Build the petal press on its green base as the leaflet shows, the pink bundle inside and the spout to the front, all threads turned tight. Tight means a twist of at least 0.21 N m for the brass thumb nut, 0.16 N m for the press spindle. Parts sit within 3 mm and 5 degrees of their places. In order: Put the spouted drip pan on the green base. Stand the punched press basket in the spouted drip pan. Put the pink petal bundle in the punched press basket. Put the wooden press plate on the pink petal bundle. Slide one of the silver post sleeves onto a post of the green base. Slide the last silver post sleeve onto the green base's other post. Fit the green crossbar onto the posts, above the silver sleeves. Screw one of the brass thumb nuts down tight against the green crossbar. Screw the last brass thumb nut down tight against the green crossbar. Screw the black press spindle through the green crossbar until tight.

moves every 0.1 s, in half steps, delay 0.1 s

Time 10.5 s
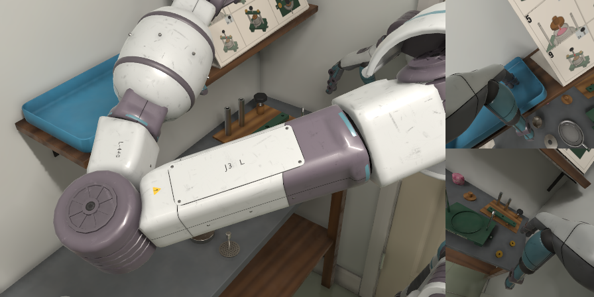C538 R584692551500600499426501568119t521486652i530630654m506630655e674707480 L470636487500600499573499432119t521513652i530370654m506370654e456623367

hold
L500486500
L500466500
L503446500
L507438495
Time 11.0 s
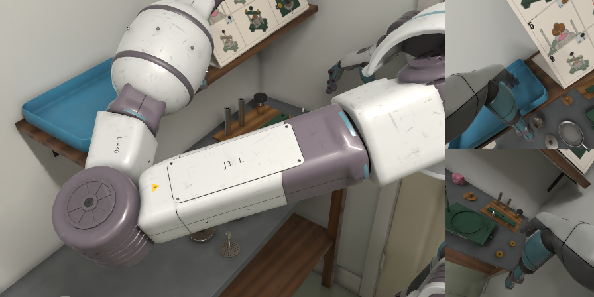C538 R584692551500600499426501568119t521486652i530630654m506630655e674707480 L470631487500600500573500432119t521513652i530370654m506370654e456622368

L518448486
L531466477
L545482465e496470480
L555486456e498456466
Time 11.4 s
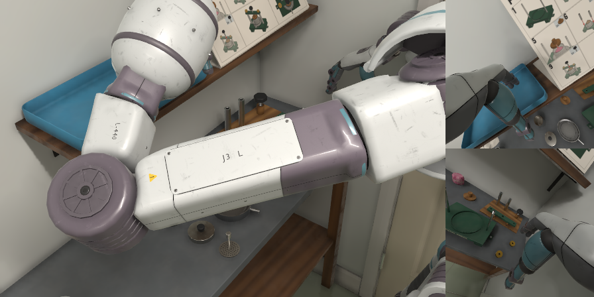C538 R584692551500600499426501568119t521486652i530630654m506630655e674707480 L475621484500600500574500432119t521513652i530370654m506370654e455617370

L555490456e500466470
L545492465
L526500480
hold
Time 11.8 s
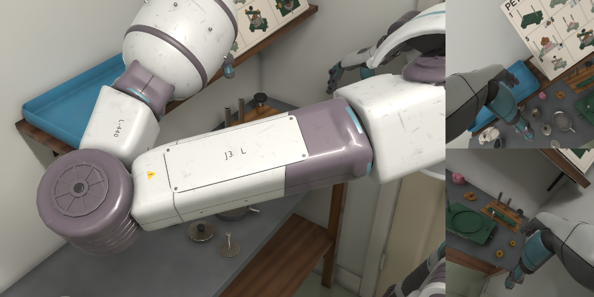C538 R584692551500600499426501568119t521486652i530630654m506630655e674707480 L486619475499600500574500432119t521514652i530370654m506370654e454611364

hold
L499500501
hold
B499501500
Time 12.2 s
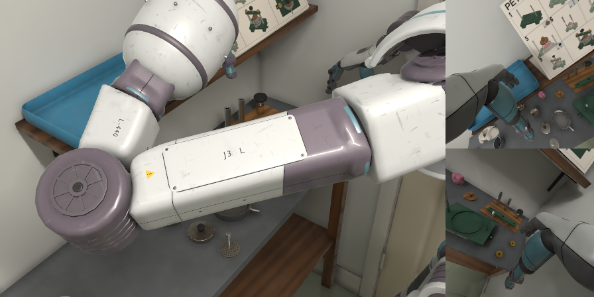C538 R584692551500600499426501568119t521486652i530630654m506630655e674707480 L486620475500600499574500432119t521514652i530370654m506370654e454611364

B498504500
B496507499
B494511498
B491515498
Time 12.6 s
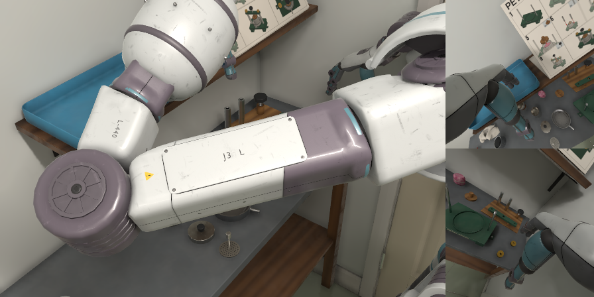C538 R584692550500600499426501568119t521486652i530630654m506630655e673707478 L486619474500600499573499432119t521514652i530370654m506370654e454611363

B489518498
B488521498
B486524497
B484527497
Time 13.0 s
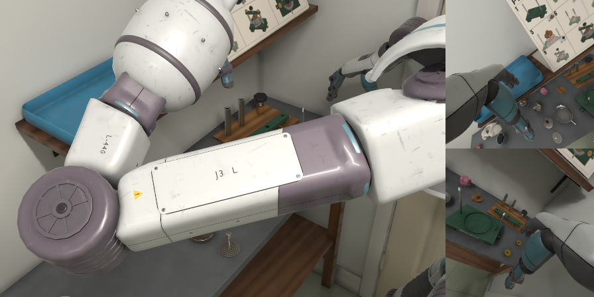C538 R582692540500600499427501568119t521486652i530630654m506630655e672707470 L484619464500600499573500432119t521514652i530370654m506370654e452611355

B483530497
B482532496
B480534496
B479536496
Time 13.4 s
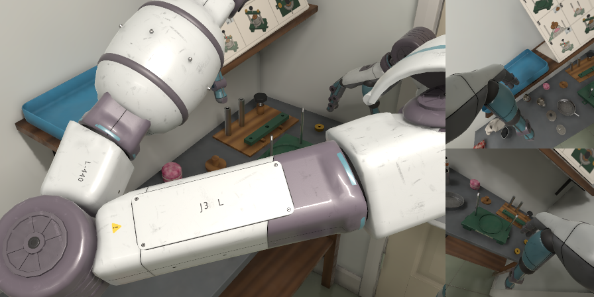C538 R581692527500600499428501569119t521486652i530630654m506630655e669707455 L481619453500600499572499431119t521514652i530370654m506370654e448611343

B478537496
B478538495
B478539495
B478540496
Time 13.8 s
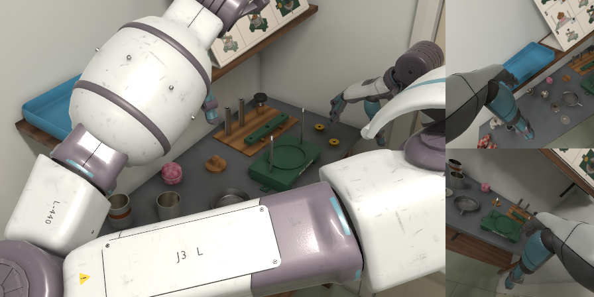C538 R578692507500600499429501570119t521486652i530630654m506630655e666707436 L478619434500600499571500430119t521514652i530370654m506370654e443611327

B477540496
B477539496
B478538495
B478537495
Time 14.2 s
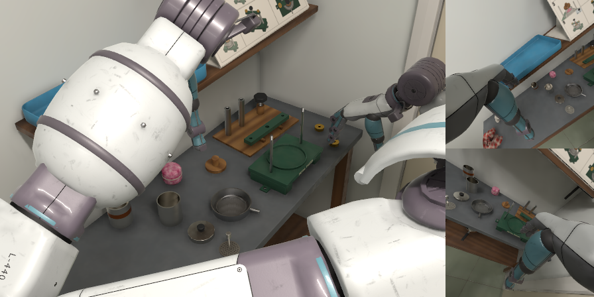C538 R574692491500600499429501571119t521486652i530630654m506630655e661707416 L473619419500600499571499429119t521514652i530370654m506370654e437611310

B479536496
B480535496
B481533496
B483530496
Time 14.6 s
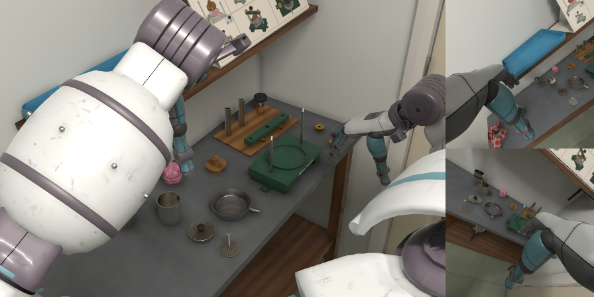C538 R571692471500600499431500572119t521486652i530630654m506630655e657707398 L469619401500600499569500428119t521514652i530370654m506370654e432611294

B484527497
B486525498
B487522498
B489519498
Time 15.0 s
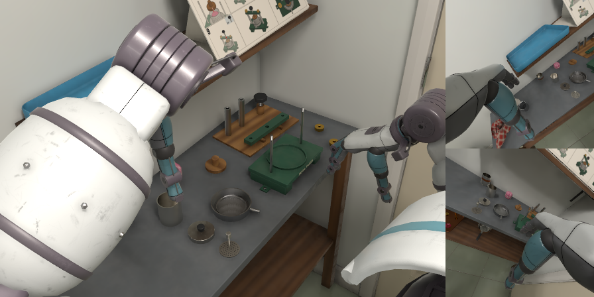C538 R569692460500600499431500572119t521486652i530630654m506630655e654707384 L466619391500600499569500428119t521514652i530370654m506370654e428611282

B491515498
B493511498
B495508499
B498505500
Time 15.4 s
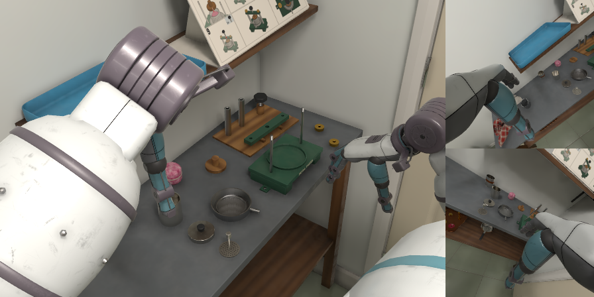C538 R567692452500600500432500573119t521486652i530630654m506630655e652707376 L464619383500600500568500427119t521514652i530370654m506370654e425611276

hold
hold
hold
hold
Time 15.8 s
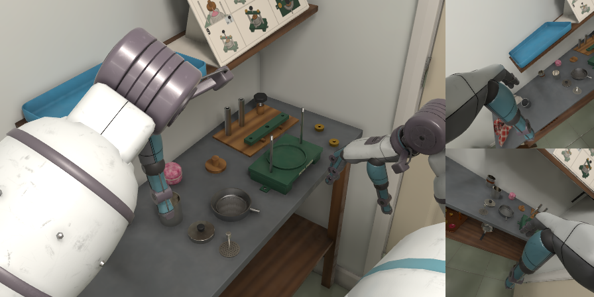C538 R567692451500600499431501573119t521486652i530630654m506630655e652707374 L464619382500600499568500427119t521514652i530370654m506370654e425611274

hold
hold
hold
hold
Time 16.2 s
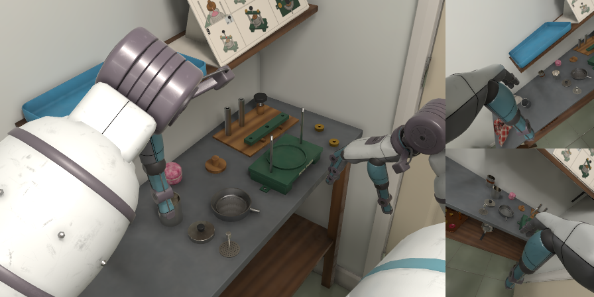C538 R567692451500600499431501573119t521486652i530630654m506630655e652707374 L464619382500600499568500427119t521514652i530370654m506370654e425611274

hold
hold
R474510512t500501500i500499500m500499500
R446520525
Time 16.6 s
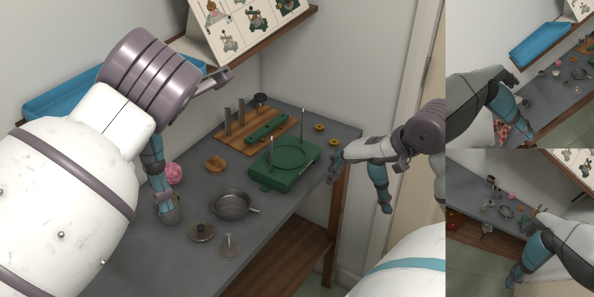C538 R567692452500600499432501573119t521486652i530630654m506630655e652707374 L464619383500600499568500427119t521514652i530370654m506370654e425611274

R423530536
R412536542
R406538545
R405538544
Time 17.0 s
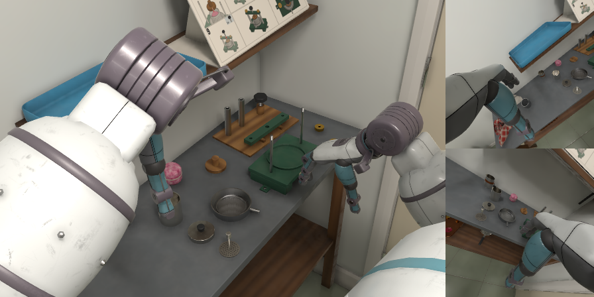C538 R552698458501600499432501573119t521488652i530628654m506629654e641709381 L464619383500600499568500427119t521514652i530370654m506370654e425611274

R405538544e459494555
R405538544e465490557
R407540548503502503500e449494543
R405542547e434496527
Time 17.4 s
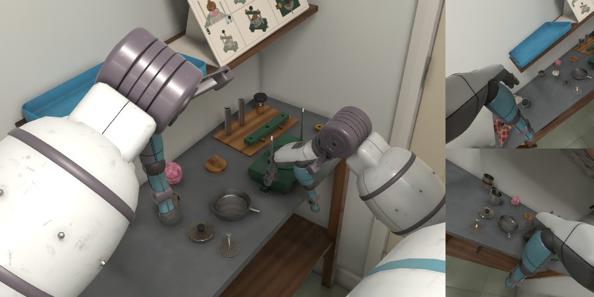C538 R530707469501600499432501573119t521488652i530629654m506629654e630708393 L464619383500600499568500427119t521514652i530370654m506370654e425611274

R406544543e449490543
R403540543e460480558
R409544542e452482545
R413540544
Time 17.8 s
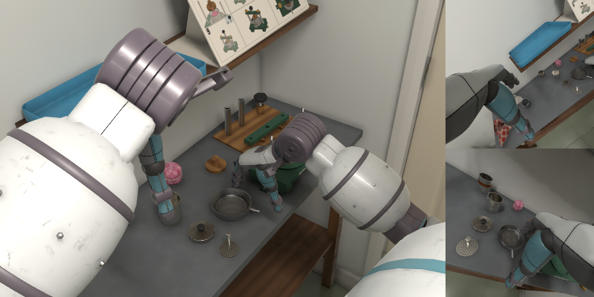C538 R512716477501600499432501573119t521488652i530629654m506629655e618705403 L464620382500600499568499427119t521514652i530370654m506370654e424611275

R427538534e452486527
R445528523e483482541
R472514513e502486531
R493504505e505496512
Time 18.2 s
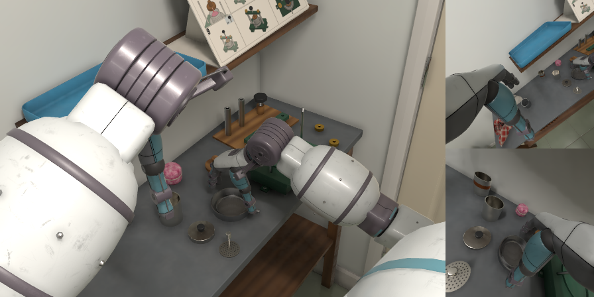C538 R495724485501600500432501573119t521488652i530629654m506629655e608701411 L464620383500600499568499427119t521514652i530370654m506370654e425611274

hold
hold
hold
hold
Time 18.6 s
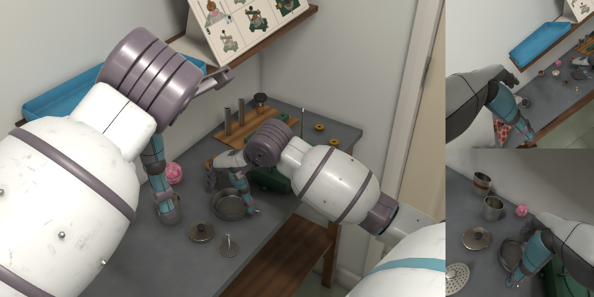C538 R495724485500600500432500573119t521488652i530629654m506629655e609701412 L464619383500600499568500427119t521514652i530370654m506370654e424611275

hold
hold
hold
hold
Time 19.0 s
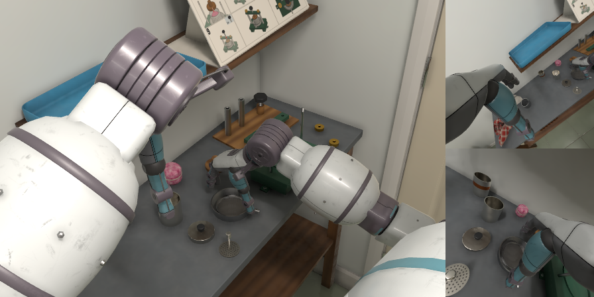C538 R495724485500600500432500573119t521488652i530629654m506629655e609701412 L464619383500600499568500427119t521514652i530370654m506370654e424611274

R500518503
R499534504
R500538503
R499526501
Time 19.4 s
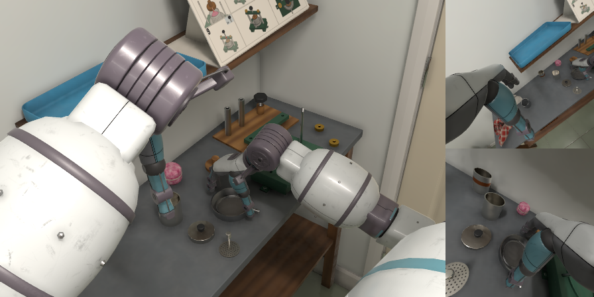C538 R495728486500600500432500573119t521488652i530629654m506629655e609701411 L464620383500600499568499427119t521514652i530370654m506370654e424611274

R500516500
hold
hold
hold
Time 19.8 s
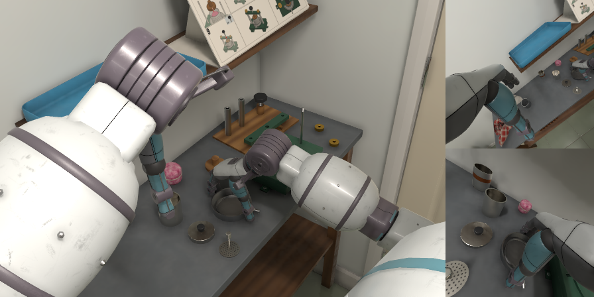C538 R495731486500600500432500573119t521487652i530629654m506629655e609702411 L464619383500600499568500427119t521514652i530370654m506370654e424611274

hold
hold
hold
Rt500507501i500495501m500498500
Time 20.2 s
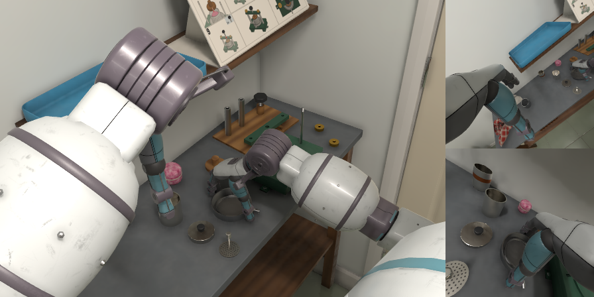C538 R495731486500600500432500573119t521487652i530629654m506629655e609702411 L464619383500600499568500427119t521514652i530370654m506370654e424611274

Rt500510501i500492501m500495500
Ri500492501
Rt500506500i500495500m500495500
Rt500501500i500501500m500495500
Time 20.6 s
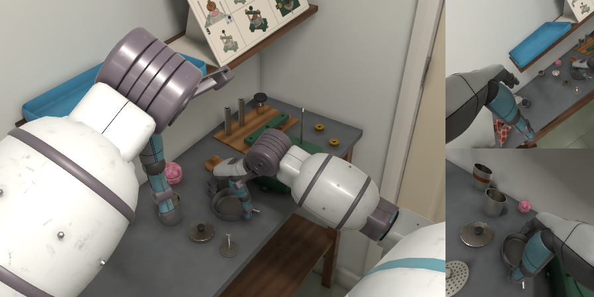C538 R495731486500600500432500573107t522496653i530621655m506625654e609702411 L464619383500600499568500427119t521514652i530370654m506370654e424611274

Rm500495500
Rm500495500
Rm500495500
Rt500508501i500496501m500499500
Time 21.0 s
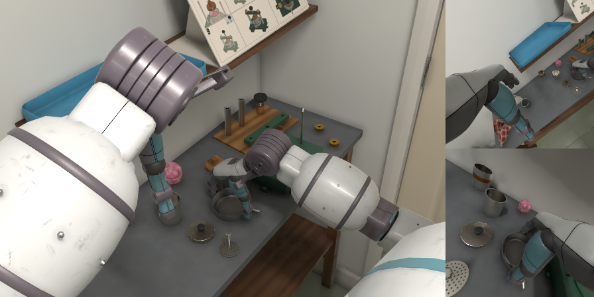C538 R495731486500600500432500573105t522496653i530623655m506620654e609702411 L464619383500600499568500427119t521514652i530370654m506370654e424611274

Rt500516501i500492501m500498500
Rt500522502i500488502m500496501
Rm500493500
R501496499t500520501i499487502m500491500
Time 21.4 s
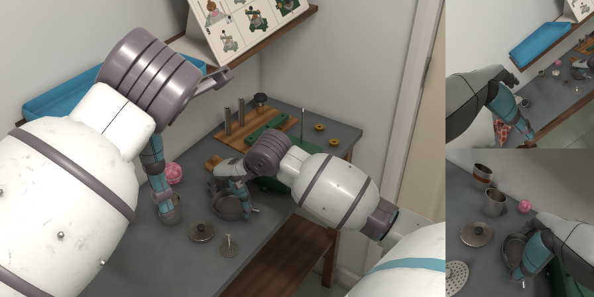C538 R495731486500600500432500573101t522499653i530621655m506621654e609702411 L464619383500600499568500427119t521514652i530370654m506370654e424611274

R507482498500502500500
R518466495500504500500
R542458489500506500500
R565460480500508500500
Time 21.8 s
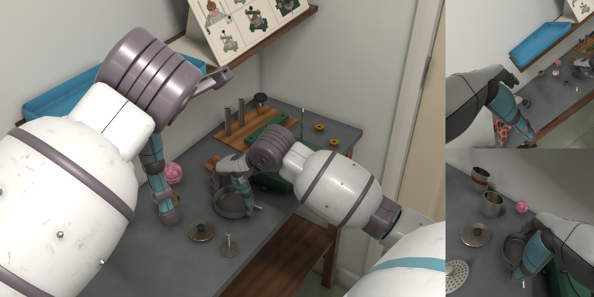C538 R498726485500600500434500575101t522500653i530621655m506620654e610702410 L464619383500600499568500427119t521514652i530370654m506370654e424611274

R583464475500510500500
R593466476500510500500
R600468484499510499500
R599468497499512499500
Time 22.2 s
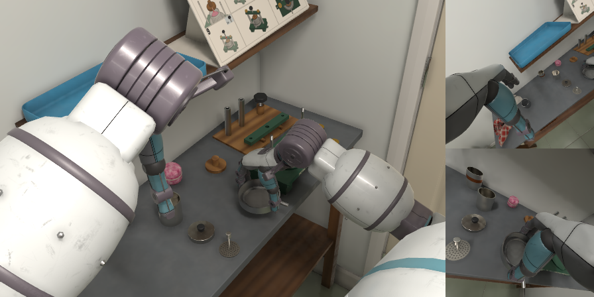C538 R516719481499600501439499579101t522500653i530621655m505620654e623704406 L464619383500600499568499427119t521514652i530370654m506370654e424611274

R596472515499512499500
R587478534499512499500
R580482557499512499500
R567486575499510499500
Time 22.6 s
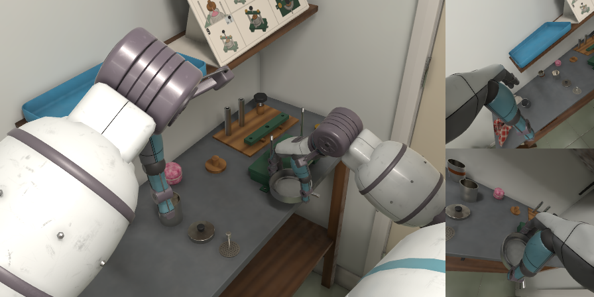C538 R535713485499600500446499584101t522500653i530621655m505620654e636704403 L464619382500600499568500427119t521514652i530370654m506370654e424611274

R551490588500510497500
R531490594501512499500
R505490597500512500500
R480494595500512500500
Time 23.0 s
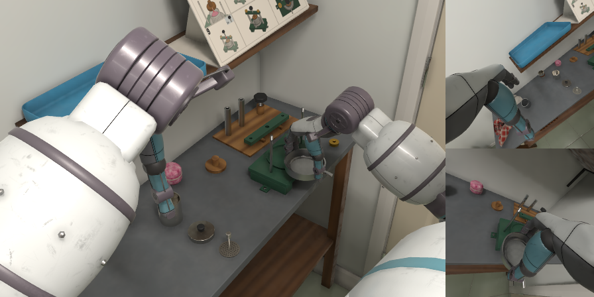C538 R545711504499600500453500588101t521500653i530621655m505620654e639700411 L464619383500600499568500427119t521514652i530370654m506370654e424611274

R462500589501512499500
R454508577501510499500
R462520555503508500500
R476526533503506500500
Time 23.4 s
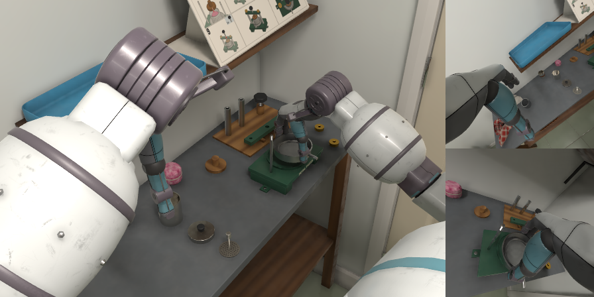C538 R537712522500600499460501592101t521500653i530621655m505620654e627696423 L464619383500600499568500427119t521514652i530370654m506370654e424611275

R491520510
hold
hold
hold
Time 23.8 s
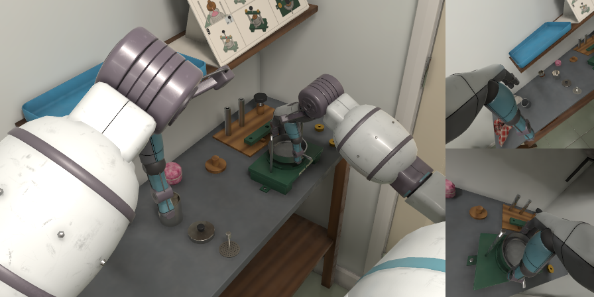C538 R536715525500600500462500593101t521500653i530621655m505620654e623695424 L464619383500600499568500427119t521514652i530370654m506370654e424611275

hold
R499502501
R497508500501500501500
R497514497
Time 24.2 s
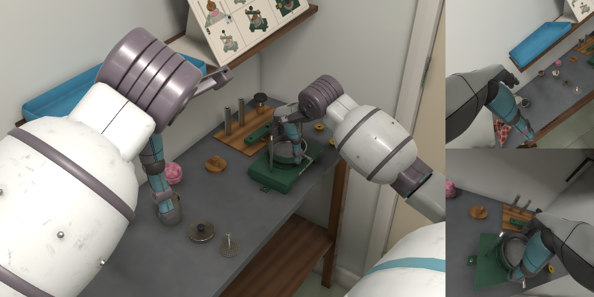C538 R535716525500600500462500593101t521500653i530621655m505620654e623695424 L464619383500600499568499427119t521514652i530370654m506370654e424611274

R499516499
R500514500
R500514500
R500512500
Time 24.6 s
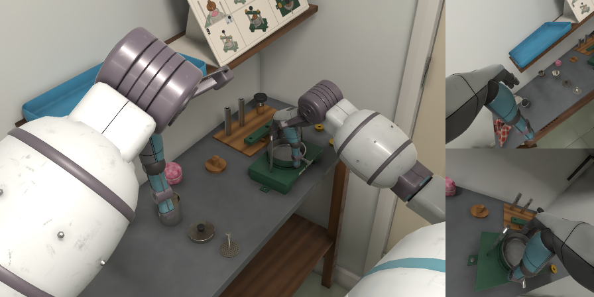C538 R535719525499600500462499593101t521500653i530621655m505620654e623696422 L464619383500600499568500427119t521514652i530370654m506370654e424611274

R500506500
hold
hold
R500500500501496501500
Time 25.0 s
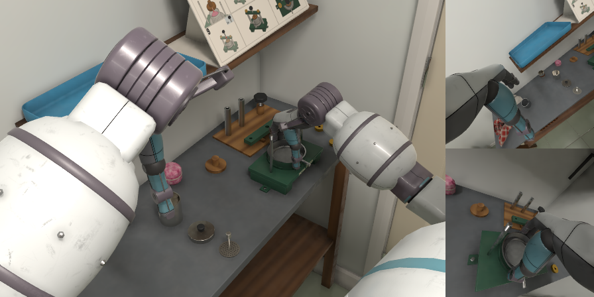C538 R535720525500600500462500593101t521500653i530621655m505620654e623696422 L464619383500600499568500427119t521514652i530370654m506370654e424611274

R500500500501492501500
R501500499500490500500
R501500499500492500500
R500500500500496500500
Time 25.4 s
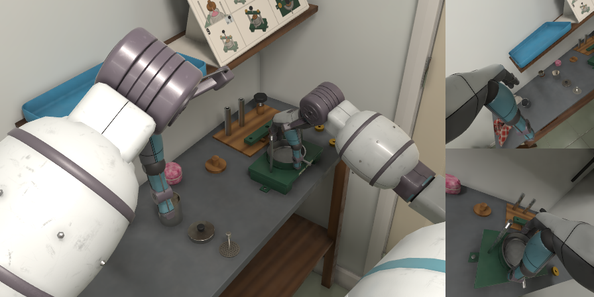C538 R535720524499600501457499590101t521500653i530621655m505620654e625696422 L464619383500600499568499427119t521514652i530370654m506370654e424611274

hold
hold
Rt500509501i500493501m501496500 L486522504500502500500t500497501i500503501m500503500
R501498501t500499500i500499500m500499500 L471546509500506500500t500494501i500507501m500507500
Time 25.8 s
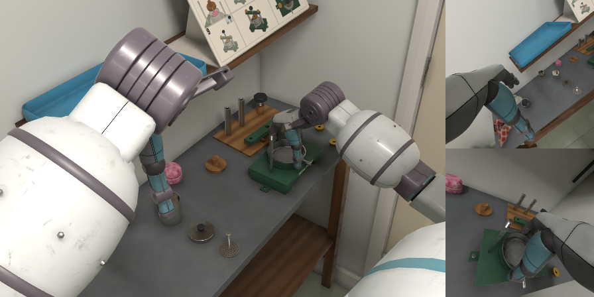C538 R535720524500600500456500590101t521500653i530621655m505620654e625696423 L464620383500600499568500427119t521514652i530370654m506370654e424611274

R500498500i500501500m500501500 L457570510500508500500t500490501i500510501m500510500
L450580512501508501500t500489501i500510500m500511500
Rt500501500i500501500m500502500 L446586513501508501500t500489500i500510500m500511500
R500492500t500500501i500501500 L444588515501510501500t500496500i500502500m500501500
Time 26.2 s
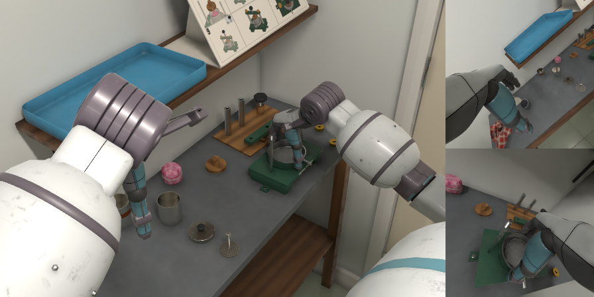C538 R535720524499600500456499590105t521497653i530623655m506622654e625696423 L455635385500600499564499423100t522502654i530382655m506381654e427616266

R501472501500498500500t500496500i500501501m500505500 L444590515503510500500t500493500i500504500m500502500
R504446501500494500500t500493500i499502500m500505500 L447588515503510500500t499500500i500500499m500502500e515516462
R514420505500486500500t500493499i500505499 L446588513501510501500t500496500i500503500m500505500
R527408508500478500500t500496500i500502499m500501500 L444588515501508501500i500503500m500505500
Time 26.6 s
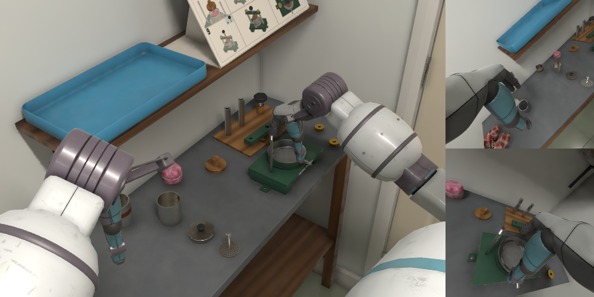C538 R535712525499600501453499588114t521492653i530624655m505626654e626694425 L443654389500600499558499418090t521496654i530387654m506385654e430622258

R545406516500474500500 L447590515500508500500t500492500i500506501m500502500
R558412516499474499500i500501499 L447590515501510501500t500501500i500501500m500501500
R572422515497474500500 L446590516501510501500t500498500i500502500m500502500
R582434513497474500500 L446588516501510501500t500503500i500499500m500501500
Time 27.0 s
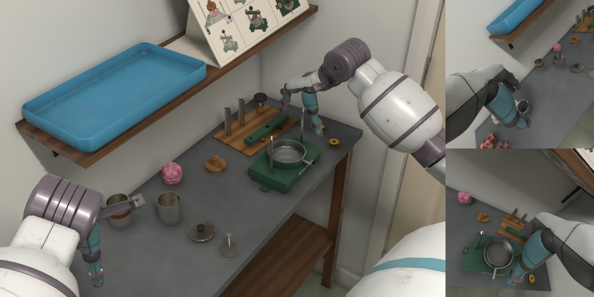C538 R546693528500600501438499578115t521489653i530622656m505627654e634687434 L432673392500600499552499415083t521493654i530390655m506389654e432626255

R590460510499474499500 L446588516503510500500e506520505
R594484508499474499500 L444588515503508500500i500499500
R584504505497480500500 L444588515501508501500
R564510503497486500500 L447588515501510501500
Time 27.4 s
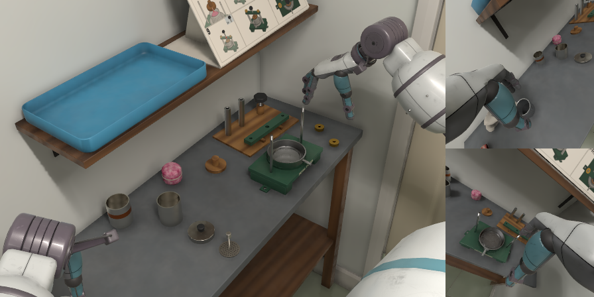C538 R565685530500600501424499565114t521490653i530621656m505627654e649681437 L420692395501600500546499411084t521494654i530390655m506390654e434631256

R533508502499492499500 L447588515501510501500
R510502501 L447582515501508501500
R499500499500500500500 L457570513501506501500
L468552509501504501500
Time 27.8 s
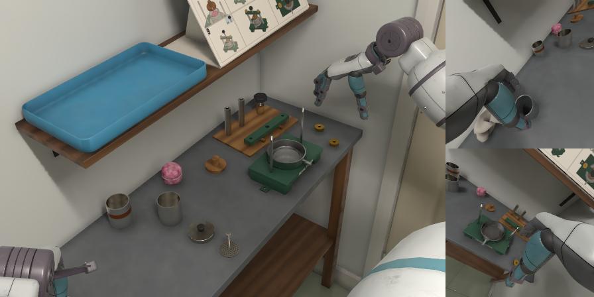C538 R571687530500600500421500561114t521489653i530621656m505627654e656679436 L409710398500600500540500408084t521494654i530390655m506390654e435638261

R500500500 L485526505
hold
L500498500
hold
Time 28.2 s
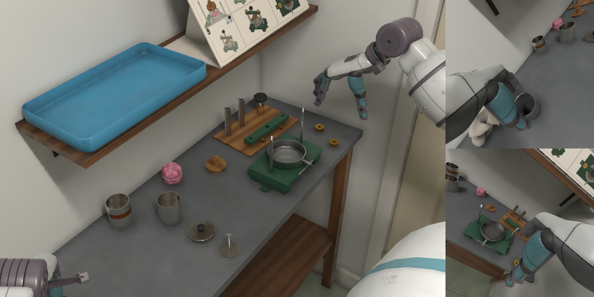C538 R571687530500600500421500561114t521489653i530621656m505627654e656680436 L406715399500600500538500408084t521494654i530390655m506390654e435641263

hold
hold
hold
R500502500 L500500500
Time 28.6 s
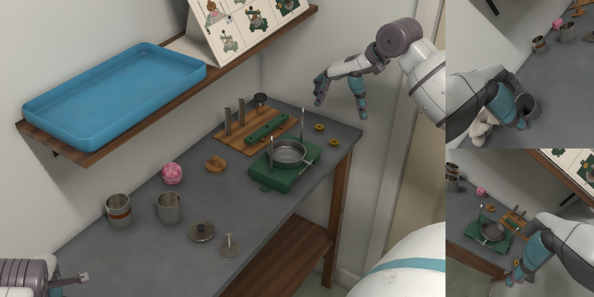C538 R571687530500600500421500561114t521489653i530621656m505627654e656680436 L406715399500600500538500408084t521494654i530390655m506390654e435641263

hold
hold
hold
L504522504500502500500
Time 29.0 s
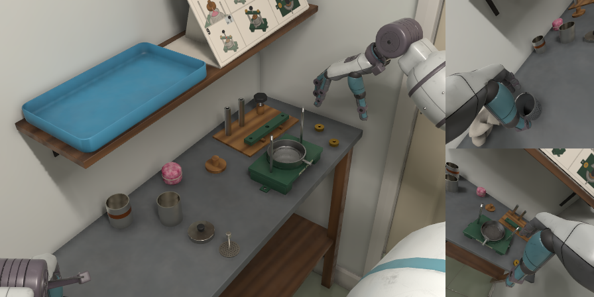C538 R571687530500600500421500561114t521489653i530621656m505627654e656680436 L406715399500600500538500408084t521494654i530390655m506390654e435641263

L507542507e502512515
L507548507
L499534504500500500500
L501522499
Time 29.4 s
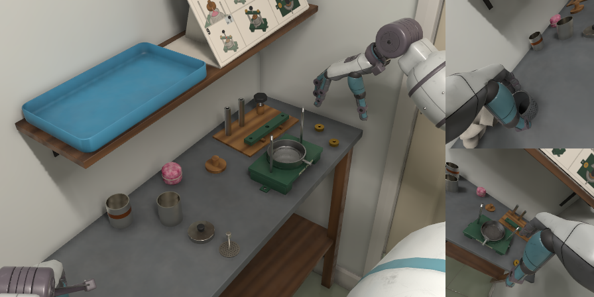C538 R571687530500600500421500561114t521489653i530621656m505627654e656680435 L407722400500600500538500407084t521494654i530390655m506390654e436643265

L501508499
L500500500
hold
hold
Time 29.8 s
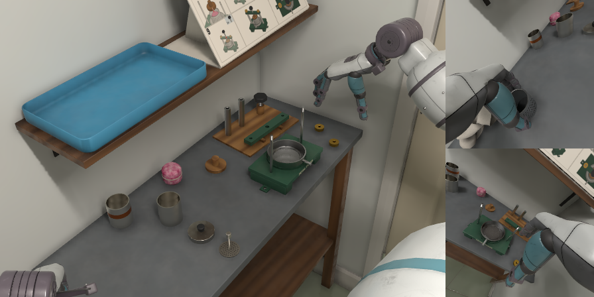C538 R571687530500600500421500561114t521489653i530621656m505627654e656680435 L407724400500600500538500407084t521494654i530390655m506390654e436644266

hold
Lt500498500i500502500m500503500
Lt500496500i500504500m500505500
Lm500505500
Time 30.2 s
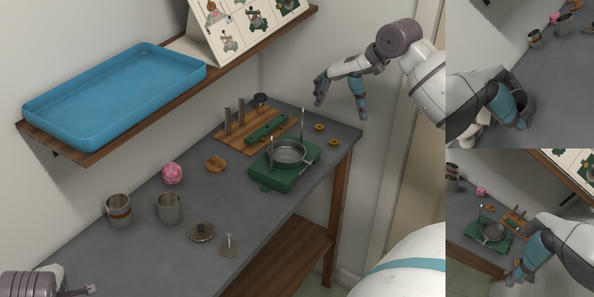C538 R571687530500600500421500561114t521489653i530621656m505627654e656680435 L407724400500600500538500407083t521494654i530391655m506391654e437644266

Lt500497500i500504500m500505500
Lt500497500i500504500m500505500
Lt500497500i500504500m500505500
Lt500497500i500504500m500505500
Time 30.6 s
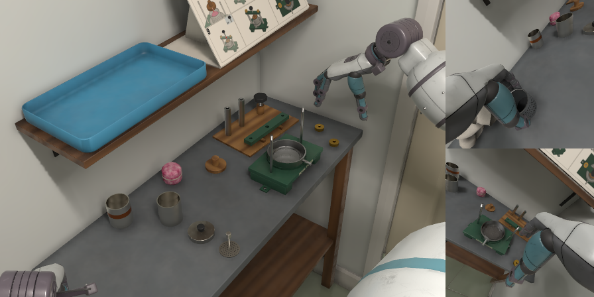C538 R571687530500600500421500561114t521489653i530621656m505627654e656680435 L407724400500600500538500407074t521490654i530395655m506396655e437644266

Lt500497500i500504500m500505500
Lt500496500i500505500m500505500
Lt500501500i500505500m500499500
Li500505500m500499500
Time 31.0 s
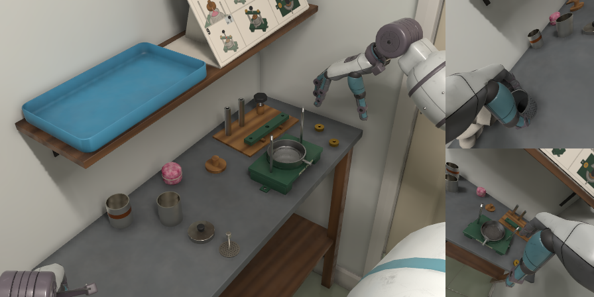C538 R571687530500600500421500561114t521489653i530621656m505627654e656680435 L407724400500600500538500407067t522488654i530400655m506401655e437644266

Lt500497500i500501500m500502500
Lt500490499i500504499m500504499
Lt501484499i500507499m500506499
L504492501i500508499
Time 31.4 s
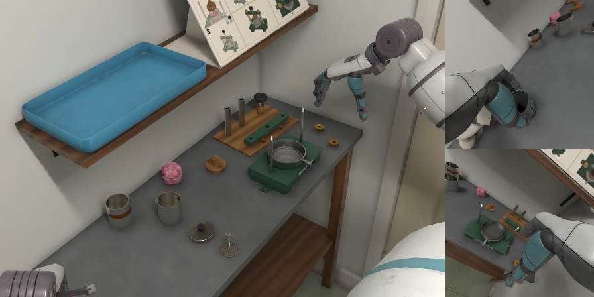C538 R571687530500600500421500561114t521489653i530621656m505627654e656680435 L407724400500600500538500407065t522487653i530402655m506401655e437644266

L512478508t500484499i500510499m500507499
L529468518500502500500
L553468531
L572470542500504500500
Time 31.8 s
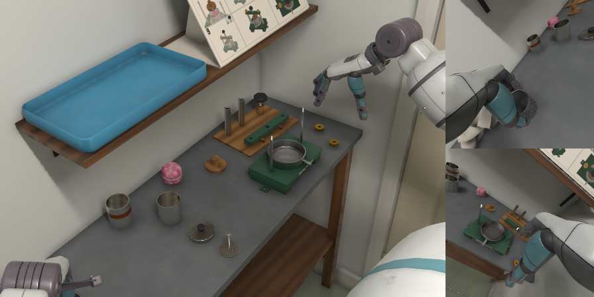C538 R571687530500600500421500561114t521489653i530621656m505627654e656680435 L410720402500600500537500407064t522487653i530402655m506402655e436643266

L585472549
L590474553500504500500
L591476554499504499500e501518547
L591478554499504499500e500516551
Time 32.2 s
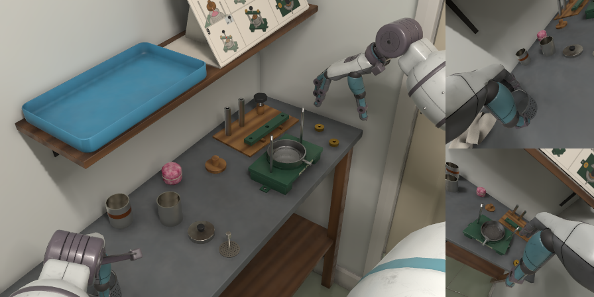C538 R571687530500600500421500561114t521489653i530621656m505627654e656680435 L430714413500600500534500406064t521487653i530403655m506402655e437647272

L591478554500504500500e505520552
L592480552500506500500e509524556
R500498500 L592478552e511522560
L592480552500504500500
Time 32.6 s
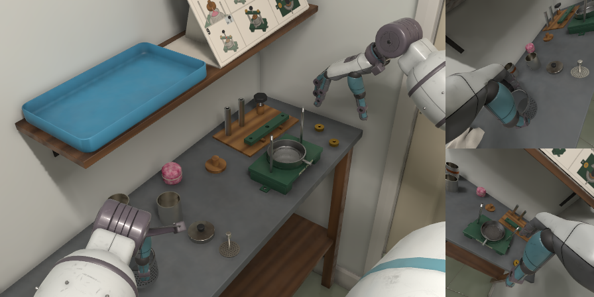C538 R571687530500600500421500561114t521489653i530621656m505627654e656680436 L449709424500600500531500405064t521487653i530403655m506402655e438652284

L591480554500504500500
L590482555500504500500
L590480555500504500500
L590480555500504500500e520514577
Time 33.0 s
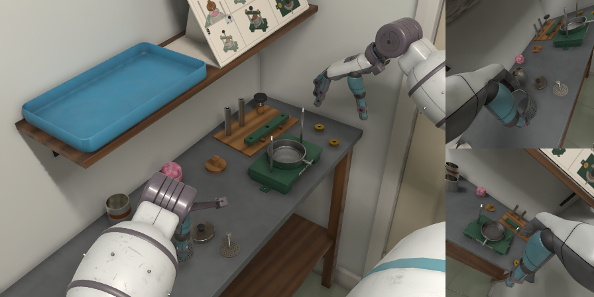C538 R571687530500600500421500561114t521489653i530621656m505627654e656680436 L469705436500600500529500404064t521487653i530403655m506402655e442657298

L590480555500506500500e522510581
L589480560e526512582
L589480560500504500500e532512584
L587480561500504500500e535510584
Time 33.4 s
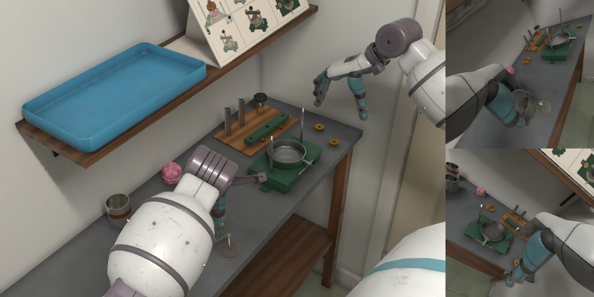C538 R571687530500600500421500561114t521489653i530621656m505627654e656680436 L488701448500600500526500403064t521487653i530403655m506402655e447660316

L586480560500504500500e538506584
L587482561501504499500e542504582
L585480564503504500500
L583482566501504501500
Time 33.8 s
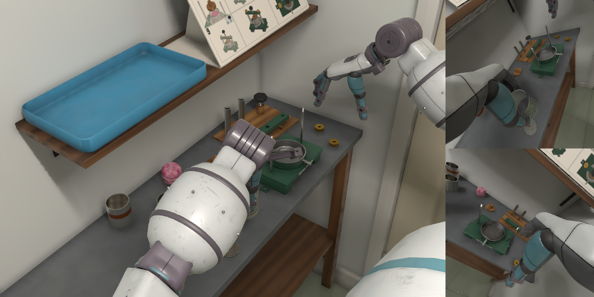C538 R571687530500600500421500561114t521489653i530621656m505627654e656680436 L507697462500600500523500403064t521487653i530403655m506402655e455661334

L583484566500504500500
L581482569500506500500e552488583
L578482572e553482582
L573486575500504500500e557482580
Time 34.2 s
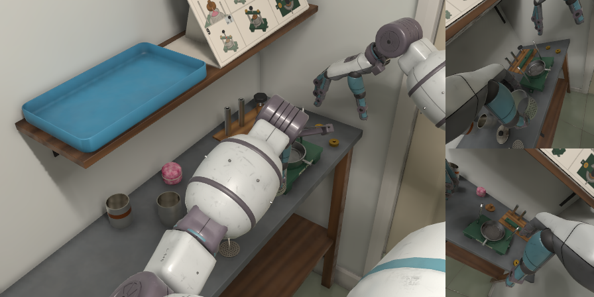C538 R571687530500600500421500561114t521489653i530621656m505627654e656680436 L524693476500600499519499402064t521487653i530403655m506402655e466661352

L567490581501504499500e563482577
L559496587503504500500e560474574
L548500591503504500500e543444578
L530508593503504500500e526416576
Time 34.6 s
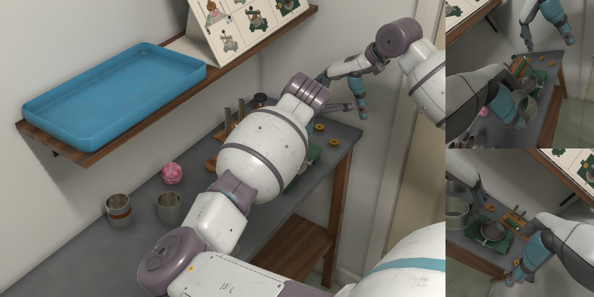C538 R571687530500600500421500561114t521489653i530621656m505627654e656680436 L537692492500600499517499401064t521487653i530403655m506402655e479656369

L506514593503504500500t502484499i499509499e520402571
L490524593503504500500e527410564
L481534590e546446554
L481542576501502499500
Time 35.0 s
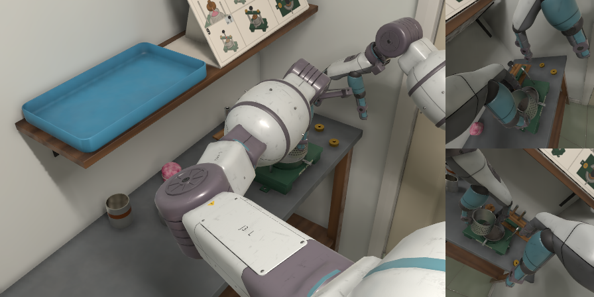C538 R571687530500600500421500561114t521489653i530621656m505627654e656679436 L540696514499600499514499401064t522487653i529402655m506402655e486637385

L486544552503504500500
L490532529
L495516509
Lt500484499
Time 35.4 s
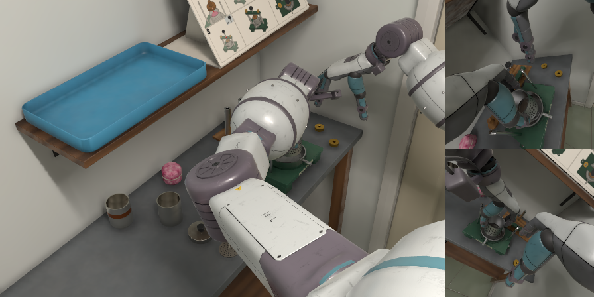C538 R571687530500600500421500561114t521489653i530621656m505627654e656680436 L538704524499600499512499401064t523487653i529402655m505402655e497635392

hold
hold
hold
hold
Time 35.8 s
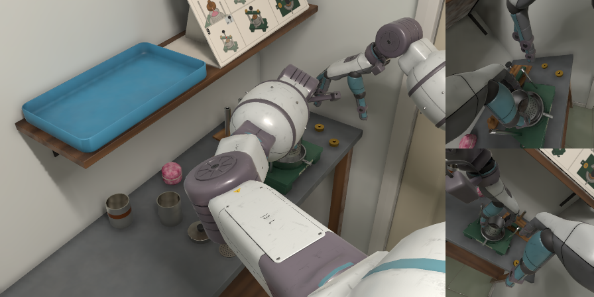C538 R571687530500600500421500561114t521489653i530621656m505627654e656680436 L537704524500600500512500401064t523487653i529402655m505402655e497636391

L499500501
Lt499484499m501506499
L500500500
hold
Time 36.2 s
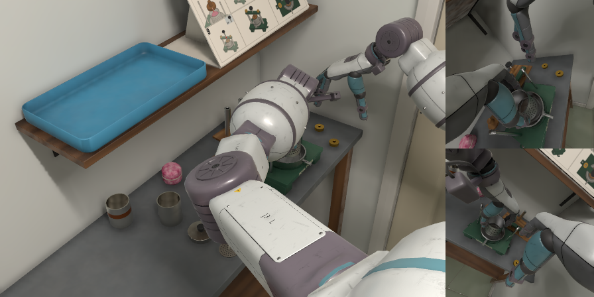C538 R571687530500600500421500561114t521489653i530621656m505627654e656680436 L537704524500600500512500401064t522487653i529403655m506402655e497636392

hold
L500510503
L499518507
L501522508497500500500
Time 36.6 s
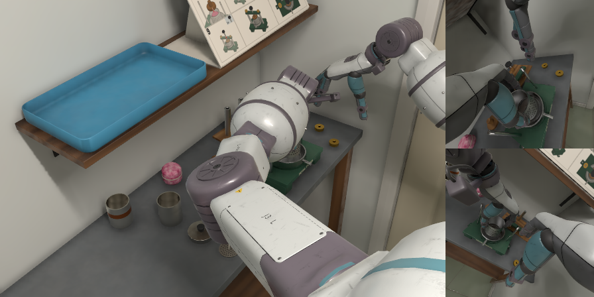C538 R571687530500600500421500561114t521489653i530621656m505627654e656680436 L537706524500600500512500401064t521487653i529403655m506402655e498636392

L501516508
L500516506
L500516503
L501514499
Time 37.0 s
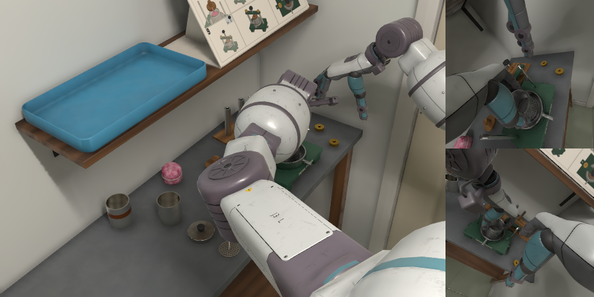C538 R571687530500600500421500561114t521489653i530621656m505627654e656680436 L537710526499600499512499401064t521487653i529403655m506402655e502637393

L499512499
L500508500
hold
hold
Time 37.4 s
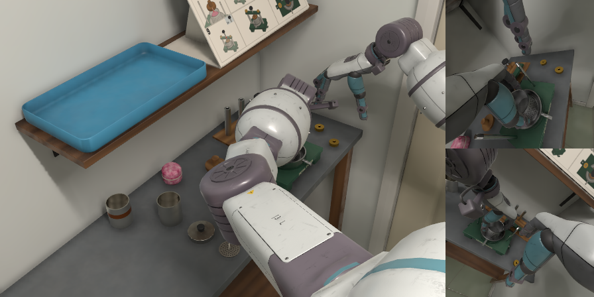C538 R571687530500600500421500561114t521489653i530621656m505627654e656680436 L537712526499600499512499401064t521487653i529403655m506402655e503638393

hold
hold
Rt500503500i500506498m500499500 Lt500487499i500508499
Rt500506500i500503498m500495500 Lt500495500i500503500m500502500
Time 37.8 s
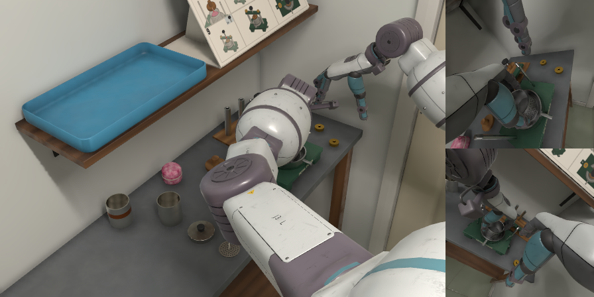C538 R571687530500600500421500561114t521490653i530621656m505627654e656680436 L538712526499600499512499401064t521487653i529403655m506402655e503638393

Rt500509500i500499498m500492500 L500498500t500501500i500499500m500499500
Rt500510500i500496498m500490500
Rt500511500i500496498m500489500 Li500499500m500499500
Rt500511500i500495499m500489500 L500494500t500501500i500499500m500499500
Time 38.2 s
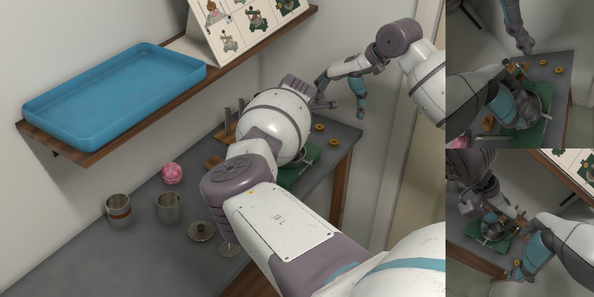C538 R571687530500600500421500561097t521500653i529617655m506618654e656680436 L537712526499600499512499401068t521489653i530401655m506401655e503638393

Rt500511500i500492500m500489500 L500474500t500502500i500498500m500498500
Rt500506500i500490500m500490500 L499452499t500506500i500492500m500492500e477476501
Rt500505500i500489500m500495500 L498442487504496501500i500491500m500491500e458474493
Ri500495500m500496500 L494440473507494504500t500503500m500494500
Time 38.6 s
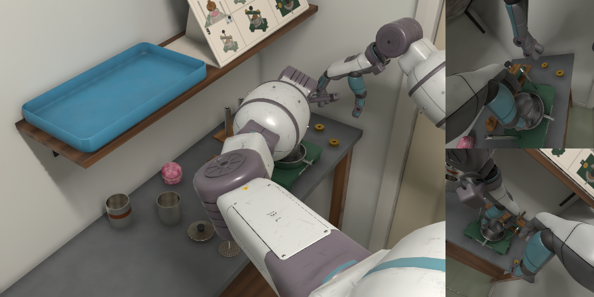C538 R571687530500600500421500561075t521511653i529608654m506605654e656680436 L537705526499600500512500401076t521492654i530396655m506396655e500636393

Rt500501500i500499500m500499500 L490434454512490505500t500499500i500498500
Rt500504500i500498500m500497500 L488424438514488505500
Rt500501500m500499500 L484420430516486503500
R499498499t500502500m500499500 L484420427514486505500e424488456
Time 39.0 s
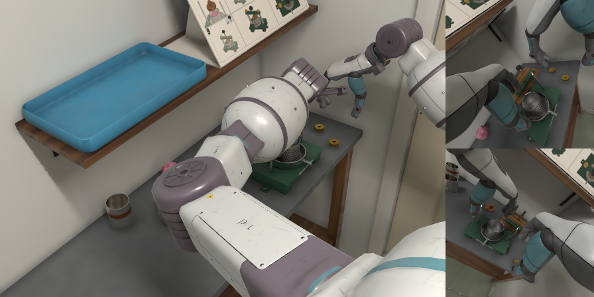C538 R571687530500600500421500561068t521514653i529604654m506602654e656680435 L535690515495599510520510403081t521493653i530392655m506392655e485634386

R488490495500502500500t500499500m500501500 L486424426514486505500e434486460
R474482487501506501500 L487424427516486506500e441486461
R450488478501510501500 L484422427516486506500e450486463
R430506467503514500500 L484422424513486506500e455486466
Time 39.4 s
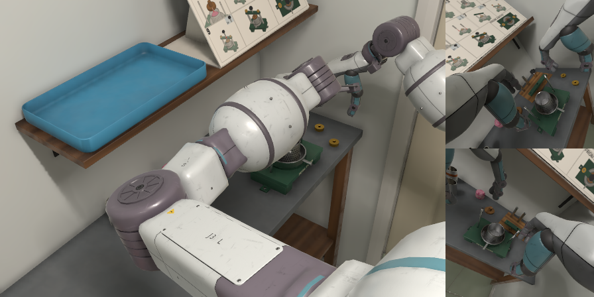C538 R567685528499600501423499564068t521514653i529602654m506602654e654680436 L532673500490597522529524407080t521493654i530392655m506392655e470632376

R414518461504516501500 L484424424513484506500e460484470
R411526459504518501500 L486426426514484505500e463484473
R410532460503518503500 L486426426516486506500e467484474
R410534460503518503500 L486426426515486508500e470480476
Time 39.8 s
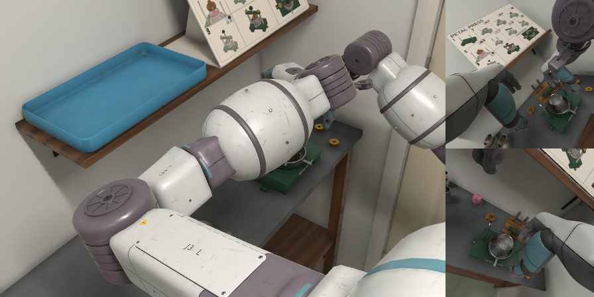C538 R549689520499600503432497573068t521514653i529602654m506602654e644686433 L528657484484593532538536415080t521493654i530392655m506392655e460629369

R408538462504518501500 L484426427515484508500e475478480
R409542465504516501500 L483430432513486506500e478478483
R409546470504516504500 L485442444510488504500e481482488
R411548474506518502500 L488458460507490504500
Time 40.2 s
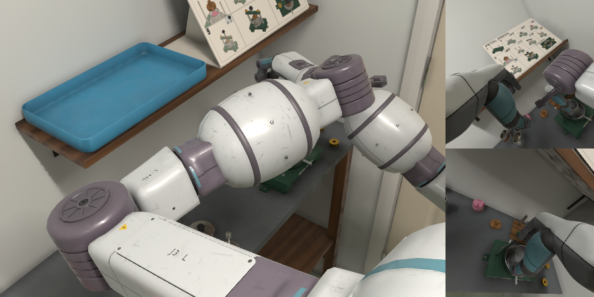C538 R531696513498600505440495580068t521514653i529602654m506602654e630693427 L525643471477589540544546423080t521493654i530392655m506392655e454625364

R412554481504518501500 L494480479
R413554490504518501500 L500492494500498503500
R416560498506518502500
R417562504506518502500
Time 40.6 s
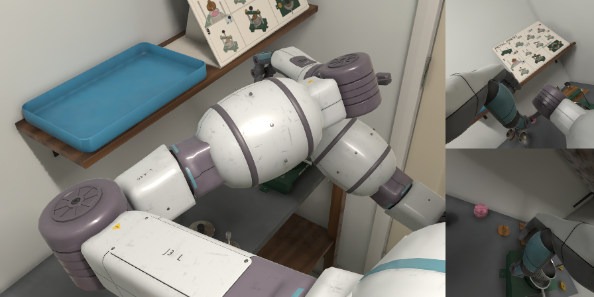C538 R510708509497600509453491588068t521514653i529602654m506602654e613697420 L523637465473587543546550427080t521493654i530392655m506392655e452623363

R410554508504516504500e433492497
R404544512503516503500e439476521
R403530516504518501500e440464540
R400518516506518502500e435456546
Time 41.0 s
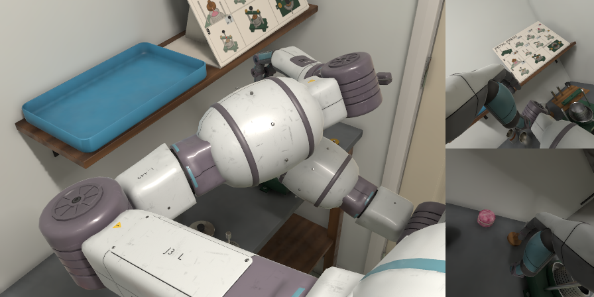C538 R490719511497599511465488593068t521514653i529602654m506602654e598696419 L523637465473586542546550427080t521493654i530392655m506392655e453623363

R399504515504518504500e433446555
R398492516504518504500e427432564
R402488517503518503500e417430549
R408486517503516503500e405438520
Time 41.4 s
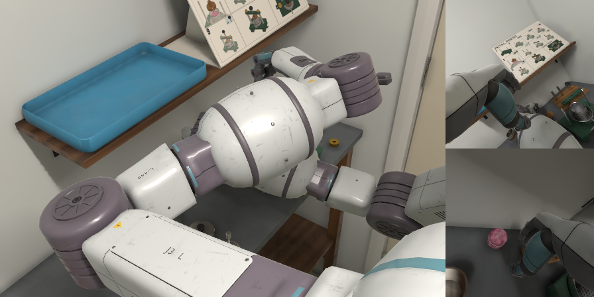C538 R468719514498599515478484596068t521514653i529602654m506602654e583684431 L523637465473587542546550427080t521493654i530392655m506392655e453623363

R421486513503512503500
R441492509503510503500 L499500499
R470498503
hold
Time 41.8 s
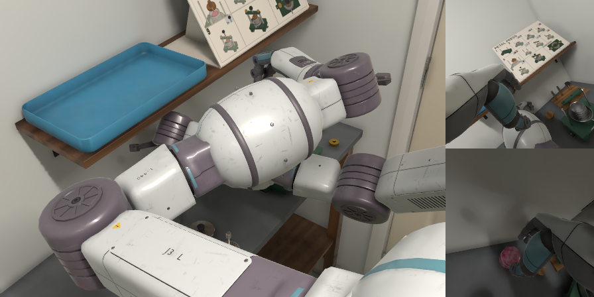C538 R453717516498599517488483598068t521514653i529602654m506602654e565672433 L523637465473587542546550427080t521493654i530392655m506392655e453623363

R503500503
hold
R500504503
R496522502
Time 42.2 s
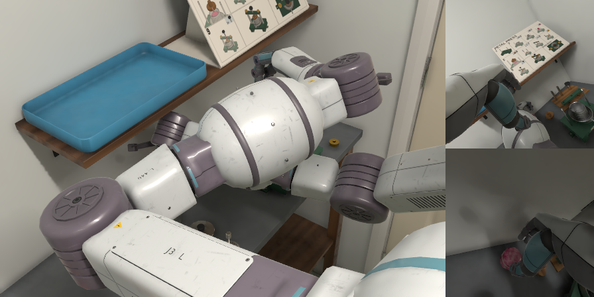C538 R453717517497598517488482598068t521514653i529602654m506602654e563672432 L523637466473587542546550427080t521493654i530392655m506392655e453623363

R494538500
R496542499
R499534501500500500500
R500518500
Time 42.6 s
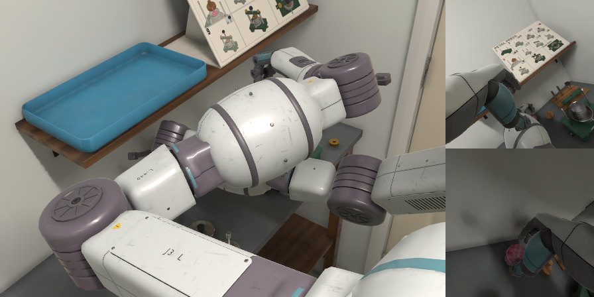C538 R452724517498598517487483598068t521514653i529602654m506602654e562672431 L523637465473587542546550427080t521493654i530392655m506392655e453623363

R500506500
hold
hold
Rt500502500i500498500m500498500
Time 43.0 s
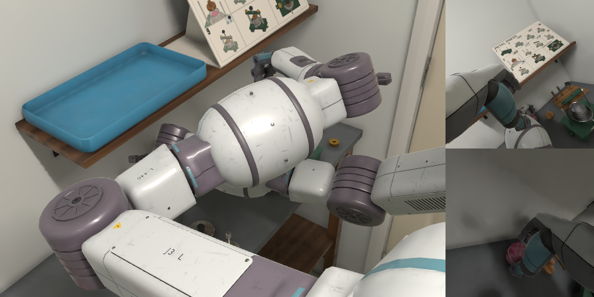C538 R452726517498598517487482598068t521514653i529602654m506602654e561672431 L523637465473587542546550427080t521493654i530392655m506392655e453623363

Rt500505500i500495500m500495500
hold
Rt500505500i501495500m500495500
Rt500504500i501495500m500495500
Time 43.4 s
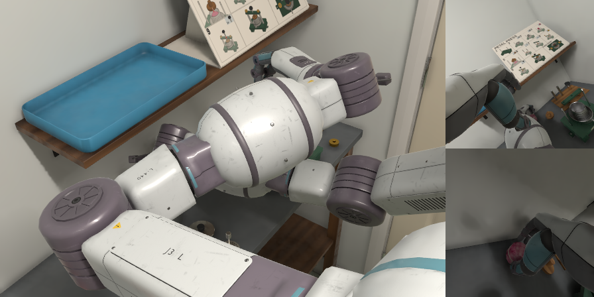C538 R452726517498598517487483598060t521518653i529598654m506598655e561672431 L523637465473587542546550427080t521493654i530392655m506392655e453623363

Rt500504500i500495500m500495500
Rt500503500i500495500m500495500
Rt500504500i500495500m500495500
Rt500499500i500501500m500495500
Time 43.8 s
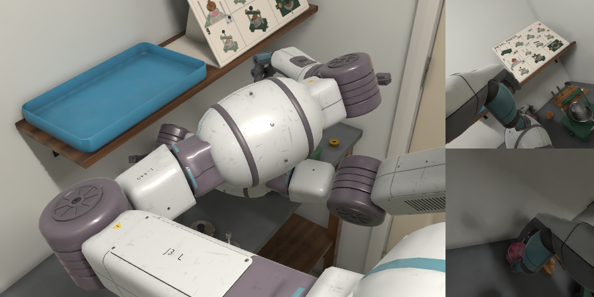C538 R452726517498598517487482598051t522521653i530593655m506592655e561672431 L523637465473587542546550427080t521493654i530392655m506392655e453623363

Rt500501500i500499500m500500499
Rt500505499i500497499m500500499
Rt500510499i500494499m500499499
R500498500m500497500
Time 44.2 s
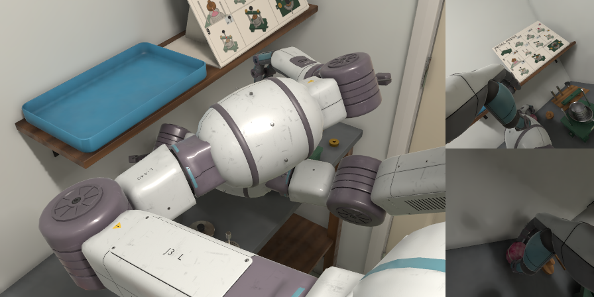C538 R452726517498598517487483598050t521522653i530592654m506592654e561672431 L523637465473587542546550427080t521493654i530392655m506392655e453623363

R507484498t501509499i500494499
R517472496t501509499m500496499
R539472492
R563482486
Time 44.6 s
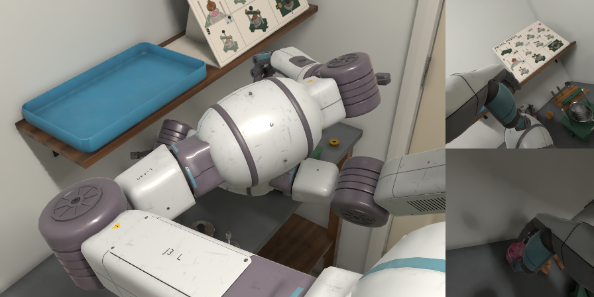C538 R454722516497598518487482598048t522522653i530591654m506591654e564673431 L523637465473587542546550427080t521493654i530392655m506392655e453623363

R584492484e588546506
R592496483e597544505
R594496493e591534506
R588490506
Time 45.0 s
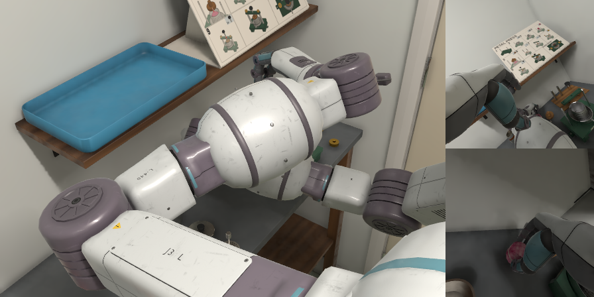C538 R472720513497598518487482598048t522522653i530591654m505591654e581682432 L523637465473587542546550427080t521493654i530392655m506392655e452623363

R586478523
R586474536
R584468550
R580464557e559486533
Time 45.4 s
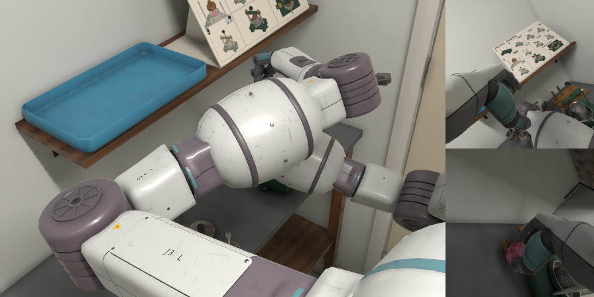C538 R491715519497598518487482598048t522522653i530591654m505591654e598686434 L523637465473587542546550427080t521493654i530392655m506392655e453623363

R575462563e553478536
R566458567e545476534
R565454568e539474534
R566456564e540474533
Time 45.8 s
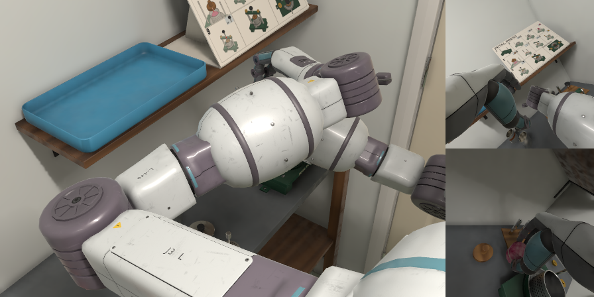C538 R506707533497598517488482598048t522522653i530591654m505591654e609682441 L523637465473587542546550427080t521493654i530392655m506392655e453623363

R569456558
R568452547
R565458526
R560464502
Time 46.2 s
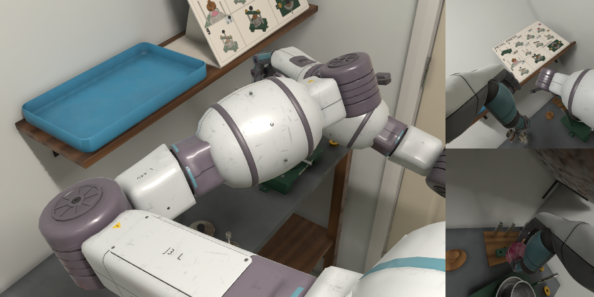C538 R521697544498598517488483598048t522522653i530591654m505591654e619677447 L523637466473587542546550427080t521493654i530392655m506392655e453623363

R548472473
R538480448
R534492429e552514477
R531504423e552516474
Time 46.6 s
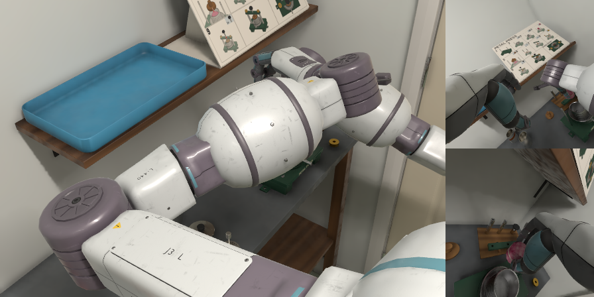C538 R531692537497598518487482598048t522522653i530591654m505591654e630678446 L523637465473587542546550427080t521493654i530392655m506392655e453623363

R523518440
R513530464
R503522484
hold
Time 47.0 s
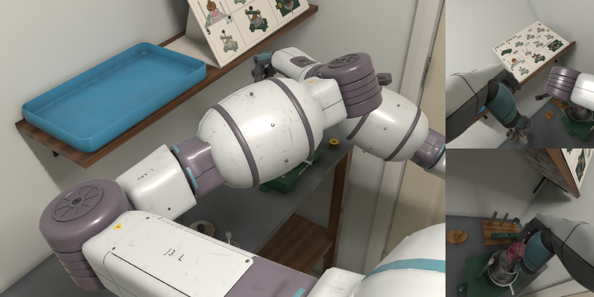C538 R535696526497598518488482598048t522522653i530591654m505591654e638681440 L523637465473587542546550427080t521493654i530392655m506392655e453623363

hold
hold
hold
hold
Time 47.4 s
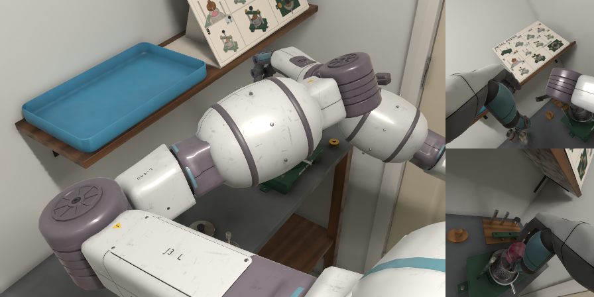C538 R535696526498598517488483598048t522522653i530591654m505591654e639681440 L523637465473587542546550427080t521493654i530392655m506392655e453623363

hold
hold
hold
R503506497
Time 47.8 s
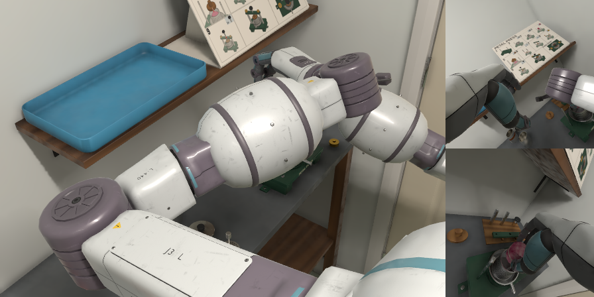C538 R535696526498598517488483598048t522522653i530591654m505591654e639681440 L523637465473587542546550427080t521493654i530392655m506392655e453623363

R502514494
R501522496
R500524500
R500524500
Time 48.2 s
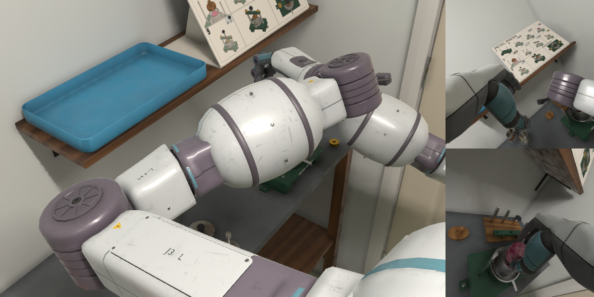C538 R535700525498598517488483598048t522522653i530591654m505591654e639682439 L523637465473587542546550427080t521493654i530392655m506392655e453623363

R500522500
R500514500
hold
hold
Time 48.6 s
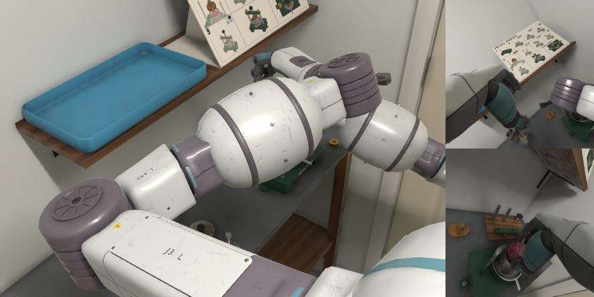C538 R535704525498598517488483598048t522522653i530591654m505591654e639684437 L523637465473587542546550427080t521493654i530392655m506392655e453623363

Rt500507499i499496500m501498500 Lt500499500i500501500m500502500
R500498500t500503500i500499500m500499500 L497504503t500496500i500505500m500505500
Rt500499500i500501500m500501500 L491520516499502499500t500492500i500508500m500509500
L482540532494502498500t500490500i500510500m500511500
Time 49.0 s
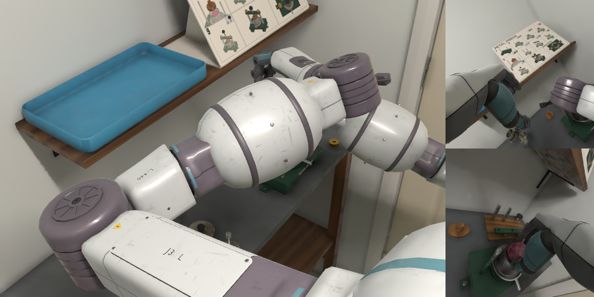C538 R535704525498598517488483598049t522522653i530591654m506591654e639684437 L523637466473587542546550427075t521491654i530395655m506395655e453623363

R500498500t500499500i500501500m500501500 L472558547493504496500t500490500i500511500m500511500e499518492
R500494500t500499500i500501500m500501500 L467570556493504496500t500490500i500511500m500511500e498520490
R503476500500496500500t500497500i500503500m500503500 L464576559494504495500t500491500i500511500m500511500e501524490
R513456498503490500500t500495500i500506500m500507500 L463578560494506495500t500491500i500507500m500506500e504524493
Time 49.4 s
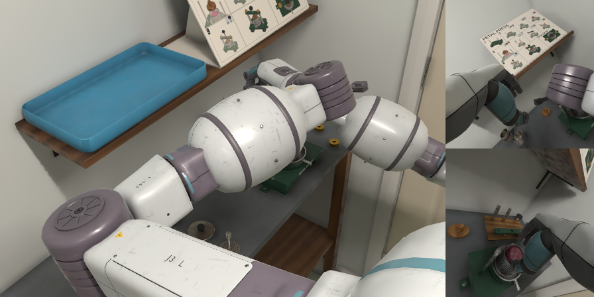C538 R535703525498598517487483598052t521520653i530593654m506592654e640683437 L517651476476590538545544423050t521479654i530408655m506409655e453627361

R537440495504482501500t500497500 L463574560494506495500t500490500i500506500m500506500e508522497
R562440493504476501500 L465576560493506496500t500500499i500502499m500502499e511522502
R585450500504472501500i500502500 L467578559493504496500t500496499i500506499m500505499e513522506
R597464508504468504500 L467578562494504495500t500499500i500502500m500502500e518520510
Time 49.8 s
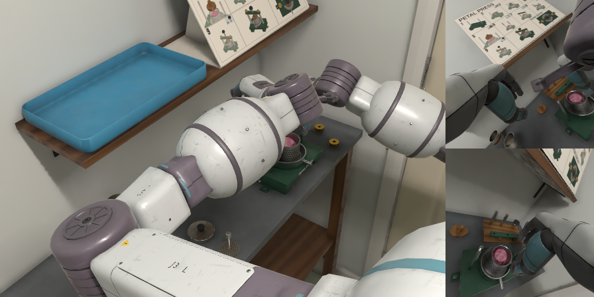C538 R544690524495598520474479594061t521517653i530598654m506599654e651678440 L509667489481592533544538419036t522471653i530415654m506415654e455632361

R602482518504468504500 L464576562494506495500t500498500i500499500m500501500e521518513
R599492524503470503500 L463576560493506496500t500493499i500502500m500502500e524516516
R583502520503474503500 L463578560494504495500t500498500i501500500m500499500e527516521
R560504516503482503500 L464578562494504495500t500498500i500501500m500501500
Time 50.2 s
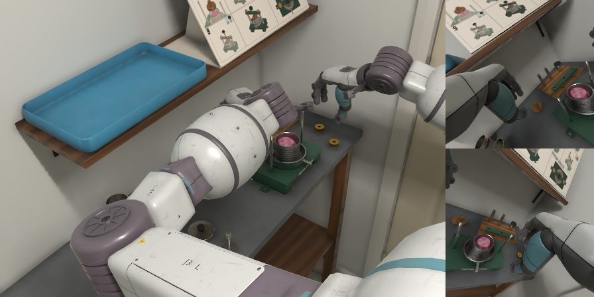C538 R565687528488597522454475585062t521517653i530599654m506599654e679664437 L502684502485595527542531415029t522467653i530417654m506418654e459635364

R532504509501490501500 L464576562494506495500m500499500
R510500504 L461576562493506496500t500501500
L461578562493504496500m500499500e549508538
R500502500 L464578562496504496500e557506545
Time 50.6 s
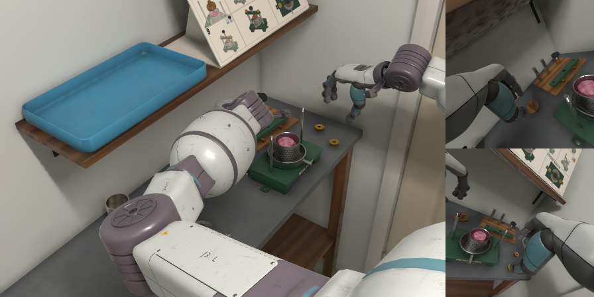C538 R571687530486597522448474582062t521517653i530599654m506599654e689657435 L494701515489597522540524412029t522467653i530417654m506417654e467638371

L465574560496504496500
L468570557494504498500
L475558547494504498500
L479542535
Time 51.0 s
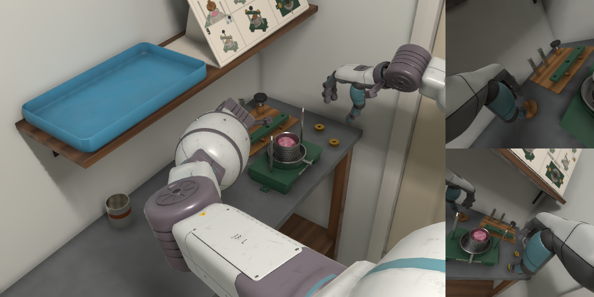C538 R571687530486597522448474582062t521517653i530599654m506599654e689657435 L488715526492598517538519410030t521468653i530417654m506417654e482640382

L488522519
L498508506
hold
L500500500500500500500
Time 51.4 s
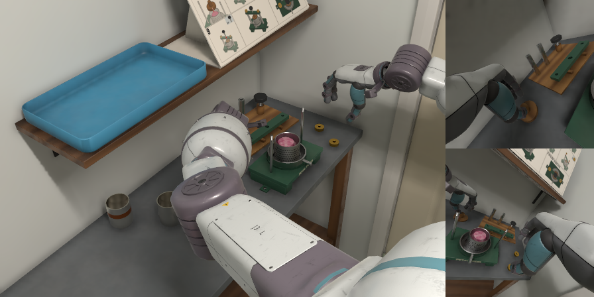C538 R571687530486597522449474582062t521517653i530599654m506599654e689657435 L485721531493598516537517409030t521468653i530417654m506417654e491640387

hold
hold
hold
hold
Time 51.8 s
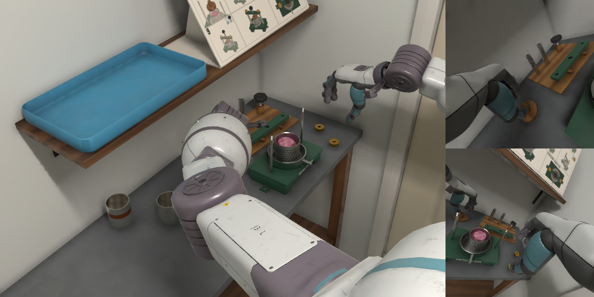C538 R571687530486597522449474582062t521517653i530599654m506599654e689657435 L485721531493599516537517409030t521468653i530417654m506417654e492640387

hold
L501498499
hold
hold
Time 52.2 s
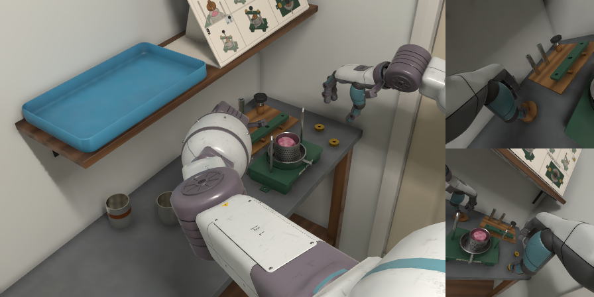C538 R571687530486597522449474582062t521517653i530599654m506599654e689657435 L486721530493598516537517409030t521468653i530417654m506417654e491640387

hold
L500518500
L501534499
L503538497
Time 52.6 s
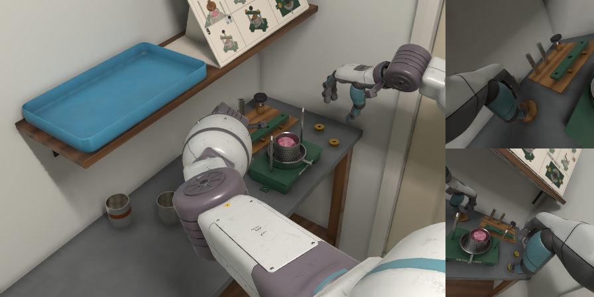C538 R571687530486597522449474582062t521517653i530599654m506599654e689657435 L485723530493599516537517409030t521468653i530417654m506417654e492640387

L500526500
L499514499
L501508499
hold
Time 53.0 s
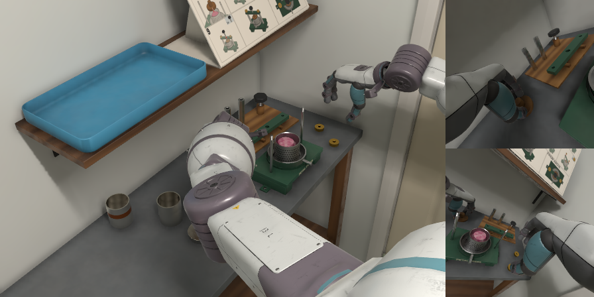C538 R571687530486597522449474582062t521517653i530599654m506599654e689657435 L486728530493599516537517409030t521468653i530417654m506417654e496643388

hold
hold
Lt500500501
Lt500498500i500502500m500503500
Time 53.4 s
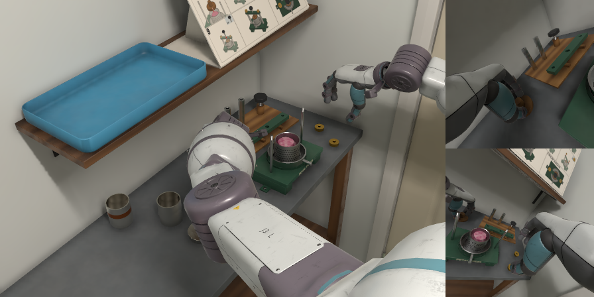C538 R571687530486597522449474582062t521517653i530599654m506599654e689657435 L486728530493599516537517409030t521467653i530417654m506417654e496643388

Lt500496500i500504500m500505500
Lt500495500m500505500
Li500504500m500505500
Lt500497500i500504500m500505500
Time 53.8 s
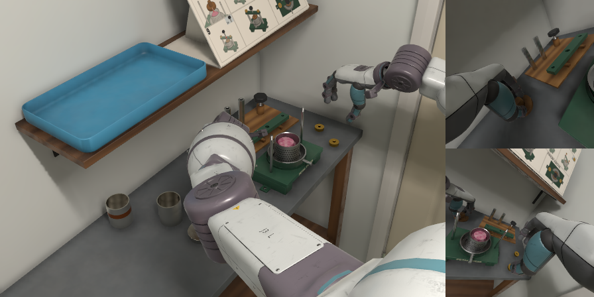C538 R571687529486597522449474582062t521517653i530599654m506599654e689657435 L486728530493599516537517409023t522464653i530421654m506421655e496643388

Lt500496500m500500499
Li500504500m500499500
Lt500496500i500504500
Lt500499500i500501500m500501500
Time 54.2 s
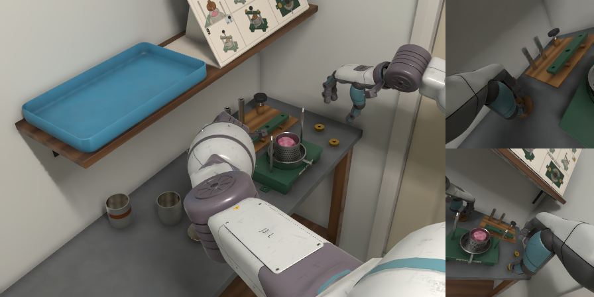C538 R571687530486597522449474582062t521517653i530599654m506599654e689657435 L486728530493599516537517409017t522460653i530424654m506422654e496643388

L500500500t500494498i500503498m500503499
Lt501493498i500504498
Lt501494498i500503499
L504488501t501494498i500504499
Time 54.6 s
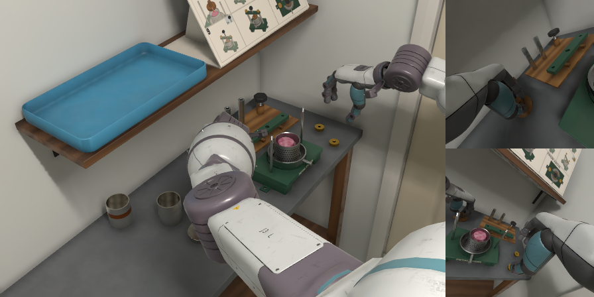C538 R571687530486597522449474582062t521517653i530599654m506599654e689657435 L486728530493599516537517409014t522458653i530425654m506423654e496643388

L511470502t501493498i500505499m500503499
L529454507e479480500
L553450510t500492498m500504499e489476506
L572444513i500505499
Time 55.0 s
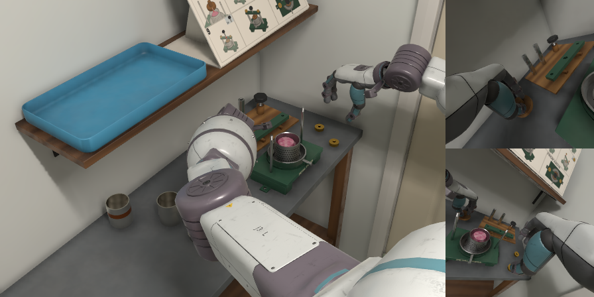C538 R571687530486597522449474582062t521517653i530599654m506599654e689657435 L490721531493598516538518409013t522458653i530426654m505423654e493641387

L581440511t501491498
L565436504t501490497i499506498
L541436493t501489497i499507498m501505499
L526442486t501488496i499507497m501505498
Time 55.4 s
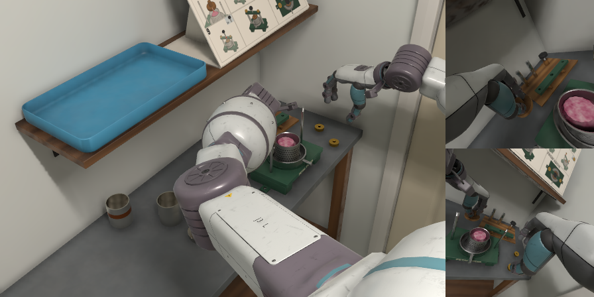C538 R571687530486597522449474582062t521517653i530599654m506599654e689657435 L504710533493598516537518409012t522458653i530426654m505424654e492637389

L536452481e474482493
L560460481e486484498
L583468482e503490505
L601480482e520500510
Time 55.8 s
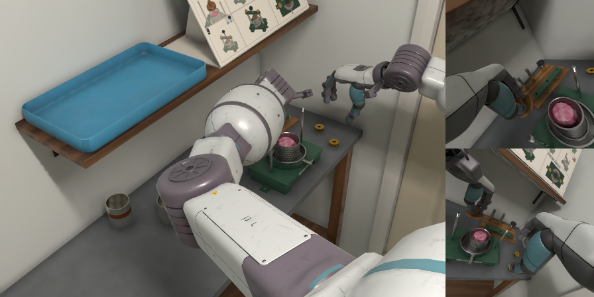C538 R571687529486597522448474582062t521517653i530599654m506599654e689657435 L515698528493598516538518409012t522458652i530427654m506424654e487633388

L604488485e531504514
L587502486e532508512
L562518491e529512510
L531520495
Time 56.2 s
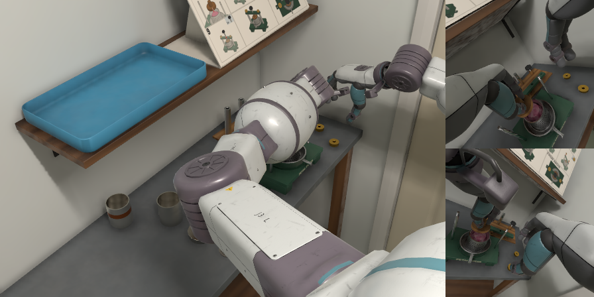C538 R571687530486597522449474582062t521517653i530599654m506599654e689657435 L535697525493598516537518409012t522458652i530427654m506424654e492634390

L511510499
L503502500
hold
hold
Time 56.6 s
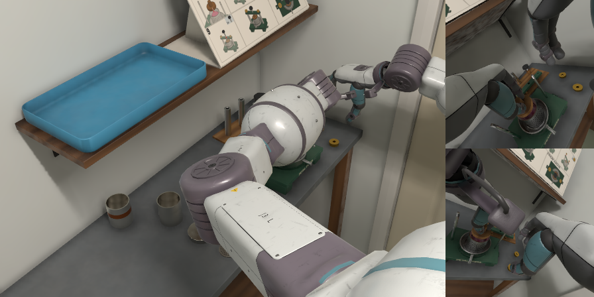C538 R571687530486597522449474582062t521517653i530599654m506599654e689657435 L537699525493598516538517409012t522458652i530427654m506424654e495635391

hold
L501504501499500501500
L503510500497500503500
L504514498
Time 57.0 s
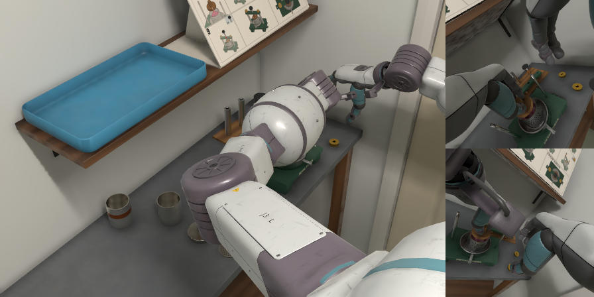C538 R571687530486597522449474582062t521517653i530599654m506599654e689657435 L538700525492599515537517409012t522458652i530427654m506424654e495635391

L501516499
L500518500
L499516501
L500512500
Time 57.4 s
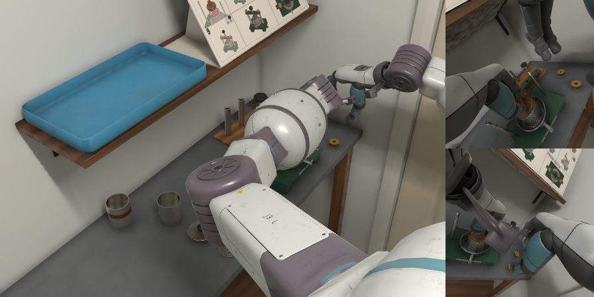C538 R571687530486597522449474582062t521517653i530599654m506599654e689657435 L538703524492599515537517409012t522457652i530427654m506424654e497637391

hold
L500500500
hold
hold
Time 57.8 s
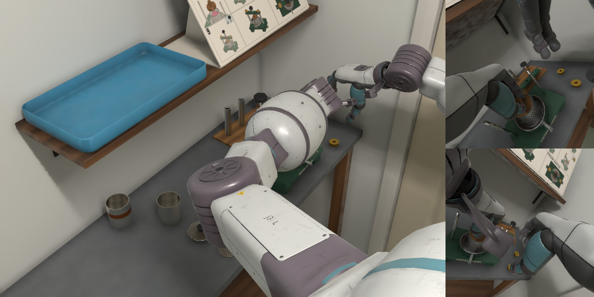C538 R571687530486597522449474582062t521517653i530599654m506599654e689657435 L538704525492599515537517409012t522457652i530427654m506424654e497638391

hold
Rt500504500i500497500m500497500 Lt500494499i500503499m500503499
Rt500508500i500493500m500493500 L500498500t499500500i500501500m500501500
Rt500511500i500490500m500490500 Lt500501500i500499500m500499500
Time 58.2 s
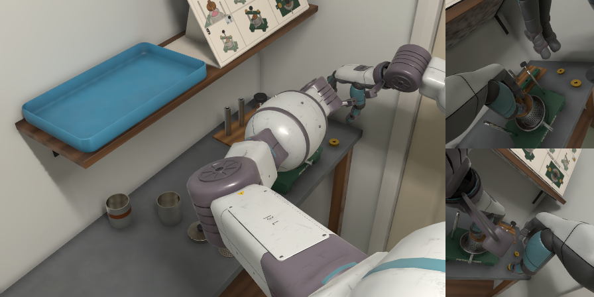C538 R571687530486597522449474582059t521518653i530598654m506598654e689657435 L538704525492599515537517409012t522458653i530426654m506424654e497638391

Rt500511500i500489500m500489500 L500498500
Rt500510500i500489500m500489500 Lt500500499i500499500m500499500
Rt500501500i500499500m500499500 L500494500t500501500i500498500m500499500
Rt500505499i500497500m500499500 L500474500t500503500i500496500m500496500
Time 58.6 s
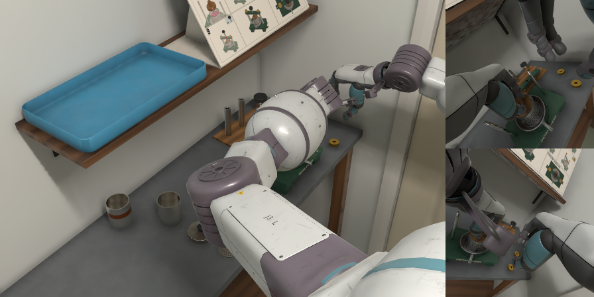C538 R571687530486597522449474582034t522531653i530585654m506584654e689657435 L538704525492599515537517409016t522460652i530425654m506422654e497638391

Rt499500500m500498500 L497454497t500504500e482476503
Rt500499500i499500500m500499500 L490448484501502501500t500503500i500498500e461474492
Rt500502500i500498500m500498500 L481454464503506500500t500502500i500498500e439484475
Rt500501500i500499500m500499500 L468458440503508500500t500502501e414492456
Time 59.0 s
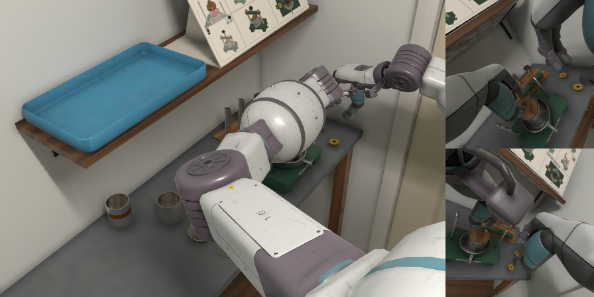C538 R571687530486597522449474582033t521531653i530584654m506584654e689657435 L537695522491598516536518408023t522463653i530421654m506419654e493634391

R495498503i500499500m500499500 L457460419503508500500i500498501e399494440
R479500521t500504499i500497499m500498499 L452466407503508500500e395498428
R462500543501498501500t500500501i500501500m501500500 L449470404504510498500e399496421
R445502566t500503500i500498500m500499500 L446482404503510500500e405498414
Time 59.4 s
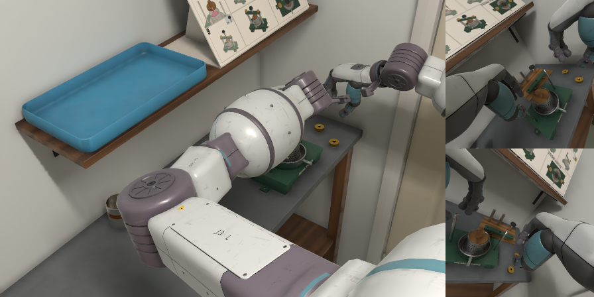C538 R568687533486596522448474582028t521534653i530582654m506583654e687658436 L528686505492598520530522407026t521465653i530419655m506418654e473633379

R433504579503498500500t500505499i500497500m500498500 L445494406503510500500e414502410
R424506583504496501500t500501500i500499500m500499500 L446504404501510499500e419504407
R421508580506496502500t500498500 L446508407501508499500e428504407
R419510573 L457508422503508500500e444504418
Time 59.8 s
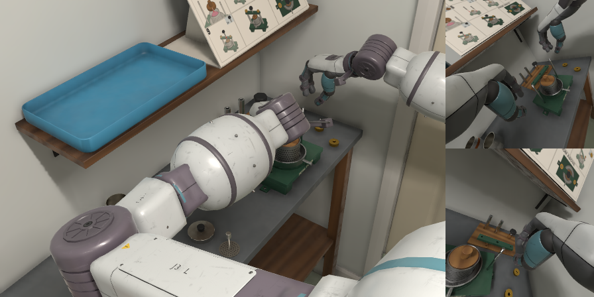C538 R554688549484596523446472580024t521536653i530581654m506581654e670661446 L517685485494597524524525406026t521465653i530419655m506418654e454633360

R418516569504498504500t500498500m500501500 L469510441503506500500e461504439
R413524562504496504500 L485510468
R408532555
R405532553504498501500
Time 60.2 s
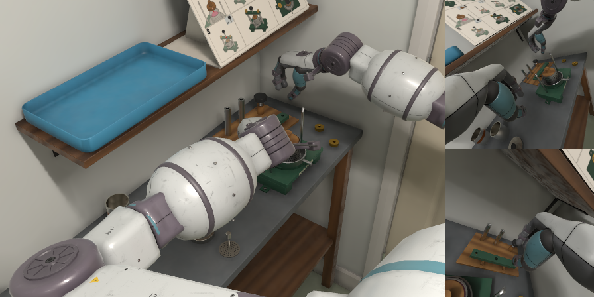C538 R535692563482595524445470578028t521534653i530582654m506582654e648664454 L511686474495596526521527406026t521465653i530419655m506418654e445634346

R405534550506498502500 L499502501
R407534548506498502500
R411530547506498502500
R426524539504498501500
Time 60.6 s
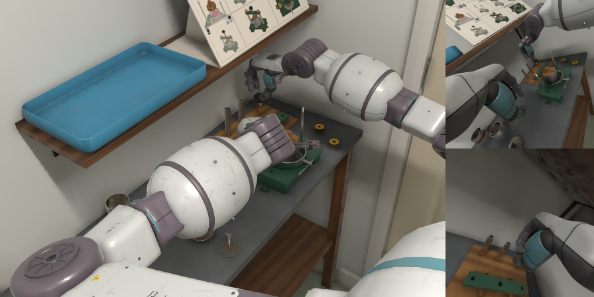C538 R515699574480595526444468576028t521534653i530582654m506582654e624664458 L511687475494597525521526406026t521465653i530419655m506418654e445634346

R445520529504498501500
R473514516
R493506505
hold
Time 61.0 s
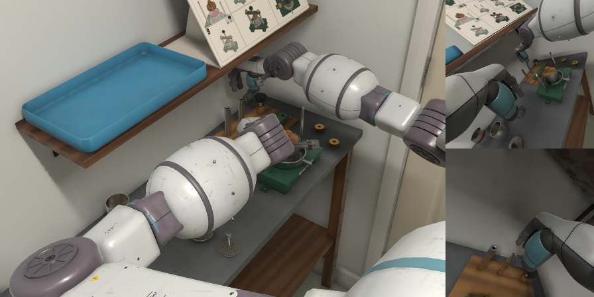C538 R505702579480594527443466575028t521534653i530582654m506582654e608660460 L511687475494597525521526406026t521465653i530419655m506418654e445634346

hold
R499518501
R496538502
R497550500
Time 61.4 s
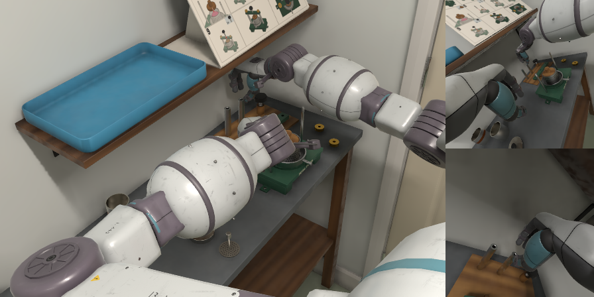C538 R505705579479594527443466575028t521534653i530582654m506582654e608660460 L511686475494597526521526406026t521465653i530419655m506418654e445634346

R497548500
R499542499
R500534500
R501518501
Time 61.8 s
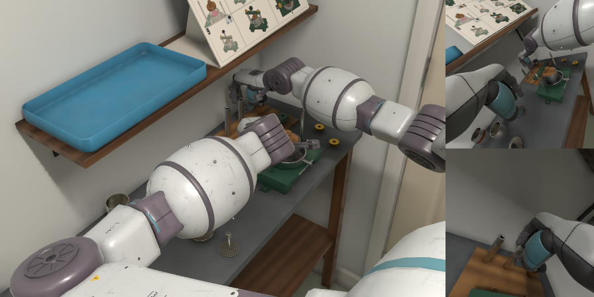C538 R505714579479594527443466575028t521534653i530582654m506582654e605662459 L511686475494597525521526406026t521465653i530419655m506418654e445634346

R500506500
hold
hold
Rt500501500m500499500
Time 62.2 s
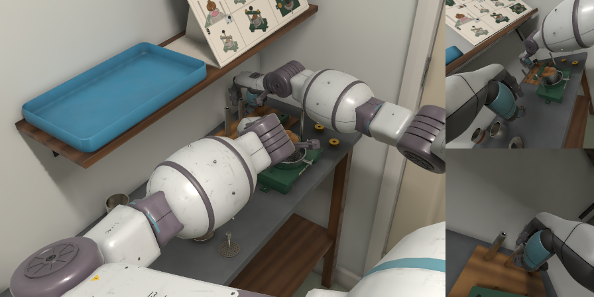C538 R505716579479594527443466575028t521534653i530582654m506582654e604662458 L511686475494597525521526406026t521465653i530419655m506418654e445634346

Rt500505500i500496500m500496500
hold
Rm500496500
Rt500504500i500496500m500496500
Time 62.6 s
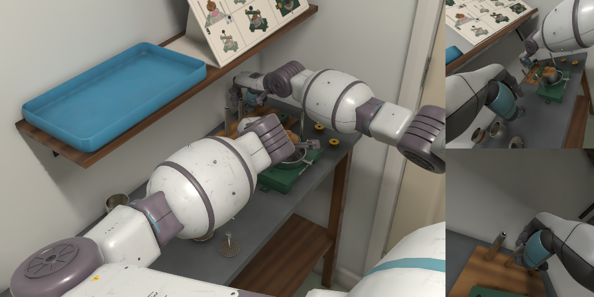C538 R505716579479594527443466575021t521538653i530578654m506579654e604662458 L511687475494597525521526406026t521465653i530419655m506418654e445634346

Ri500496500m500496500
Rt500503500i500496500m500496500
Rt500499500i500498500m500496500
Ri500501500m500496500
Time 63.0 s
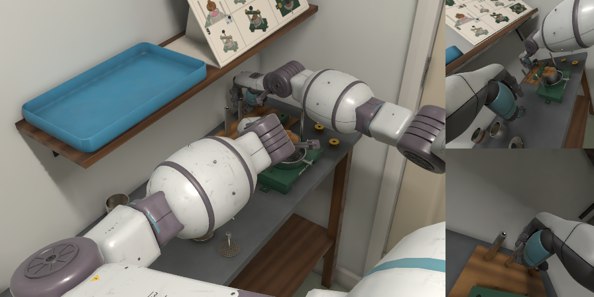C538 R505716579479594527443466575015t521540653i530575655m506574654e604662458 L511686475494597525521526406026t521465653i530419655m506418654e445634346

Rm500495500
Rt500501500i500499500m500501500
Rt501507499i500495499m500500499
Rt501509498i500494498
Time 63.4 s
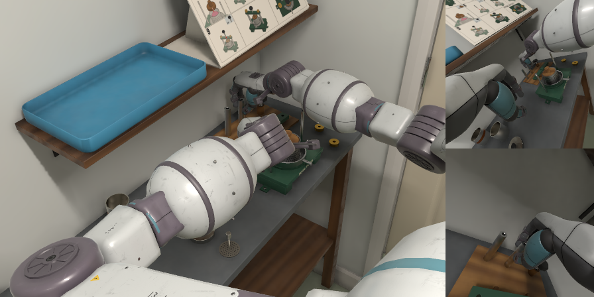C538 R505716579479594527443466575014t521539653i530576655m506572654e604662458 L511687475494597525521526406026t521465653i530419655m506418654e445634346

Rt500506499i500496499
R500496500t500506499i500495499m500498500
R500474500t501508498
R501454499t501509497i499493498m500497499
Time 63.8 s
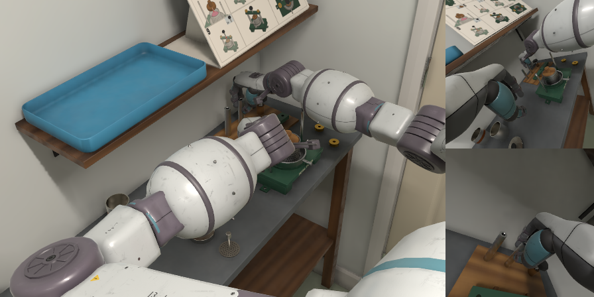C538 R505715579479594527443466575012t521541653i530574655m506572654e604662458 L511687475494597525521526406026t521465653i530419655m506418654e445634346

R509448490t501510497
R517454475
R530460454t501510497i500492497m500497498
R540458439t501512496e587524483
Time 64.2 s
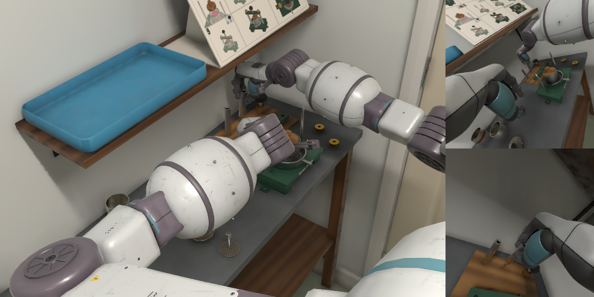C538 R506706577480594528443466575010t521542653i530573655m506571654e610663458 L511687475495597525521526406026t521465653i530419655m506418654e445634346

R545460425i500492497
R546458418m500496499
R540460413i499492498
R533460412
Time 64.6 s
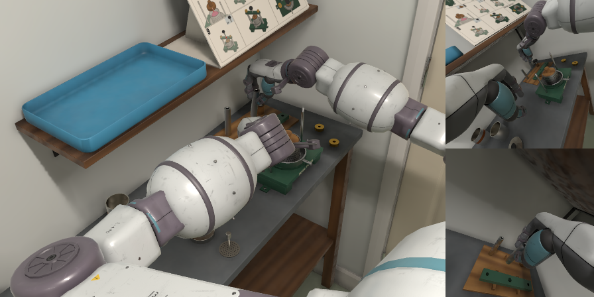C538 R516697562479594528444465575009t521543652i530573654m506571653e629669454 L511686475495597525521526406026t521465653i530419655m506418654e445634346

R526458411
R521456409
R516454410
R512452411
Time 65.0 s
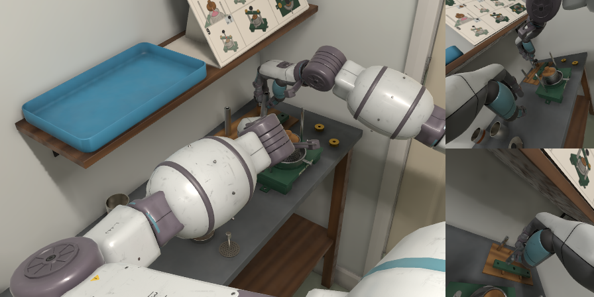C538 R522686540479594528443465575009t521543652i530573655m505571654e643672448 L511687475495597525521526406026t521465653i530419655m506418654e445634346

R507450410
R503450409
R502454413
R499464419
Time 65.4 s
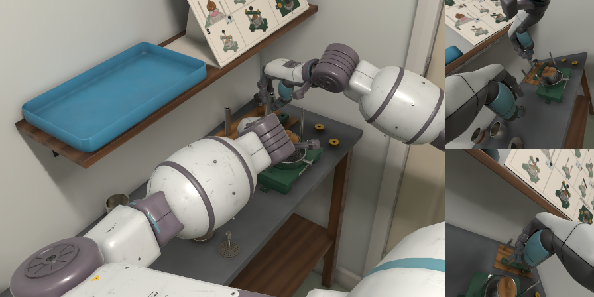C538 R524676521479594528444465575009t521543652i530573655m505571654e649674445 L511686475495597525521526406026t521465653i530419655m506418654e445634346

R499484438e510502495
R499504459e509504492
R499510480
hold
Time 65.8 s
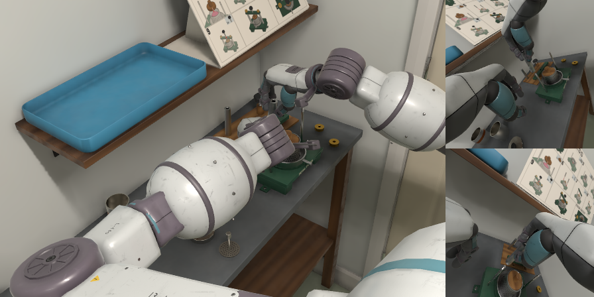C538 R524674509479594528443465575009t521543652i530573655m505571654e652675442 L511687475495597525521526406026t521465653i530419655m506418654e445634346

hold
hold
R499498501494500498500
R499498501490500494500
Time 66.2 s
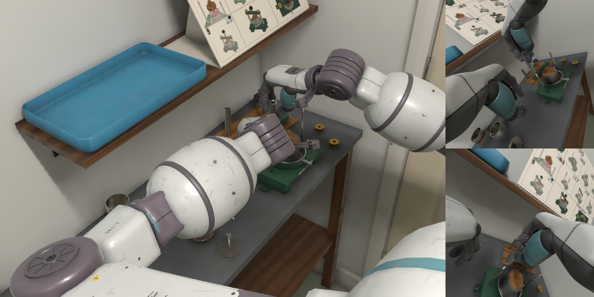C538 R523674509480594527443466575009t521543652i530573655m505571654e652675442 L511687475494597525521526406026t521465653i530419655m506418654e445634346

R497500503487500491500
R497502503484500491500
R497500503485500492500
R499500501490500494500
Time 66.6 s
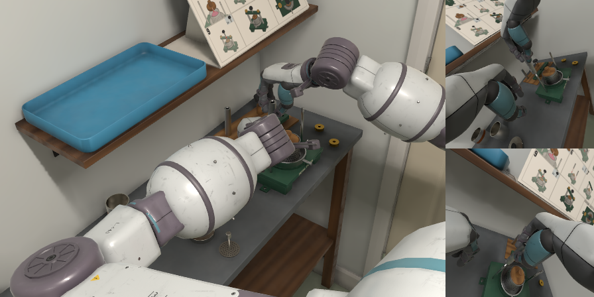C538 R523674509485597517442477578009t521543652i530573655m505571654e648673446 L511687475494597525521526406026t521465653i530419655m506418654e445634346

R500504500494500495500
R500508500
R500512500
R500516500t501511497i500491497
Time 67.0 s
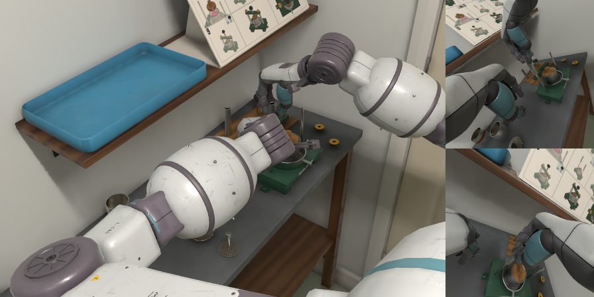C538 R523675509488598513441482579009t521543652i530573655m505571654e646672448 L511687475494597525521526406026t521465653i530419655m506418654e445634346

hold
R500504500
R500500500
hold
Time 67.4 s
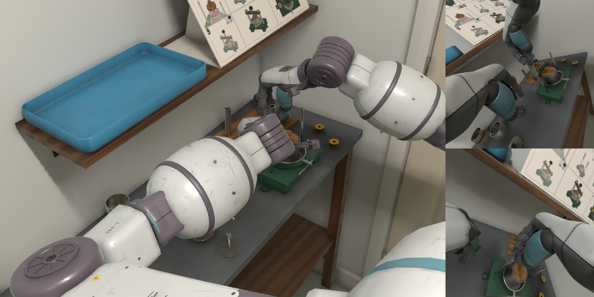C538 R523677509488598514441482579009t521542653i530572654m505570654e646673447 L511686475494597526521526406026t521465653i530419655m506418654e445634346

R500504500
R500526500
R500552500
R500574500 L500500500
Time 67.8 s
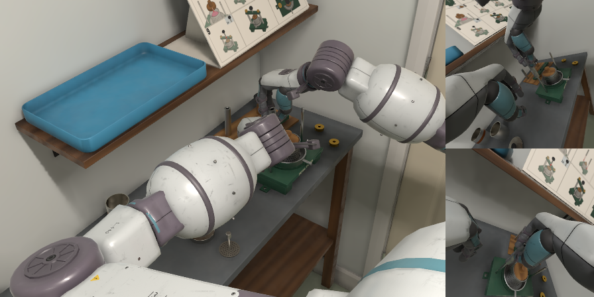C538 R523681509488598513441482579009t521542653i530572654m505570654e646673446 L511686475494597526521526406026t521465653i530419655m506418654e445634346

R500582500501500501500t501510498i499493498m501497499
R500588500t500508498i499495498m501498499
R500582500
R500566500
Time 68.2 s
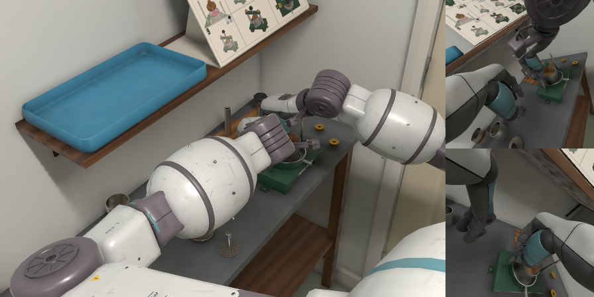C538 R523698509488598514441482579009t521542653i530572654m506570654e649679440 L511686475494597525521526406026t521465653i530419655m506418654e445634346

R500548500
R500524500
hold
Rt501509498i500494498
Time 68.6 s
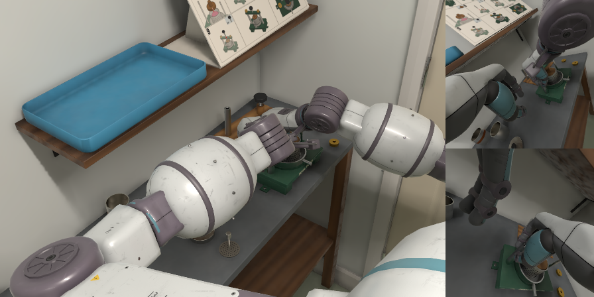C538 R523707509488598514441481579009t521542653i530573654m506571654e649682436 L511686475494597526521526406026t521465653i530419655m506418654e445634346

Rt501508498
Rt501506498i500495498m500498499 L497500497
Rt500502500i500498500m500499500 L482502481
Rt500499500i500501500m500501500 L465502464
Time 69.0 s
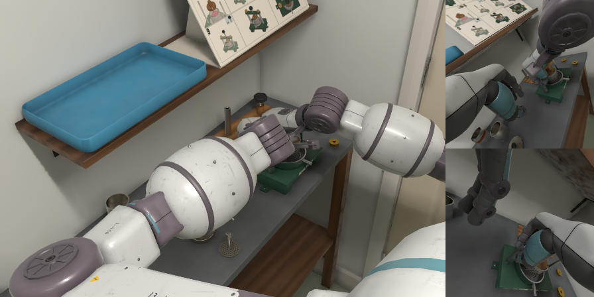C538 R523707509488598514441481579010t521542653i530573654m506571654e649682436 L511686474494597525521526406026t521465653i530419655m506418654e445634346

R500500500 L459502456
Rt500499500i500501500m500501500 L465502461e473490455
Rt500499500i499501500m500501500 L479502479e483490474
R500494503t500497500i499503500m500503500 Le494494492
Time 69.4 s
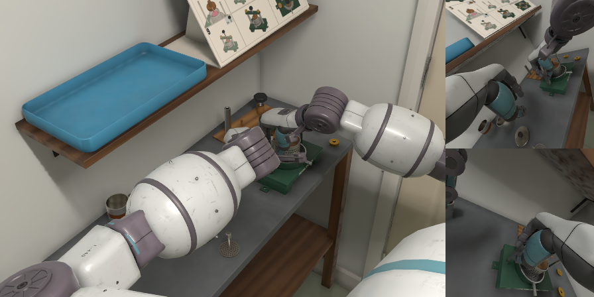C538 R523707509488598514441481579013t521540653i530574654m506572654e649682436 L503687466495596526521526406026t521465653i530419655m506418654e440633336

R501472501t500493500i499508500m500510500 L501500501
R500444500i500508500m500510500
R496418502501500501500t501496500i501505500m500507500e495474530
R489410504501500501500
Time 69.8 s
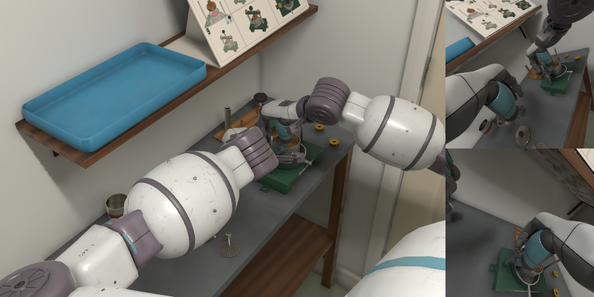C538 R523699510487598514441481579027t521534653i529582654m506581654e649680438 L503687466494597526521526406026t521465653i530419655m506418654e439633335

R475426513503500503500
R463458524
R452492543504500501500
R447516560506500502500
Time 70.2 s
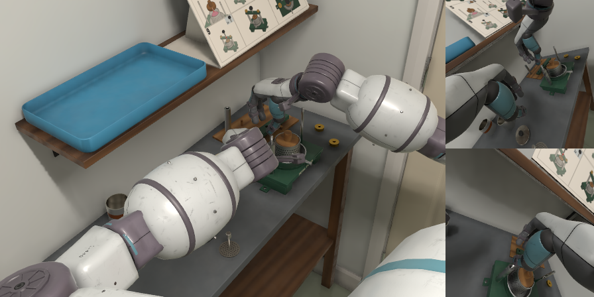C538 R517685513486598516441479578028t521534653i530582654m506582654e643676444 L503687465494597525521526406026t521465653i530419655m506418654e439633335

R449538575506500502500
R456548583506500505500
R462546592506500505500
R463542596507500504500
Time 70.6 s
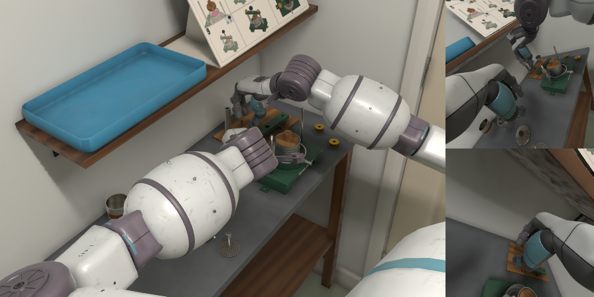C538 R507693530484597519442475577029t521534653i530582654m506582654e631676447 L503687466494597525521526406026t521465653i530419655m506418654e439633335

R465534600509500505500
R465530600509500505500
R468522603509500505500
R469518598507500504500
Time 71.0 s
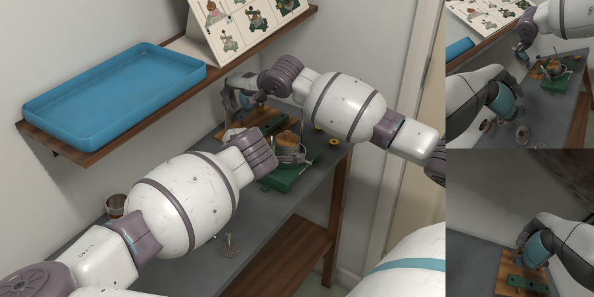C538 R499700551482595523442470576029t521534653i530582654m506583654e618673451 L503687466494597525521526406026t521465653i530419655m506418654e439633335

R475516582507500504500
R481514561
R492510533
hold
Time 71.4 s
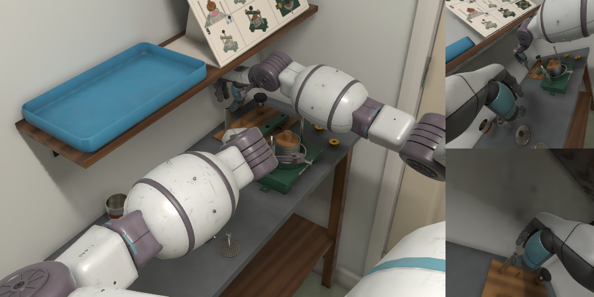C538 R494703566480594526442467575029t521534653i530582654m506583654e605666456 L502687466494597525521526406026t521465653i530419655m506418654e439633335

hold
R503500500501502501500
hold
hold
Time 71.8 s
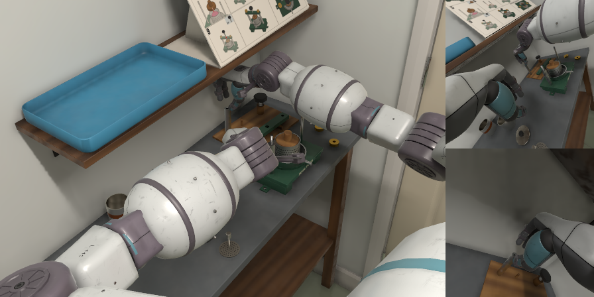C538 R494703567479594527443466575029t521534653i530582654m506583654e604665456 L503687465494597526521526406026t521465653i530419655m506418654e439633335

hold
hold
R499516499
R497534500
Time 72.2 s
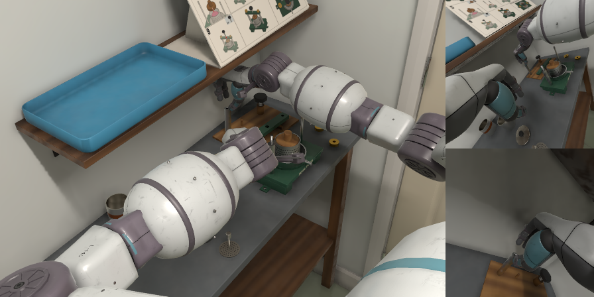C538 R494703567479594527443466575029t521534653i530582654m506583654e604666456 L503687466494597525521526406026t521465653i530419655m506418654e439633335

R497548500
R500548500
R500542500
R500532500
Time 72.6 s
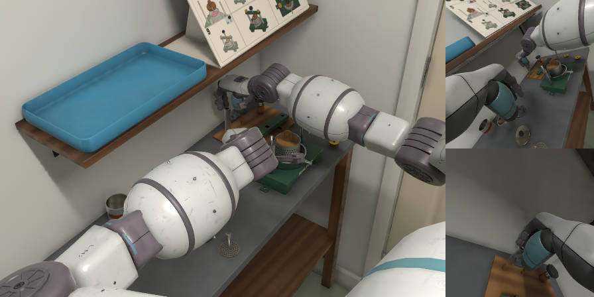C538 R494713567480594527443466575029t521534653i530582654m506583654e602667454 L503687466494597525521526406026t521465653i530419655m506418654e439633335

R500516500
hold
hold
hold
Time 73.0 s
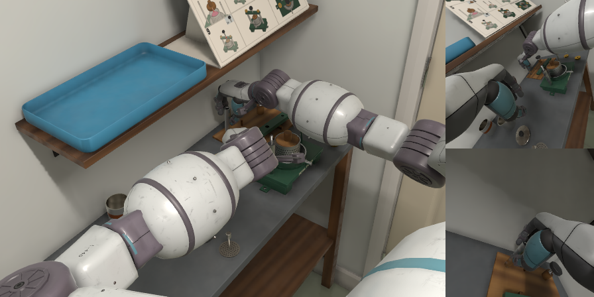C538 R494716567479594527443466575029t521534653i530582654m506583654e602668453 L503687466494597526521526406026t521465653i530419655m506418654e439633335

Rt500504500i500497500m500498500
Rt500505500i500496500m500496500
Rt500505500i500496500
Rt500504500i500496500m500496500
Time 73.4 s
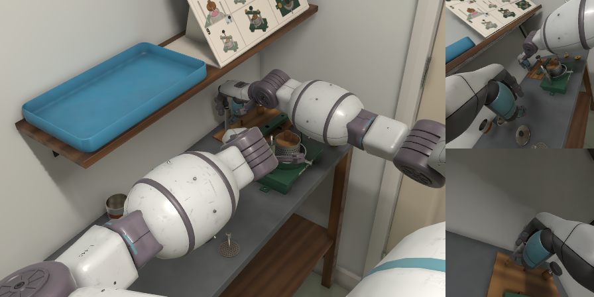C538 R494716567479594527443466575022t522537653i530579654m506580654e602668453 L503687466494597525521526406026t521465653i530419655m506418654e439633335

Rt500504500i500496500m500496500
Rt500504500i500496500m500496500
Rt500504500i500495500m500496500
Rt500499500i499500500m500496501
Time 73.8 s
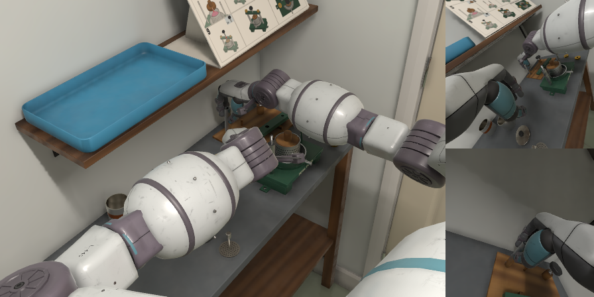C538 R494716567479594527443466575014t522541653i530575655m506576654e602668453 L503687466494597525521526406026t521465653i530419655m506418654e439633335

Rt500501500i500499500m500501501
Rt500507498i500497498m500500499
Rt501512497i500493498m500499499
Rm500498498
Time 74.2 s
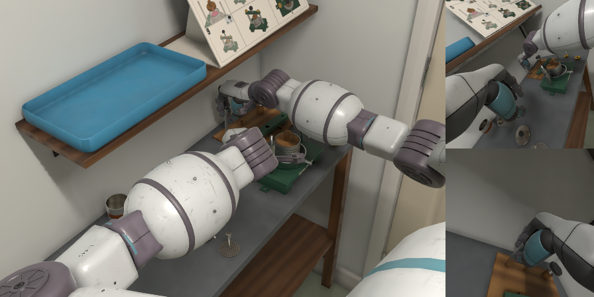C538 R494716567479594527443466575013t521542653i530574654m506575654e602668453 L503687466494597525521526406026t521465653i530419655m506418654e439633335

R500486500m500497499
R500462500i499493498e513490512
R504450496t501510497
R515456486t501511497i500492498m500497499
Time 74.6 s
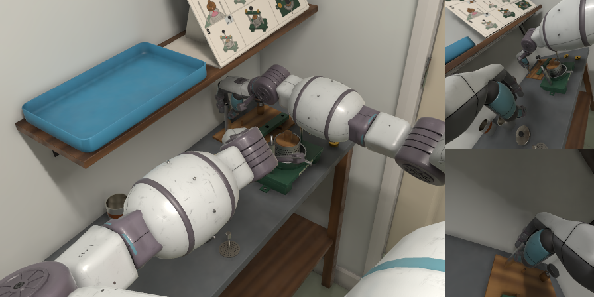C538 R494711567479594528443466575011t521543653i530574654m506574654e603667454 L502687466494597525521526406026t521465653i530419655m506418654e439633335

R535472472t502512497
R554478457t502513496i500491497m500496498
R570478448
R579470444i499491497m501495498
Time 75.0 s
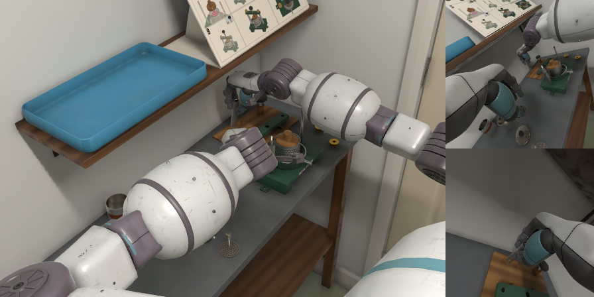C538 R502705560479594528444466575009t522544653i530572654m505574654e614670453 L502687466495597525521526406026t521465653i530419655m506418654e439633335

R582458450
R578446460
R574436467
R573432471
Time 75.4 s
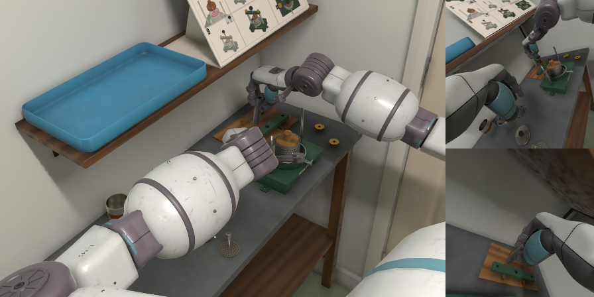C538 R519695550479594528444465575009t522544653i530572654m506573654e635673450 L503687466495597526521526406026t521465653i530419655m506418654e439633335

R576432474
R576432474e587460505
R576434474e585456503
R575438476
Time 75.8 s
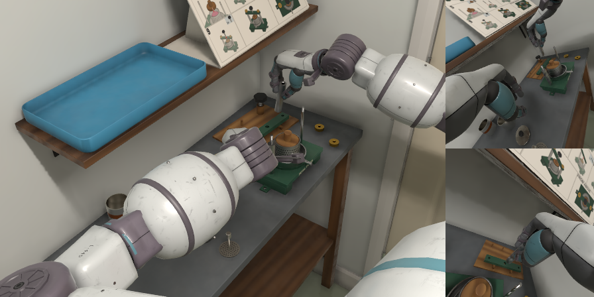C538 R535680545479594528444465575009t522544653i530572654m506573654e653667450 L503687466495597526521526406026t521465653i530419655m506418654e439633335

R564458479
R549484484
R529504491
hold
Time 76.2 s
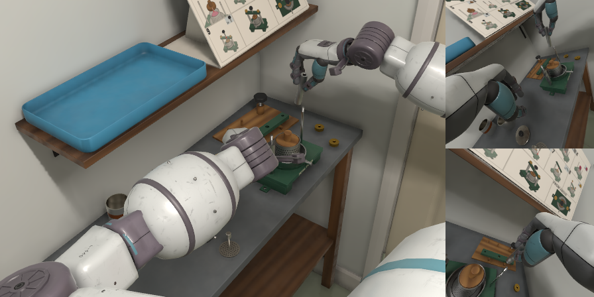C538 R547673540479594528444465575009t522544653i530572654m506573654e668660448 L503687465495597526521526406026t521465653i530419655m506418654e439633335

R501500501
Rt501513496m500496499
hold
R500500500497500497500
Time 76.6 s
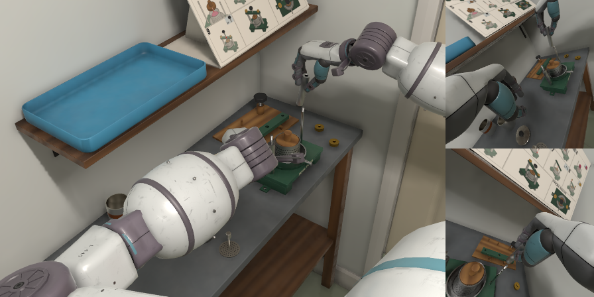C538 R548674540479594527444466575009t522544653i530572654m506574654e669660447 L502687466494597525521526406026t521465653i530419655m506418654e439633335

R500500500494500495500
R499498501491500492500
R497498503488500489500
R497500503487500488500
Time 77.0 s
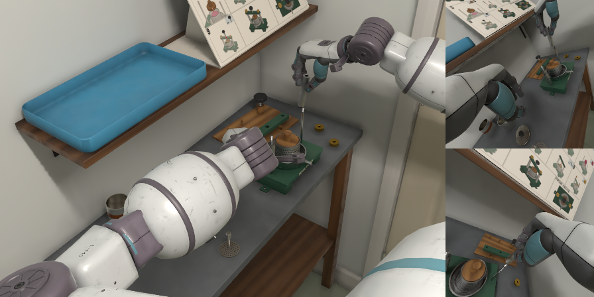C538 R548674540483596523442472577009t521544653i530572654m506573654e668658450 L503687466494597525521526406026t521465653i530419655m506418654e439633335

R496500502488500492500
R497500500493500496500
R500506500497500497500
R501512501
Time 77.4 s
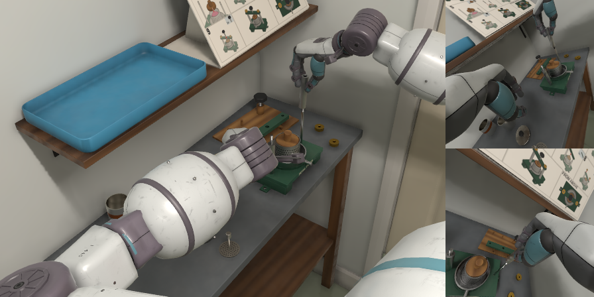C538 R548674540489598516441481578009t521544653i530572654m506573654e664656453 L503687466494597525521526406026t521465653i530419655m506418654e439633335

R500516500
R500514500
hold
hold
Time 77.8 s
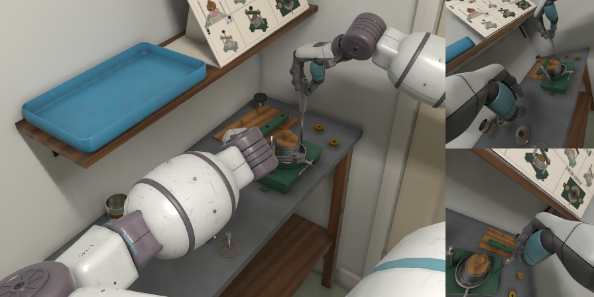C538 R548677540489598515441481578009t521544653i530572654m506573654e664657453 L503687466494597525521526406026t521465653i530419655m506418654e439633335

hold
hold
R500526500
R500554500
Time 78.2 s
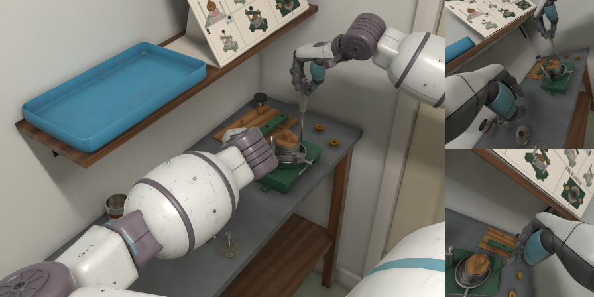C538 R548677540489598516441481578009t521544653i530572654m506573654e664657453 L503687466494597525521526406026t521465653i530419655m506418654e439633335

R500578500
R500584500
R499586499
R501584499
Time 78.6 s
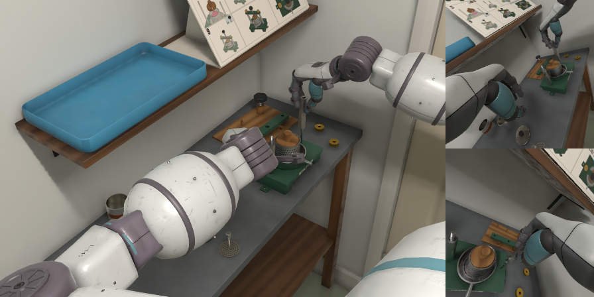C538 R548692540489598515441481578009t521544653i530572654m506574654e664662449 L503687466494597525521526406026t521465653i530419655m506418654e439633335

R500566500
R500548500
R500522500
hold
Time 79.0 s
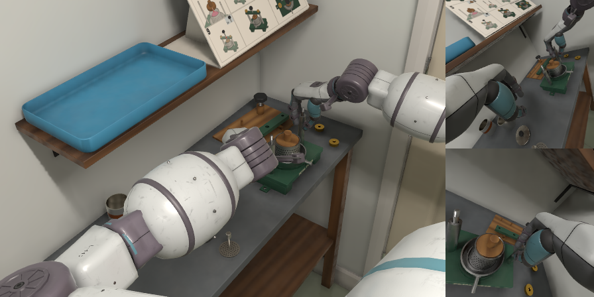C538 R548707540489598515441481578009t521544653i530572654m506574654e663667445 L503687466494597525521526406026t521465653i530419655m506418654e439633335

hold
R500504500
Rt501510497i500493498m500497499
R500502500t500503499i500498499m500499500
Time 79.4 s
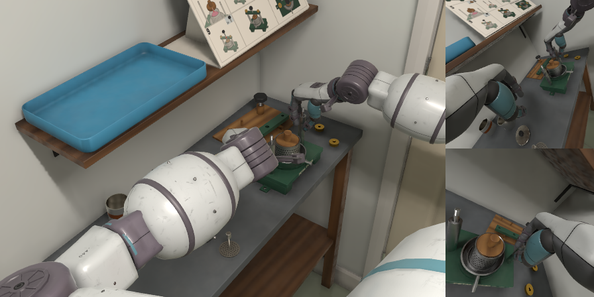C538 R548707540489598516441481578009t521544653i530572654m506574654e663667445 L503687465494597525521526406026t521465653i530419655m506418654e439633335

Rt500499500i500501500m500501500
R501500501
Rt500499500i500501500m500501500
Rt500499500i500501500m500501500
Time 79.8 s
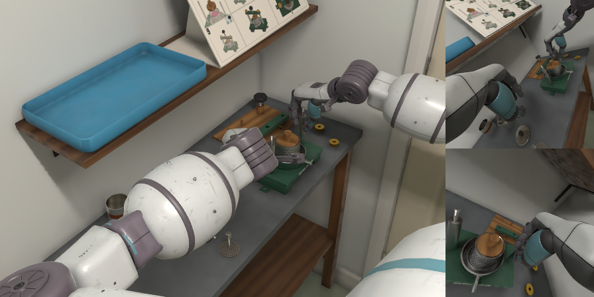C538 R548707540489598516441481578012t521543653i530574655m506575654e663667445 L503687465495597525521526406026t521465653i530419655m506418654e439633335

R500494500t500497500i500503500m500503500
R500474500t500492500i500507500m500508500
R499450501t500490500i499511500m500511500
R494438500t500488500i500511500m500511500
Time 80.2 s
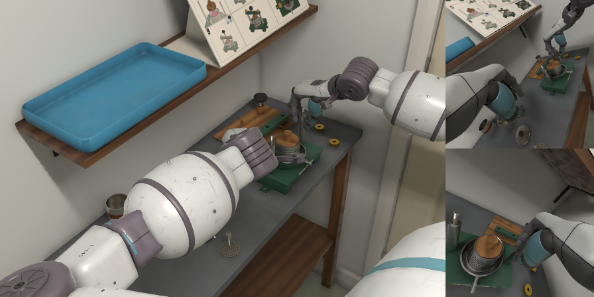C538 R548705540489598516441481578018t521539653i530577655m506578655e663667445 L503687466494597525521526406026t521465653i530419655m506418654e439633335

R489440498499498499500t500489500i500510500m500510500
R472460499496496496500m500505500
R455478506496494496500
R443506519494494495500
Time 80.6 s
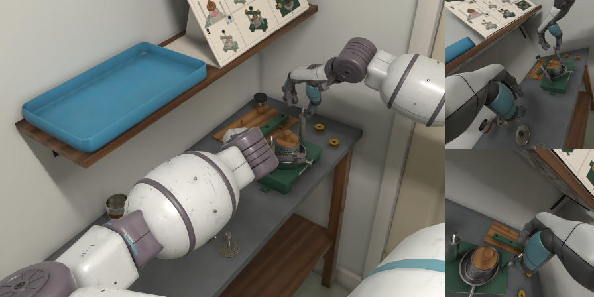C538 R544692540490599514439483577045t521526653i530590655m506591655e661663449 L503687465494597526521526406026t521465653i530419655m506418654e439633335

R438530536494494495500
R437548551494492495500
R440556559494492495500
R446562564494492495500
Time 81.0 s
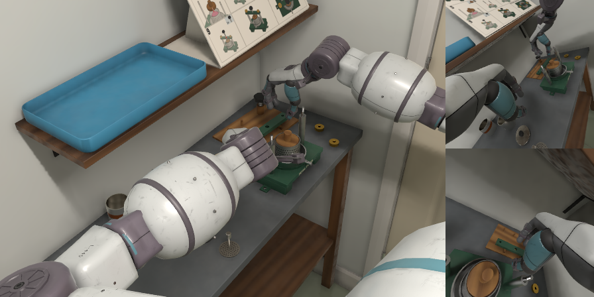C538 R531700548494599508434490575046t521525653i530591655m506591655e644664455 L503687466494597525521526406026t521465653i530419655m506418654e439633335

R456566568494490495500
R477568571494490495500
R496566568494492495500
R506558553496494496500
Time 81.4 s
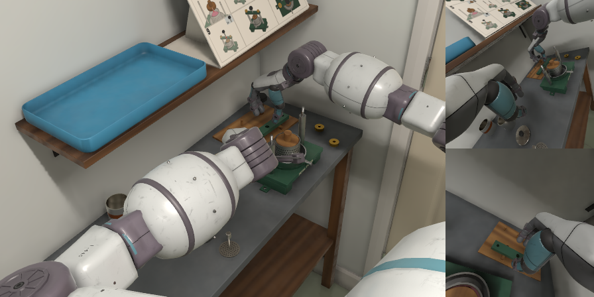C538 R523714562498600502429497570046t521525653i530591655m506591655e624661460 L502687466494597525521526406026t521465653i530419655m506418654e439633335

R509548535498496496500
R508528518
R504510504
hold
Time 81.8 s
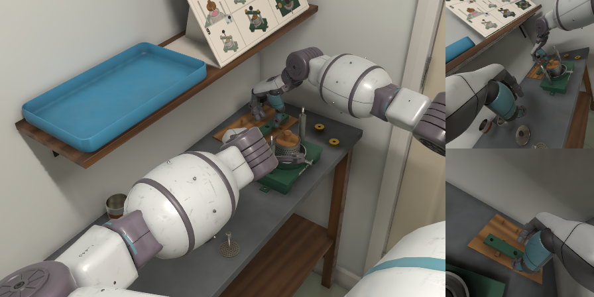C538 R525722569500600500427500568046t521525653i530591655m506591655e613657463 L503687466494597525521526406026t521465653i530419655m506418654e439633335

hold
R501520501
R500536503
R500540500
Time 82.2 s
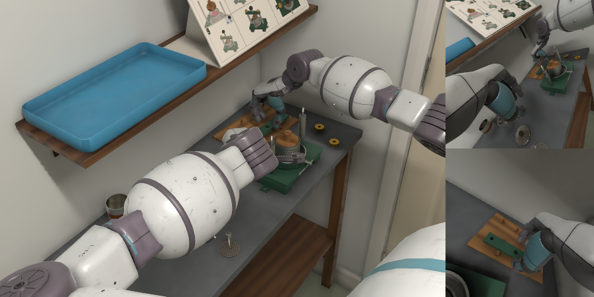C538 R525724569500600500427500568046t521525653i530591655m506591655e613658462 L503687465494597526521526406026t521465653i530419655m506418654e439633335

R499528501
R500516500
hold
hold
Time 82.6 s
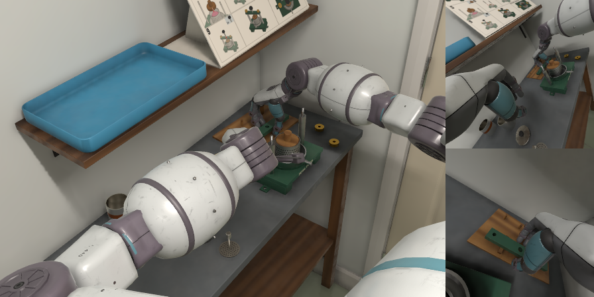C538 R525730569500600500427500568046t521525653i530591655m506591655e610659461 L503687466494597525521526406026t521465653i530419655m506418654e439633335

hold
Rt500502500i500498500m500498500
Rt500506500i500495500m500495500
Rt500509500i500491500m500491500
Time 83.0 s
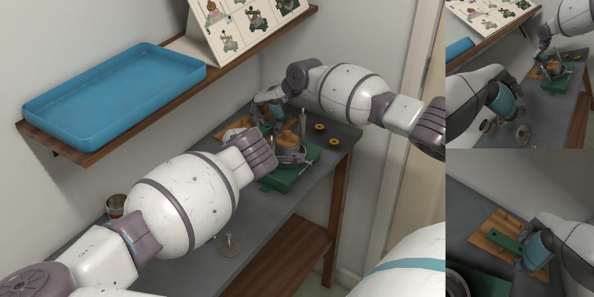C538 R525730569500600500427500568044t521526653i530590655m506590655e610659461 L503687466494597525521526406026t521465653i530419655m506418654e439633335

Rt500511500i500490500m500489500
Rt500510500i500489500m500489500
Rt500506500i500499500m500499500
Rt501507498i500495498m500498498
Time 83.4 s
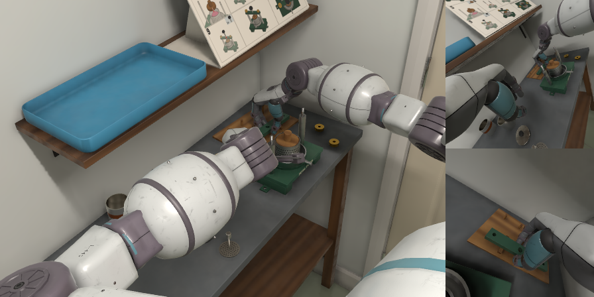C538 R525729569500600500427500568026t521534654i530580655m505580656e610659461 L503687466494597526521526406026t521465653i530419655m506418654e439633335

Rt502518494i499489496m501496497
R500496500t503524491i499483494m501491496
R501474499
R501448493t502524492i500481494m500489496
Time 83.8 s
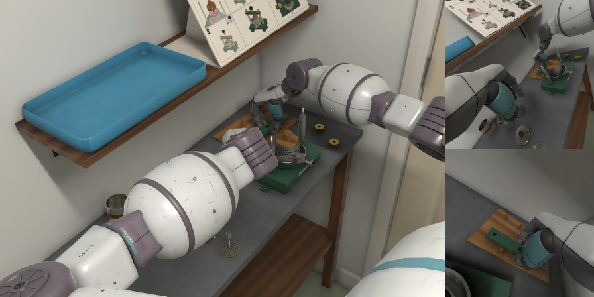C538 R525729568500600500427500568024t522536652i530581654m506581654e611659461 L503687466495597525521526406026t521465653i530419655m506418654e439633335

R503428473500498500500
R507424450i500482495m500490497
R512422438499496501500e575502497
R511418433499494501500e574496498
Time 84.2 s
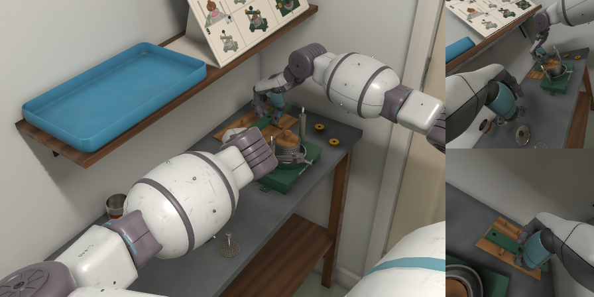C538 R526714561500600501426500568024t521536652i530580655m506580654e620660461 L503687466495597525521526406026t521465653i530419655m506418654e439633335

R514420427e571494496
R518430422497496500500e569496494
R522430421497494500500
R525432421
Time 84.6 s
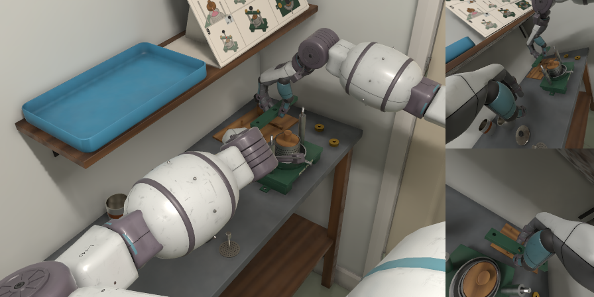C538 R529698546500600501424499565024t521536652i530580655m506580655e637659460 L503687466495597525521526406026t521465653i530419655m506418654e439633335

R526436422497496500500
R524446425497496500500
R519470439497496497500
R514492457
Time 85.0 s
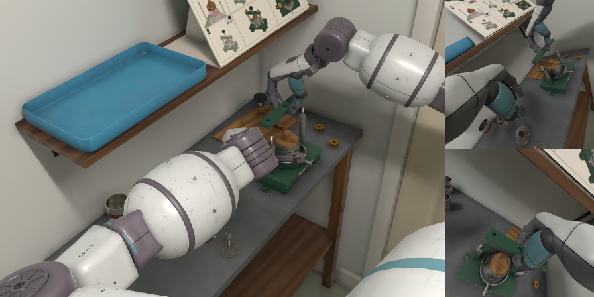C538 R534686530499600501422499563024t521536652i530580655m506580655e650657458 L503687466495597526521526406026t521465653i530419655m506418654e439633335

R506502478497498500500
R501502493
hold
hold
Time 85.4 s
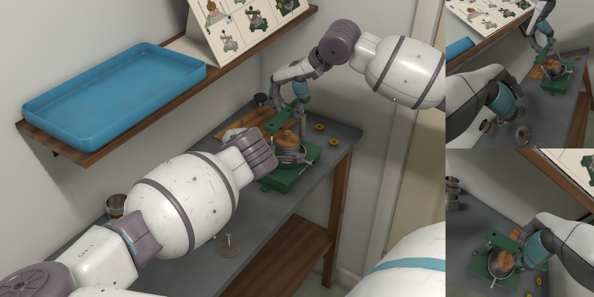C538 R535686526500600500421500562024t521536652i530580655m506580655e654657457 L503687466494597525521526406026t521465653i530419655m506418654e439633335

R501514501500500503500
R501528501
R501528501500498503500
R500518500
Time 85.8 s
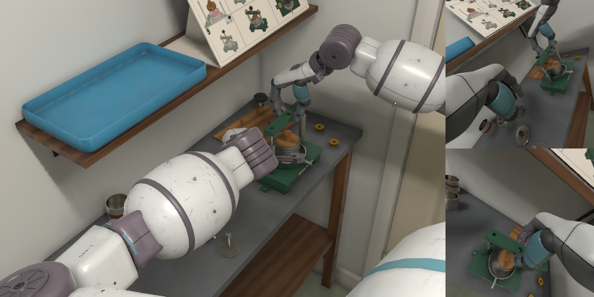C538 R536690526498600500421499562024t521536652i530580655m506580655e655658456 L503687465495597525521526406026t521465653i530419655m506418654e439633335

R500516500
R499518499
R500512500
hold
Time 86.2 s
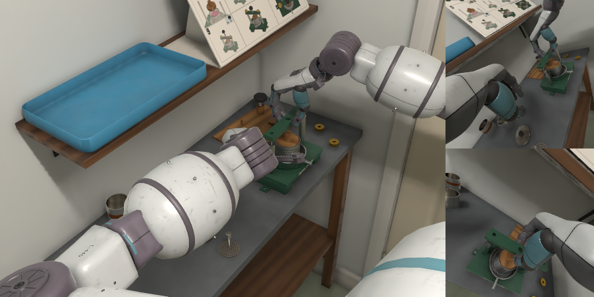C538 R535693526498600500421498561024t521536652i530580655m506580655e655659455 L503687466494597525521526406026t521465653i530419655m506418654e439633335

hold
R501498499
hold
hold
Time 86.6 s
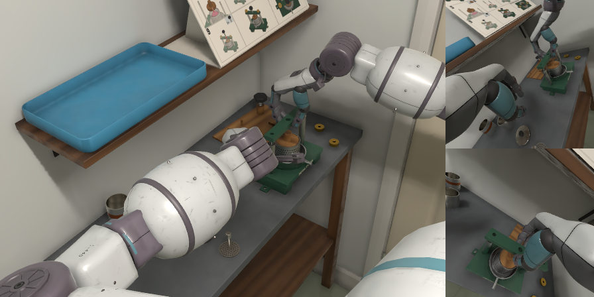C538 R536694526498600500421498561024t521536652i530580655m506580655e655659455 L503687466494597525521526406026t521465653i530419655m506418654e439633335

R500502500503502500500
R500510500
R500516497
R500518500
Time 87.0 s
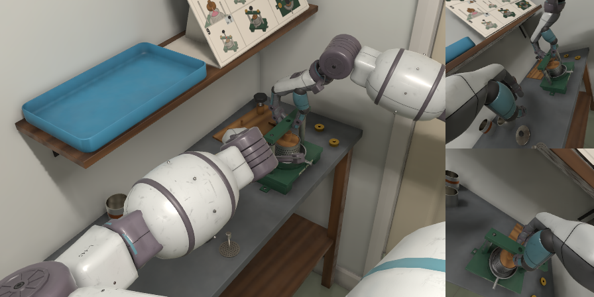C538 R536695526498600502422497562024t521536652i530580655m506580655e656660454 L503687466495597525521526406026t521465653i530419655m506418654e439633335

R500516500
R500512500
hold
hold
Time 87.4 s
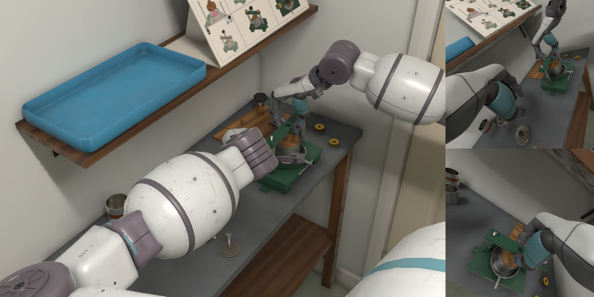C538 R536698526498600502421497562024t521536652i530580655m505581655e656661453 L503687466495597525521526406026t521465653i530419655m506418654e439633335

hold
Rt502519495i499487496m501492497
Rt501506499i500495499m500497499
Rt500499500i500501500m500501500
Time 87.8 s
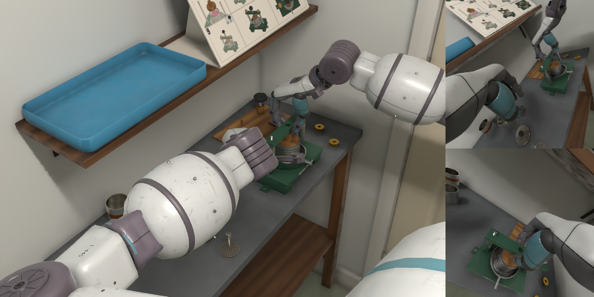C538 R536698526498600502421497562025t521535653i530580655m506581655e656661453 L503687466494597525521526406026t521465653i530419655m506418654e439633335

R500496500
Ri500501500m500501500
R500494500t500500499i500501500m500501500
R500476500t500498500i500503500m500503500
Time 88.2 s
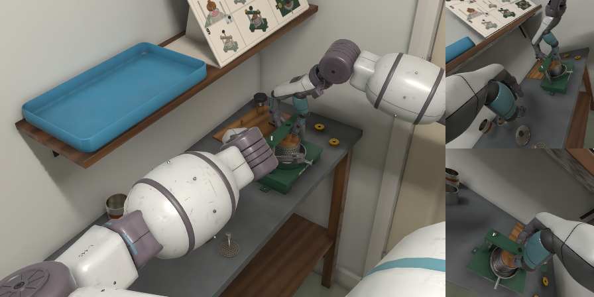C538 R536698526498600502421497562029t521533653i530582655m506582655e656661453 L503687466494597525521526406026t521465653i530419655m506418654e439633335

R503458503t500493500i500508500m500507500
R512454511500504500500i500506499m500506499
R525466520499508499500t500496500m500503499
R545478540499514499500i499500500
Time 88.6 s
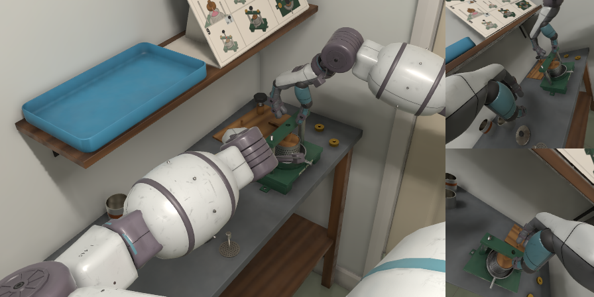C538 R537690527498600502423497563041t521527653i531588655m506588655e656658455 L503687465494597526521526406026t521465653i530419655m506418654e439633335

R560486559499518501500
R564504573499518501500
R559522579499520499500
R550536582500520497500
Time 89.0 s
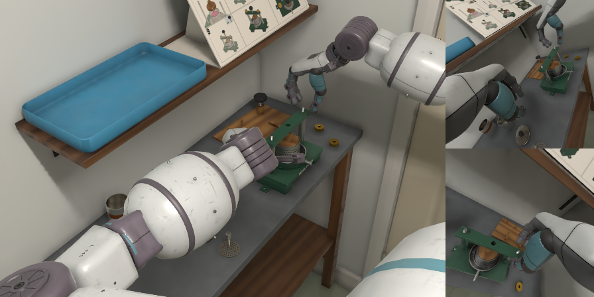C538 R550689540498600501431498573041t521527653i530588655m506588654e660655456 L503687465494597526521526406026t521465653i530419655m506418654e439633335

R545544579501520499500
R542554577501520499500
R539560574501520499500
R532572566501520499500
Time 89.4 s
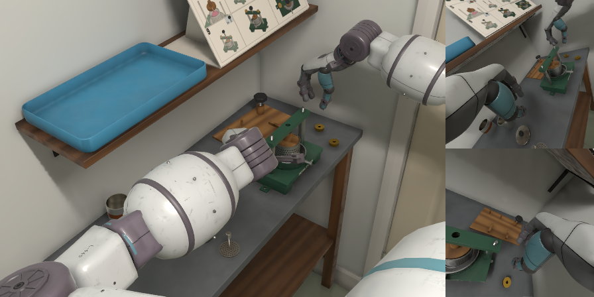C538 R559699557499600500443500582041t521527653i530588655m506588654e657656456 L503687466494597525521526406026t521465653i530419655m506418654e439633335

R528582556501520499500
R520588547501520499500
R517586539501520499500
R510574528501516499500
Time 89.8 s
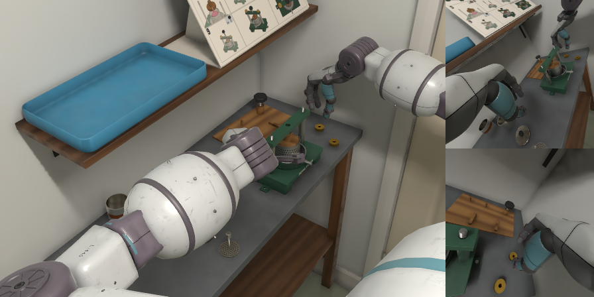C538 R565714568499600499454501589041t521527653i530588655m506588654e650660456 L503687466494597525521526406026t521465653i530419655m506418654e439633335

R507556517503512500500
R502530507
hold
R499500499501500499500
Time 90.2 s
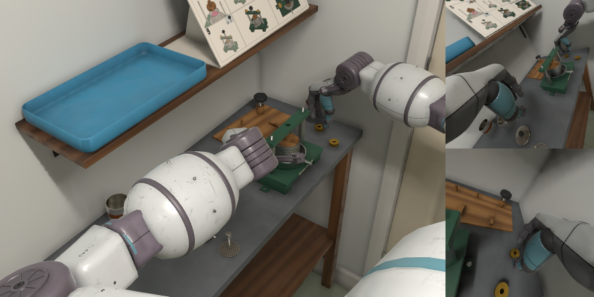C538 R567726572499600500462500593041t521527653i530588655m506588654e644663455 L503687466494597525521526406026t521465653i530419655m506418654e439633335

hold
R499504499
R497520500
R497536500
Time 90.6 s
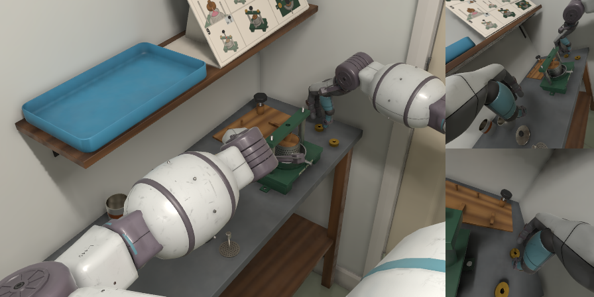C538 R567726572500600500462500593041t521527653i530588655m506588654e644663455 L503687466494597525521526406026t521465653i530419655m506418654e439633335

R499536499
R500524500
hold
hold
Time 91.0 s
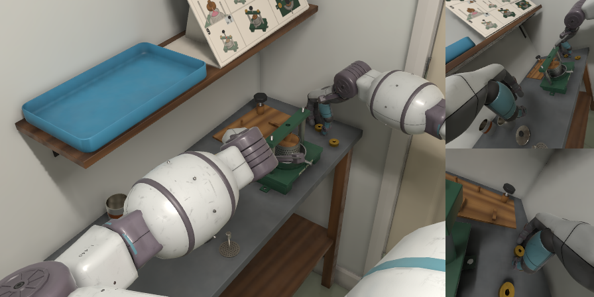C538 R566733572500600500462500593041t521527653i530588655m506588654e642665455 L503687466494597526521526406026t521465653i530419655m506418654e439633335

hold
hold
Ri500497500m500499501
Rt500504501i500494500m500495501
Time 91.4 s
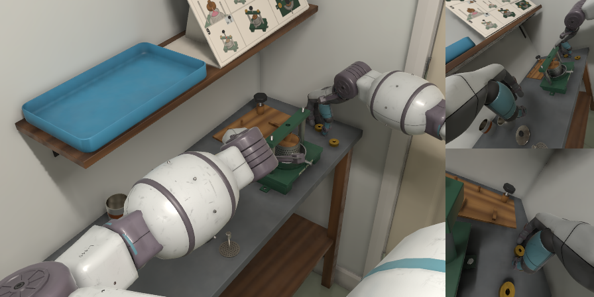C538 R566733572500600500462500593041t521527653i530588655m506588654e642665454 L503687465494597525521526406026t521465653i530419655m506418654e439633335

Rt500508501i500490500m500492500
R500502500t500510501i500489500m500490500
Rt500512500i500493500m500494500
Rt500506500i500494500m500495500
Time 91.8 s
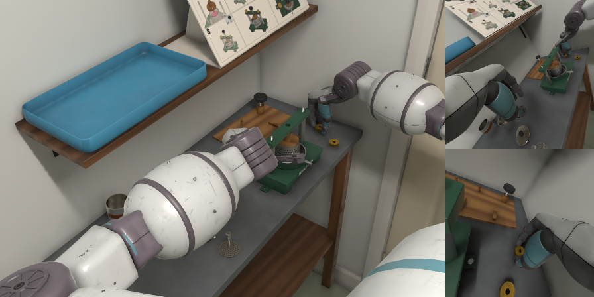C538 R566732572500600500462500593026t521533654i530578655m506579655e642665454 L503687465494597526521526406026t521465653i530419655m506418654e439633335

Rt501506498i500494498m500498499
Rt502515495i500488496m500496498
R500500500t503524492i500483494m501494497
R497478497500496500500t503523493i500485495
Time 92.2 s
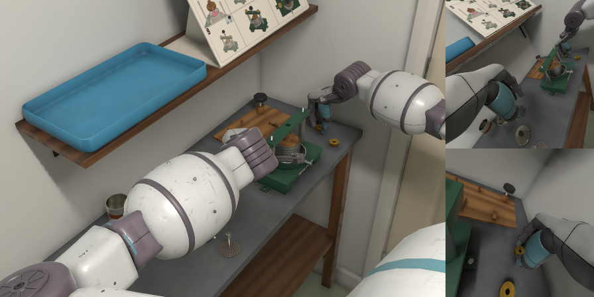C538 R566733572500600500462500593021t521535653i530577655m505577654e642665454 L503687465495597525521526406026t521465653i530419655m506418654e439633335

R494452492500490500500t503524492i499483494
R487430481501484501500m500494498
R482424466500480500500e540476506
R476422455500478500500t503524492i499482493m500493497e540474506
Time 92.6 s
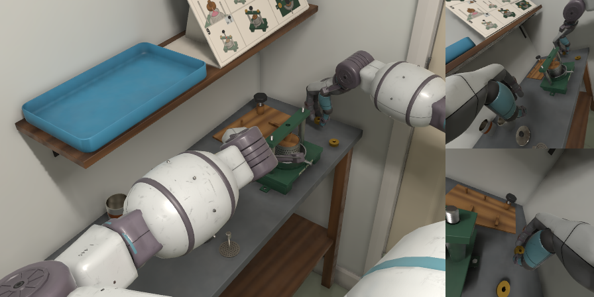C538 R564722569500600500454500589020t521537653i530577655m506577654e646663455 L503687466494597526521526406026t521465653i530419655m506418654e439633335

R473416452500476500500
R471416451497476500500
R471418451497476500500
R470416452497474500500
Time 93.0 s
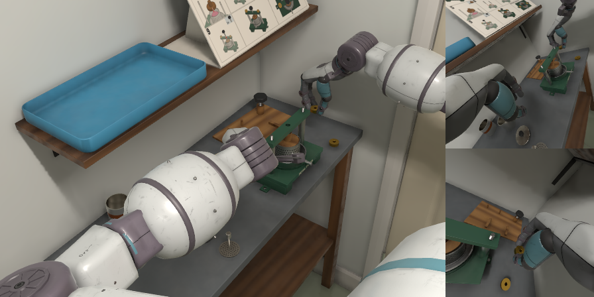C538 R559705558500600501440500580020t521536653i530577655m506576654e654658456 L503687465495597525521526406026t521465653i530419655m506418654e439632335

R471416451497474500500
R471420451499476501500
R470428452499478501500
R476450460497482500500
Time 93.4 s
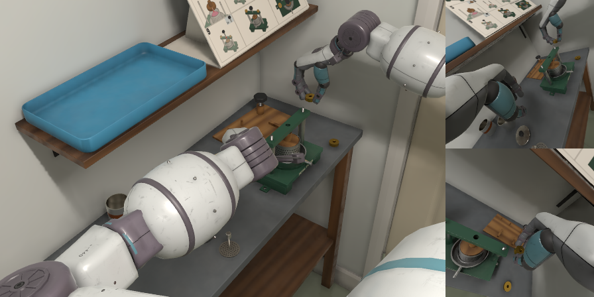C538 R552688548500600501426499568020t521536653i530577655m506576654e658653458 L503687466494597525521526406026t521465653i530419655m506418654e439632335

R481474470497486500500
R488492484
hold
hold
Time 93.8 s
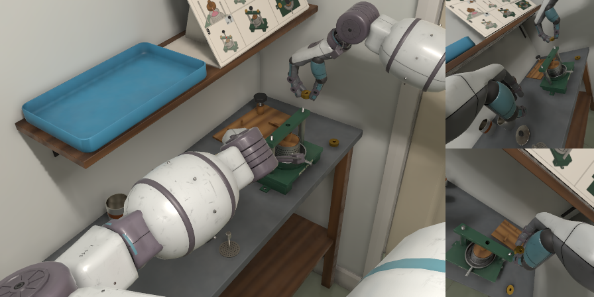C538 R549682542500600500421500561020t521536653i530577655m506576654e658651459 L503687465495597525521526406026t521465653i530419655m506418654e439633335

R500500500500498500500
hold
hold
R497512497
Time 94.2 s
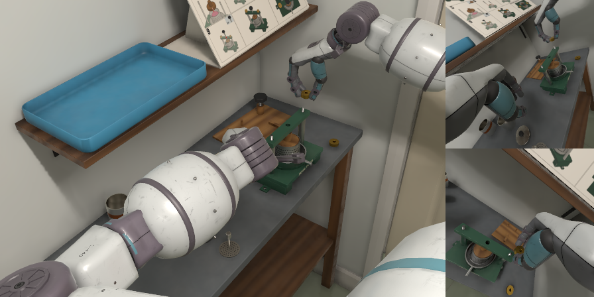C538 R549682542500600500421500561020t521536653i530577655m506576654e658651459 L503687466494597525521526406026t521465653i530419655m506418654e439633335

R494526495
R492532491
R493528493500500503500
R496520496
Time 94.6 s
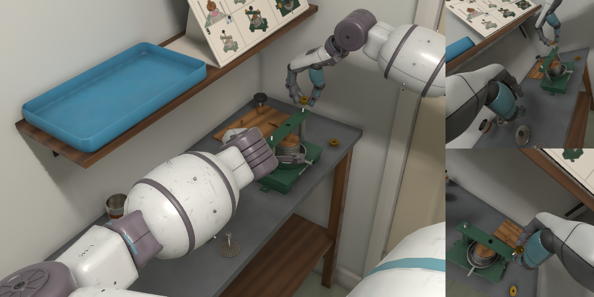C538 R548687541500600500421500561020t521536653i530577655m506576654e658653458 L503687466494597525521526406026t521465653i530419655m506418654e439633335

R500516500t502525492i500481493
R500516500
R500520500500502500500
R500512500500516500500
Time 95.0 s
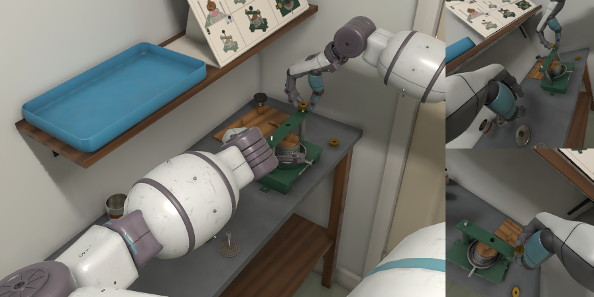C538 R547691541499600500421499561019t521537653i531576655m506576654e658654457 L503687466494597526521526406026t521465653i530419655m506418654e439632335

R500504500500532500500
R500502500501538499500
R500502500501538499500
R500502503500540500500
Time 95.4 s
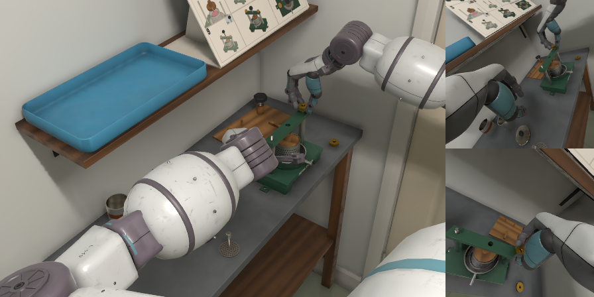C538 R547692541499600501436499577019t520537653i531576654m506577654e657657456 L503687465495597525521526406026t521465653i530419655m506418654e439632335

R501502501500538500500
R501502501501524499500
hold
hold
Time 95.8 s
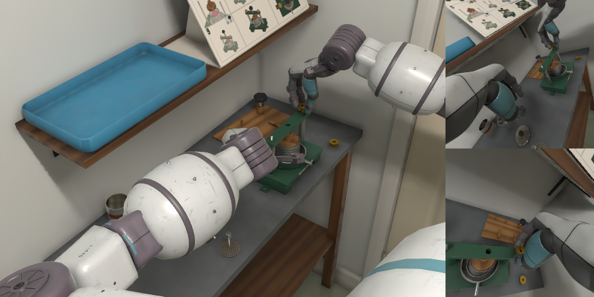C538 R547692541499600501454499589019t520537653i531576654m506577654e654660454 L502687465495597525521526406026t521465653i530419655m506418654e439633335

R500502506t503519495i498486496m501495499
R502502510499500499500t501506499i499495499m500498500
R502502513t500501500i500501500m500501500
R497502516499500499500t499500500
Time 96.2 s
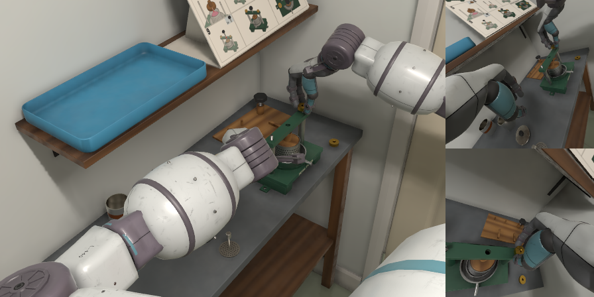C538 R547692542499600500454499589021t521534653i530576655m506576654e653660455 L503687465494597526521526406026t521465653i530419655m506418654e439633335

R476502518t499501499i501502500m500502500
R457502513t499503499m500502500
R468504482t500506498i500504500m500504500
R493502454t501510498i500503500
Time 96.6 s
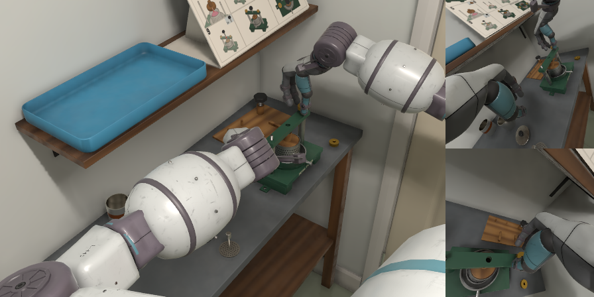C538 R542692543500600499454500589032t520526654i531578655m506578654e648660456 L503687465494597526521526406026t521465653i530419655m506418654e439633335

R508500448i500503500
R515496465t501502500i499503500m500502500
R530500500t501500501m500499500
R547502525
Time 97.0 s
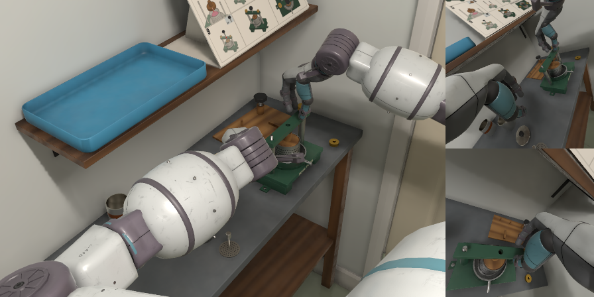C538 R543692535499600501454499589032t521534652i531582655m506590656e652662454 L502687466494597526521526406026t521465653i530419655m506418654e439632335

R563504534m499489497
R567504527m499486496
R547502523i499494499m500490497e527482503
R514502520i499489498m500499500
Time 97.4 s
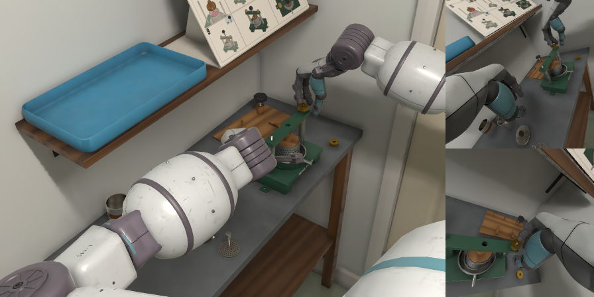C538 R554692541500600500454500589032t521533653i531590656m505580653e659659453 L502687466495597525521526406026t521465653i530419655m506418654e439633335

R479498535i500491498m500503501
R460500545i500498500
R460502512i500501501m500503501
R467500474i500503501
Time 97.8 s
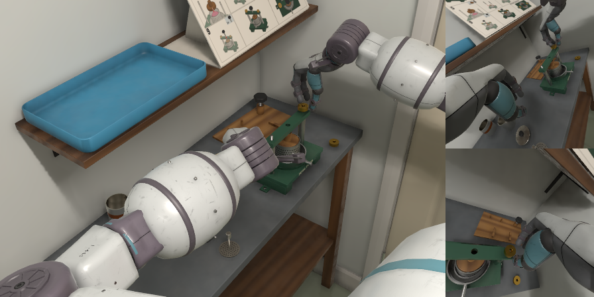C538 R550692548500600499454500589029t520532653i530580654m505582654e654658456 L502687466494597526521526406026t521465653i530419655m506418654e439633335

R460498473
R447500485t509503500
R460500473t511508499
R487502451t510514498
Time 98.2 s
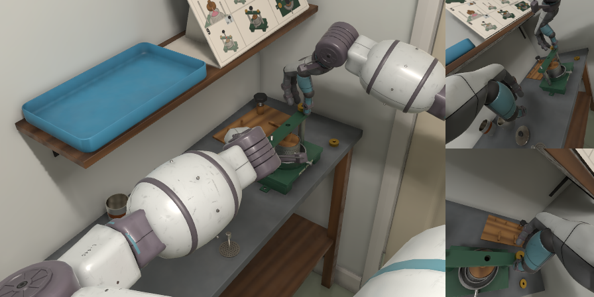C538 R543692543500600500454500589038t519524654i530583655m505583654e648660456 L503686465494596526521526406026t521465653i530419655m506418654e439633335

R507504450t503507499
R516500466t499501500
R533496499t497498501
R547502525
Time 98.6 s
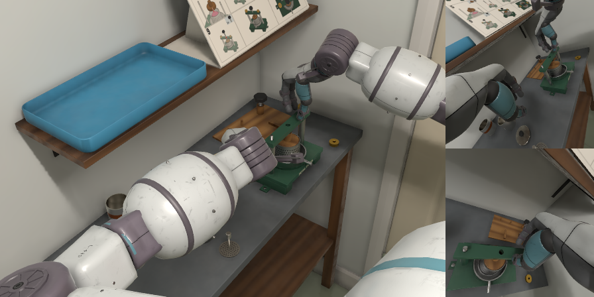C538 R543692535499600501453499589031t524535653i530583655m506589656e652662454 L502687466494597526521526406026t521465653i530419655m506418654e439633335

R563504534m500490497
R566504529t499500500m500487497
R547502523i498494499m500490497
R514502520i498489498m500499500
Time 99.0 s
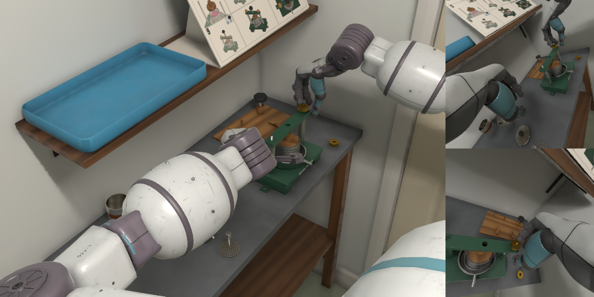C538 R552692541500600500453499589034t522533653i531591656m506582654e659659453 L502687466495597525521526406026t521465653i530419655m506418654e439633335

R481498537i499492498m500502501
R460500545i500498499m500504501
R461502511i500501501
R467502474i500502501
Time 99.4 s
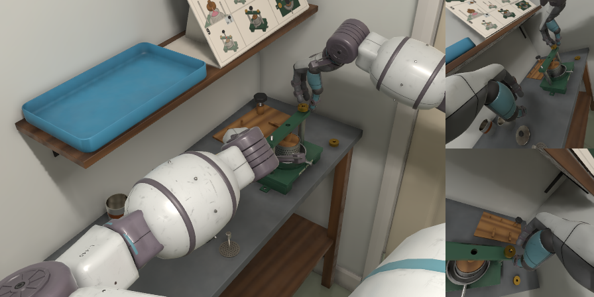C538 R550692548500600499454500589029t520532653i530581654m506582654e654658456 L503687466494597525521526406026t521465653i530419655m506418654e439633335

R460500473t505502500
R447500485t509503500
R461500471t511508500
R486502450t510515499e522504490
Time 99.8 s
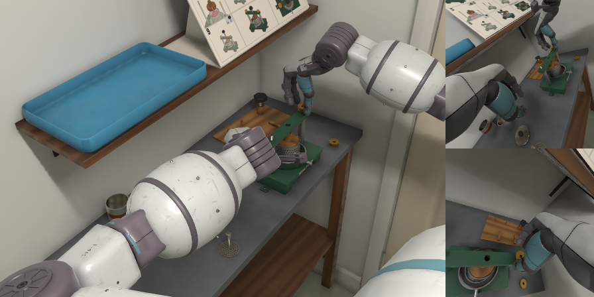C538 R543692543500600500454500589038t519524654i530582655m506583654e648661456 L503687465494596526521526406026t521465653i530419655m506418654e439633335

R507504450t504508499
R515500468t499501500
R533498499t497498500
R543500524m500495499
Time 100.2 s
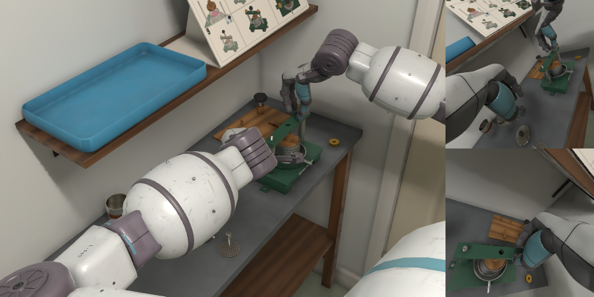C538 R543692535500600500453499589030t524535653i530582655m506589656e652661454 L502687466494597526521526406026t521465653i530419655m506418654e439633335

R537502525m499490498
Rt499499500m500487497
R508502499m500489497
Rm500489496
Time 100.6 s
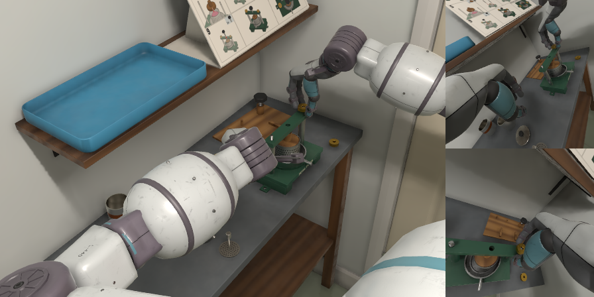C538 R548692539500600500453500589033t522534653i530586655m505587656e656660454 L502687466495597525521526406026t521465653i530419655m506418654e439633335

Ri499495499m501489496
Rm501489496
R505502497i499493498m501488496
R527500503m501488496
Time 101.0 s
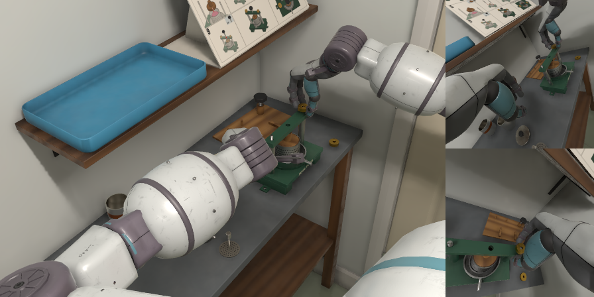C538 R548692539500600500454500589032t522533653i530586655m505586655e656660454 L502687466495597525521526406026t521465653i530419655m506418654e439633335

R549500511i499492498
R545500516i499489498m501492497
R519502517i499486497m500504501
R486500531i500489498m500508503
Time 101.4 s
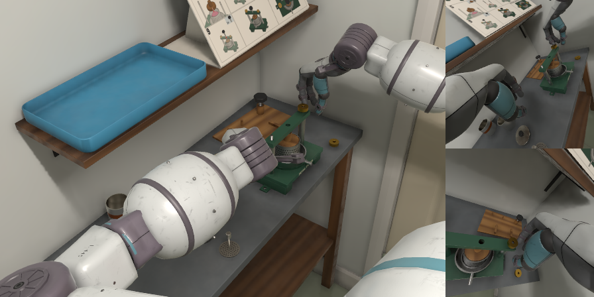C538 R555692542500600500454500589025t522533653i529583654m506574651e661658454 L503687466495597525521526406026t521465653i530419655m506418654e439633335

R465500546i500495499
R460502521i501503501
R466502478i501506502
R463500470i500506502m500501500
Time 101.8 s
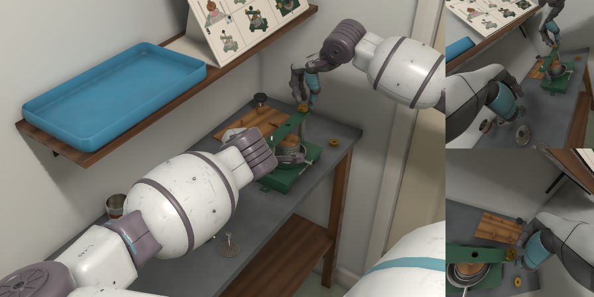C538 R549693547500600499454501589028t516532653i530578653m506582654e652658456 L502687466495597525521526406026t521465653i530419655m506418654e439633335

R449500485t508503500
R456500477t510507500i500502500
R480502453t510514499
R504504447t505510499
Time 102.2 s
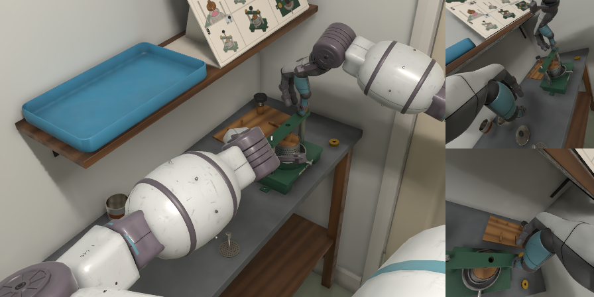C538 R541692541500600500454500589032t522530654i530582655m506583654e648661456 L503687465494597526521526406026t521465653i530419655m506418654e439633335

R515502462t499502500
R529496494t497499500
R544500523t497497500
R560504535m499491498
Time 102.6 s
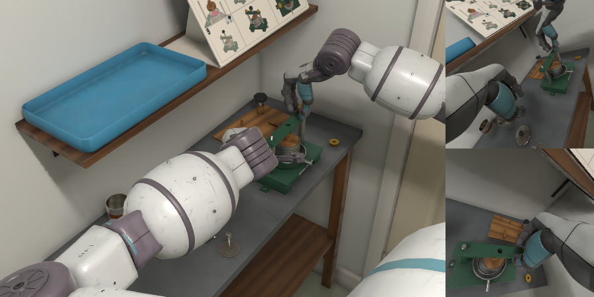C538 R543692535499600500453499588031t523535653i530583655m507590656e653662454 L502687465494597526521526406026t521465653i530419655m506418654e439633335

R568504528m499488497
R551502524i499495499m500490497
R521500519i499489498m500499499
R486498531i499492498m500502500
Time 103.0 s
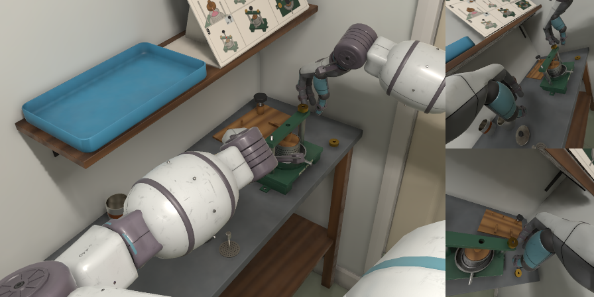C538 R555693542500600500454500589029t522533653i530585655m506580653e660658453 L503687466495597525521526406026t521465653i530419655m506418654e439633335

R463500548i500498500m500503501
R459504522i500501501
R466502478
R463500470t503502500i500501500
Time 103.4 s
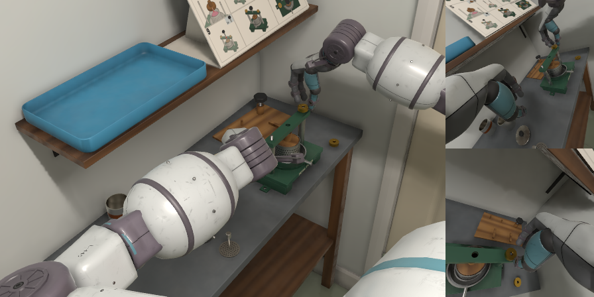C538 R549693547500600499454501589030t516532653i530582655m506582654e652659456 L502687466495597525521526406026t521465653i530419655m506418654e439633335

R448500483t508502501
R457500476t510507500e479506503
R481502452t511514499
R503504449t506511498
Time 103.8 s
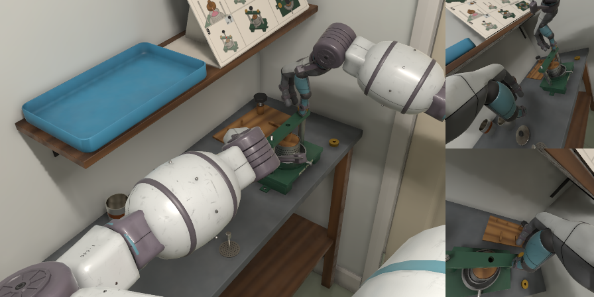C538 R542692541500600500454500589032t522530654i530582654m506583654e648661456 L503687465494596526521526406026t521465653i530419655m506418654e439633335

R513502461t500502499
R528496493t497499500
R544500523t496497501
R562502536m499492498
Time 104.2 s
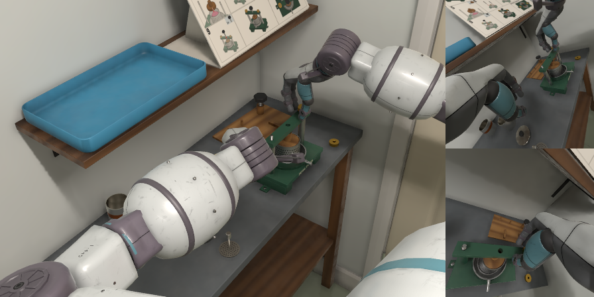C538 R544692536499600501453499588032t523535653i530582654m507592657e653661454 L502687465494597526521526406026t521465653i530419655m506418654e439633335

R568504528m499488497
R551502521m500490497
R522502520i499490499m500498500
R485498532i500492499m500502501
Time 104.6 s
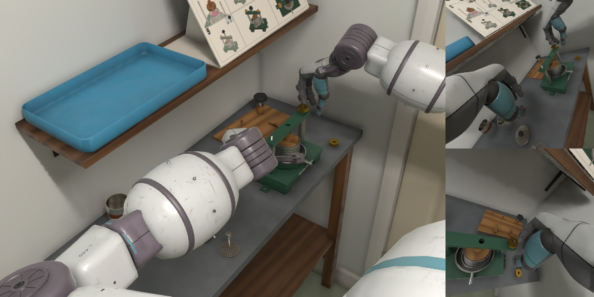C538 R555693542500600500454500589029t521533654i530585655m506580653e661658453 L503687466495597525521526406026t521465653i530419655m506418654e439633335

R462500546i500498500
R459502520i500501500
R468502479m500501500
R464498471t504502500
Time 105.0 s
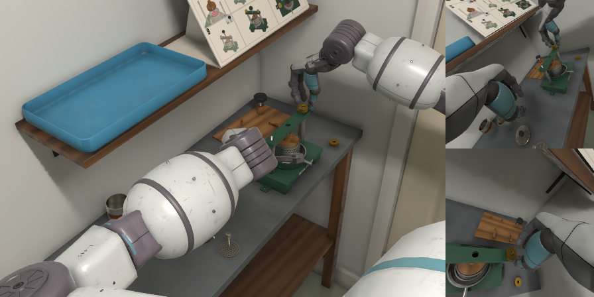C538 R549693547500600499454501589030t515532653i530582655m506582655e652658456 L502687466495597525521526406026t521465653i530419655m506418654e439633335

R448500483t509502500
R456500474t511507499
R481502452t512514499
R503504449t506511498
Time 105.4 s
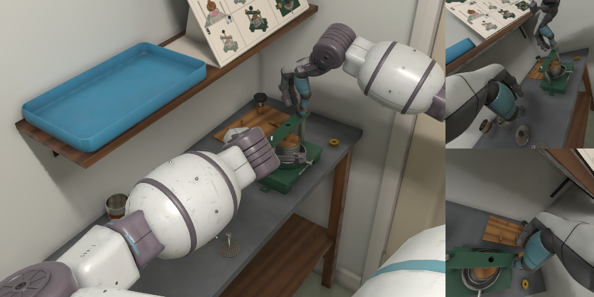C538 R542692541500600500454500589032t522531653i530583655m506583655e648661456 L503687465494596526521526406026t521465653i530419655m506418654e439633335

R515500462t499502500
R529496494t497498500
R542500521t496497501
R538504526m499491497
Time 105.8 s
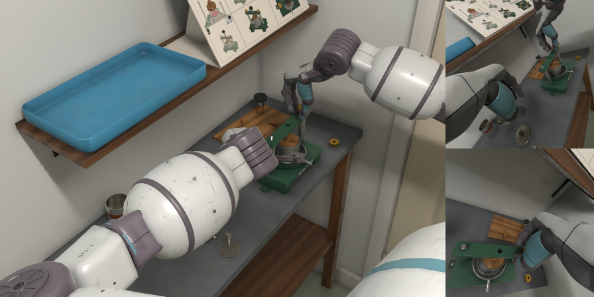C538 R544692536499600501453499588032t523535653i530583655m507592657e653662454 L502687465494597526521526406026t521465653i530419655m506418654e439633335

R522504511m499488496
Rm500489497
Rm501489497
R505500497i499495499
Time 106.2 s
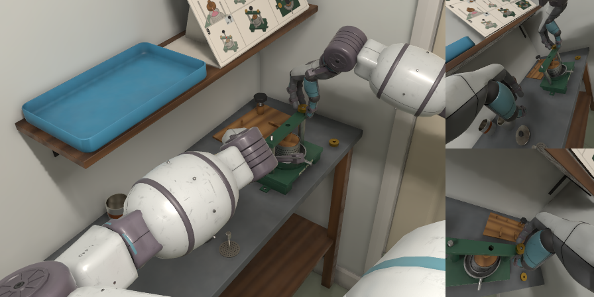C538 R548693539499600500454500589033t521533654i530587655m505587655e656660454 L502687466495597525521526406026t521465653i530419655m506418654e439633335

Ri499494499m501489497
Ri499493499
R523500501i499492499m501489496e520488502
R547500510
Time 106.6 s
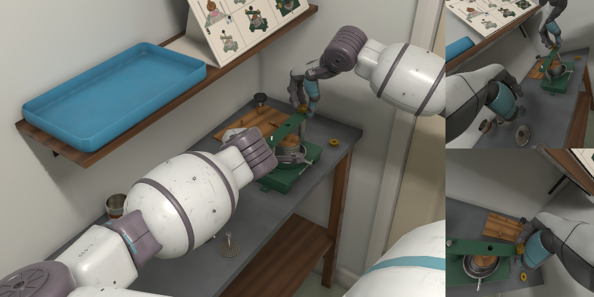C538 R548693539499600500454500589032t521533654i530587655m505584655e656660454 L502687466495597525521526406026t521465653i530419655m506418654e439633335

R545502516i499489498
R522502517i499486497m500503501
R490502529i500488497m500507503
R466500547m500507503
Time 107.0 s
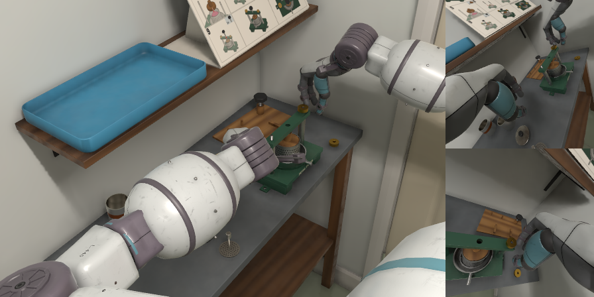C538 R555693543500600500454500589024t521533654i529578654m506577652e660658454 L503687465494597526521526406026t521465653i530419655m506418654e439633335

R459502525i500503501
R466500481i500507501m500502500
R464500468
R448500483t508501500i500504501
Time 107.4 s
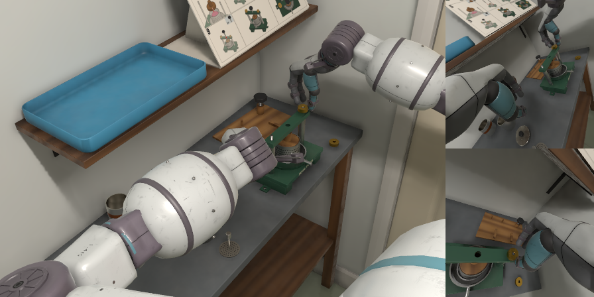C538 R548693546500600500454500589029t513532653i529580654m506582654e653659456 L503687466495597525521526406026t521465653i530419655m506418654e439633335

R453498475t513502500
R471500445t517508500
R491500438t520514500
R507502456t506506500
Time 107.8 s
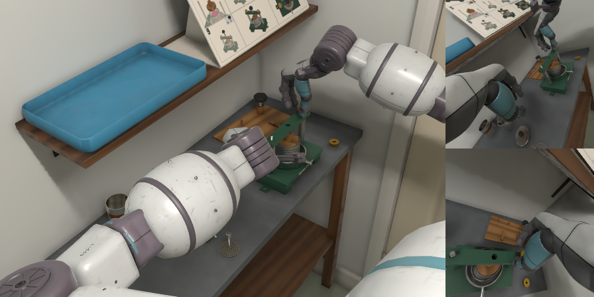C538 R542693538500600500453500588031t522532653i529583655m506583654e650661456 L502687466494597525521526406026t521465653i530419655m506418654e439633335

R526500491t499500500
R544502523
R562504536t496498500
R574504534m498490498
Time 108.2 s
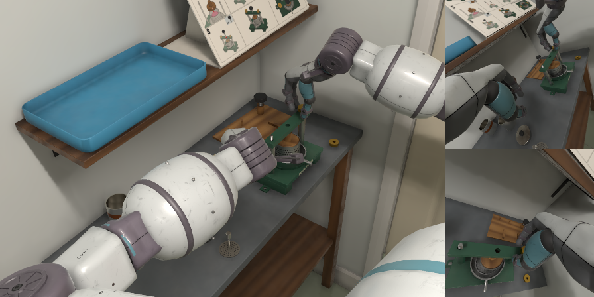C538 R546692538500600500453499588033t523534653i529583655m507591656e654661454 L502687465495597526521526406026t521465653i530419655m506418654e439633335

R554500524m499490498
R525500520i499489498m499497499
R489498530i500492498m500501500
R465500546i500498499
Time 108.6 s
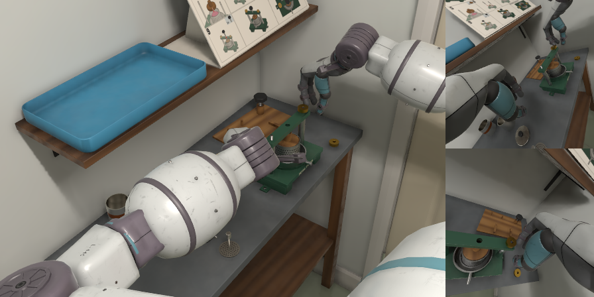C538 R556693543500600500454500589028t521533653i529582655m505581654e660658454 L503687466494597526521526406026t521465653i530419655m506418654e439633336

R459502525i500501500
R466502481
R483498459501490501500t503501500
R492498461501476501500t509501501
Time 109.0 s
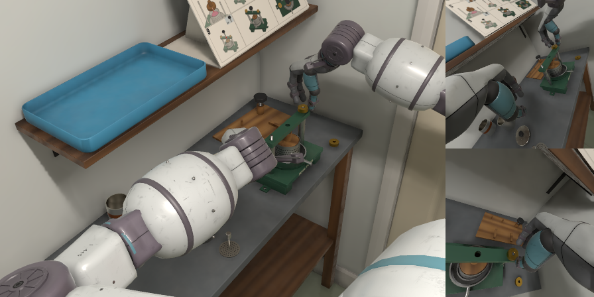C538 R549693547500600500454501589029t514533652i530582654m506582654e652659456 L502687466495597525521526406026t521465653i530419655m506418654e439633335

R497498476500456500500t510502500
R498500490499434499500t505502500
R500502500500434500500t500501500
R502502504500462503500t498499500
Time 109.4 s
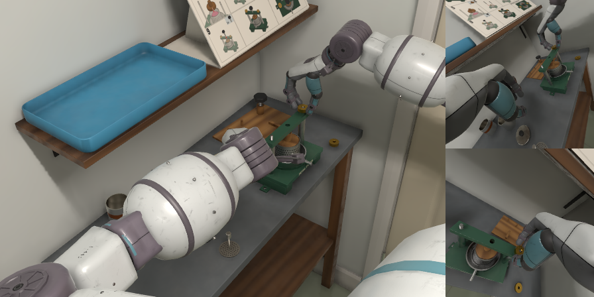C538 R547692541501600500424500565028t524534653i530582654m506582654e657656457 L502687465494597526521526406026t521465653i530419655m506418654e439633335

R504500501499488501500
Rt498500500
hold
hold
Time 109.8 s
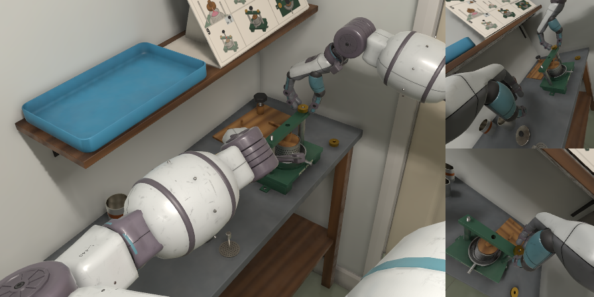C538 R548692541500600500418500557029t521533653i530582654m506582654e658654458 L503687466494597526521526406026t521465653i530419655m506418654e439633335

hold
R499504501
hold
hold
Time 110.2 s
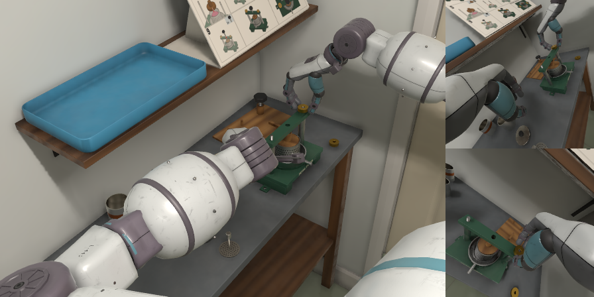C538 R548693541500600500418500557029t521533653i530582654m506582654e657654458 L503687466494597525521526406026t521465653i530419655m506418654e439633335

hold
R500500500500506500500
R500500500500516500500
R500500500500524500500
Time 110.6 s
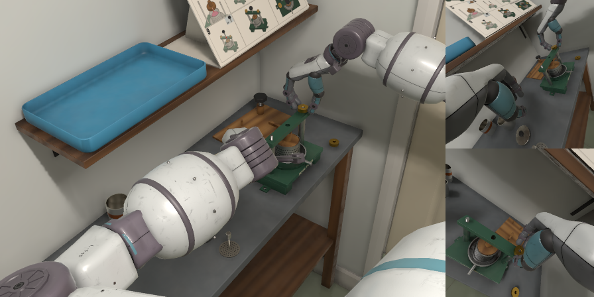C538 R548693541500600500420500560029t521533653i530582654m506582654e657654457 L503687466494597526521526406026t521465653i530419655m506418654e439633335

R500500500500530500500
R500502500500534500500
R500502500500534500500
R499502501500532500500
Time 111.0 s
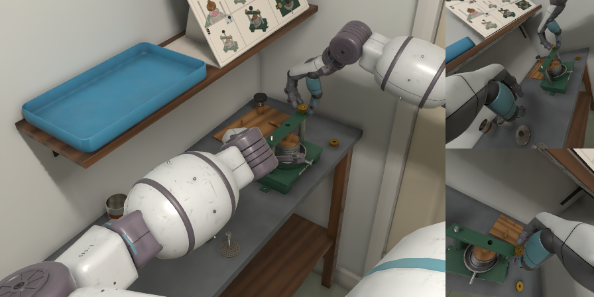C538 R548693541500600500435500576029t521533653i530582654m506582654e657656456 L503687466494597525521526406026t521465653i530419655m506418654e439633335

R499500501500530500500e491506498
R500500500501524499500
R500498503501516499500
R499502507
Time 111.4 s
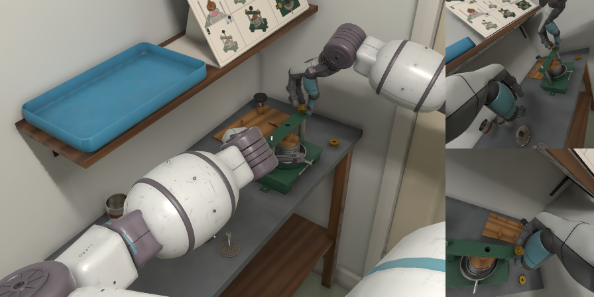C538 R548693542500600500452500588029t521533653i530582654m506582654e655658456 L503687466494597526521526406026t521465653i530419655m506418654e439633335

R492500515500502500500
R473500516
R457502510
R468502479t503509499
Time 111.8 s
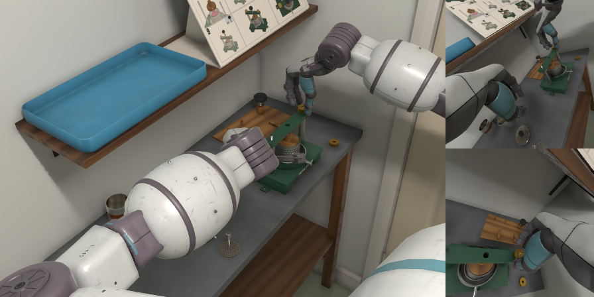C538 R545693544500600499454500589039t517523654i530582654m506582654e651659456 L503687465494597526521526406026t521465653i530419655m506418654e439633335

R488502450t506516498
R507502450
R514500467t500501500
R528500498
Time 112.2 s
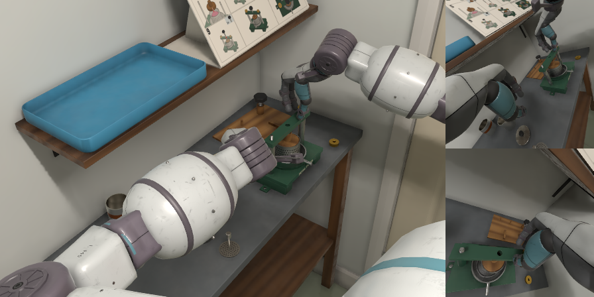C538 R542693536500600500454500589028t522536652i530582654m506586655e652661455 L502687466495597525521526406026t521465653i530419655m506418654e439633335

R545502524
R563504534t500498500m499490498
R570502533m499487497
R551500527t500499500m500489497
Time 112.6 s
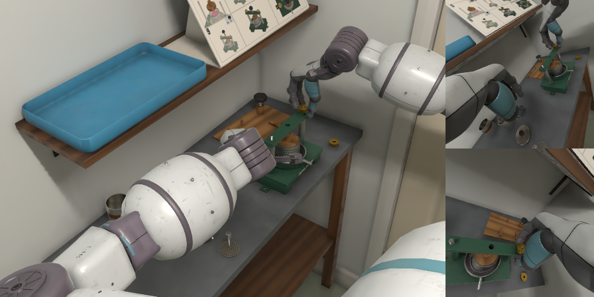C538 R550693540499600500452500588034t521534653i531590656m506585655e657659454 L502687465495597525521526406026t521465653i530419655m506418654e439633335

R517500523i499490498m500498499
R481500534i500493499m500502500
R460500545i500499500m500504501
R460500512
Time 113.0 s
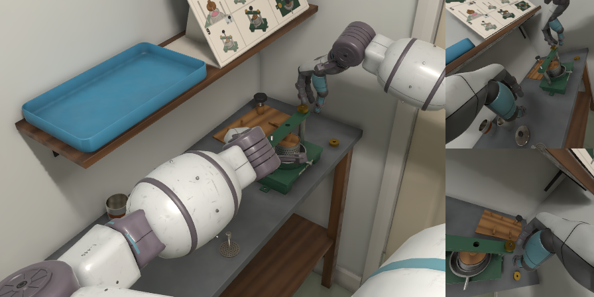C538 R553693546499600500454500589028t521533653i530581654m506581654e658657455 L503687465494597526521526406026t521465653i530419655m506418654e439633336

R471500472501498499500
R486498458501488501500i500501500
R494496465501472501500t509503500
R497498482500448500500t508504500
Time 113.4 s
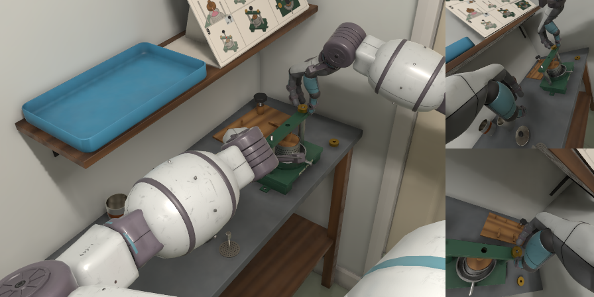C538 R548693544500600500450500587031t517531653i530582654m506583654e654658456 L503687466494597525521526406026t521465653i530419655m506418654e439633335

R498504493499428499500t503502500
R503502503499440501500t499500500
R503500503
R503498500499494501500
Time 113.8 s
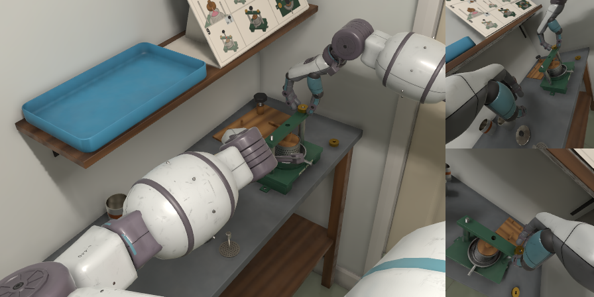C538 R547693541500600500418500557029t523533653i530582654m506583654e658653458 L502687466495597525521526406026t521465653i530419655m506418654e439633335

hold
hold
R500502500500500500500
R500502503t500502500i500499500m500498500
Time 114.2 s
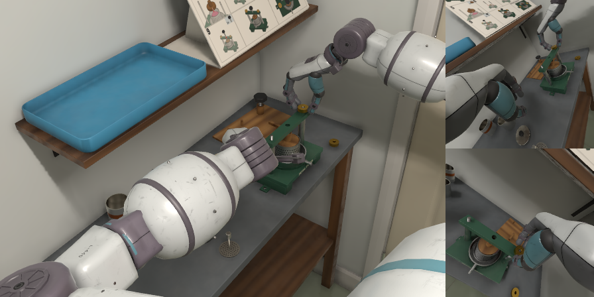C538 R548693541500600500418500557029t522533653i530582654m506583654e658653458 L503687465494597526521526406026t521465653i530419655m506418654e439633335

Rt500504500i500496500m500496500
Rm500495500
Rt499499500i500496500m500495500
Ri500501500m500495500
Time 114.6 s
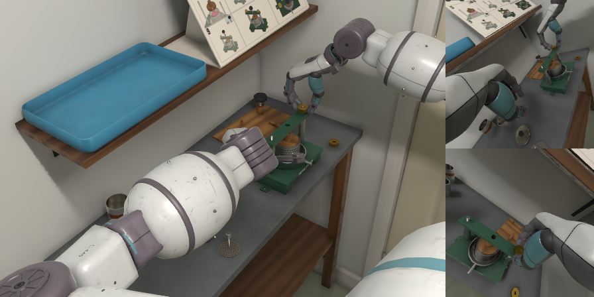C538 R548693541500600500418500557024t522535653i530580655m506579654e658653458 L503687466494597525521526406026t521465653i530419655m506418654e439633335

R500500500t500501500i500499500m500501500
Rt501511498i500494499m500498499
Rt501518496i500489497m500496498
R501500499500506500500t501515496i500491497
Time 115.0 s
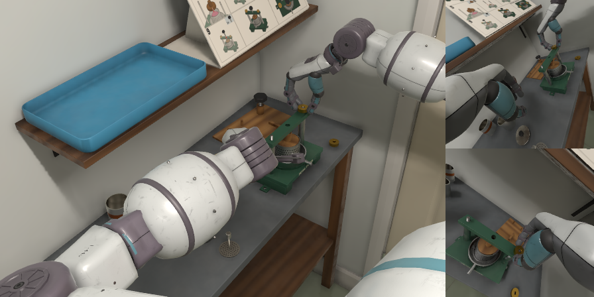C538 R548693541500600500418500557022t522536653i530579655m506577654e658653458 L503687466494597525521526406026t521465653i530419655m506418654e439633335

R500500500500530500500t501515496i500490497m500495498
R499500501500552500500t501515496
R499500501500564500500t502516496i499490497m501494498
R500500503500566500500t505519495i499489497
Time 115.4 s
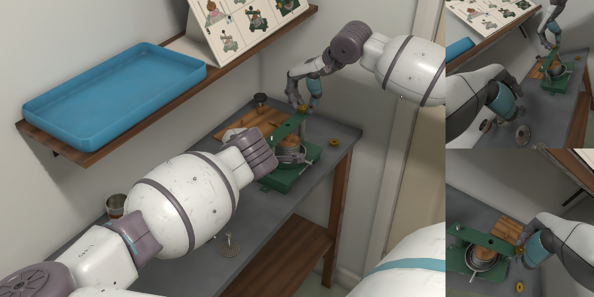C538 R547693541500600499435500576021t518537653i531578654m505577654e658655457 L503687465494597525521526406026t521465653i530419655m506418654e439633335

R499500504501566499500t507521494i498487496m501493497
R499500504501566499500t508522493
R500500503501566499500t508523493
R502500504500568497500t508523493m500493497
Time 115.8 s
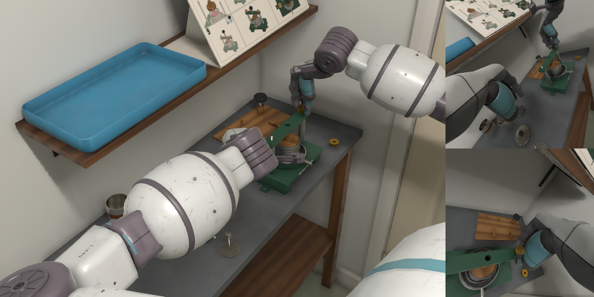C538 R547693541499600499472500596020t518537653i530577654m506577654e651661455 L503687465494597525521526406026t521465653i530419655m506418654e439633335

R502500504500568497500
R502500504501560499500e435514504
R503500503501538499500t511523493
hold
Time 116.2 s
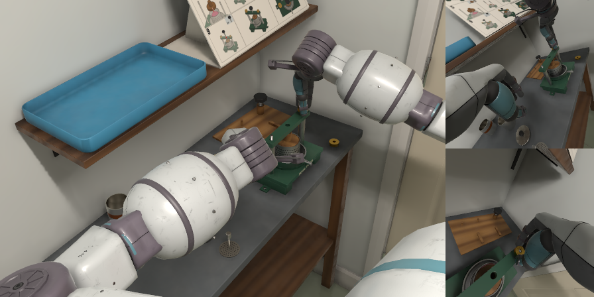C538 R547693542499600500522500598020t515536653i530576654m506576654e637667454 L502687465494597525521526406026t521465653i530419655m506418654e439633335

hold
Rt513524493m500496499
Rt509517495i499491497m500498499
Rt502505499i500497499m500499500
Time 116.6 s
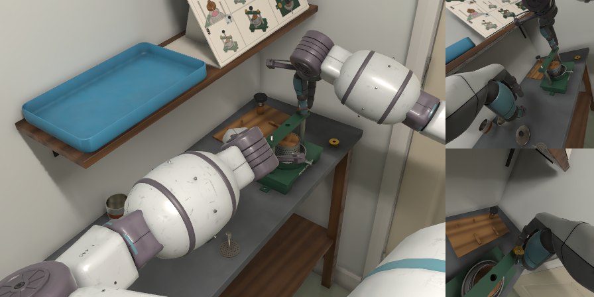C538 R548693542499600500525500597020t518536653i530577654m506574653e636667454 L503687465494597526521526406026t521465653i530419655m506418654e439633335

Rt499500500i501500500m500501500
Rt499500500i500501500
Rt501500500m500502500
Rt501500500i499502500m500502500
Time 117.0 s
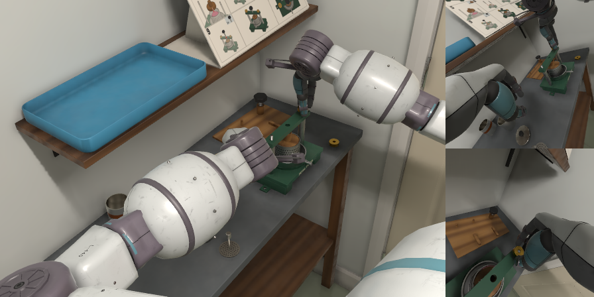C538 R548693542500600500525500597023t516533653i530578654m506575653e636667455 L503687466494597526521526406026t521465653i530419655m506418654e439633335

Rt501498500i500504500m500504500
Rt501497499i500504500m500504500
Rt501497499
Rm500502500 L500500500
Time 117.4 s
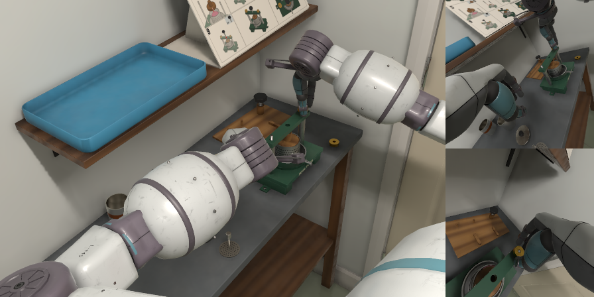C538 R548693542500600500525500597028t516532653i530582654m506578653e636667455 L503687466494597525521526406026t521465653i530419655m506418654e439633335

R500500500500492500500t502501501m500503501
R500500500499462499500t503502501i500501500m500503501
R500500497499434499500t504502501m500503501
R503498497500420500500
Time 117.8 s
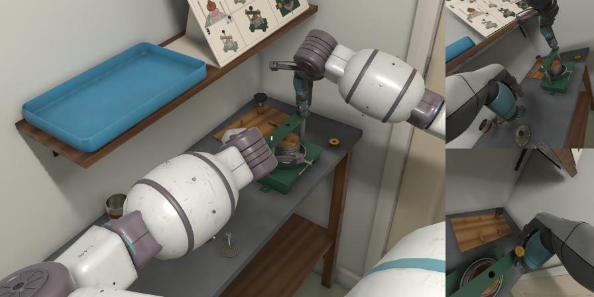C538 R547693542501600500507500600031t519531653i530583654m506582654e639666455 L502687465495597525521526406026t521465653i530419655m506418654e439633335

R503498497500416503500
R500498497500416503500e568458507
R499498499500418503500
R501498499497418503500
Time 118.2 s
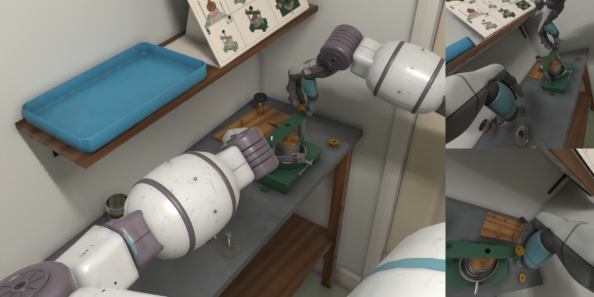C538 R548693541501600500455500589031t521532653i530584654m506583654e654659456 L503687465494597526521526406026t521465653i530419655m506418654e439633335

R503500500497424503500
R501498501499454504500
hold
R499500499499498501500
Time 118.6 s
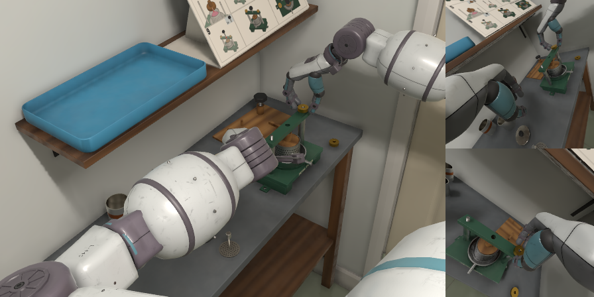C538 R548693541500600500418500557031t521532653i530584654m506583654e658652458 L503687466494597525521526406026t521465653i530419655m506418654e439633335

hold
Rt501503500i500499500m500498500
Rt501506500i500496500m500496500
R501500501m500495500
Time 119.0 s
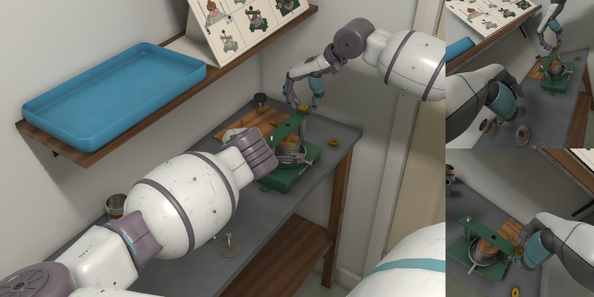C538 R547693541500600500418500557029t521533653i530583654m506582654e658652458 L503687465494597525521526406026t521465653i530419655m506418654e439633335

Rt500501500i500496500m500495500
Ri500501500m500495500
Rt500503499i500499500m501500500
Rt501512497i500494498m500498499
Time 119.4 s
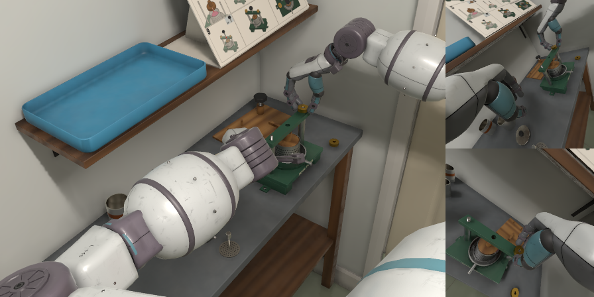C538 R548692541500600500418500557025t522534654i530581655m506578655e658652458 L503687465494597525521526406026t521465653i530419655m506418654e439633335

Rt501519495i499489497m500496498
R500500500500506500500t501516496i499491498m500496498
R499500501500530500500t501517495i499490497m500495498
R499500501500554500500
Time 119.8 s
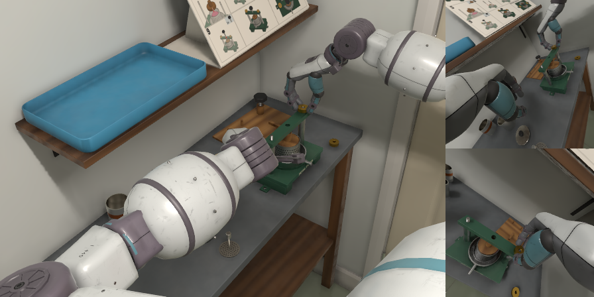C538 R548693541500600500420500560021t522537653i530580654m506578654e658652458 L503687465494597525521526406026t521465653i530419655m506418654e439633335

R499498501500564500500t502518495i500490497
R499498504501566499500t504520494i500489497m501495498
R500500506501566499500t506517496i500491498
R500500506501566499500t508520494i499491497
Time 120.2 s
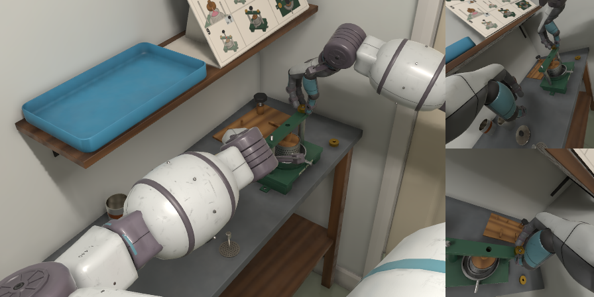C538 R547693541499600499455500590020t517537653i531577654m506578654e656657456 L503687465494597526521526406026t521465653i530419655m506418654e439633335

R502500504501566499500t510523493i498490496m500493497
R502500504501568499500t511524493i498488496
R497500503500568497500t512524493m500496499
R496500504500560497500t513524493m500498500
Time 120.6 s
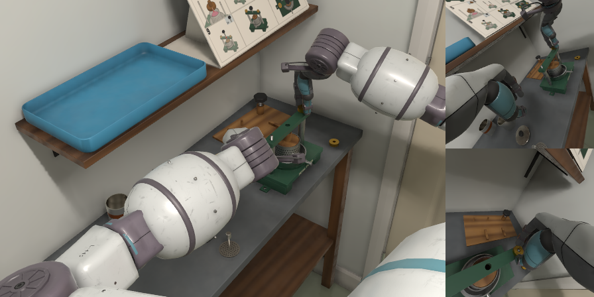C538 R548692542498600500503500600018t514538652i531579654m506574652e646663455 L503687465494597526521526406026t521465653i530419655m506418654e439633335

R495502503500536497500
R497504503500514497500
Rt514524493
Rt513518495i499490497m500500499
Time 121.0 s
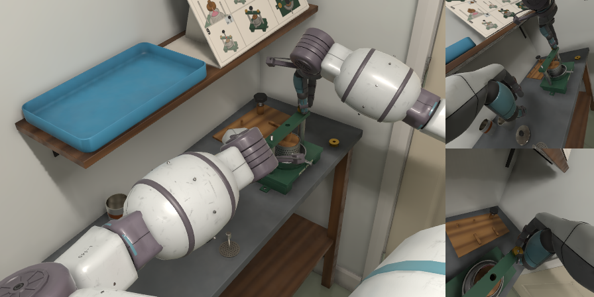C538 R548691542499600500525500597012t518542652i530576653m506573653e636666455 L503687465494596526521526406026t521465653i530419655m506418654e439633335

Rt502510498i500495499m500499500
Rt502503499i500499500m500503501
R497514503t501492501i500508501m500509502
Rt501485502i500513502m500513502
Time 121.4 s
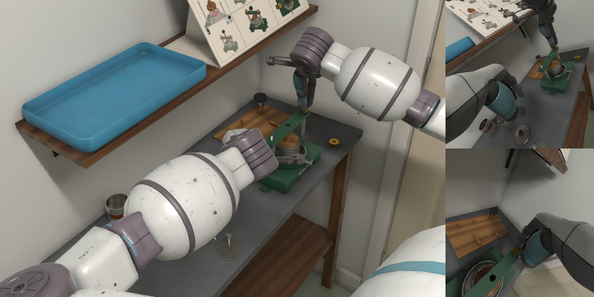C538 R548691542499600500525500597007t520546651i530573653m506573653e636666455 L503687465495597526521526406026t521465653i530419655m506418654e439633335

Rt502483502i500514502
Rt502482503
Rt502481503i500502500
Rt503480503
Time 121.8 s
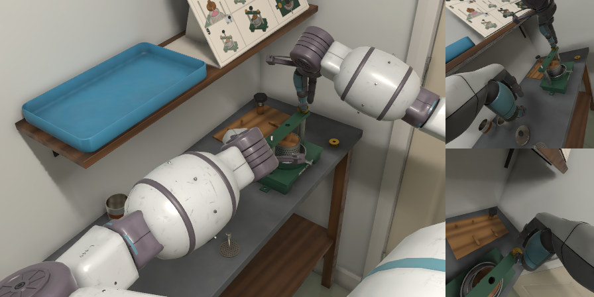C538 R548691543499600500526500597026t520540651i530587655m506586655e636666456 L503687465495597525521526406026t521465653i530419655m506418654e439633335

Rt503479504
Rt502480503
Rt499501500
Rt499508499
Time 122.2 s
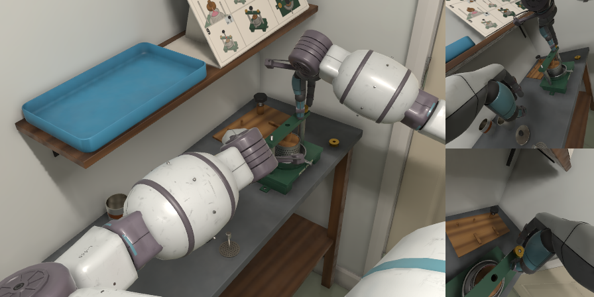C538 R547693542500600500525500597047t523519654i530586655m506586655e635666455 L502687466494597526521526406026t521465653i530419655m506418654e439633335

Rt499510499
hold
Rt499502500i500501500m500502500
R500488500t500499500i500502500
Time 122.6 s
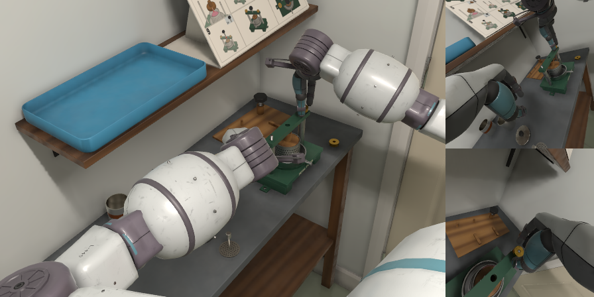C538 R548692542500600500525500597037t522529653i530586655m506586655e636666455 L503687465494597526521526406026t521465653i530419655m506418654e439633335

R500466500
R507462501500496500500t500499500
R518478500500488500500
R535504499500480500500e556488497
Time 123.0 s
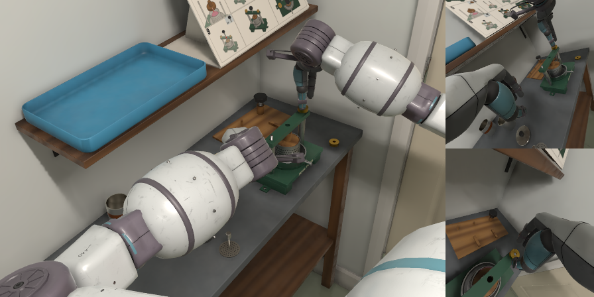C538 R548686542500600500523500597040t522528653i530588655m506588655e636664456 L502687466494597526521526406026t521465653i530419655m506418654e439632335

R550518501500474500500e579488490
R557532502500470500500e587488483
R558544506500466500500
R553550512500464500500
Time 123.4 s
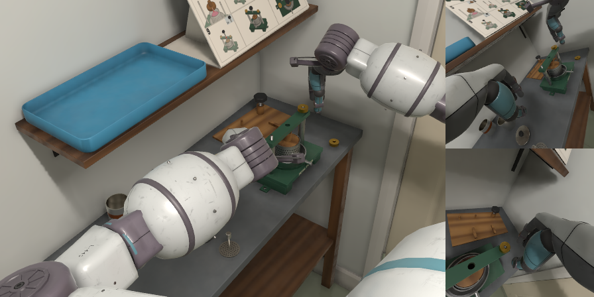C538 R557690542500600500506500600040t522528653i530588655m506588655e650662454 L503687466495597526521526406026t521465653i530419655m506418654e439633335

R548554518499464501500
R541562520499464501500
R537564522500464503500
R531566522501464501500
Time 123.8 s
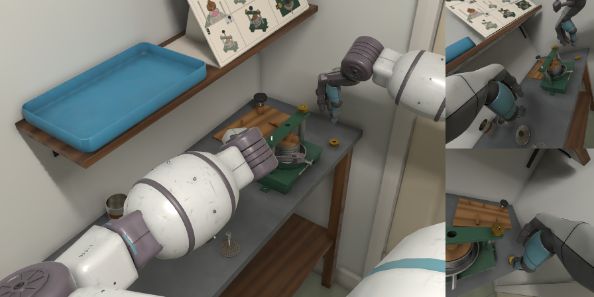C538 R568703546501600500476500597040t522528653i530588655m506588655e665659451 L503687465494597526521526406026t521465653i530419655m506418654e439633335

R527568521500464500500
R521570519499466501500
R516570515500468503500
R510562509501472501500
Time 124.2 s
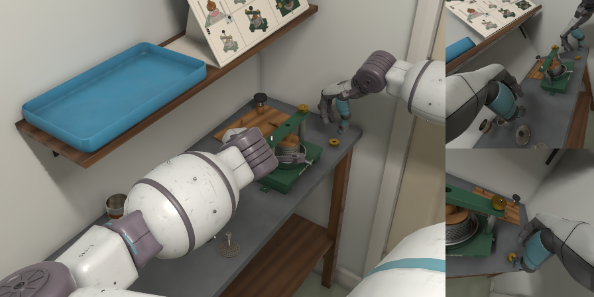C538 R574717550500600500452501588040t522528653i530588655m506588655e670657449 L503687465494597526521526406026t521465653i530419655m506418654e439633335

R506548505500478500500
R502528504500486500500
hold
R501504499
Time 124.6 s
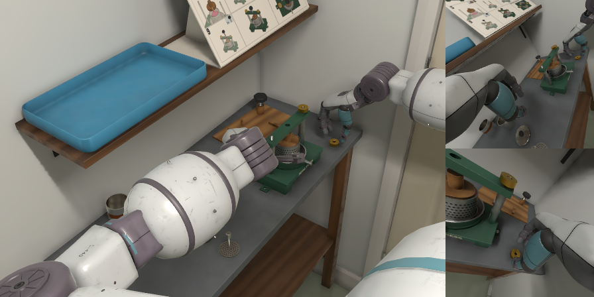C538 R575726551500600500440500580040t522528653i530588655m506588655e669658449 L503687466494597526521526406026t521465653i530419655m506418654e439633335

hold
hold
hold
R500520500
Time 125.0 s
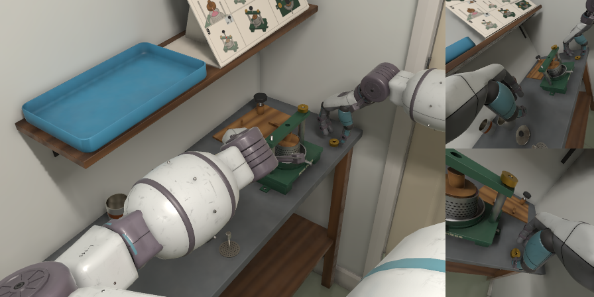C538 R575726551500600500440500580040t522528653i530588655m506588655e669658449 L503687465494597526521526406026t521465653i530419655m506418654e439633335

R500538500
R499538499
R499522501
R500510500
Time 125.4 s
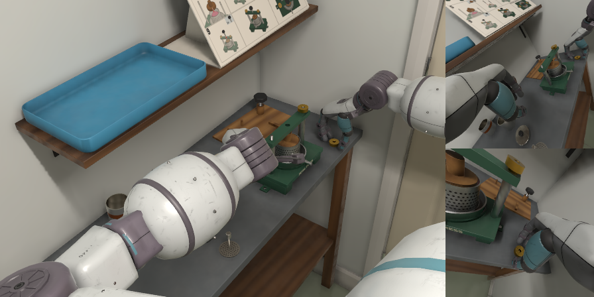C538 R575732551500600500440501580040t522528653i530588655m506588655e668660448 L503687466494597525521526406026t521465653i530419655m506418654e439633335

hold
hold
hold
Rt500502500i500498500m500498500
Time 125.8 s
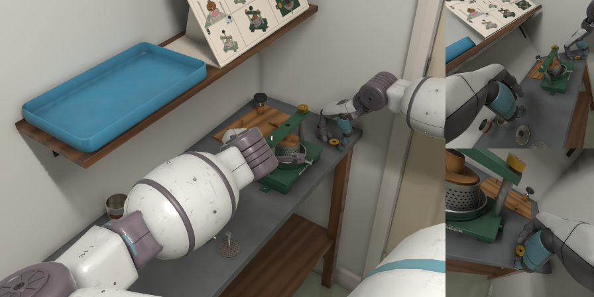C538 R575733551500600500440500580040t521528653i530588655m506588655e667661448 L503687465494597526521526406026t521465653i530419655m506418654e439633335

Rt500506500i500495500m500494500
Rt500509500i500491500m500491500
Rt500512500i500489500m500489500
Rt500512500i500490500m500494500
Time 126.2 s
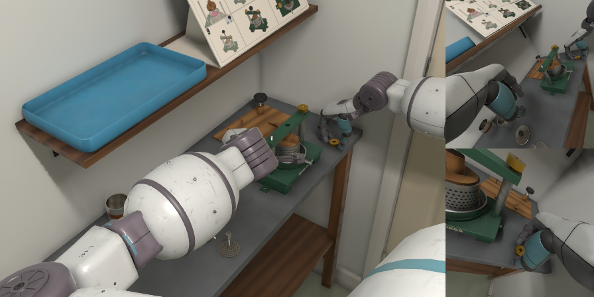C538 R575733551500600500440501580030t521532654i530582655m506581655e667660448 L503687465495597526521526406026t521465653i530419655m506418654e439633335

Rt500505500i500495500m500494500
Rt500506498i500497499m500498499
Rt501516495i500492497m500495497
R500502500501498501500t502523492i500488495m500494496
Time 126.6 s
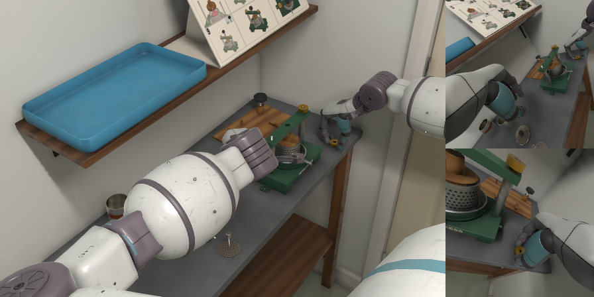C538 R575732551501600499440501580023t521534654i530578655m506577655e667660448 L503687465495597526521526406026t521465653i530419655m506418654e439633335

R500476500501496501500t502522493
R500444494501492501500t503522493i499487495m501493497
R497414476500488500500t503524492i499484495m501491497
R497410452500484500500t502522493i499485495
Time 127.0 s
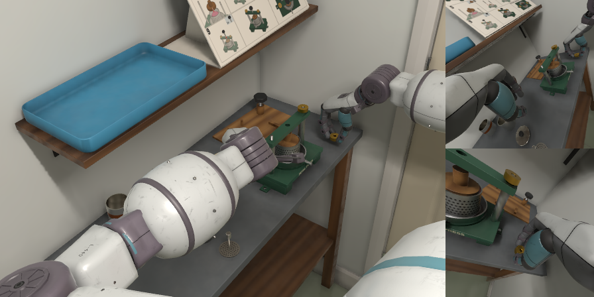C538 R574727551500600500437500578020t521537653i530578654m505577654e670658449 L502687466494597525521526406026t521465653i530419655m506418654e439633335

R489414434500482500500t503525491i499483494
R481424422497482500500t503525492m501490496e548450500
R471432418497482500500e538456502
R462438419497482500500e526466504
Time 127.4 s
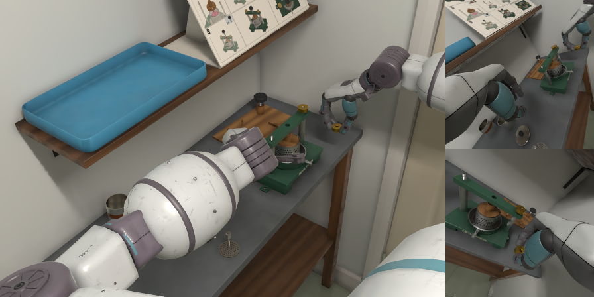C538 R572709538500600501428500570020t521538653i529578654m506577655e680648449 L503687465494597526521526406026t521465653i530419655m506418654e439633335

R447444427497482500500
R431442439497482500500
R419444450497482500500
R411450459497484500500t503524492i500484495m500491496
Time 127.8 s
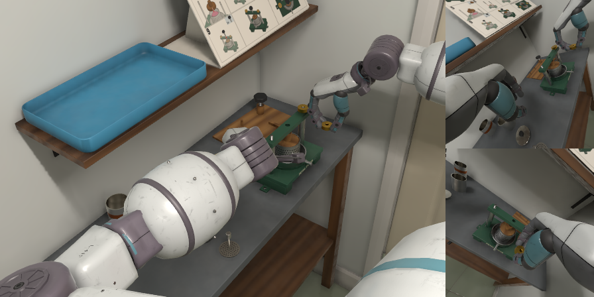C538 R559694521500600501419500558020t521537653i529578654m506577655e682644451 L503687466494596526521526406026t521465653i530419655m506418654e439633335

R406452467500484500500
R402454472500482500500
R402460475499482501500
R405468477499482501500
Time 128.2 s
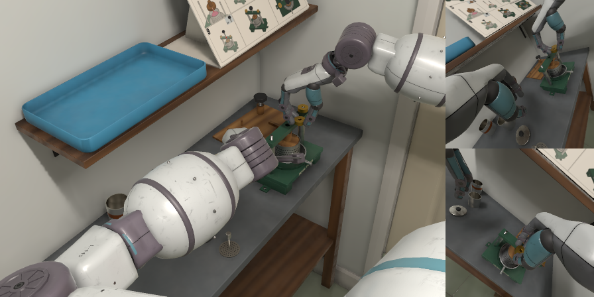C538 R539684514500600500412500547019t521538653i530577654m505577654e667649456 L503687466494597525521526406026t521465653i530419655m506418654e439633335

R422486482500486500500
R445502486500490500500
R474508493t502523493
Rt502517495i499489496m501493497
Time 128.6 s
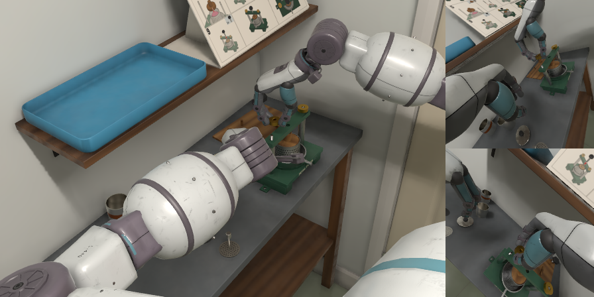C538 R524682511501600500408501539019t521538653i530577654m505577654e651653460 L502687465494597525521526406026t521465653i530419655m506418654e439633335

Rt502515496i499489497m501494498
hold
hold
hold
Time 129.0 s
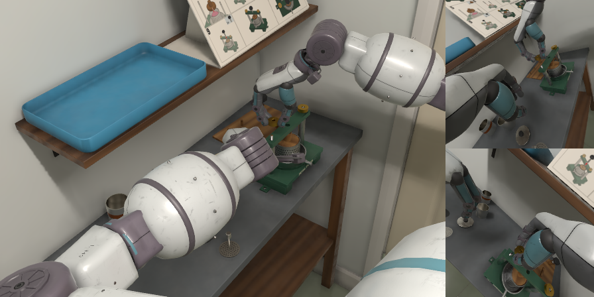C538 R524682511500600500408500539020t521537653i530578655m506577655e651654460 L503687465494597526521526406026t521465653i530419655m506418654e439633335

R498514496
R497526492
R497532492501500501500
R497526495
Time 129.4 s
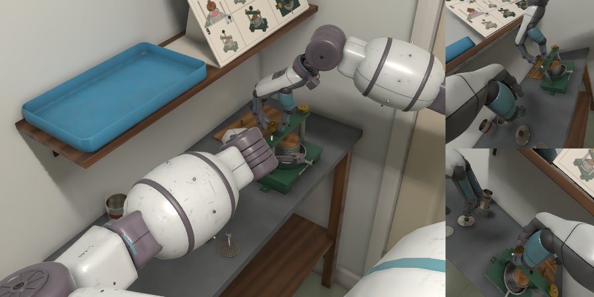C538 R524686510500600500408500539020t521537653i530578655m506577655e651655459 L503687465495597525521526406026t521465653i530419655m506418654e439633335

R498520496
R499516499
R499518499
R500520500499502501500
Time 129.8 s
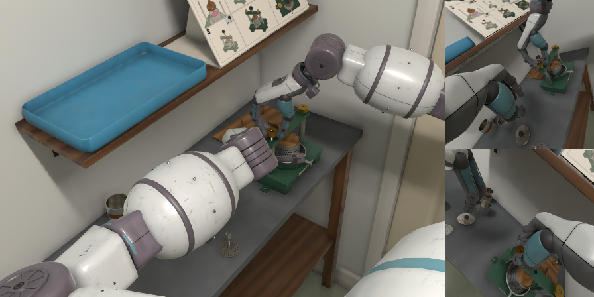C538 R523690509499600501408499539020t521537653i530578655m506577655e651657458 L503687465494597526521526406026t521465653i530419655m506418654e439633335

R500514500499516501500t501516495i500489496
R500504500500530500500t502519494i500488495m501493497
R500504500501538499500t502521493i500486495m500492497
R501504501500540500500t503524492i499485495m500491496
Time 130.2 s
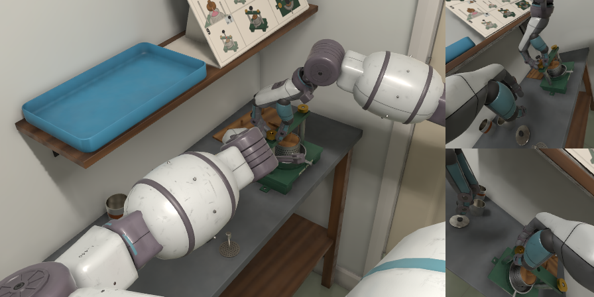C538 R523692509499600500415499552020t520537653i530577654m506577654e651659457 L503687465494597525521526406026t521465653i530419655m506418654e439633335

R501504501500540500500t504525492i499484495m500490496
R501502501500538500500
R501502501501524499500
Ri499483494
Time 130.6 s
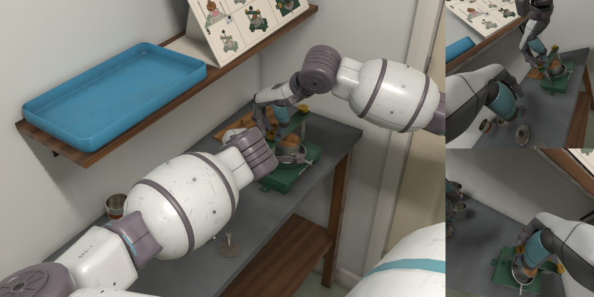C538 R523692509498600500432499573019t521538653i530577654m505577654e649663454 L503687465495597525521526406026t521465653i530419655m506418654e439633335

hold
hold
R500504506499502499500t502519495i500487496m501493498
R498502509t501506499i500496499m500498499
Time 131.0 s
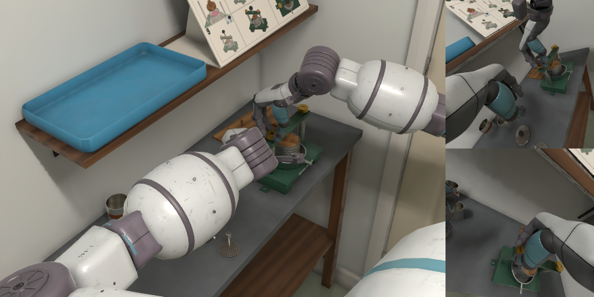C538 R523692509499600501433499574019t521538653i530577654m505577654e648664454 L503687465494597525521526406026t521465653i530419655m506418654e439633335

R497502513499500499500t500501500i500501500m500501500
R492502515t500501499
R472502510t500502499i500502500m500502500
R455504500t499503499i500502500m500502500
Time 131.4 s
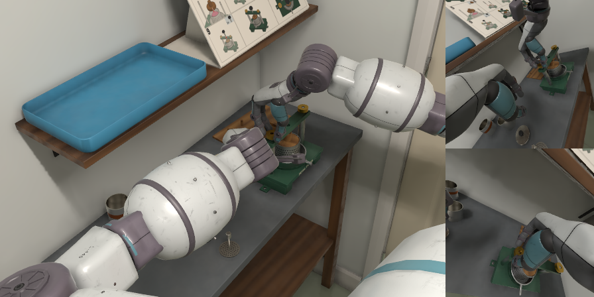C538 R522692510500600500433500574025t522532654i530577654m505577654e646664455 L503687465494597526521526406026t521465653i530419655m506418654e439633335

R474504475t501506499i500504500m500504500
R504502453t500509498i500503500
R521498452t500503499m500503500
R524498470t500501500i500501500m500502500
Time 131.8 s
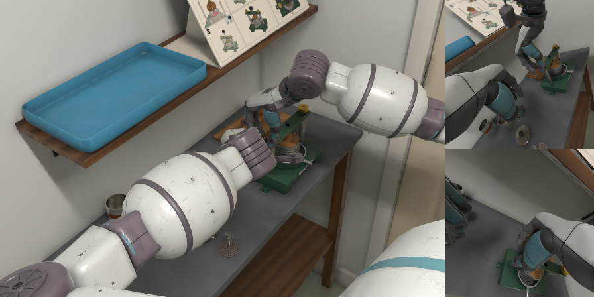C538 R518693504500600500433500574027t521534653i530581654m505581654e643666454 L502687466495597525521526406026t521465653i530419655m506418654e439633335

R527500508t500499501
R538502539
R554502551m500491498
R559504545m500488497
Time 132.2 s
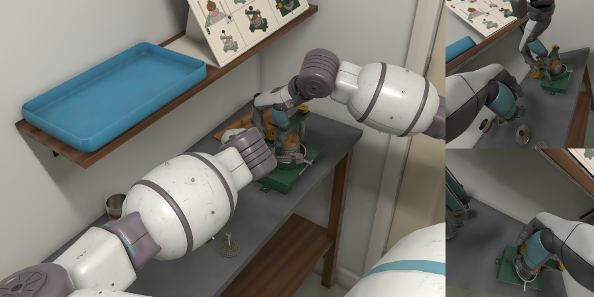C538 R524692507500600500432500574033t521534653i530583654m505590656e648665453 L502687465495597526521526406026t521465653i530419655m506418654e439633335

R540502533m500490498
R509502524i498489499m500498500
R472500529i499491499m500502501
R451500534
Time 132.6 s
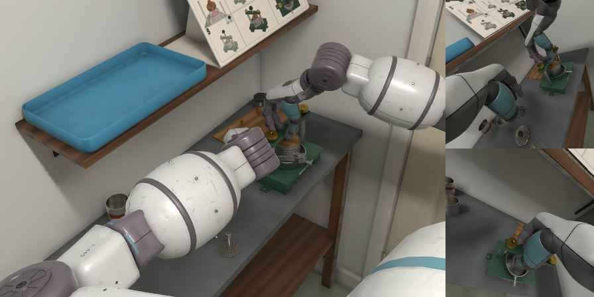C538 R529692513499600500433500574027t521534653i530582655m505579654e653662454 L503687466494597525521526406026t521465653i530419655m506418654e439633336

R458502503i500501500
R475502468m500501500
R468500461t506502500m500501500
R453500472t510504500e460508502
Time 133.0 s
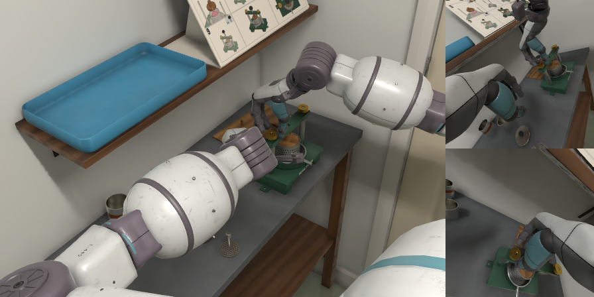C538 R522693513500600500433500574033t513529653i529582654m506582654e645664455 L503687466495597525521526406026t521465653i530419655m506418654e439633336

R468500464t512509499
R498500451t509514498
R521506452t502506499
R525498472t498500500
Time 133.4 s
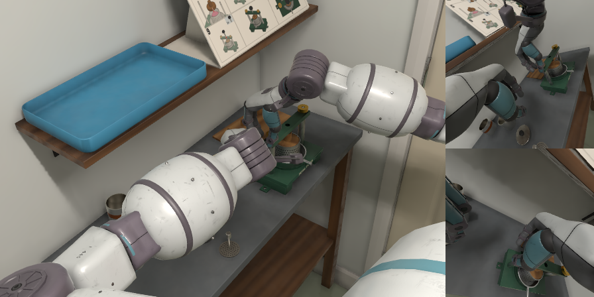C538 R518693504500600500433500574027t525535653i529582654m506583655e643665454 L502688465495597525521526406026t521465653i530419655m506418654e439633335

R529496507t496498501
R539502537t497497501m500496499
R551502551m499491497
R557502545m499487496
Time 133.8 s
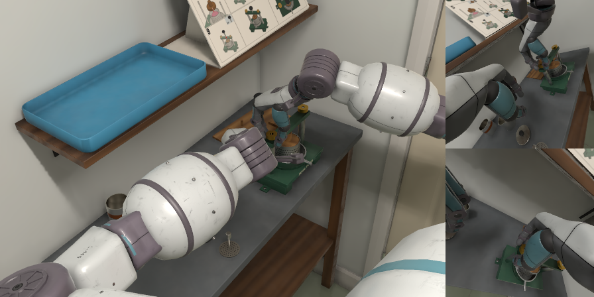C538 R524692507500600500432499574034t522533653i530584655m506591657e649664454 L502687465495597526521526406026t521465653i530419655m506418654e439633335

R540502533m500490497
R511504523i499490499m500499500
R473500530i500492499m500502501
R451498534m500503501
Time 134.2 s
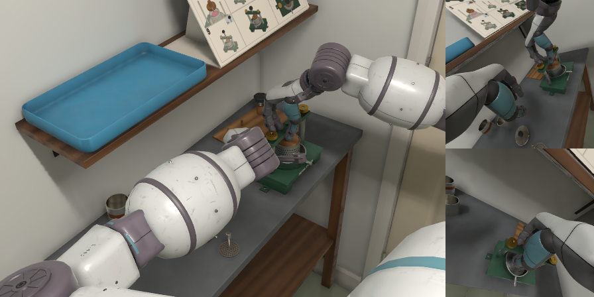C538 R530693513500600500433500574028t521533654i529582655m505580653e653661454 L503687466494597525521526406026t521465653i530419655m506418654e439633335

R458500503i500501500
R474502466
R468502461t505503499i500502500
R453500472t510505500
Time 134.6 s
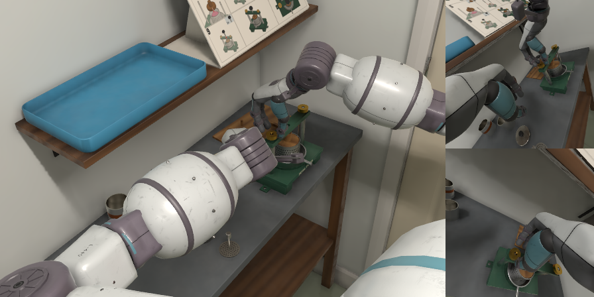C538 R522693513500600500433500574034t513528654i529582655m505582654e646663455 L503687466495597525521526406026t521465653i530419655m506418654e439633335

R470500465t511510499
R498502451t509514498
R520504453t502506499
R525500472t498500500
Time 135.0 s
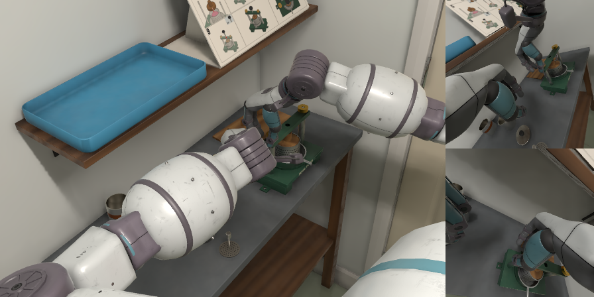C538 R517693504500600500433500574027t525535653i530583655m505582654e643666454 L502687465495597525521526406026t521465653i530419655m506418654e439633335

R530498505t497497501
R535502533t497497501
R529502534m499492498
R518502516m500488497
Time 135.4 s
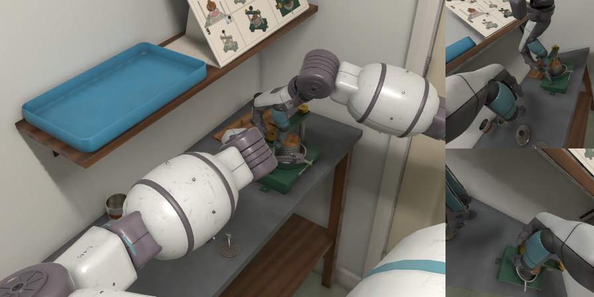C538 R522692505499600500432499573033t522534653i530583655m506592657e648665453 L502687465494597526521526406026t521465653i530419655m506418654e439633335

Rm500488497
Rm501489497
Ri500496499m501488496
Ri500495499m501488496
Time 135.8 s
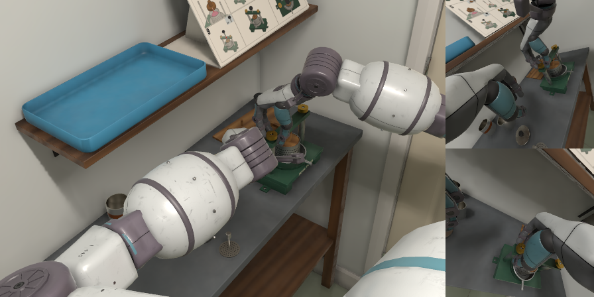C538 R524692507499600500433500574034t521533654i530586655m505587656e649664453 L502687466495597525521526406026t521465653i530419655m506418654e439633335

R513502503i499494499m501487496
R535502518i499494499m501487496
R544500526i499493499m501488496e537478503
R530502524i499488498m500495498
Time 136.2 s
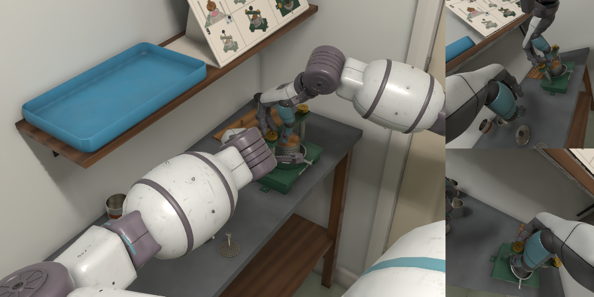C538 R527692510499600500433499574030t521533654i530591656m506576652e651663453 L502687466495597525521526406026t521465653i530419655m506418654e439633335

R499502523i499486498m500506502
R465502533i499490498m500508503
R452500527i500496499m500508503
R464500489i500504501m500504501
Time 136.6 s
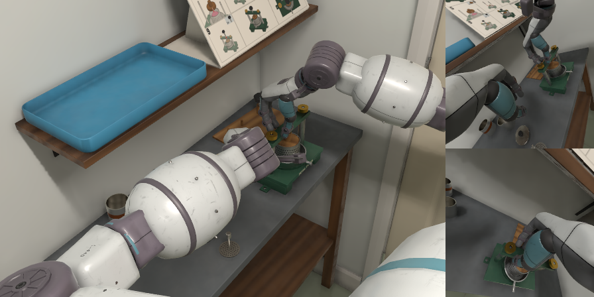C538 R526693516500600500433500574025t521533654i529576654m506580654e650662455 L503687465494597526521526406026t521465653i530419655m506418654e439633335

R475500462i501506501
R461500466t506503500
R454500473t509507499
R478500459t510512499i500501500
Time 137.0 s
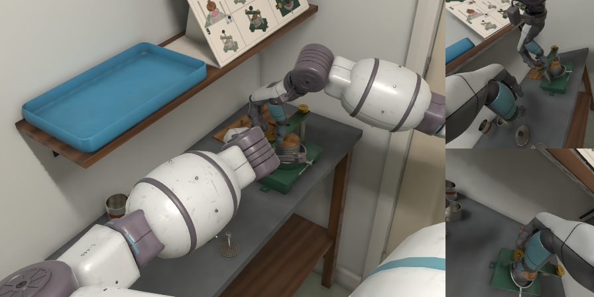C538 R519692511500600500433500574039t516523654i530582654m506583655e644664455 L504687465494597526521526406026t521465653i530419655m506418654e439633335

R507502450t507513498
R521502458t501503499
R527500481t498499500
R532500518
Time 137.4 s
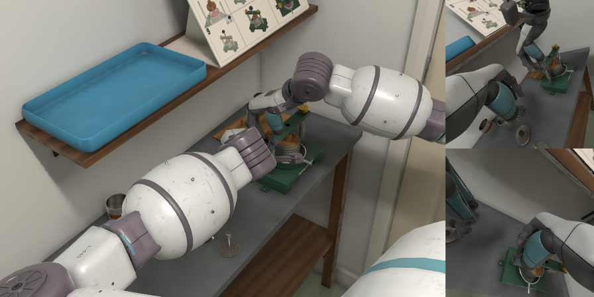C538 R519692502500600500433499574028t524536653i530582654m506585655e645666453 L502687466495597525521526406026t521465653i530419655m506418654e439633335

R542502543m499495498
R557504550t499499500m498490497
R552504541m499488497
R533502529
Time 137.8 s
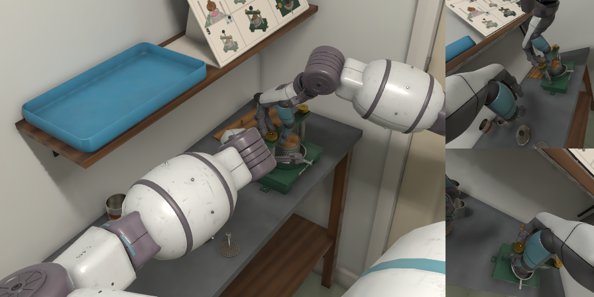C538 R527692510499600500432499574033t522534653i531591656m505583654e651663453 L502687466495597525521526406026t521465653i530419655m506418654e439633335

R499502523i499490498m500500501
R462500533i500493499m500502501
R449500527i500499500
R464502489
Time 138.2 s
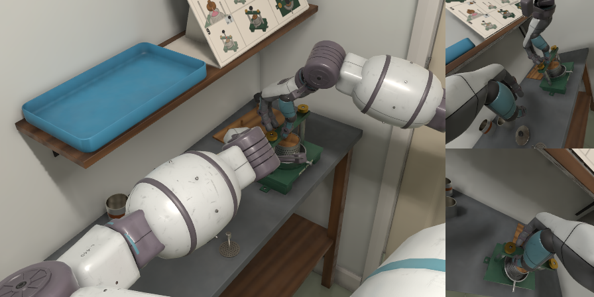C538 R526693516500600500433500574027t522534653i530580654m505582655e650662455 L503687465494597526521526406026t521465653i530419655m506418654e439633335

R475500462i500502500m500501500
R461500466
R456500472t510506500i500501500
R478502459t511512500e496506496
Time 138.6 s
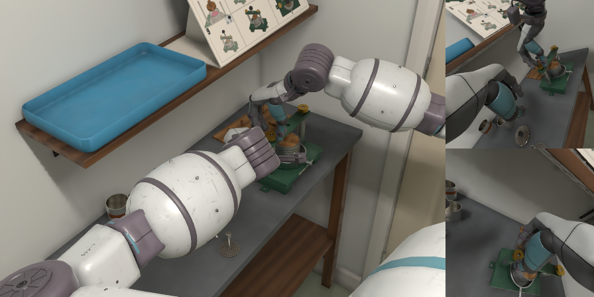C538 R519692511500600500433500574040t516523654i530582654m505583655e643664455 L504687465494597526521526406026t521465653i530419655m506418654e439633336

R507504450t507513499
R521502458t501504500
R526498480t498499500
R531498517t497497500
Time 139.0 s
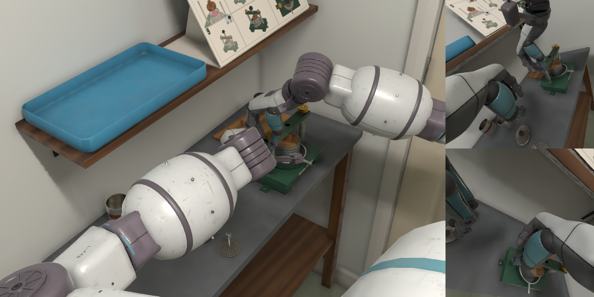C538 R519693502500600500433500574028t524536653i530582654m505586655e645666453 L502687466495597525521526406026t521465653i530419655m506418654e439633335

R542502543m500494498
R557504550m499489497
R553502539m500488496
R533502529i499492499m500494498
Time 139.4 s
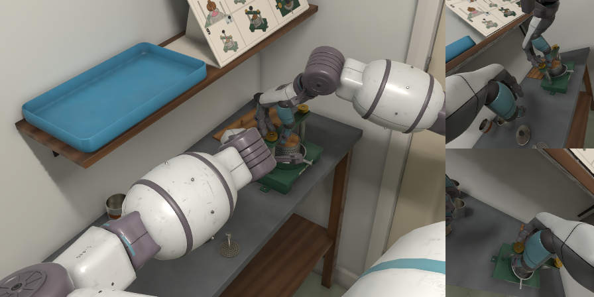C538 R527693510499600500432500574034t522533653i531591656m506583654e651663454 L502687466495597525521526406026t521465653i530419655m506418654e439633335

R497500524i499490498m500501500
R462500533i500493499m500503501
R451500526i500498500
R464502489i500501501
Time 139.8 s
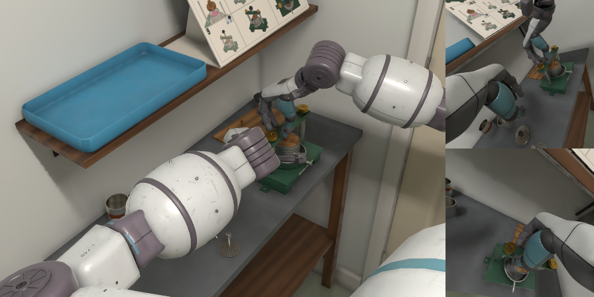C538 R526693516500600500433500574028t522533653i530580654m506582654e650662455 L503687465494597526521526406026t521465653i530419655m506418654e439633335

R476500463
R461500466t506504500i500502500
R456500472t509507500
R478500459t510512500
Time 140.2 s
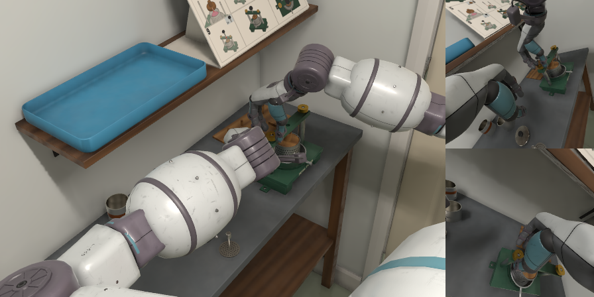C538 R519693511500600500433500574039t516523654i530582655m506583654e644664455 L504687465494597526521526406026t521465653i530419655m506418654e439633336

R507502450t506513499
R521504458t501503499
R527500481t498499500
R531498517t497497500m500499500
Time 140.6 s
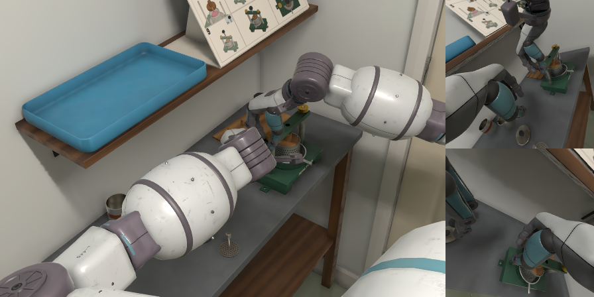C538 R519693502500600500433499574028t524536653i530583655m506586655e645666453 L502687465495597525521526406026t521465653i530419655m506418654e439633335

R533502535m500494499
R527504530m499489498
Rm500487497
Rm500488497
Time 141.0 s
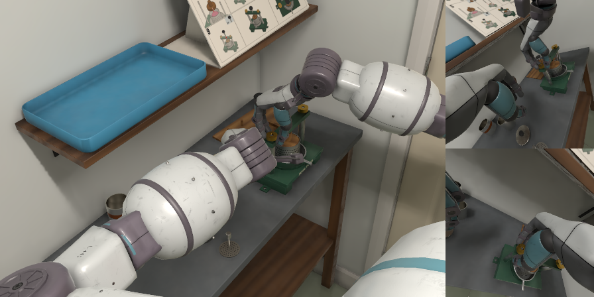C538 R524693507499600500432500574033t522534653i530585655m506588656e649664453 L502687466495597525521526406026t521465653i530419655m506418654e439633335

Ri499496499
Ri499495499m500488496
Ri499494499m501488496
R511502502i499493499m501487495
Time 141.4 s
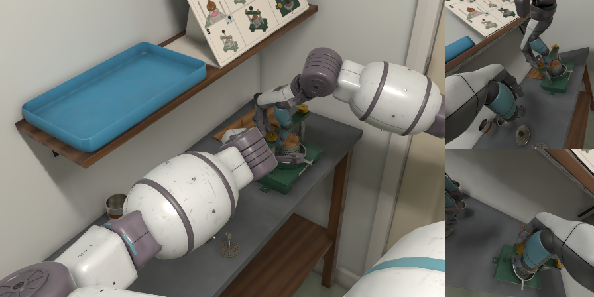C538 R524693507499600500433499574032t522534653i530586655m505586656e649664453 L502687466495597525521526406026t521465653i530419655m506418654e439633335

R532500515i499493499
R546500527i499492499m501488496e537478503
R533502526i499488498
R503502524i499485497m500505502
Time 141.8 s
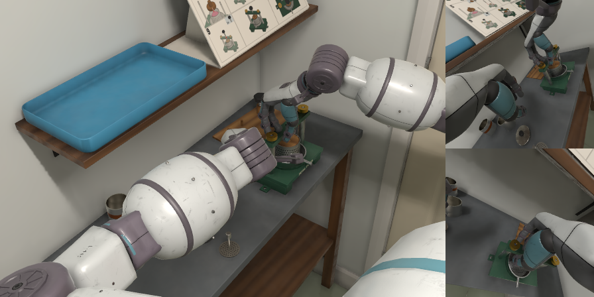C538 R529693512500600500433500574027t522534653i530587656m506574651e653662454 L502687465495597525521526406026t521465653i530419655m506418654e439633335

R468502530i500490498m500509503
R452500530i500498500
R461500495i501505501
R474500463i501506501
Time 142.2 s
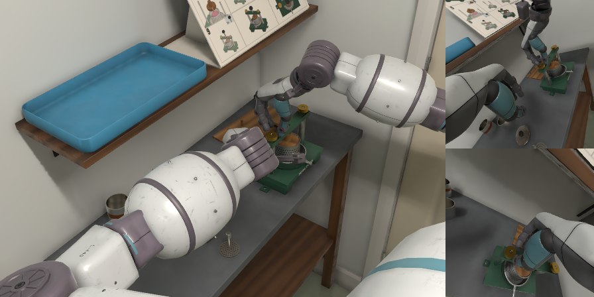C538 R524693517500600500433500574028t519531653i529576654m506582654e647662456 L503687466494597525521526406026t521465653i530419655m506418654e439633335

R462500464t505503500i500505501
R454500470t511504500m500501500
R473500455t515507500i500501500
R496500438t519514500
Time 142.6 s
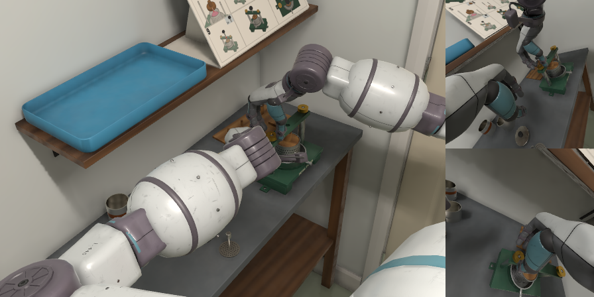C538 R519693510500600500432500574040t512522654i530582655m506583654e642664455 L504687466494597525521526406026t521465653i530419655m506418654e439633336

R514500451t509510499
R523500477t500501500
R534500516t497498500
R534504540499496499500
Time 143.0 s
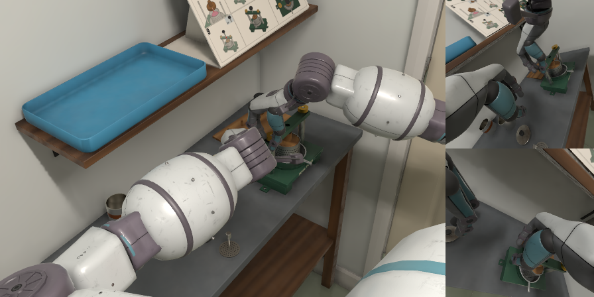C538 R520692502499600500432499574029t525536653i530582654m507587655e646666453 L502687465495597526521526406026t521465653i530419655m506418654e439633335

R520504544499486499500m499492498
R503500530500468500500t499499500m499489497
R498498511500444500500m499493498
R500498503500428500500m500499500e517450529
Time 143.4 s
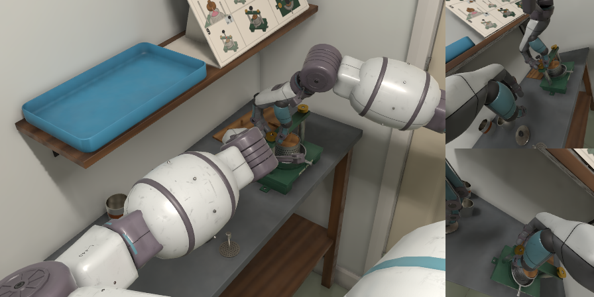C538 R523693509500600500420500561028t522534653i530583655m506582654e649662455 L503687466494597525521526406026t521465653i530419655m506418654e439633335

R501498501500448500500m500502501
R500498503499478501500e508478512
hold
hold
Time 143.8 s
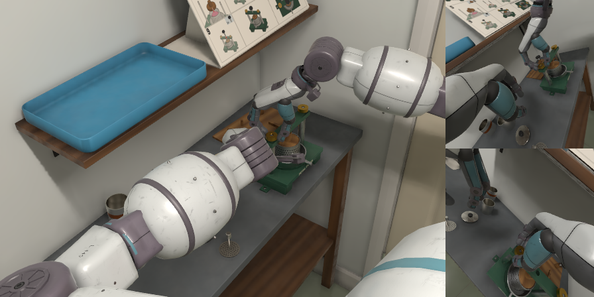C538 R523693509500600500406500534029t522533653i530583655m506582654e652655459 L503687465495597525521526406026t521465653i530419655m506418654e439633335

hold
hold
hold
R501500501
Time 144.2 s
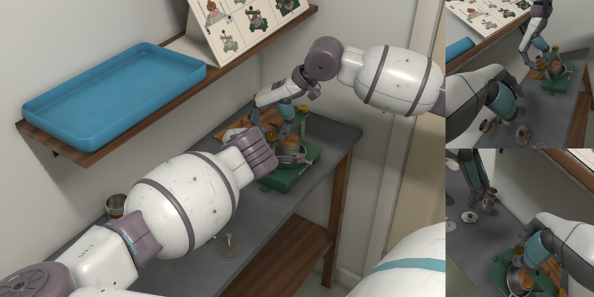C538 R523692509500600500406500534029t522533653i530583655m506583654e652654459 L503687465494597526521526406026t521465653i530419655m506418654e439633335

hold
hold
hold
Rt500502500i500497500m500497500
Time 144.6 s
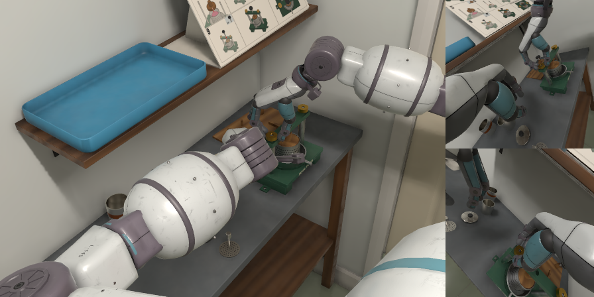C538 R523692509500600500406500534029t522533653i530583655m506583654e652654459 L503687466494597525521526406026t521465653i530419655m506418654e439633335

Rt500504500i500495500m500495500
hold
Rt499500500i499500500m500495500
Rt500503499i500497499m500499499
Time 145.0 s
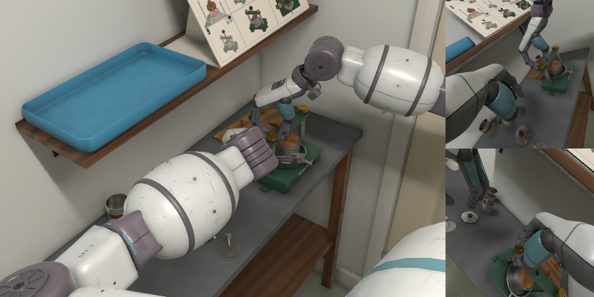C538 R523692509500600500406500534024t522535653i530580655m506579655e652654459 L503687466494597525521526406026t521465653i530419655m506418654e439633335

Rt501512497i500492497m500497498
Rt501517496i500489497m500496498
Rt501515496
R500500500500512500500i499490497
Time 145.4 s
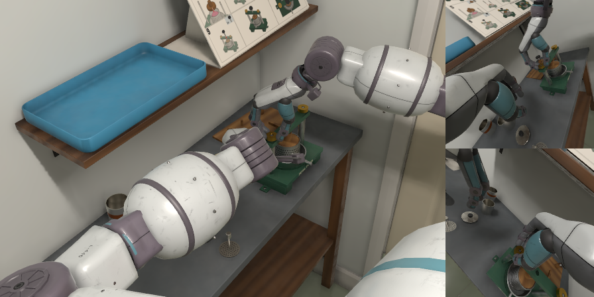C538 R523693509500600500406500534021t522537653i530579654m506578654e652654459 L503687465494597525521526406026t521465653i530419655m506418654e439633335

R500500500500538500500t501514496m501495498
R499500501500558500500i499489497
R499500501501566499500t503515496
R499500504501566499500t505516496m500494498
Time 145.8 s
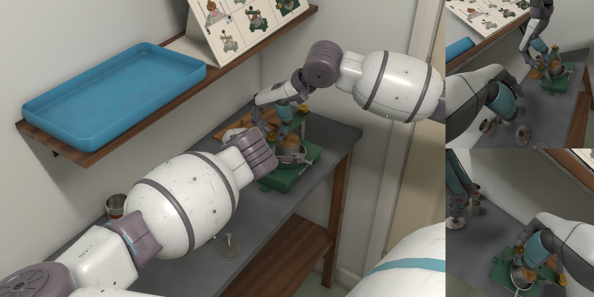C538 R523693509500600499417500555021t519537652i530578654m506578654e652657458 L503687465494597525521526406026t521465653i530419655m506418654e439633335

R499500504503566500500t507519495i499488497m500493498
R502500504503566500500t508521494i499488496m500492497
R502500504501566499500t509522493m500492497
R502500504500568497500
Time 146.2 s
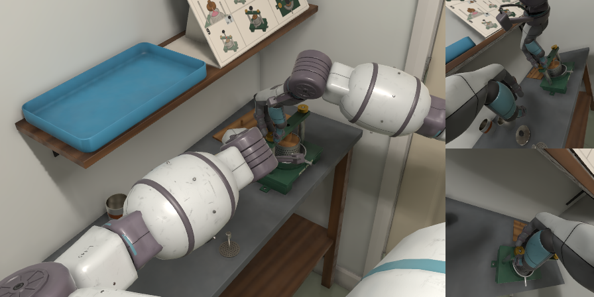C538 R523692509499600500457500590020t517537652i530577654m506578654e644664455 L502687465494597525521526406026t521465653i530419655m506418654e439633335

R503500505501568499500t510522493i499488496
R504502504501556499500
R504504504501530499500
Rt506518495i499490497m500495498
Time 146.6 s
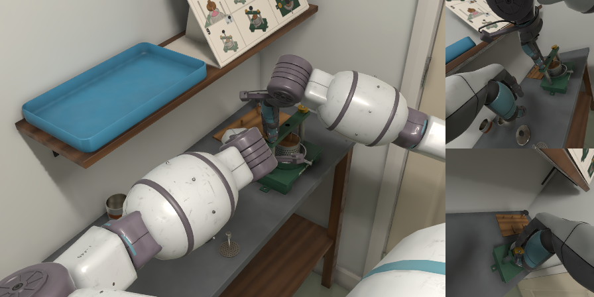C538 R523691510498600500499500600016t521539652i530575654m506576654e631671452 L502687465495597526521526406026t521465653i530419655m506418654e439633335

R501512501t501510497i499494498m500497499
hold
Rt500508498m500498500
Rt499501500i500501500m500503500
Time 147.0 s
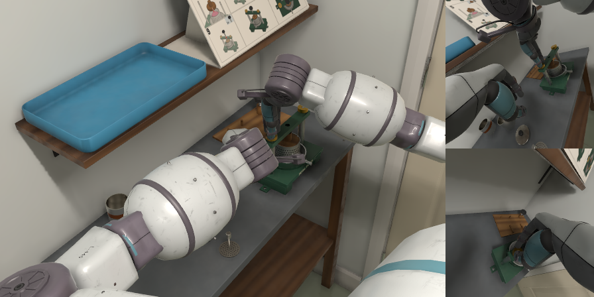C538 R523691510499600501501499600008t523545651i530572653m506574653e630671452 L503687465495597525521526406026t521465653i530419655m506418654e439633335

Rt499491502i500509501m500508501
Rt499488503i500512502m500510502
Rt498485503i500513502m500507501
Rt497484503i500506501
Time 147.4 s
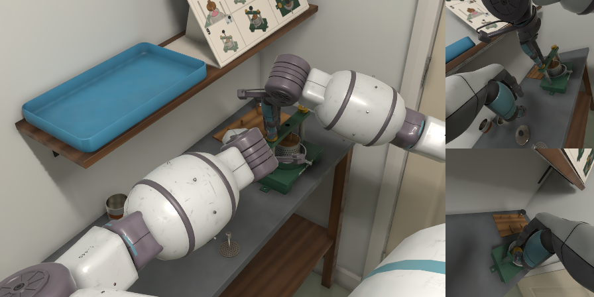C538 R523691510499600501501499600018t524543651i530581654m505582654e629671452 L503687465495597525521526406026t521465653i530419655m506418654e439633335

Rt497483503i500501500
Rt496482503
R500514494499482499500t496481503
R498516493500450497500t496479503e556480509
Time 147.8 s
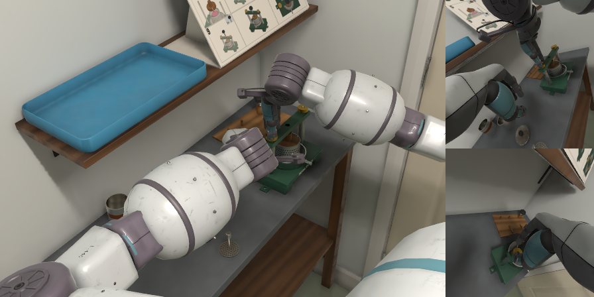C538 R523691511499600501500499600023t523540651i530584654m505584654e629671452 L503687465495597525521526406026t521465653i530419655m506418654e439633335

R501516493500424497500t496479503e582466513
R501504496500416500500t499497500e583458515
R501496496499416501500t501508499
R501504496499414501500t502511499
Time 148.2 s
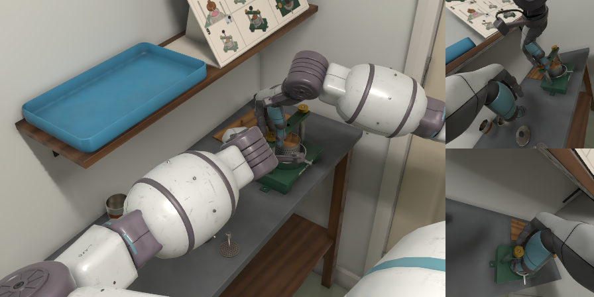C538 R523692510501600501450500587042t520522654i530584654m506584654e642665455 L503686466494596526521526406026t521465653i530419655m506418654e439633335

R500504497497414503500
R500500497497416503500t501504500
R500500500497432503500
R500502500497464503500t500501500
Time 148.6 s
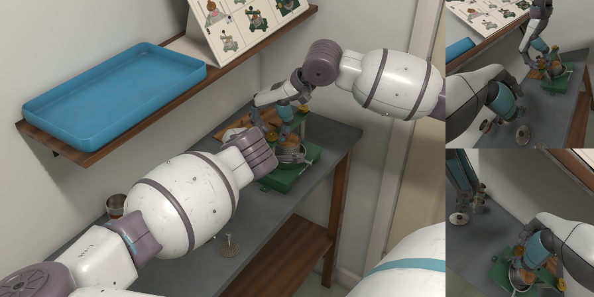C538 R523693509501600501410501543032t521531653i530584654m506584654e652655459 L502687466494597526521526406026t521465653i530419655m506418654e439633335

R500502500497488503500
hold
hold
Rt500503500i500497500m500498500
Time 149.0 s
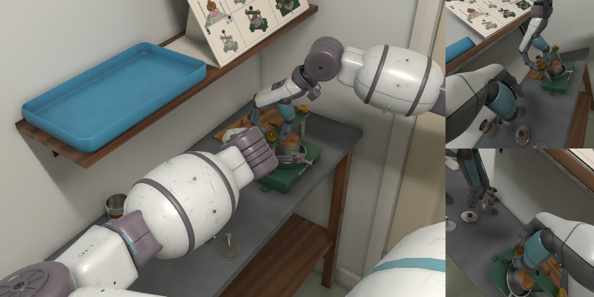C538 R523693509500600500406500534032t521532653i530584654m506584654e652654460 L503687465494597526521526406026t521465653i530419655m506418654e439633335

Rt500505500i500496500m500496500
Rt500505500i500496500
Rt500505500i500495500m500496500
Rt500499500i500495500m500496500
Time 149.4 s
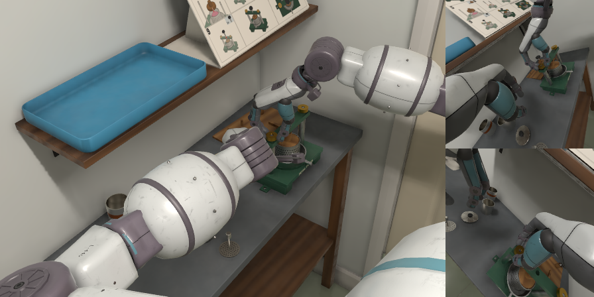C538 R523693509500600500406500534025t522535654i530581654m506580654e652654460 L503687466494597526521526406026t521465653i530419655m506418654e439633335

Ri500501500m500496500
Rt500502499i500499499m500501500
Rt501512497i500494498m500499499
R501500499t502519495i500489497m501497498
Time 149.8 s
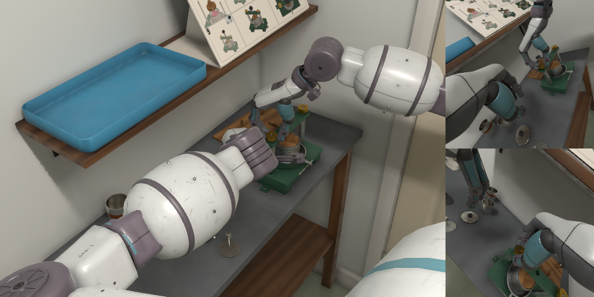C538 R523693509500600500406500534024t521535653i530579654m505578654e652654460 L502687466494597525521526406026t521465653i530419655m506418654e439633335

Rt501519495i500489497m501495498
R500500500500512500500
R497500500500538500500i499489497
R497500500500558500500i499489497
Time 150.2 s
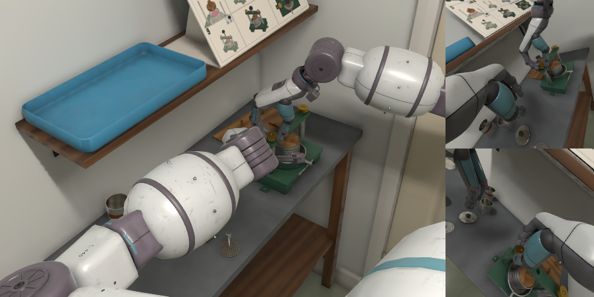C538 R523693509500600499409500541021t521538653i531578654m506578654e653654459 L503687466494597526521526406026t521465653i530419655m506418654e439633335

R499500501501566499500t504518495i499489497m500494498
R499500504501566499500t507521494i499488496m500492497
R500500506501566499500t509523493i499487496m500490496
R503500508501568499500t507523493
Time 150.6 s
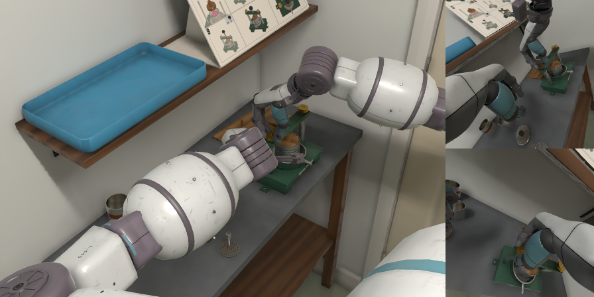C538 R522693509500600499432500574020t519538653i531575654m506580655e649660457 L502687465494597526521526406026t521465653i530419655m506418654e439633335

R505500510501568499500
R506500508501568499500t508524493i498490497
R509500508503568497500
R509500508501556496500
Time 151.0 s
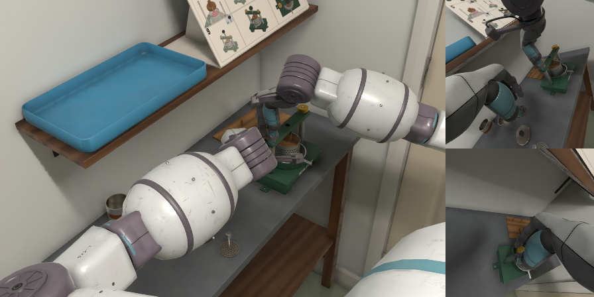C538 R521693509498600499480500598017t523540653i531572653m506581655e638668453 L502687465495597526521526406026t521465653i530419655m506418654e439633335

R513500506501530496500t500520493m500486495
hold
Rt498520493i499492497m501489497
hold
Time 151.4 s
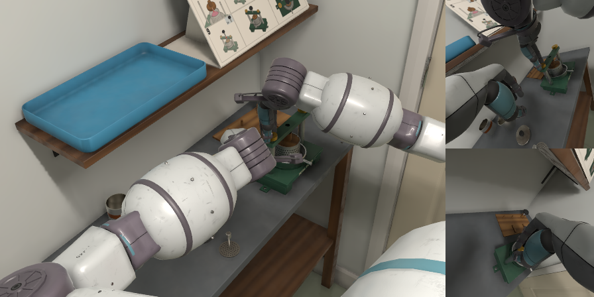C538 R521693510499600500499500600012t527543652i530569653m505580655e629671452 L502687465495597525521526406026t521465653i530419655m506418654e439633335

Rt498511496i500496498m501494498
Rt500501500i500499500m499499499
Rt500499500i500501500m499500499
Rm499500500
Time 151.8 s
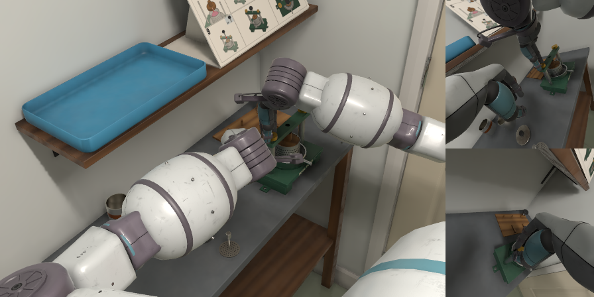C538 R521693510499600500499500600014t527541653i531570653m505581655e629671452 L502687465495597525521526406026t521465653i530419655m506418654e439633335

Rt499500500i499501500m500501500
Rm500501500
Rt499496500i499504500m500505500
Rt496493500i499511501
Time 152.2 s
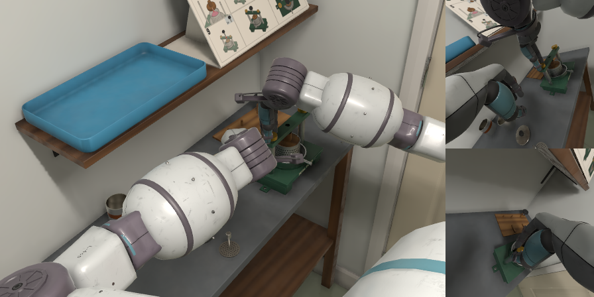C538 R521693510499600500499500600018t528540653i531572653m505582655e629671452 L502687465495597525521526406026t521465653i530419655m506418654e439633335

Rt493492499i499511500m501503499
Rt492495499i499510500m501499499
Rt493497499i499504500m501498500
Rt498500500i500500501
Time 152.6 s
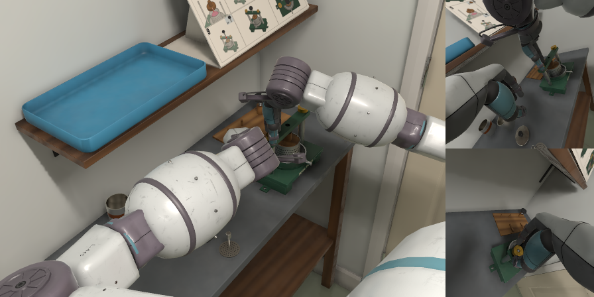C538 R524693510500600500500500600034t521531653i530585654m506585654e630671452 L503687466494597525521526406026t521465653i530419655m506418654e439633336

Rt501501501
Rt502502501i501498500
hold
Ri500499500
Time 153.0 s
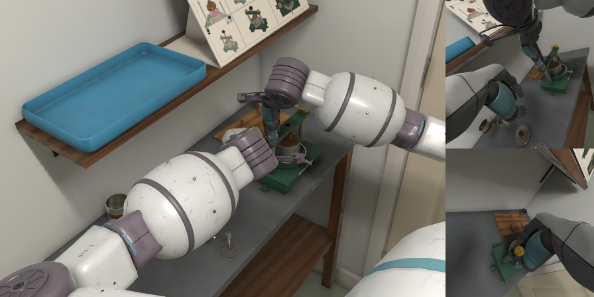C538 R523693510500600500500500600032t521531653i530584655m506584655e630671452 L503687466494597525521526406026t521465653i530419655m506418654e439633335

R499502499500486500500
R499502499500454500500e552476511
R501500499500428500500
R504498498499418501500
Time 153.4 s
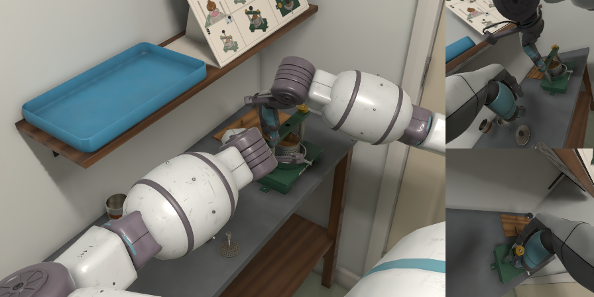C538 R522693510501600500485500599032t521532653i530584655m506584655e635669453 L502687465495597525521526406026t521465653i530419655m506418654e439633335

R504502496499416501500
R501500499499416501500
R500498500499416501500
R500498500497418503500
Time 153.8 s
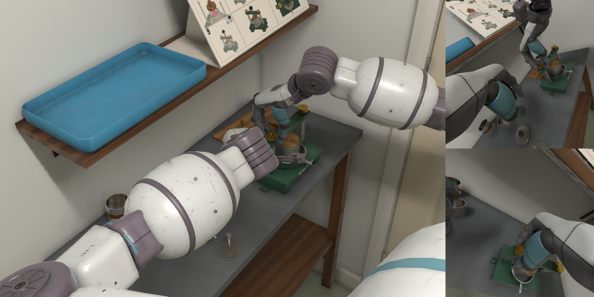C538 R523693509502600501426501567032t521532653i530583655m506584655e649660457 L503687465494597526521526406026t521465653i530419655m506418654e439633335

R503498500497434503500
R503500500497464503500
hold
R500500500
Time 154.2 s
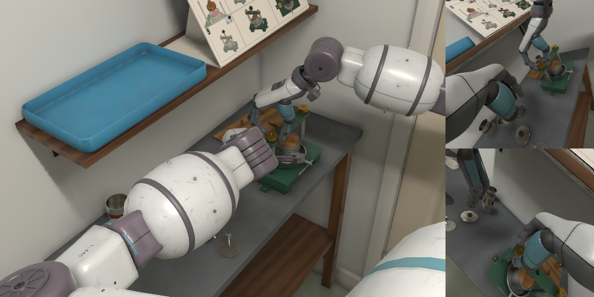C538 R523693509500600500406500534032t521532653i530583655m506584655e652653460 L503687466494597525521526406026t521465653i530419655m506418654e439633335

hold
Rt500503500i500496500m500497500
Rt500505500i500495500m500495500
Rt500505500i500494500m500495500
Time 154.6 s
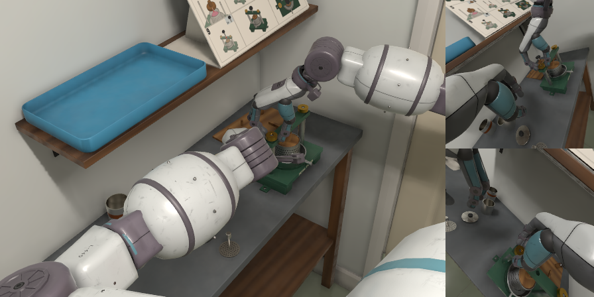C538 R523693509500600500406500534031t521532653i530583655m506584655e652653460 L503687465494597526521526406026t521465653i530419655m506418654e439633335

Rt500505500i500494500m500495500
Rt500499500i500499500m500495500
Rt500502499i500497499m500499499
R501500501t501510497i500493497m500498498
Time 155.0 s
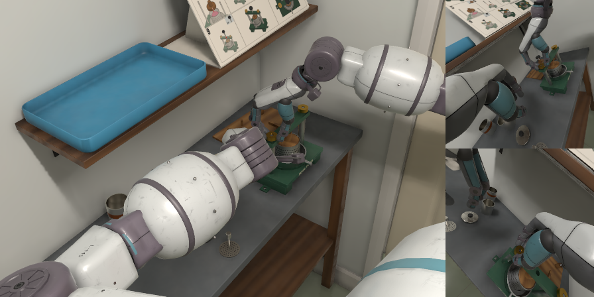C538 R523693509500600500406500534023t521535654i530579655m506578655e652653460 L503687465494597525521526406026t521465653i530419655m506418654e439633335

Rt502518495i500488496m500496497
R500498500500512500500t502518495m500495498
R500498500500538500500i499488497
R499498501500558500500
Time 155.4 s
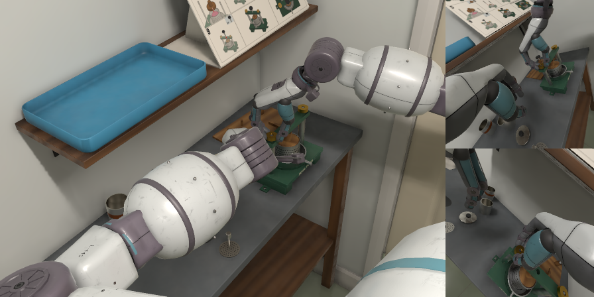C538 R523693509500600499409500540021t521537653i531578654m506578654e652653460 L503687466494597525521526406026t521465653i530419655m506418654e439633335

R500498503501566499500t503519495i499487496m500494498
R500500503501566499500t506522494i499487496m500493498
R500500506501566499500t508524493i499486495m500492497
R503500508501568499500m501490497
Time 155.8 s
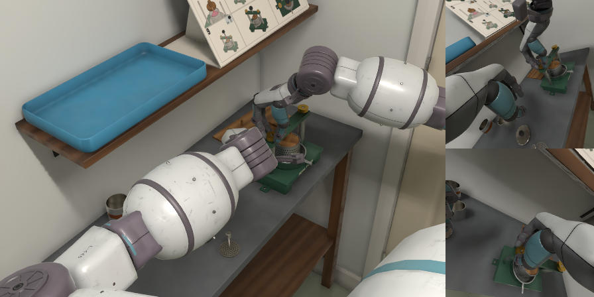C538 R522693509499600499437500577019t518538653i531575654m505579655e649659457 L502687465494597526521526406026t521465653i530419655m506418654e439633335

R506500508501568499500m501490496
R506500508503568497500t509523493i498489496
R505500507503568497500
R506500505501556496500e442518496
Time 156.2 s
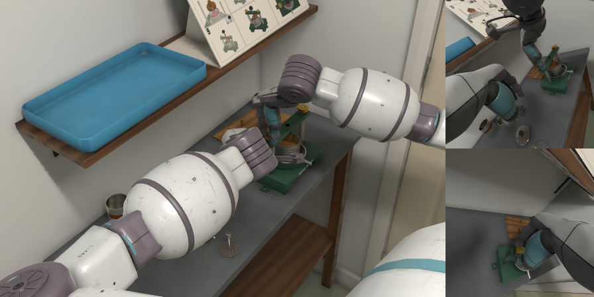C538 R522693509499600500480500598018t520538653i531574654m506579655e638667454 L502687465494597525521526406026t521465653i530419655m506418654e439633335

R509500505500530497500
hold
hold
hold
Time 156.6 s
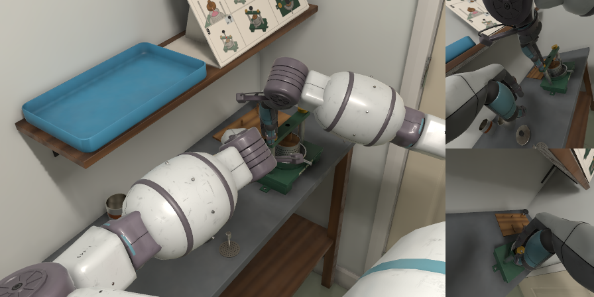C538 R521693510499600500499500600018t520538653i531573654m506580655e631670453 L502687465495597526521526406026t521465653i530419655m506418654e439633335

R510498504t504513497i499495499m500494498
Rt500501500i500499500m500499500
R513498503t497498500i500501500m500501500
R513498503i500502500
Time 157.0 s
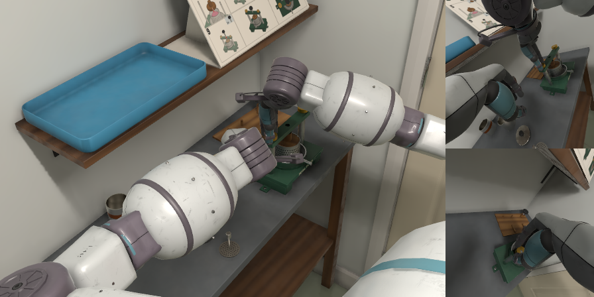C538 R521693510499600500499500600019t523537653i532573654m506580655e630670453 L502687466495597525521526406026t521465653i530419655m506418654e439633335

R511498502t497499500m500502500
R507496501t497501499i500500499m500502500
R503480500t498498499i500502499m500505500
R500464500t499495499i499509500m500506500
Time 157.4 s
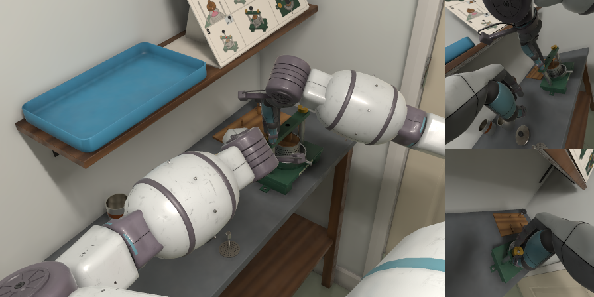C538 R523692510499600500500500600026t520533653i532577654m506582655e631669453 L503687466494597525521526406026t521465653i530419655m506418654e439633335

R500470500t501495500i498510501m500504500
hold
R500500500t501500500i499502500
hold
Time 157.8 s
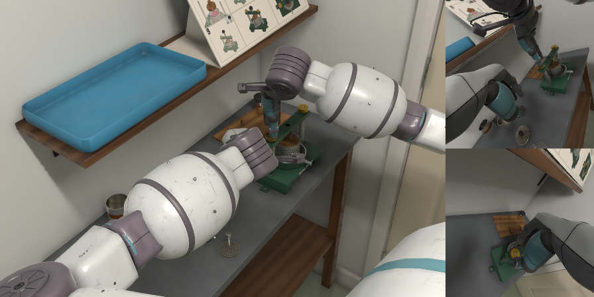C538 R523687510500600500500500600037t521529653i530586655m506587655e630668455 L503687465495597525521526406026t521465653i530419655m506418654e439633335

Rt501501500
hold
R502496510503498500500t501496500i500504500m500503499
R503488527504496501500t500493500i500508500m500507499
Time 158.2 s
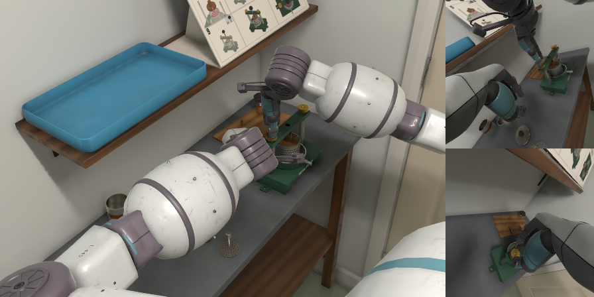C538 R523687510500600500499500600036t521530653i530586654m506587655e630668455 L503687466494597525521526406026t521465653i530419655m506418654e439633335

R507486552504494501500t500490500i500510500m500509500
R509496577507490501500
R510510594509488502500
R508522600510488504500
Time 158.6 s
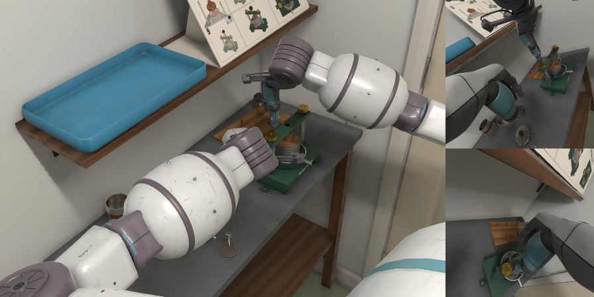C538 R524685524499600504494496600055t521520653i530596654m506596655e631665457 L503687465494597526521526406026t521465653i530419655m506418654e439633335

R506528602511488502500e511482512
R502532600511486502500
R500536599513486503500
R499540598512486505500
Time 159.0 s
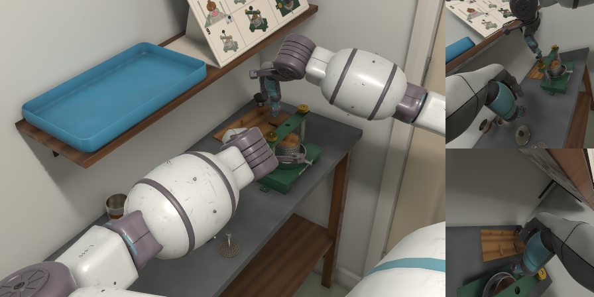C538 R525690543498599510485490598056t521520653i530596654m506596655e632661460 L503687465494597525521526406026t521465653i530419655m506418654e439633335

R497540597512486505500
R496540598513488503500
R495544597513488503500
R495544597513488503500
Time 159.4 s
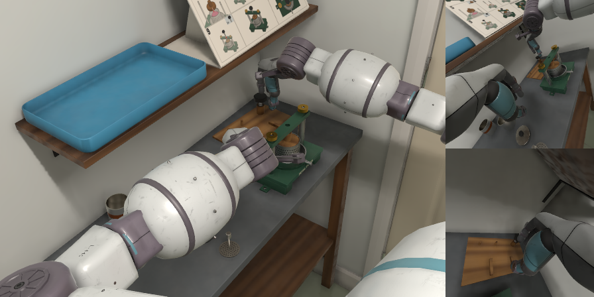C538 R524699567494598518475481595056t521520653i530596654m506596655e627659461 L503687466494597525521526406026t521465653i530419655m506418654e439633335

R493542595513486503500
R489540594513486503500
R488534586510490504500
R487528566509492502500
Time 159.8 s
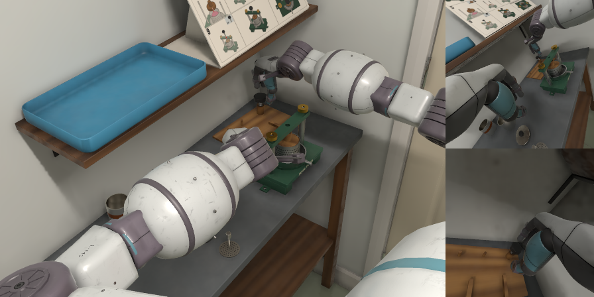C538 R523708587490597524466474591056t521520653i530596654m506596655e615655464 L503687466494597525521526406026t521465653i530419655m506418654e439633335

R490518542507494501500
R495508517
hold
hold
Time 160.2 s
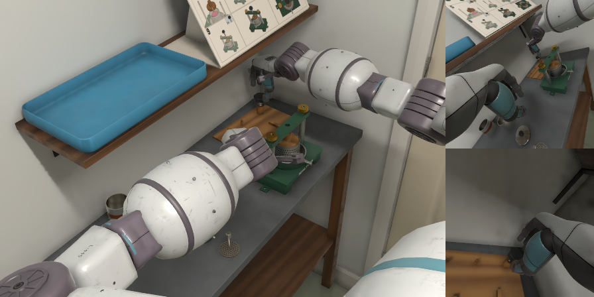C538 R521711595489596527464471589056t521520653i530596654m506596655e605650466 L502687466494597525521526406026t521465653i530419655m506418654e439633335

hold
R496514504494500498500
R492526509487500494500
R489530512484500494500
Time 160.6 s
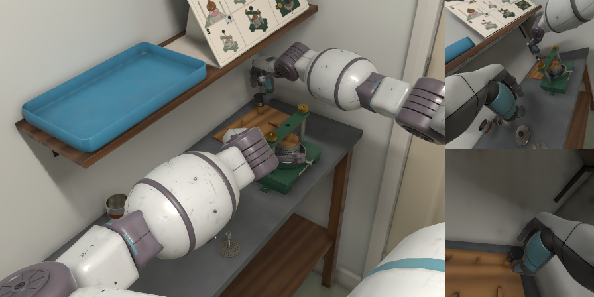C538 R521713595490597524463474589056t521520653i530596654m506596655e603650466 L503687465494597525521526406026t521465653i530419655m506418654e439633335

R492530509486500495500
R496520504493500496500
hold
R503500500
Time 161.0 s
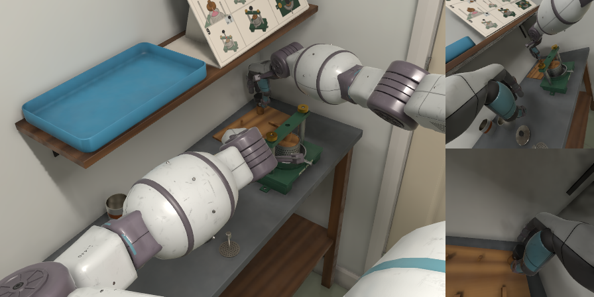C538 R519718597493598516462482591056t521520653i530596654m506596655e587640467 L502687466495597525521526406026t521465653i530419655m506418654e439633335

hold
hold
hold
hold
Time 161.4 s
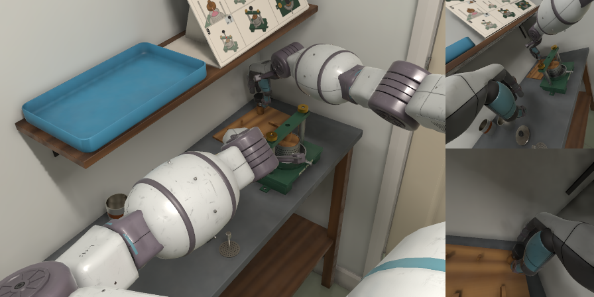C538 R520718597493598517463482591056t521520653i530596654m506596655e588640467 L503687466494597525521526406026t521465653i530419655m506418654e439633335

hold
R499500499
hold
hold
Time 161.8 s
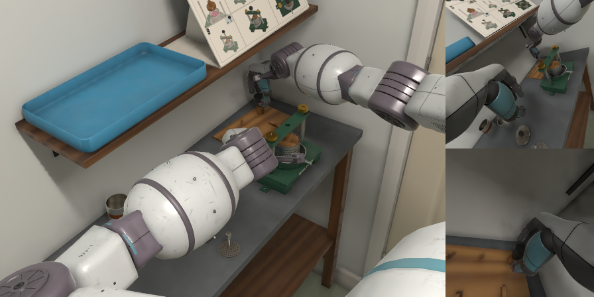C538 R520718596493598517463482591056t521520653i530596654m506596655e587641467 L503687465494597525521526406026t521465653i530419655m506418654e439633335

hold
Rt500505500i500497500m500496500
Rt500508500i500493500m500493500
Rt500511500i500490500m500490500
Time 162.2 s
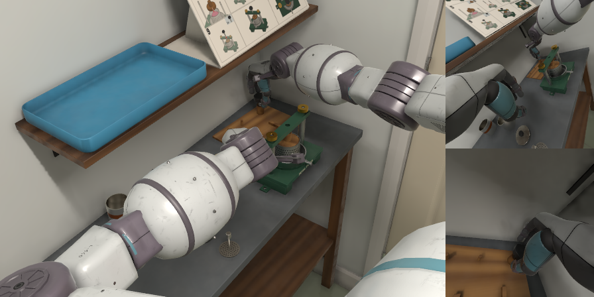C538 R519718596493598517462482591053t521522653i530595654m506594655e587641467 L503687466494597525521526406026t521465653i530419655m506418654e439633335

Rt500511500i500489500m500489500
Rt500510500i500489500m500493500
Rt500499500i500501500m500499499
Rt500503499i500501500m500499499
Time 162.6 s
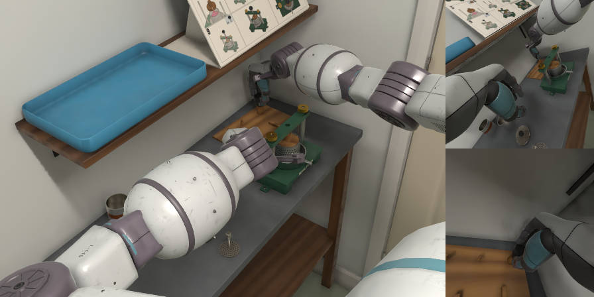C538 R520718596493598517463482591035t522529654i530584655m505586655e588641467 L503687465494597526521526406026t521465653i530419655m506418654e439633335

Rt500505498i500500499m500498498
R500496503t500504499i500499499m500498499
R500486500504500501500t500505499i500497499m501495499
R502476494507500504500t500506499i500497499
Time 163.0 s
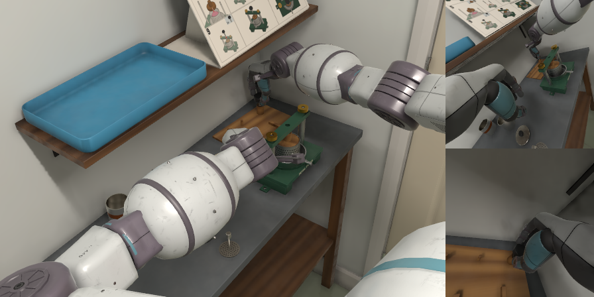C538 R519717597493598517463482591036t522529653i530585654m505587654e587640467 L503687466495597525521526406026t521465653i530419655m506418654e439633335

R506474490513500506500t500508499i500496500e579540498
R506468487517500507500t500509499m500495499
R507468483519500509500t500508499
R506478484515500508500t500509498
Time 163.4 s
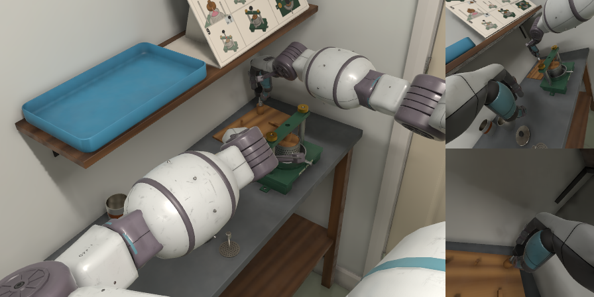C538 R520711595489596527464471588035t522530653i530584654m506586655e602648467 L503687466494597526521526406026t521465653i530419655m506418654e439633335

Rt500510498i500496499m500494498
R499498499
hold
hold
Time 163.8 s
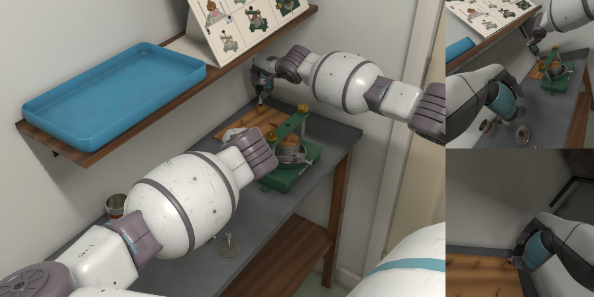C538 R521709593487594532465466587035t522530653i530584654m505586655e610652465 L502687466494597526521526406026t521465653i530419655m506418654e439633335

hold
hold
R503498500
hold
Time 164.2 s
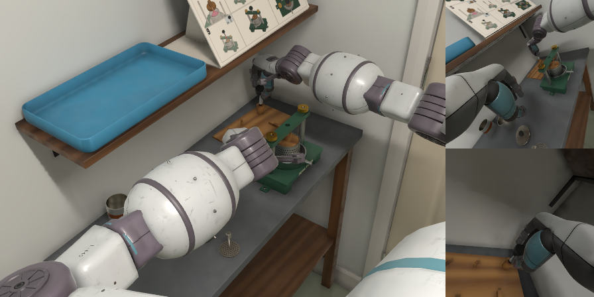C538 R521709593487594532465466587035t522530653i530583654m505586655e610652465 L503687466494597526521526406026t521465653i530419655m506418654e439633335

hold
hold
R509484478499492499500t500515496i499493498m501493498
R517470454497484497500t500516496
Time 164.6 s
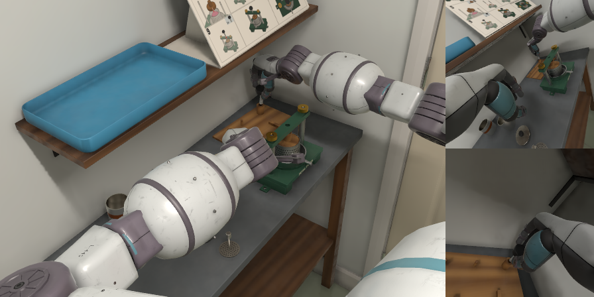C538 R521709593487594531464466587035t522530653i530583654m505586655e610652465 L503687466495597525521526406026t521465653i530419655m506418654e439633335

R526458432497476497500t500517496i499492498m501491498
R527454415496472496500
R531454407494468495500e618472503
R527456406493468496500
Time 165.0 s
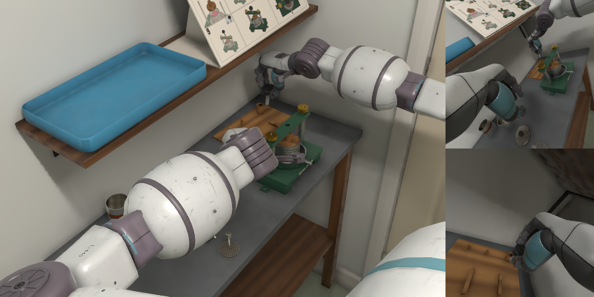C538 R526700578485595528449469580034t522530653i530583654m506586655e630653465 L503687466495597526521526406026t521465653i530419655m506418654e439633335

R527454406491468495500
R523454405491468495500
R518450407493468496500
R516450407493468496500
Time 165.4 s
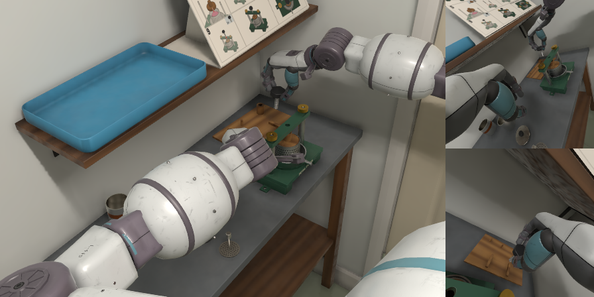C538 R531691560483596521433473569034t522530653i530583654m506586655e652645465 L503687466495597525521526406026t521465653i530419655m506418654e439633335

R514448406491468495500
R514450406491468495500
R511454409493470496500
R510462413493472496500
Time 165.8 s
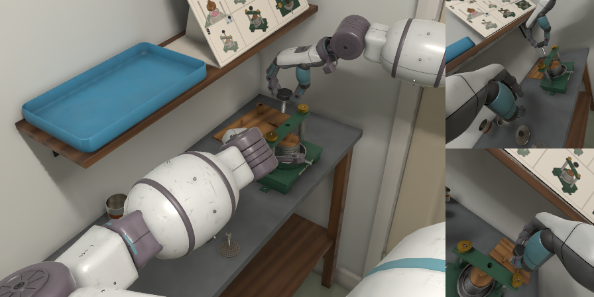C538 R534679538483598513416478551034t522530653i530583654m506586655e665636464 L503687466495597526521526406026t521465653i530419655m506418654e439633335

R508482430493476496500
R506500454494482498500
R503508479
hold
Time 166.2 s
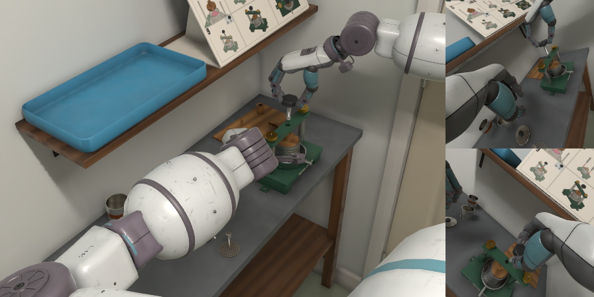C538 R536677525483598508409482538034t522530653i530583654m506586655e671630463 L503687465495597525521526406026t521465653i530419655m506418654e439633335

R499500499
hold
hold
hold
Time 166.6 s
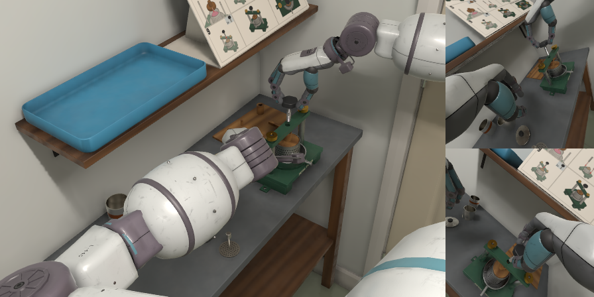C538 R536677524483598507409482538034t522530653i530583654m506586655e672630463 L503687466494597525521526406026t521465653i530419655m506418654e439633335

hold
hold
hold
R497508500500500497500
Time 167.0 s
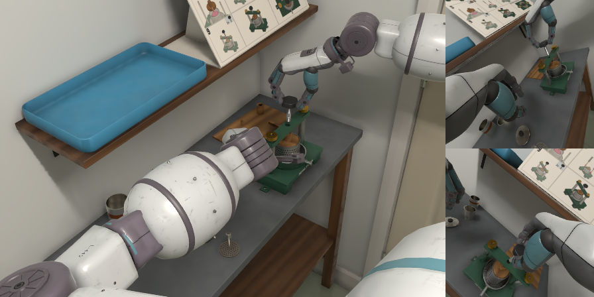C538 R536677524483598507409482538034t522530653i530583654m506586655e672631463 L503687466494597525521526406026t521465653i530419655m506418654e439633335

R495518503
R496518502500500497500
R499514501
R500512500e501496501
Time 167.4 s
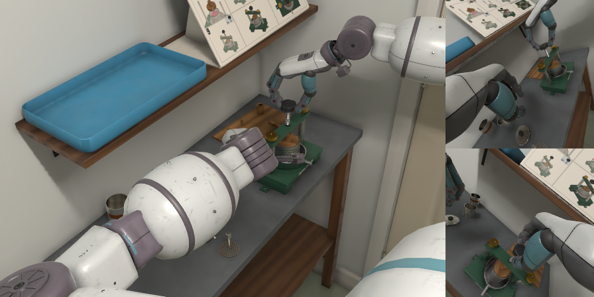C538 R535680524485599506409484538034t522530653i530583654m506586655e670632463 L503687465494597525521526406026t521465653i530419655m506418654e439633335

R501514499500502500500
R501508501500516500500
R500504503500532500500
R499504501500538500500
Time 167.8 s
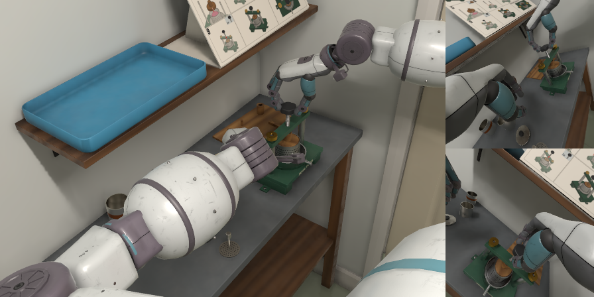C538 R535682524486599508412484545034t522530653i530583654m506586655e670632463 L503687465494597526521526406026t521465653i530419655m506418654e439633335

R499504501500540500500
R500504503500540500500
R500502503500536500500
R500502503501524499500
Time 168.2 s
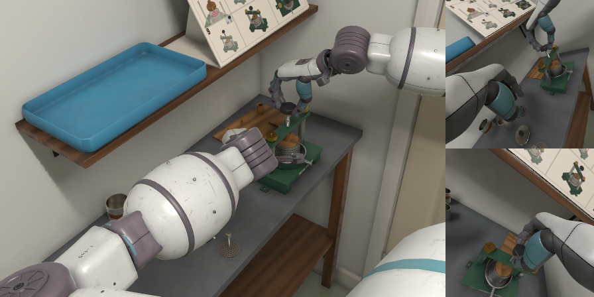C538 R535682524488599511429484568034t522530653i530583654m506586655e669635462 L502687465495597525521526406026t521465653i530419655m506418654e439633335

hold
hold
hold
R502504507496500496500t500508498i500496499m500495498
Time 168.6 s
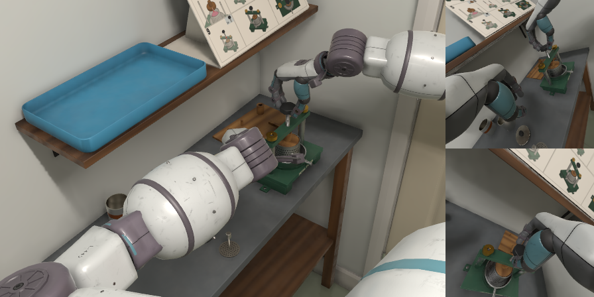C538 R535682524489599512434484573034t522530653i530583654m506586655e668638462 L502687465495597526521526406026t521465653i530419655m506418654e439633335

R501502511491500492500t500499500i500499500m500499500
R500502516488500489500i500501500m500501500
R498502517487500488500t499500500
R497500516488500489500i500502500m500503500
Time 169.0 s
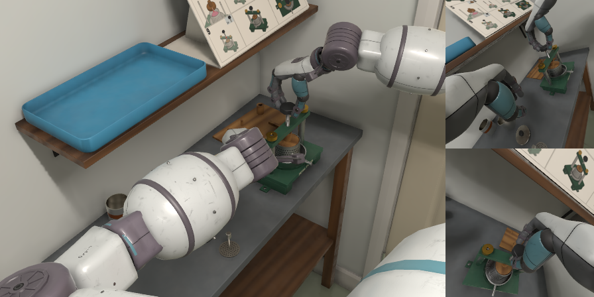C538 R535682526495600506433492574038t524526654i530584654m506586655e664638464 L503687465494597526521526406026t521465653i530419655m506418654e439633335

R492500512491500492500t498502499i500502500
R464500508494500495500t498502499i500503500m500504500
R440500498t498504499
R464500468t499509499i500502500
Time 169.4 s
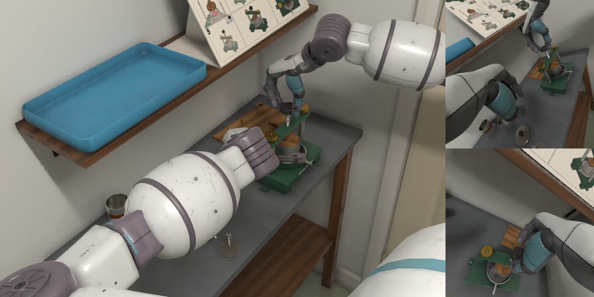C538 R531682527500600499433500574051t522516654i530586654m506589655e657639466 L503687465494597526521526406026t521465653i530419655m506418654e439633335

R508500443t499513499
R530500441t499506499
R532498461t500501500i500501500
R533500508t500499501
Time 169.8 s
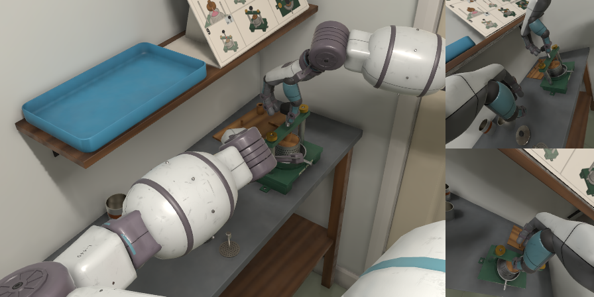C538 R531682517500600500433500574041t521528653i530588654m506592655e658640465 L502687466495597526521526406026t521465653i530419655m506418654e439633335

R541504550t500498501m499494499
R562506563i500501500m498490497
R573506551m498487497e548464494
R550504537m500491498
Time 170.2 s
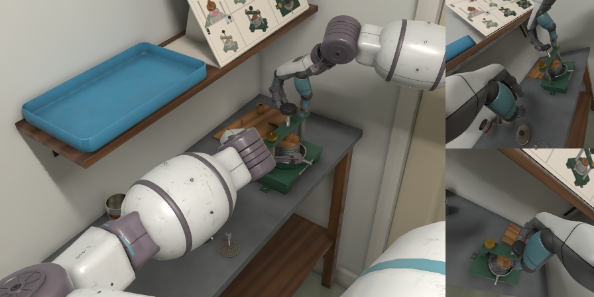C538 R539682525500600500432500573048t521526653i531598655m506591655e664636464 L502688466495597525521526406026t521465653i530419655m506418654e439633335

R509504529i499488499m500499500
R460500539i499493500m500502501
R436500545i500499500m500503501
R449504500
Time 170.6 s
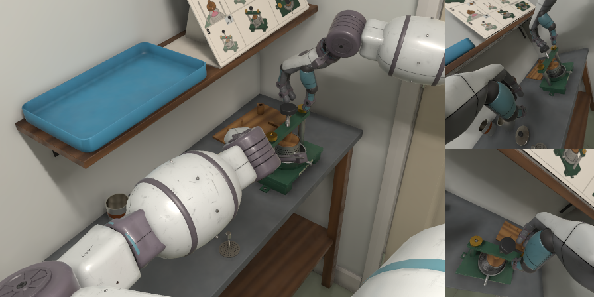C538 R540682533500600499433500574041t521526653i530587654m505588654e663635465 L503687465494596526521526406026t521465653i530419655m506418654e439633336

R472502454i500503500
R460502449t507502500
R437500466t512504500
R458502457t512510500
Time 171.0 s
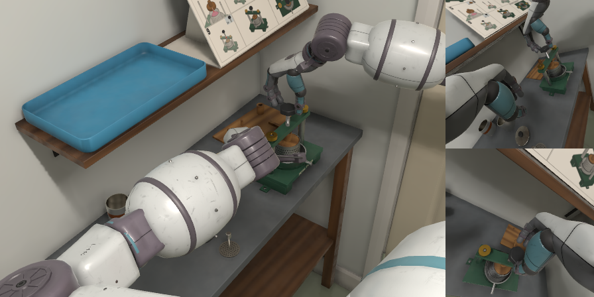C538 R532683527500600499433500574054t515515653i530589654m505589655e657639466 L504687465494597526521526406026t521465653i530419655m506418654e439633336

R499504441t508516499
R528506444t501506500
R535500464t498500500
R539498508t496498500
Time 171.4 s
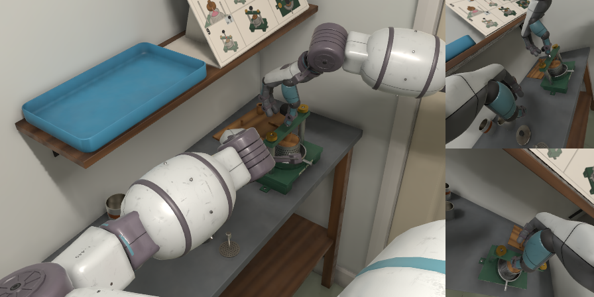C538 R529683518500600500433500574041t525529653i530590654m505589655e658640465 L501688466495597525521526406026t521465653i530419655m506418654e439633335

R543502548t497498500e527476500
R561504564m498490497e540466498
R571506552m499486496
R550504537i499493500m500490497
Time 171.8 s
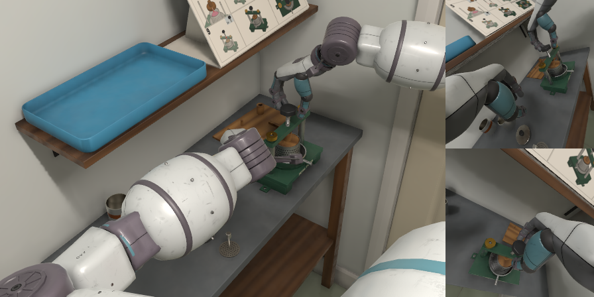C538 R539683525500600500432500573048t521527653i531598655m505591655e664636464 L502687466495597525521526406026t521465653i530419655m506418654e439633335

R509504529i499489499m500499500
R463500539i500493499m500502501
R438502546i500499500
R449506500m500502501
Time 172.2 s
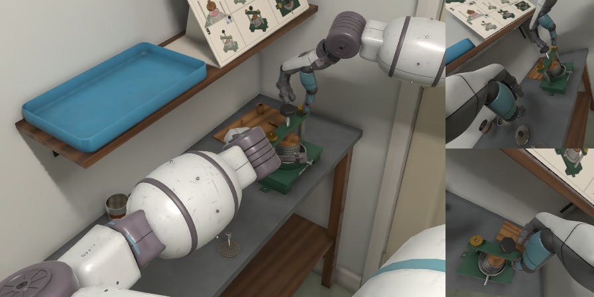C538 R540683533499600499433500574041t521526653i529587654m506588654e663636465 L503687465494596526521526406026t521465653i530419655m506418654e439633336

R470502452i500502501
R460500449t507502500i500501500
R437500466t512504501
R459502459t512510500
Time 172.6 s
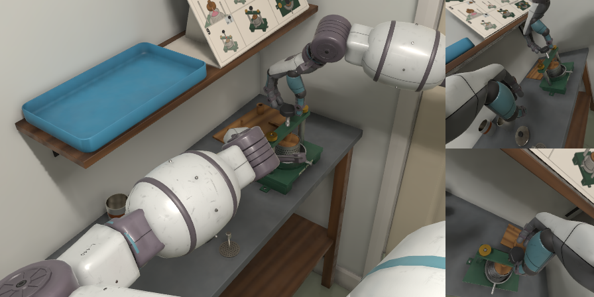C538 R532683527500600499433500574054t515515653i530589655m506590655e657639466 L504687465494597526521526406026t521465653i530419655m506418654e439633336

R501504442t508516499
R528506444t502506499
R533500463t498500500e539484492
R539498508t496498500
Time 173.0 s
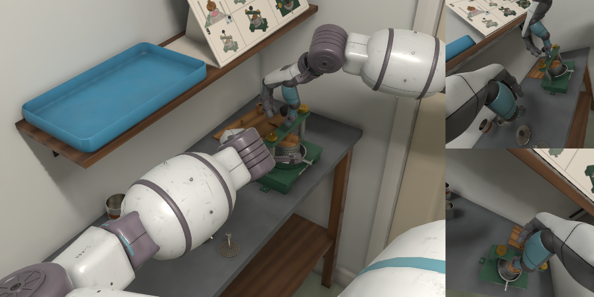C538 R530684517500600500433500574040t525529653i530589655m506590655e658641465 L502687466495597525521526406026t521465653i530419655m506418654e439633335

R540502546
R531506546t498499500m499491498
R518504522m499486497
Ri500498500m500488497
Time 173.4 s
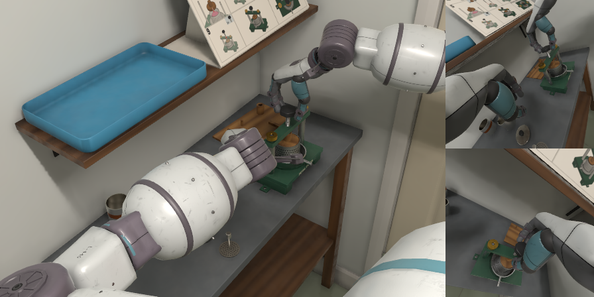C538 R536684523500600500432500573047t521527653i530592655m506596656e663637464 L502688466495597525521526406026t521465653i530419655m506418654e439633335

R507502498i500497500m500489497
Ri500495500m500489497
Ri499493499m500488496
R513502501m501488496
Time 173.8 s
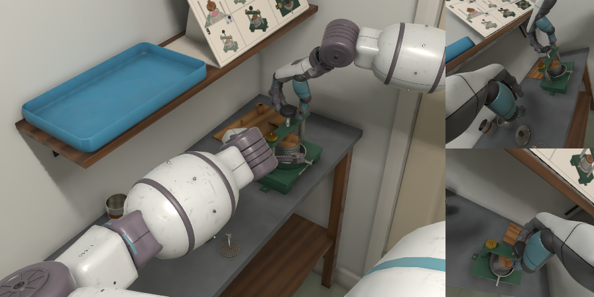C538 R536684524499600500433500574047t521526653i530594655m505593655e663637464 L502687466495597525521526406026t521465653i530419655m506418654e439633335

R543502514i499492499m501488496
R560502526m501488497
R539504529i499486498
R496504529i500485498m500505502
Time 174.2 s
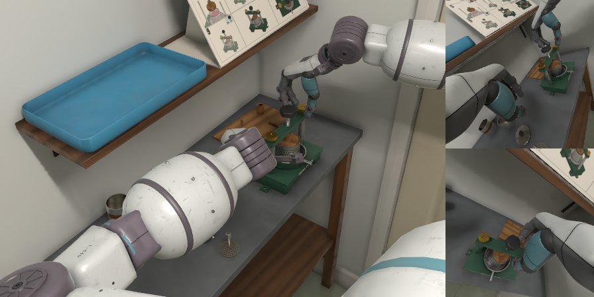C538 R544684528500600500433500574041t521526653i529594655m506581652e667634463 L502687466495597525521526406026t521465653i530419655m506418654e439633335

R456502544i500491498m500508502
R439502539i501500500m500508502
R455502490i500506501
R471500451m500502501
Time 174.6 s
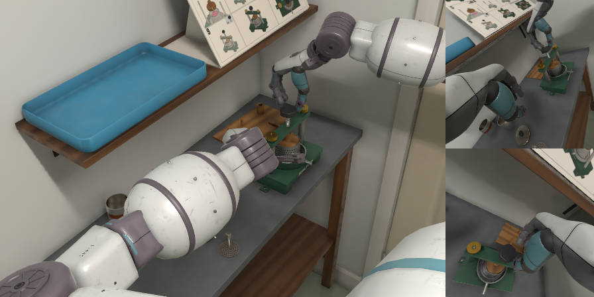C538 R536684534500600499433501574042t518524653i530584653m506588654e658638466 L502687466494597525521526406026t521465653i530419655m506418654e439633335

R453500453t508502501i500505501e473514503
R440500465t512506500
R468502455t512513500
R509506441t507515499
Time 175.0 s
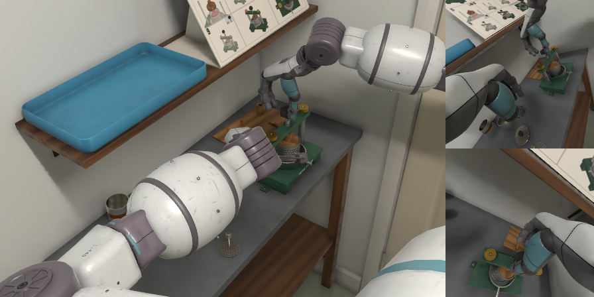C538 R528684525500600500433500574049t522520654i530590655m506590654e653641466 L503687465494596526521526406026t521465653i530419655m506418654e439633335

R531506444t500504500
R534498471t497499500
R538498518
R546504554
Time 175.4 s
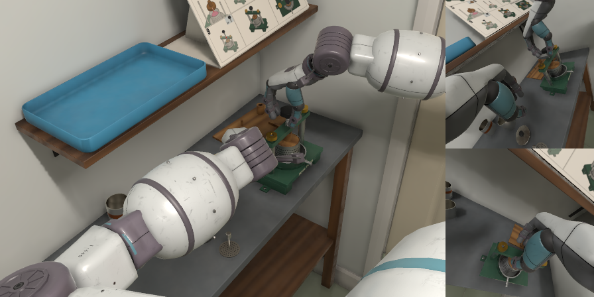C538 R532684516499600500432499573045t523528653i530590655m507596656e660640464 L503687465494596526521526406026t521465653i530419655m506418654e439633335

R566504564t499499500m498490498
R570504548m499486497
R543504536i499491499m500492498
R498504530i499489499m500499500
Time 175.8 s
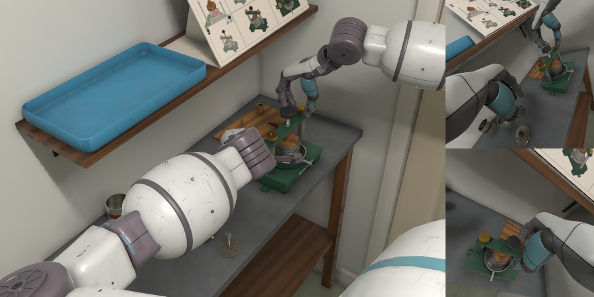C538 R544685528500600500433500574045t522527653i530596655m506588654e667635463 L502688466495597525521526406026t521465653i530419655m506418654e439633335

R454500542m500502501e442518518
R437502538i500499500m500503501
R454502491i500502500
R473504449
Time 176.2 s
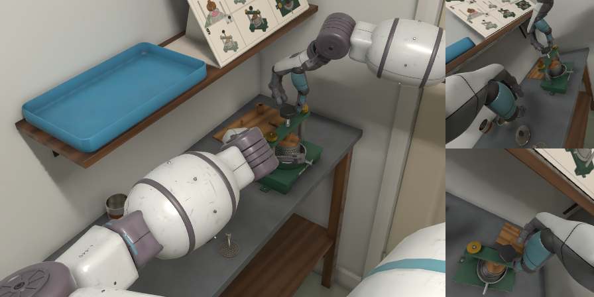C538 R535685534500600499433501574045t518524653i530588654m506589655e658638466 L502687466494597525521526406026t521465653i530419655m506418654e439633335

R455502452
R438502467t512506501
R466504457t512512500
R509504441t507515499
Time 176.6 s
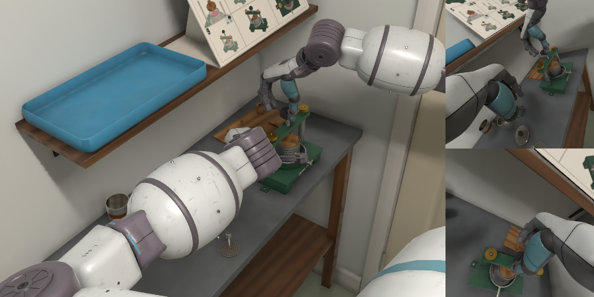C538 R528685525500600500433500574049t521520654i530590654m506590655e653641466 L504687465494596526521526406026t521465653i530419655m506418654e439633335

R532504446t501505499
R536498471t497499500
R538498518
R537502549
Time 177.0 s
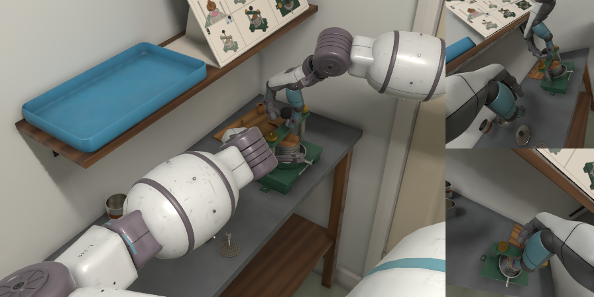C538 R532685516499600500432499573045t523528653i530590654m507596656e660640464 L503687465494596526521526406026t521465653i530419655m506418654e439633335

R528504544m498489497
R517504517t499499500m498486497
R510502504m499488497
Rm500489497
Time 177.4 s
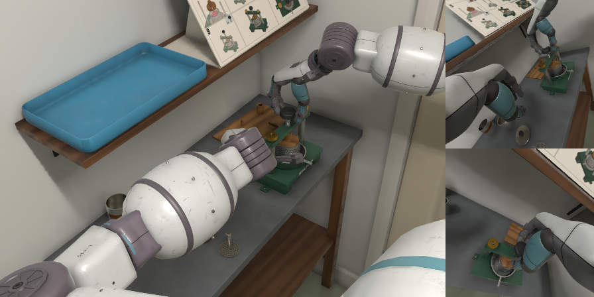C538 R536685523499600500432500573046t522527653i530592655m505595655e662638464 L502687466495597525521526406026t521465653i530419655m506418654e439633335

Ri499497500m500488497
R522502509i499496500m501487497e516484500
R552502522m501486497
R562504533i499494499m501486496
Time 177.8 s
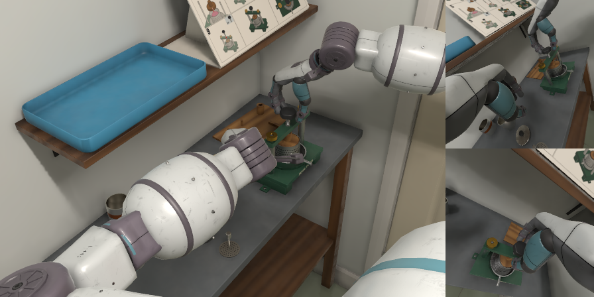C538 R536685523499600500432500573047t522526653i531593655m505594655e663637464 L502687466495597525521526406026t521465653i530419655m506418654e439633335

R536504532i498488498
R489502533i499486498m500505501
R450500547m500508503
R439502529i500501501m500508503
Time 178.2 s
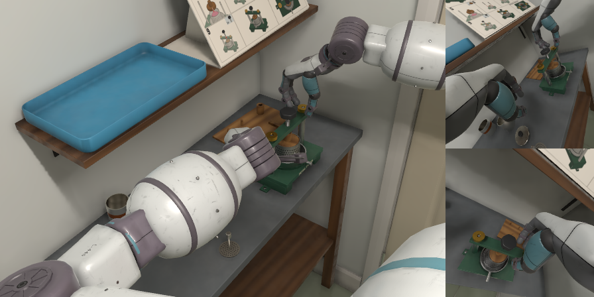C538 R542686532499600500433500574038t522526653i529586654m506583652e665636464 L504687465494597526521526406026t521465653i530419655m506418654e439633335

R459502477i501504501m500504501
R470500449
R446500458t509502501i500503500m500501500
R442500462t514505501
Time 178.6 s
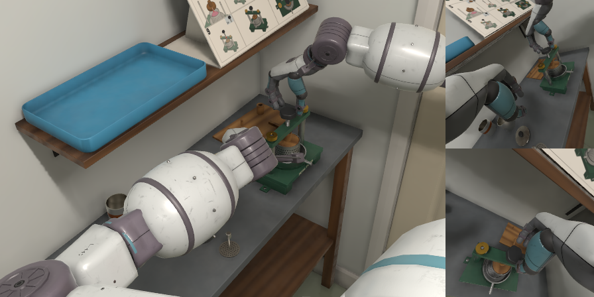C538 R534686529501600500433501574048t509520652i530589655m506589654e658639465 L503687466494597525521526406026t521465653i530419655m506418654e439633336

R472500444t518512501i500501500
R506502436t517518500
R528502447t504506499
R536498481t497500500
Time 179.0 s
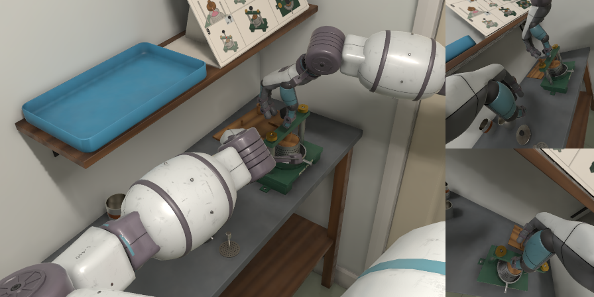C538 R529686518500600500433500574041t527529653i530590655m506590654e657641465 L501687465495597525521526406026t521465653i530419655m506418654e439633335

R541500529t495497500e527478500
R533504556500494500500t496497500
R521506558500484497500m498493499
R506504535499482499500m498490498
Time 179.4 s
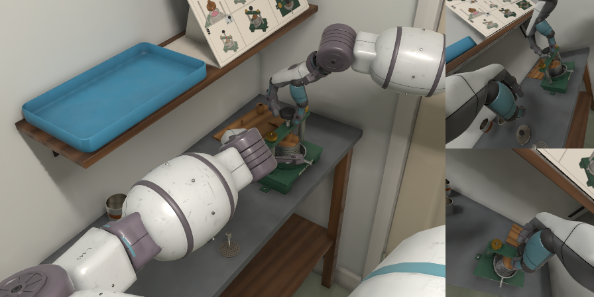C538 R535686523500600501429500571046t522527653i530590655m507596656e662638464 L502687465495597526521526406026t521465653i530419655m506418654e439633335

R499500513500490500500m499493498
R499496501501496501500m499499500
R497498497m500502500
hold
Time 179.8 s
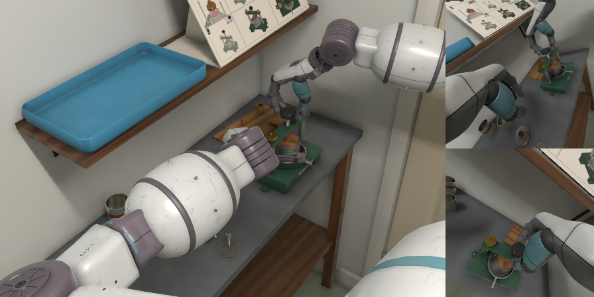C538 R536686526500600500424500565042t522526653i530590655m506588654e662637465 L503687466494597526521526406026t521465653i530419655m506418654e439633336

Rt500502500i500497500m500497500
Rt500504500i500495500
Ri500495500
Rt499499500i500495500m500496500
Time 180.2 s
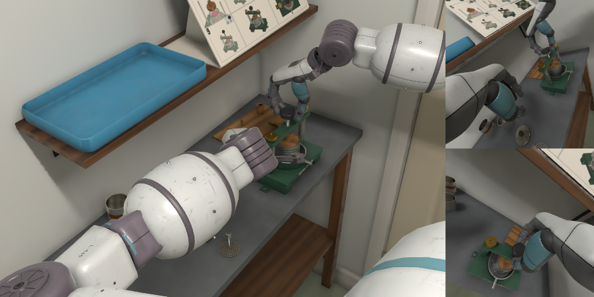C538 R535686526500600500424500565038t522528653i530587655m506586654e662637465 L503687466494597525521526406026t521465653i530419655m506418654e439633335

Ri500500499m500496500
Rt500503500i500497499m500499500
Rt501514498i500491498m500497499
Rt502524495i499485497m501494498
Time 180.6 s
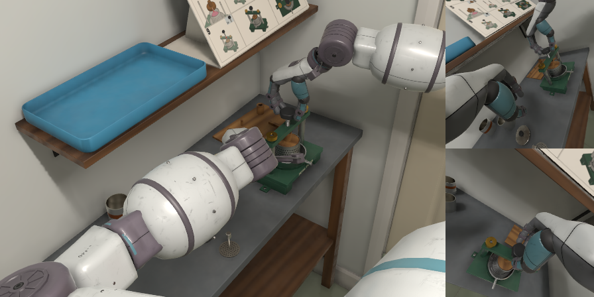C538 R535686526500600500424500565037t522528653i530586654m506584655e661637465 L502687466494597525521526406026t521465653i530419655m506418654e439633335

R501500499500512500500t501519496i499487497m501495498
R500500500500532500500t501519496i499486497m500493498
R499500501500550500500t502521495i499484496m500492497
R500500503500556500500t505524494i499483496m500490497
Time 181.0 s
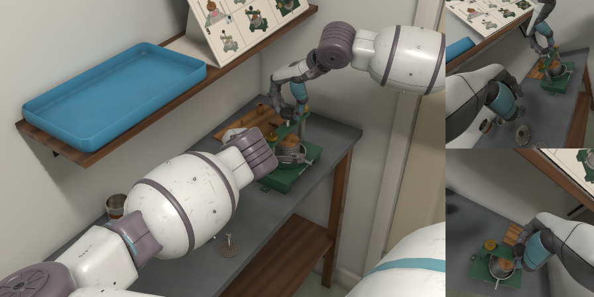C538 R535686525500600500431500573034t519530653i530584655m506585654e661638465 L503687465494597525521526406026t521465653i530419655m506418654e439633335

R503500503501558499500t508527492i499483495
R503500503500558497500
R504500504500558497500t511527493m500489496e454522504
R506500505500560497500t515527493m500488496
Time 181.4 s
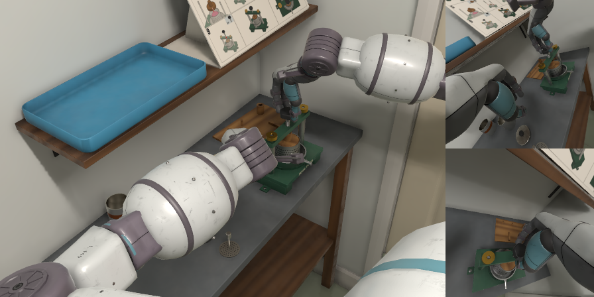C538 R534686525499600500466500594033t513531652i532582654m506585655e654644464 L502687465494597525521526406026t521465653i530419655m506418654e439633335

R506500502501550499500
Rt518527493i497484495m501491497
R500500500500510497500t519528493m501494498
hold
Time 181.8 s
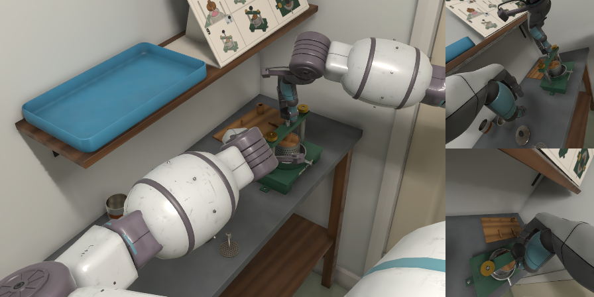C538 R535686526499600501496499600031t512531652i532583654m506581654e647648465 L503687466494597525521526406026t521465653i530419655m506418654e439633335

Rt520528493i497483495m500494498
Rt512516497i498490497m500497499
Rt501501500i500499500m500499500
R500498500t500499500i500501500m500501500
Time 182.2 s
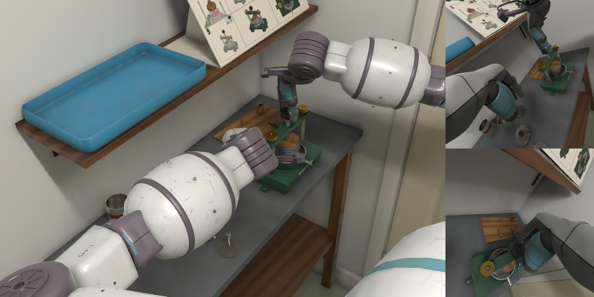C538 R535686526500600501496499600032t512530652i531583654m506582654e646648465 L503687466494597525521526406026t521465653i530419655m506418654e439633335

hold
Rt501500500i500501500m500501500
R499498499t501499500m500501500
R499488499t501496500i500504500m500505500
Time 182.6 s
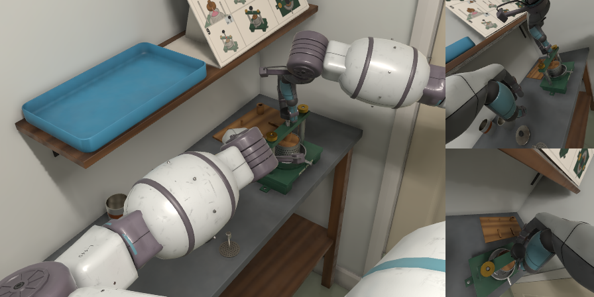C538 R535686526500600500498500600036t511528652i532585655m506583654e646648465 L503687466494597525521526406026t521465653i530419655m506418654e439633335

R501470499500498500500t506493500i499509500m500510500
R510460504500494500500t508491500i499512499m500512500
R526464510500490500500t507491501i499511500m500512501
R548472516500482500500t504494501i499506500
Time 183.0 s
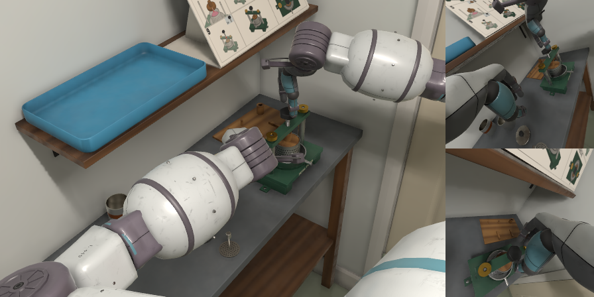C538 R536680526500600501495499600054t518521653i531595654m506594654e647646466 L502687466495597526521526406026t521465653i530419655m506418654e439633335

R575476524500472500500t502497500m500504500e592448493
R592480528499466501500t502500500e611432486
R600482532499464501500
R601484531499464501500
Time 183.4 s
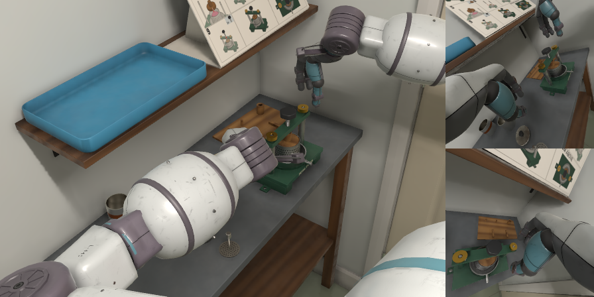C538 R553675532500600500474500597062t521517653i530599655m506599654e664636464 L503687466495597526521526406026t521465653i530419655m506418654e439633335

R600486529499464501500
R591488524499468501500
R575492518499474501500
R550496510500482500500
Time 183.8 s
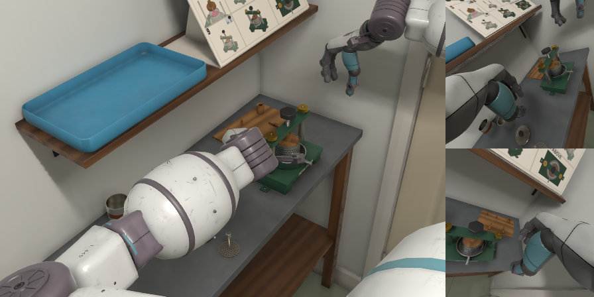C538 R572672537500600500451500587062t521517653i530599655m506599654e685619459 L503687465495597526521526406026t521465653i530419655m506418654e439633335

R523498504
hold
R499500501
hold
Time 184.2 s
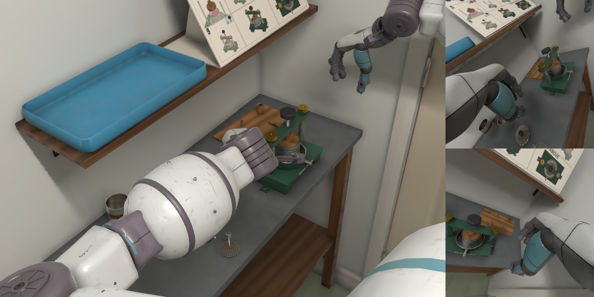C538 R577672538500600501446500584062t521517653i530599655m506599654e690613456 L503687465494597525521526406026t521465653i530419655m506418654e439633335

hold
R501500499
hold
hold
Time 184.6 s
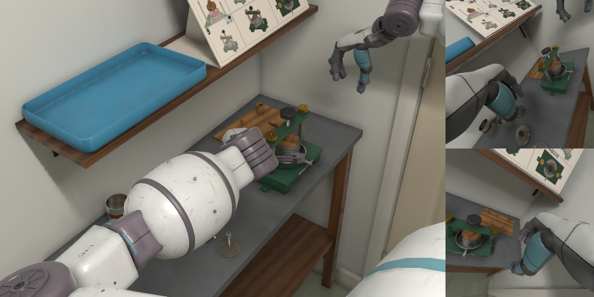C538 R577672538500600500447500585062t521517653i530599655m506599654e690613456 L503687465494597525521526406026t521465653i530419655m506418654e439633335

hold
hold
hold
hold
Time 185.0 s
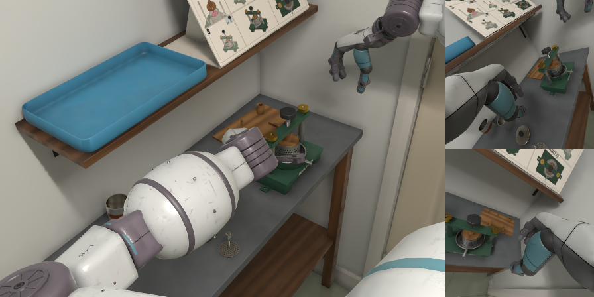C538 R577672538500600500447500585062t521517653i530599655m506599654e690613456 L503687466494597525521526406026t521465653i530419655m506418654e439633335

hold
hold
hold
hold
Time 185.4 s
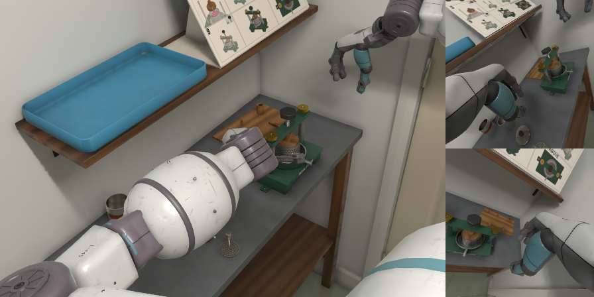C538 R577672538500600500447500585062t521517653i530599655m506599654e690613456 L503687465494597525521526406026t521465653i530419655m506418654e439633335

done
